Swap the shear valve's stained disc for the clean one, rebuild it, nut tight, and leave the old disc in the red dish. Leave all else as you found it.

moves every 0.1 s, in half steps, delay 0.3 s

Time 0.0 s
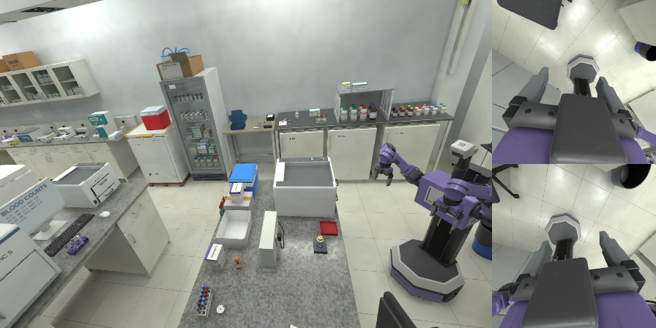C531 R698772575500600500465500594094e738749641 L715754460500600500465500594094e785741479

hold
R500496500 L500496500
R500488500e500488500 L500488500e500488500
R500474500e500474500 L500474500e500472500
R500458500e500458500 L500458500e502456499
R502446499e502448499 L502446499e496452499
R502434499e504442494 L500434500e485458501
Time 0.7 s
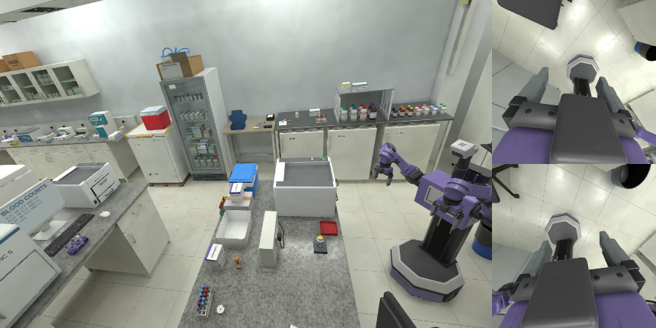C531 R698771575500600500465500594094e738749641 L715753460500600500465500594094e785741479

R500438500e503442497 L500438500e487456500
R500444500e502446499 L500442500e494452500
R500450500e500448500 L500448500e500450500
R500448500e500448500 L500448500e498450501
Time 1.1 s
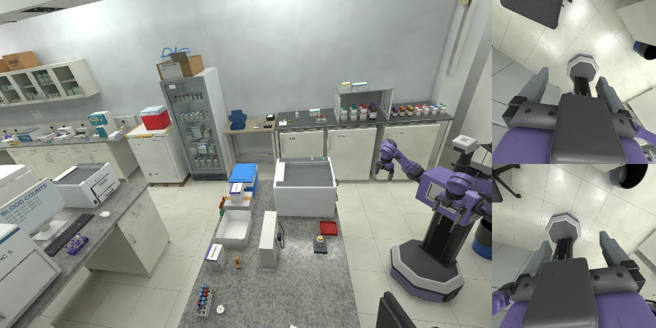C531 R698761575500600500465500594094e739740641 L715743460500600500465500594094e784733479

R500448500e500448500 L500448500e498450501
R500448500e500448500 L500448500e498450501
R500452500e499450503 L500450500e502448499
R500448500e500448500 L500448500e500450500
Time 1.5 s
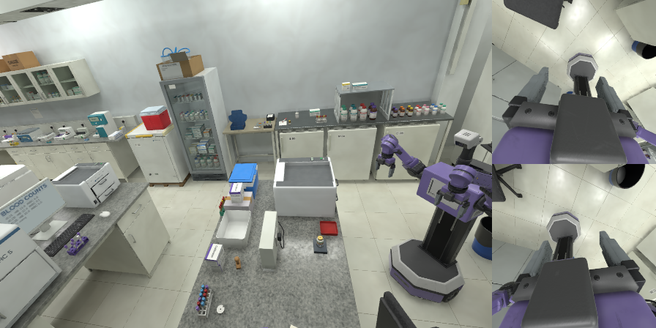C531 R698752575500600500465500594094e739731640 L715733460500600500465500594094e783725479

R501450502e500450500 L500450500e500448500
R500448500e500450500 L500448500e498450501
R500450500e499450503 L500450500e502448499
R500450500e498450501 L500450500e502446499
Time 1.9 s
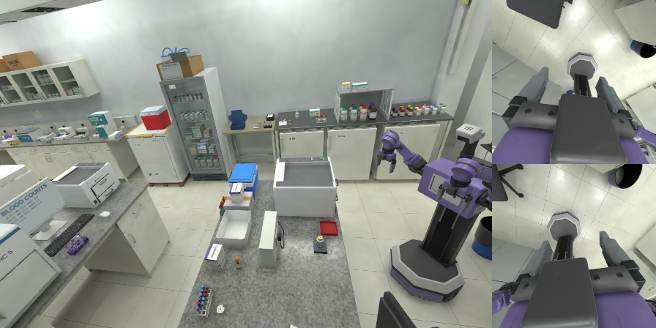C531 R698743575500600500465500594094e739722640 L715725460500600500465500594094e783716479

R500452500e499450503 L500452500e504444499
R502458499e496454506 L500458500e513440500
R502470499e496466506 L500470500e513450500
Re497482505
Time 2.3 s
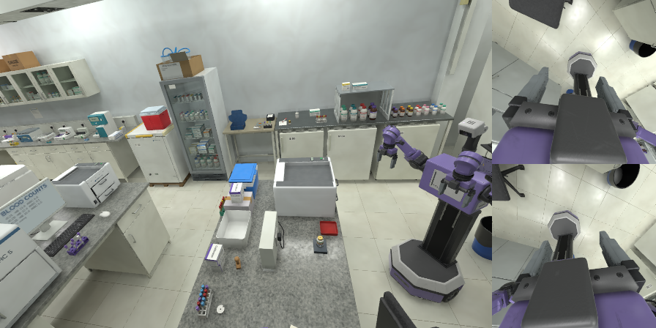C531 R698733575500600500465500594094e739711641 L715715460500600500465500594094e784704479

hold
hold
hold
R500498500
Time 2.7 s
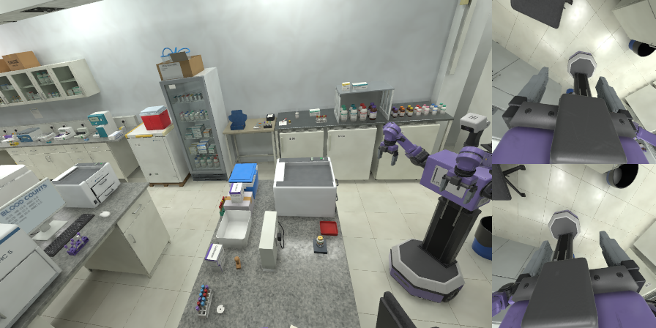C531 R698730575500600500465500594094e738707641 L715711460500600500465500594094e785698479

hold
B501500500
B507500497
B518500493
B532500488
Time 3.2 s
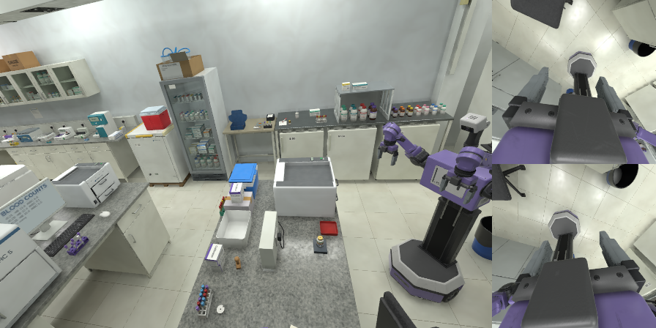C531 R698730575500600500465500594094e738707641 L715711460500600500465500594094e785698479

B543499484
B553499480
B560499478
B565499478
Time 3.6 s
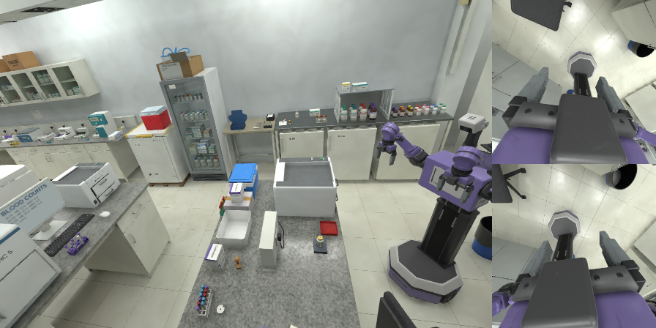C531 R694729575499600500467500594094e733707640 L709710460499600500466500594094e777698478

R501500502 B566498475
L501498502 B566498475
B563499478
B558499481
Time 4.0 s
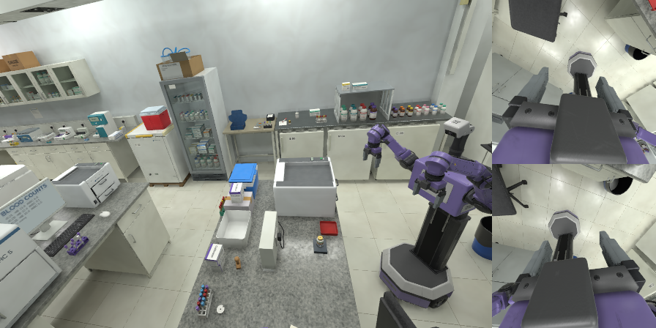C531 R667730575500600500474500596094e710707637 L674711459500600500473500596094e741698471

R502498499 B549499482
R506496498 B539499485
L511496501 B528500491
B516500495
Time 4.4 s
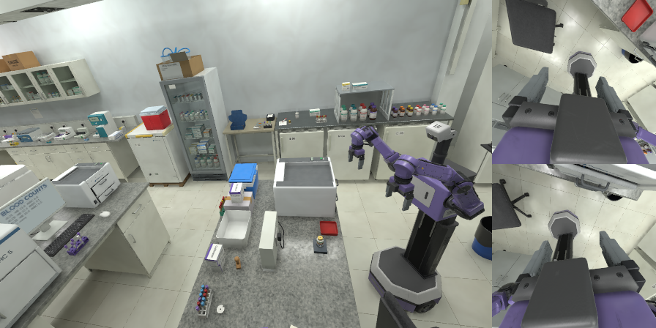C531 R645730576500600500479500598094e696707636 L646711460500600500479500598094e719698469

B508500494
L508496499 B514500485
B529499472
L489502504 B544498458
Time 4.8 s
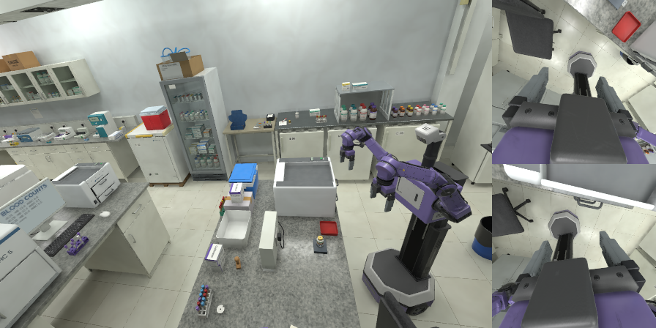C531 R634730577501600500482500598094e686706636 L630712462500600500482500598094e703698468

R478510505 B553497449
B559497446
B559497447
B553498451
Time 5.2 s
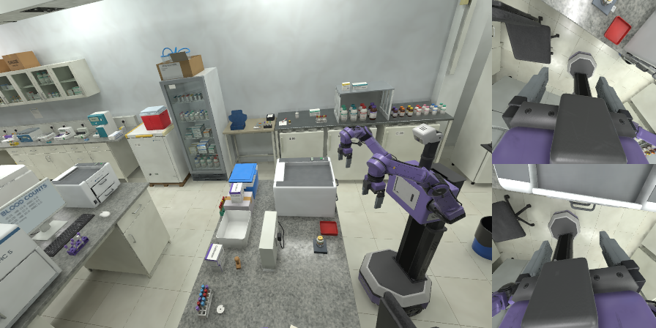C531 R630728584499600500490500599094e683706639 L618710469499600500489500599094e688698470

L513494500 B542498460
B528499473
B513499487
R506496494 L510496492
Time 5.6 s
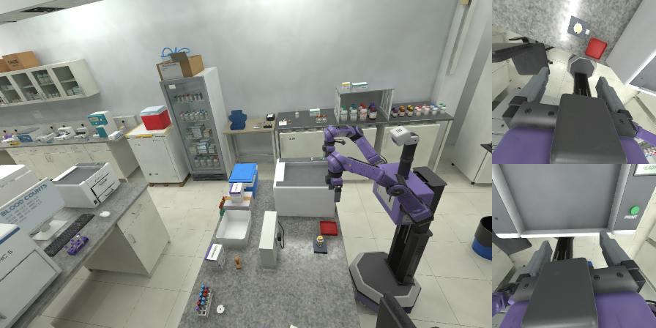C531 R611730601501600500505500600094e675707646 L580712489500600500505500600094e653698479

hold
hold
hold
hold
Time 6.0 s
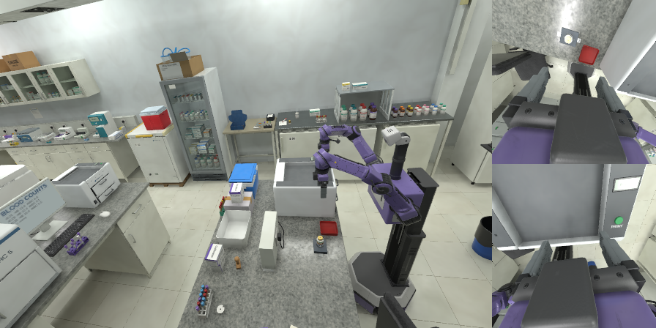C531 R606730607501600500510500599094e673707649 L571712497500600500510500599094e643698483

hold
hold
hold
L503498497500506500460 B500500500
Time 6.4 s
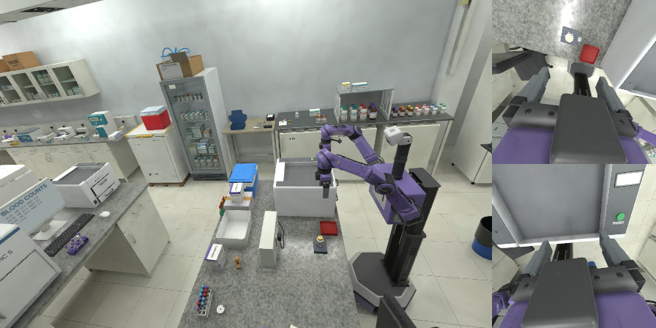C531 R607729607500600500510500599094e673706648 L572711496500600500510500599094e644698482

L499502498500516500460
L496508499500540500473
L497518497500564500500
L498534492500596500500
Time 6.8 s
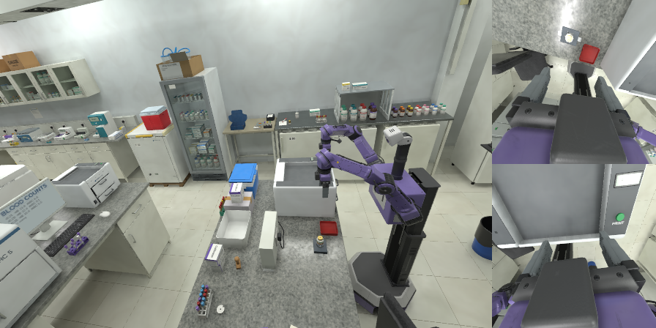C531 R608729607500600500510500599094e673706648 L572711496500600500511500599073e643698482

L496554489500620500500
L494578487500638500500e512498427
L492600488500646500500e504510410
L492624488500648500500e496526396
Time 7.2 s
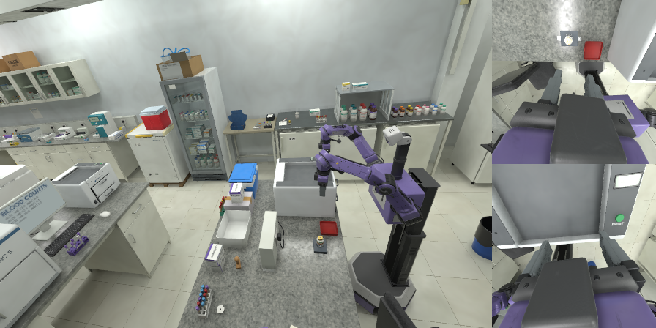C531 R607730607500600500510500599094e673706648 L571714496500600500543500590046e644697480

L491642486501650502500e484544392
L491658486501650502500e473564391
L491664486501650502500
L493666485501650502500
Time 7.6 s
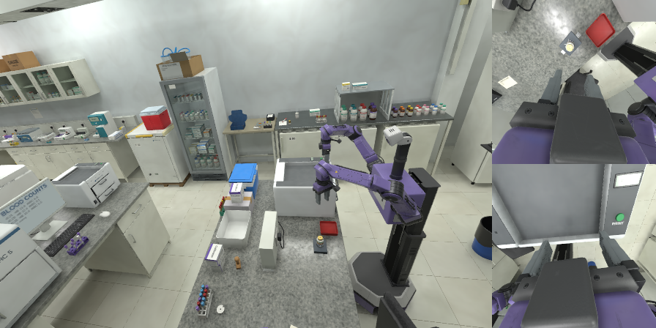C531 R607729607500600500510500599094e673706648 L570730494501600500596499529046e645698465

L493660485500648500500
L494644487500636500500
L495626491501620502500e472584454
L496602495501592502500e479570467
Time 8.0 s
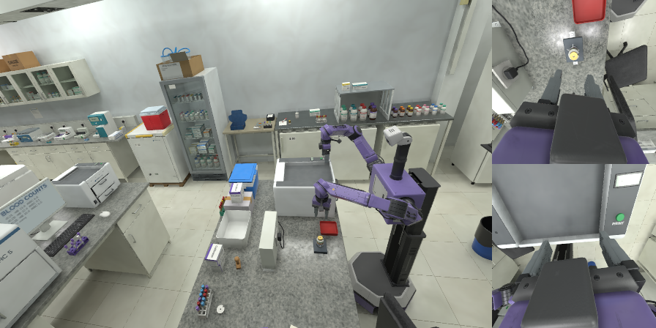C531 R607729607500600500510500599094e673706648 L569758492500600500582500443046e640711448

L499582496501564502500
L499556498500536500500
L500538500
L500518500
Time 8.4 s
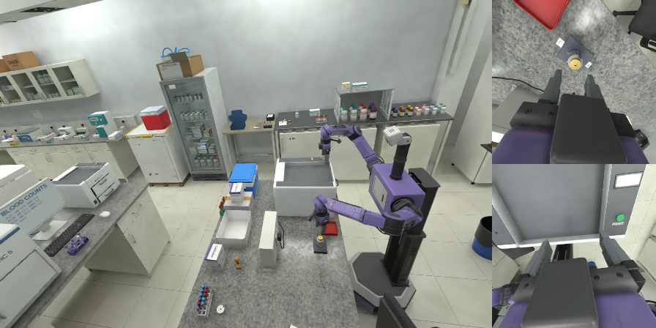C531 R607730607500600500510500599094e673707648 L568781490500600500522500402046e635725439

hold
hold
hold
L499510498
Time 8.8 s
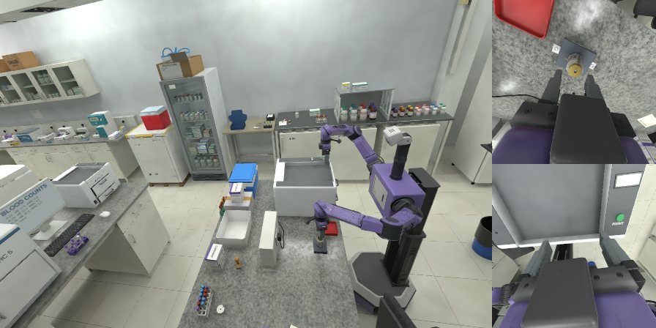C531 R607729607500600500510500599094e673707648 L568789490500600500506500400046e634730438

L501522497
L501542496
L501552497
L501552497
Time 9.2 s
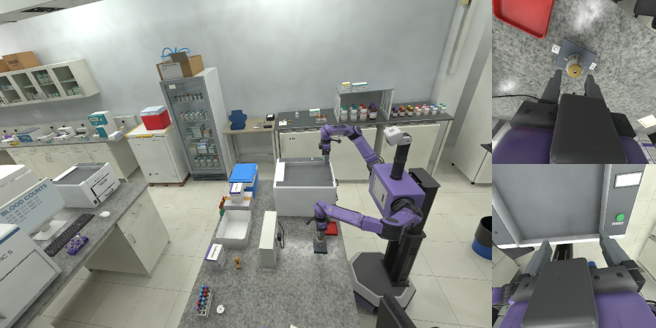C531 R608729607500600500510500599094e673707648 L568790489500600500506500400046e634730438

L499540498
L500524500
hold
hold
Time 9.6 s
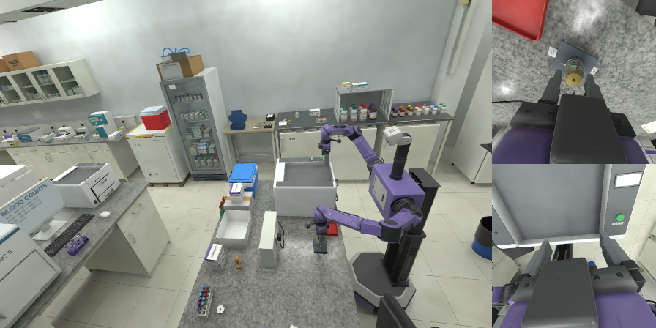C531 R607729607500600500510500599094e673707648 L568799489500600500506500400046e633733437

hold
L500500500500500500460
L500500500500500500460
L500500500500500500490
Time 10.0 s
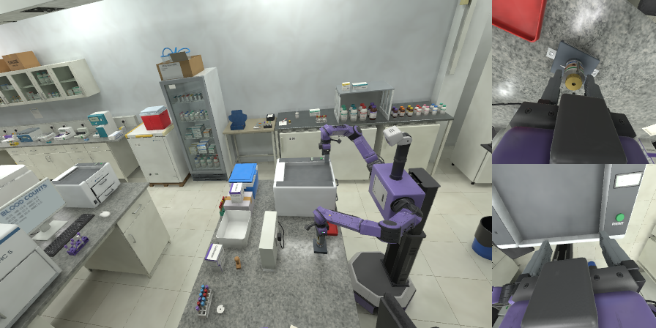C531 R607729607500600500510500599094e673707648 L568801489500600500506500400046e633733437

L500500500500500500490
L500500500500500500490
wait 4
L500500500501500502510
L500500500501500502505
hold
hold
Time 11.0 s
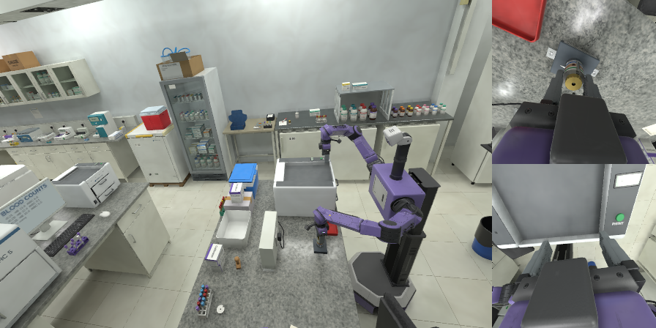C531 R607729607500600500510500599094e673707648 L568801489500600500506500400043e633733437

L500496500
L502490499
L502488499
hold
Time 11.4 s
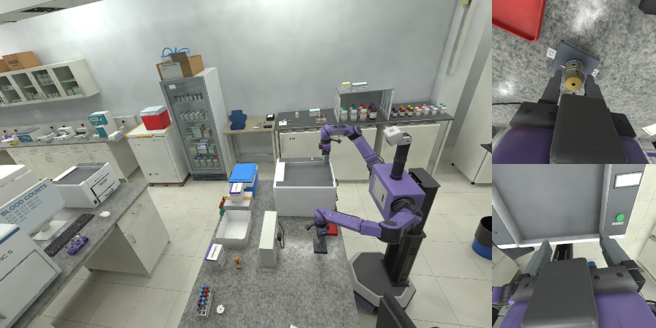C531 R607729607500600500510500599094e673707648 L568801489499600500506500400046e633733437

L500496500
hold
L499500498499500498460
L500500500499500498460
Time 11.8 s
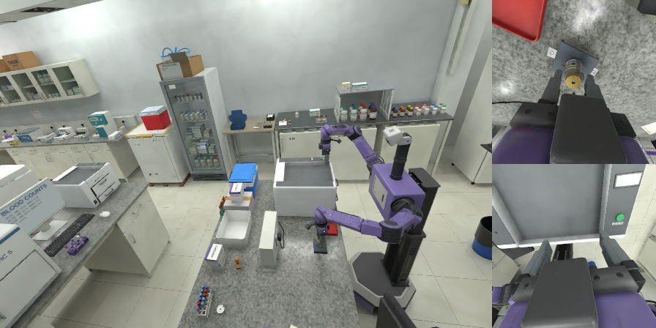C531 R608729607500600500510500599094e673707648 L568799489499600500506500400046e633733436

L500500500500500500466
hold
hold
hold
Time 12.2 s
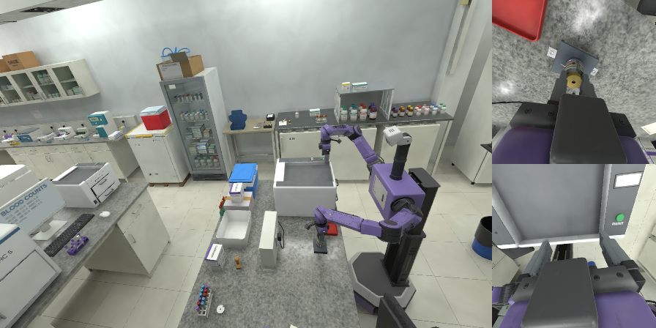C531 R607729607500600500510500599094e673707648 L568799489500600500506500400027e633733437

L499500498500482500500
L499500498500462500500e501496502
L499500498500436500500
L499500498500418500500
L499500498500392500500e504474511
L499500498500370500500
L501500497500356500500e504466518
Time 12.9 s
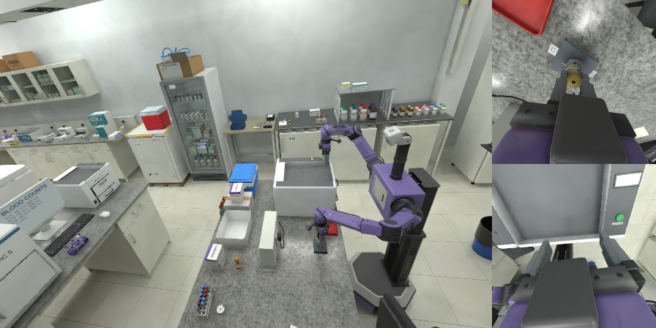C531 R608730607500600500510500599094e673707648 L568799489500600500530500405027e633731437

L501500497500352500500
L501500497500350500500
L501500497500350500500e507458529
L501500497500350500500
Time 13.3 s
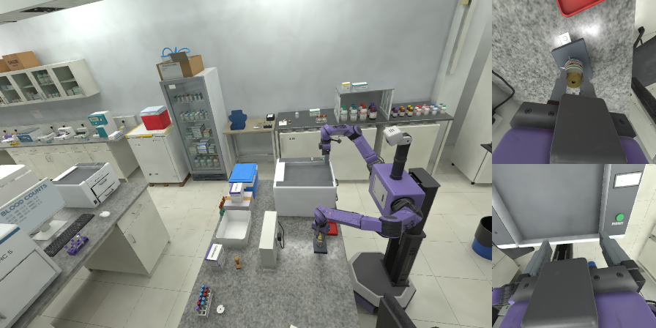C531 R608729607500600500510500599094e673706648 L568799489500600500582500443027e634727440

L501500497500350500500
L503500497500350500500e509454541
L503500497500350500500
L504500499500350500500
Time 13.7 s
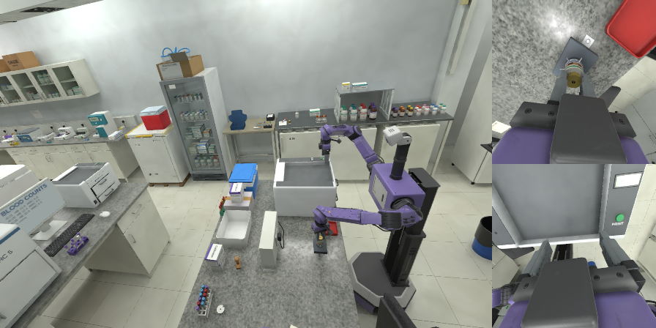C531 R607730607500600500510500599094e673706648 L568799489500600500592500538027e635717446

L504500499500350500500e509460554
L504500499502350499500
L504500499502350499500
L504500499502350499500
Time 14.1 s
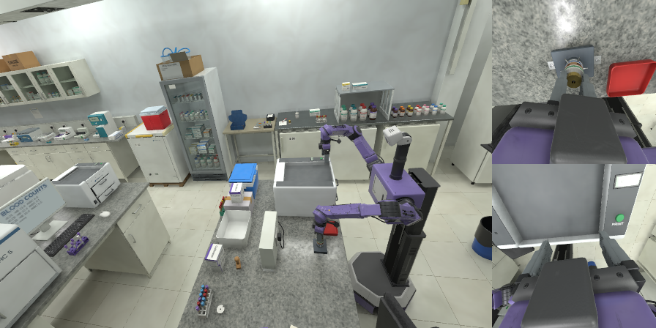C531 R607730607500600500510500599094e673706648 L567799489499600500528500596027e637710455

L504500499500350500500e507470567
L504500499500350500500
L504500499500350500500
L503500501500350500500
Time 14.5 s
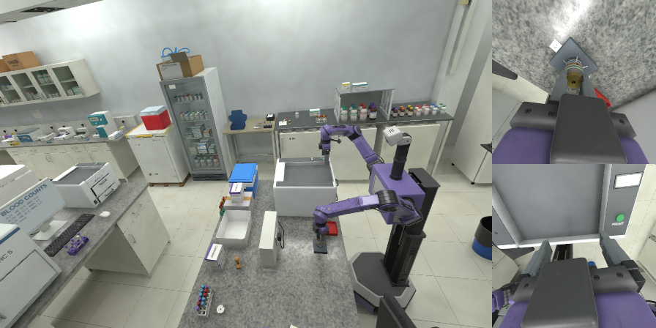C531 R607730607500600500510500599094e673706648 L568799489499600500442499581027e638704466

L503500501500350500500e506490572
L503500501500350500500
L502500499500358500500
L502500499500400500500
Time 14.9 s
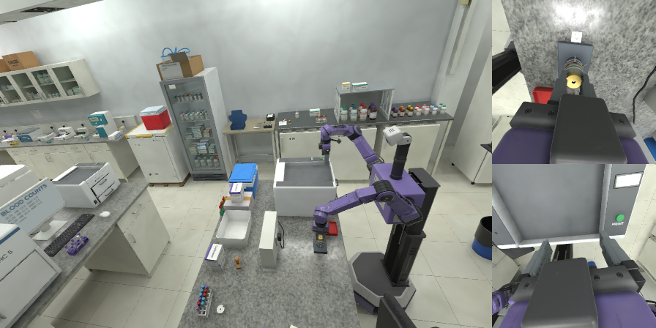C531 R607730607500600500510500599094e673706648 L568799489500600500401499517027e639701475

L502500499500448500500
hold
hold
hold
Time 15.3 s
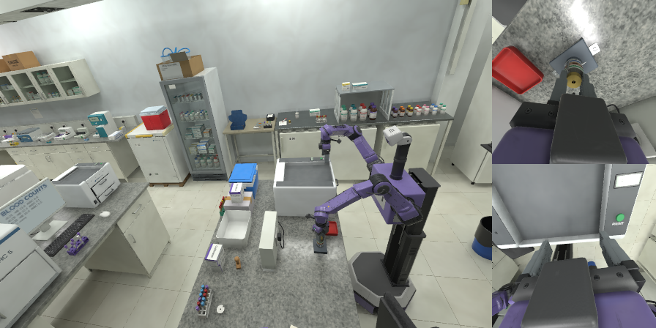C531 R607730607500600500510500599094e673706648 L568799489499600500421500439027e640701486

L500500500500550500511
L500500500500600500500
L500500500500638500500e495502434
L500500500500648500500
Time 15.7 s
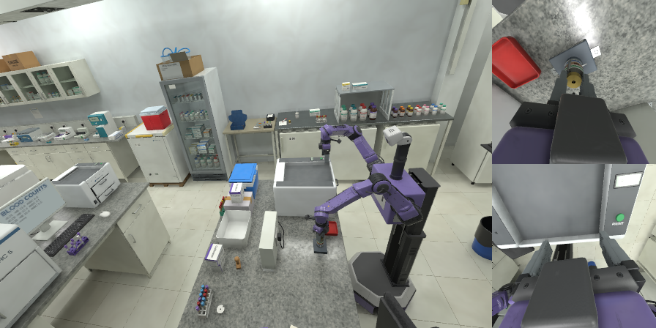C531 R607729607500600500510500599094e673706648 L568799489499600500425500433027e640701487

L500500500500648500500
L500500500498650501500e493516427
L500498500498650501500
L500498500500650500500
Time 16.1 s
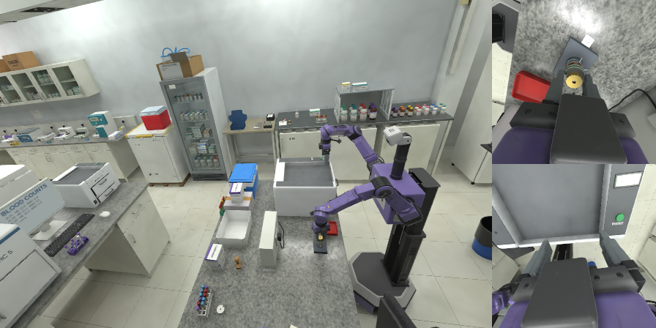C531 R607729607500600500510500599094e673706648 L568799489500600500400500495038e639701478

L499498498500648500500
L500500500500648500500e490534432
L500502500500648500500
L500500500500648500500
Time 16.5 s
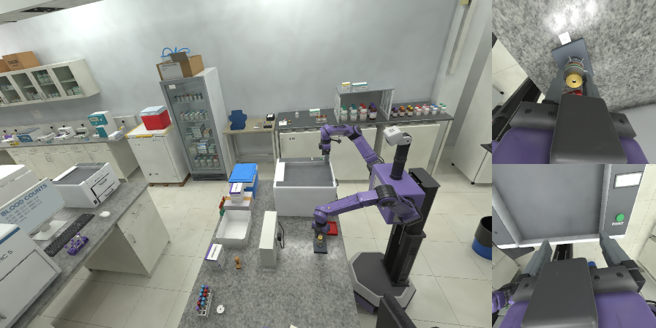C531 R607729607500600500510500599094e673707648 L568799489500600500443500582038e638705463

L500500500500648500500e490542444
L500500500500650500500
L502500499498650501500
L500500500498650501500e492546456
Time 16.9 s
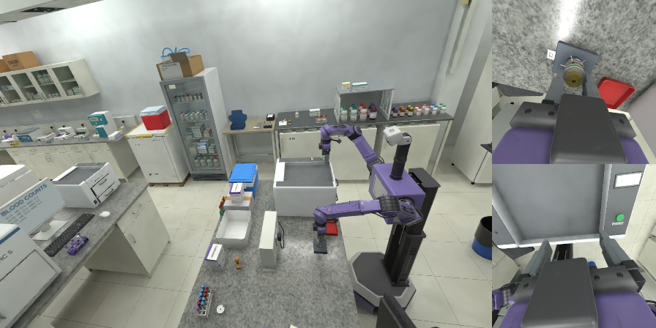C531 R607729607500600500510500599094e673706648 L568799489500600500517500599038e637710454

L500500500500648500500
L500500500500648500500
L499500498500648500500
L500500500500650500500e495542472
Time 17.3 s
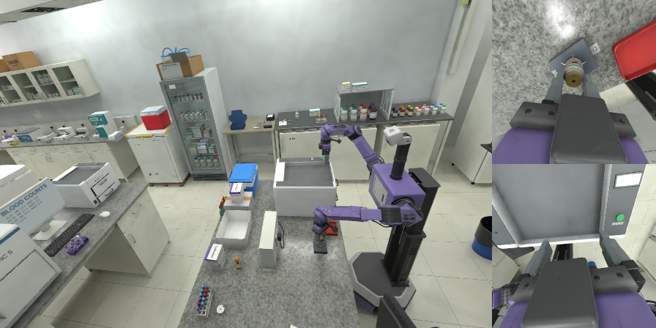C531 R607729607500600500510500599094e673706648 L568799489500600500588500548038e635717446

L500500500500650500500
L500500500500650500500
L500500500500648500500e494540481
L500500500500640500500
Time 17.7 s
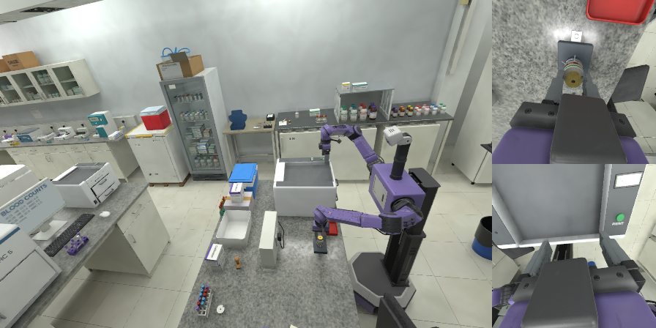C531 R607729607500600500510500599094e673706648 L568799489500600500592500462038e634725441

L500500500501600502500
L500500500501544502462
L502500499500466500500
L503500501500406500500e501480510
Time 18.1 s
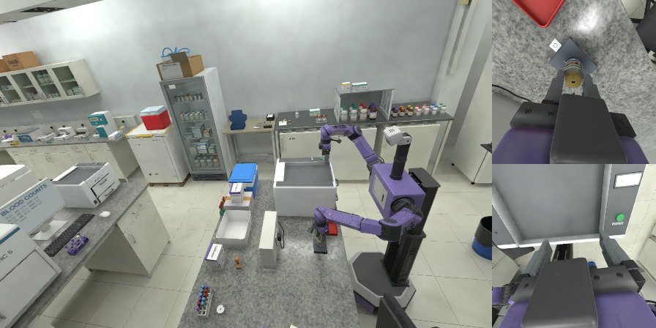C531 R607729607500600500510500599094e673706648 L568799489500600500520500402038e633733437

L502500499500366500500
L502500499500352500500
L502500499500350500500e505462522
L501500497500350500500
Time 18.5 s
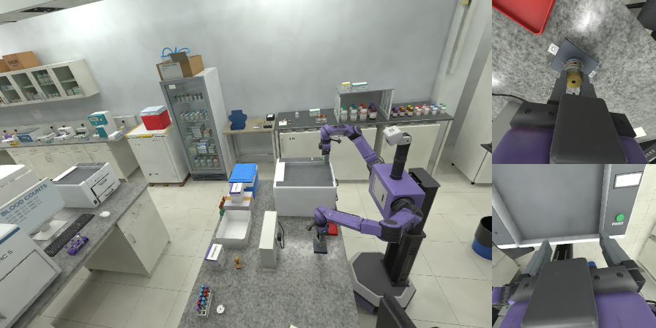C531 R607730607500600500510500599094e673706648 L568799489500600500539500408028e633730438

L501500497500350500500
L501500497502350499500e507458527
L501500497500350500500
L501500497500350500500
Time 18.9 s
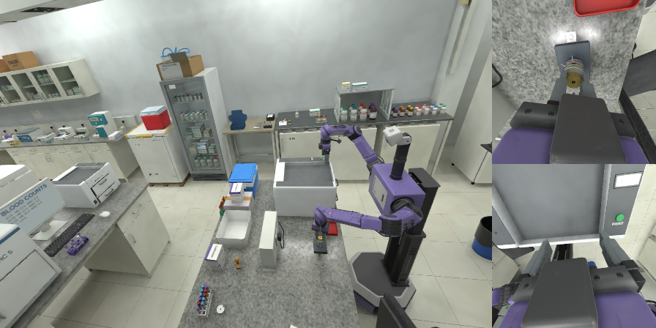C531 R607730607500600500510500599094e673707648 L568799489499600500593501462027e634725440

L501500497500350500500e507456542
L503500497500350500500
L504500499499350498500
L504500499499350498500e509458554
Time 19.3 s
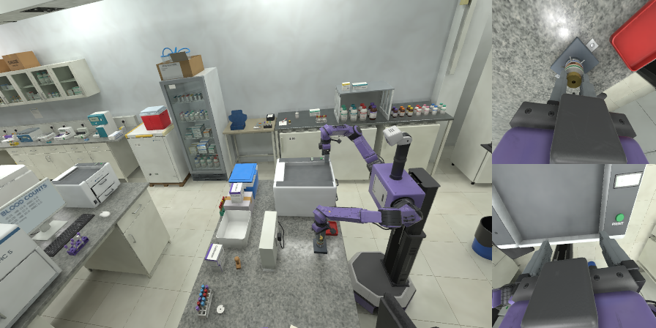C531 R607730607500600500510500599094e673706648 L568799489499600500581500558027e636716448

L504500499499350498500
L504500499500350500500
L504500499500350500500
L504500499500350500500e509472566
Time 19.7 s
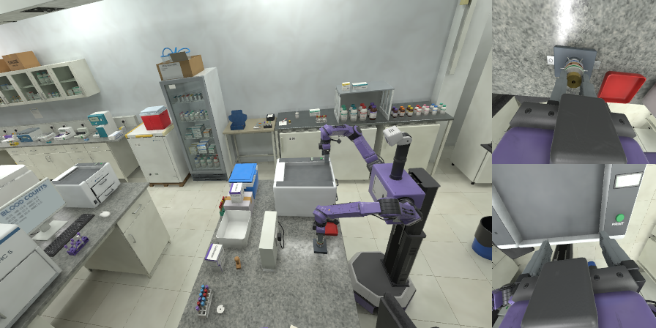C531 R607730607500600500510500599094e673706648 L568799489499600500516500599027e637710454

L504500499500350500500
L502500499500350500500
L502500499500350500500
L502500499500350500500e506488570
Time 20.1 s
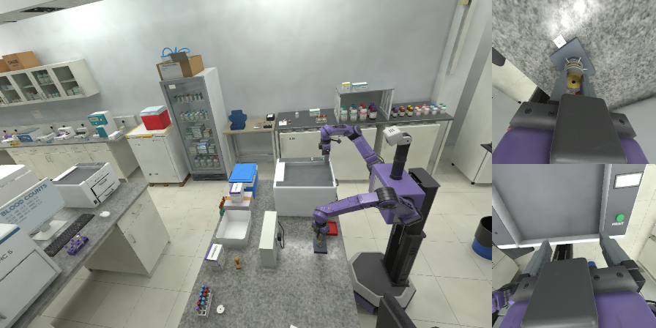C531 R607730607500600500510500599094e673707648 L568799489499600500425500566027e639703468

L502500499500350500500
L502498499500360500500
L502498499500400500500
hold
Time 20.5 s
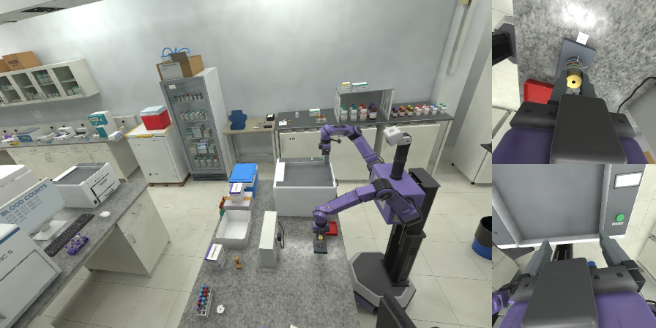C531 R607729607500600500510500599094e673706648 L568799489500600500400500494027e640701478

hold
hold
hold
L502500499500550500510
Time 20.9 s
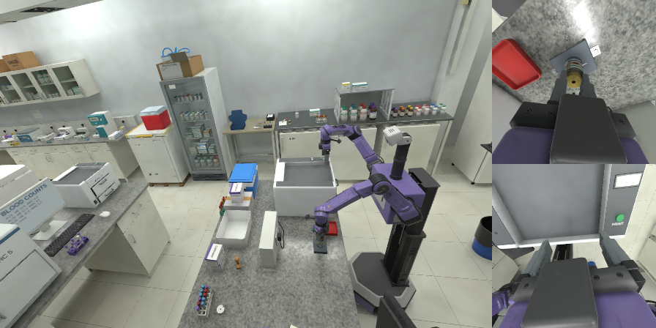C531 R607730607500600500510500599094e673706648 L568799489499600500425500434027e640701486

L502500499500600500500
L502500499500638500500e494504435
L500500500498646501500
L497500499498648501500e493512427
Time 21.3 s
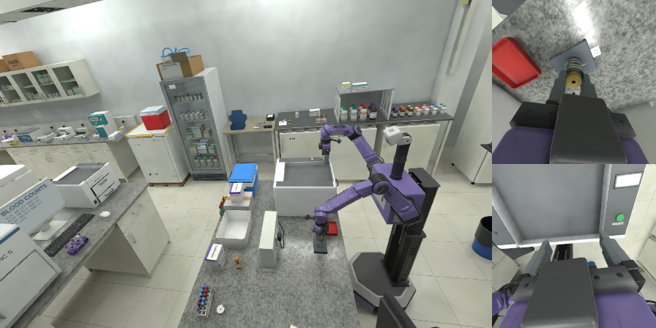C531 R607730607500600500510500599094e673706648 L568799489499600500422500438037e640701486

L500500500498648501500
L500498500500650500500
L500500500500650500500e491526427
L500500500500650500500
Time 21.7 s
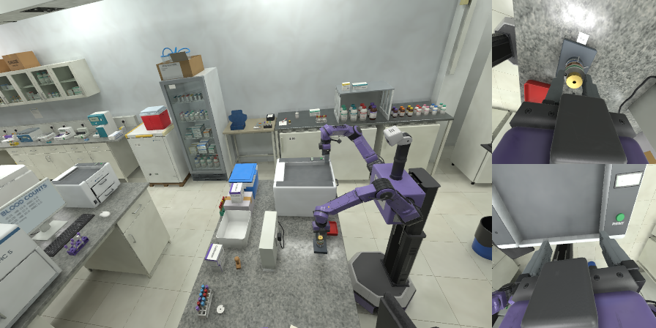C531 R607729607500600500510500599094e673706648 L568799489499600500402499517037e639701475

L500500500500648500500
L500500500500648500500e490538438
L500500500498648501500
L500500500498648501500e490544442
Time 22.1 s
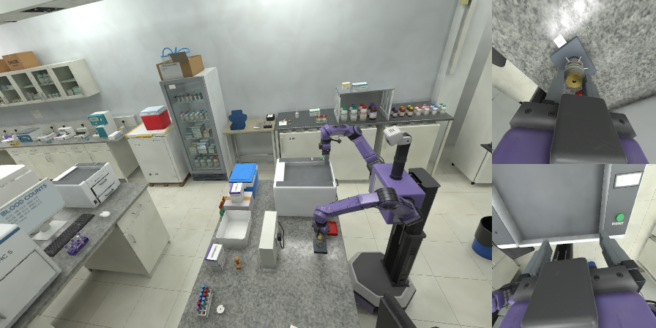C531 R607729607500600500510500599094e673706648 L568799489499600500463500593037e638707459

L500500500498650501500
L500500500500650500500
L500500500500648500500e492546456
L500500500500648500500
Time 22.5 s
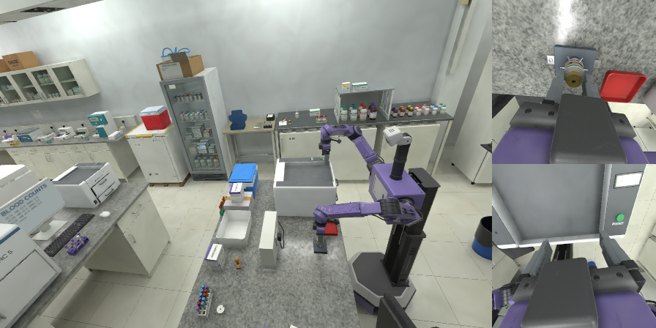C531 R607729607500600500510500599094e673707648 L568799489499600500538500592037e637712452

L500500500498648501500
L500500500498650501500e493544471
L500500500500650500500
L502500499500650500500
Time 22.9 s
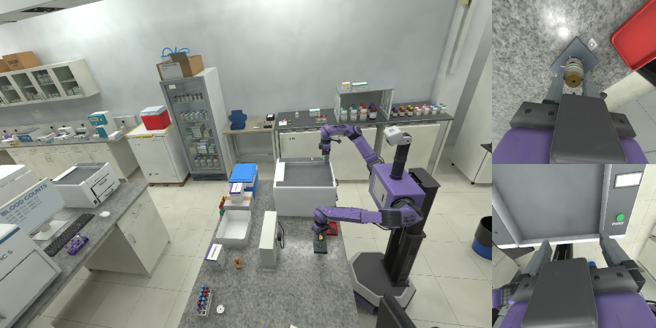C531 R607729607500600500510500599094e673706648 L568799489500600500599500517037e635721443

L500500500500648500500e495540478
L500500500500648500500
L500500500500640500500
L500500500500600500500
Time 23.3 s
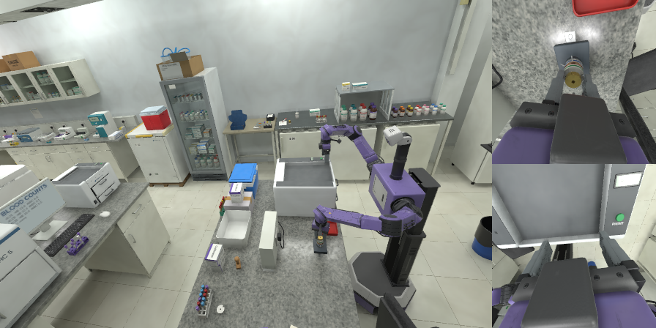C531 R607729607500600500510500599094e673706648 L568799489500600500582500442037e634727439

L500500500500544500462
L500500500500468500500e502498499
L500500500500406500500
L500500500500366500500
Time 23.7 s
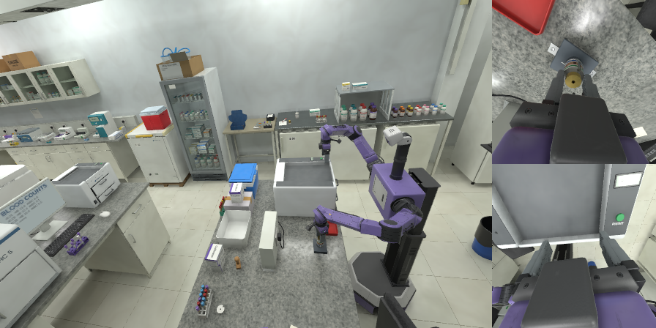C531 R607729607500600500510500599094e673706648 L568799489500600500514500401037e633733437

L501500497500354500500
L501500497500350500500e506462519
L501500497500350500500
L501498497500350500500
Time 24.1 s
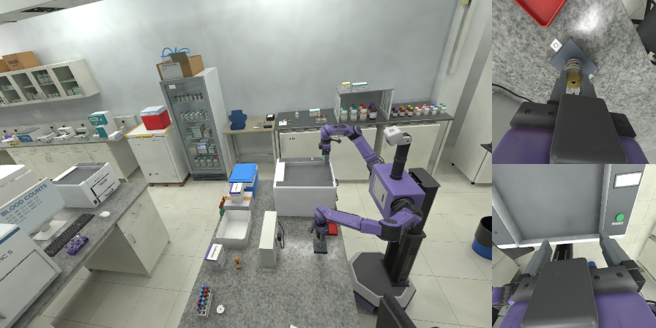C531 R608729607500600500510500599094e673706648 L568799489500600500549500413028e633730438

L501498497500350500500e507458527
L501498497500350500500
L501498497500350500500
L501498497500350500500e507456542
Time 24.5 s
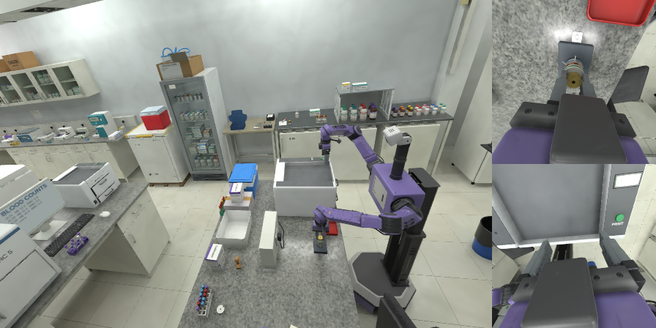C531 R607730607500600500510500599094e673706648 L568799489500600500600500495028e635721443

L503500497499350498500
L504500499499350498500
L504498499499350498500e509458554
L504498499499350498500
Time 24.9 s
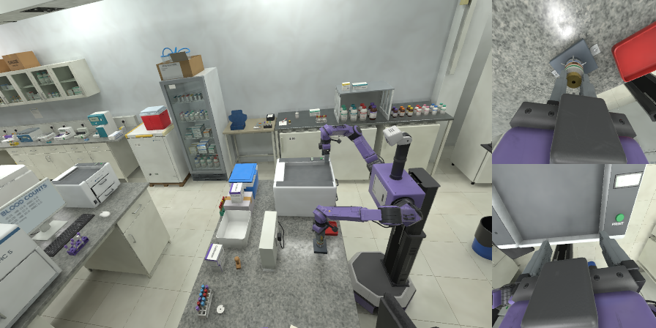C531 R607730607500600500510500599094e673706648 L568799489499600500566500575028e636714449

L504498499500350500500
L504498499500352500500e508466565
L504498499500352500500
L504498499500350500500
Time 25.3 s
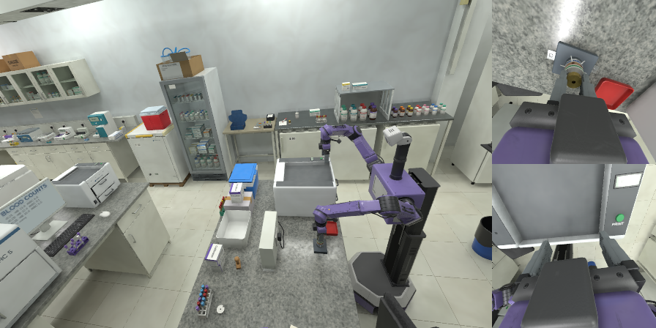C531 R607730607500600500510500599094e673706648 L568799489500600500494500600028e637709456

L504498499500350500500e506478572
L502498499500350500500
L502498499500350500500
L502498499500350500500
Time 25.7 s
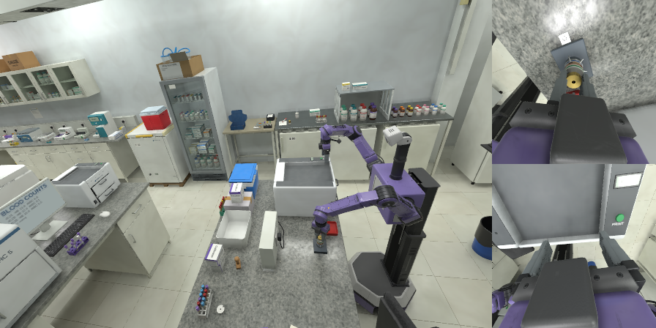C531 R607730607500600500510500599094e673706648 L568799489500600500418500558028e639703468

L502498499500360500500e506498565
L502498499500400500500
hold
hold
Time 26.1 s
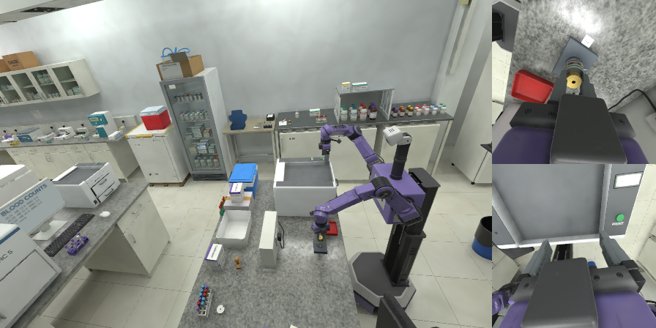C531 R607730607500600500510500599094e673706648 L568799489500600500404500472028e640701480

hold
hold
L502498499500550500510
L502498499500600500500
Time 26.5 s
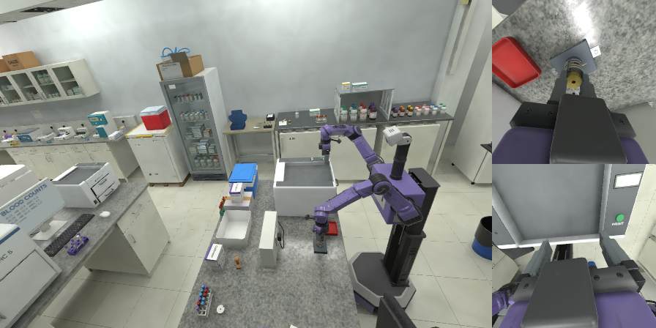C531 R607730607500600500510500599094e673706648 L568799489500600500425500434028e640701486

L502498499500638500500
L500500500500646500500e492508429
L500500500500648500500
L500500500500648500500
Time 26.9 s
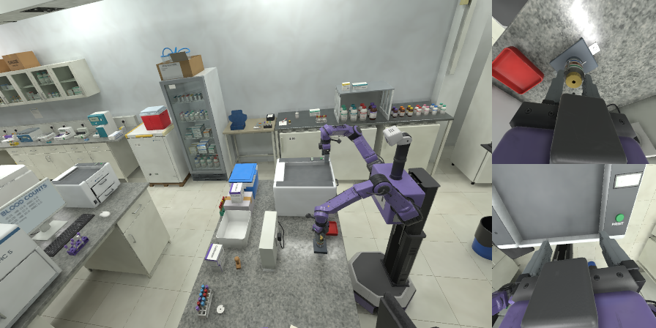C531 R607730607500600500510500599094e673706648 L568798489500600500412500453038e640701483

L500500500498650501500e491522427
L500500500498650501500
L500500500500650500500
L500500500500648500500
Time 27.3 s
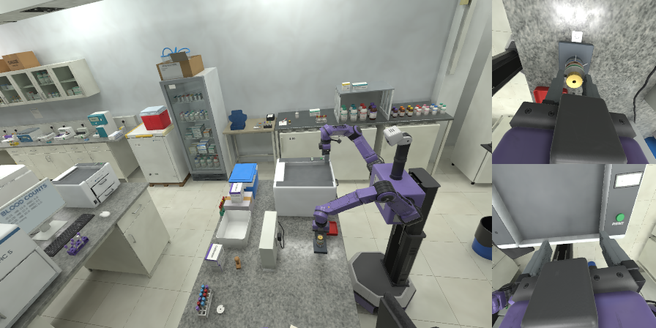C531 R607730607500600500510500599094e673706648 L568798489500600500413500549038e639703468

L500502500500648500500e490538436
L500500500500648500500
L500500500500648500500
L500500500500650500500e492546448
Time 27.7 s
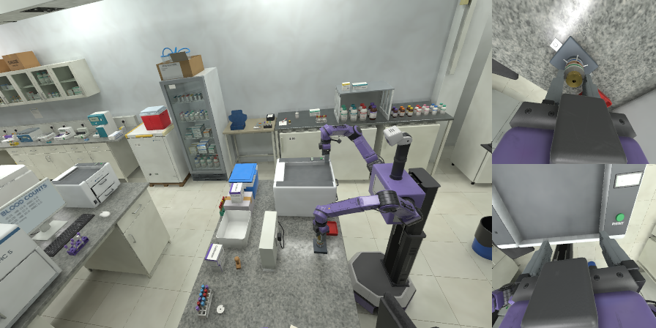C531 R607729607500600500510500599094e673706648 L568798489500600500484500599038e637708457

L500500500500650500500
L500500500500648500500
L500500500498648501500e492546463
L500500500498648501500
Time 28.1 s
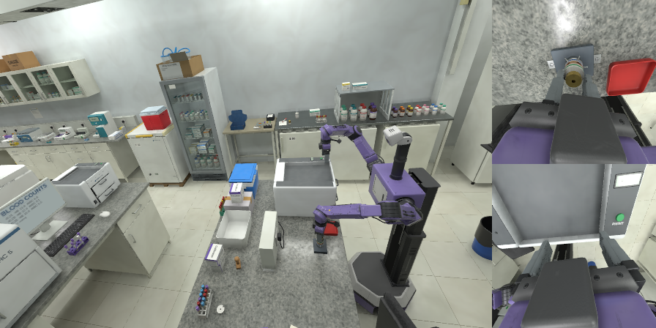C531 R607730607500600500510500599094e673706648 L568799489500600500567500574038e636716447

L500500500500650500500
L499500498500650500500
L500500500500650500500e494542475
L500500500500648500500
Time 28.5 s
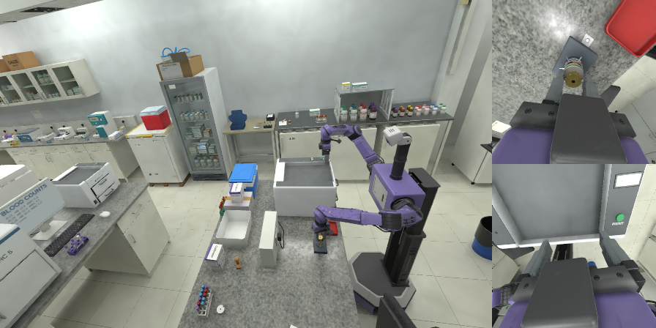C531 R607729607500600500510500599094e673707648 L568799489500600500600500506038e635722443

L500500500500648500500
L500500500500640500500
L500500500500600500500
L502500499500544500462e499516492
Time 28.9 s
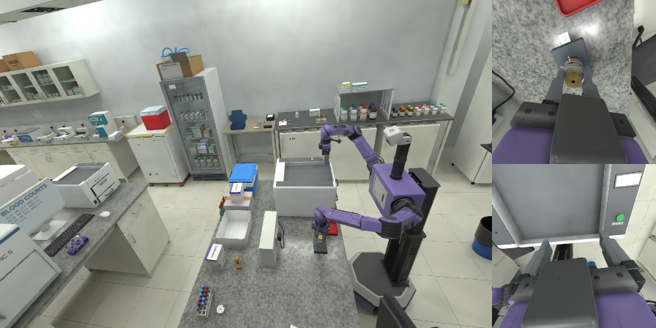C531 R607729607500600500510500599094e673706648 L568798489500600500567500425038e633729438

L502500499500468500500
L502500499501406502500
L500500500500366500500
L502500499500352500500e506464517
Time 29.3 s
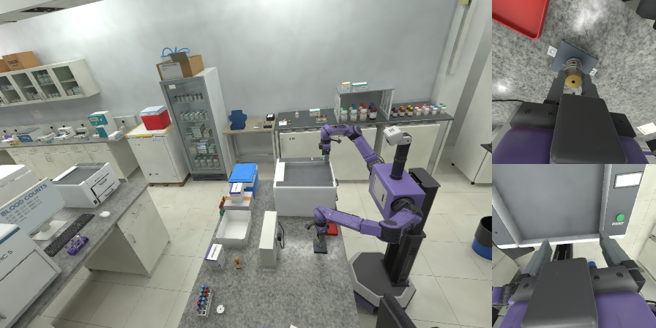C531 R607730607500600500510500599094e673706649 L568798489500600500510500400028e633733437

L501500497500350500500
L501500497500350500500
L501500497500350500500e507460523
L501500497500350500500
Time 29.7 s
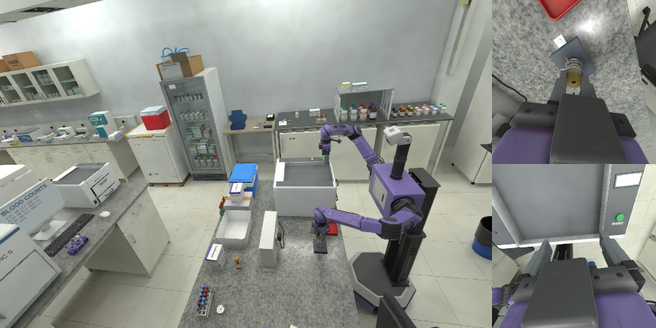C531 R608730607500600500510500599094e673706649 L568798489500600500567500426028e633728439

L501500497500350500500
L501500497500350500500e509456535
L501500497500350500500
L504500499500350500500
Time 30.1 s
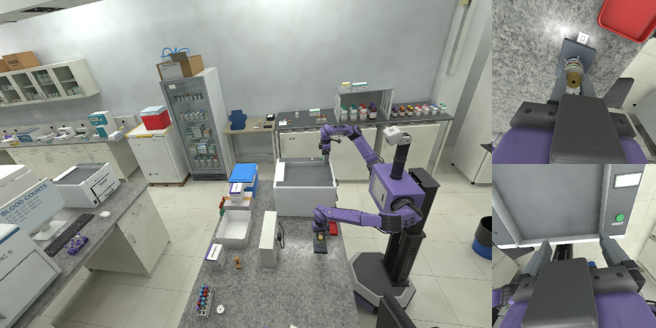C531 R607730607500600500510500599094e673706648 L568798489500600500600500506028e634722443

L504500499500350500500e509456548
L504500499500350500500
L504500499500350500500
L504500499500350500500e509464560
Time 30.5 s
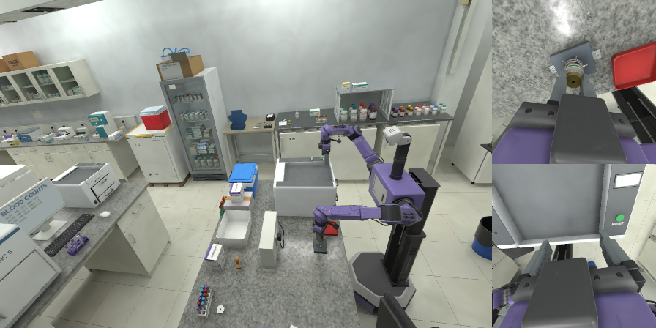C531 R607730607500600500510500599094e673706648 L568798489500600500557500582028e636714449

L504500499500350500500
L504500499502350499500
L504500499502350499500
L504500499500350500500e508478571
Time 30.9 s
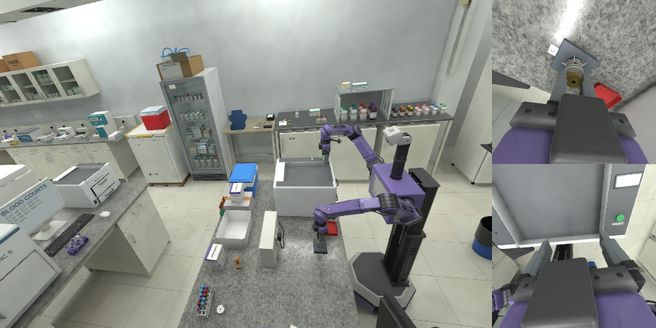C531 R607730607500600500510500599094e673706648 L568798489499600500472500596028e638707459

L502500499500350500500
L502500499500352500500
L502500499500352500500
L502500499500360500500e505496566
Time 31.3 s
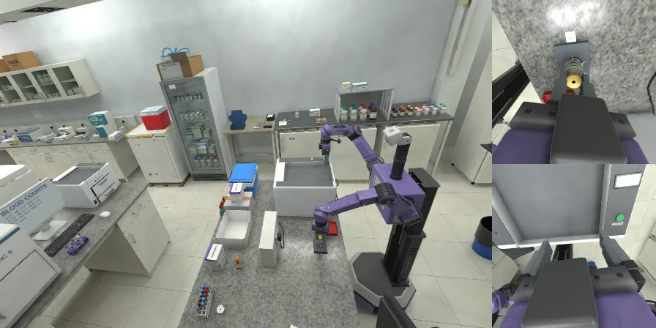C531 R607730607500600500510500599094e673706648 L568798489500600500407500538028e639702471

L502498499500400500500
L502500499500448500500
hold
L502500499500496500500
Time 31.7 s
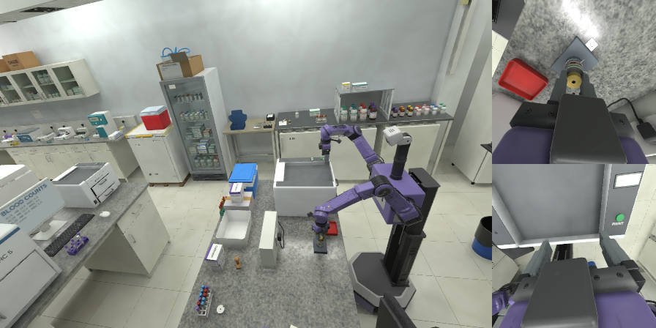C531 R607730607500600500510500599094e673706648 L568798489500600500412500452028e640701483

hold
hold
L502500499500550500510
L502500499500600500500
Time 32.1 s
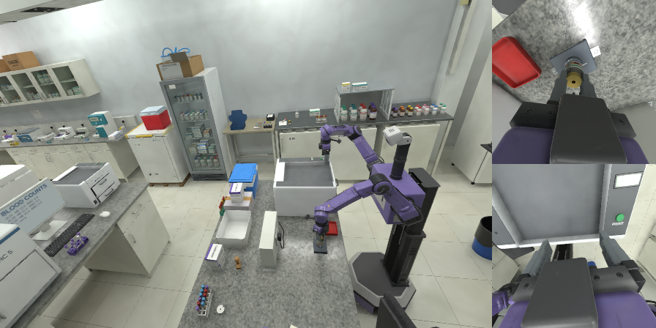C531 R607730607500600500510500599094e673706648 L568798489499600500425500433028e640700486

L500498500500638500500
L499498498500648500500e494508428
L498500501498648501500
L500500500500650500500e492518425
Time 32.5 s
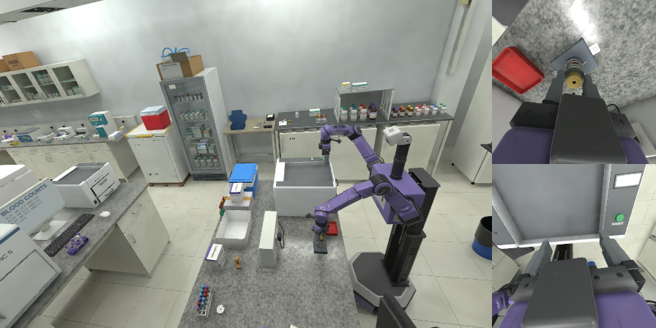C531 R607730607500600500510500599094e673706648 L568798489500600500412500453038e640700483

L500500500500650500500
L500500500500650500500e490528425
L500500500500648500500
L500500500498648501500
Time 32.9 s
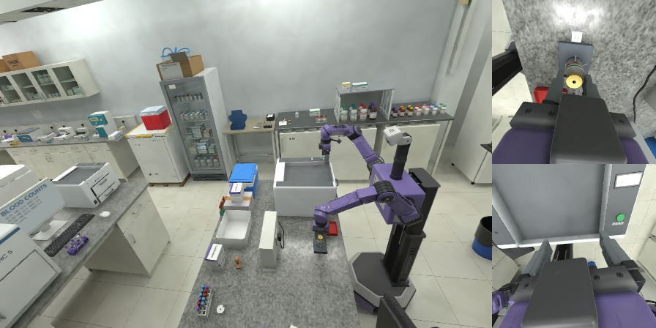C531 R607730607500600500510500599094e673706648 L568798489500600500408500539038e639702471

L500500500500648500500e490538438
L500500500500648500500
L500500500500648500500e492546442
L500500500500650500500
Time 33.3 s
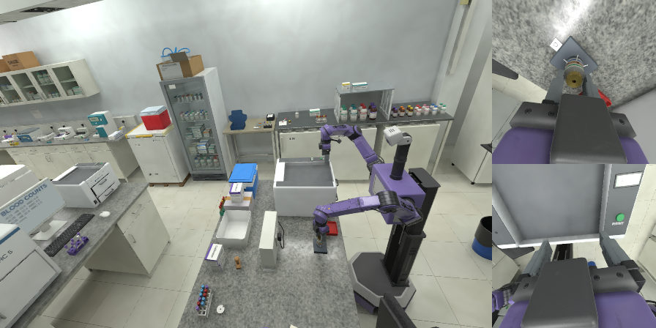C531 R607729607500600500510500599094e673706648 L568798489500600500473500596038e638707459

L500500500500650500500
L500500500500648500500e491546459
L500500500500648500500
L500500500500648500500
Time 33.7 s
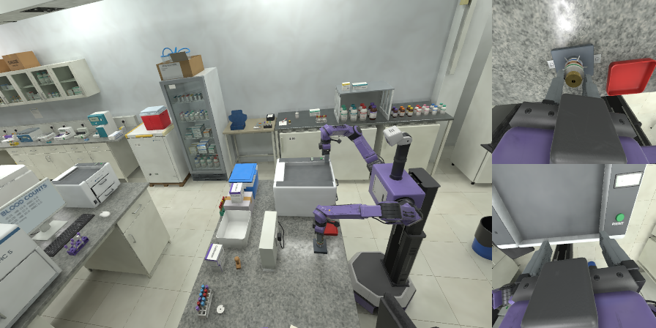C531 R607730607500600500510500599094e673707648 L568798489500600500558500581038e636714449

L500500500499650503500e494544468
L500500500501650502500
L502500499500650500500
L500500500500648500500
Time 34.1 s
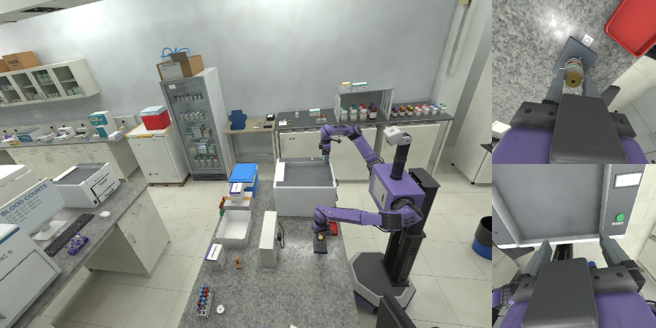C531 R607729607500600500510500599094e673707648 L568798489500600500600500506038e635722443

L500500500500648500500e494538483
L500500500500640500500
L500500500500600500500
L500500500500544500462
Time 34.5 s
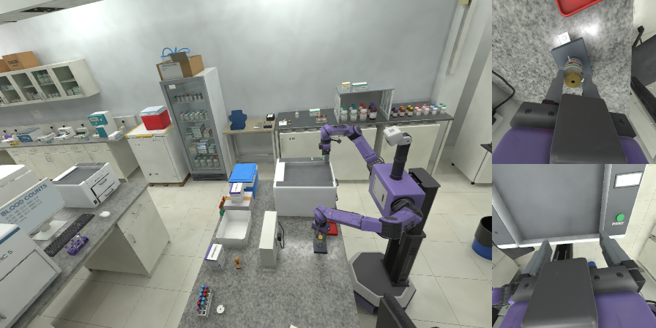C531 R607729607500600500510500599094e673706648 L568798489500600500558500419038e633730438

L500500500500468500500
L500498500500406500500e506480504
L500498500500366500500
L499498498500354500500
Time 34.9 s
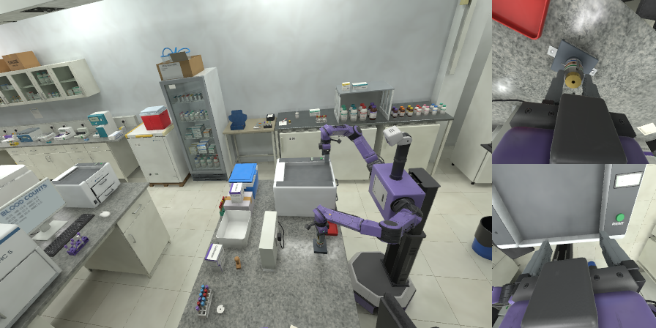C531 R607729607500600500510500599094e673707648 L568798489500600500509500400032e633733437

L501498497500350500500e506464517
L501498497500350500500
L501498497500350500500
L501498497500350500500e507456529
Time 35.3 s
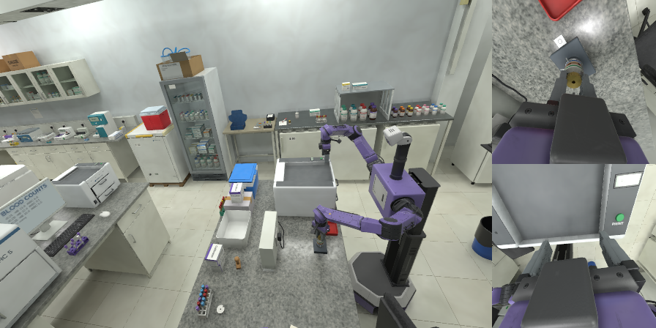C531 R607729607500600500510500599094e673706648 L568798489500600500575500434028e634727439

L501498497500350500500
L501498497500350500500e507458535
L501498497500350500500
L503498497499350498500
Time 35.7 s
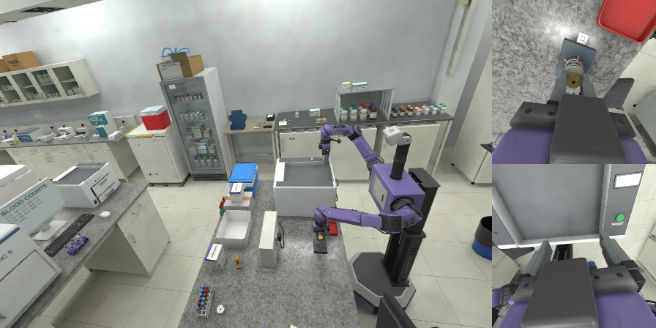C531 R607730607500600500510500599094e673706648 L568798489500600501600500506028e635722442

L504498499499350498500e507456548
L504498499499350498500
L504498499500350500500
L504498499500350500500e509462560
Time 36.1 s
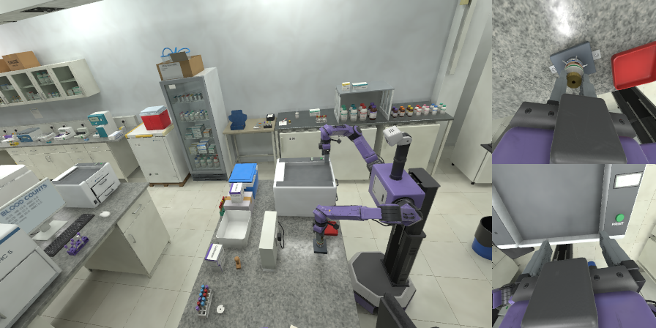C531 R607730607500600500510500599094e673707648 L568798489499600500557500582028e636714449

L504498499500350500500
L504496499502350499500
L504496499502350499500
L504494499500350500500e510478568
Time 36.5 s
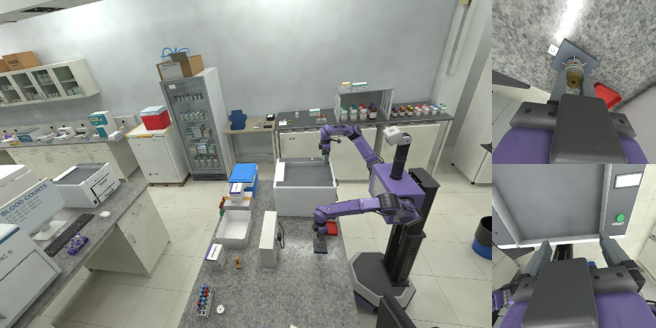C531 R607730607500600500510500599094e673706648 L567798489499600500472500596028e638707459

L503492501500352500500
L502494499500352500500
L502496499500352500500
L500498500500358500500
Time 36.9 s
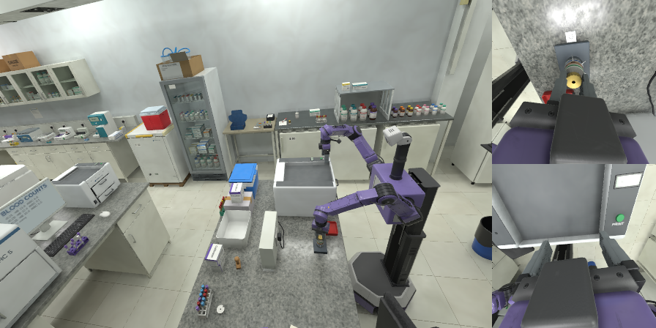C531 R607730607500600500510500599094e673706648 L568798489500600500407500537028e639702470

L500498500500400500500
L500500500500448500500
L500500500
hold
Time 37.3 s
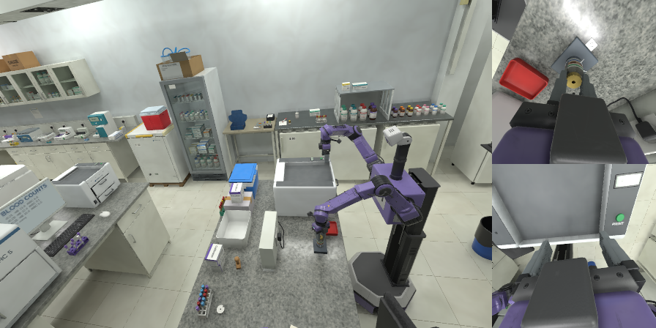C531 R607729607500600500510500599094e673706648 L568797489500600500412500452028e641700483

hold
L500484500
L500470500500504500500e511490490
L498456492500514500500e515486480
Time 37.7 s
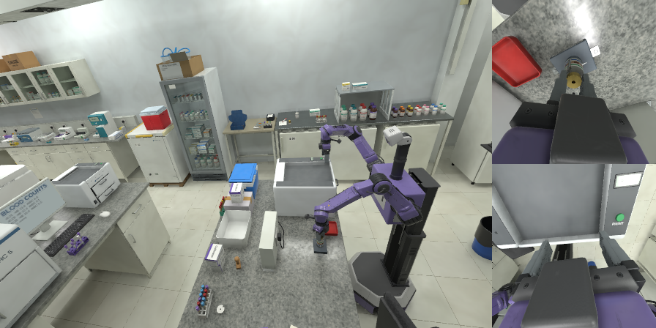C531 R607729607500600500510500599094e673706648 L568797489500600500426500433028e641700486

L494454481500534500500e510490467
L483470455500570500500e498500442
L475494430500606500500e483516415
L466528408500630500500e468536397
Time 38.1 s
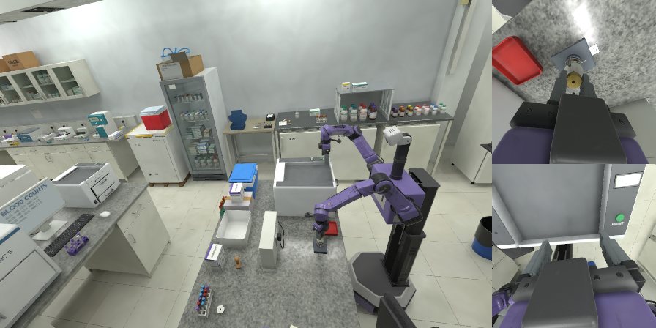C531 R607730607500600500510500599094e673706648 L568793488500600500424500435028e642699485

L461556401500638500500e461554393
L467586412500624500500e458564409
L476604434498602501500e458568429
L486610464499564503500
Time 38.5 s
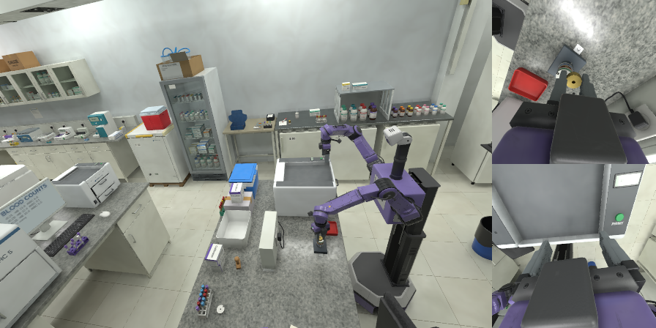C531 R608730607500600500510500599094e673707648 L563792476500600500400500494028e638704467

L494600487
L499576498
L501552502500502500500
L501526502
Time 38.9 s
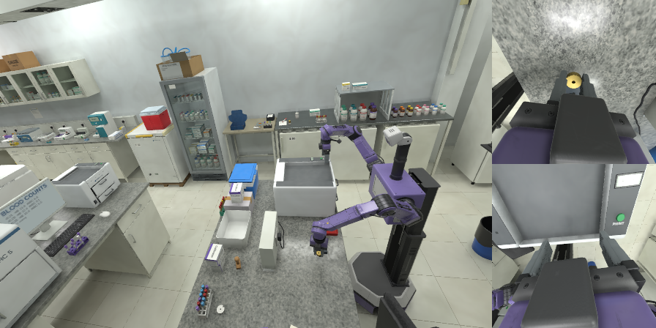C531 R607729606500600500510500599094e673707648 L559809465500600500412500548028e631714458

L500512500
L500502500
hold
hold
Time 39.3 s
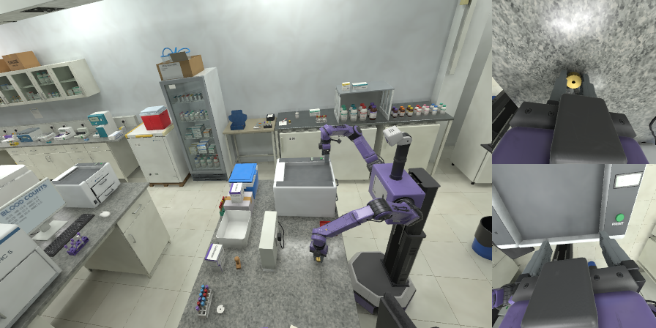C531 R607729607500600500510500599094e673707648 L559818465500600500413500550028e629717459

L502502499500500500518
hold
hold
L500498500
L500496500
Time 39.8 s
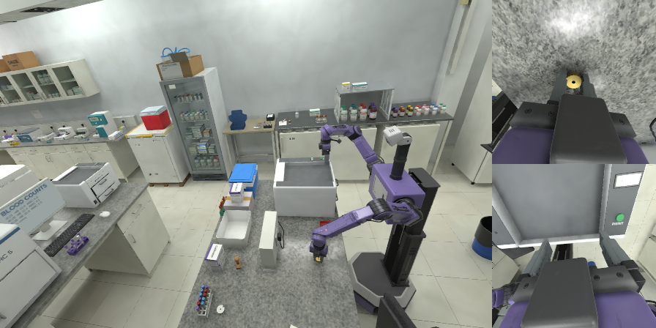C531 R607730607500600500510500599094e673707648 L559818465500600500413500550037e629717459

L500484500
L500466500
L501434502
L502406506500508500512
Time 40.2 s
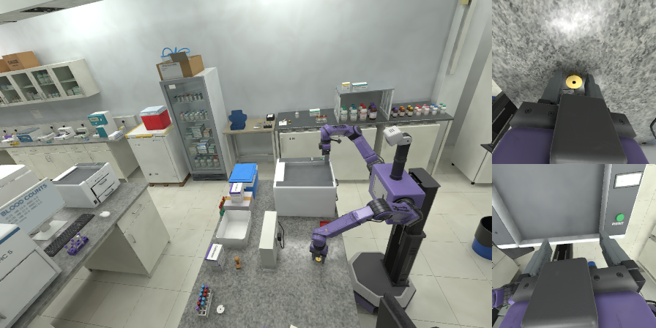C531 R607729607500600500510500599094e673707648 L559818465500600500413500550046e629717459

L507384523500538500500
L517378545500574500500e545458483
L527392571500608500500e541466478
L535420589499628498500e531480477
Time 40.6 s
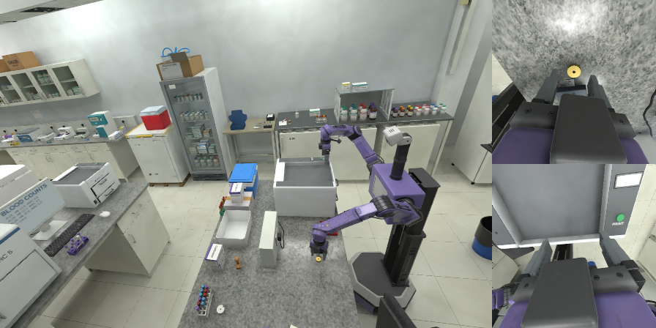C531 R607730607500600500510500599094e673707648 L559804466499600500417499555058e634711458

L537472595499638498500e511498482
L535520588499632498500e493516484
L523556564500600500500e481526487
L512572538500562500500e476530491
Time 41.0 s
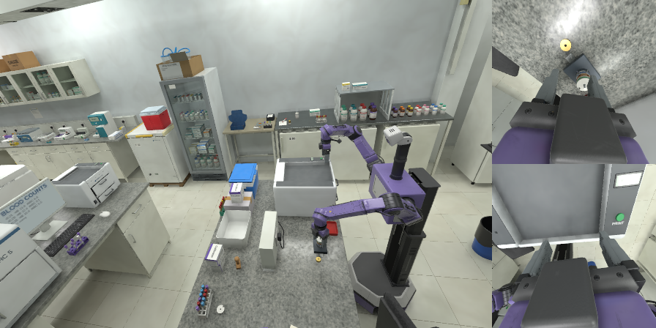C531 R608729607500600500510500599094e673706648 L564789478500600500462500592058e640706456

L506564517
L504546505
L503524501
L502510499500500500460
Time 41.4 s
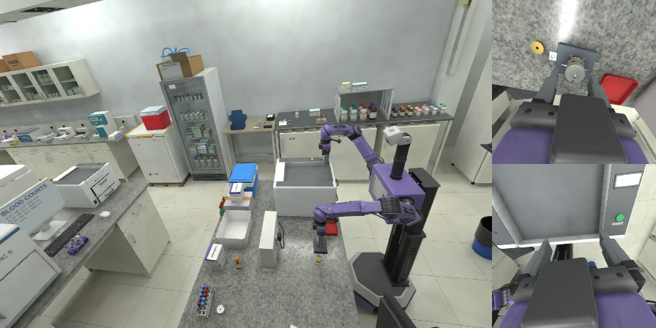C531 R607730607500600500510500599094e673706648 L568798488500600500517500599058e637710454

L500502500500500500460
L500500500500500500460
hold
hold
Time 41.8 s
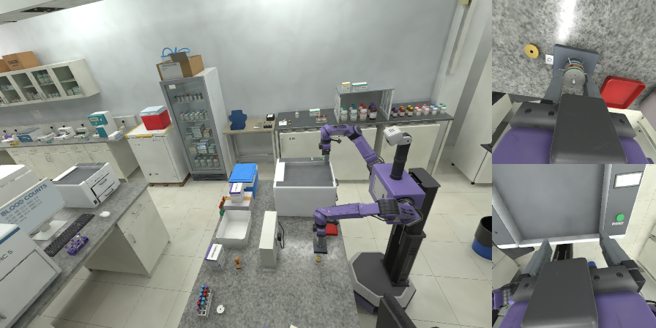C531 R607729607500600500510500599094e673706648 L568802489500600500519500598041e635712454

hold
L500486500
L500470500
L500444500
L502432499
L506436494
L514454485
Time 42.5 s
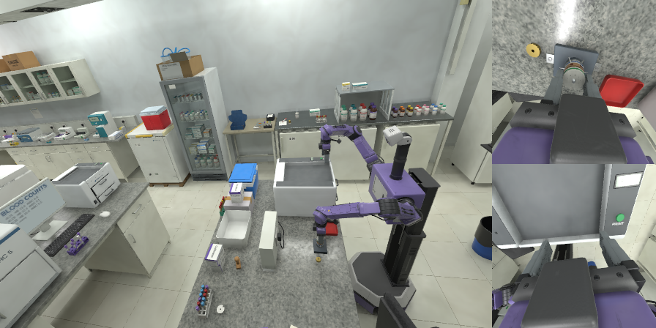C531 R607730607500600500510500599094e673706648 L568798489500600500519500598041e637710454

L533480464e534492462
L552504445
L568530432
L575554425
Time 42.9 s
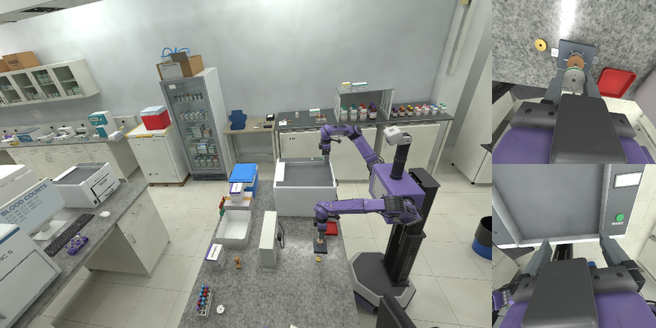C531 R607730607500600500510500599094e673706648 L570789486500600500519500598041e642707451

L566584437
L550604452e509530455
L527608474e483536474
L511600490
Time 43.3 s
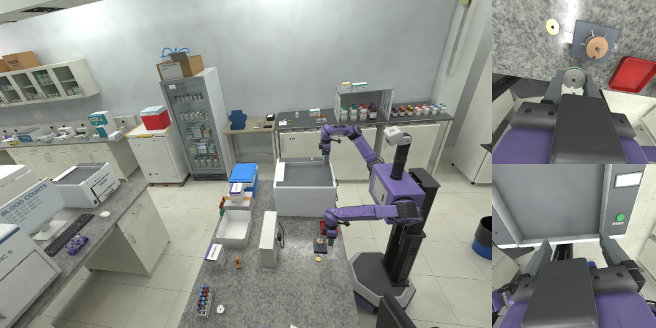C531 R608729607500600500510500599094e673706648 L580795476499600500519500598041e649707442

L503576497
L502552499
hold
hold
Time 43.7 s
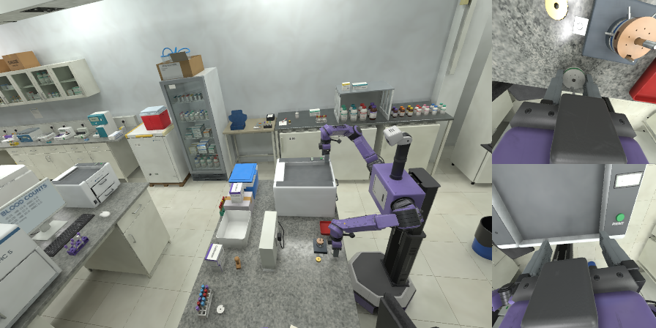C531 R607730607500600500510500599094e673706648 L585813471500600500519500598041e648713437

L500500500
hold
hold
L500502500500500500517
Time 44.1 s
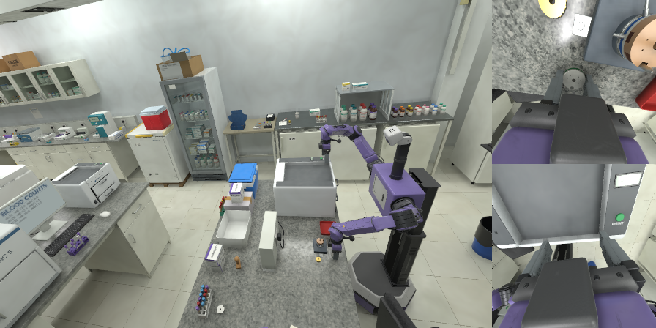C531 R607729607500600500510500599094e673706648 L585818471500600500519500598041e645715437

hold
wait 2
L500492500
L500478500
L500450500
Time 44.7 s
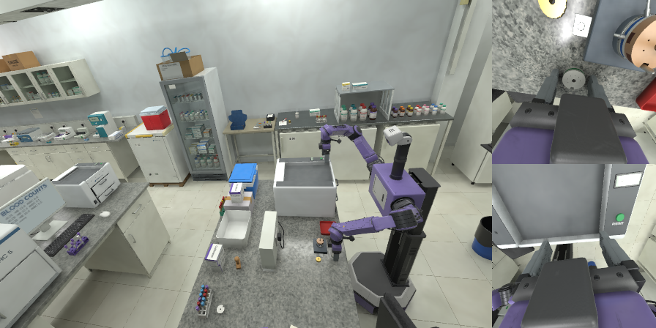C531 R607729607500600500510500599094e673706648 L585818471500600500519500598058e645715437

L499418503e536476495
L490390509e536470501
L476374524
L457384543
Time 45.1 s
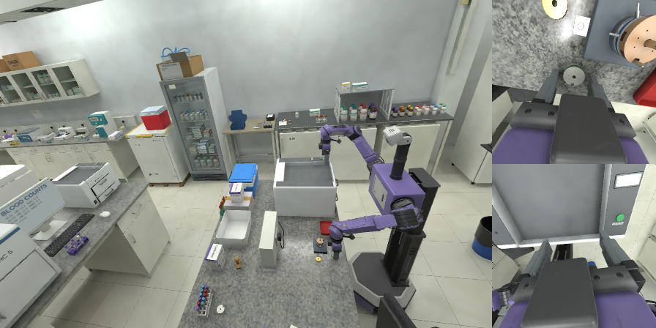C531 R607730607500600500510500599094e673706648 L585811471500600500519500598058e648712437

L439410564
L427460574
L425514575
L439560560e428534551
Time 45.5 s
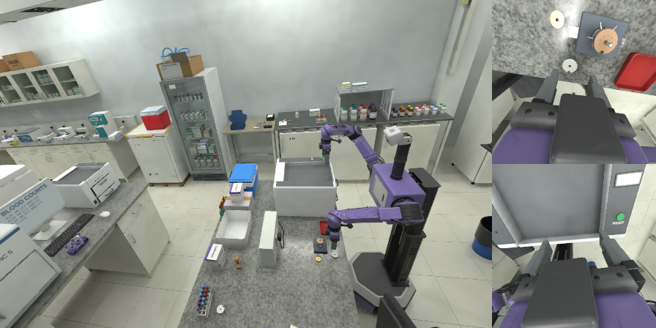C531 R608729607500600500510500599094e673706648 L579791477500600500519500598058e649706443

L462584538
L481580519
L494562506
L501538502
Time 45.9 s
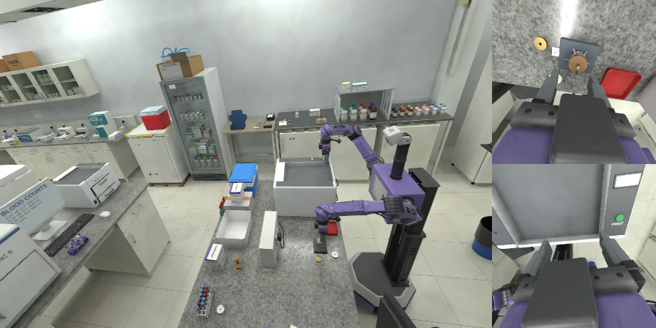C531 R607730607500600500510500599094e673706648 L569795488501600499519501598058e640708452

hold
L500506500501502502460
L499502498500500500460
L500502500502500499460
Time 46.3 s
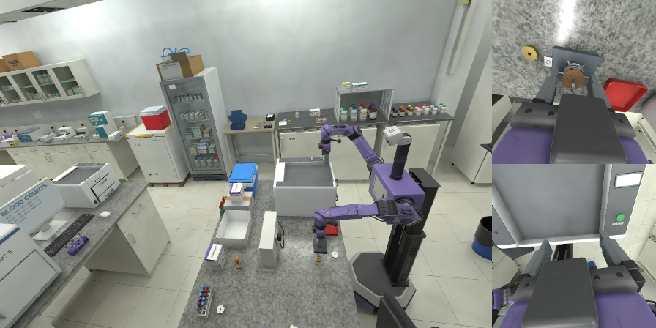C531 R607729607500600500510500599094e673706648 L568805489500600500519500598058e634713454

hold
hold
L500502500500500500500
hold
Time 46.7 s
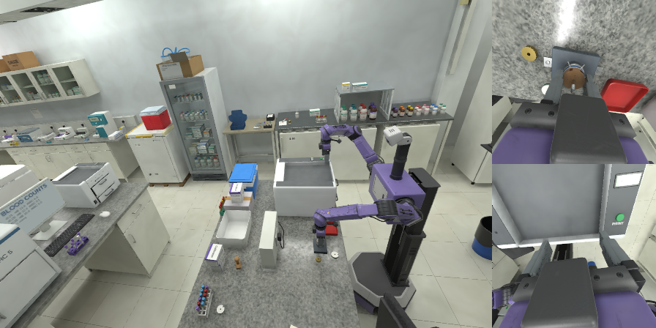C531 R608729607500600500510500599094e673706648 L568806489500600500519500598041e634713454

hold
L500486500
L500470500
L500442500
L503424501
L510422511
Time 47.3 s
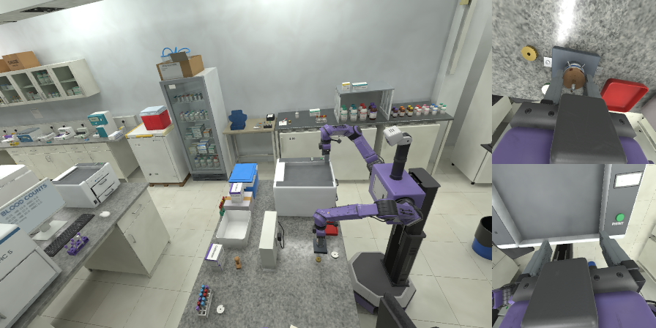C531 R607730607500600500510500599094e673707648 L567804489500600500519500598041e635713454

L519434527e523474505
L539466555e519474513
L558498580e514476525
L575534602e505478541
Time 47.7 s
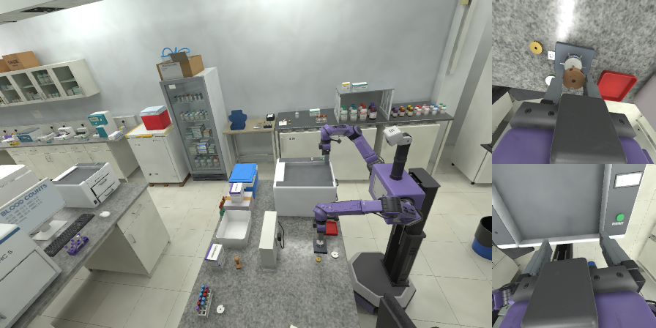C531 R608729607500600500510500599094e673706648 L569792491500600500519500598041e639708454

L581558613e496484552
L580576611e486490561
L573580600e481498563
L556568574
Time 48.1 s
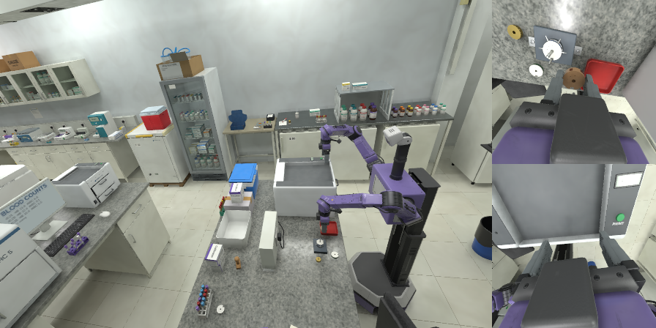C531 R607729607500600500510500599094e673707648 L578793504500600500519500598041e641705458

L537548549
L521526525
L508510510
hold
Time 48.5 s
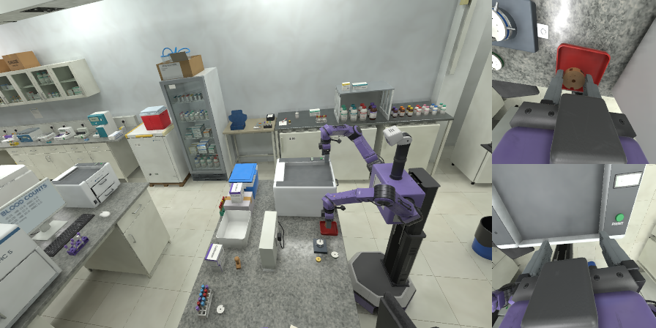C531 R607730607500600500510500599094e673706648 L590806520500600499519501598041e638704469

hold
hold
L500508500
L500518500
L502534499
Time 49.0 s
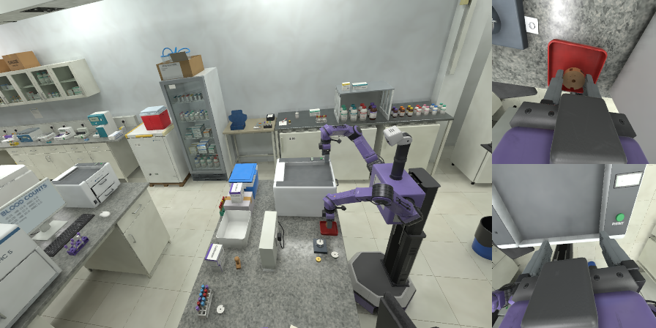C531 R607729607500600500510500599094e673706648 L591808522500600500519500598041e637704471

L500544500
L499542498
L499534498
L500518500
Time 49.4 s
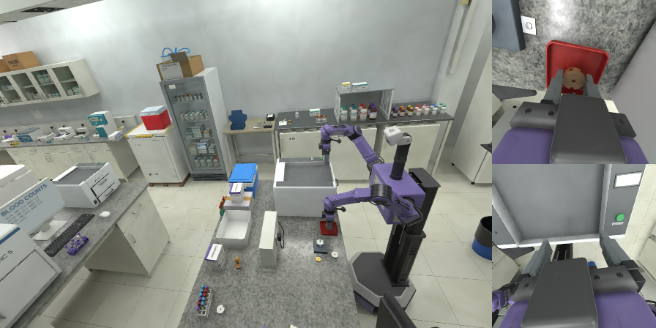C531 R607729607500600500510500599094e673706648 L591813522500600500519500598041e635706473

hold
hold
hold
hold
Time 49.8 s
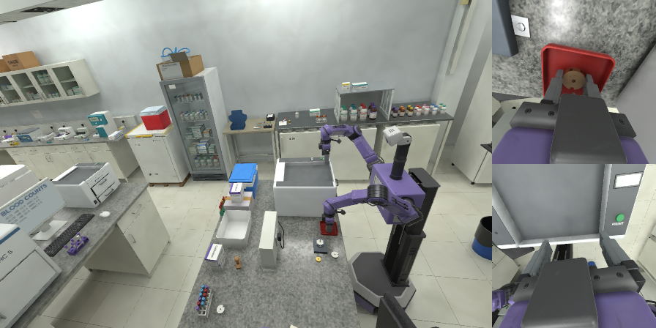C531 R607729607500600500510500599094e673706648 L591817522500600500519500598041e633707474

L500502500500500500512
hold
hold
hold
L500494500
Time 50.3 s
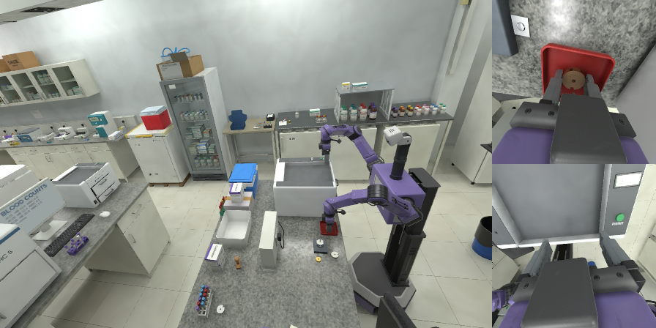C531 R607729607500600500510500599094e673706648 L591817522500600500519500598052e633707474

L502486499
L500468500
L500446500e520482479
L500420500500500500505
L502394499
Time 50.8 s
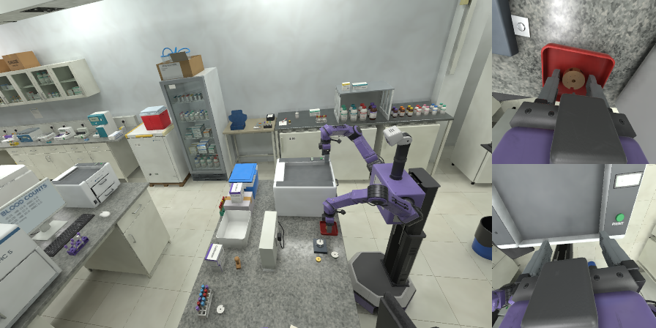C531 R607730607500600500510500599094e673706648 L591817522500600500519500598053e634707474

L501372497
L503352495e557462469
L505342477500498500500e564464458
L510336453500494500500e574468449
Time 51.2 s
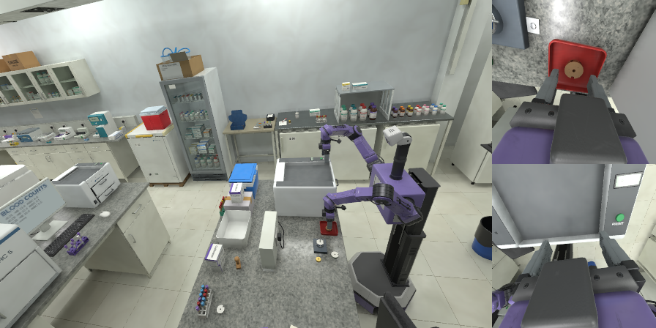C531 R607730607500600500510500599094e673706648 L591805522500600500519500598058e639703470

L515336424499492498500e581474438
L520336401499490498500e570496412
L522344392499490498500e548520396
L521358396499490498500e525538397
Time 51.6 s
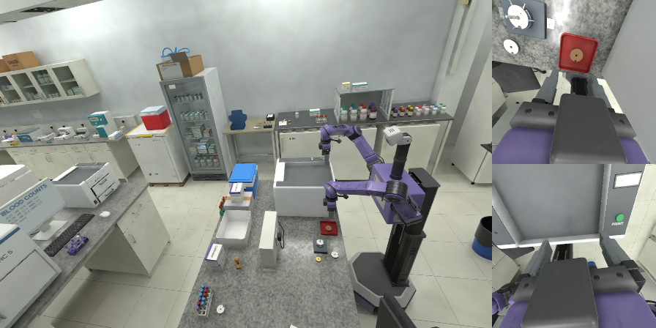C531 R607730607500600500510500599094e673706648 L592778519499600500518500598058e650696463

L515382415499492498500e509536425
L507406445497494499500e500524460
L502434474e496512487
L500458494e491506499
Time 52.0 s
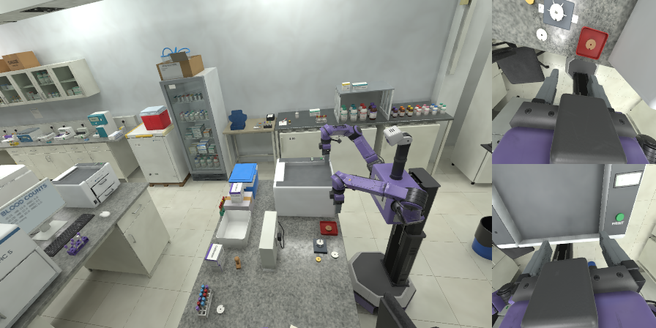C531 R608729607500600500510500599094e673706648 L596751502500600501513499599058e660698447

L500478500e492504501
hold
hold
hold
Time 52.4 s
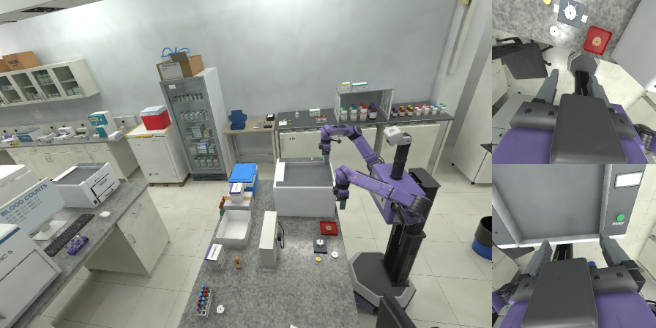C531 R607730607500600500510500599094e673706648 L597737495500600500510500599058e659701442

hold
hold
B500500499
B500500494
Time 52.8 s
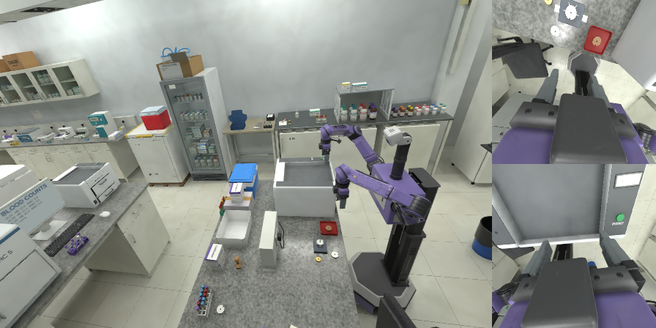C531 R607729607500600500510500599094e673706648 L597736495500600500510500600058e659701442

B500500488
B500500481
B500500474
R501500504 B500500468
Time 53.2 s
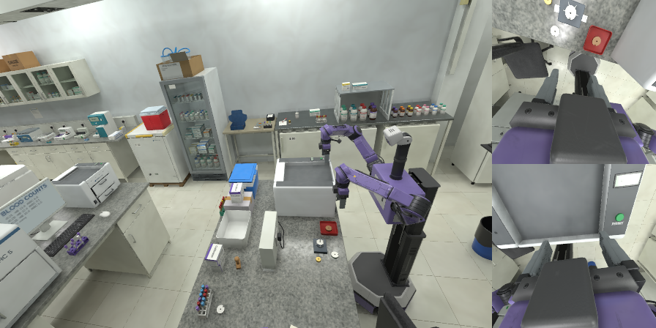C531 R608729608500600500511500599094e675706649 L596737496500600500511500599058e657701443

B500500462
B500500457
L501500502 B500500451
B500500445
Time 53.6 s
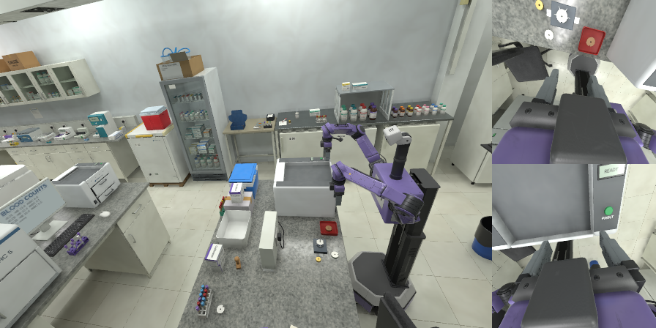C531 R613729614500600500518500598094e681706651 L594737503500600500517500598058e652701446

R503500501 B500500440
L501498502 B500500436
L501498502 B500500432
B500500427
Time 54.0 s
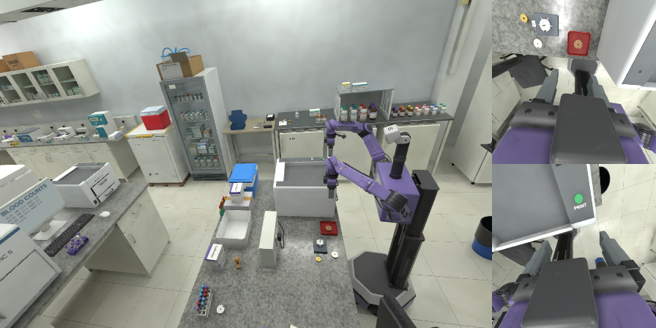C531 R624729627500600500531500595094e697706654 L590737520500600500531500595058e639701455

B500500424
B500500421
B500500418
B500500415
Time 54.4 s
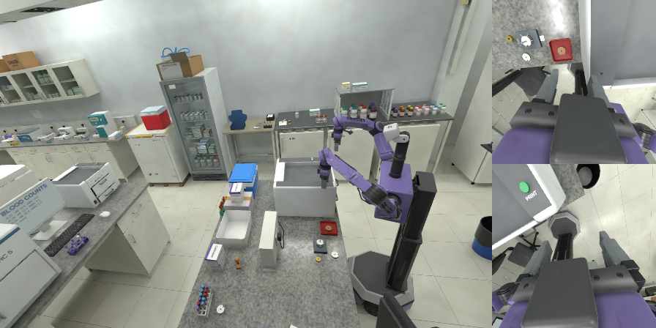C531 R643730642500600500549500587094e720706654 L588736544500600500549500587058e624701471

R503500501 B500500414
B500500413
B500500411
L500500500 B500500411
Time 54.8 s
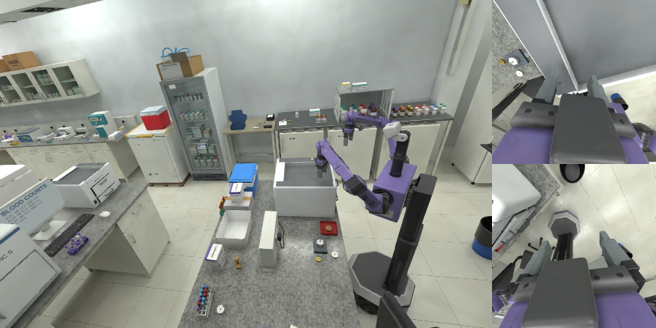C531 R669730655500600500569500573094e747707648 L593736573500600500568500573058e610701493

B500500411
B500500412
B500500413
B500500415
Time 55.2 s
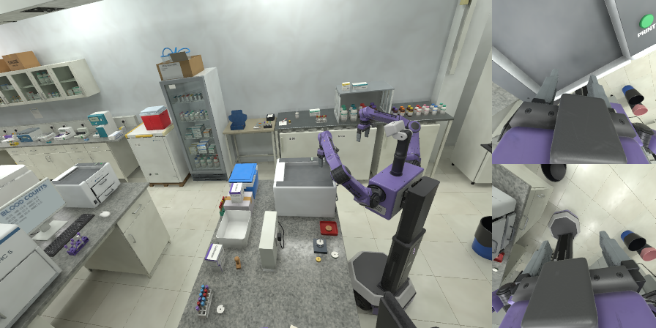C531 R700730662500600500585500553094e773707635 L605736602500600500585500553058e602701520

B500500417
B500500419
B500500422
B500500426
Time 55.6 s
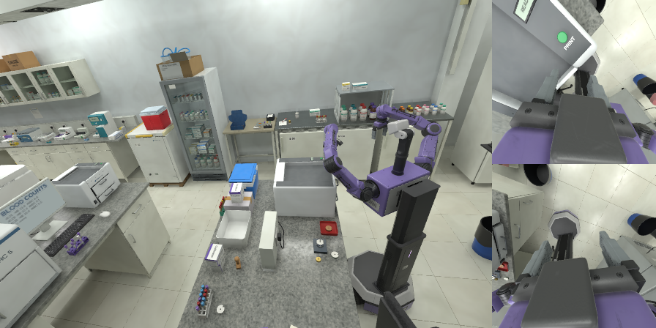C531 R731730660500600500595500530094e795707616 L624736626500600500595500530058e600701548

B500500430
R497500499 B500500434
B500500439
B500500444
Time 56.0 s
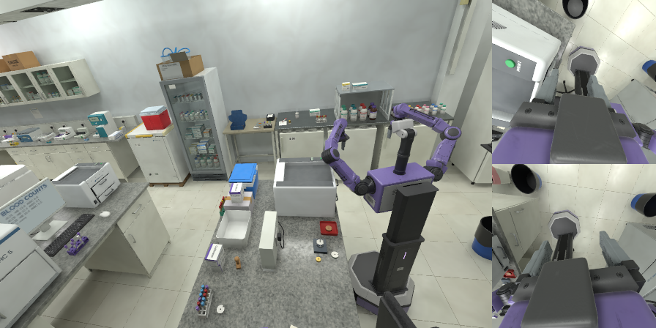C531 R758730652500600500600500507094e811707595 L646736643500600500600500508058e605701573

B500500449
R498498501 L497500499 B500500454
B500500460
B500500466
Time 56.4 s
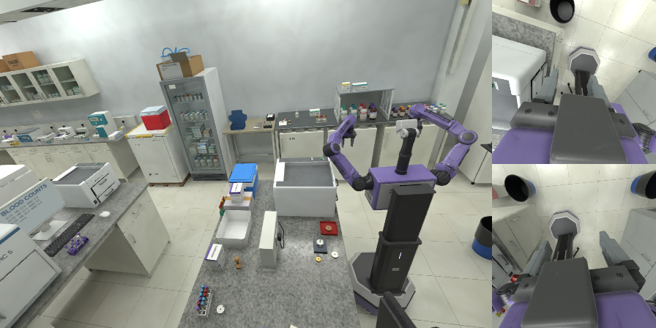C531 R780730640500600500599500487094e820707572 L668736654500600500599500488058e615701595

R498500501 B500500473
B500500479
B500500485
R498500501 L497500499 B500500492
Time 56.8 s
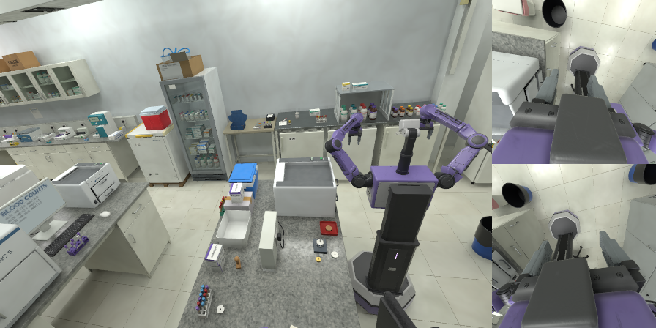C531 R790729632500600500597500476094e823706560 L681736658500600500597500477058e621701604

B501500498
B507500500
L498500501 B515500500
B524500501
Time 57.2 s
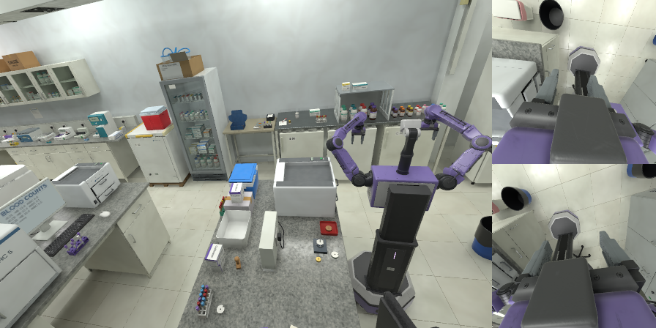C531 R794730629500600500596500472094e823706557 L685736659500600500596500473058e623701607

B532500501
B540500501
B547500500
B553500500
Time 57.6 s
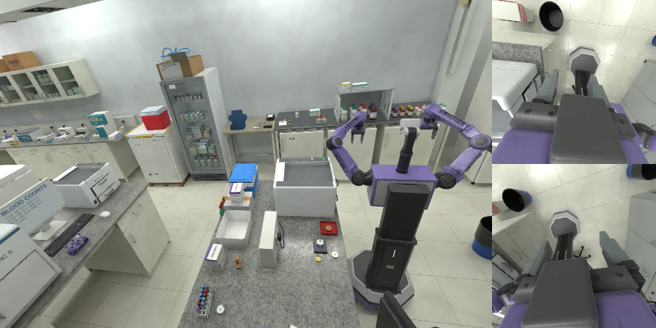C531 R795729633500600500596500473094e825706562 L686736663500600500596500473058e624701612

B559500500
B564500501
B568500501
B570500500
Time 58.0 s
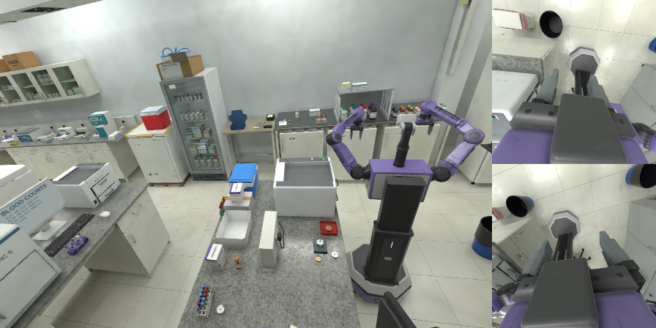C531 R801729655500600500596500473094e832706587 L692736685500600500596500473058e631701636

B572500500
B573500500
B573500501
B572500501
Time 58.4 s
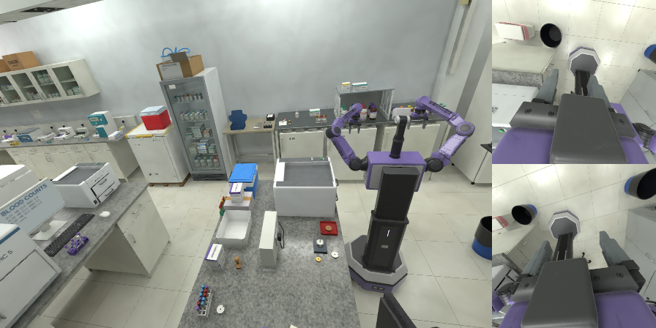C531 R808730679500600500596500473094e837706608 L699736709500600500596500473058e636701657

B570500501
B567500500
B562500500
B557500500
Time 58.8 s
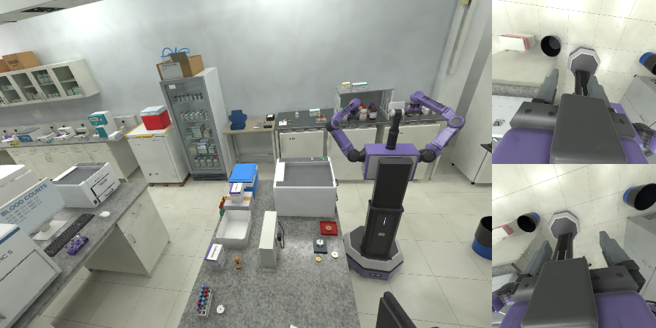C531 R817730713500600500596500473094e848706644 L708736742500600500596500473058e647701693

B551500500
B545500500
B537500501
B529500501
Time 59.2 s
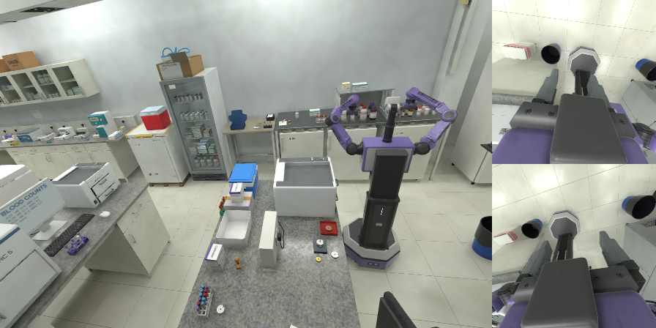C531 R823730735500600500596500473094e853706663 L714737765500600500596500473058e652701712

B521500500
B513500500
hold
B504500503
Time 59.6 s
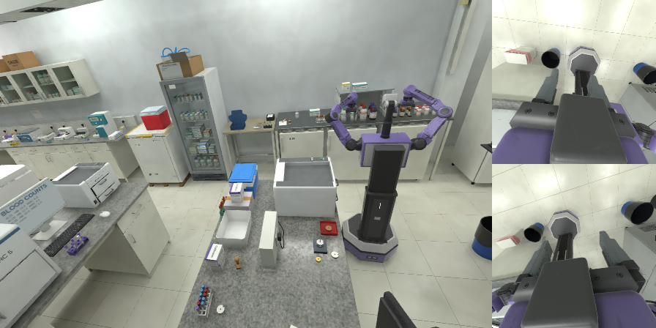C531 R827730752500600499596500473094e858706681 L719737782500600500596500474058e657701729

B507500508
B514500515
B519500521
R499502511 B525501526
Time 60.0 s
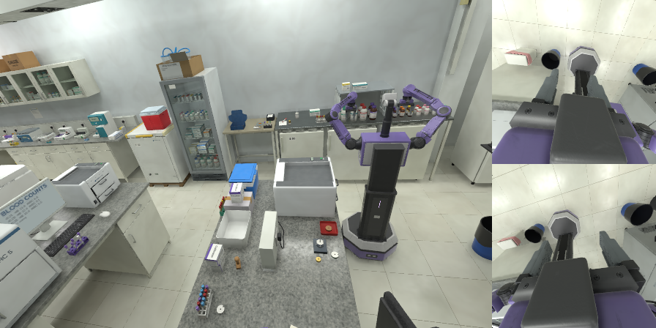C531 R828729754500600500596500474094e858706684 L719736783500600500597500474058e657701731

B530501531
L496500501 B535501536
R498500501 B539501540
L498500501500498500500 B543502546
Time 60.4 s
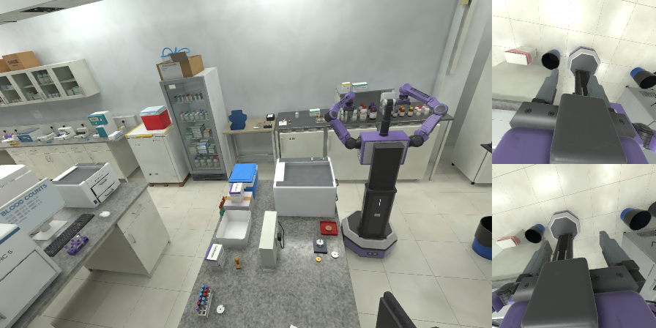C531 R824730766500600500598500479094e859706696 L714736789500600500598500479058e655701733

B548502550
B552503554
R497500503 B556503558
B560504562
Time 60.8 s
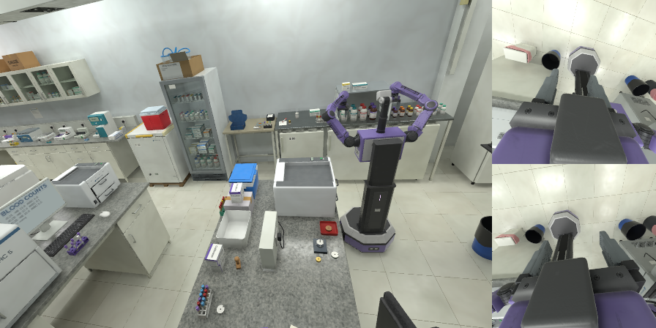C531 R814729794500600500600500492094e856706734 L701736801500600500600500493058e649701739

B563504564
R496500501 L496502501 B566504568
B569505570
R496500501 B571505573
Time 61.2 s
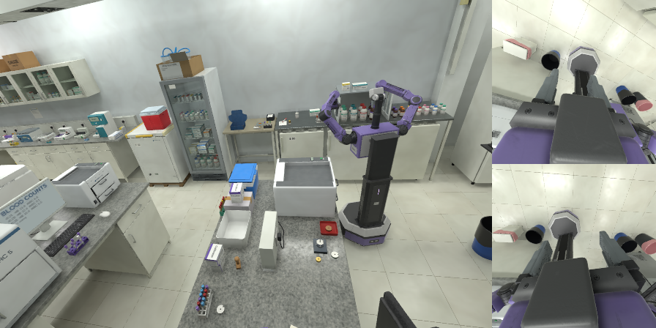C531 R797729823500600500600500507094e850706766 L685736814500600500600500509058e644701743

B573505575
B575505576
B576506578
B576506579
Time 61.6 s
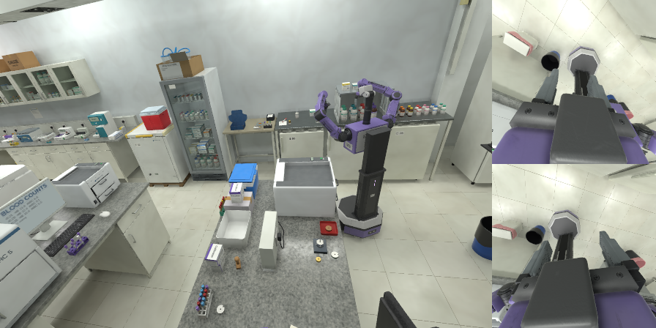C531 R768730859500600500596500528094e831706814 L660736827500600500596500529058e635701749

B577506579
B577506578
B577506579
B576506578
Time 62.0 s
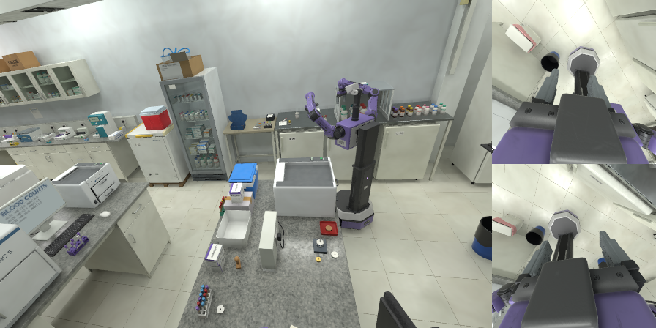C531 R727730891500600500587500549094e799706861 L630736835500600500586500550058e623701753

B576506577
B574506576
B572506574
B570506571
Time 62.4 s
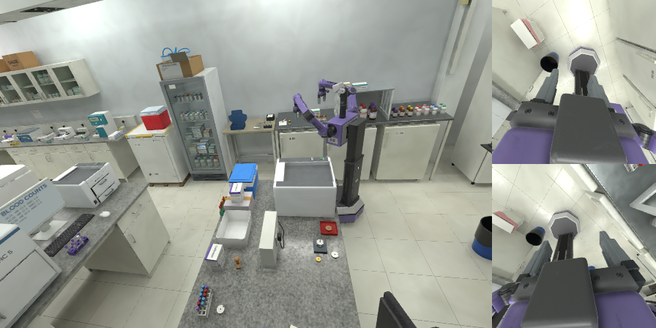C531 R680730913500600500573500568094e756706901 L598736835500600500572500569058e611701754

B568505568
B565505564
B561504561
B558504558
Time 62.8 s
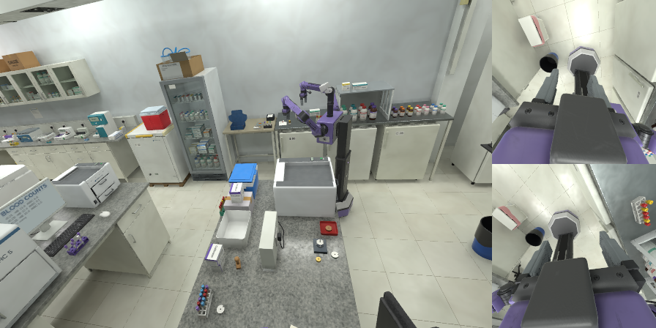C531 R631730922500600500556500583094e708706928 L569737829500600500555500583058e599701753

B554504553
B551503549
B546503543
B542502539
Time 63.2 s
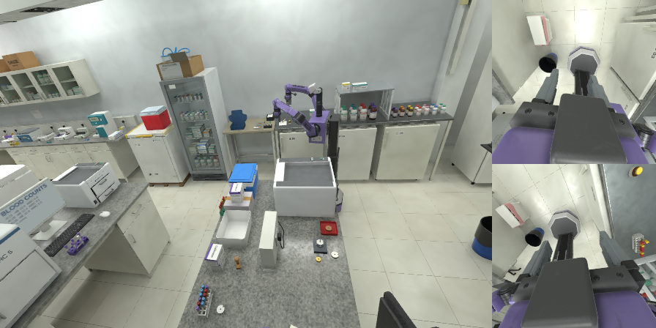C531 R588730922500600500539500592094e663706942 L545737818500600500538500592058e589701749

R504498501 L503498501 B537502534
B533501528
B527501523
B522501518
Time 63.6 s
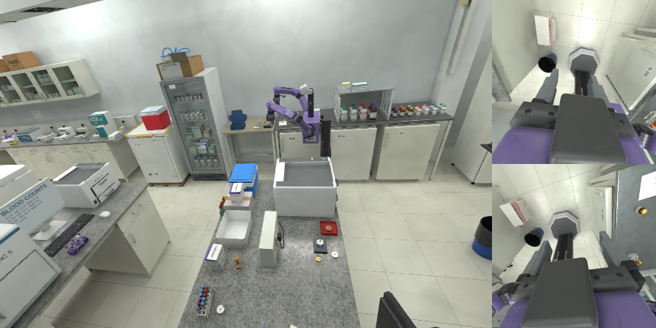C531 R556730915500600500525500597094e627706947 L529737806500600500524500597058e583701745

R505500503 B517501514
L504498501 B512501509
B506500504
R504498501 B504500502
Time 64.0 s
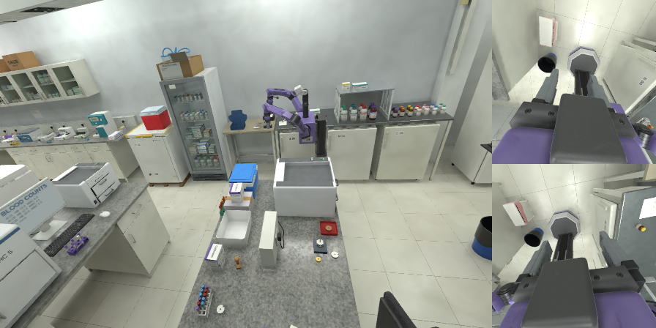C531 R536730910500600500516500599094e603706947 L519737799500600500515500599058e578701742

B508500502
B516501502
B526500499
B536500495
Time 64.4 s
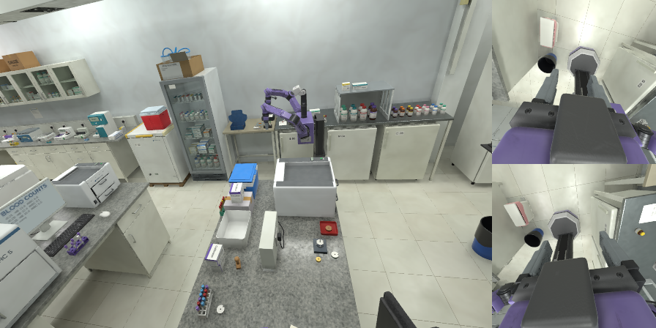C531 R533730909500600500516500599094e601706948 L517737798500600500514500599058e576701742

B544500493
B551500494
L499500503 B558499493
B564499493
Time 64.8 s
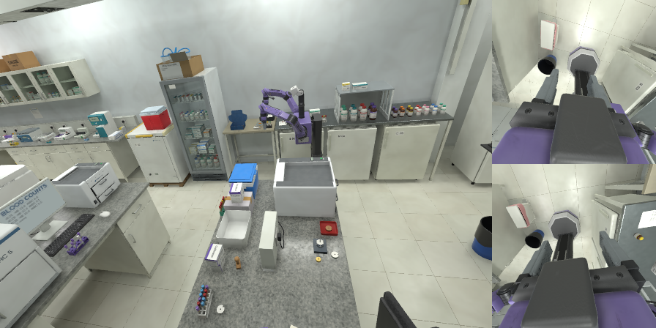C531 R523729909500600500514500599094e590706949 L508736797500600500513500599058e568701743

B567499494
B570499496
B572498496
B572498497
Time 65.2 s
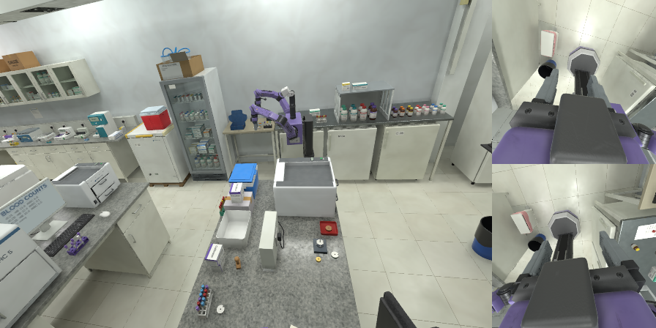C531 R500729913500600500515500599094e567706952 L485736802500600500513500599058e544701747

B570498499
B568499501
B565499501
B560499501
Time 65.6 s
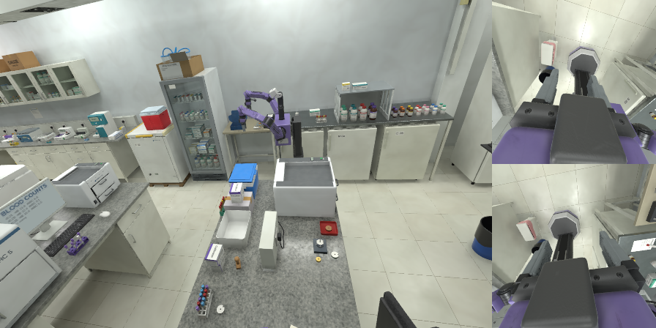C531 R470730918500600500516500599094e538706957 L454737807500600500514500599058e514701751

B553499501
B546499502
B538499502
B529499502
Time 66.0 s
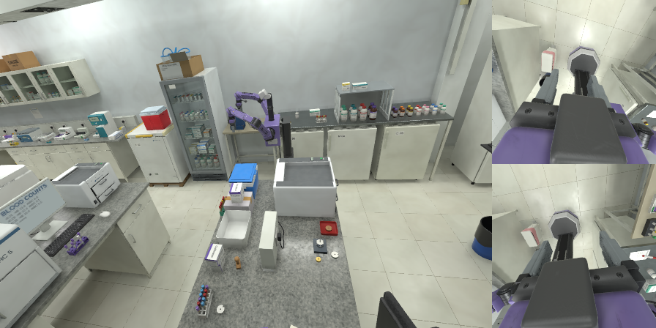C531 R443730923500600500516500599094e511706961 L426737812500600500514500599058e486701756

B520499502
B510499502
hold
hold
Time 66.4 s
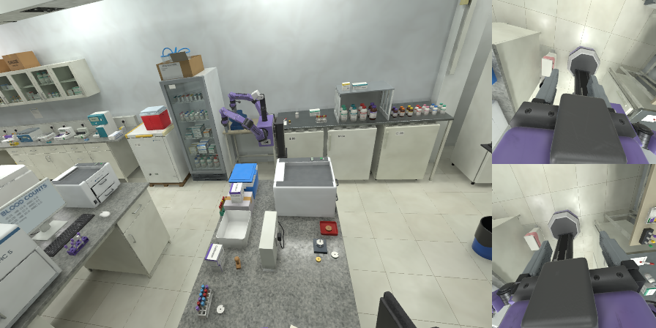C531 R426730926501600500516500599094e495706963 L410737814500600500514500599058e470701758

hold
hold
hold
hold
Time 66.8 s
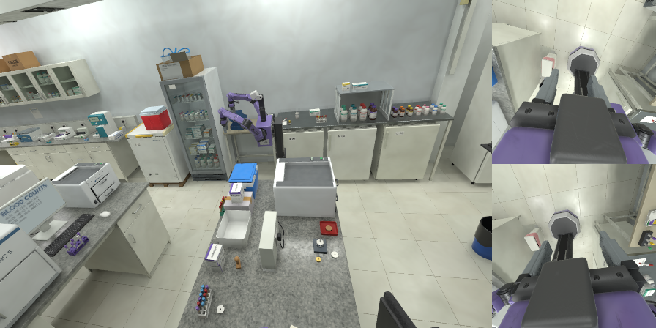C531 R425729925500600500515500599094e492706964 L408736814500600500514500599058e468701758

hold
hold
hold
hold
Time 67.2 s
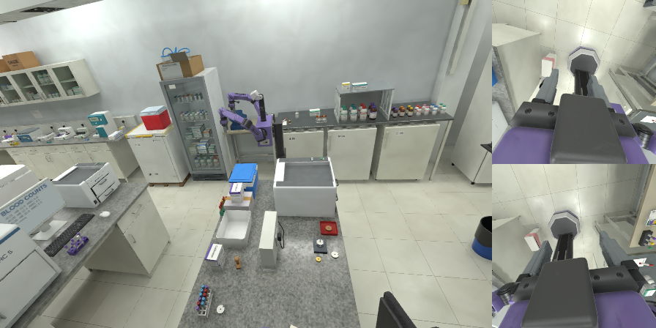C531 R424730926500600500515500599094e492706964 L408737814500600500514500599058e468701759

hold
B501500500
B509500500
B522500499
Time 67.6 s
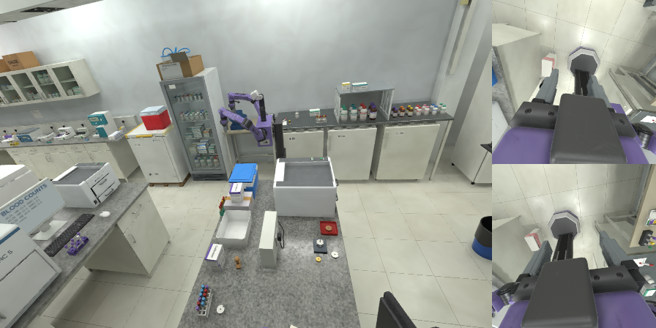C531 R425729925500600500515500599094e492706964 L408736814500600500514500599058e468701759

B537500500
B549501503
B557501503
B561501501
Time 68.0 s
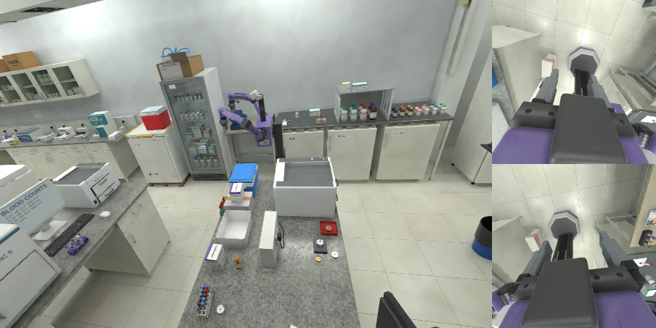C531 R423729927499600500517500599094e490706965 L406736816499600500515500599058e463701760

B561501499
B557501499
B548501498
B536501498
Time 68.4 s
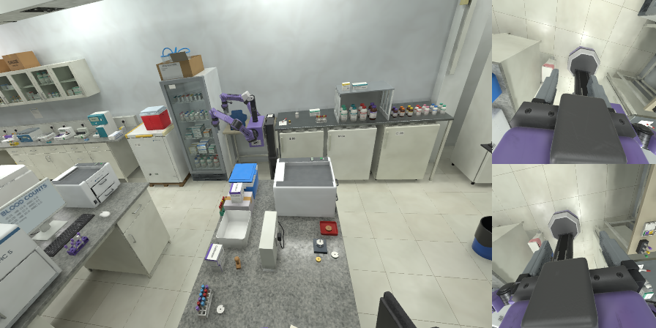C531 R399730931500600500517500599094e467706968 L381737820500600500515500599058e440701764

B521501498
B508501499
B504501502
B508501507
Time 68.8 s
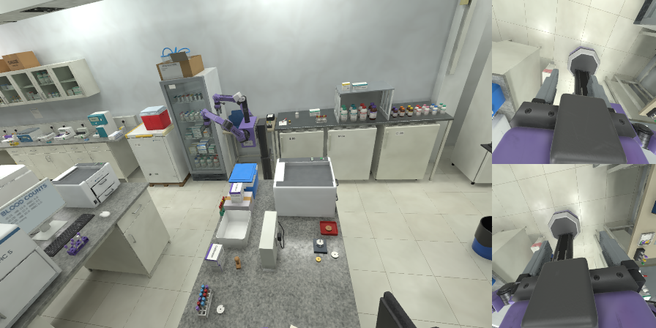C531 R376730935501600500517500599094e445706972 L358737824501600500516500599058e418701767

B515501514
B521501520
B527501525
R493502498 L495502497 B532501530
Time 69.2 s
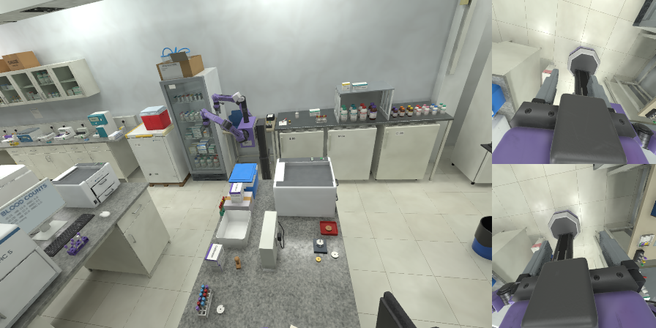C531 R377729934500600500516500599094e443706972 L360736823499600500515500599058e417701767

B536502535
B541502541
R499500496 B546502545
B551503549
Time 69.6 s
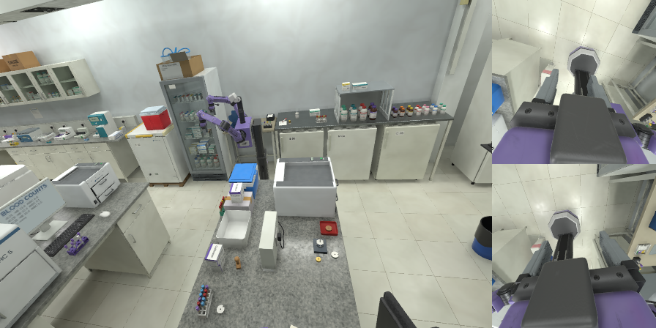C531 R356730927500600500507500600094e417706970 L349736815500600500506500600058e413701763

L493504498 B555503555
B559504558
B562504560
B565504564
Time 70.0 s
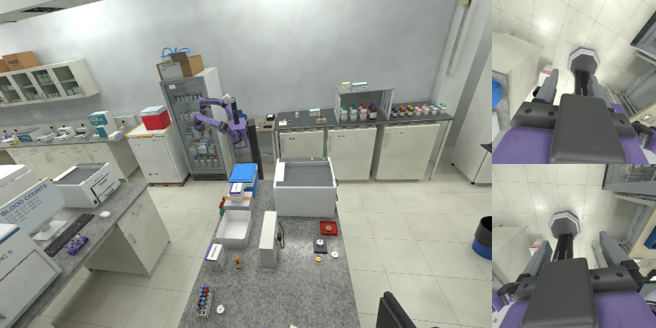C531 R333729914500600500495500600094e391706965 L339736802500600500494500600058e409701759

B568504566
L499500498 B571505570
B573505573
B574506574
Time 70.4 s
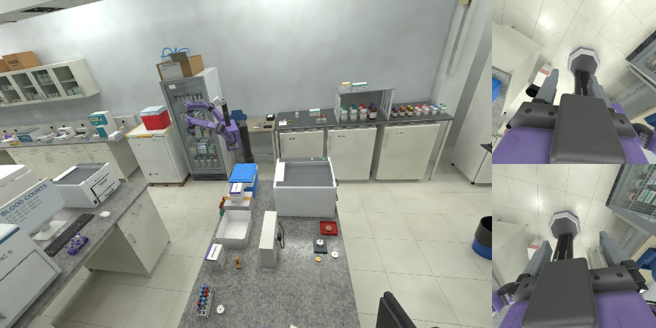C531 R300729890500600500477500597094e348706950 L326736781500600500476500597058e402701751

B575506575
B576506575
R503498497 L503500497 B577506574
B577506575
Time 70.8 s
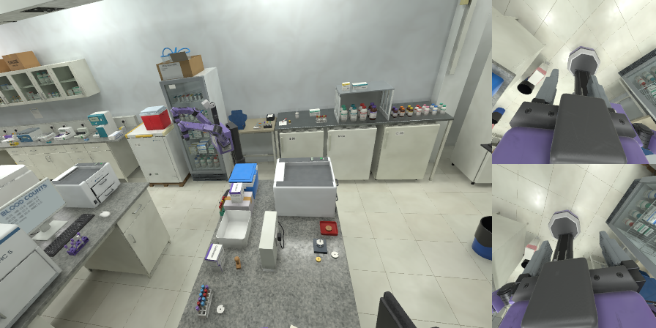C531 R267730854500600500457500590094e301706923 L316736753500600500456500590058e397701740

B576506575
B575506574
B574506572
B573505569
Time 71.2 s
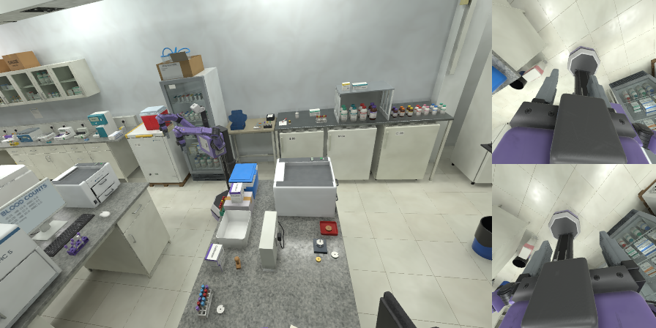C531 R242730809500600500438500578094e260706884 L313736722500600500437500578058e394701728

B570505567
B568505565
B565504562
B562504557
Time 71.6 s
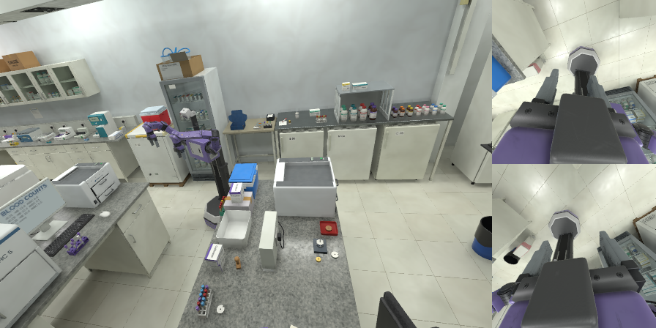C531 R228730760500600500422500563094e228706838 L316736691500600500421500562058e394701715

B558503555
B554503551
R501498504 B550503546
B545502542
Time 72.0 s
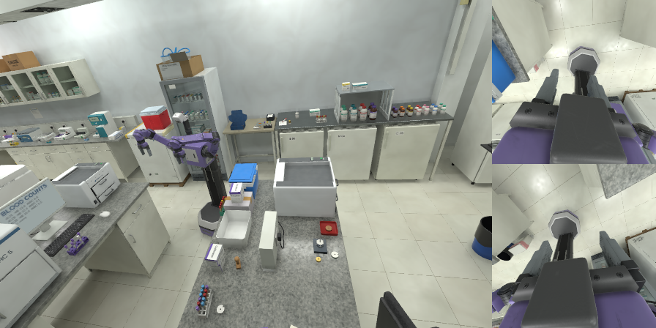C531 R224730711500600500410500544094e207706782 L326737662500600500410500543058e397701702

B541502536
L499498504 B536501531
B531501527
L499498503 B525501521
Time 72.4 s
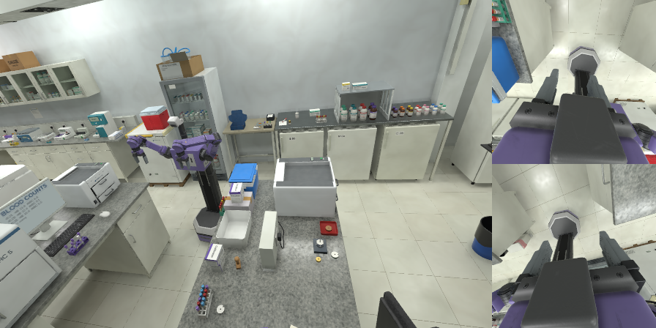C531 R228730678500600500405500531094e201706748 L336737645500600500404500530058e400701695

B520501517
R500498506 B515500511
B509500506
L497500503 B504500503
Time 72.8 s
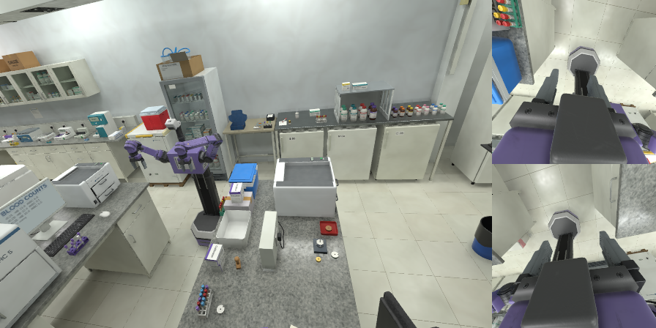C531 R232730661500600500403500523094e200706731 L342737636500600500402500522058e402701692

B504500502
L499498504 B508500502
B515500502
B522500500
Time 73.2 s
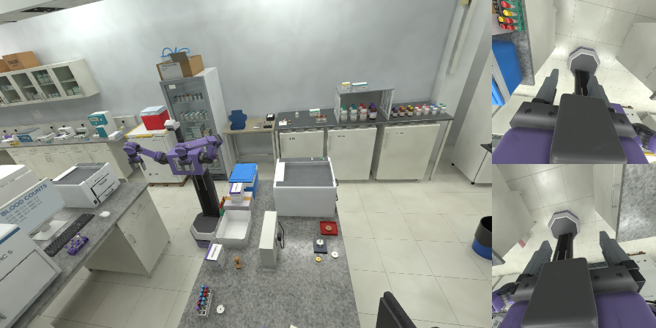C531 R233730655500600500402500521094e199706725 L343737632500600500402500520058e402701689

B529500498
B535500496
R497502497 B541500496
B546499495
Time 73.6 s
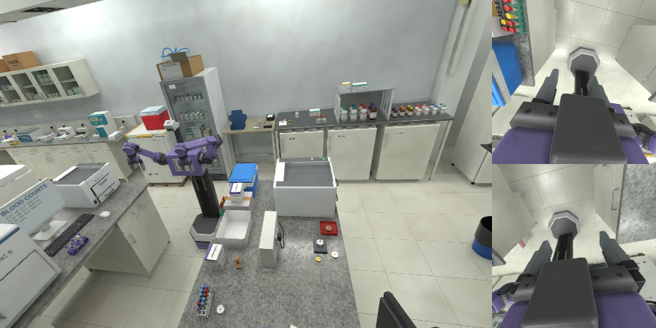C531 R233729648500600500402500520094e197706715 L343736626500600500402500519058e401701681

B551499495
B556499497
B561499499
B565499499
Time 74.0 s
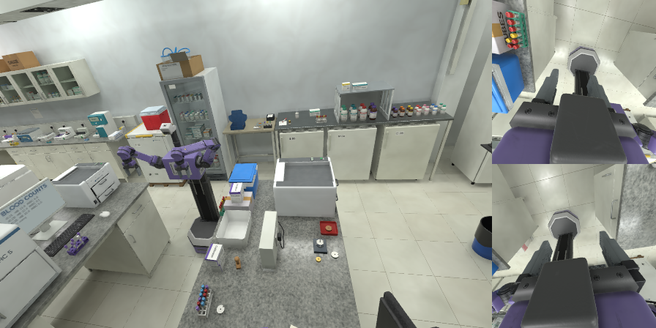C531 R230729633500600500402500520094e195706702 L340736612500600500402500519058e398701668

B568499500
B570499500
B573499501
B575500502
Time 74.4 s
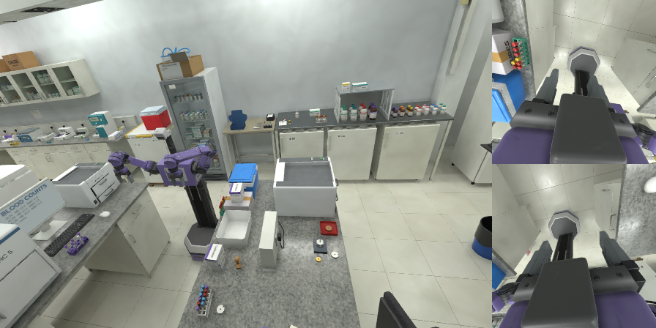C531 R223729605500600500402500521094e188706671 L334736583500600500402500519058e392701636

B576500502
B576500501
B576500500
B575500501
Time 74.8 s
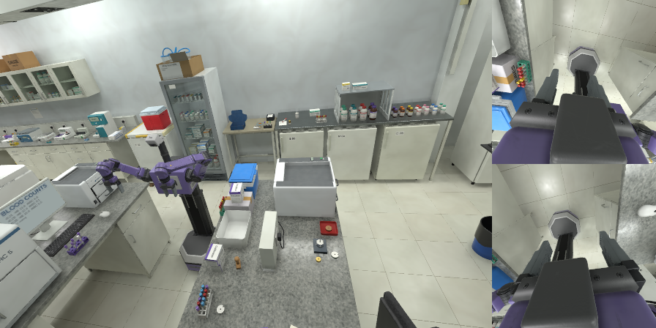C531 R218729579500600500402500521094e183706648 L328736557500600500402500519058e387701613

B574500501
B572500500
B569500500
B566500500
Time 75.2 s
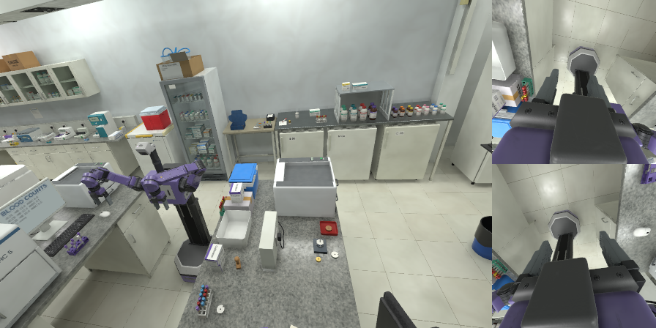C531 R212730547500600500402500520094e177706617 L322736525500600500402500519058e380701582

B563500501
B560500501
B555500500
B550500500
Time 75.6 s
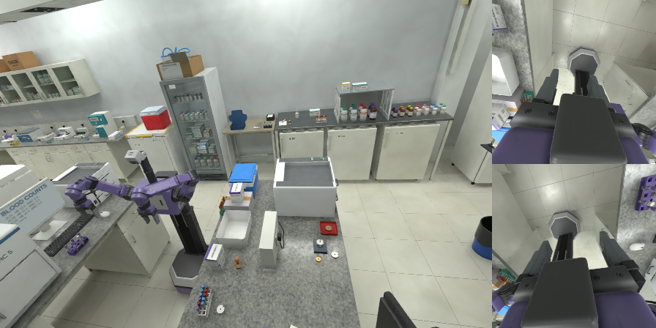C531 R205730515500600500402500520094e170706582 L315736493500600500402500519058e373701547

B544500500
B539500501
B533500500
B527500500
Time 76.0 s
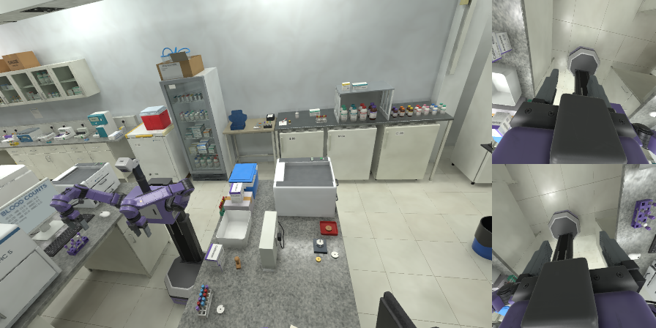C531 R201730493500600500402500520094e165706560 L311737471500600500402500519058e369701526

B520500500
B513500500
B507500500
B504500504
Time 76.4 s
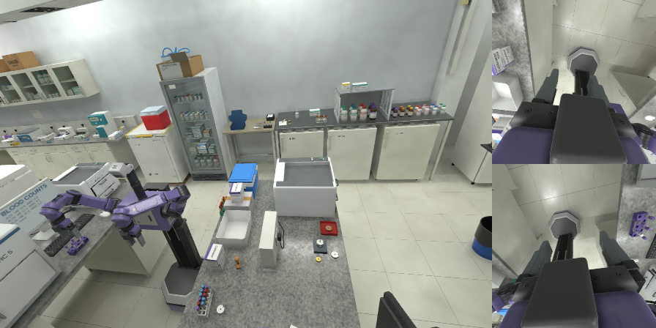C531 R198730480500600500402500520094e163706549 L308737458500600500402500519058e367701515

B508500514
B516500527
B526501540
R504504486 L505506488 B533501551
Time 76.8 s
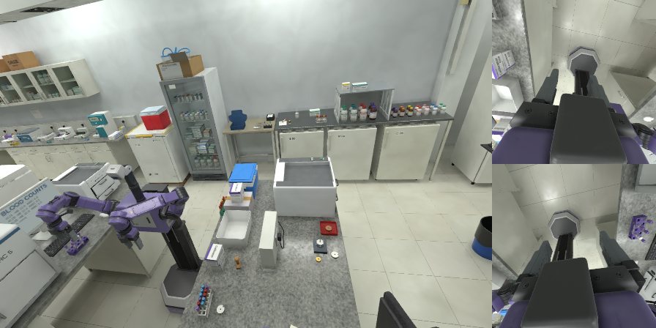C531 R198730477500600500402500520094e163706547 L308736456500600500402500519058e366701513

B540502561
B545502568
B548503575
B550503578
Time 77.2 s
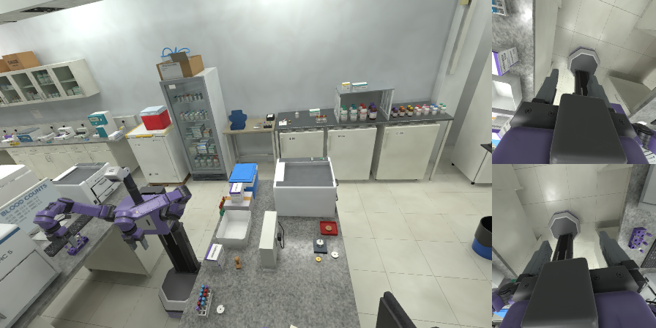C531 R207729461500600500400500510094e165706526 L319736451500600500400500508058e371701513

L503500501 B551504580
R504500499 B550504577
B547503573
B544503565
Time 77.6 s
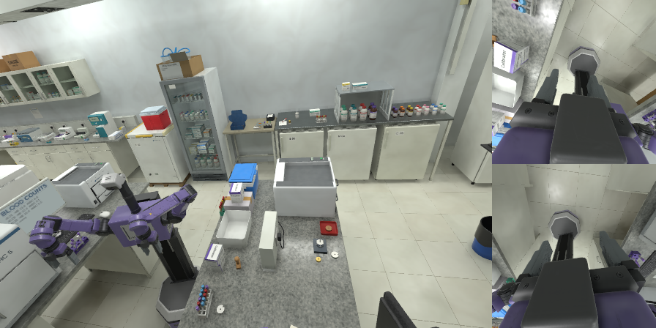C531 R230729429500600500401500488094e175706484 L342736443500600500401500487058e379701516

B539502559
B532502550
R497498503 B524501537
L497498503 B516501525
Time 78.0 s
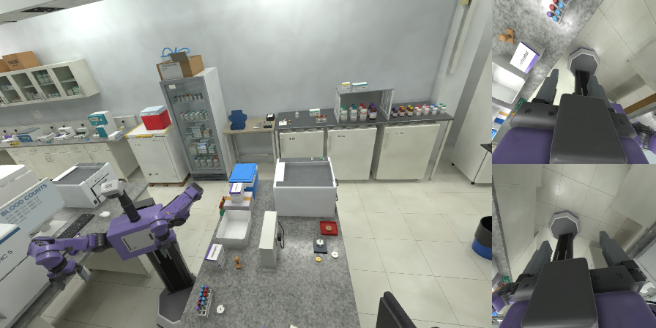C531 R264730400500600500406500465094e200706437 L369737440500600500407500464058e389701521

R494498506 B508501511
R491498505 L492496502
hold
hold
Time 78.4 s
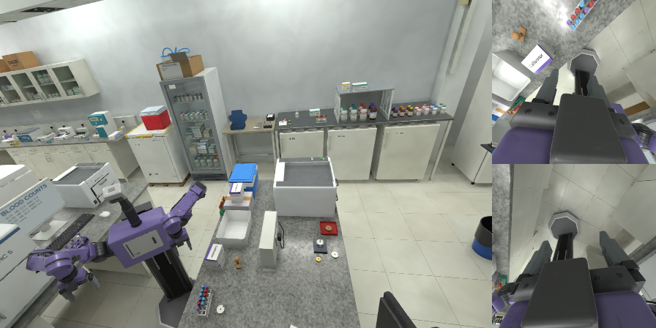C531 R280730391499600500410500456094e209706425 L380737441500600500411500455058e391701522

R500500500
hold
hold
L500500500
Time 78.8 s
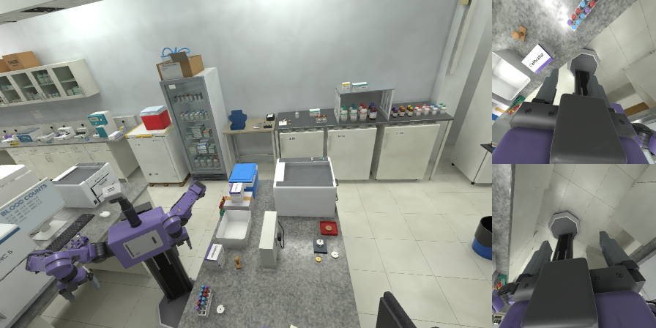C531 R279729391500600500410500456094e209706425 L379736441500600500411500455058e391701522

hold
hold
hold
hold
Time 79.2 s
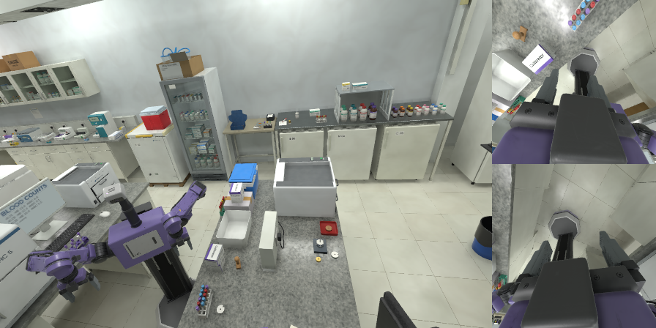C531 R280729391500600500410500456094e209706424 L380736441500600500411500455058e391701522

L506500494500496500500
L514502485500488500500e508506485
L534514464500470500500e510512467
L556530440500454500500e509514449
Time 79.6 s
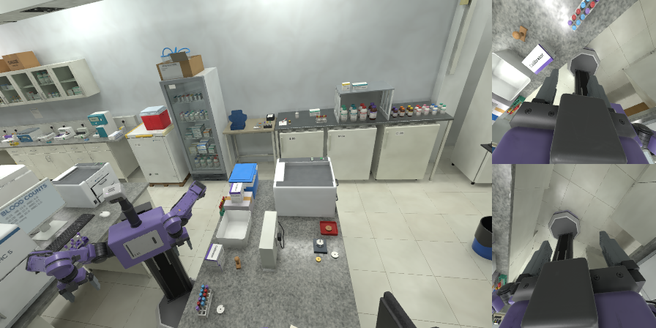C531 R280729391500600500410500456094e209706424 L380736441500600500411500455058e391701522

L582554415500440500500e504518427
L599576396500432500500e503524411
L608602385500430500500e498534398
L608624385497430499500
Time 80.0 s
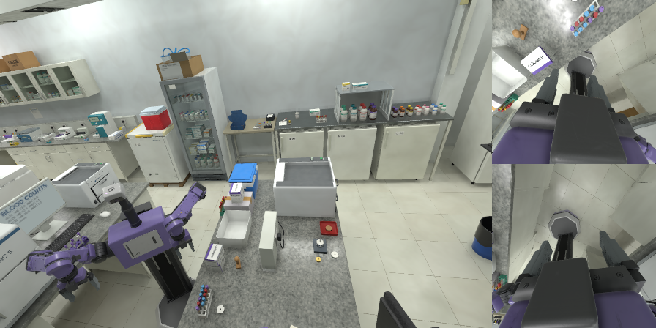C531 R279729391500600500410500456094e209706424 L386739434500600500421500439058e392703514

L596648399497434499500
L580662417497440497500
L554668447497456497500e518564439
L532666469497474497500e522560463
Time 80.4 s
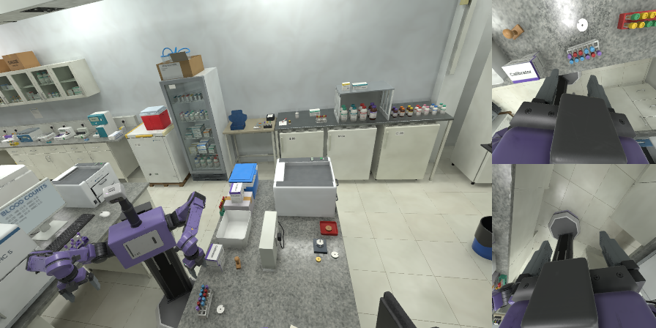C531 R280729391500600500410500456094e209706424 L402754418499600501448500415058e392707500

L513654487e525552479
L505638496e520544485
L502612499e515536489
L501590502e511528490
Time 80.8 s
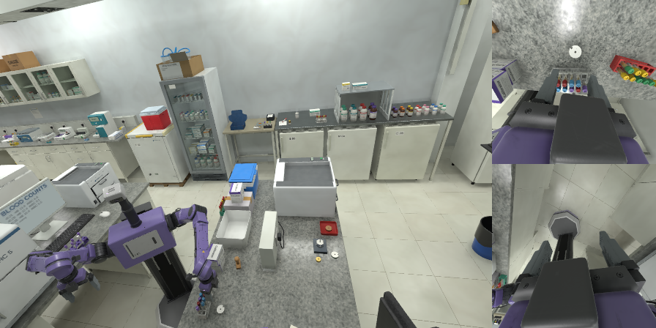C531 R280730391500600500410500456094e209706424 L413782406500600501474501403058e394718487

L500562500500500500500e508524491
L500540500
L498520501
hold
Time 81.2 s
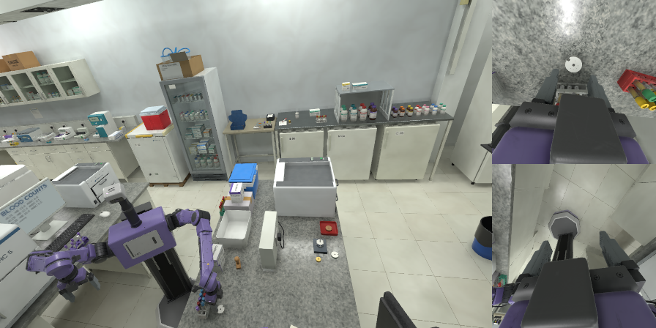C531 R280729391500600500410500456094e209706424 L414805406500600500475500403058e397726484

hold
L500500500
hold
hold
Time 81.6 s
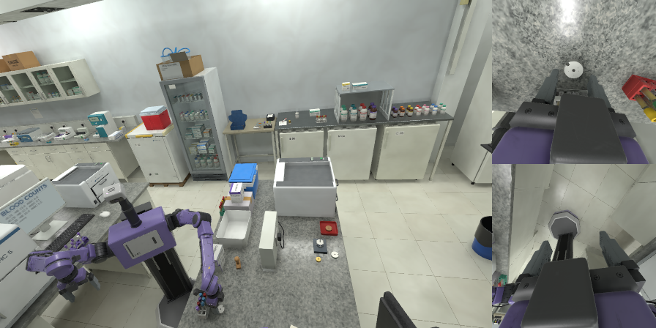C531 R280729391500600500410500456094e209706424 L414808406500600500475500403058e398728484

L500500500500502500500
L500498500500508500500
L500498500500526500500
L500500500500550500500
L501500502500582500500
L501500502500608500500e521522512
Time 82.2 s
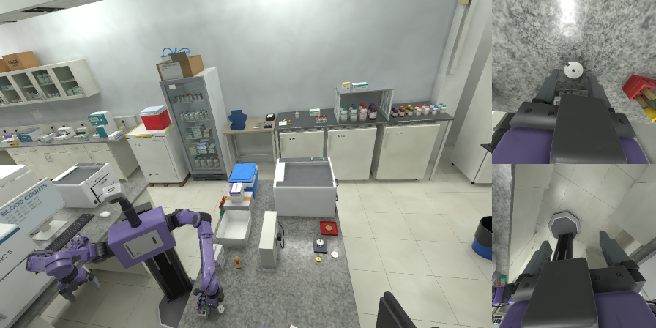C531 R280729391500600500410500456094e209706424 L414808406500600500473500404058e398728484

L501500502500628500500
L500500500500640500500
L500500500500646500500e520532510
L500500500500648500500
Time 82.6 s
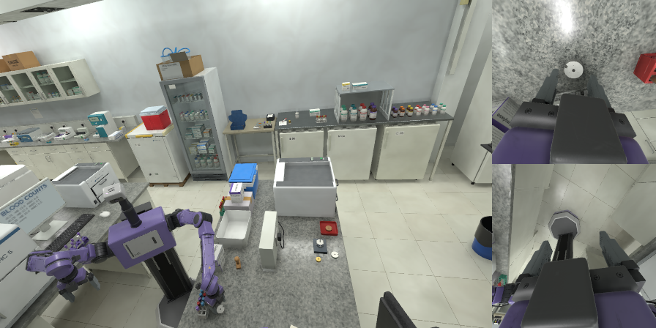C531 R279729391500600500410500456094e209706425 L414808406500600500437500422058e400730485

L502500499500648500500
L503500501500650500500e516532505
L500500500500650500500
L501500502500648500500
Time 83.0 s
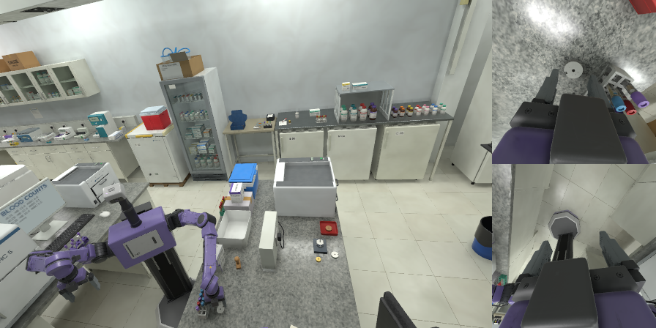C531 R279730391500600500410500456094e209706425 L414808406500600500400500507058e404736487

L500500500500642500500e511528507
L500500500500634500500
L502500499500612500500
L502500499500586500500
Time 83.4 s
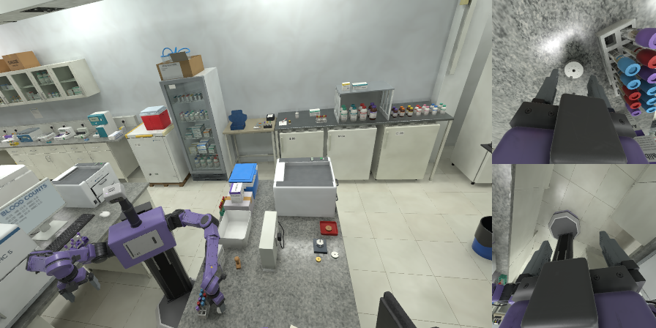C531 R280729391500600500410500456094e209706425 L414808406500600500435500576058e406740488

L500500500500554500500
L500498500500530500500
hold
hold
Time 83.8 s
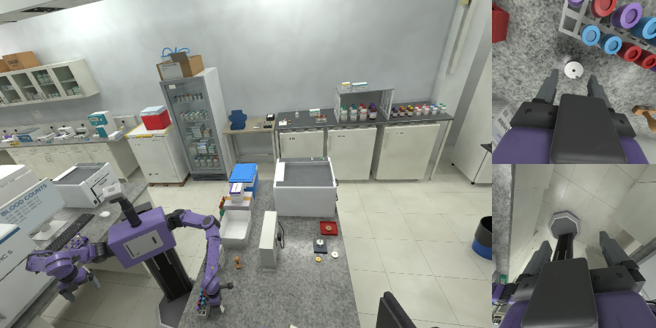C531 R280729391500600500410500456094e209706425 L414809406500600500499500600058e407743489

hold
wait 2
L498510501
L498520501
L499538503498502501500e507524502
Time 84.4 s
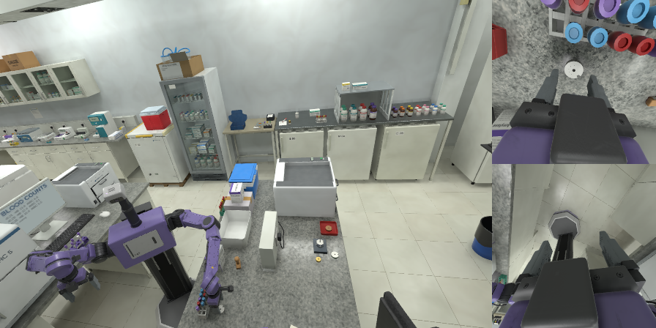C531 R280729391500600500410500456094e209706425 L414808406500600500512500599058e407744489

L501548502
L501546502
L500536500
L500522500
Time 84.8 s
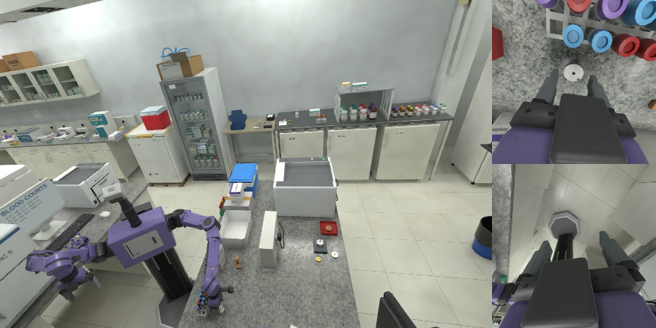C531 R279729391500600500410500456094e209706424 L414814406500600500513500599058e408747489

hold
hold
hold
L500498500500500500460
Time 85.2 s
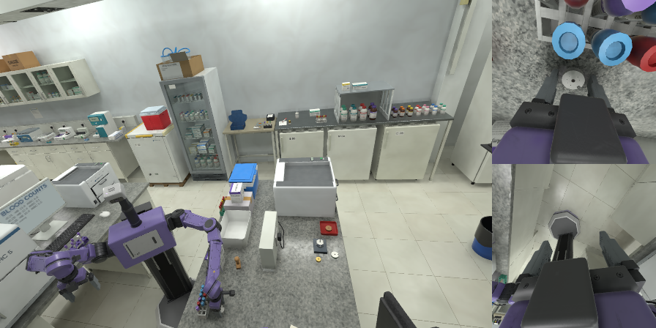C531 R280729391500600500410500456094e209706424 L414818406500600500513501599058e408749489

L500498500500500500460
L500498500500500500460
L500500500500500500490
L500500500500500500490
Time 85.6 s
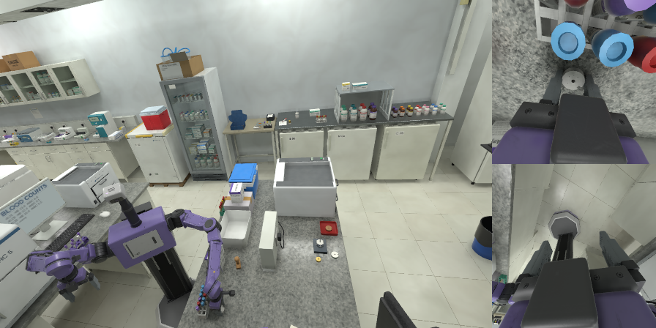C531 R280729391500600500410500456094e209706424 L414819406500600499513501599041e408749489

L500500500500500500490
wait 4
L498490501
L498478501
L500456500
L500434500
L500406500
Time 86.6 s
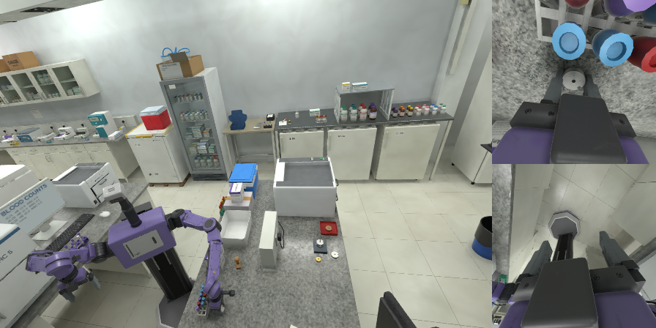C531 R280729391500600500410500456094e209706424 L414818406500600500513501599041e408749489

L498382501e493456504
L498362501e488448502
L499348503502498499500e480444498
L497338505502490499500e473434496
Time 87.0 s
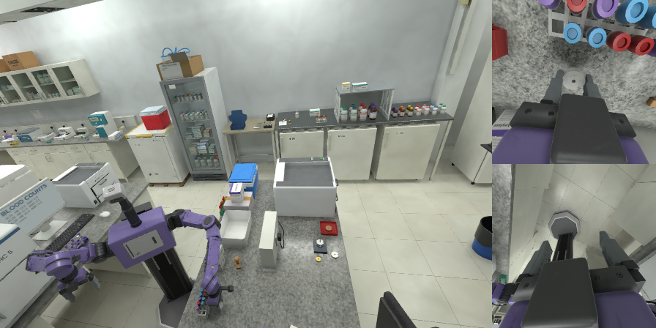C531 R280730391500600500410500456094e209706424 L414803406500600499513501599041e407742490

L489336512502478499500e470432499
L475334525500448500500
L457338541500416500500
L439348564500384500500
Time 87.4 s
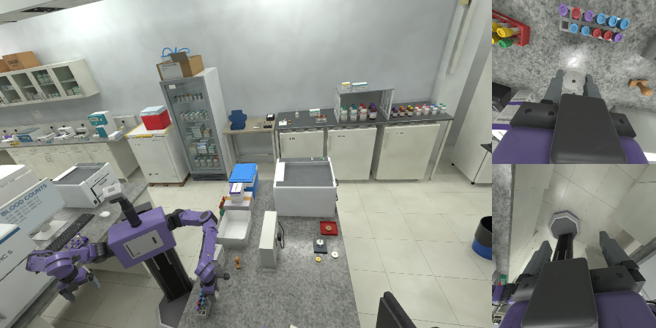C531 R280729391500600500410500456094e209706425 L414780406500600500510500599041e405734490

L421364580500364500500
L410390592501354502500e458400590
L406414598501350504500e451410596
L406442598501350504500e447422597
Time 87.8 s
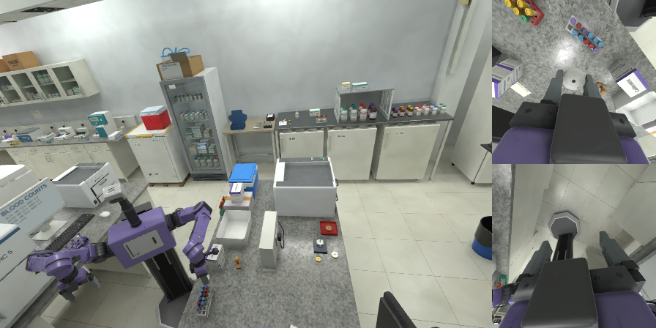C531 R280730391500600500410500456094e209706425 L406752414501600499460501592041e399719494

L411464594503352503500e456442592
L423484580503362503500e480470576
L439496564503378503500e501494556
L459502543501412502500e509504535
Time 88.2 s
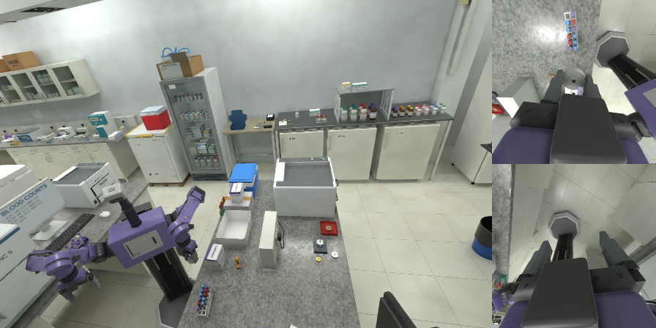C531 R279729391500600500410500456094e209706425 L390738430501600498404501528041e391703511

L476504524501446502500e508506518
hold
hold
L498500501500498500500
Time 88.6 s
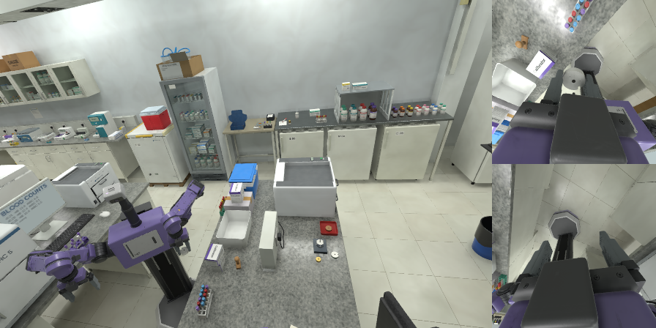C531 R279729391500600500410500456094e209706424 L380736441501600499407500462041e389699522

hold
hold
B500500499
B495500493
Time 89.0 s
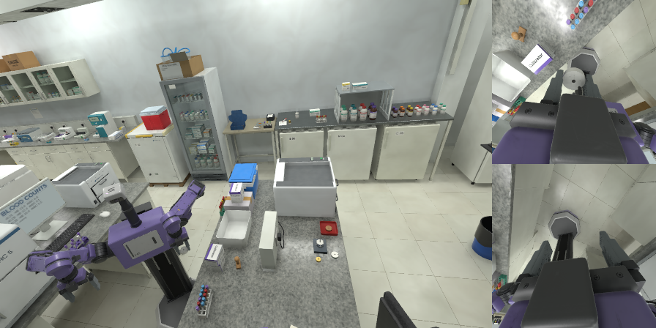C531 R279729391500600500410500456094e209706425 L379736441500600500410500456041e390700523

B487500482
B476501470
R490496508 B467501462
L490494508 B459501455
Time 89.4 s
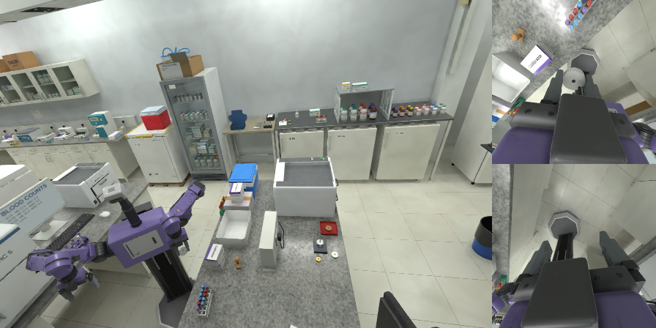C531 R277730392499600500409500458094e208706426 L378737440500600500409500458041e390700522

R495496510 B453501446
B448502437
R501500502 B445502430
L498500501 B444502428
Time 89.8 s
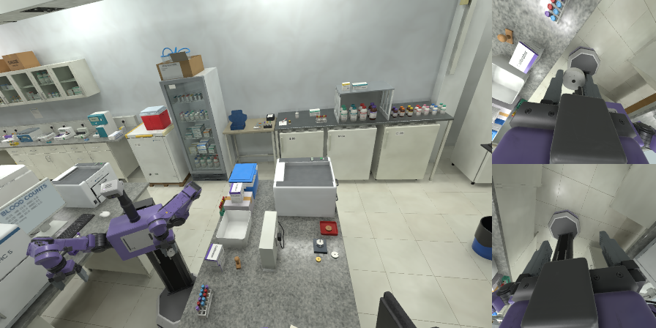C531 R249729411500600500404500474094e187706457 L357736442500600500403500474041e383699520

B445502427
B448502429
B452502434
B458501443
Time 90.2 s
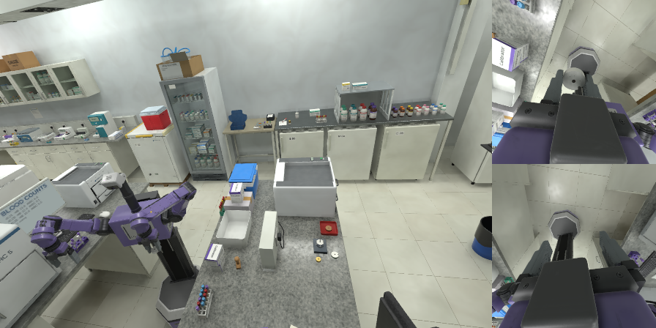C531 R224730438500600500400500492094e173706490 L335736448500600500400500493041e376699520

L505502496 B466501453
B475500465
R502502493 B485500477
L503502495 B494500490
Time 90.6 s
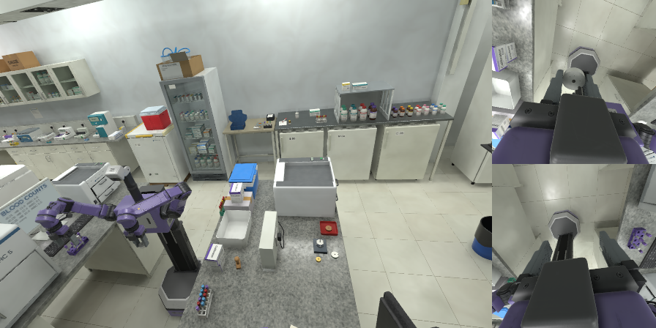C531 R203729472500600500401500512094e163706538 L314736460500600499401500513041e367699521

R505502490 L504502494 B496500496
B491500498
B484500498
B477500499
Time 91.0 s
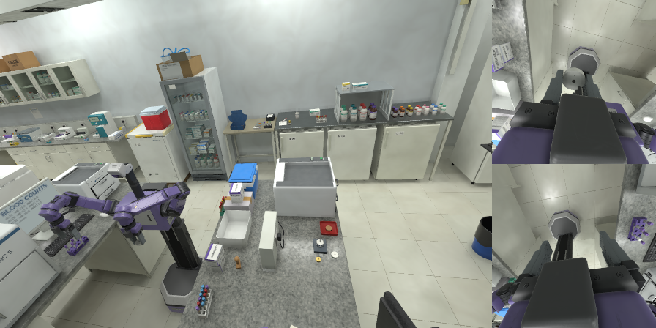C531 R200730478500600500401500516094e162706546 L310737462500600499401500516041e366700522

B470500500
B464499500
B458499501
B453499500
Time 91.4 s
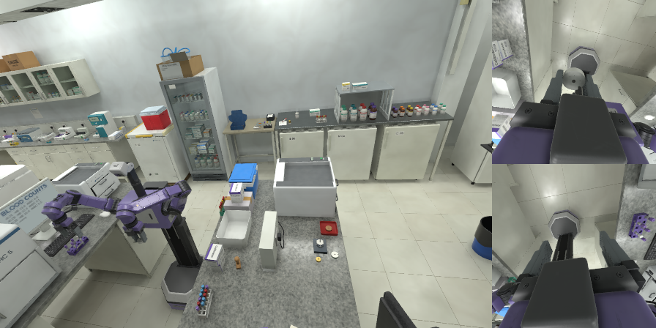C531 R201730487500600500401500517094e164706556 L311737470500600500401500517041e368700531

B448500498
B443500497
R498498507 B438500498
B435500499
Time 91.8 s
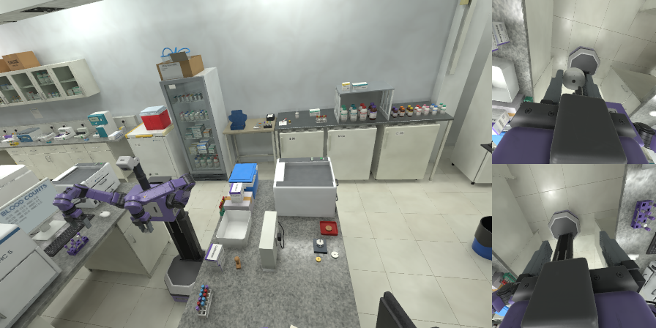C531 R204730506500600501401500516094e167706574 L315737489500600500401500517041e371700550

B432500499
B429500499
B427500499
B426500498
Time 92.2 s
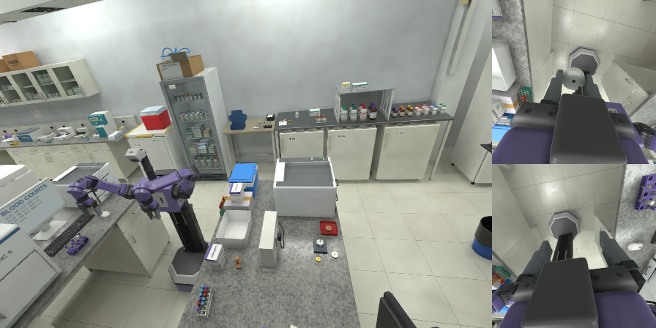C531 R208730533500600500401500517094e171706602 L318737516500600500401500517041e375700576

B424500498
B424500498
B424500498
B426500498
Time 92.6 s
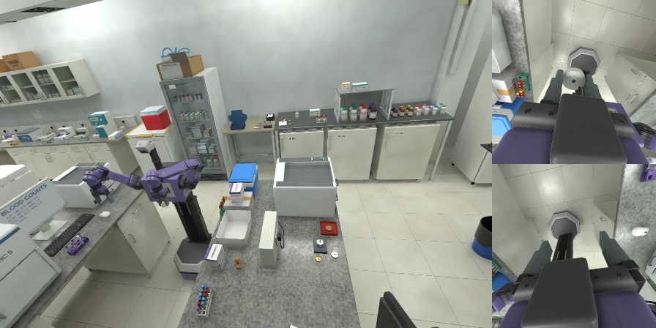C531 R212730560500600500401500517094e175706625 L323737543500600500402500517041e379700599

B427500498
B429500498
L499500498 B431500499
B435500499
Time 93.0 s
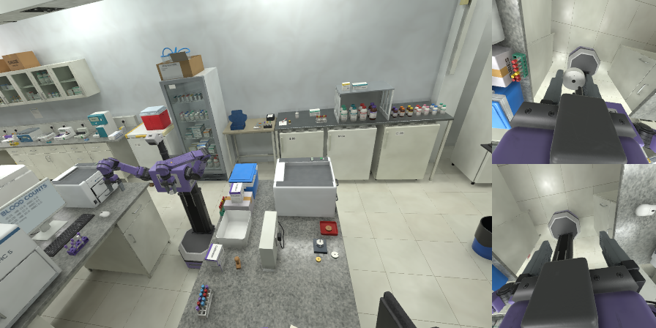C531 R218729596500600500402500518094e181706664 L328736578500600499402500518041e385700637

B438500499
B443500499
B447500499
B453500499
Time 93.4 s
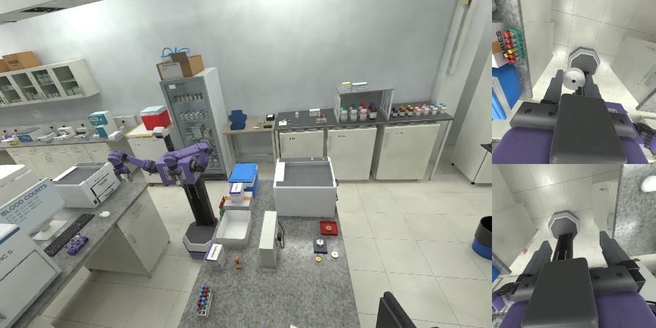C531 R222729621500600500402500518094e185706686 L332736602500600499402500518041e389700658

B458500499
B464500499
B470500499
B476500499
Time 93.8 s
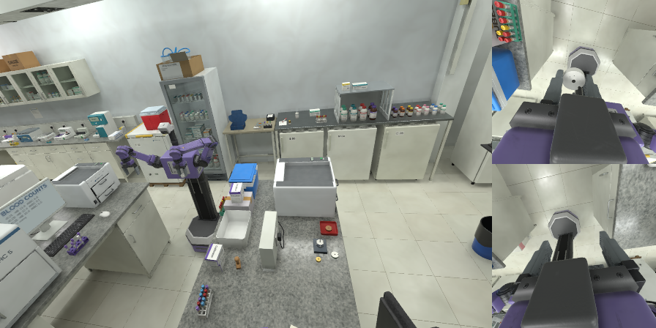C531 R226729642500600500402500518094e189706708 L336736623500600499402500519041e393700680

B483500500
B489500500
hold
B496500497
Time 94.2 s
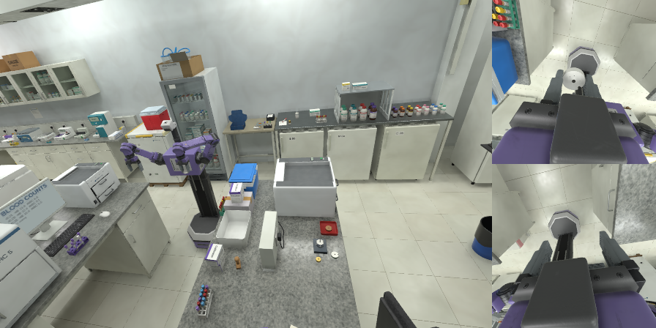C531 R228729655500600500402500519094e192706723 L338736636500600499402500519041e395700694

B493500492
B487500486
B481500480
B475500475
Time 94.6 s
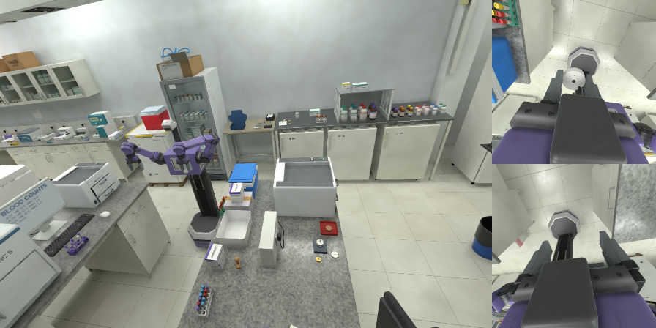C531 R227730656500600501402500519094e192706726 L337737636500600500402500520041e395700696

B470501470
R499498504 L499498503 B465501465
B461501460
B456502457
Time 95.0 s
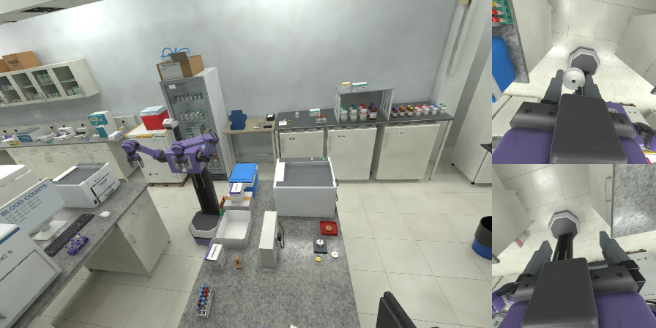C531 R223730672500600500403500526094e192706744 L331737645500600500404500526041e393700699

B452502451
B447502448
B443503444
B439503439
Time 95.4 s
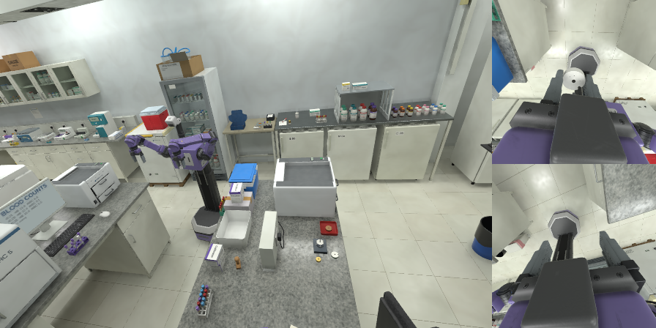C531 R218730700500600500407500538094e197706775 L321737659500600500408500538041e390699705

R501498504 B436504437
B434504435
B431505431
L501500502 B429505430
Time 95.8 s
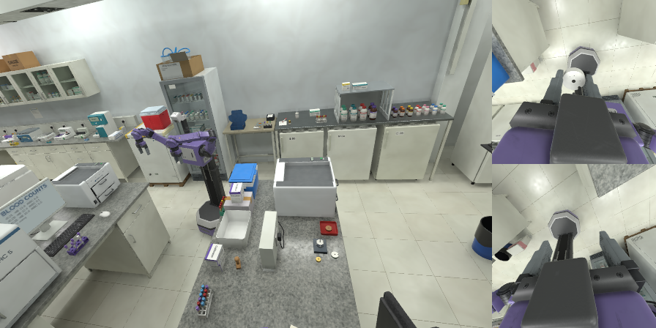C531 R216730735500600500414500551094e205706806 L313737678500600500414500552041e388699713

B426505428
B425505428
B424506425
B424506424
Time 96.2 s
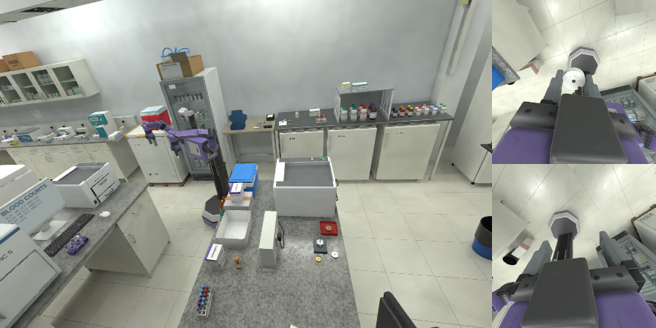C531 R224730787500600500428500570094e233706864 L305737710500600500429500570041e386699727

B423506425
B423506426
B423506426
B424506427
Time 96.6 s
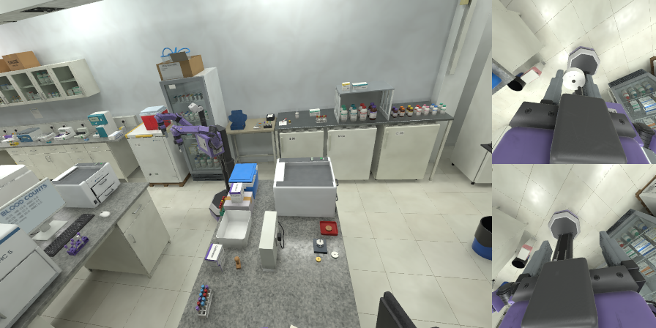C531 R243730835500600500446500584094e269706908 L305737742500600500446500584041e388699740

B425505428
B427505429
L501500496 B430505431
B432505432
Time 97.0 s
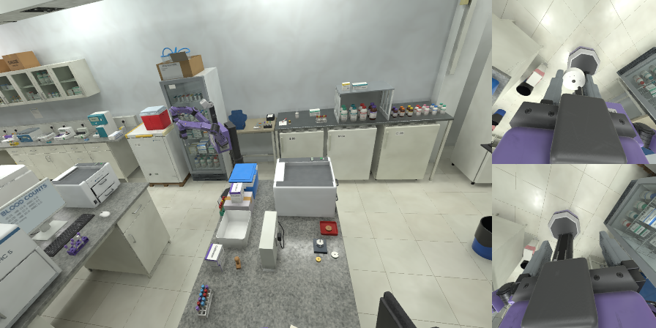C531 R273729877500600500465500594094e314706942 L313736772500600500466500594041e393699753

B434505436
B437504439
B441504444
R499500496 B445504447
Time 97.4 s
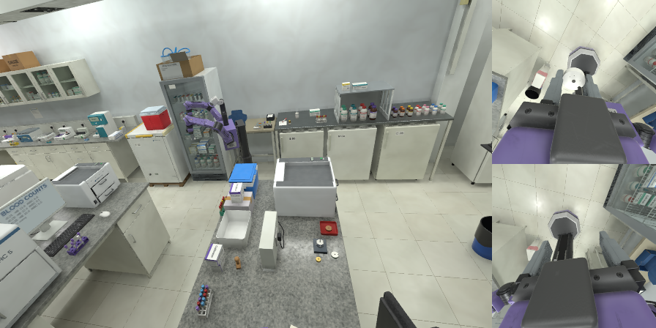C531 R303729905500600500483500599094e349706960 L323737795500600500483500599041e397699760

B449503451
B453503457
B457502462
L499500496 B462502466
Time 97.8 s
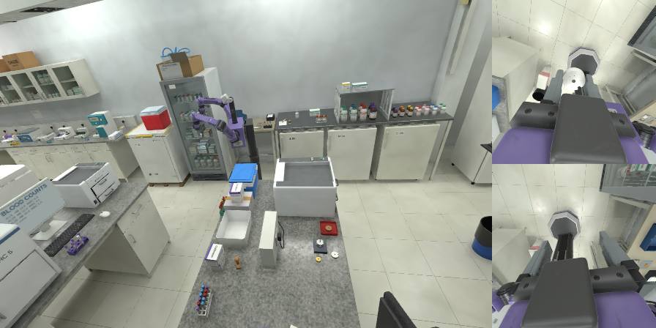C531 R339729929500600500502500600094e401706975 L338736817499600500502500600041e405699770

B467502471
B472501476
R495502497 B477501483
L497502497 B482501488
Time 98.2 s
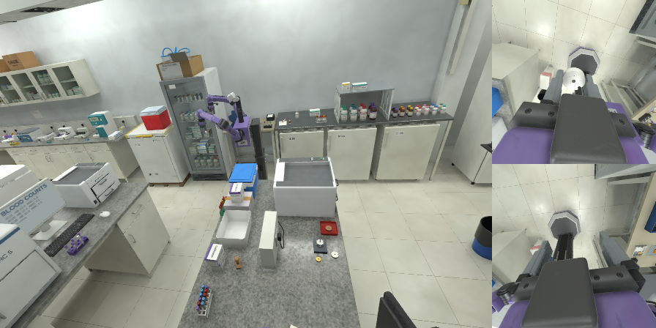C531 R361729938500600500513500599094e424706978 L348736827499600500513500599041e410699773

B488501491
B494501496
B496501498
B491501498
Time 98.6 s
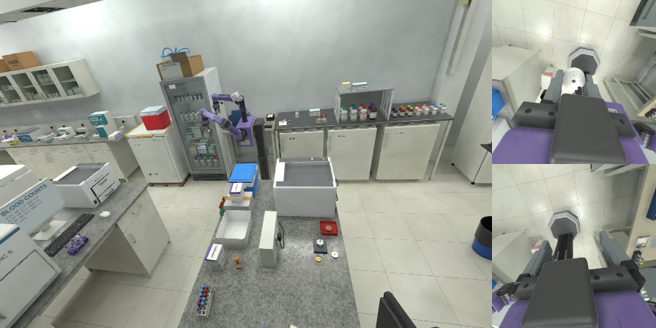C531 R374729942500600500518500598094e442706979 L355736832499600500519500598041e414699775

R498500501 B481501498
B469500502
B458500507
B450500508
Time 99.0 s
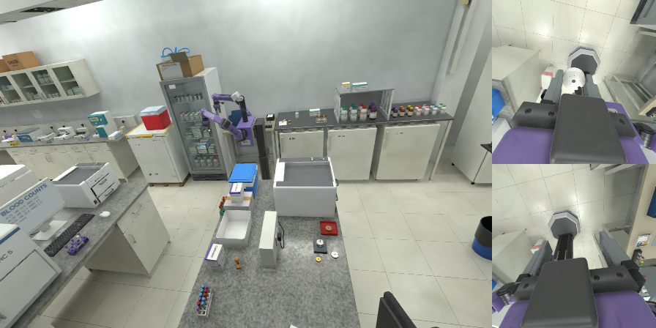C531 R377730943501600500519500598094e446706978 L356737833500600500520500598041e416700775

B443499507
B437499508
B433499507
B431499505
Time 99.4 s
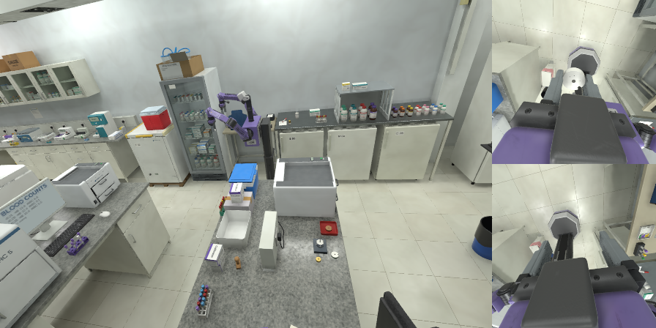C531 R399729939500600500520500598094e469706974 L378737829500600500520500598041e437700771

B430498505
B432498504
B436498502
B442498500
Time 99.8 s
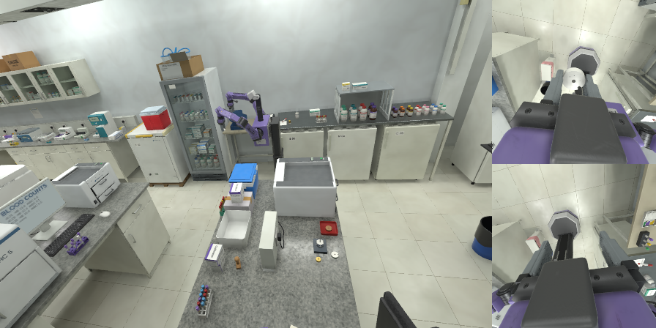C531 R423730934500600500519500598094e489706970 L403737824500600500520500598041e458700767

B450498499
B459499498
B468499497
B478499498
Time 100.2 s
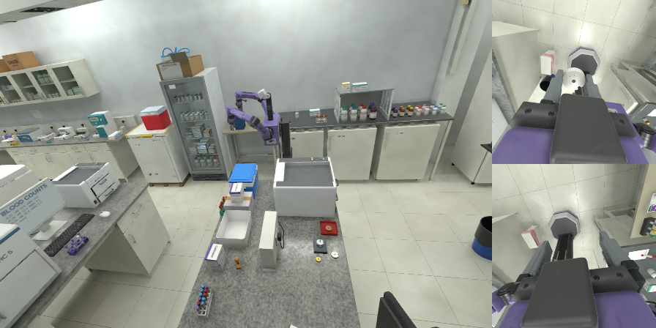C531 R451729927500600500518500598094e519706964 L432736817499600500519500598041e491700760

B490499498
hold
hold
hold
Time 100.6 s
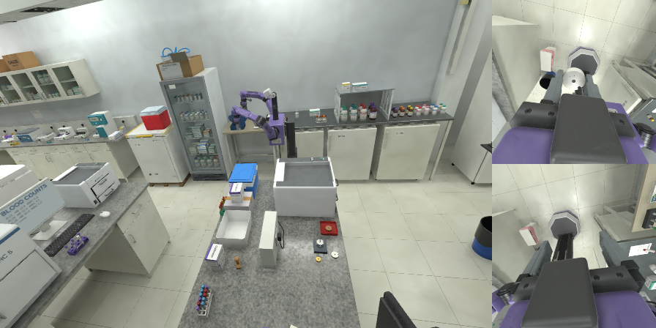C531 R461729926500600500519500598094e529706962 L442736816499600500519500598041e499700758

hold
hold
hold
hold
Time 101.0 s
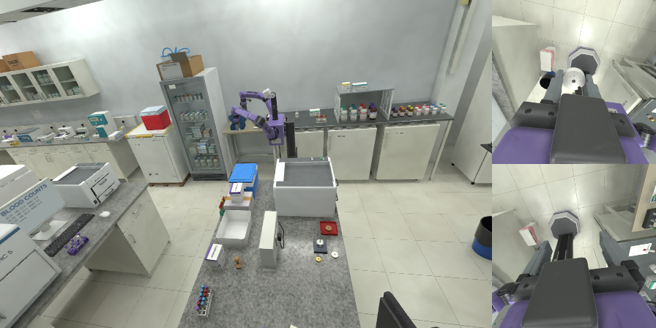C531 R460730927500600500519500598094e530706962 L440737817500600500519500598041e499700759

hold
hold
hold
hold
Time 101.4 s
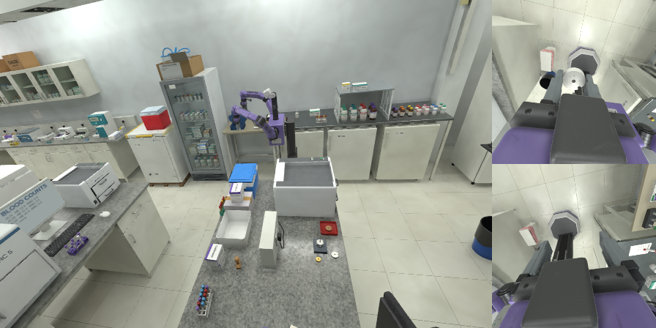C531 R461729926500600500519500598094e529706962 L441737816499600500519500598041e500700759

B498500500
B491500500
B480500500
B468500499
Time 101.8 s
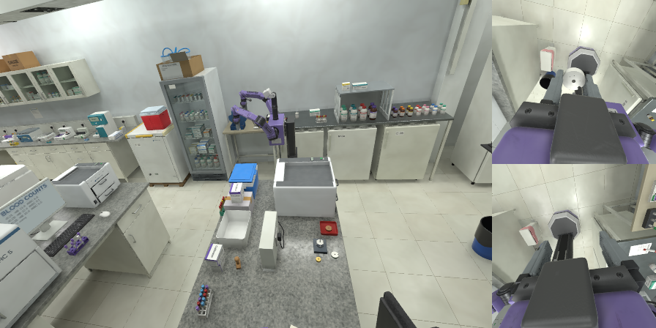C531 R461729926500600500519500598094e529706962 L441737816500600500519500598041e500700759

B456500496
B447501496
B440501497
B436501499
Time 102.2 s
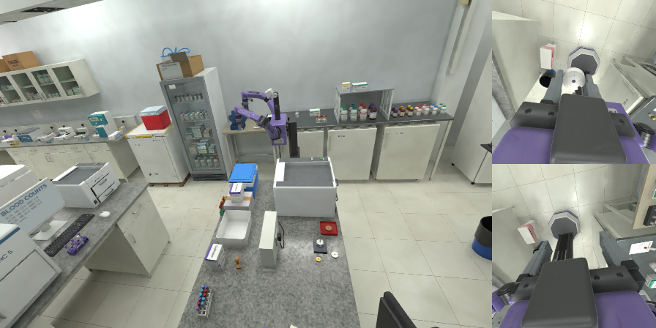C531 R471730923501600500518500598094e540706959 L452737813500600500518500598041e513700756

B433501501
B432501501
B434501502
B439500502
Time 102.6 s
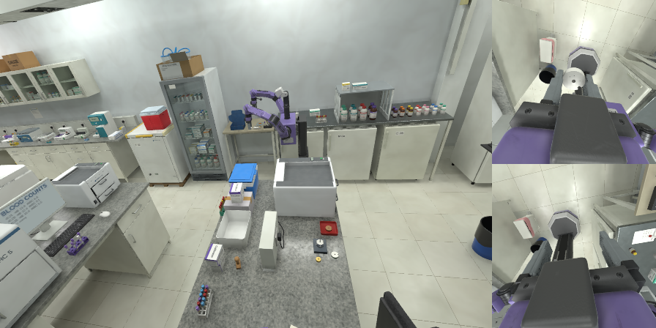C531 R498730919500600500518500598094e567706955 L479737809500600500519500598041e538700751

B446500503
B455500502
B466501500
B477501500
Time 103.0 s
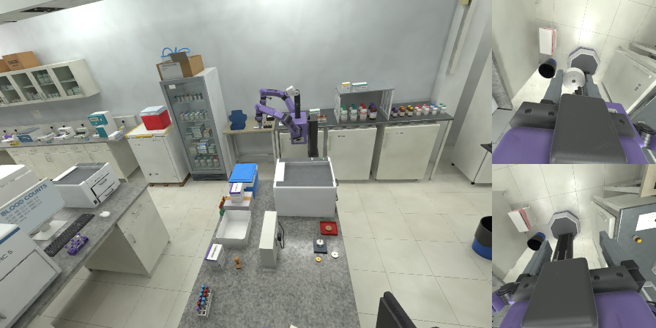C531 R522729914500600500518500598094e587706951 L503736804499600500518500598041e559700748

B489501501
B495500501
B495501496
B489501490
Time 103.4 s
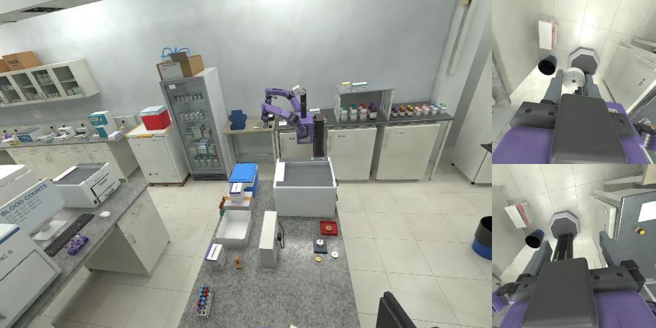C531 R535729912500600500518500598094e603706948 L516736802499600500518500598041e575700745

B483501483
B478501479
B473501473
L503498501 B467501469
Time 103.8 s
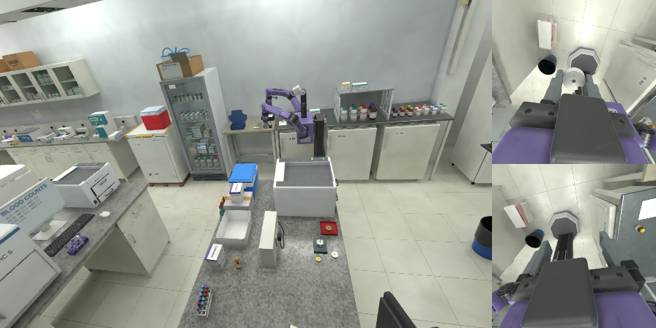C531 R539730914501600500521500598094e610706948 L517737804500600500521500598041e576700746

R500500500 B462502464
B458502459
R506498500 B454502455
B450502452
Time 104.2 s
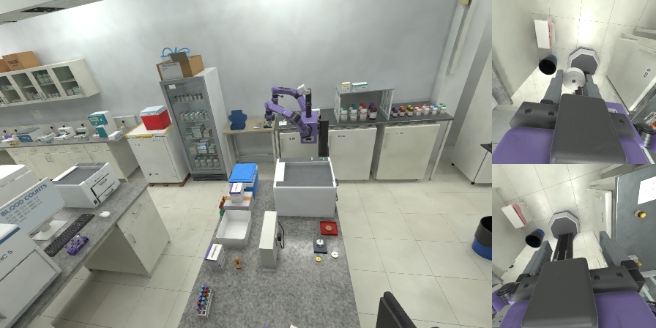C531 R557730918500600500528500596094e626706947 L527737811500600500528500596041e579700747

L504498499 B446503446
B442503442
B439504439
R504498499 B436504437
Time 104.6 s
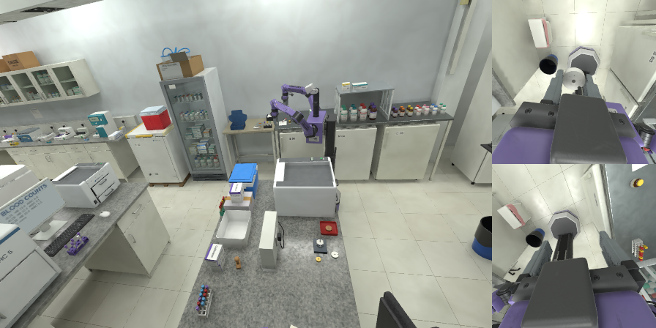C531 R593730923500600500543500590094e669706940 L546737822500600500543500590041e588699751

B433505433
B430505432
L501500497 B428505430
B426505429
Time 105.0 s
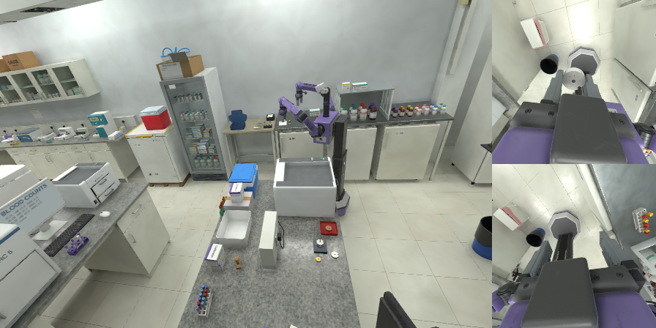C531 R636730922500600500559500580094e714706924 L571737831500600500560500580041e599699754

B425506426
B424506424
B424506425
L499498498 B423506425
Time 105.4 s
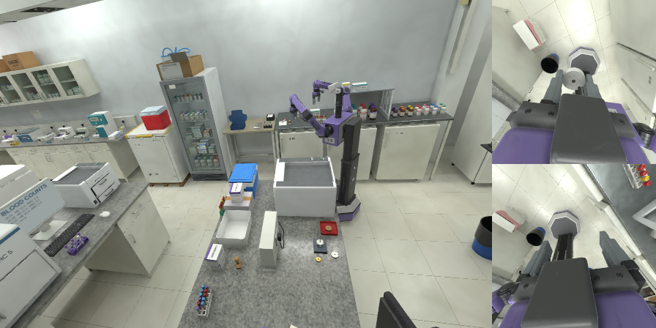C531 R678730912500600500573500568094e749706904 L597737835500600500573500568041e608699754

B423506424
B423506425
B424506427
B426506428
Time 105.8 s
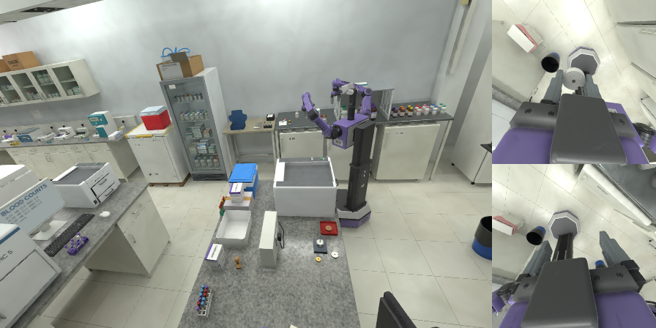C531 R731730887500600500588500547094e801706855 L633737834500600500588500547041e624699751

B427505430
B429505433
B431505435
B434504437
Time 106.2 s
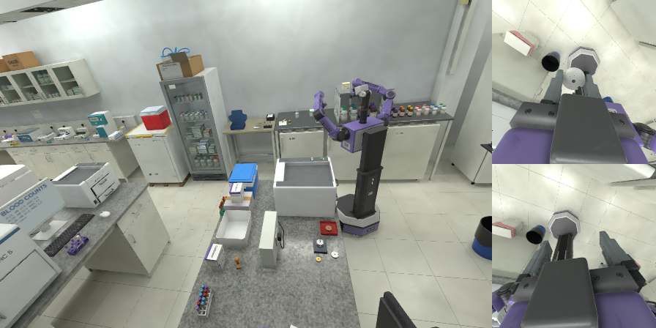C531 R770729855500600500597500526094e832706808 L662736824500600500597500526041e636699746

B437504441
B440504444
B443503446
B447503452
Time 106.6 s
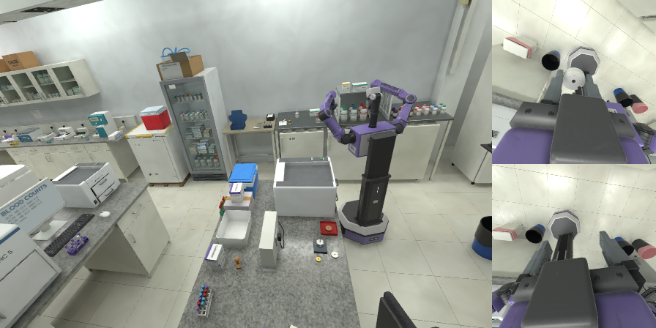C531 R795729823500600500600500509094e846706773 L684736812500600500600500509041e643699741

R496500501 B452502455
L496500501 B456502460
B460501465
B464501468
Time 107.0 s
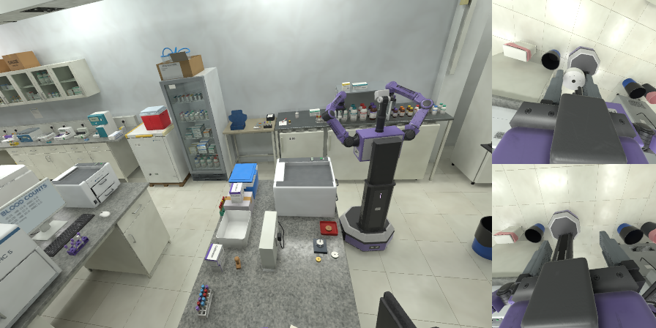C531 R813729790500600500600500492094e856706731 L702736798500600501600500492041e650699734

B469501473
R499500503 B474501477
B480500484
R497502505 L497502503 B485500488
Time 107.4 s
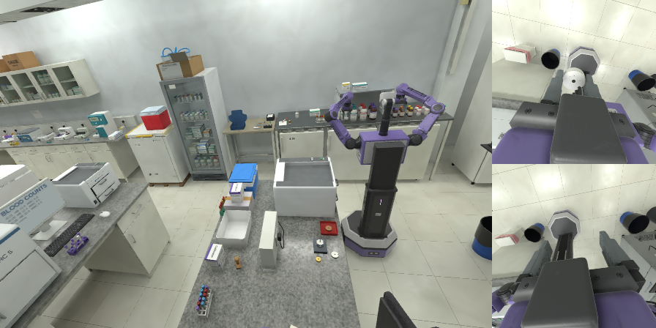C531 R822729766500600500598500481094e858706700 L712736786500600501598500481041e654699728

B490500491
B495500494
L501500502 B496500498
B491500498
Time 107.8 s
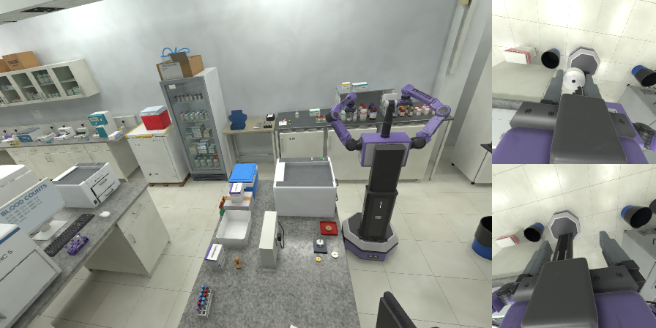C531 R825729754500600500597500476094e857706683 L716737779500600501597500476041e656700724

B483500498
B474500500
B466500503
B458500504
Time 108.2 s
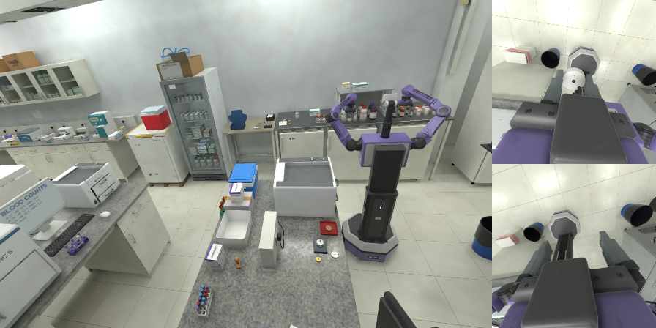C531 R825730752500600499597500475094e857706681 L716737778500600500597500475041e655700722

B451499504
R499498498 B445499503
B440499502
B435499501
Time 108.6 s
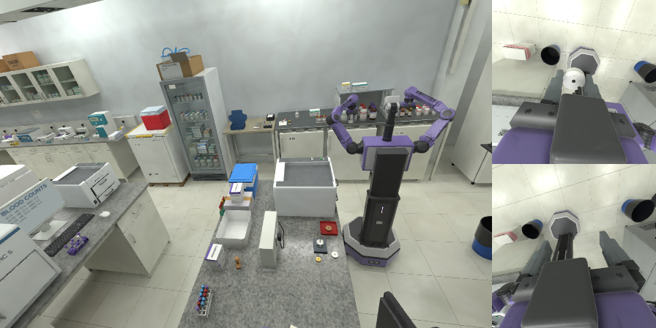C531 R821730736500600500597500475094e854706667 L713737763500600500597500475041e653699710

B431499501
B428499500
B427500499
B427500499
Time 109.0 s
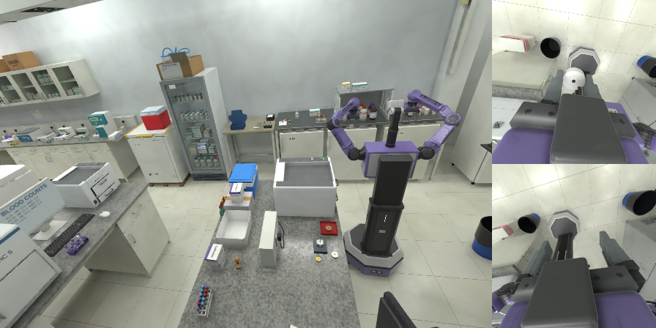C531 R814730708500600500597500476094e846706637 L705737734500600500597500476041e644700678

B427500499
B428500500
B430500500
B434500500
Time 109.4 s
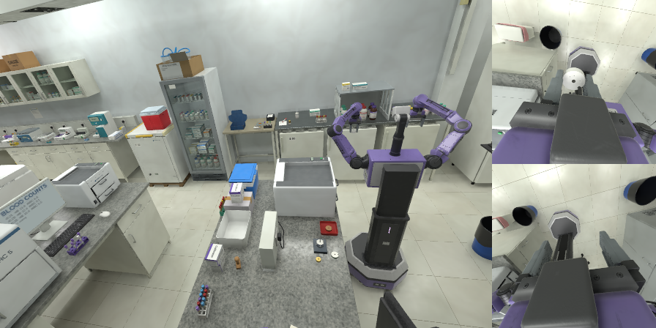C531 R807729682500600500597500476094e840706614 L699737707500600500597500475041e639700656

B438500500
B444500500
B450500500
B456500500
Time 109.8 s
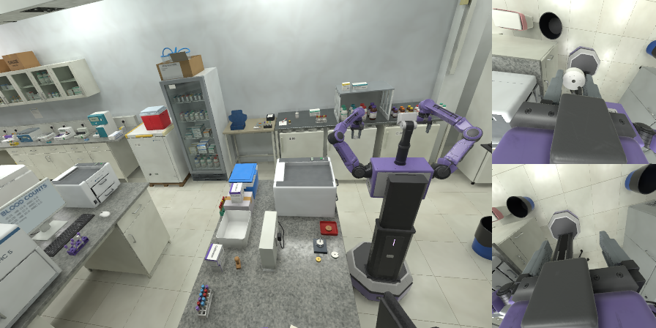C531 R799729650500600500597500476094e831706580 L691736676500600501597500475041e630700621

B463500500
B471500500
B480500500
B489500499
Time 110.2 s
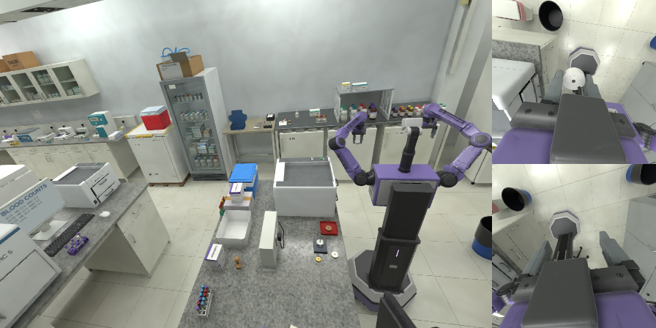C531 R795729632500600500597500476094e827706561 L686736657500600501597500475041e626700602

B496500500
B500500504
B501500510
B500500517
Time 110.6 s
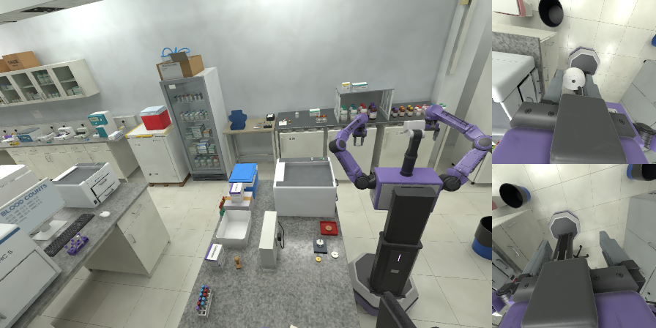C531 R793729626500600500597500476094e825706556 L685736652500600501597500475041e624700597

B500500524
B500500531
L497500499 B500500538
R497500503 B500500543
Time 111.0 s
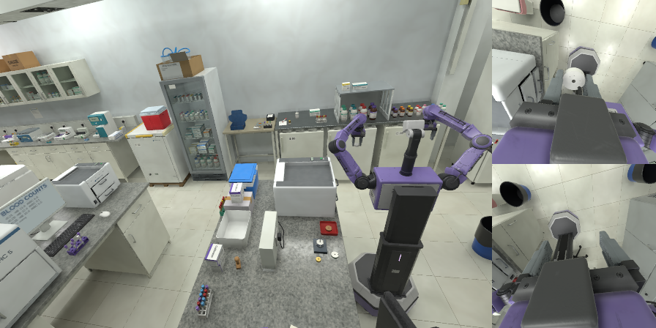C531 R790730630500600500598500480094e824706561 L680737651500600500598500480041e622700593

L498500501 B500500549
B500500555
L497498497 B500500560
B500500565
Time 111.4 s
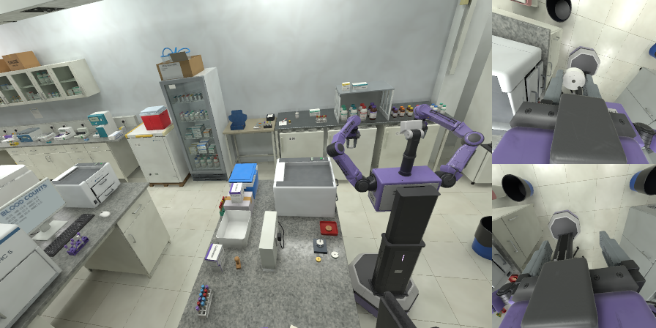C531 R779729638500600500600500490094e822706571 L668737647500600500600500490041e617700585

B500500569
B500500573
R500500500 B500500576
B499500580
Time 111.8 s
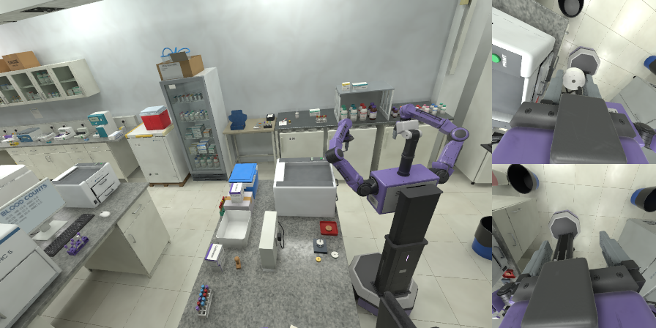C531 R756729649500600500599500511094e811706594 L645737635500600500599500511041e608700562

B499500583
B500500585
R499500498 B500500586
R498500501 B500500587
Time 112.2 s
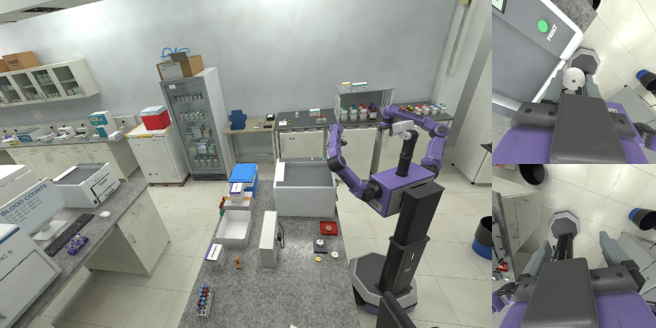C531 R729730656500600500594500534094e795706615 L624737617500600500594500533041e605700537

B500500588
B500500589
B500500589
B500500588
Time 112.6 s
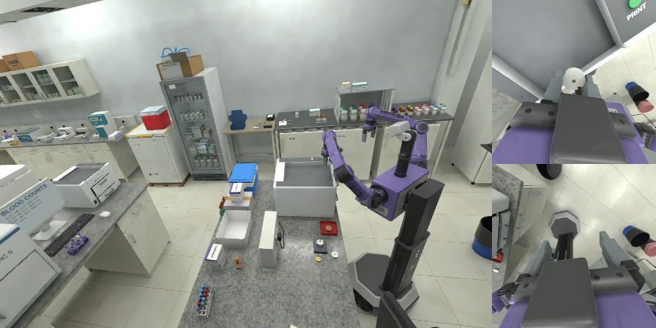C531 R698730656500600500583500556094e772706633 L607737592500600500583500556041e608700510

B500500586
B500500584
B500500581
B500500578
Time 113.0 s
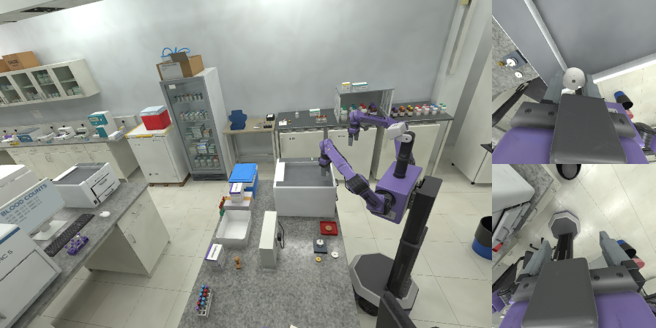C531 R671729650500600500568500573094e752706642 L596737567500600500568500573041e614700490

B500500575
B500500571
B500500567
R503500501 B500500562
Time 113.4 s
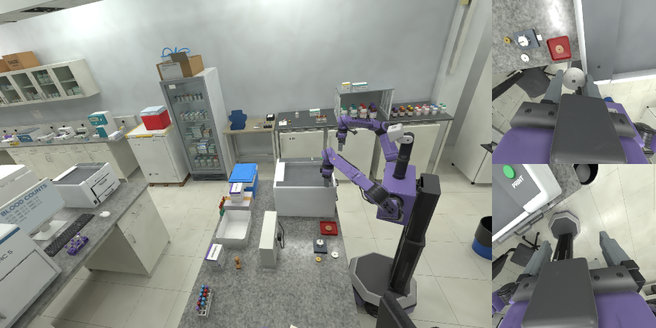C531 R645729637500600500549500587094e725706649 L592737539500600500549500587041e628700468

B500500557
B500500551
B500500546
B500500540
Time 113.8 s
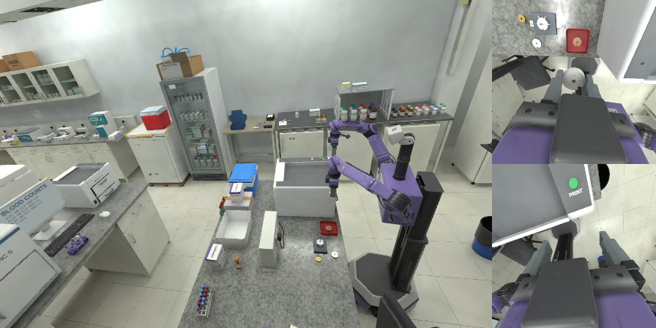C531 R627729622500600500532500595094e702706649 L594737515500600500532500595041e643700452

B500500534
R501500502 L501500502 B500500528
B500500522
B499500515
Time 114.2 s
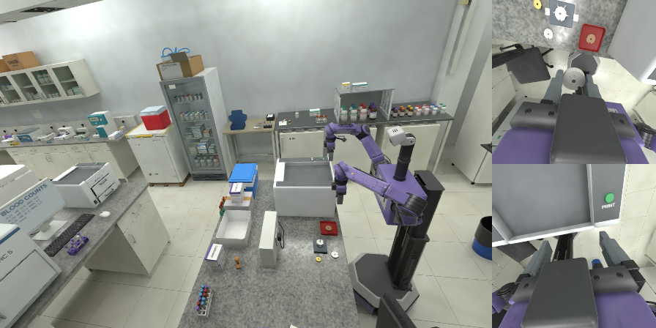C531 R616729609500600500518500598094e684706646 L598737499500600500518500598041e657700442

R503500503 L499498503 B499500507
hold
hold
L501500502
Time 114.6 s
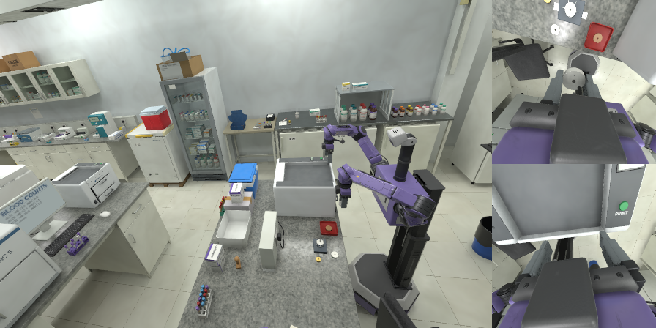C531 R612730605500600500513500599094e680706644 L599737494500600500514500599041e661700440

hold
hold
hold
hold
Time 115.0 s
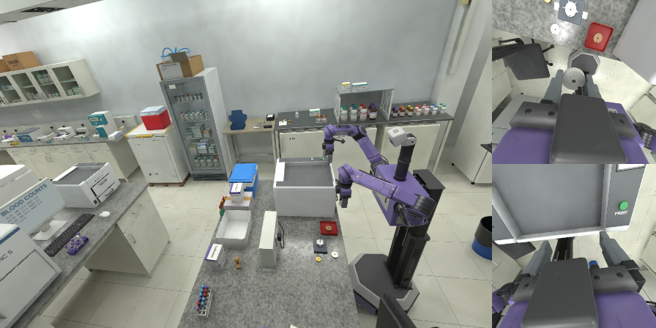C531 R613730605500600500513500599094e680706645 L600737494500600500514500599041e662699440

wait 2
L500506500
L500516500500502500500e490512489
L493536498500508500500e479522482
L480560496500518500500e467532477
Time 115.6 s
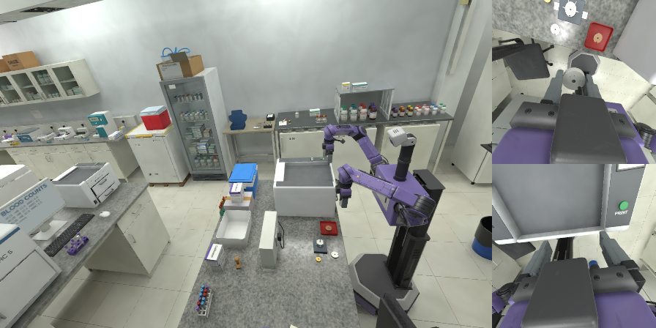C531 R613730605500600500513500599094e680706645 L600737494500600500514500599041e662700440

L451592493500540500500e446548477
L420618488500560500500e424566480
L393642482500576500500e410584487
L380658480500582500500e405592497
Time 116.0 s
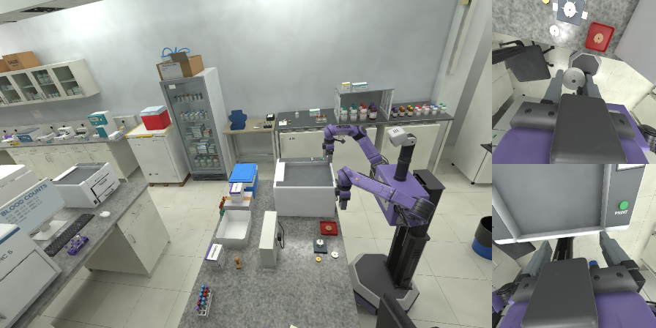C531 R613729605500600500513500599094e680706645 L599742494500600500518500598041e659702437

L382662480500584500500e411594506
L398654483501578502500e425590508
L429632487501558502500e447576505
L458606493501536504500
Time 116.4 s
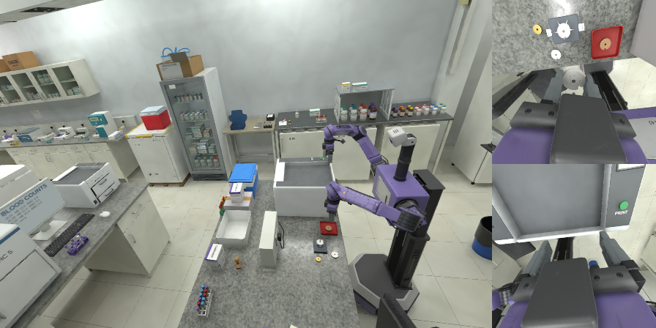C531 R613730605500600500513500599094e680706645 L583764491501600500555500584041e645715435

L482574497501518502500
L493548498
L500524500
hold
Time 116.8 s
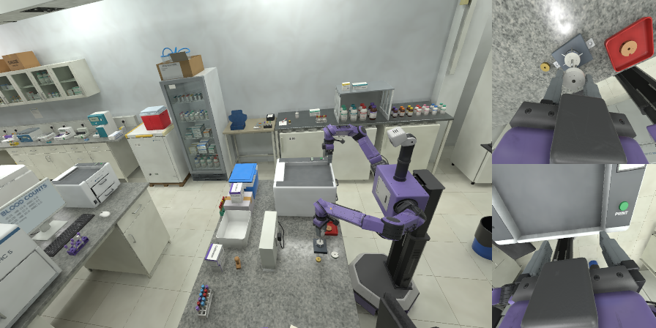C531 R613730605500600500513500599094e680706645 L568789489501600500582499558041e634729437

hold
hold
hold
L500502500
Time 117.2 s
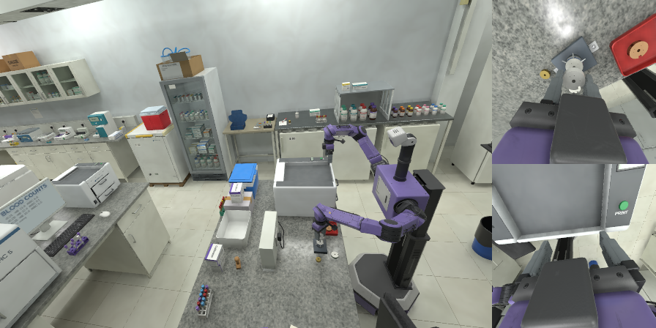C531 R613730605500600500513500599094e680706645 L568795489500600500584500555041e633731436

L500506500
L500512500
L500518500
L502522499
L502524499
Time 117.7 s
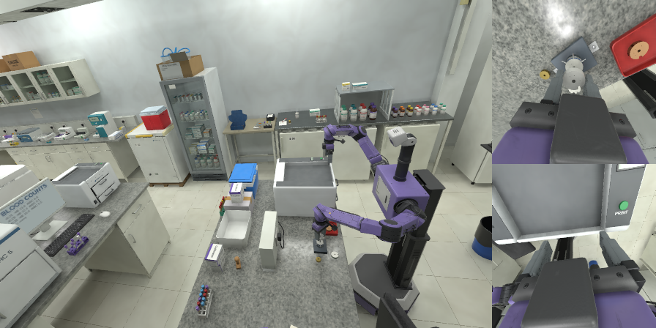C531 R613730605500600500513500599094e680706645 L568796489500600500584500555041e632731436

L500518500501500502500
L500512500
L500506500
hold
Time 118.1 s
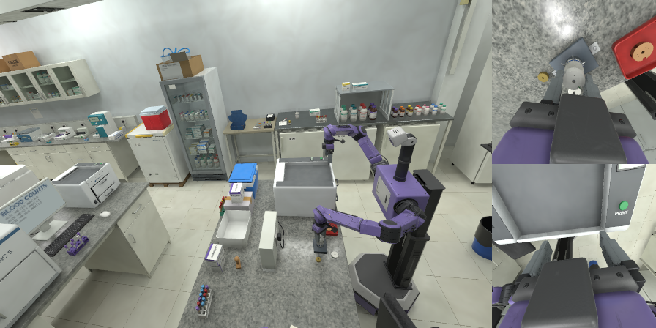C531 R613730605500600500513500599094e680706645 L568799489501600500584500555041e632732436

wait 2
L500504500
L500510500
L500520500
L500526500
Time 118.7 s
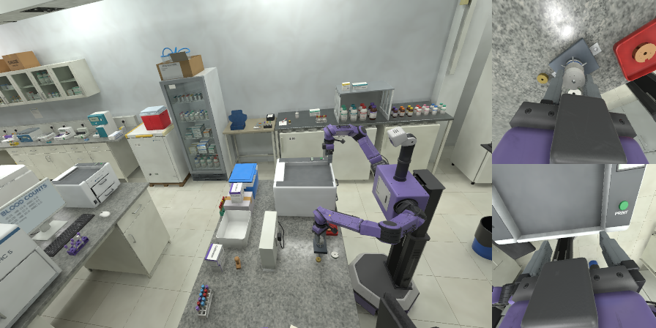C531 R613730605500600500513500599094e680706645 L568801489500600500584500555041e632733436

L500526500
L500520500
hold
hold
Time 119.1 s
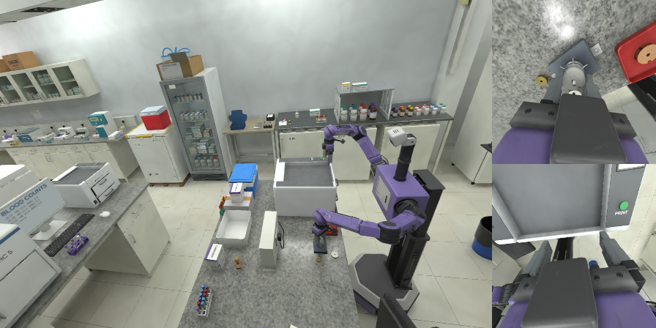C531 R613730605500600500513500599094e680706645 L568804489500600500584500555041e631734436

hold
L500500500500500500517
hold
hold
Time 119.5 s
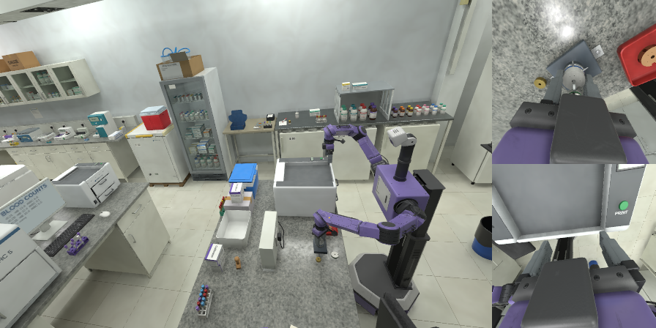C531 R613730605500600500513500599094e680706645 L568806489500600500584500555041e631735436

hold
L501498502
L501486502e501502497
L500468500
L502442499
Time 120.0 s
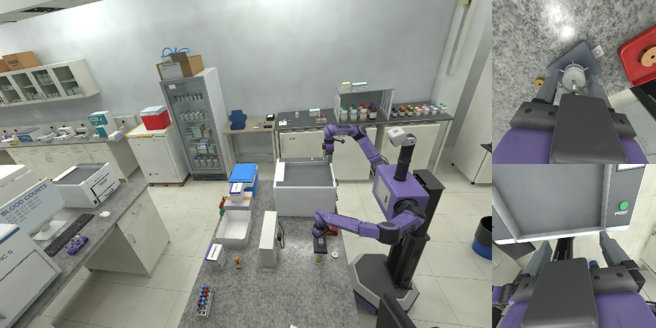C531 R613730605500600500513500599094e680706645 L567806489500600500584500555058e631735436

L501420497500498500500
L506412494500490500500
L515422487500478500500
L534456468499454498500e534480470
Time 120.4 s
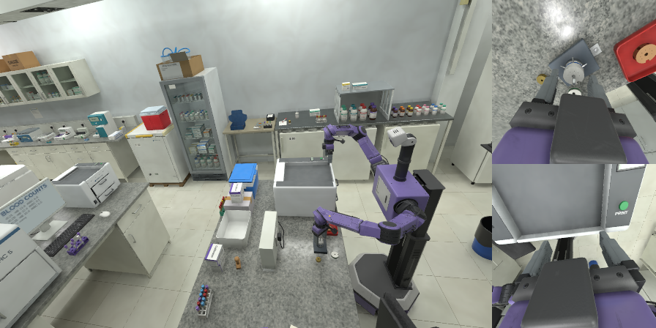C531 R613730605500600500513500599094e680706645 L568800489500600500584500555058e632734436

L552496447499432498500e548496447
L568542430499416498500
L572570424500412500500
L566588437500420500500
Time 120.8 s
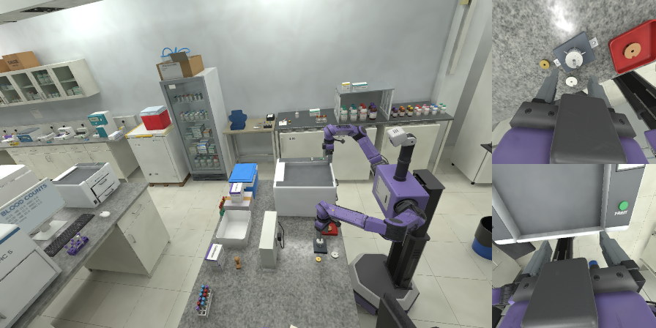C531 R613730605500600500513500599094e680706645 L571788486500600500573500568058e636728434

L548588455500436500500
L528570476499460498500e517530475
L511548490
L503526497
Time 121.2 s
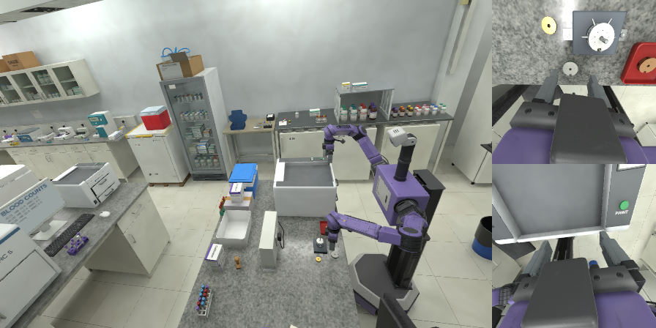C531 R613729605500600500513500599094e680706645 L583800473499600500531500595058e646731422

hold
hold
hold
hold
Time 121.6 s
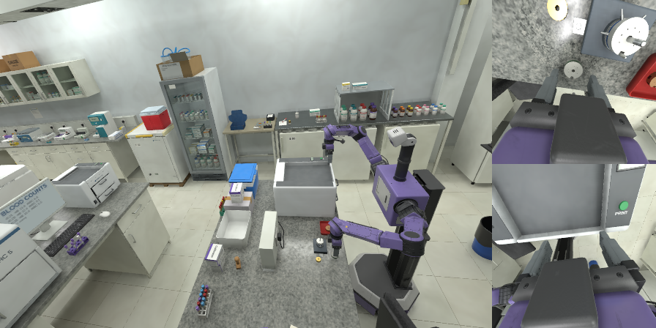C531 R613730605500600500513500599094e680706644 L585808471500600500519500598058e648735419

hold
L500508500
L500520500
L502536499
L502548499
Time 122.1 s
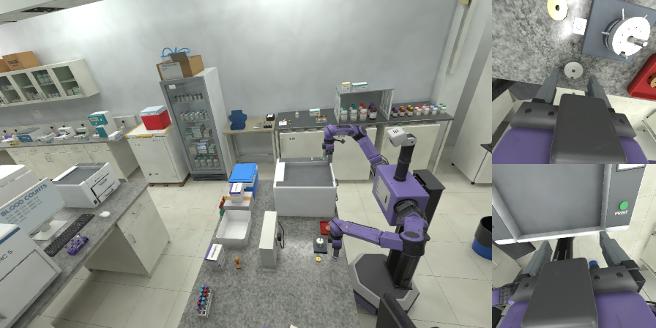C531 R613730605500600500513500599094e680706644 L585808471500600500519500598058e648735419

L500546500
L500538500
hold
hold
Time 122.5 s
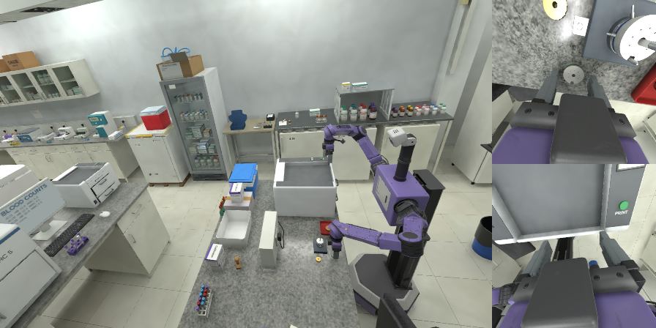C531 R613730605500600500513500599094e680706644 L585816471500600500519500598058e647737420

hold
hold
L500500500500500500460
L500500500500500500460
L500500500500500500460
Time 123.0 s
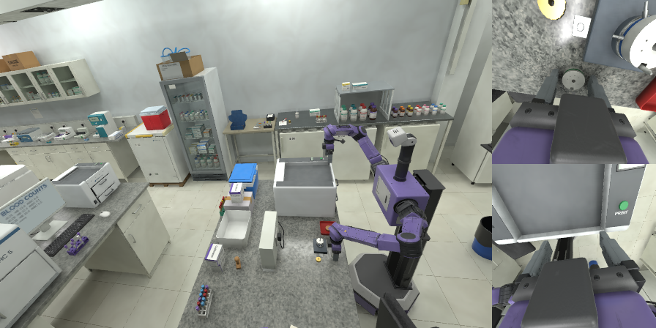C531 R613729605500600500513500599094e680706644 L585818471500600500519500598058e646738420

L500500500500500500490
L500500500500500500490
L500500500500500500490
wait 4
L500486500
L500468500
L501436502e513484496
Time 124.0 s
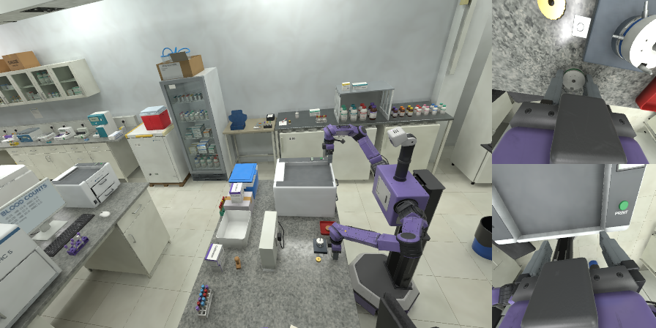C531 R613730605500600500513500599094e680706644 L585818471500600500519500598041e646738420

L497408505e514478498
L485390518
L468386531
L446406553
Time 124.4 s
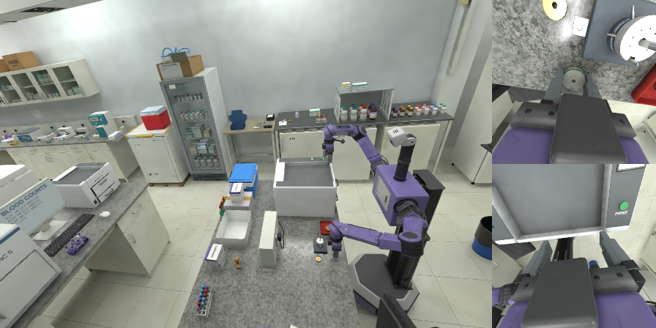C531 R613730605500600500513500599094e680706644 L585812471500600500519500598041e647736419

L432430570
L428470576e436474580
L432500570
L452520547
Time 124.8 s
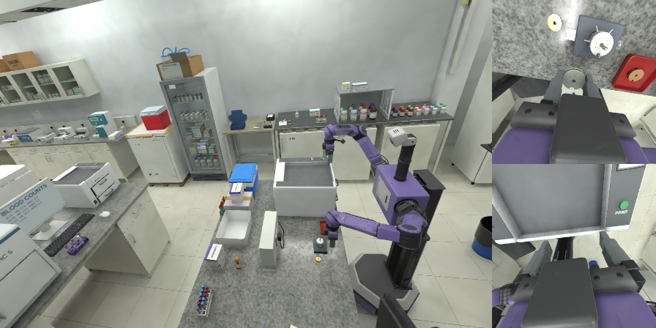C531 R613729605500600500513500599094e680706645 L579793477500600500519500598041e645729424

L471524526
L489516510
hold
hold
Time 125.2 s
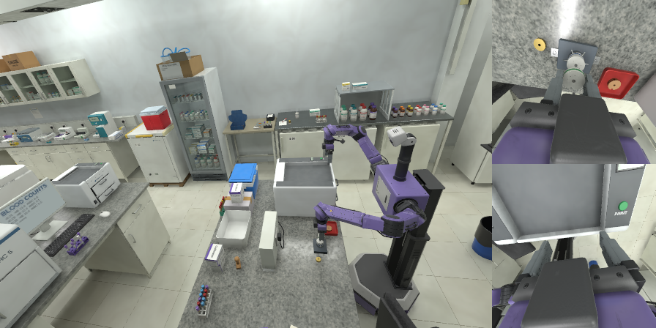C531 R613730605500600500513500599094e680706645 L568793488501600499519500598041e635725438

hold
hold
hold
hold
L500502500
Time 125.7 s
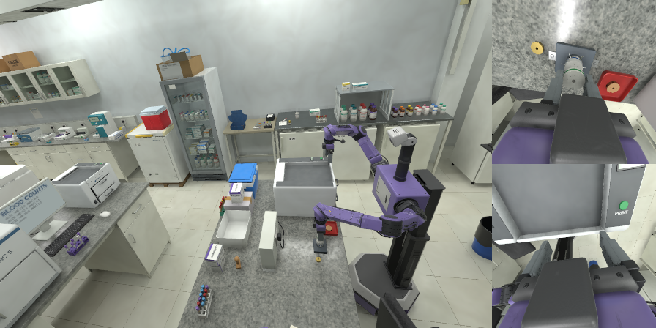C531 R613730605500600500513500599094e680706645 L568794489500600500519500598041e633726439

L500506500
L500514500
L500520500
L500524500
L502524499
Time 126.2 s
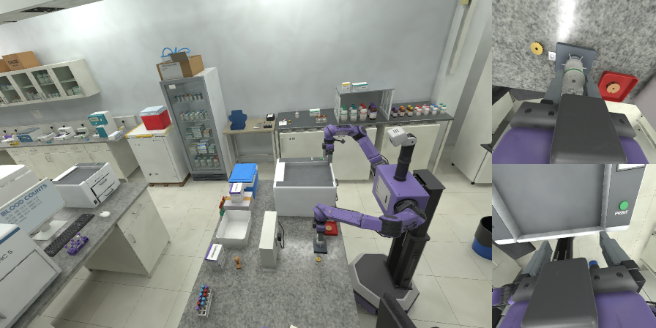C531 R613730605500600500513500599094e680706645 L567795489500600500519500598041e633726439

L502518499
L500512500
L500506500
hold
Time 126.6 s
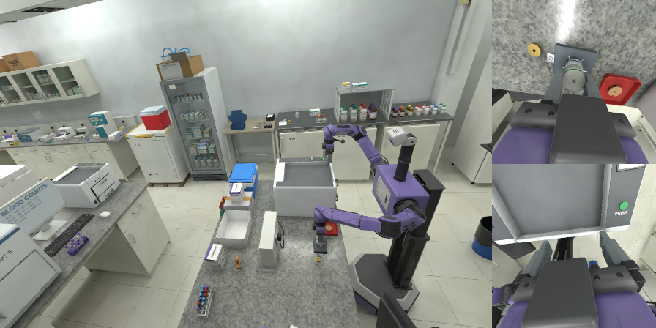C531 R613730605500600500513500599094e680706645 L568799489500600500519500598041e633727439

hold
hold
L500504500
L500508500
L500512500
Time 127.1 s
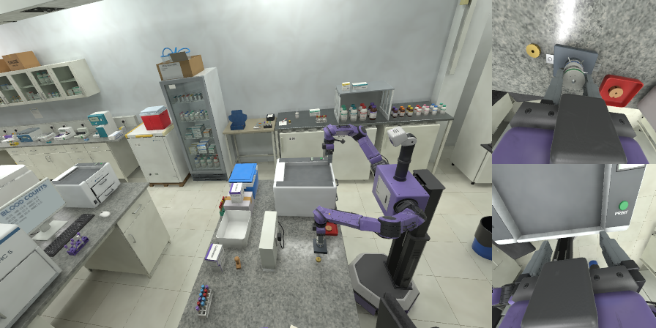C531 R613730605500600500513500599094e680706645 L568800489500600500519500598041e632728439

L500512500
hold
hold
hold
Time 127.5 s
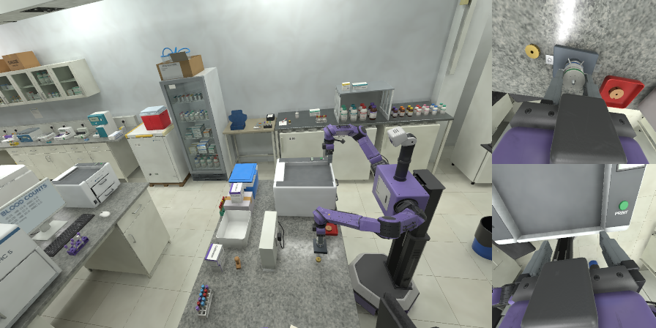C531 R613730605500600500513500599094e680706645 L567802489500600500519500598041e632728439

L500502500500500500517
hold
hold
hold
L500496500
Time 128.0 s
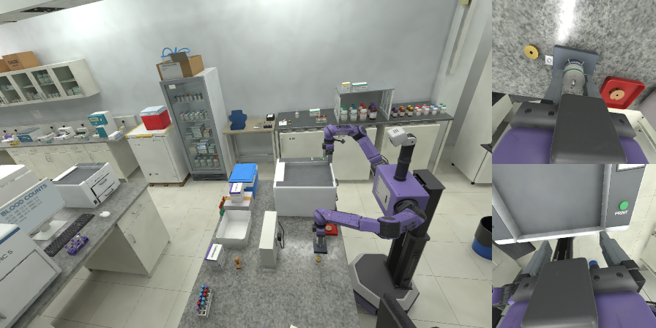C531 R613730605500600500513500599094e680706645 L568803489500600500519500598043e632728439

L502484499
L500468500
L500444500e511486496
L499428498500496500488
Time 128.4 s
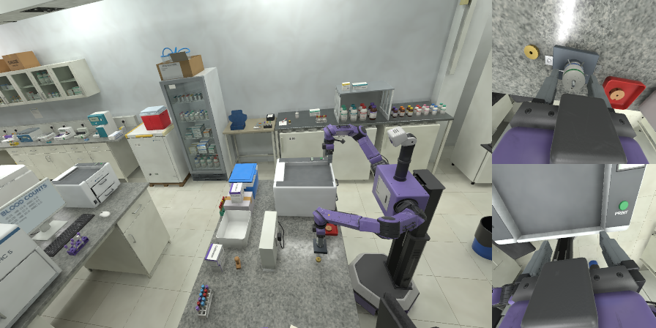C531 R613730605500600500513500599094e680706645 L567802489500600500519500598058e632728439

L496426487500476500500
L490440470500448500500
L479474442500410500500e516480497
L469510418500380500500e512490492
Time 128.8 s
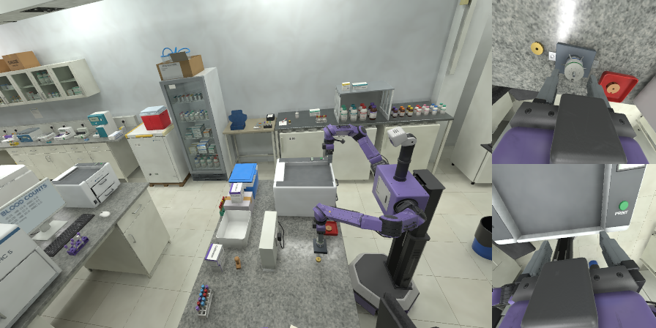C531 R613730605500600500513500599094e680706645 L567793489500600500518500598046e633726439

L463548405500362500500e503504491
L463574405500362500500e496510495
L471588425500388500500e491518499
L481586449500420500500e487522500
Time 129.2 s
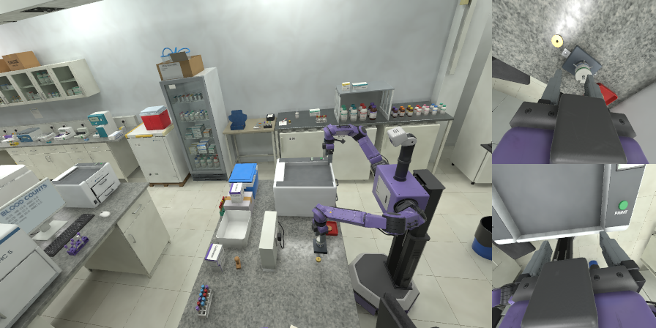C531 R613729605500600500513500599094e680706645 L563791476500600500454500589046e636722438

L492570475499456503500
L497548490
L501526497
L502510499500500500500
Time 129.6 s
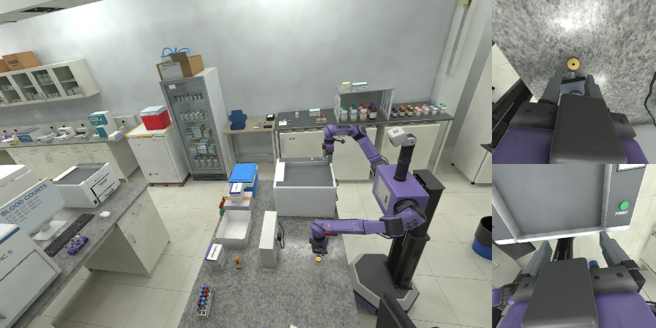C531 R613730605500600500513500599094e680706645 L559804466501600500415500553046e635725438

hold
hold
hold
L500508500
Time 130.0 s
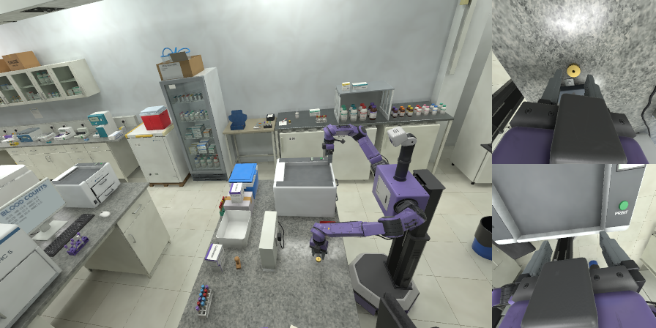C531 R613730605500600500513500599094e680706645 L559808466500600500413500549046e634726438

L501520502
L501536502
L503548501
L500546500
L502536499
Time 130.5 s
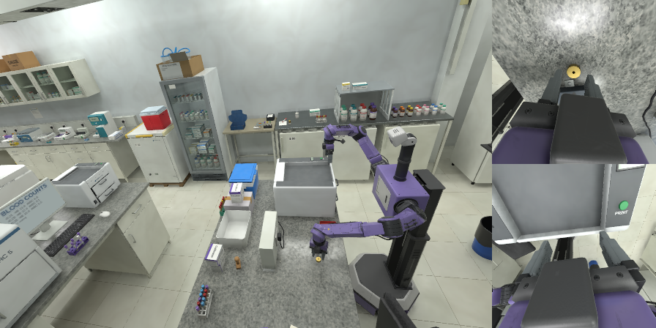C531 R613730605500600500513500599094e680706645 L559810466500600500413500549046e633727438

L500520500
hold
hold
hold
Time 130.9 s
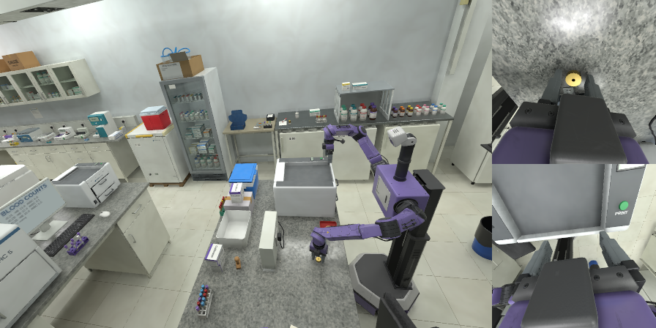C531 R613730605500600500513500599094e680706645 L559818466500600500413500549046e631730439

L500500500500500500460
L500500500500500500460
L500500500500500500472
hold
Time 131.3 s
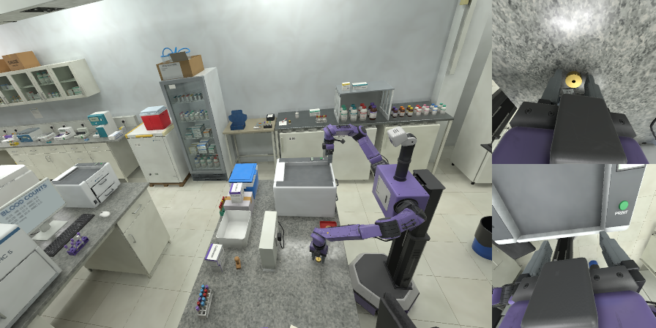C531 R613730605500600500513500599094e680706645 L559818466500600500413500549043e631730439

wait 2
L500484500e504500494
L500466500
L500434500500498500500
L504408505500492500500
L509388522500462500500e523446512
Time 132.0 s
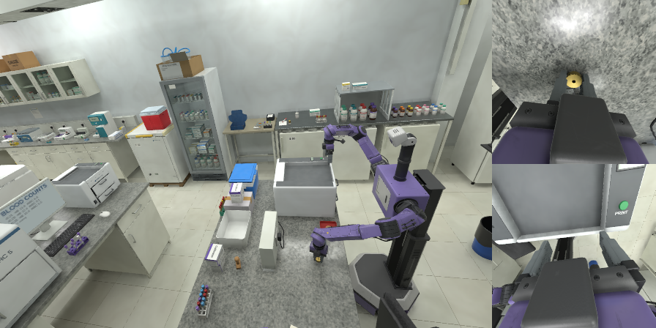C531 R613730605500600500513500599094e680706645 L559817466500600500413500549028e632730438

L517386545500430500500e524434528
L525406572500396500500e521426550
L532432593499376498500e518424570
L536470598499366498500e515420598
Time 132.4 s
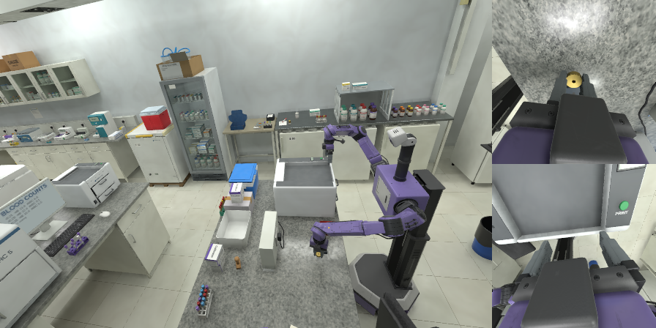C531 R613729605500600500513500599094e680706644 L559804467499600500410499544028e635724439

L534500590501372497500e516422627
L522518562500402500500e513440618
L511520534501438502500e508466588
L504514513501472502500e504486545
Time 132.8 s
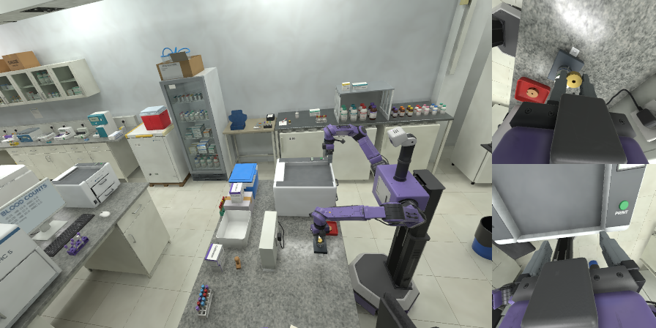C531 R613729605500600500513500599094e680706644 L565791483500600500405500468028e639707455

hold
hold
L499500498500500500500
hold
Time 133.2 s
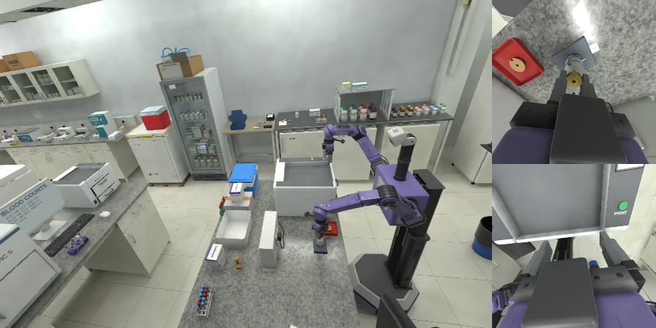C531 R613730605500600500513500599094e680706645 L567794489500600500423500436028e640703466

hold
L501502502
L500508500e498498513
L502516499e497500518
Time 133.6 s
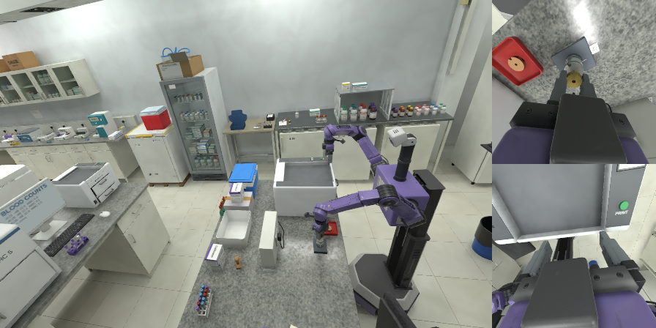C531 R613729605500600500513500599094e680706644 L567795489500600500423500436028e640703467

L502520499e496502520
L501518502e495502518
L500516500e495502516
hold
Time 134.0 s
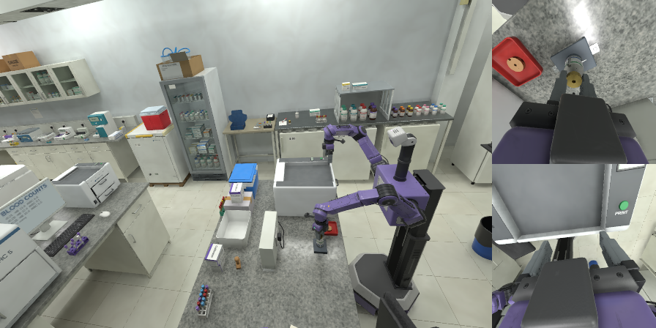C531 R613729605500600500513500599094e680706645 L567796489500600500423500436028e639703468

hold
hold
hold
hold
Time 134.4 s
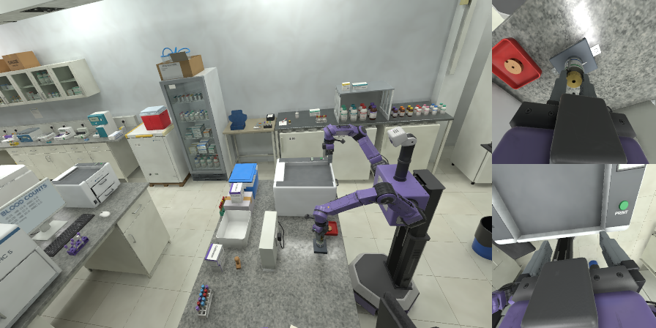C531 R613729605500600500513500599094e680706645 L567798489500600500423500436028e639703471

L501502502500550500500e499502498
L501502502500600500500
L503502501500638500500
L503502501500648500500e490520438
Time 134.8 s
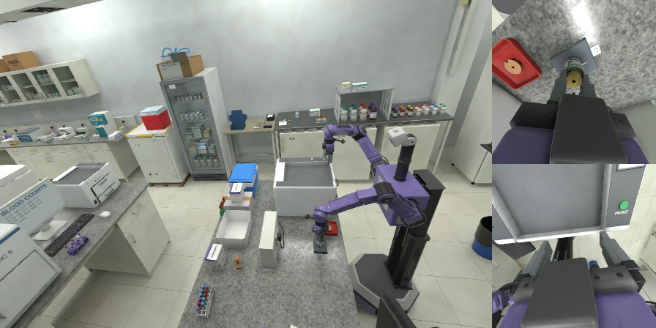C531 R613729605500600500513500599094e680706645 L567798489500600500423500436028e639703471

L503504501500650500500
L503504501500650500500
L502504499500650500500e488536432
L502504499500652500500
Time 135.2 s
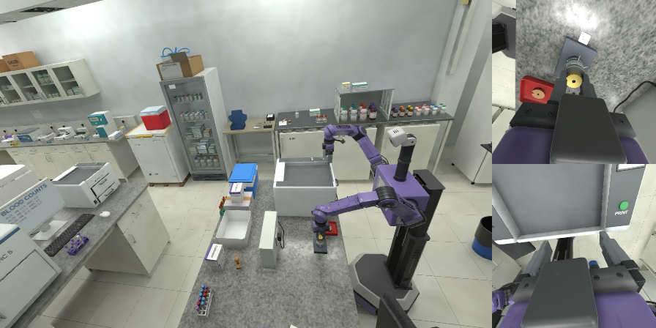C531 R613729605500600500513500599094e680706644 L568798489500600500402500520028e638706463

L502504499500652500500
L500504500499652498500e488546443
L499504498499650498500
L499504498499650498500
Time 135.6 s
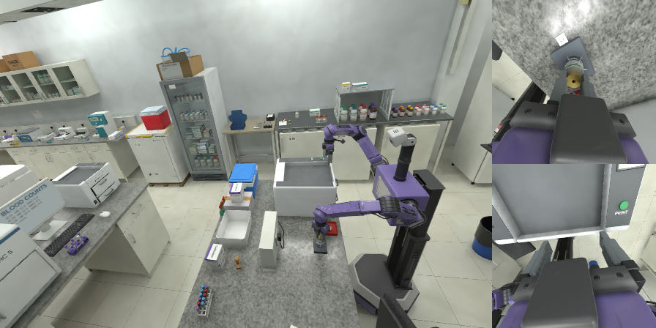C531 R613729605500600500513500599094e680706644 L568799489499600500454500589028e636711452

L499504498499652498500e489548459
L497504499500652500500
L497504499500652500500
L497504499500650500500e491546471
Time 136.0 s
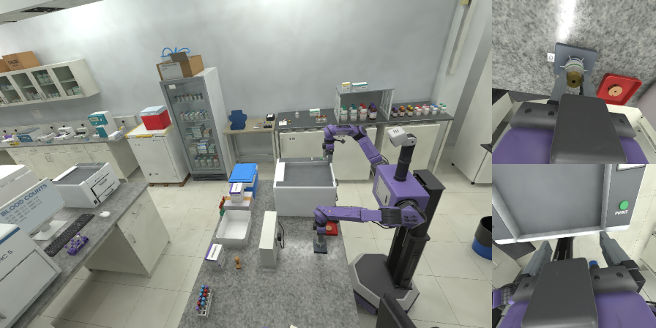C531 R613729605500600500513500599094e680706645 L568799489500600500540500591028e635719444

L496504501500650500500
L496502501500650500500
L496502501500652500500e492542482
L496500501500652500500
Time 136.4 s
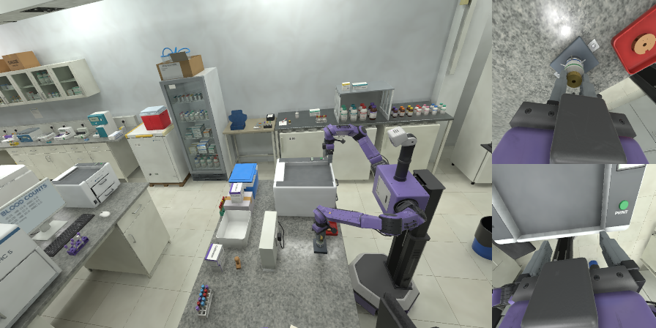C531 R613729605500600500513500599094e680706645 L568799488500600500593500536028e634724440

L497498503500652500500
L497498503500650500500e492538488
L497496503500650500500
L497494503500642500500
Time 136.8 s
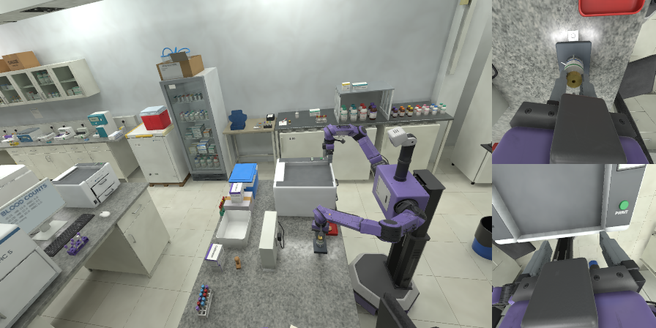C531 R613729605500600500513500599094e680706645 L567799489500600500586500450028e632731437

L497494503500602500500
L499494503501554502500
hold
hold
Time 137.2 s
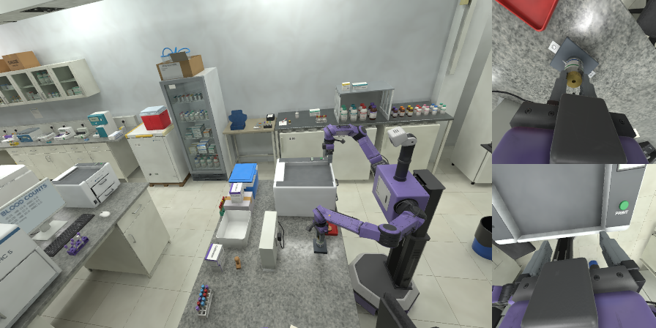C531 R613729605500600500513500599094e680706645 L567799489500600500518500402028e631737435

hold
L499494503500452500510e499494504
L499496503500404500500
L498498501500366500500
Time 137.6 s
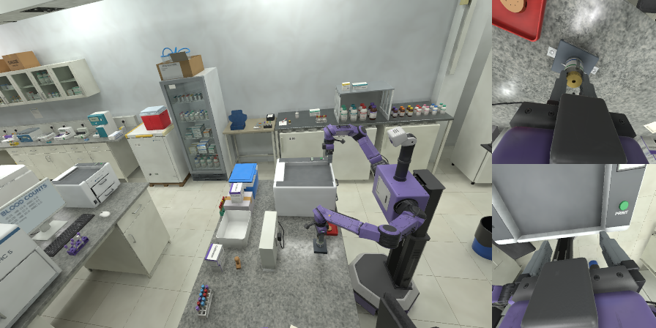C531 R613729605500600500513500599094e680706645 L567799489500600500504500400028e631738435

L500500500500358500500e505470509
L499500498500356500500
L502500499500354500500
L502500499500354500500e507464515
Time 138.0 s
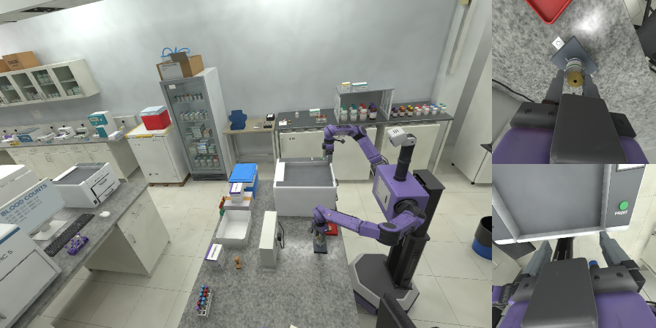C531 R613730605500600500513500599094e680706645 L567798489500600500564500423038e631734436

L500500500498354501500
L500500500500354500500e506466519
L500500500500354500500
L502500499500356500500e507464523
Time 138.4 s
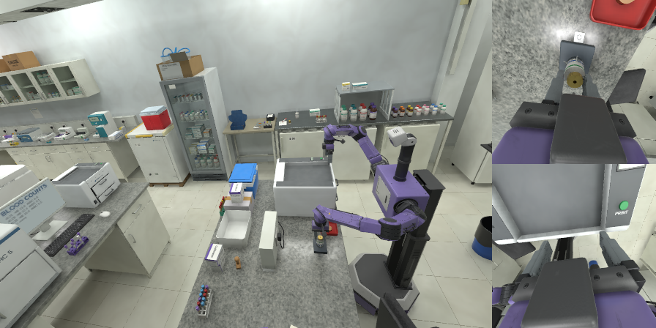C531 R613730605500600500513500599094e680706645 L567798489500600500599500488038e632730438

L502500499500356500500
L500498500500356500500
L500498500500354500500e507460534
L500498500500354500500
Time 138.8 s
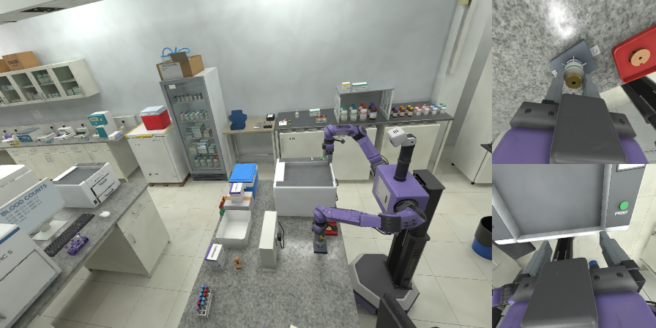C531 R613730605500600500513500599094e680706644 L567798489500600500573500568038e634723441

L502500499500354500500
L502500499500356500500e510460545
L500500500500356500500
L500500500500356500500
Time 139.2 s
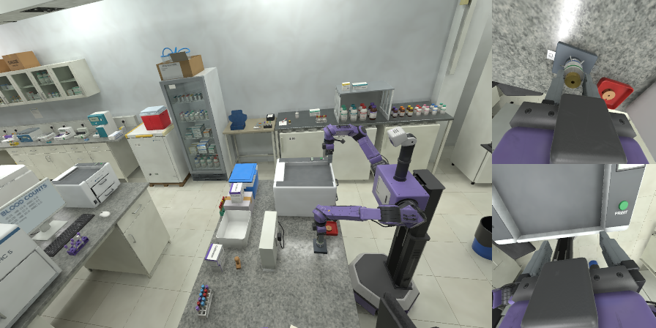C531 R613729605500600500513500599094e680706645 L567798489500600500494500600038e635716447

L500500500500354500500e510468556
L500500500500354500500
L500500500500354500500
L500500500501356502500e512476561
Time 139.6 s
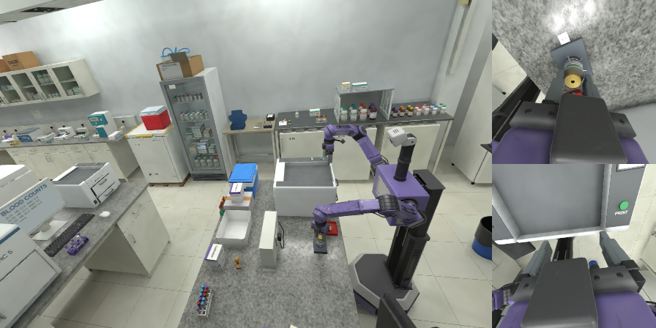C531 R613730605500600500513500599094e680706645 L567799489500600500420500560038e636709456

L499500498501364502500
L500500500500404500500
L500498500500458500462
L502500499500532500500
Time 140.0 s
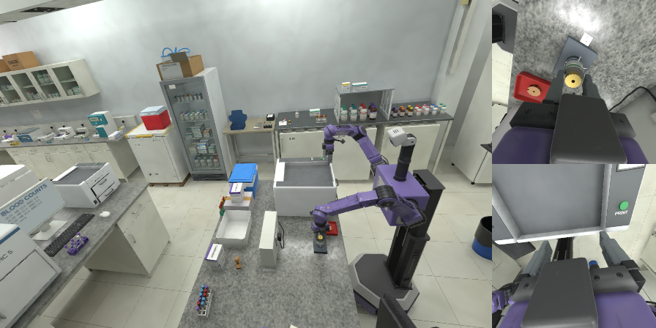C531 R613730605500600500513500599094e680706645 L567799489500600500403500477038e638704467

L502500499500592500500e494510456
L499500498500630500500
L499500498500644500500e490524432
L499500498500646500500
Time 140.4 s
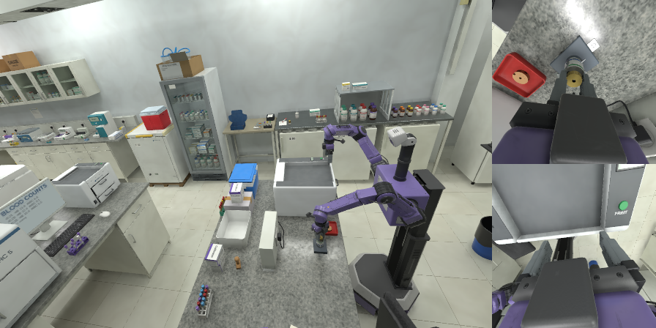C531 R613730605500600500513500599094e680706645 L567798489500600500408500460028e639703471

L497500499500646500500e489534434
L497500499500644500500
L497500499500644500500
L496500499500644500500e489540447
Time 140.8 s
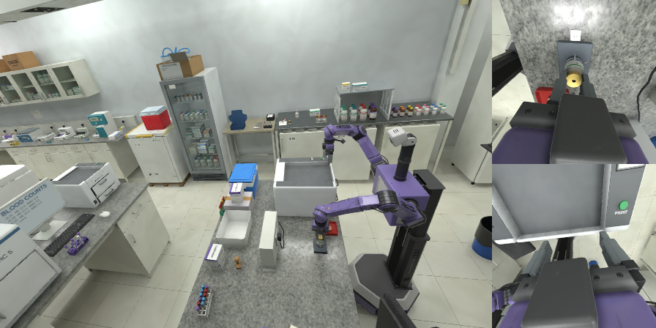C531 R613729605500600500513500599094e680706645 L568799489500600500415500552028e637708458

L496500499500646500500
L496500499500646500500
L494500502500646500500e491546459
L494500502500646500500
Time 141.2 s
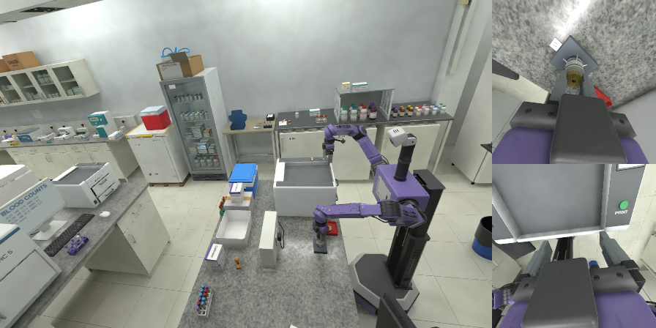C531 R613729605500600500513500599094e680706645 L568799489500600500474500596028e636712451

L494500502500646500500
L495500504500646500500e491542471
L495500504500644500500
L497500505502644499500
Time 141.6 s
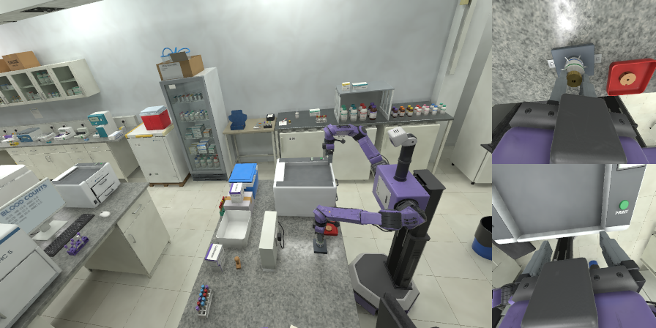C531 R613729605500600500513500599094e680706645 L568799489500600500557500582028e634720444

L497500505502646499500e493542479
L497500505502646499500
L497500505502646499500
L500500506502646499500e493538485
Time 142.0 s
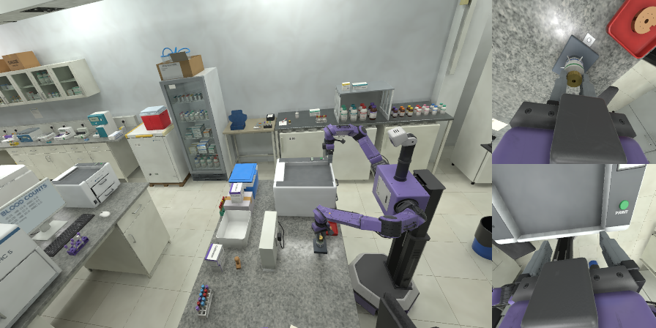C531 R613729605500600500513500599094e680706645 L568799488500600499600500510028e633727439

L500500506502646499500
L502500506500646500500
L501500504500638500500e495532491
L501500504500598500500
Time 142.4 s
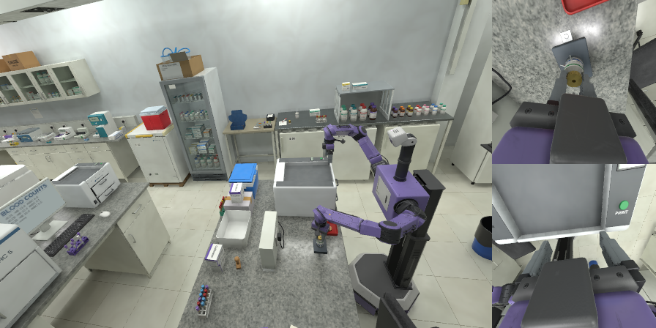C531 R613729605500600500513500599094e680706644 L567799488500600500571500430028e632733436

hold
hold
hold
hold
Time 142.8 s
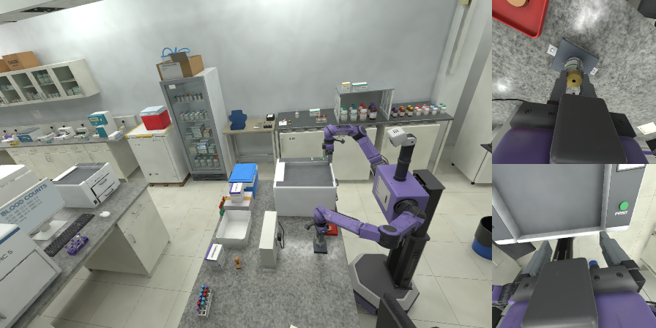C531 R613730605500600500513500599094e680706645 L567799489499600500505500400028e631739434

L503500501499452498510
L503500501499404498500
L501500502500366500500e503472510
L501500502500356500500
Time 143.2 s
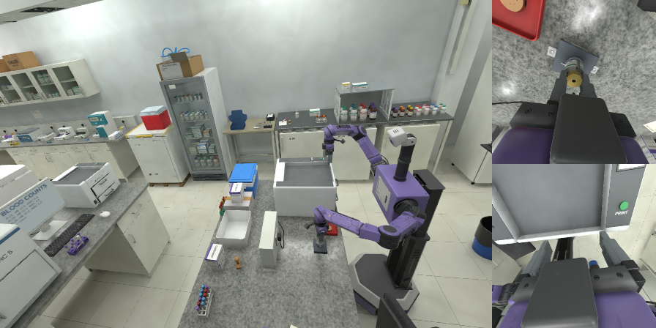C531 R613730605500600500513500599094e680706645 L567799489499600500504500400028e631739434

L500500500500356500500
L500498500500354500500e506466513
L499498498500354500500
L500498500500354500500
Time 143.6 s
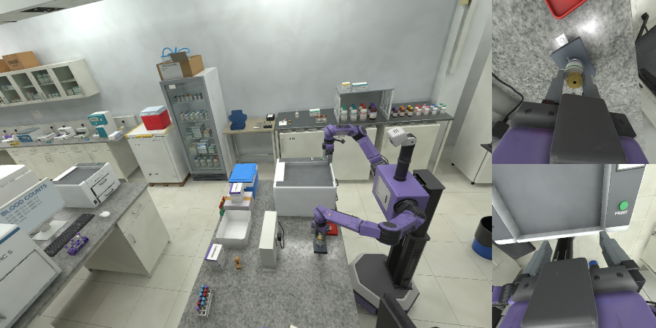C531 R613730605500600500513500599094e680706645 L567799489500600500572500431038e632735436

L500500500500356500500e506464519
L500500500500356500500
L502500499500356500500e507464521
L500498500500354500500
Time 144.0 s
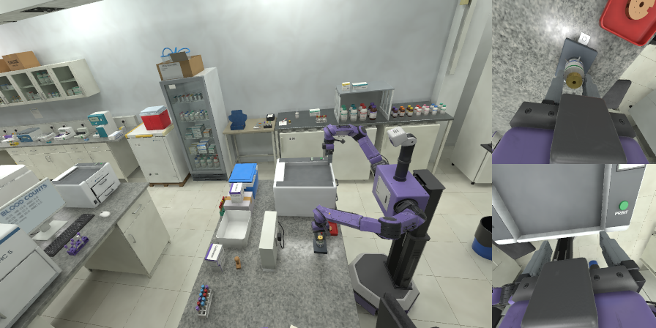C531 R613730605500600500513500599094e680706645 L567799489500600500599500510038e633728438

L500498500500354500500e507462529
L500500500500354500500
L500500500500354500500
L500500500500354500500e509460541
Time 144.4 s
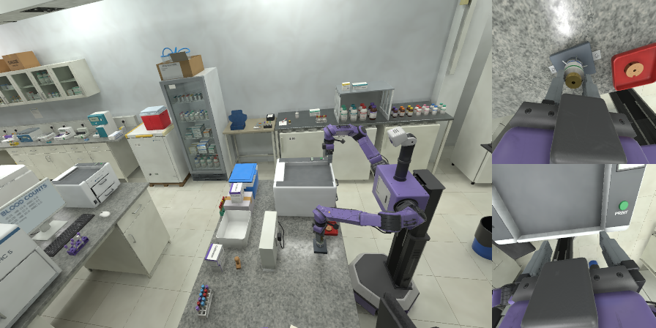C531 R613729605500600500513500599094e680706645 L567799489500600500547500588038e634720444

L500498500500356500500
L502498499500356500500
L500498500500356500500e510464551
L500500500500354500500
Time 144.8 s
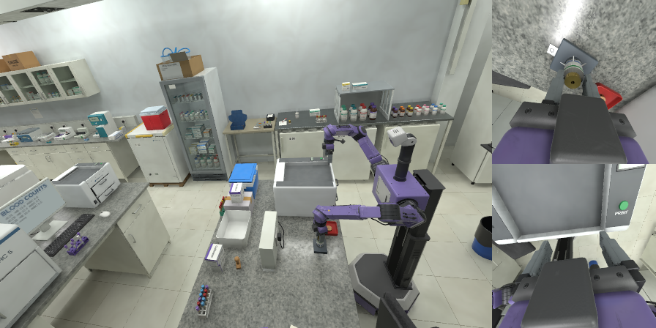C531 R613730605500600500513500599094e680706644 L567799489500600500473500596038e635715449

L500500500500354500500
L500500500500356500500e512472561
L500498500500356500500
L500500500500364500500e510482556
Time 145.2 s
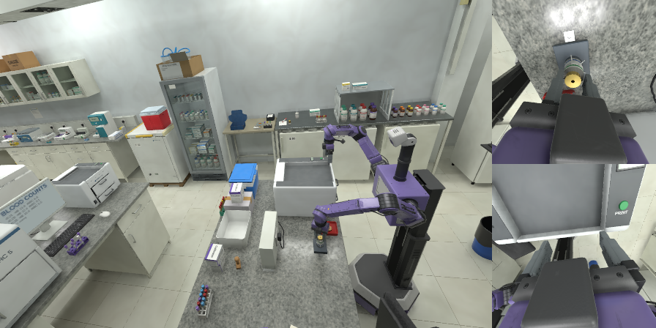C531 R613730605500600500513500599094e680706644 L567799489500600500409500541038e637708458

L499498498500402500500
L500500500500458500462
L500500500500532500500
L502502499500592500500
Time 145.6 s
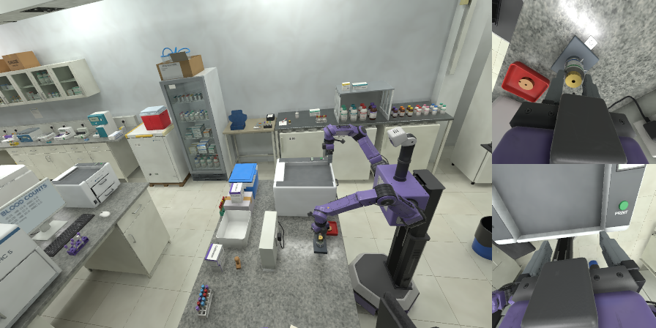C531 R613730605500600500513500599094e680706644 L567799489500600500411500454038e639704471

L499502498500630500500e493518439
L499502498500644500500
L499502498500646500500e490530432
L497502499500646500500
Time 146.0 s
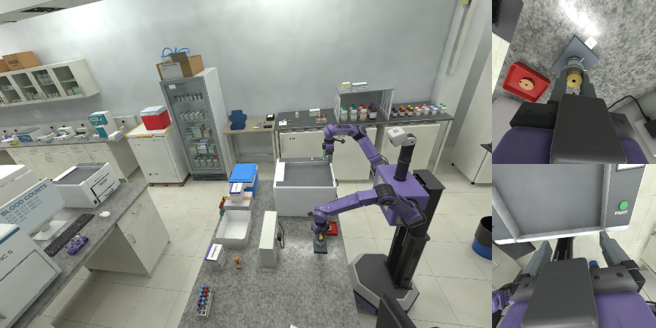C531 R613729605500600500513500599094e680706645 L568799489500600500401500489028e638705466

L497502499500646500500
L497502499500646500500e489540440
L496502499500646500500
L496502499502646499500
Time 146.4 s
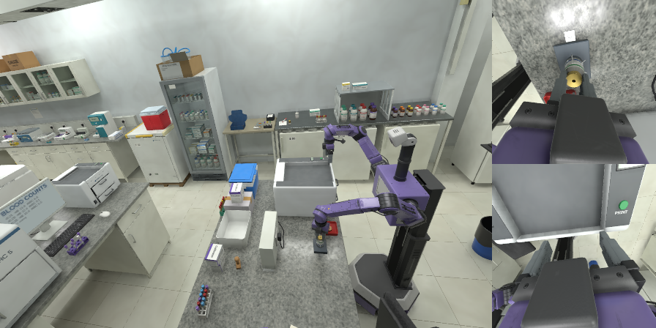C531 R613729605500600500513500599094e680706645 L568799489500600500420500561028e637708458

L496502499502646499500e489544453
L496502501500646500500
L496502501500646500500e490546461
L494502502500646500500
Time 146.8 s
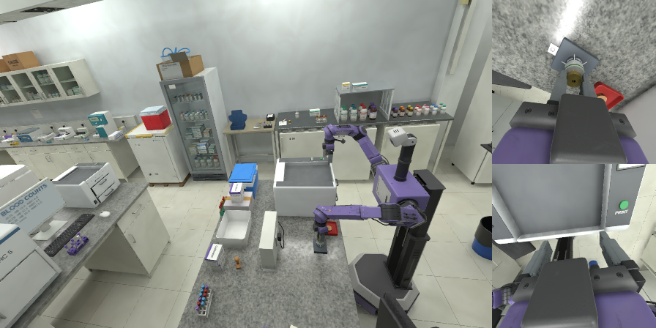C531 R613729605500600500513500599094e680706644 L568799489500600500495500600028e635715449

L495502504500646500500
L497502503500646500500e491544473
L497502503502646499500
L497502505502646499500
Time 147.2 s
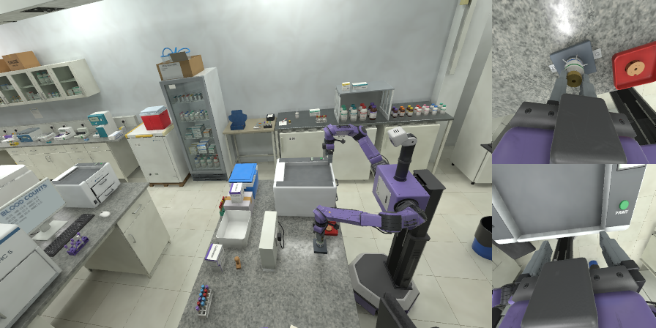C531 R613729605500600500513500599094e680706645 L568799488500600499580500560028e633724441

L497502505502646499500e494542481
L499502504502646499500
L499502504502646499500
L499502504502646499500e496536487
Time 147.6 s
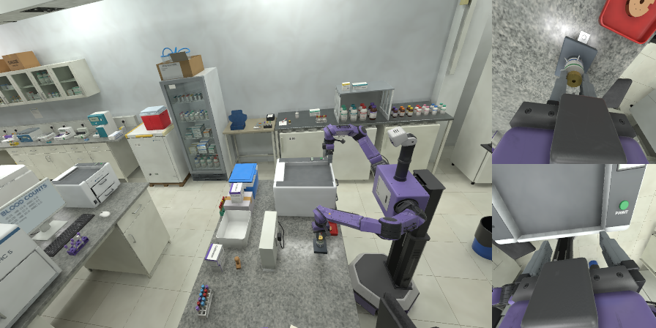C531 R613729605500600500513500599094e680706645 L568799488500600499597500477028e632730437

L499502504500646500500
L501502504500638500500
L501502504500598500500
L501500504500552500500
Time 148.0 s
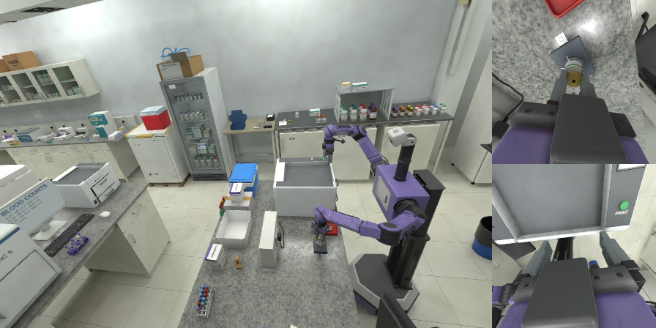C531 R613729605500600500513500599094e680706645 L567799489500600500555500416028e632735435

hold
hold
hold
L501500502500452500510e501494502
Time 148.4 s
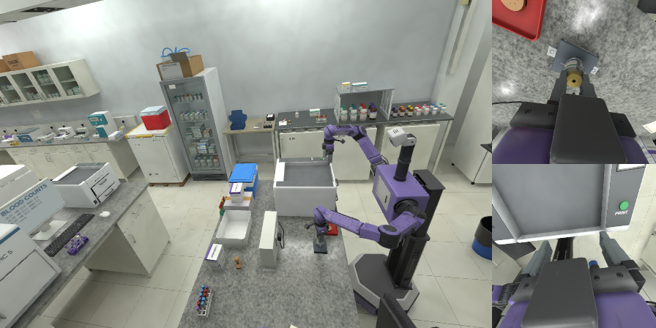C531 R613729605500600500513500599094e680706645 L567799489500600500504500400028e631738434

L501500502500402500500
L501500502500366500500e502476508
L502500499500356500500
L502500499500356500500
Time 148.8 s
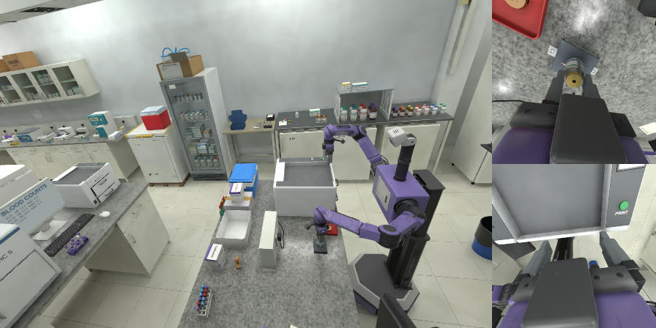C531 R613730605500600500513500599094e680706645 L567799489500600500526500403038e631738435

L500500500500354500500e504468513
L500500500500354500500
L500500500500354500500
L500498500500354500500e506464519
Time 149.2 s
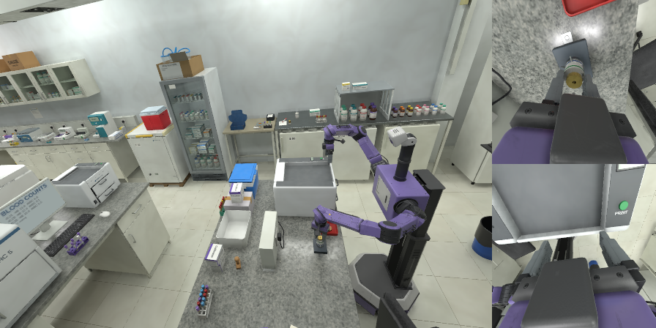C531 R613730605500600500513500599094e680706645 L568799489500600500585500447038e632733436

L500498500500354500500
L500498500500356500500
L500500500502356499500e507460527
L500500500500356500500
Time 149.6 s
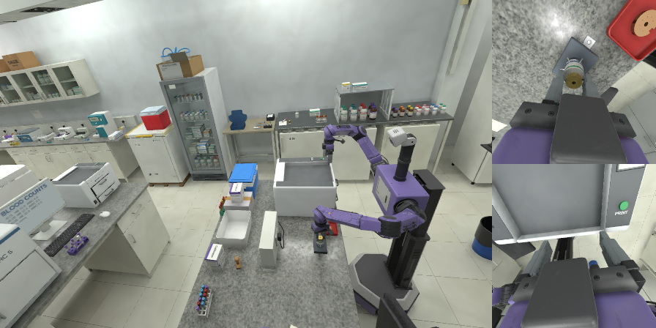C531 R613730605500600500513500599094e680706645 L567799489500600500595500532038e633727439

L500500500500354500500e508462531
L500498500500354500500
L502500499500354500500
L500500500500354500500e510460543
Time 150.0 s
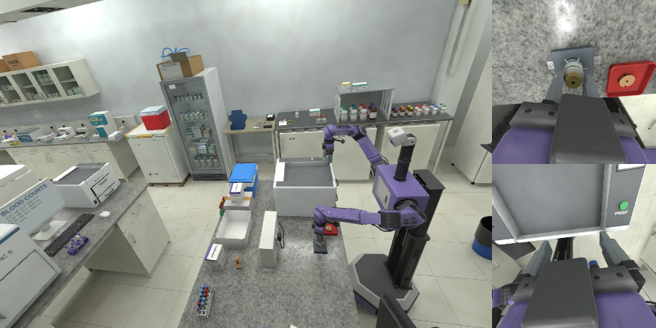C531 R613729605500600500513500599094e680706645 L567799489500600500537500593038e634720444

L500500500500356500500
L500498500500356500500
L499498498500356500500e512466555
L500498500500354500500
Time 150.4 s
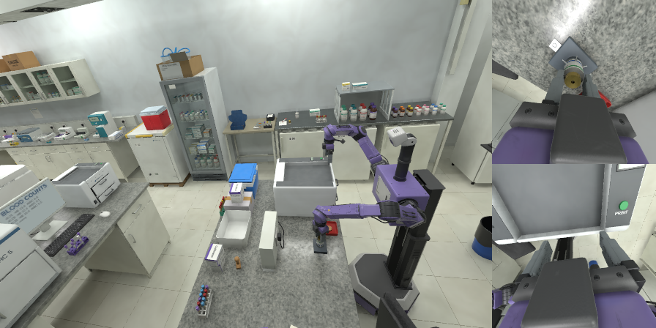C531 R613729605500600500513500599094e680706645 L568799489500600500453500588038e635713451

L500500500500354500500e510474558
L500500500500354500500
L500500500500364500500
L500500500500404500500e507488542
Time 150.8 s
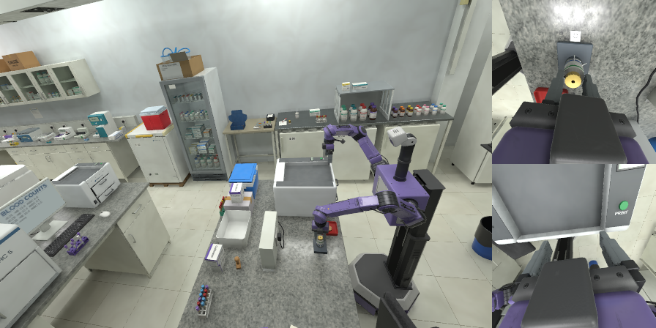C531 R613730605500600500513500599094e680706644 L567799489500600500400500510038e638706463

L500498500498458501462
L502500499500532500500
L501500497500592500500e496512455
L501500497500630500500
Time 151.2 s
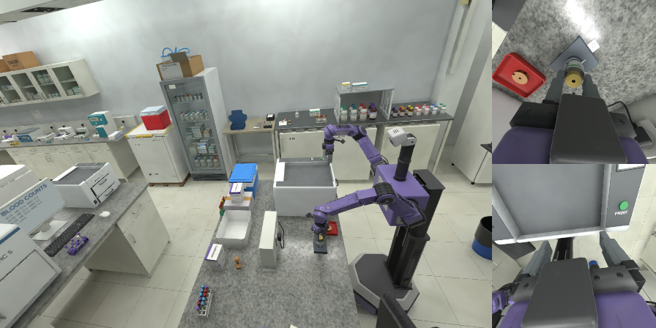C531 R613730605500600500513500599094e680706645 L567799489500600500413500451037e639704471

L499500498500644500500e490524432
L499500498500646500500
L497500497500646500500
L497500497502646499500e490538438
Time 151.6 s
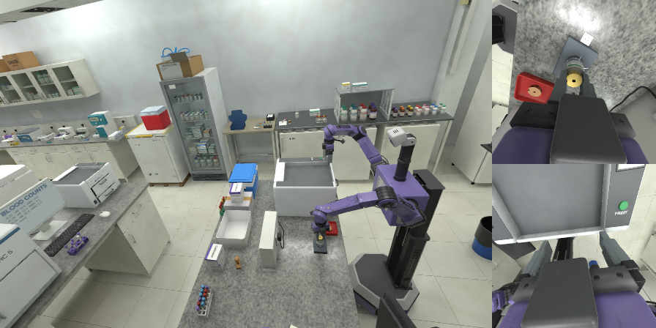C531 R613730605500600500513500599094e680706644 L568799489500600500400500500028e638705466

L495500497500646500500
L496500499500646500500e490544442
L496500499500646500500
L494500500502646499500
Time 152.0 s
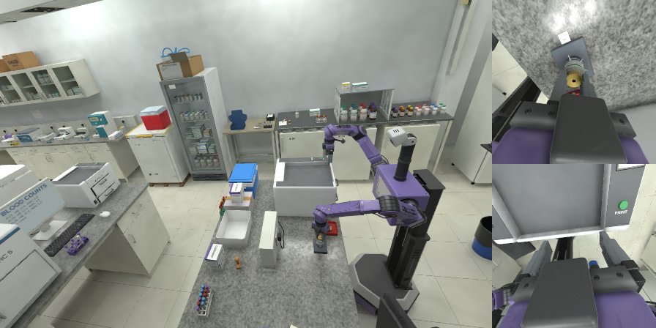C531 R613729605500600500513500599094e680706645 L568799489500600500444500583028e636712453

L494500502502646499500e491546459
L496500501500646500500
L496500501501646502500
L497500503503646501500e493542471
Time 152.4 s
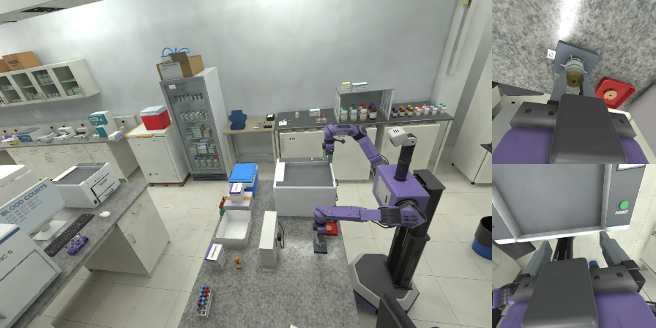C531 R613729605500600500513500599094e680706645 L568799489501600500528500596027e634719445

L497500503503646501500
L497500503502646499500e492544475
L497500505502646499500
L497500505500646500500
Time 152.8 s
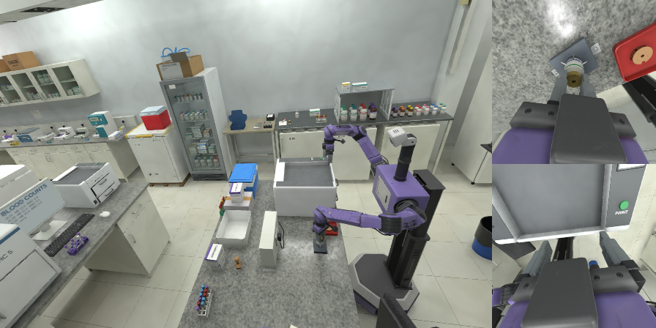C531 R613729605500600500513500599094e680706645 L568799488500600499591500541027e633726440

L499500504502646499500e494540483
L499500504502646499500
L499500504502646499500
L499500504500646500500e494538489
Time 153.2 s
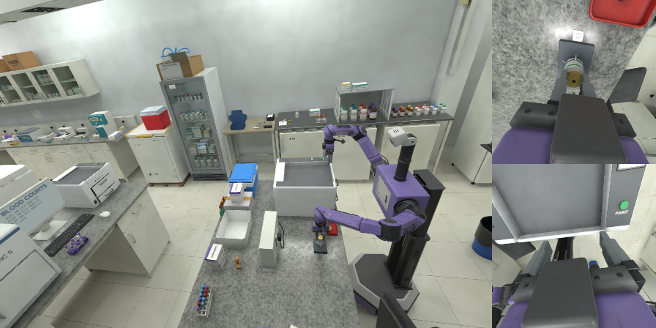C531 R613729605500600500513500599094e680706645 L568799488500600499594500466027e632730437

L501500504500638500500
L501500504500596500500
L501500502500550500500
hold
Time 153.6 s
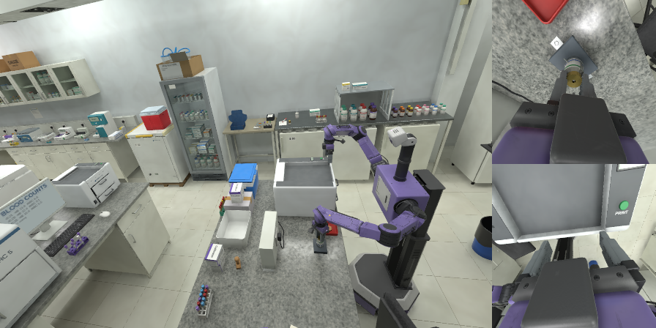C531 R613729605500600500513500599094e680706645 L567799489500600500525500403027e631738434

hold
hold
L501500502500452500510
L501500502500404500500
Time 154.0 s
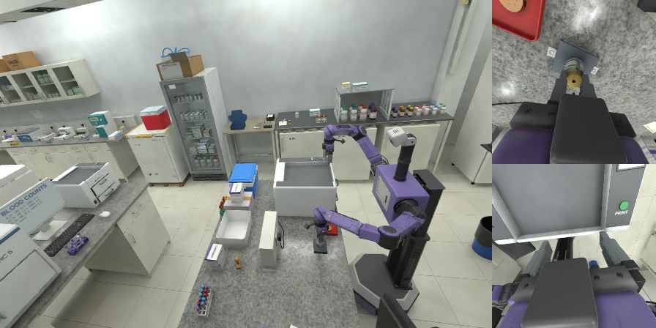C531 R613729605500600500513500599094e680706645 L567799489500600500504500400027e631740434

L501500502500366500500e503472510
L501498502500356500500
L500500500500354500500
L500500500500354500500e506468511
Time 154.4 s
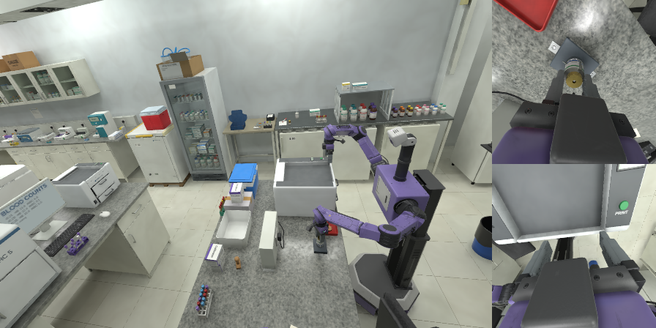C531 R613730605500600500513500599094e680706645 L567799489500600500546500411037e631736435

L499500498500356500500
L500498500500356500500
L500500500500356500500e507464516
L500498500500354500500
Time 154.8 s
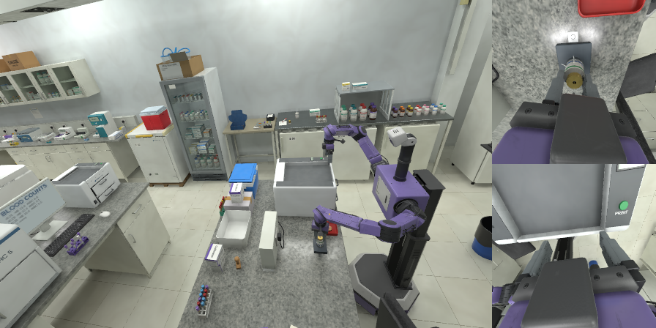C531 R613729605500600500513500599094e680706644 L567799489500600500595500467037e632732437

L502500499500354500500
L500498500500354500500e508462525
L500500500500354500500
L500500500500354500500
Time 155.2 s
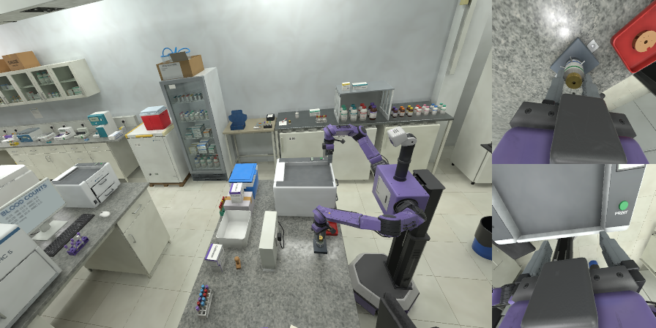C531 R613730605500600500513500599094e680706645 L567799489500600500586500551037e633726440

L500500500500356500500e509458535
L500498500500356500500
L500498500500356500500e509462541
L500498500500354500500
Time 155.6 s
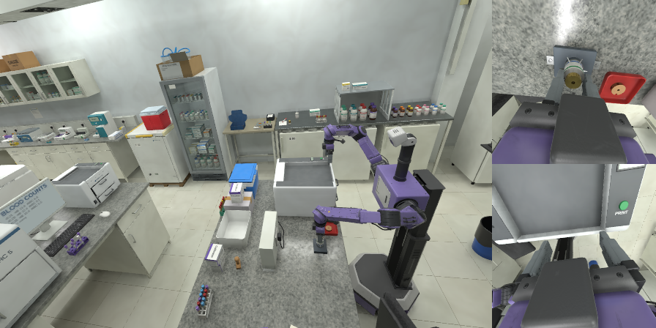C531 R613729605500600500513500599094e680706645 L567799489500600500505500600037e634717447

L500500500501354502500
L500500500501354502500e512464555
L500500500500356500500
L500498500500356500500e510474556
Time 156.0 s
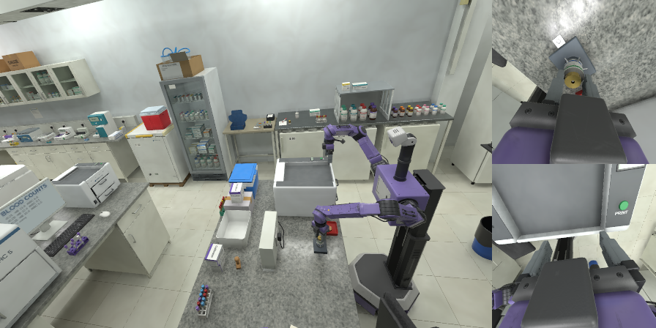C531 R613730605500600500513500599094e680706645 L567799489500600500435500576037e636712452

L500498500500356500500
L500500500500362500500
L500500500500402500500
L500498500500458500462
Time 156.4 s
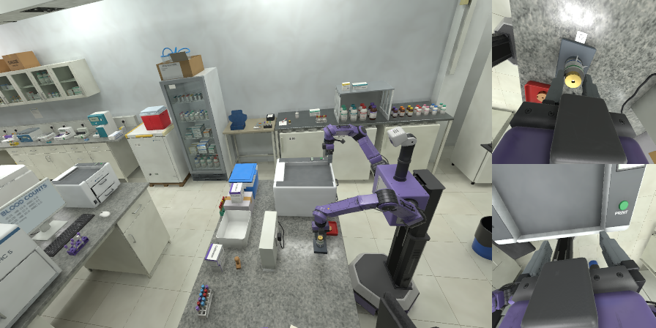C531 R613730605500600500513500599094e680706645 L567799489500600500401500488037e638705465

L500498500500534500500e498504480
L501500497500594500500
L501500497500632500500e492522435
L499500498500646500500
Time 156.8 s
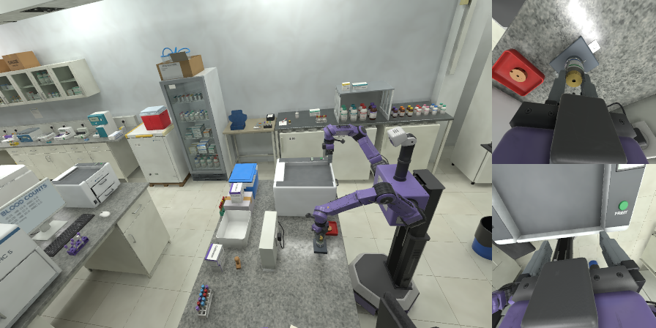C531 R613730605500600500513500599094e680706645 L567799489500600500411500454027e639704470

L499500498500648500500e488532432
L497500497500648500500
L497500497500648500500
L495500497500650500500e490542442
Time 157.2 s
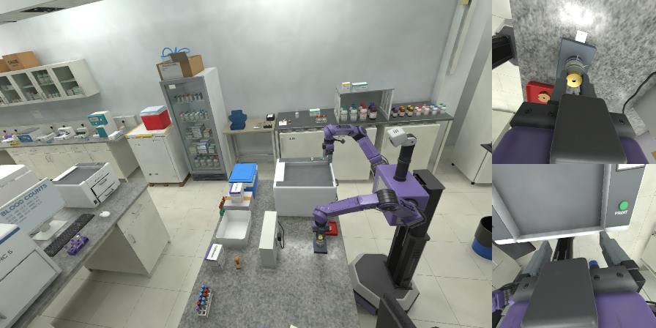C531 R613730605500600500513500599094e680706645 L568799489500600500403500523027e638706462

L496500499500650500500
L496500499500648500500
L494500500500648500500e490546455
L494500502500648500500
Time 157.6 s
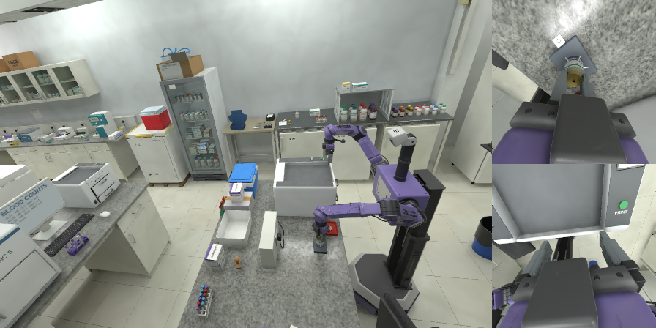C531 R613729605500600500513500599094e680706645 L568799489500600500456500590027e636712452

L494500502500650500500
L494500502502650499500e492544469
L495500504502648499500
L495500504502648499500e491546473
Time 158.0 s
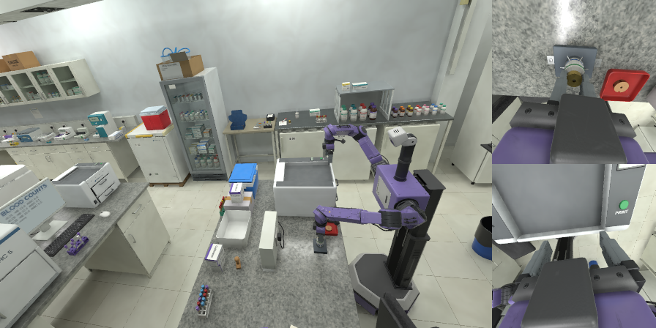C531 R613729605500600500513500599094e680706645 L568799489500600499542500591027e634719444

L496500506502648499500
L497500505502648499500
L498500507502648499500e494540483
L498500507502650499500
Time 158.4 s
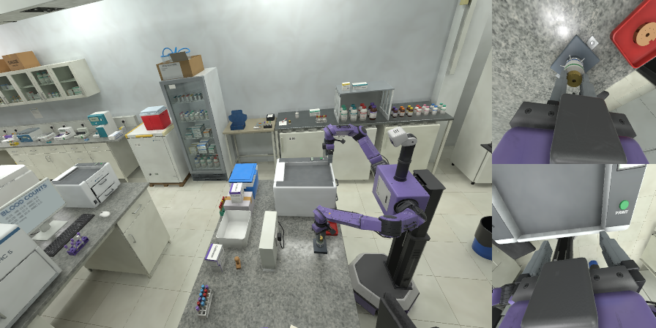C531 R613729605500600500513500599094e680706645 L568799488500600499597500525027e633726439

L500500506502650499500
L500500506500646500500e494536489
L501500504500626500500
L499500503500600500500
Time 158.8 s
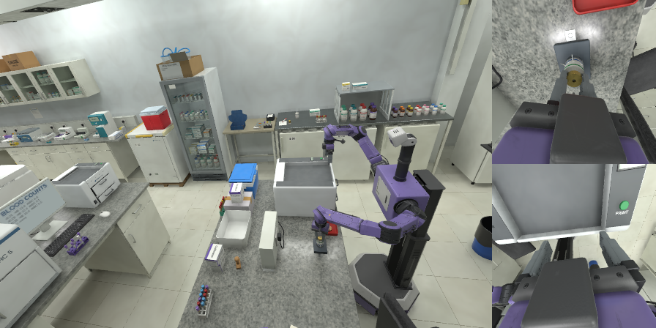C531 R613729605500600500513500599094e680706645 L567799488500600500581500442027e632733436

L499502503500572500500
L499502503500558500500
L501502504500536500500
hold
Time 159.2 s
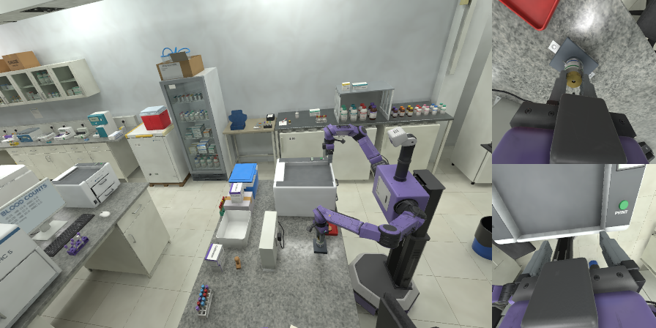C531 R613729605500600500513500599094e680706644 L567799489500600500520500402029e631739435

L501500502502506499500
hold
hold
L501500502500550500500
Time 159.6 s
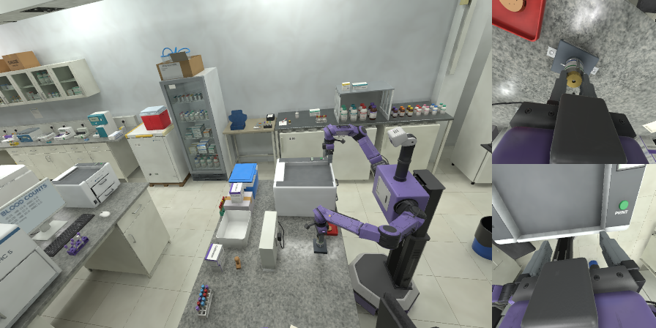C531 R613729605500600500513500599094e680706644 L567799489500600500504500400028e631739434

L501500502500594500500e496524495
L501500502500610500500
L499502503500594500500
L499502503500572500500
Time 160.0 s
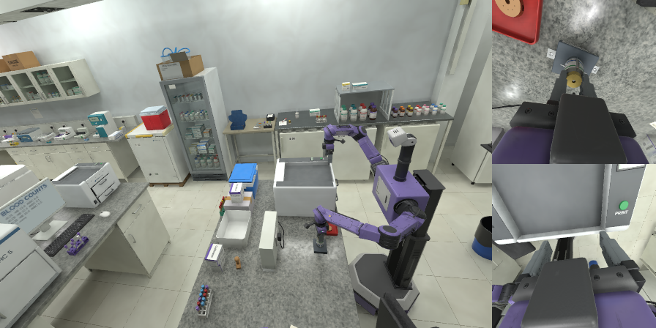C531 R613729605500600500513500599094e680706644 L568799489500600500490500400028e631740434

L500502500500556500500
L500500500500536500500
L502500499
hold
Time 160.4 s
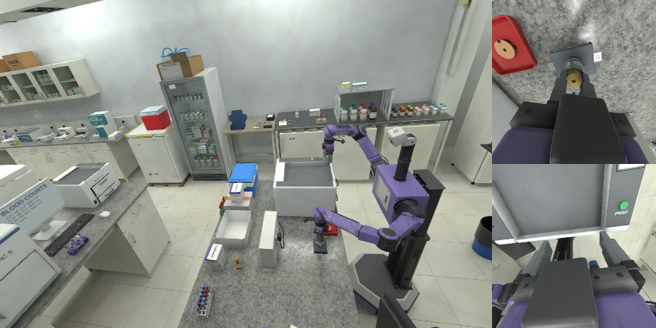C531 R613730605500600500513500599094e680706645 L567799489500600500441500419028e630743434

hold
L500500500500502500518
hold
hold
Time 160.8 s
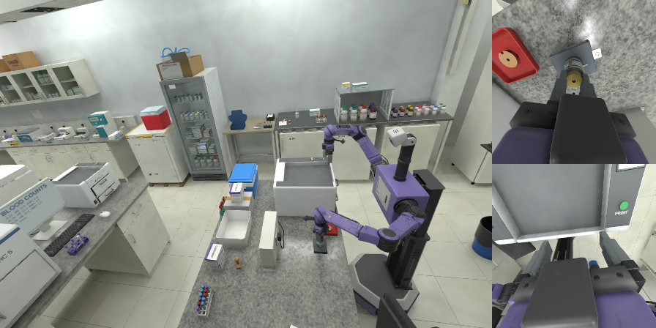C531 R613730605500600500513500599094e680706645 L567799489500600500433500426028e630744433

L500500500
L500498500
L500486500
L500468500
L500436500e503480503
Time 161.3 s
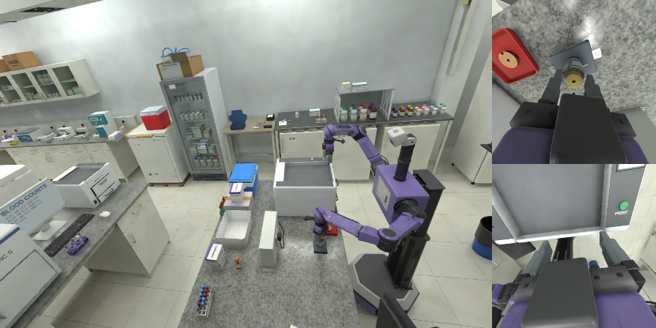C531 R613730605500600500513500599094e680706645 L567799489500600500432500427046e630744433

L502410499500500500540e502470508
L509390501500500500540
L521390500500500500540
L547408495500500500515
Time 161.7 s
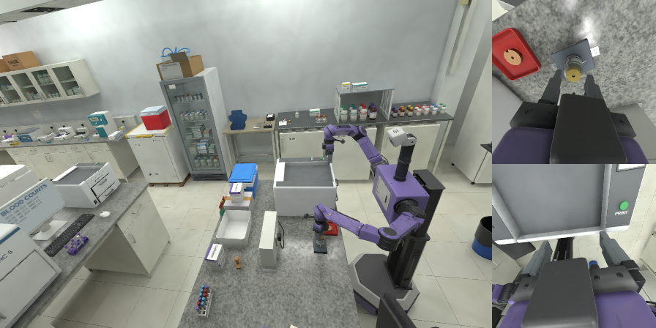C531 R613730605500600500513500599094e680706645 L567790489500600500432500427048e631741434

L571434492
L587464489
L589486488
L569498492
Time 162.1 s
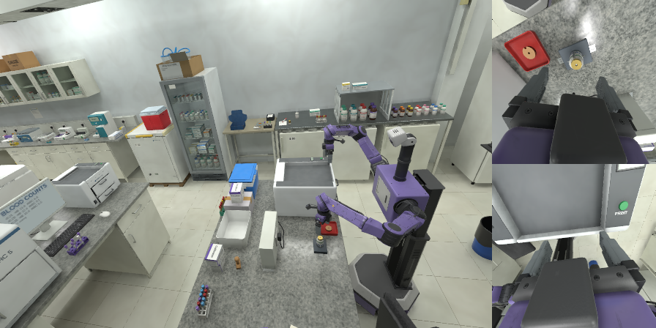C531 R613730605500600500513500599094e680706645 L572775489499600500432500427094e633735434

L545502496
L521502500
hold
hold
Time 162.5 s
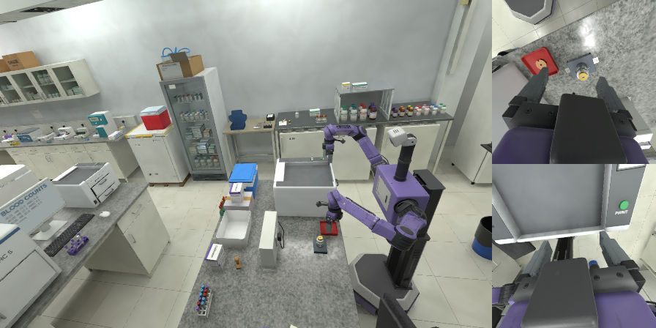C531 R613729605500600500513500599094e680706645 L586772487499600500432499427094e642733425

hold
hold
hold
hold
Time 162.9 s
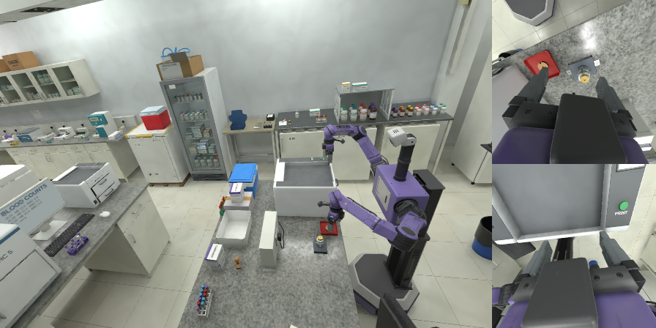C531 R613730605500600500513500599094e680706645 L587772487500600500432500427094e642733425

L500500500
hold
hold
hold
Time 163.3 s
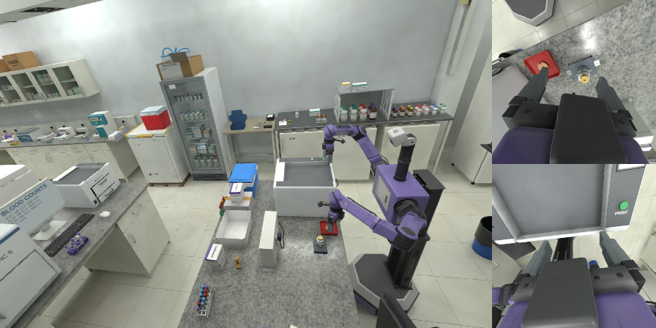C531 R613730605500600500513500599094e680706645 L587772487500600500432500427094e642733425

hold
hold
hold
hold
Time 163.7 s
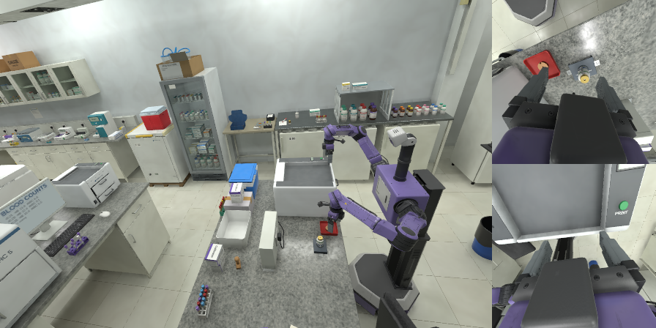C531 R613730605500600500513500599094e680706645 L587772487500600500432500427094e642733425

done
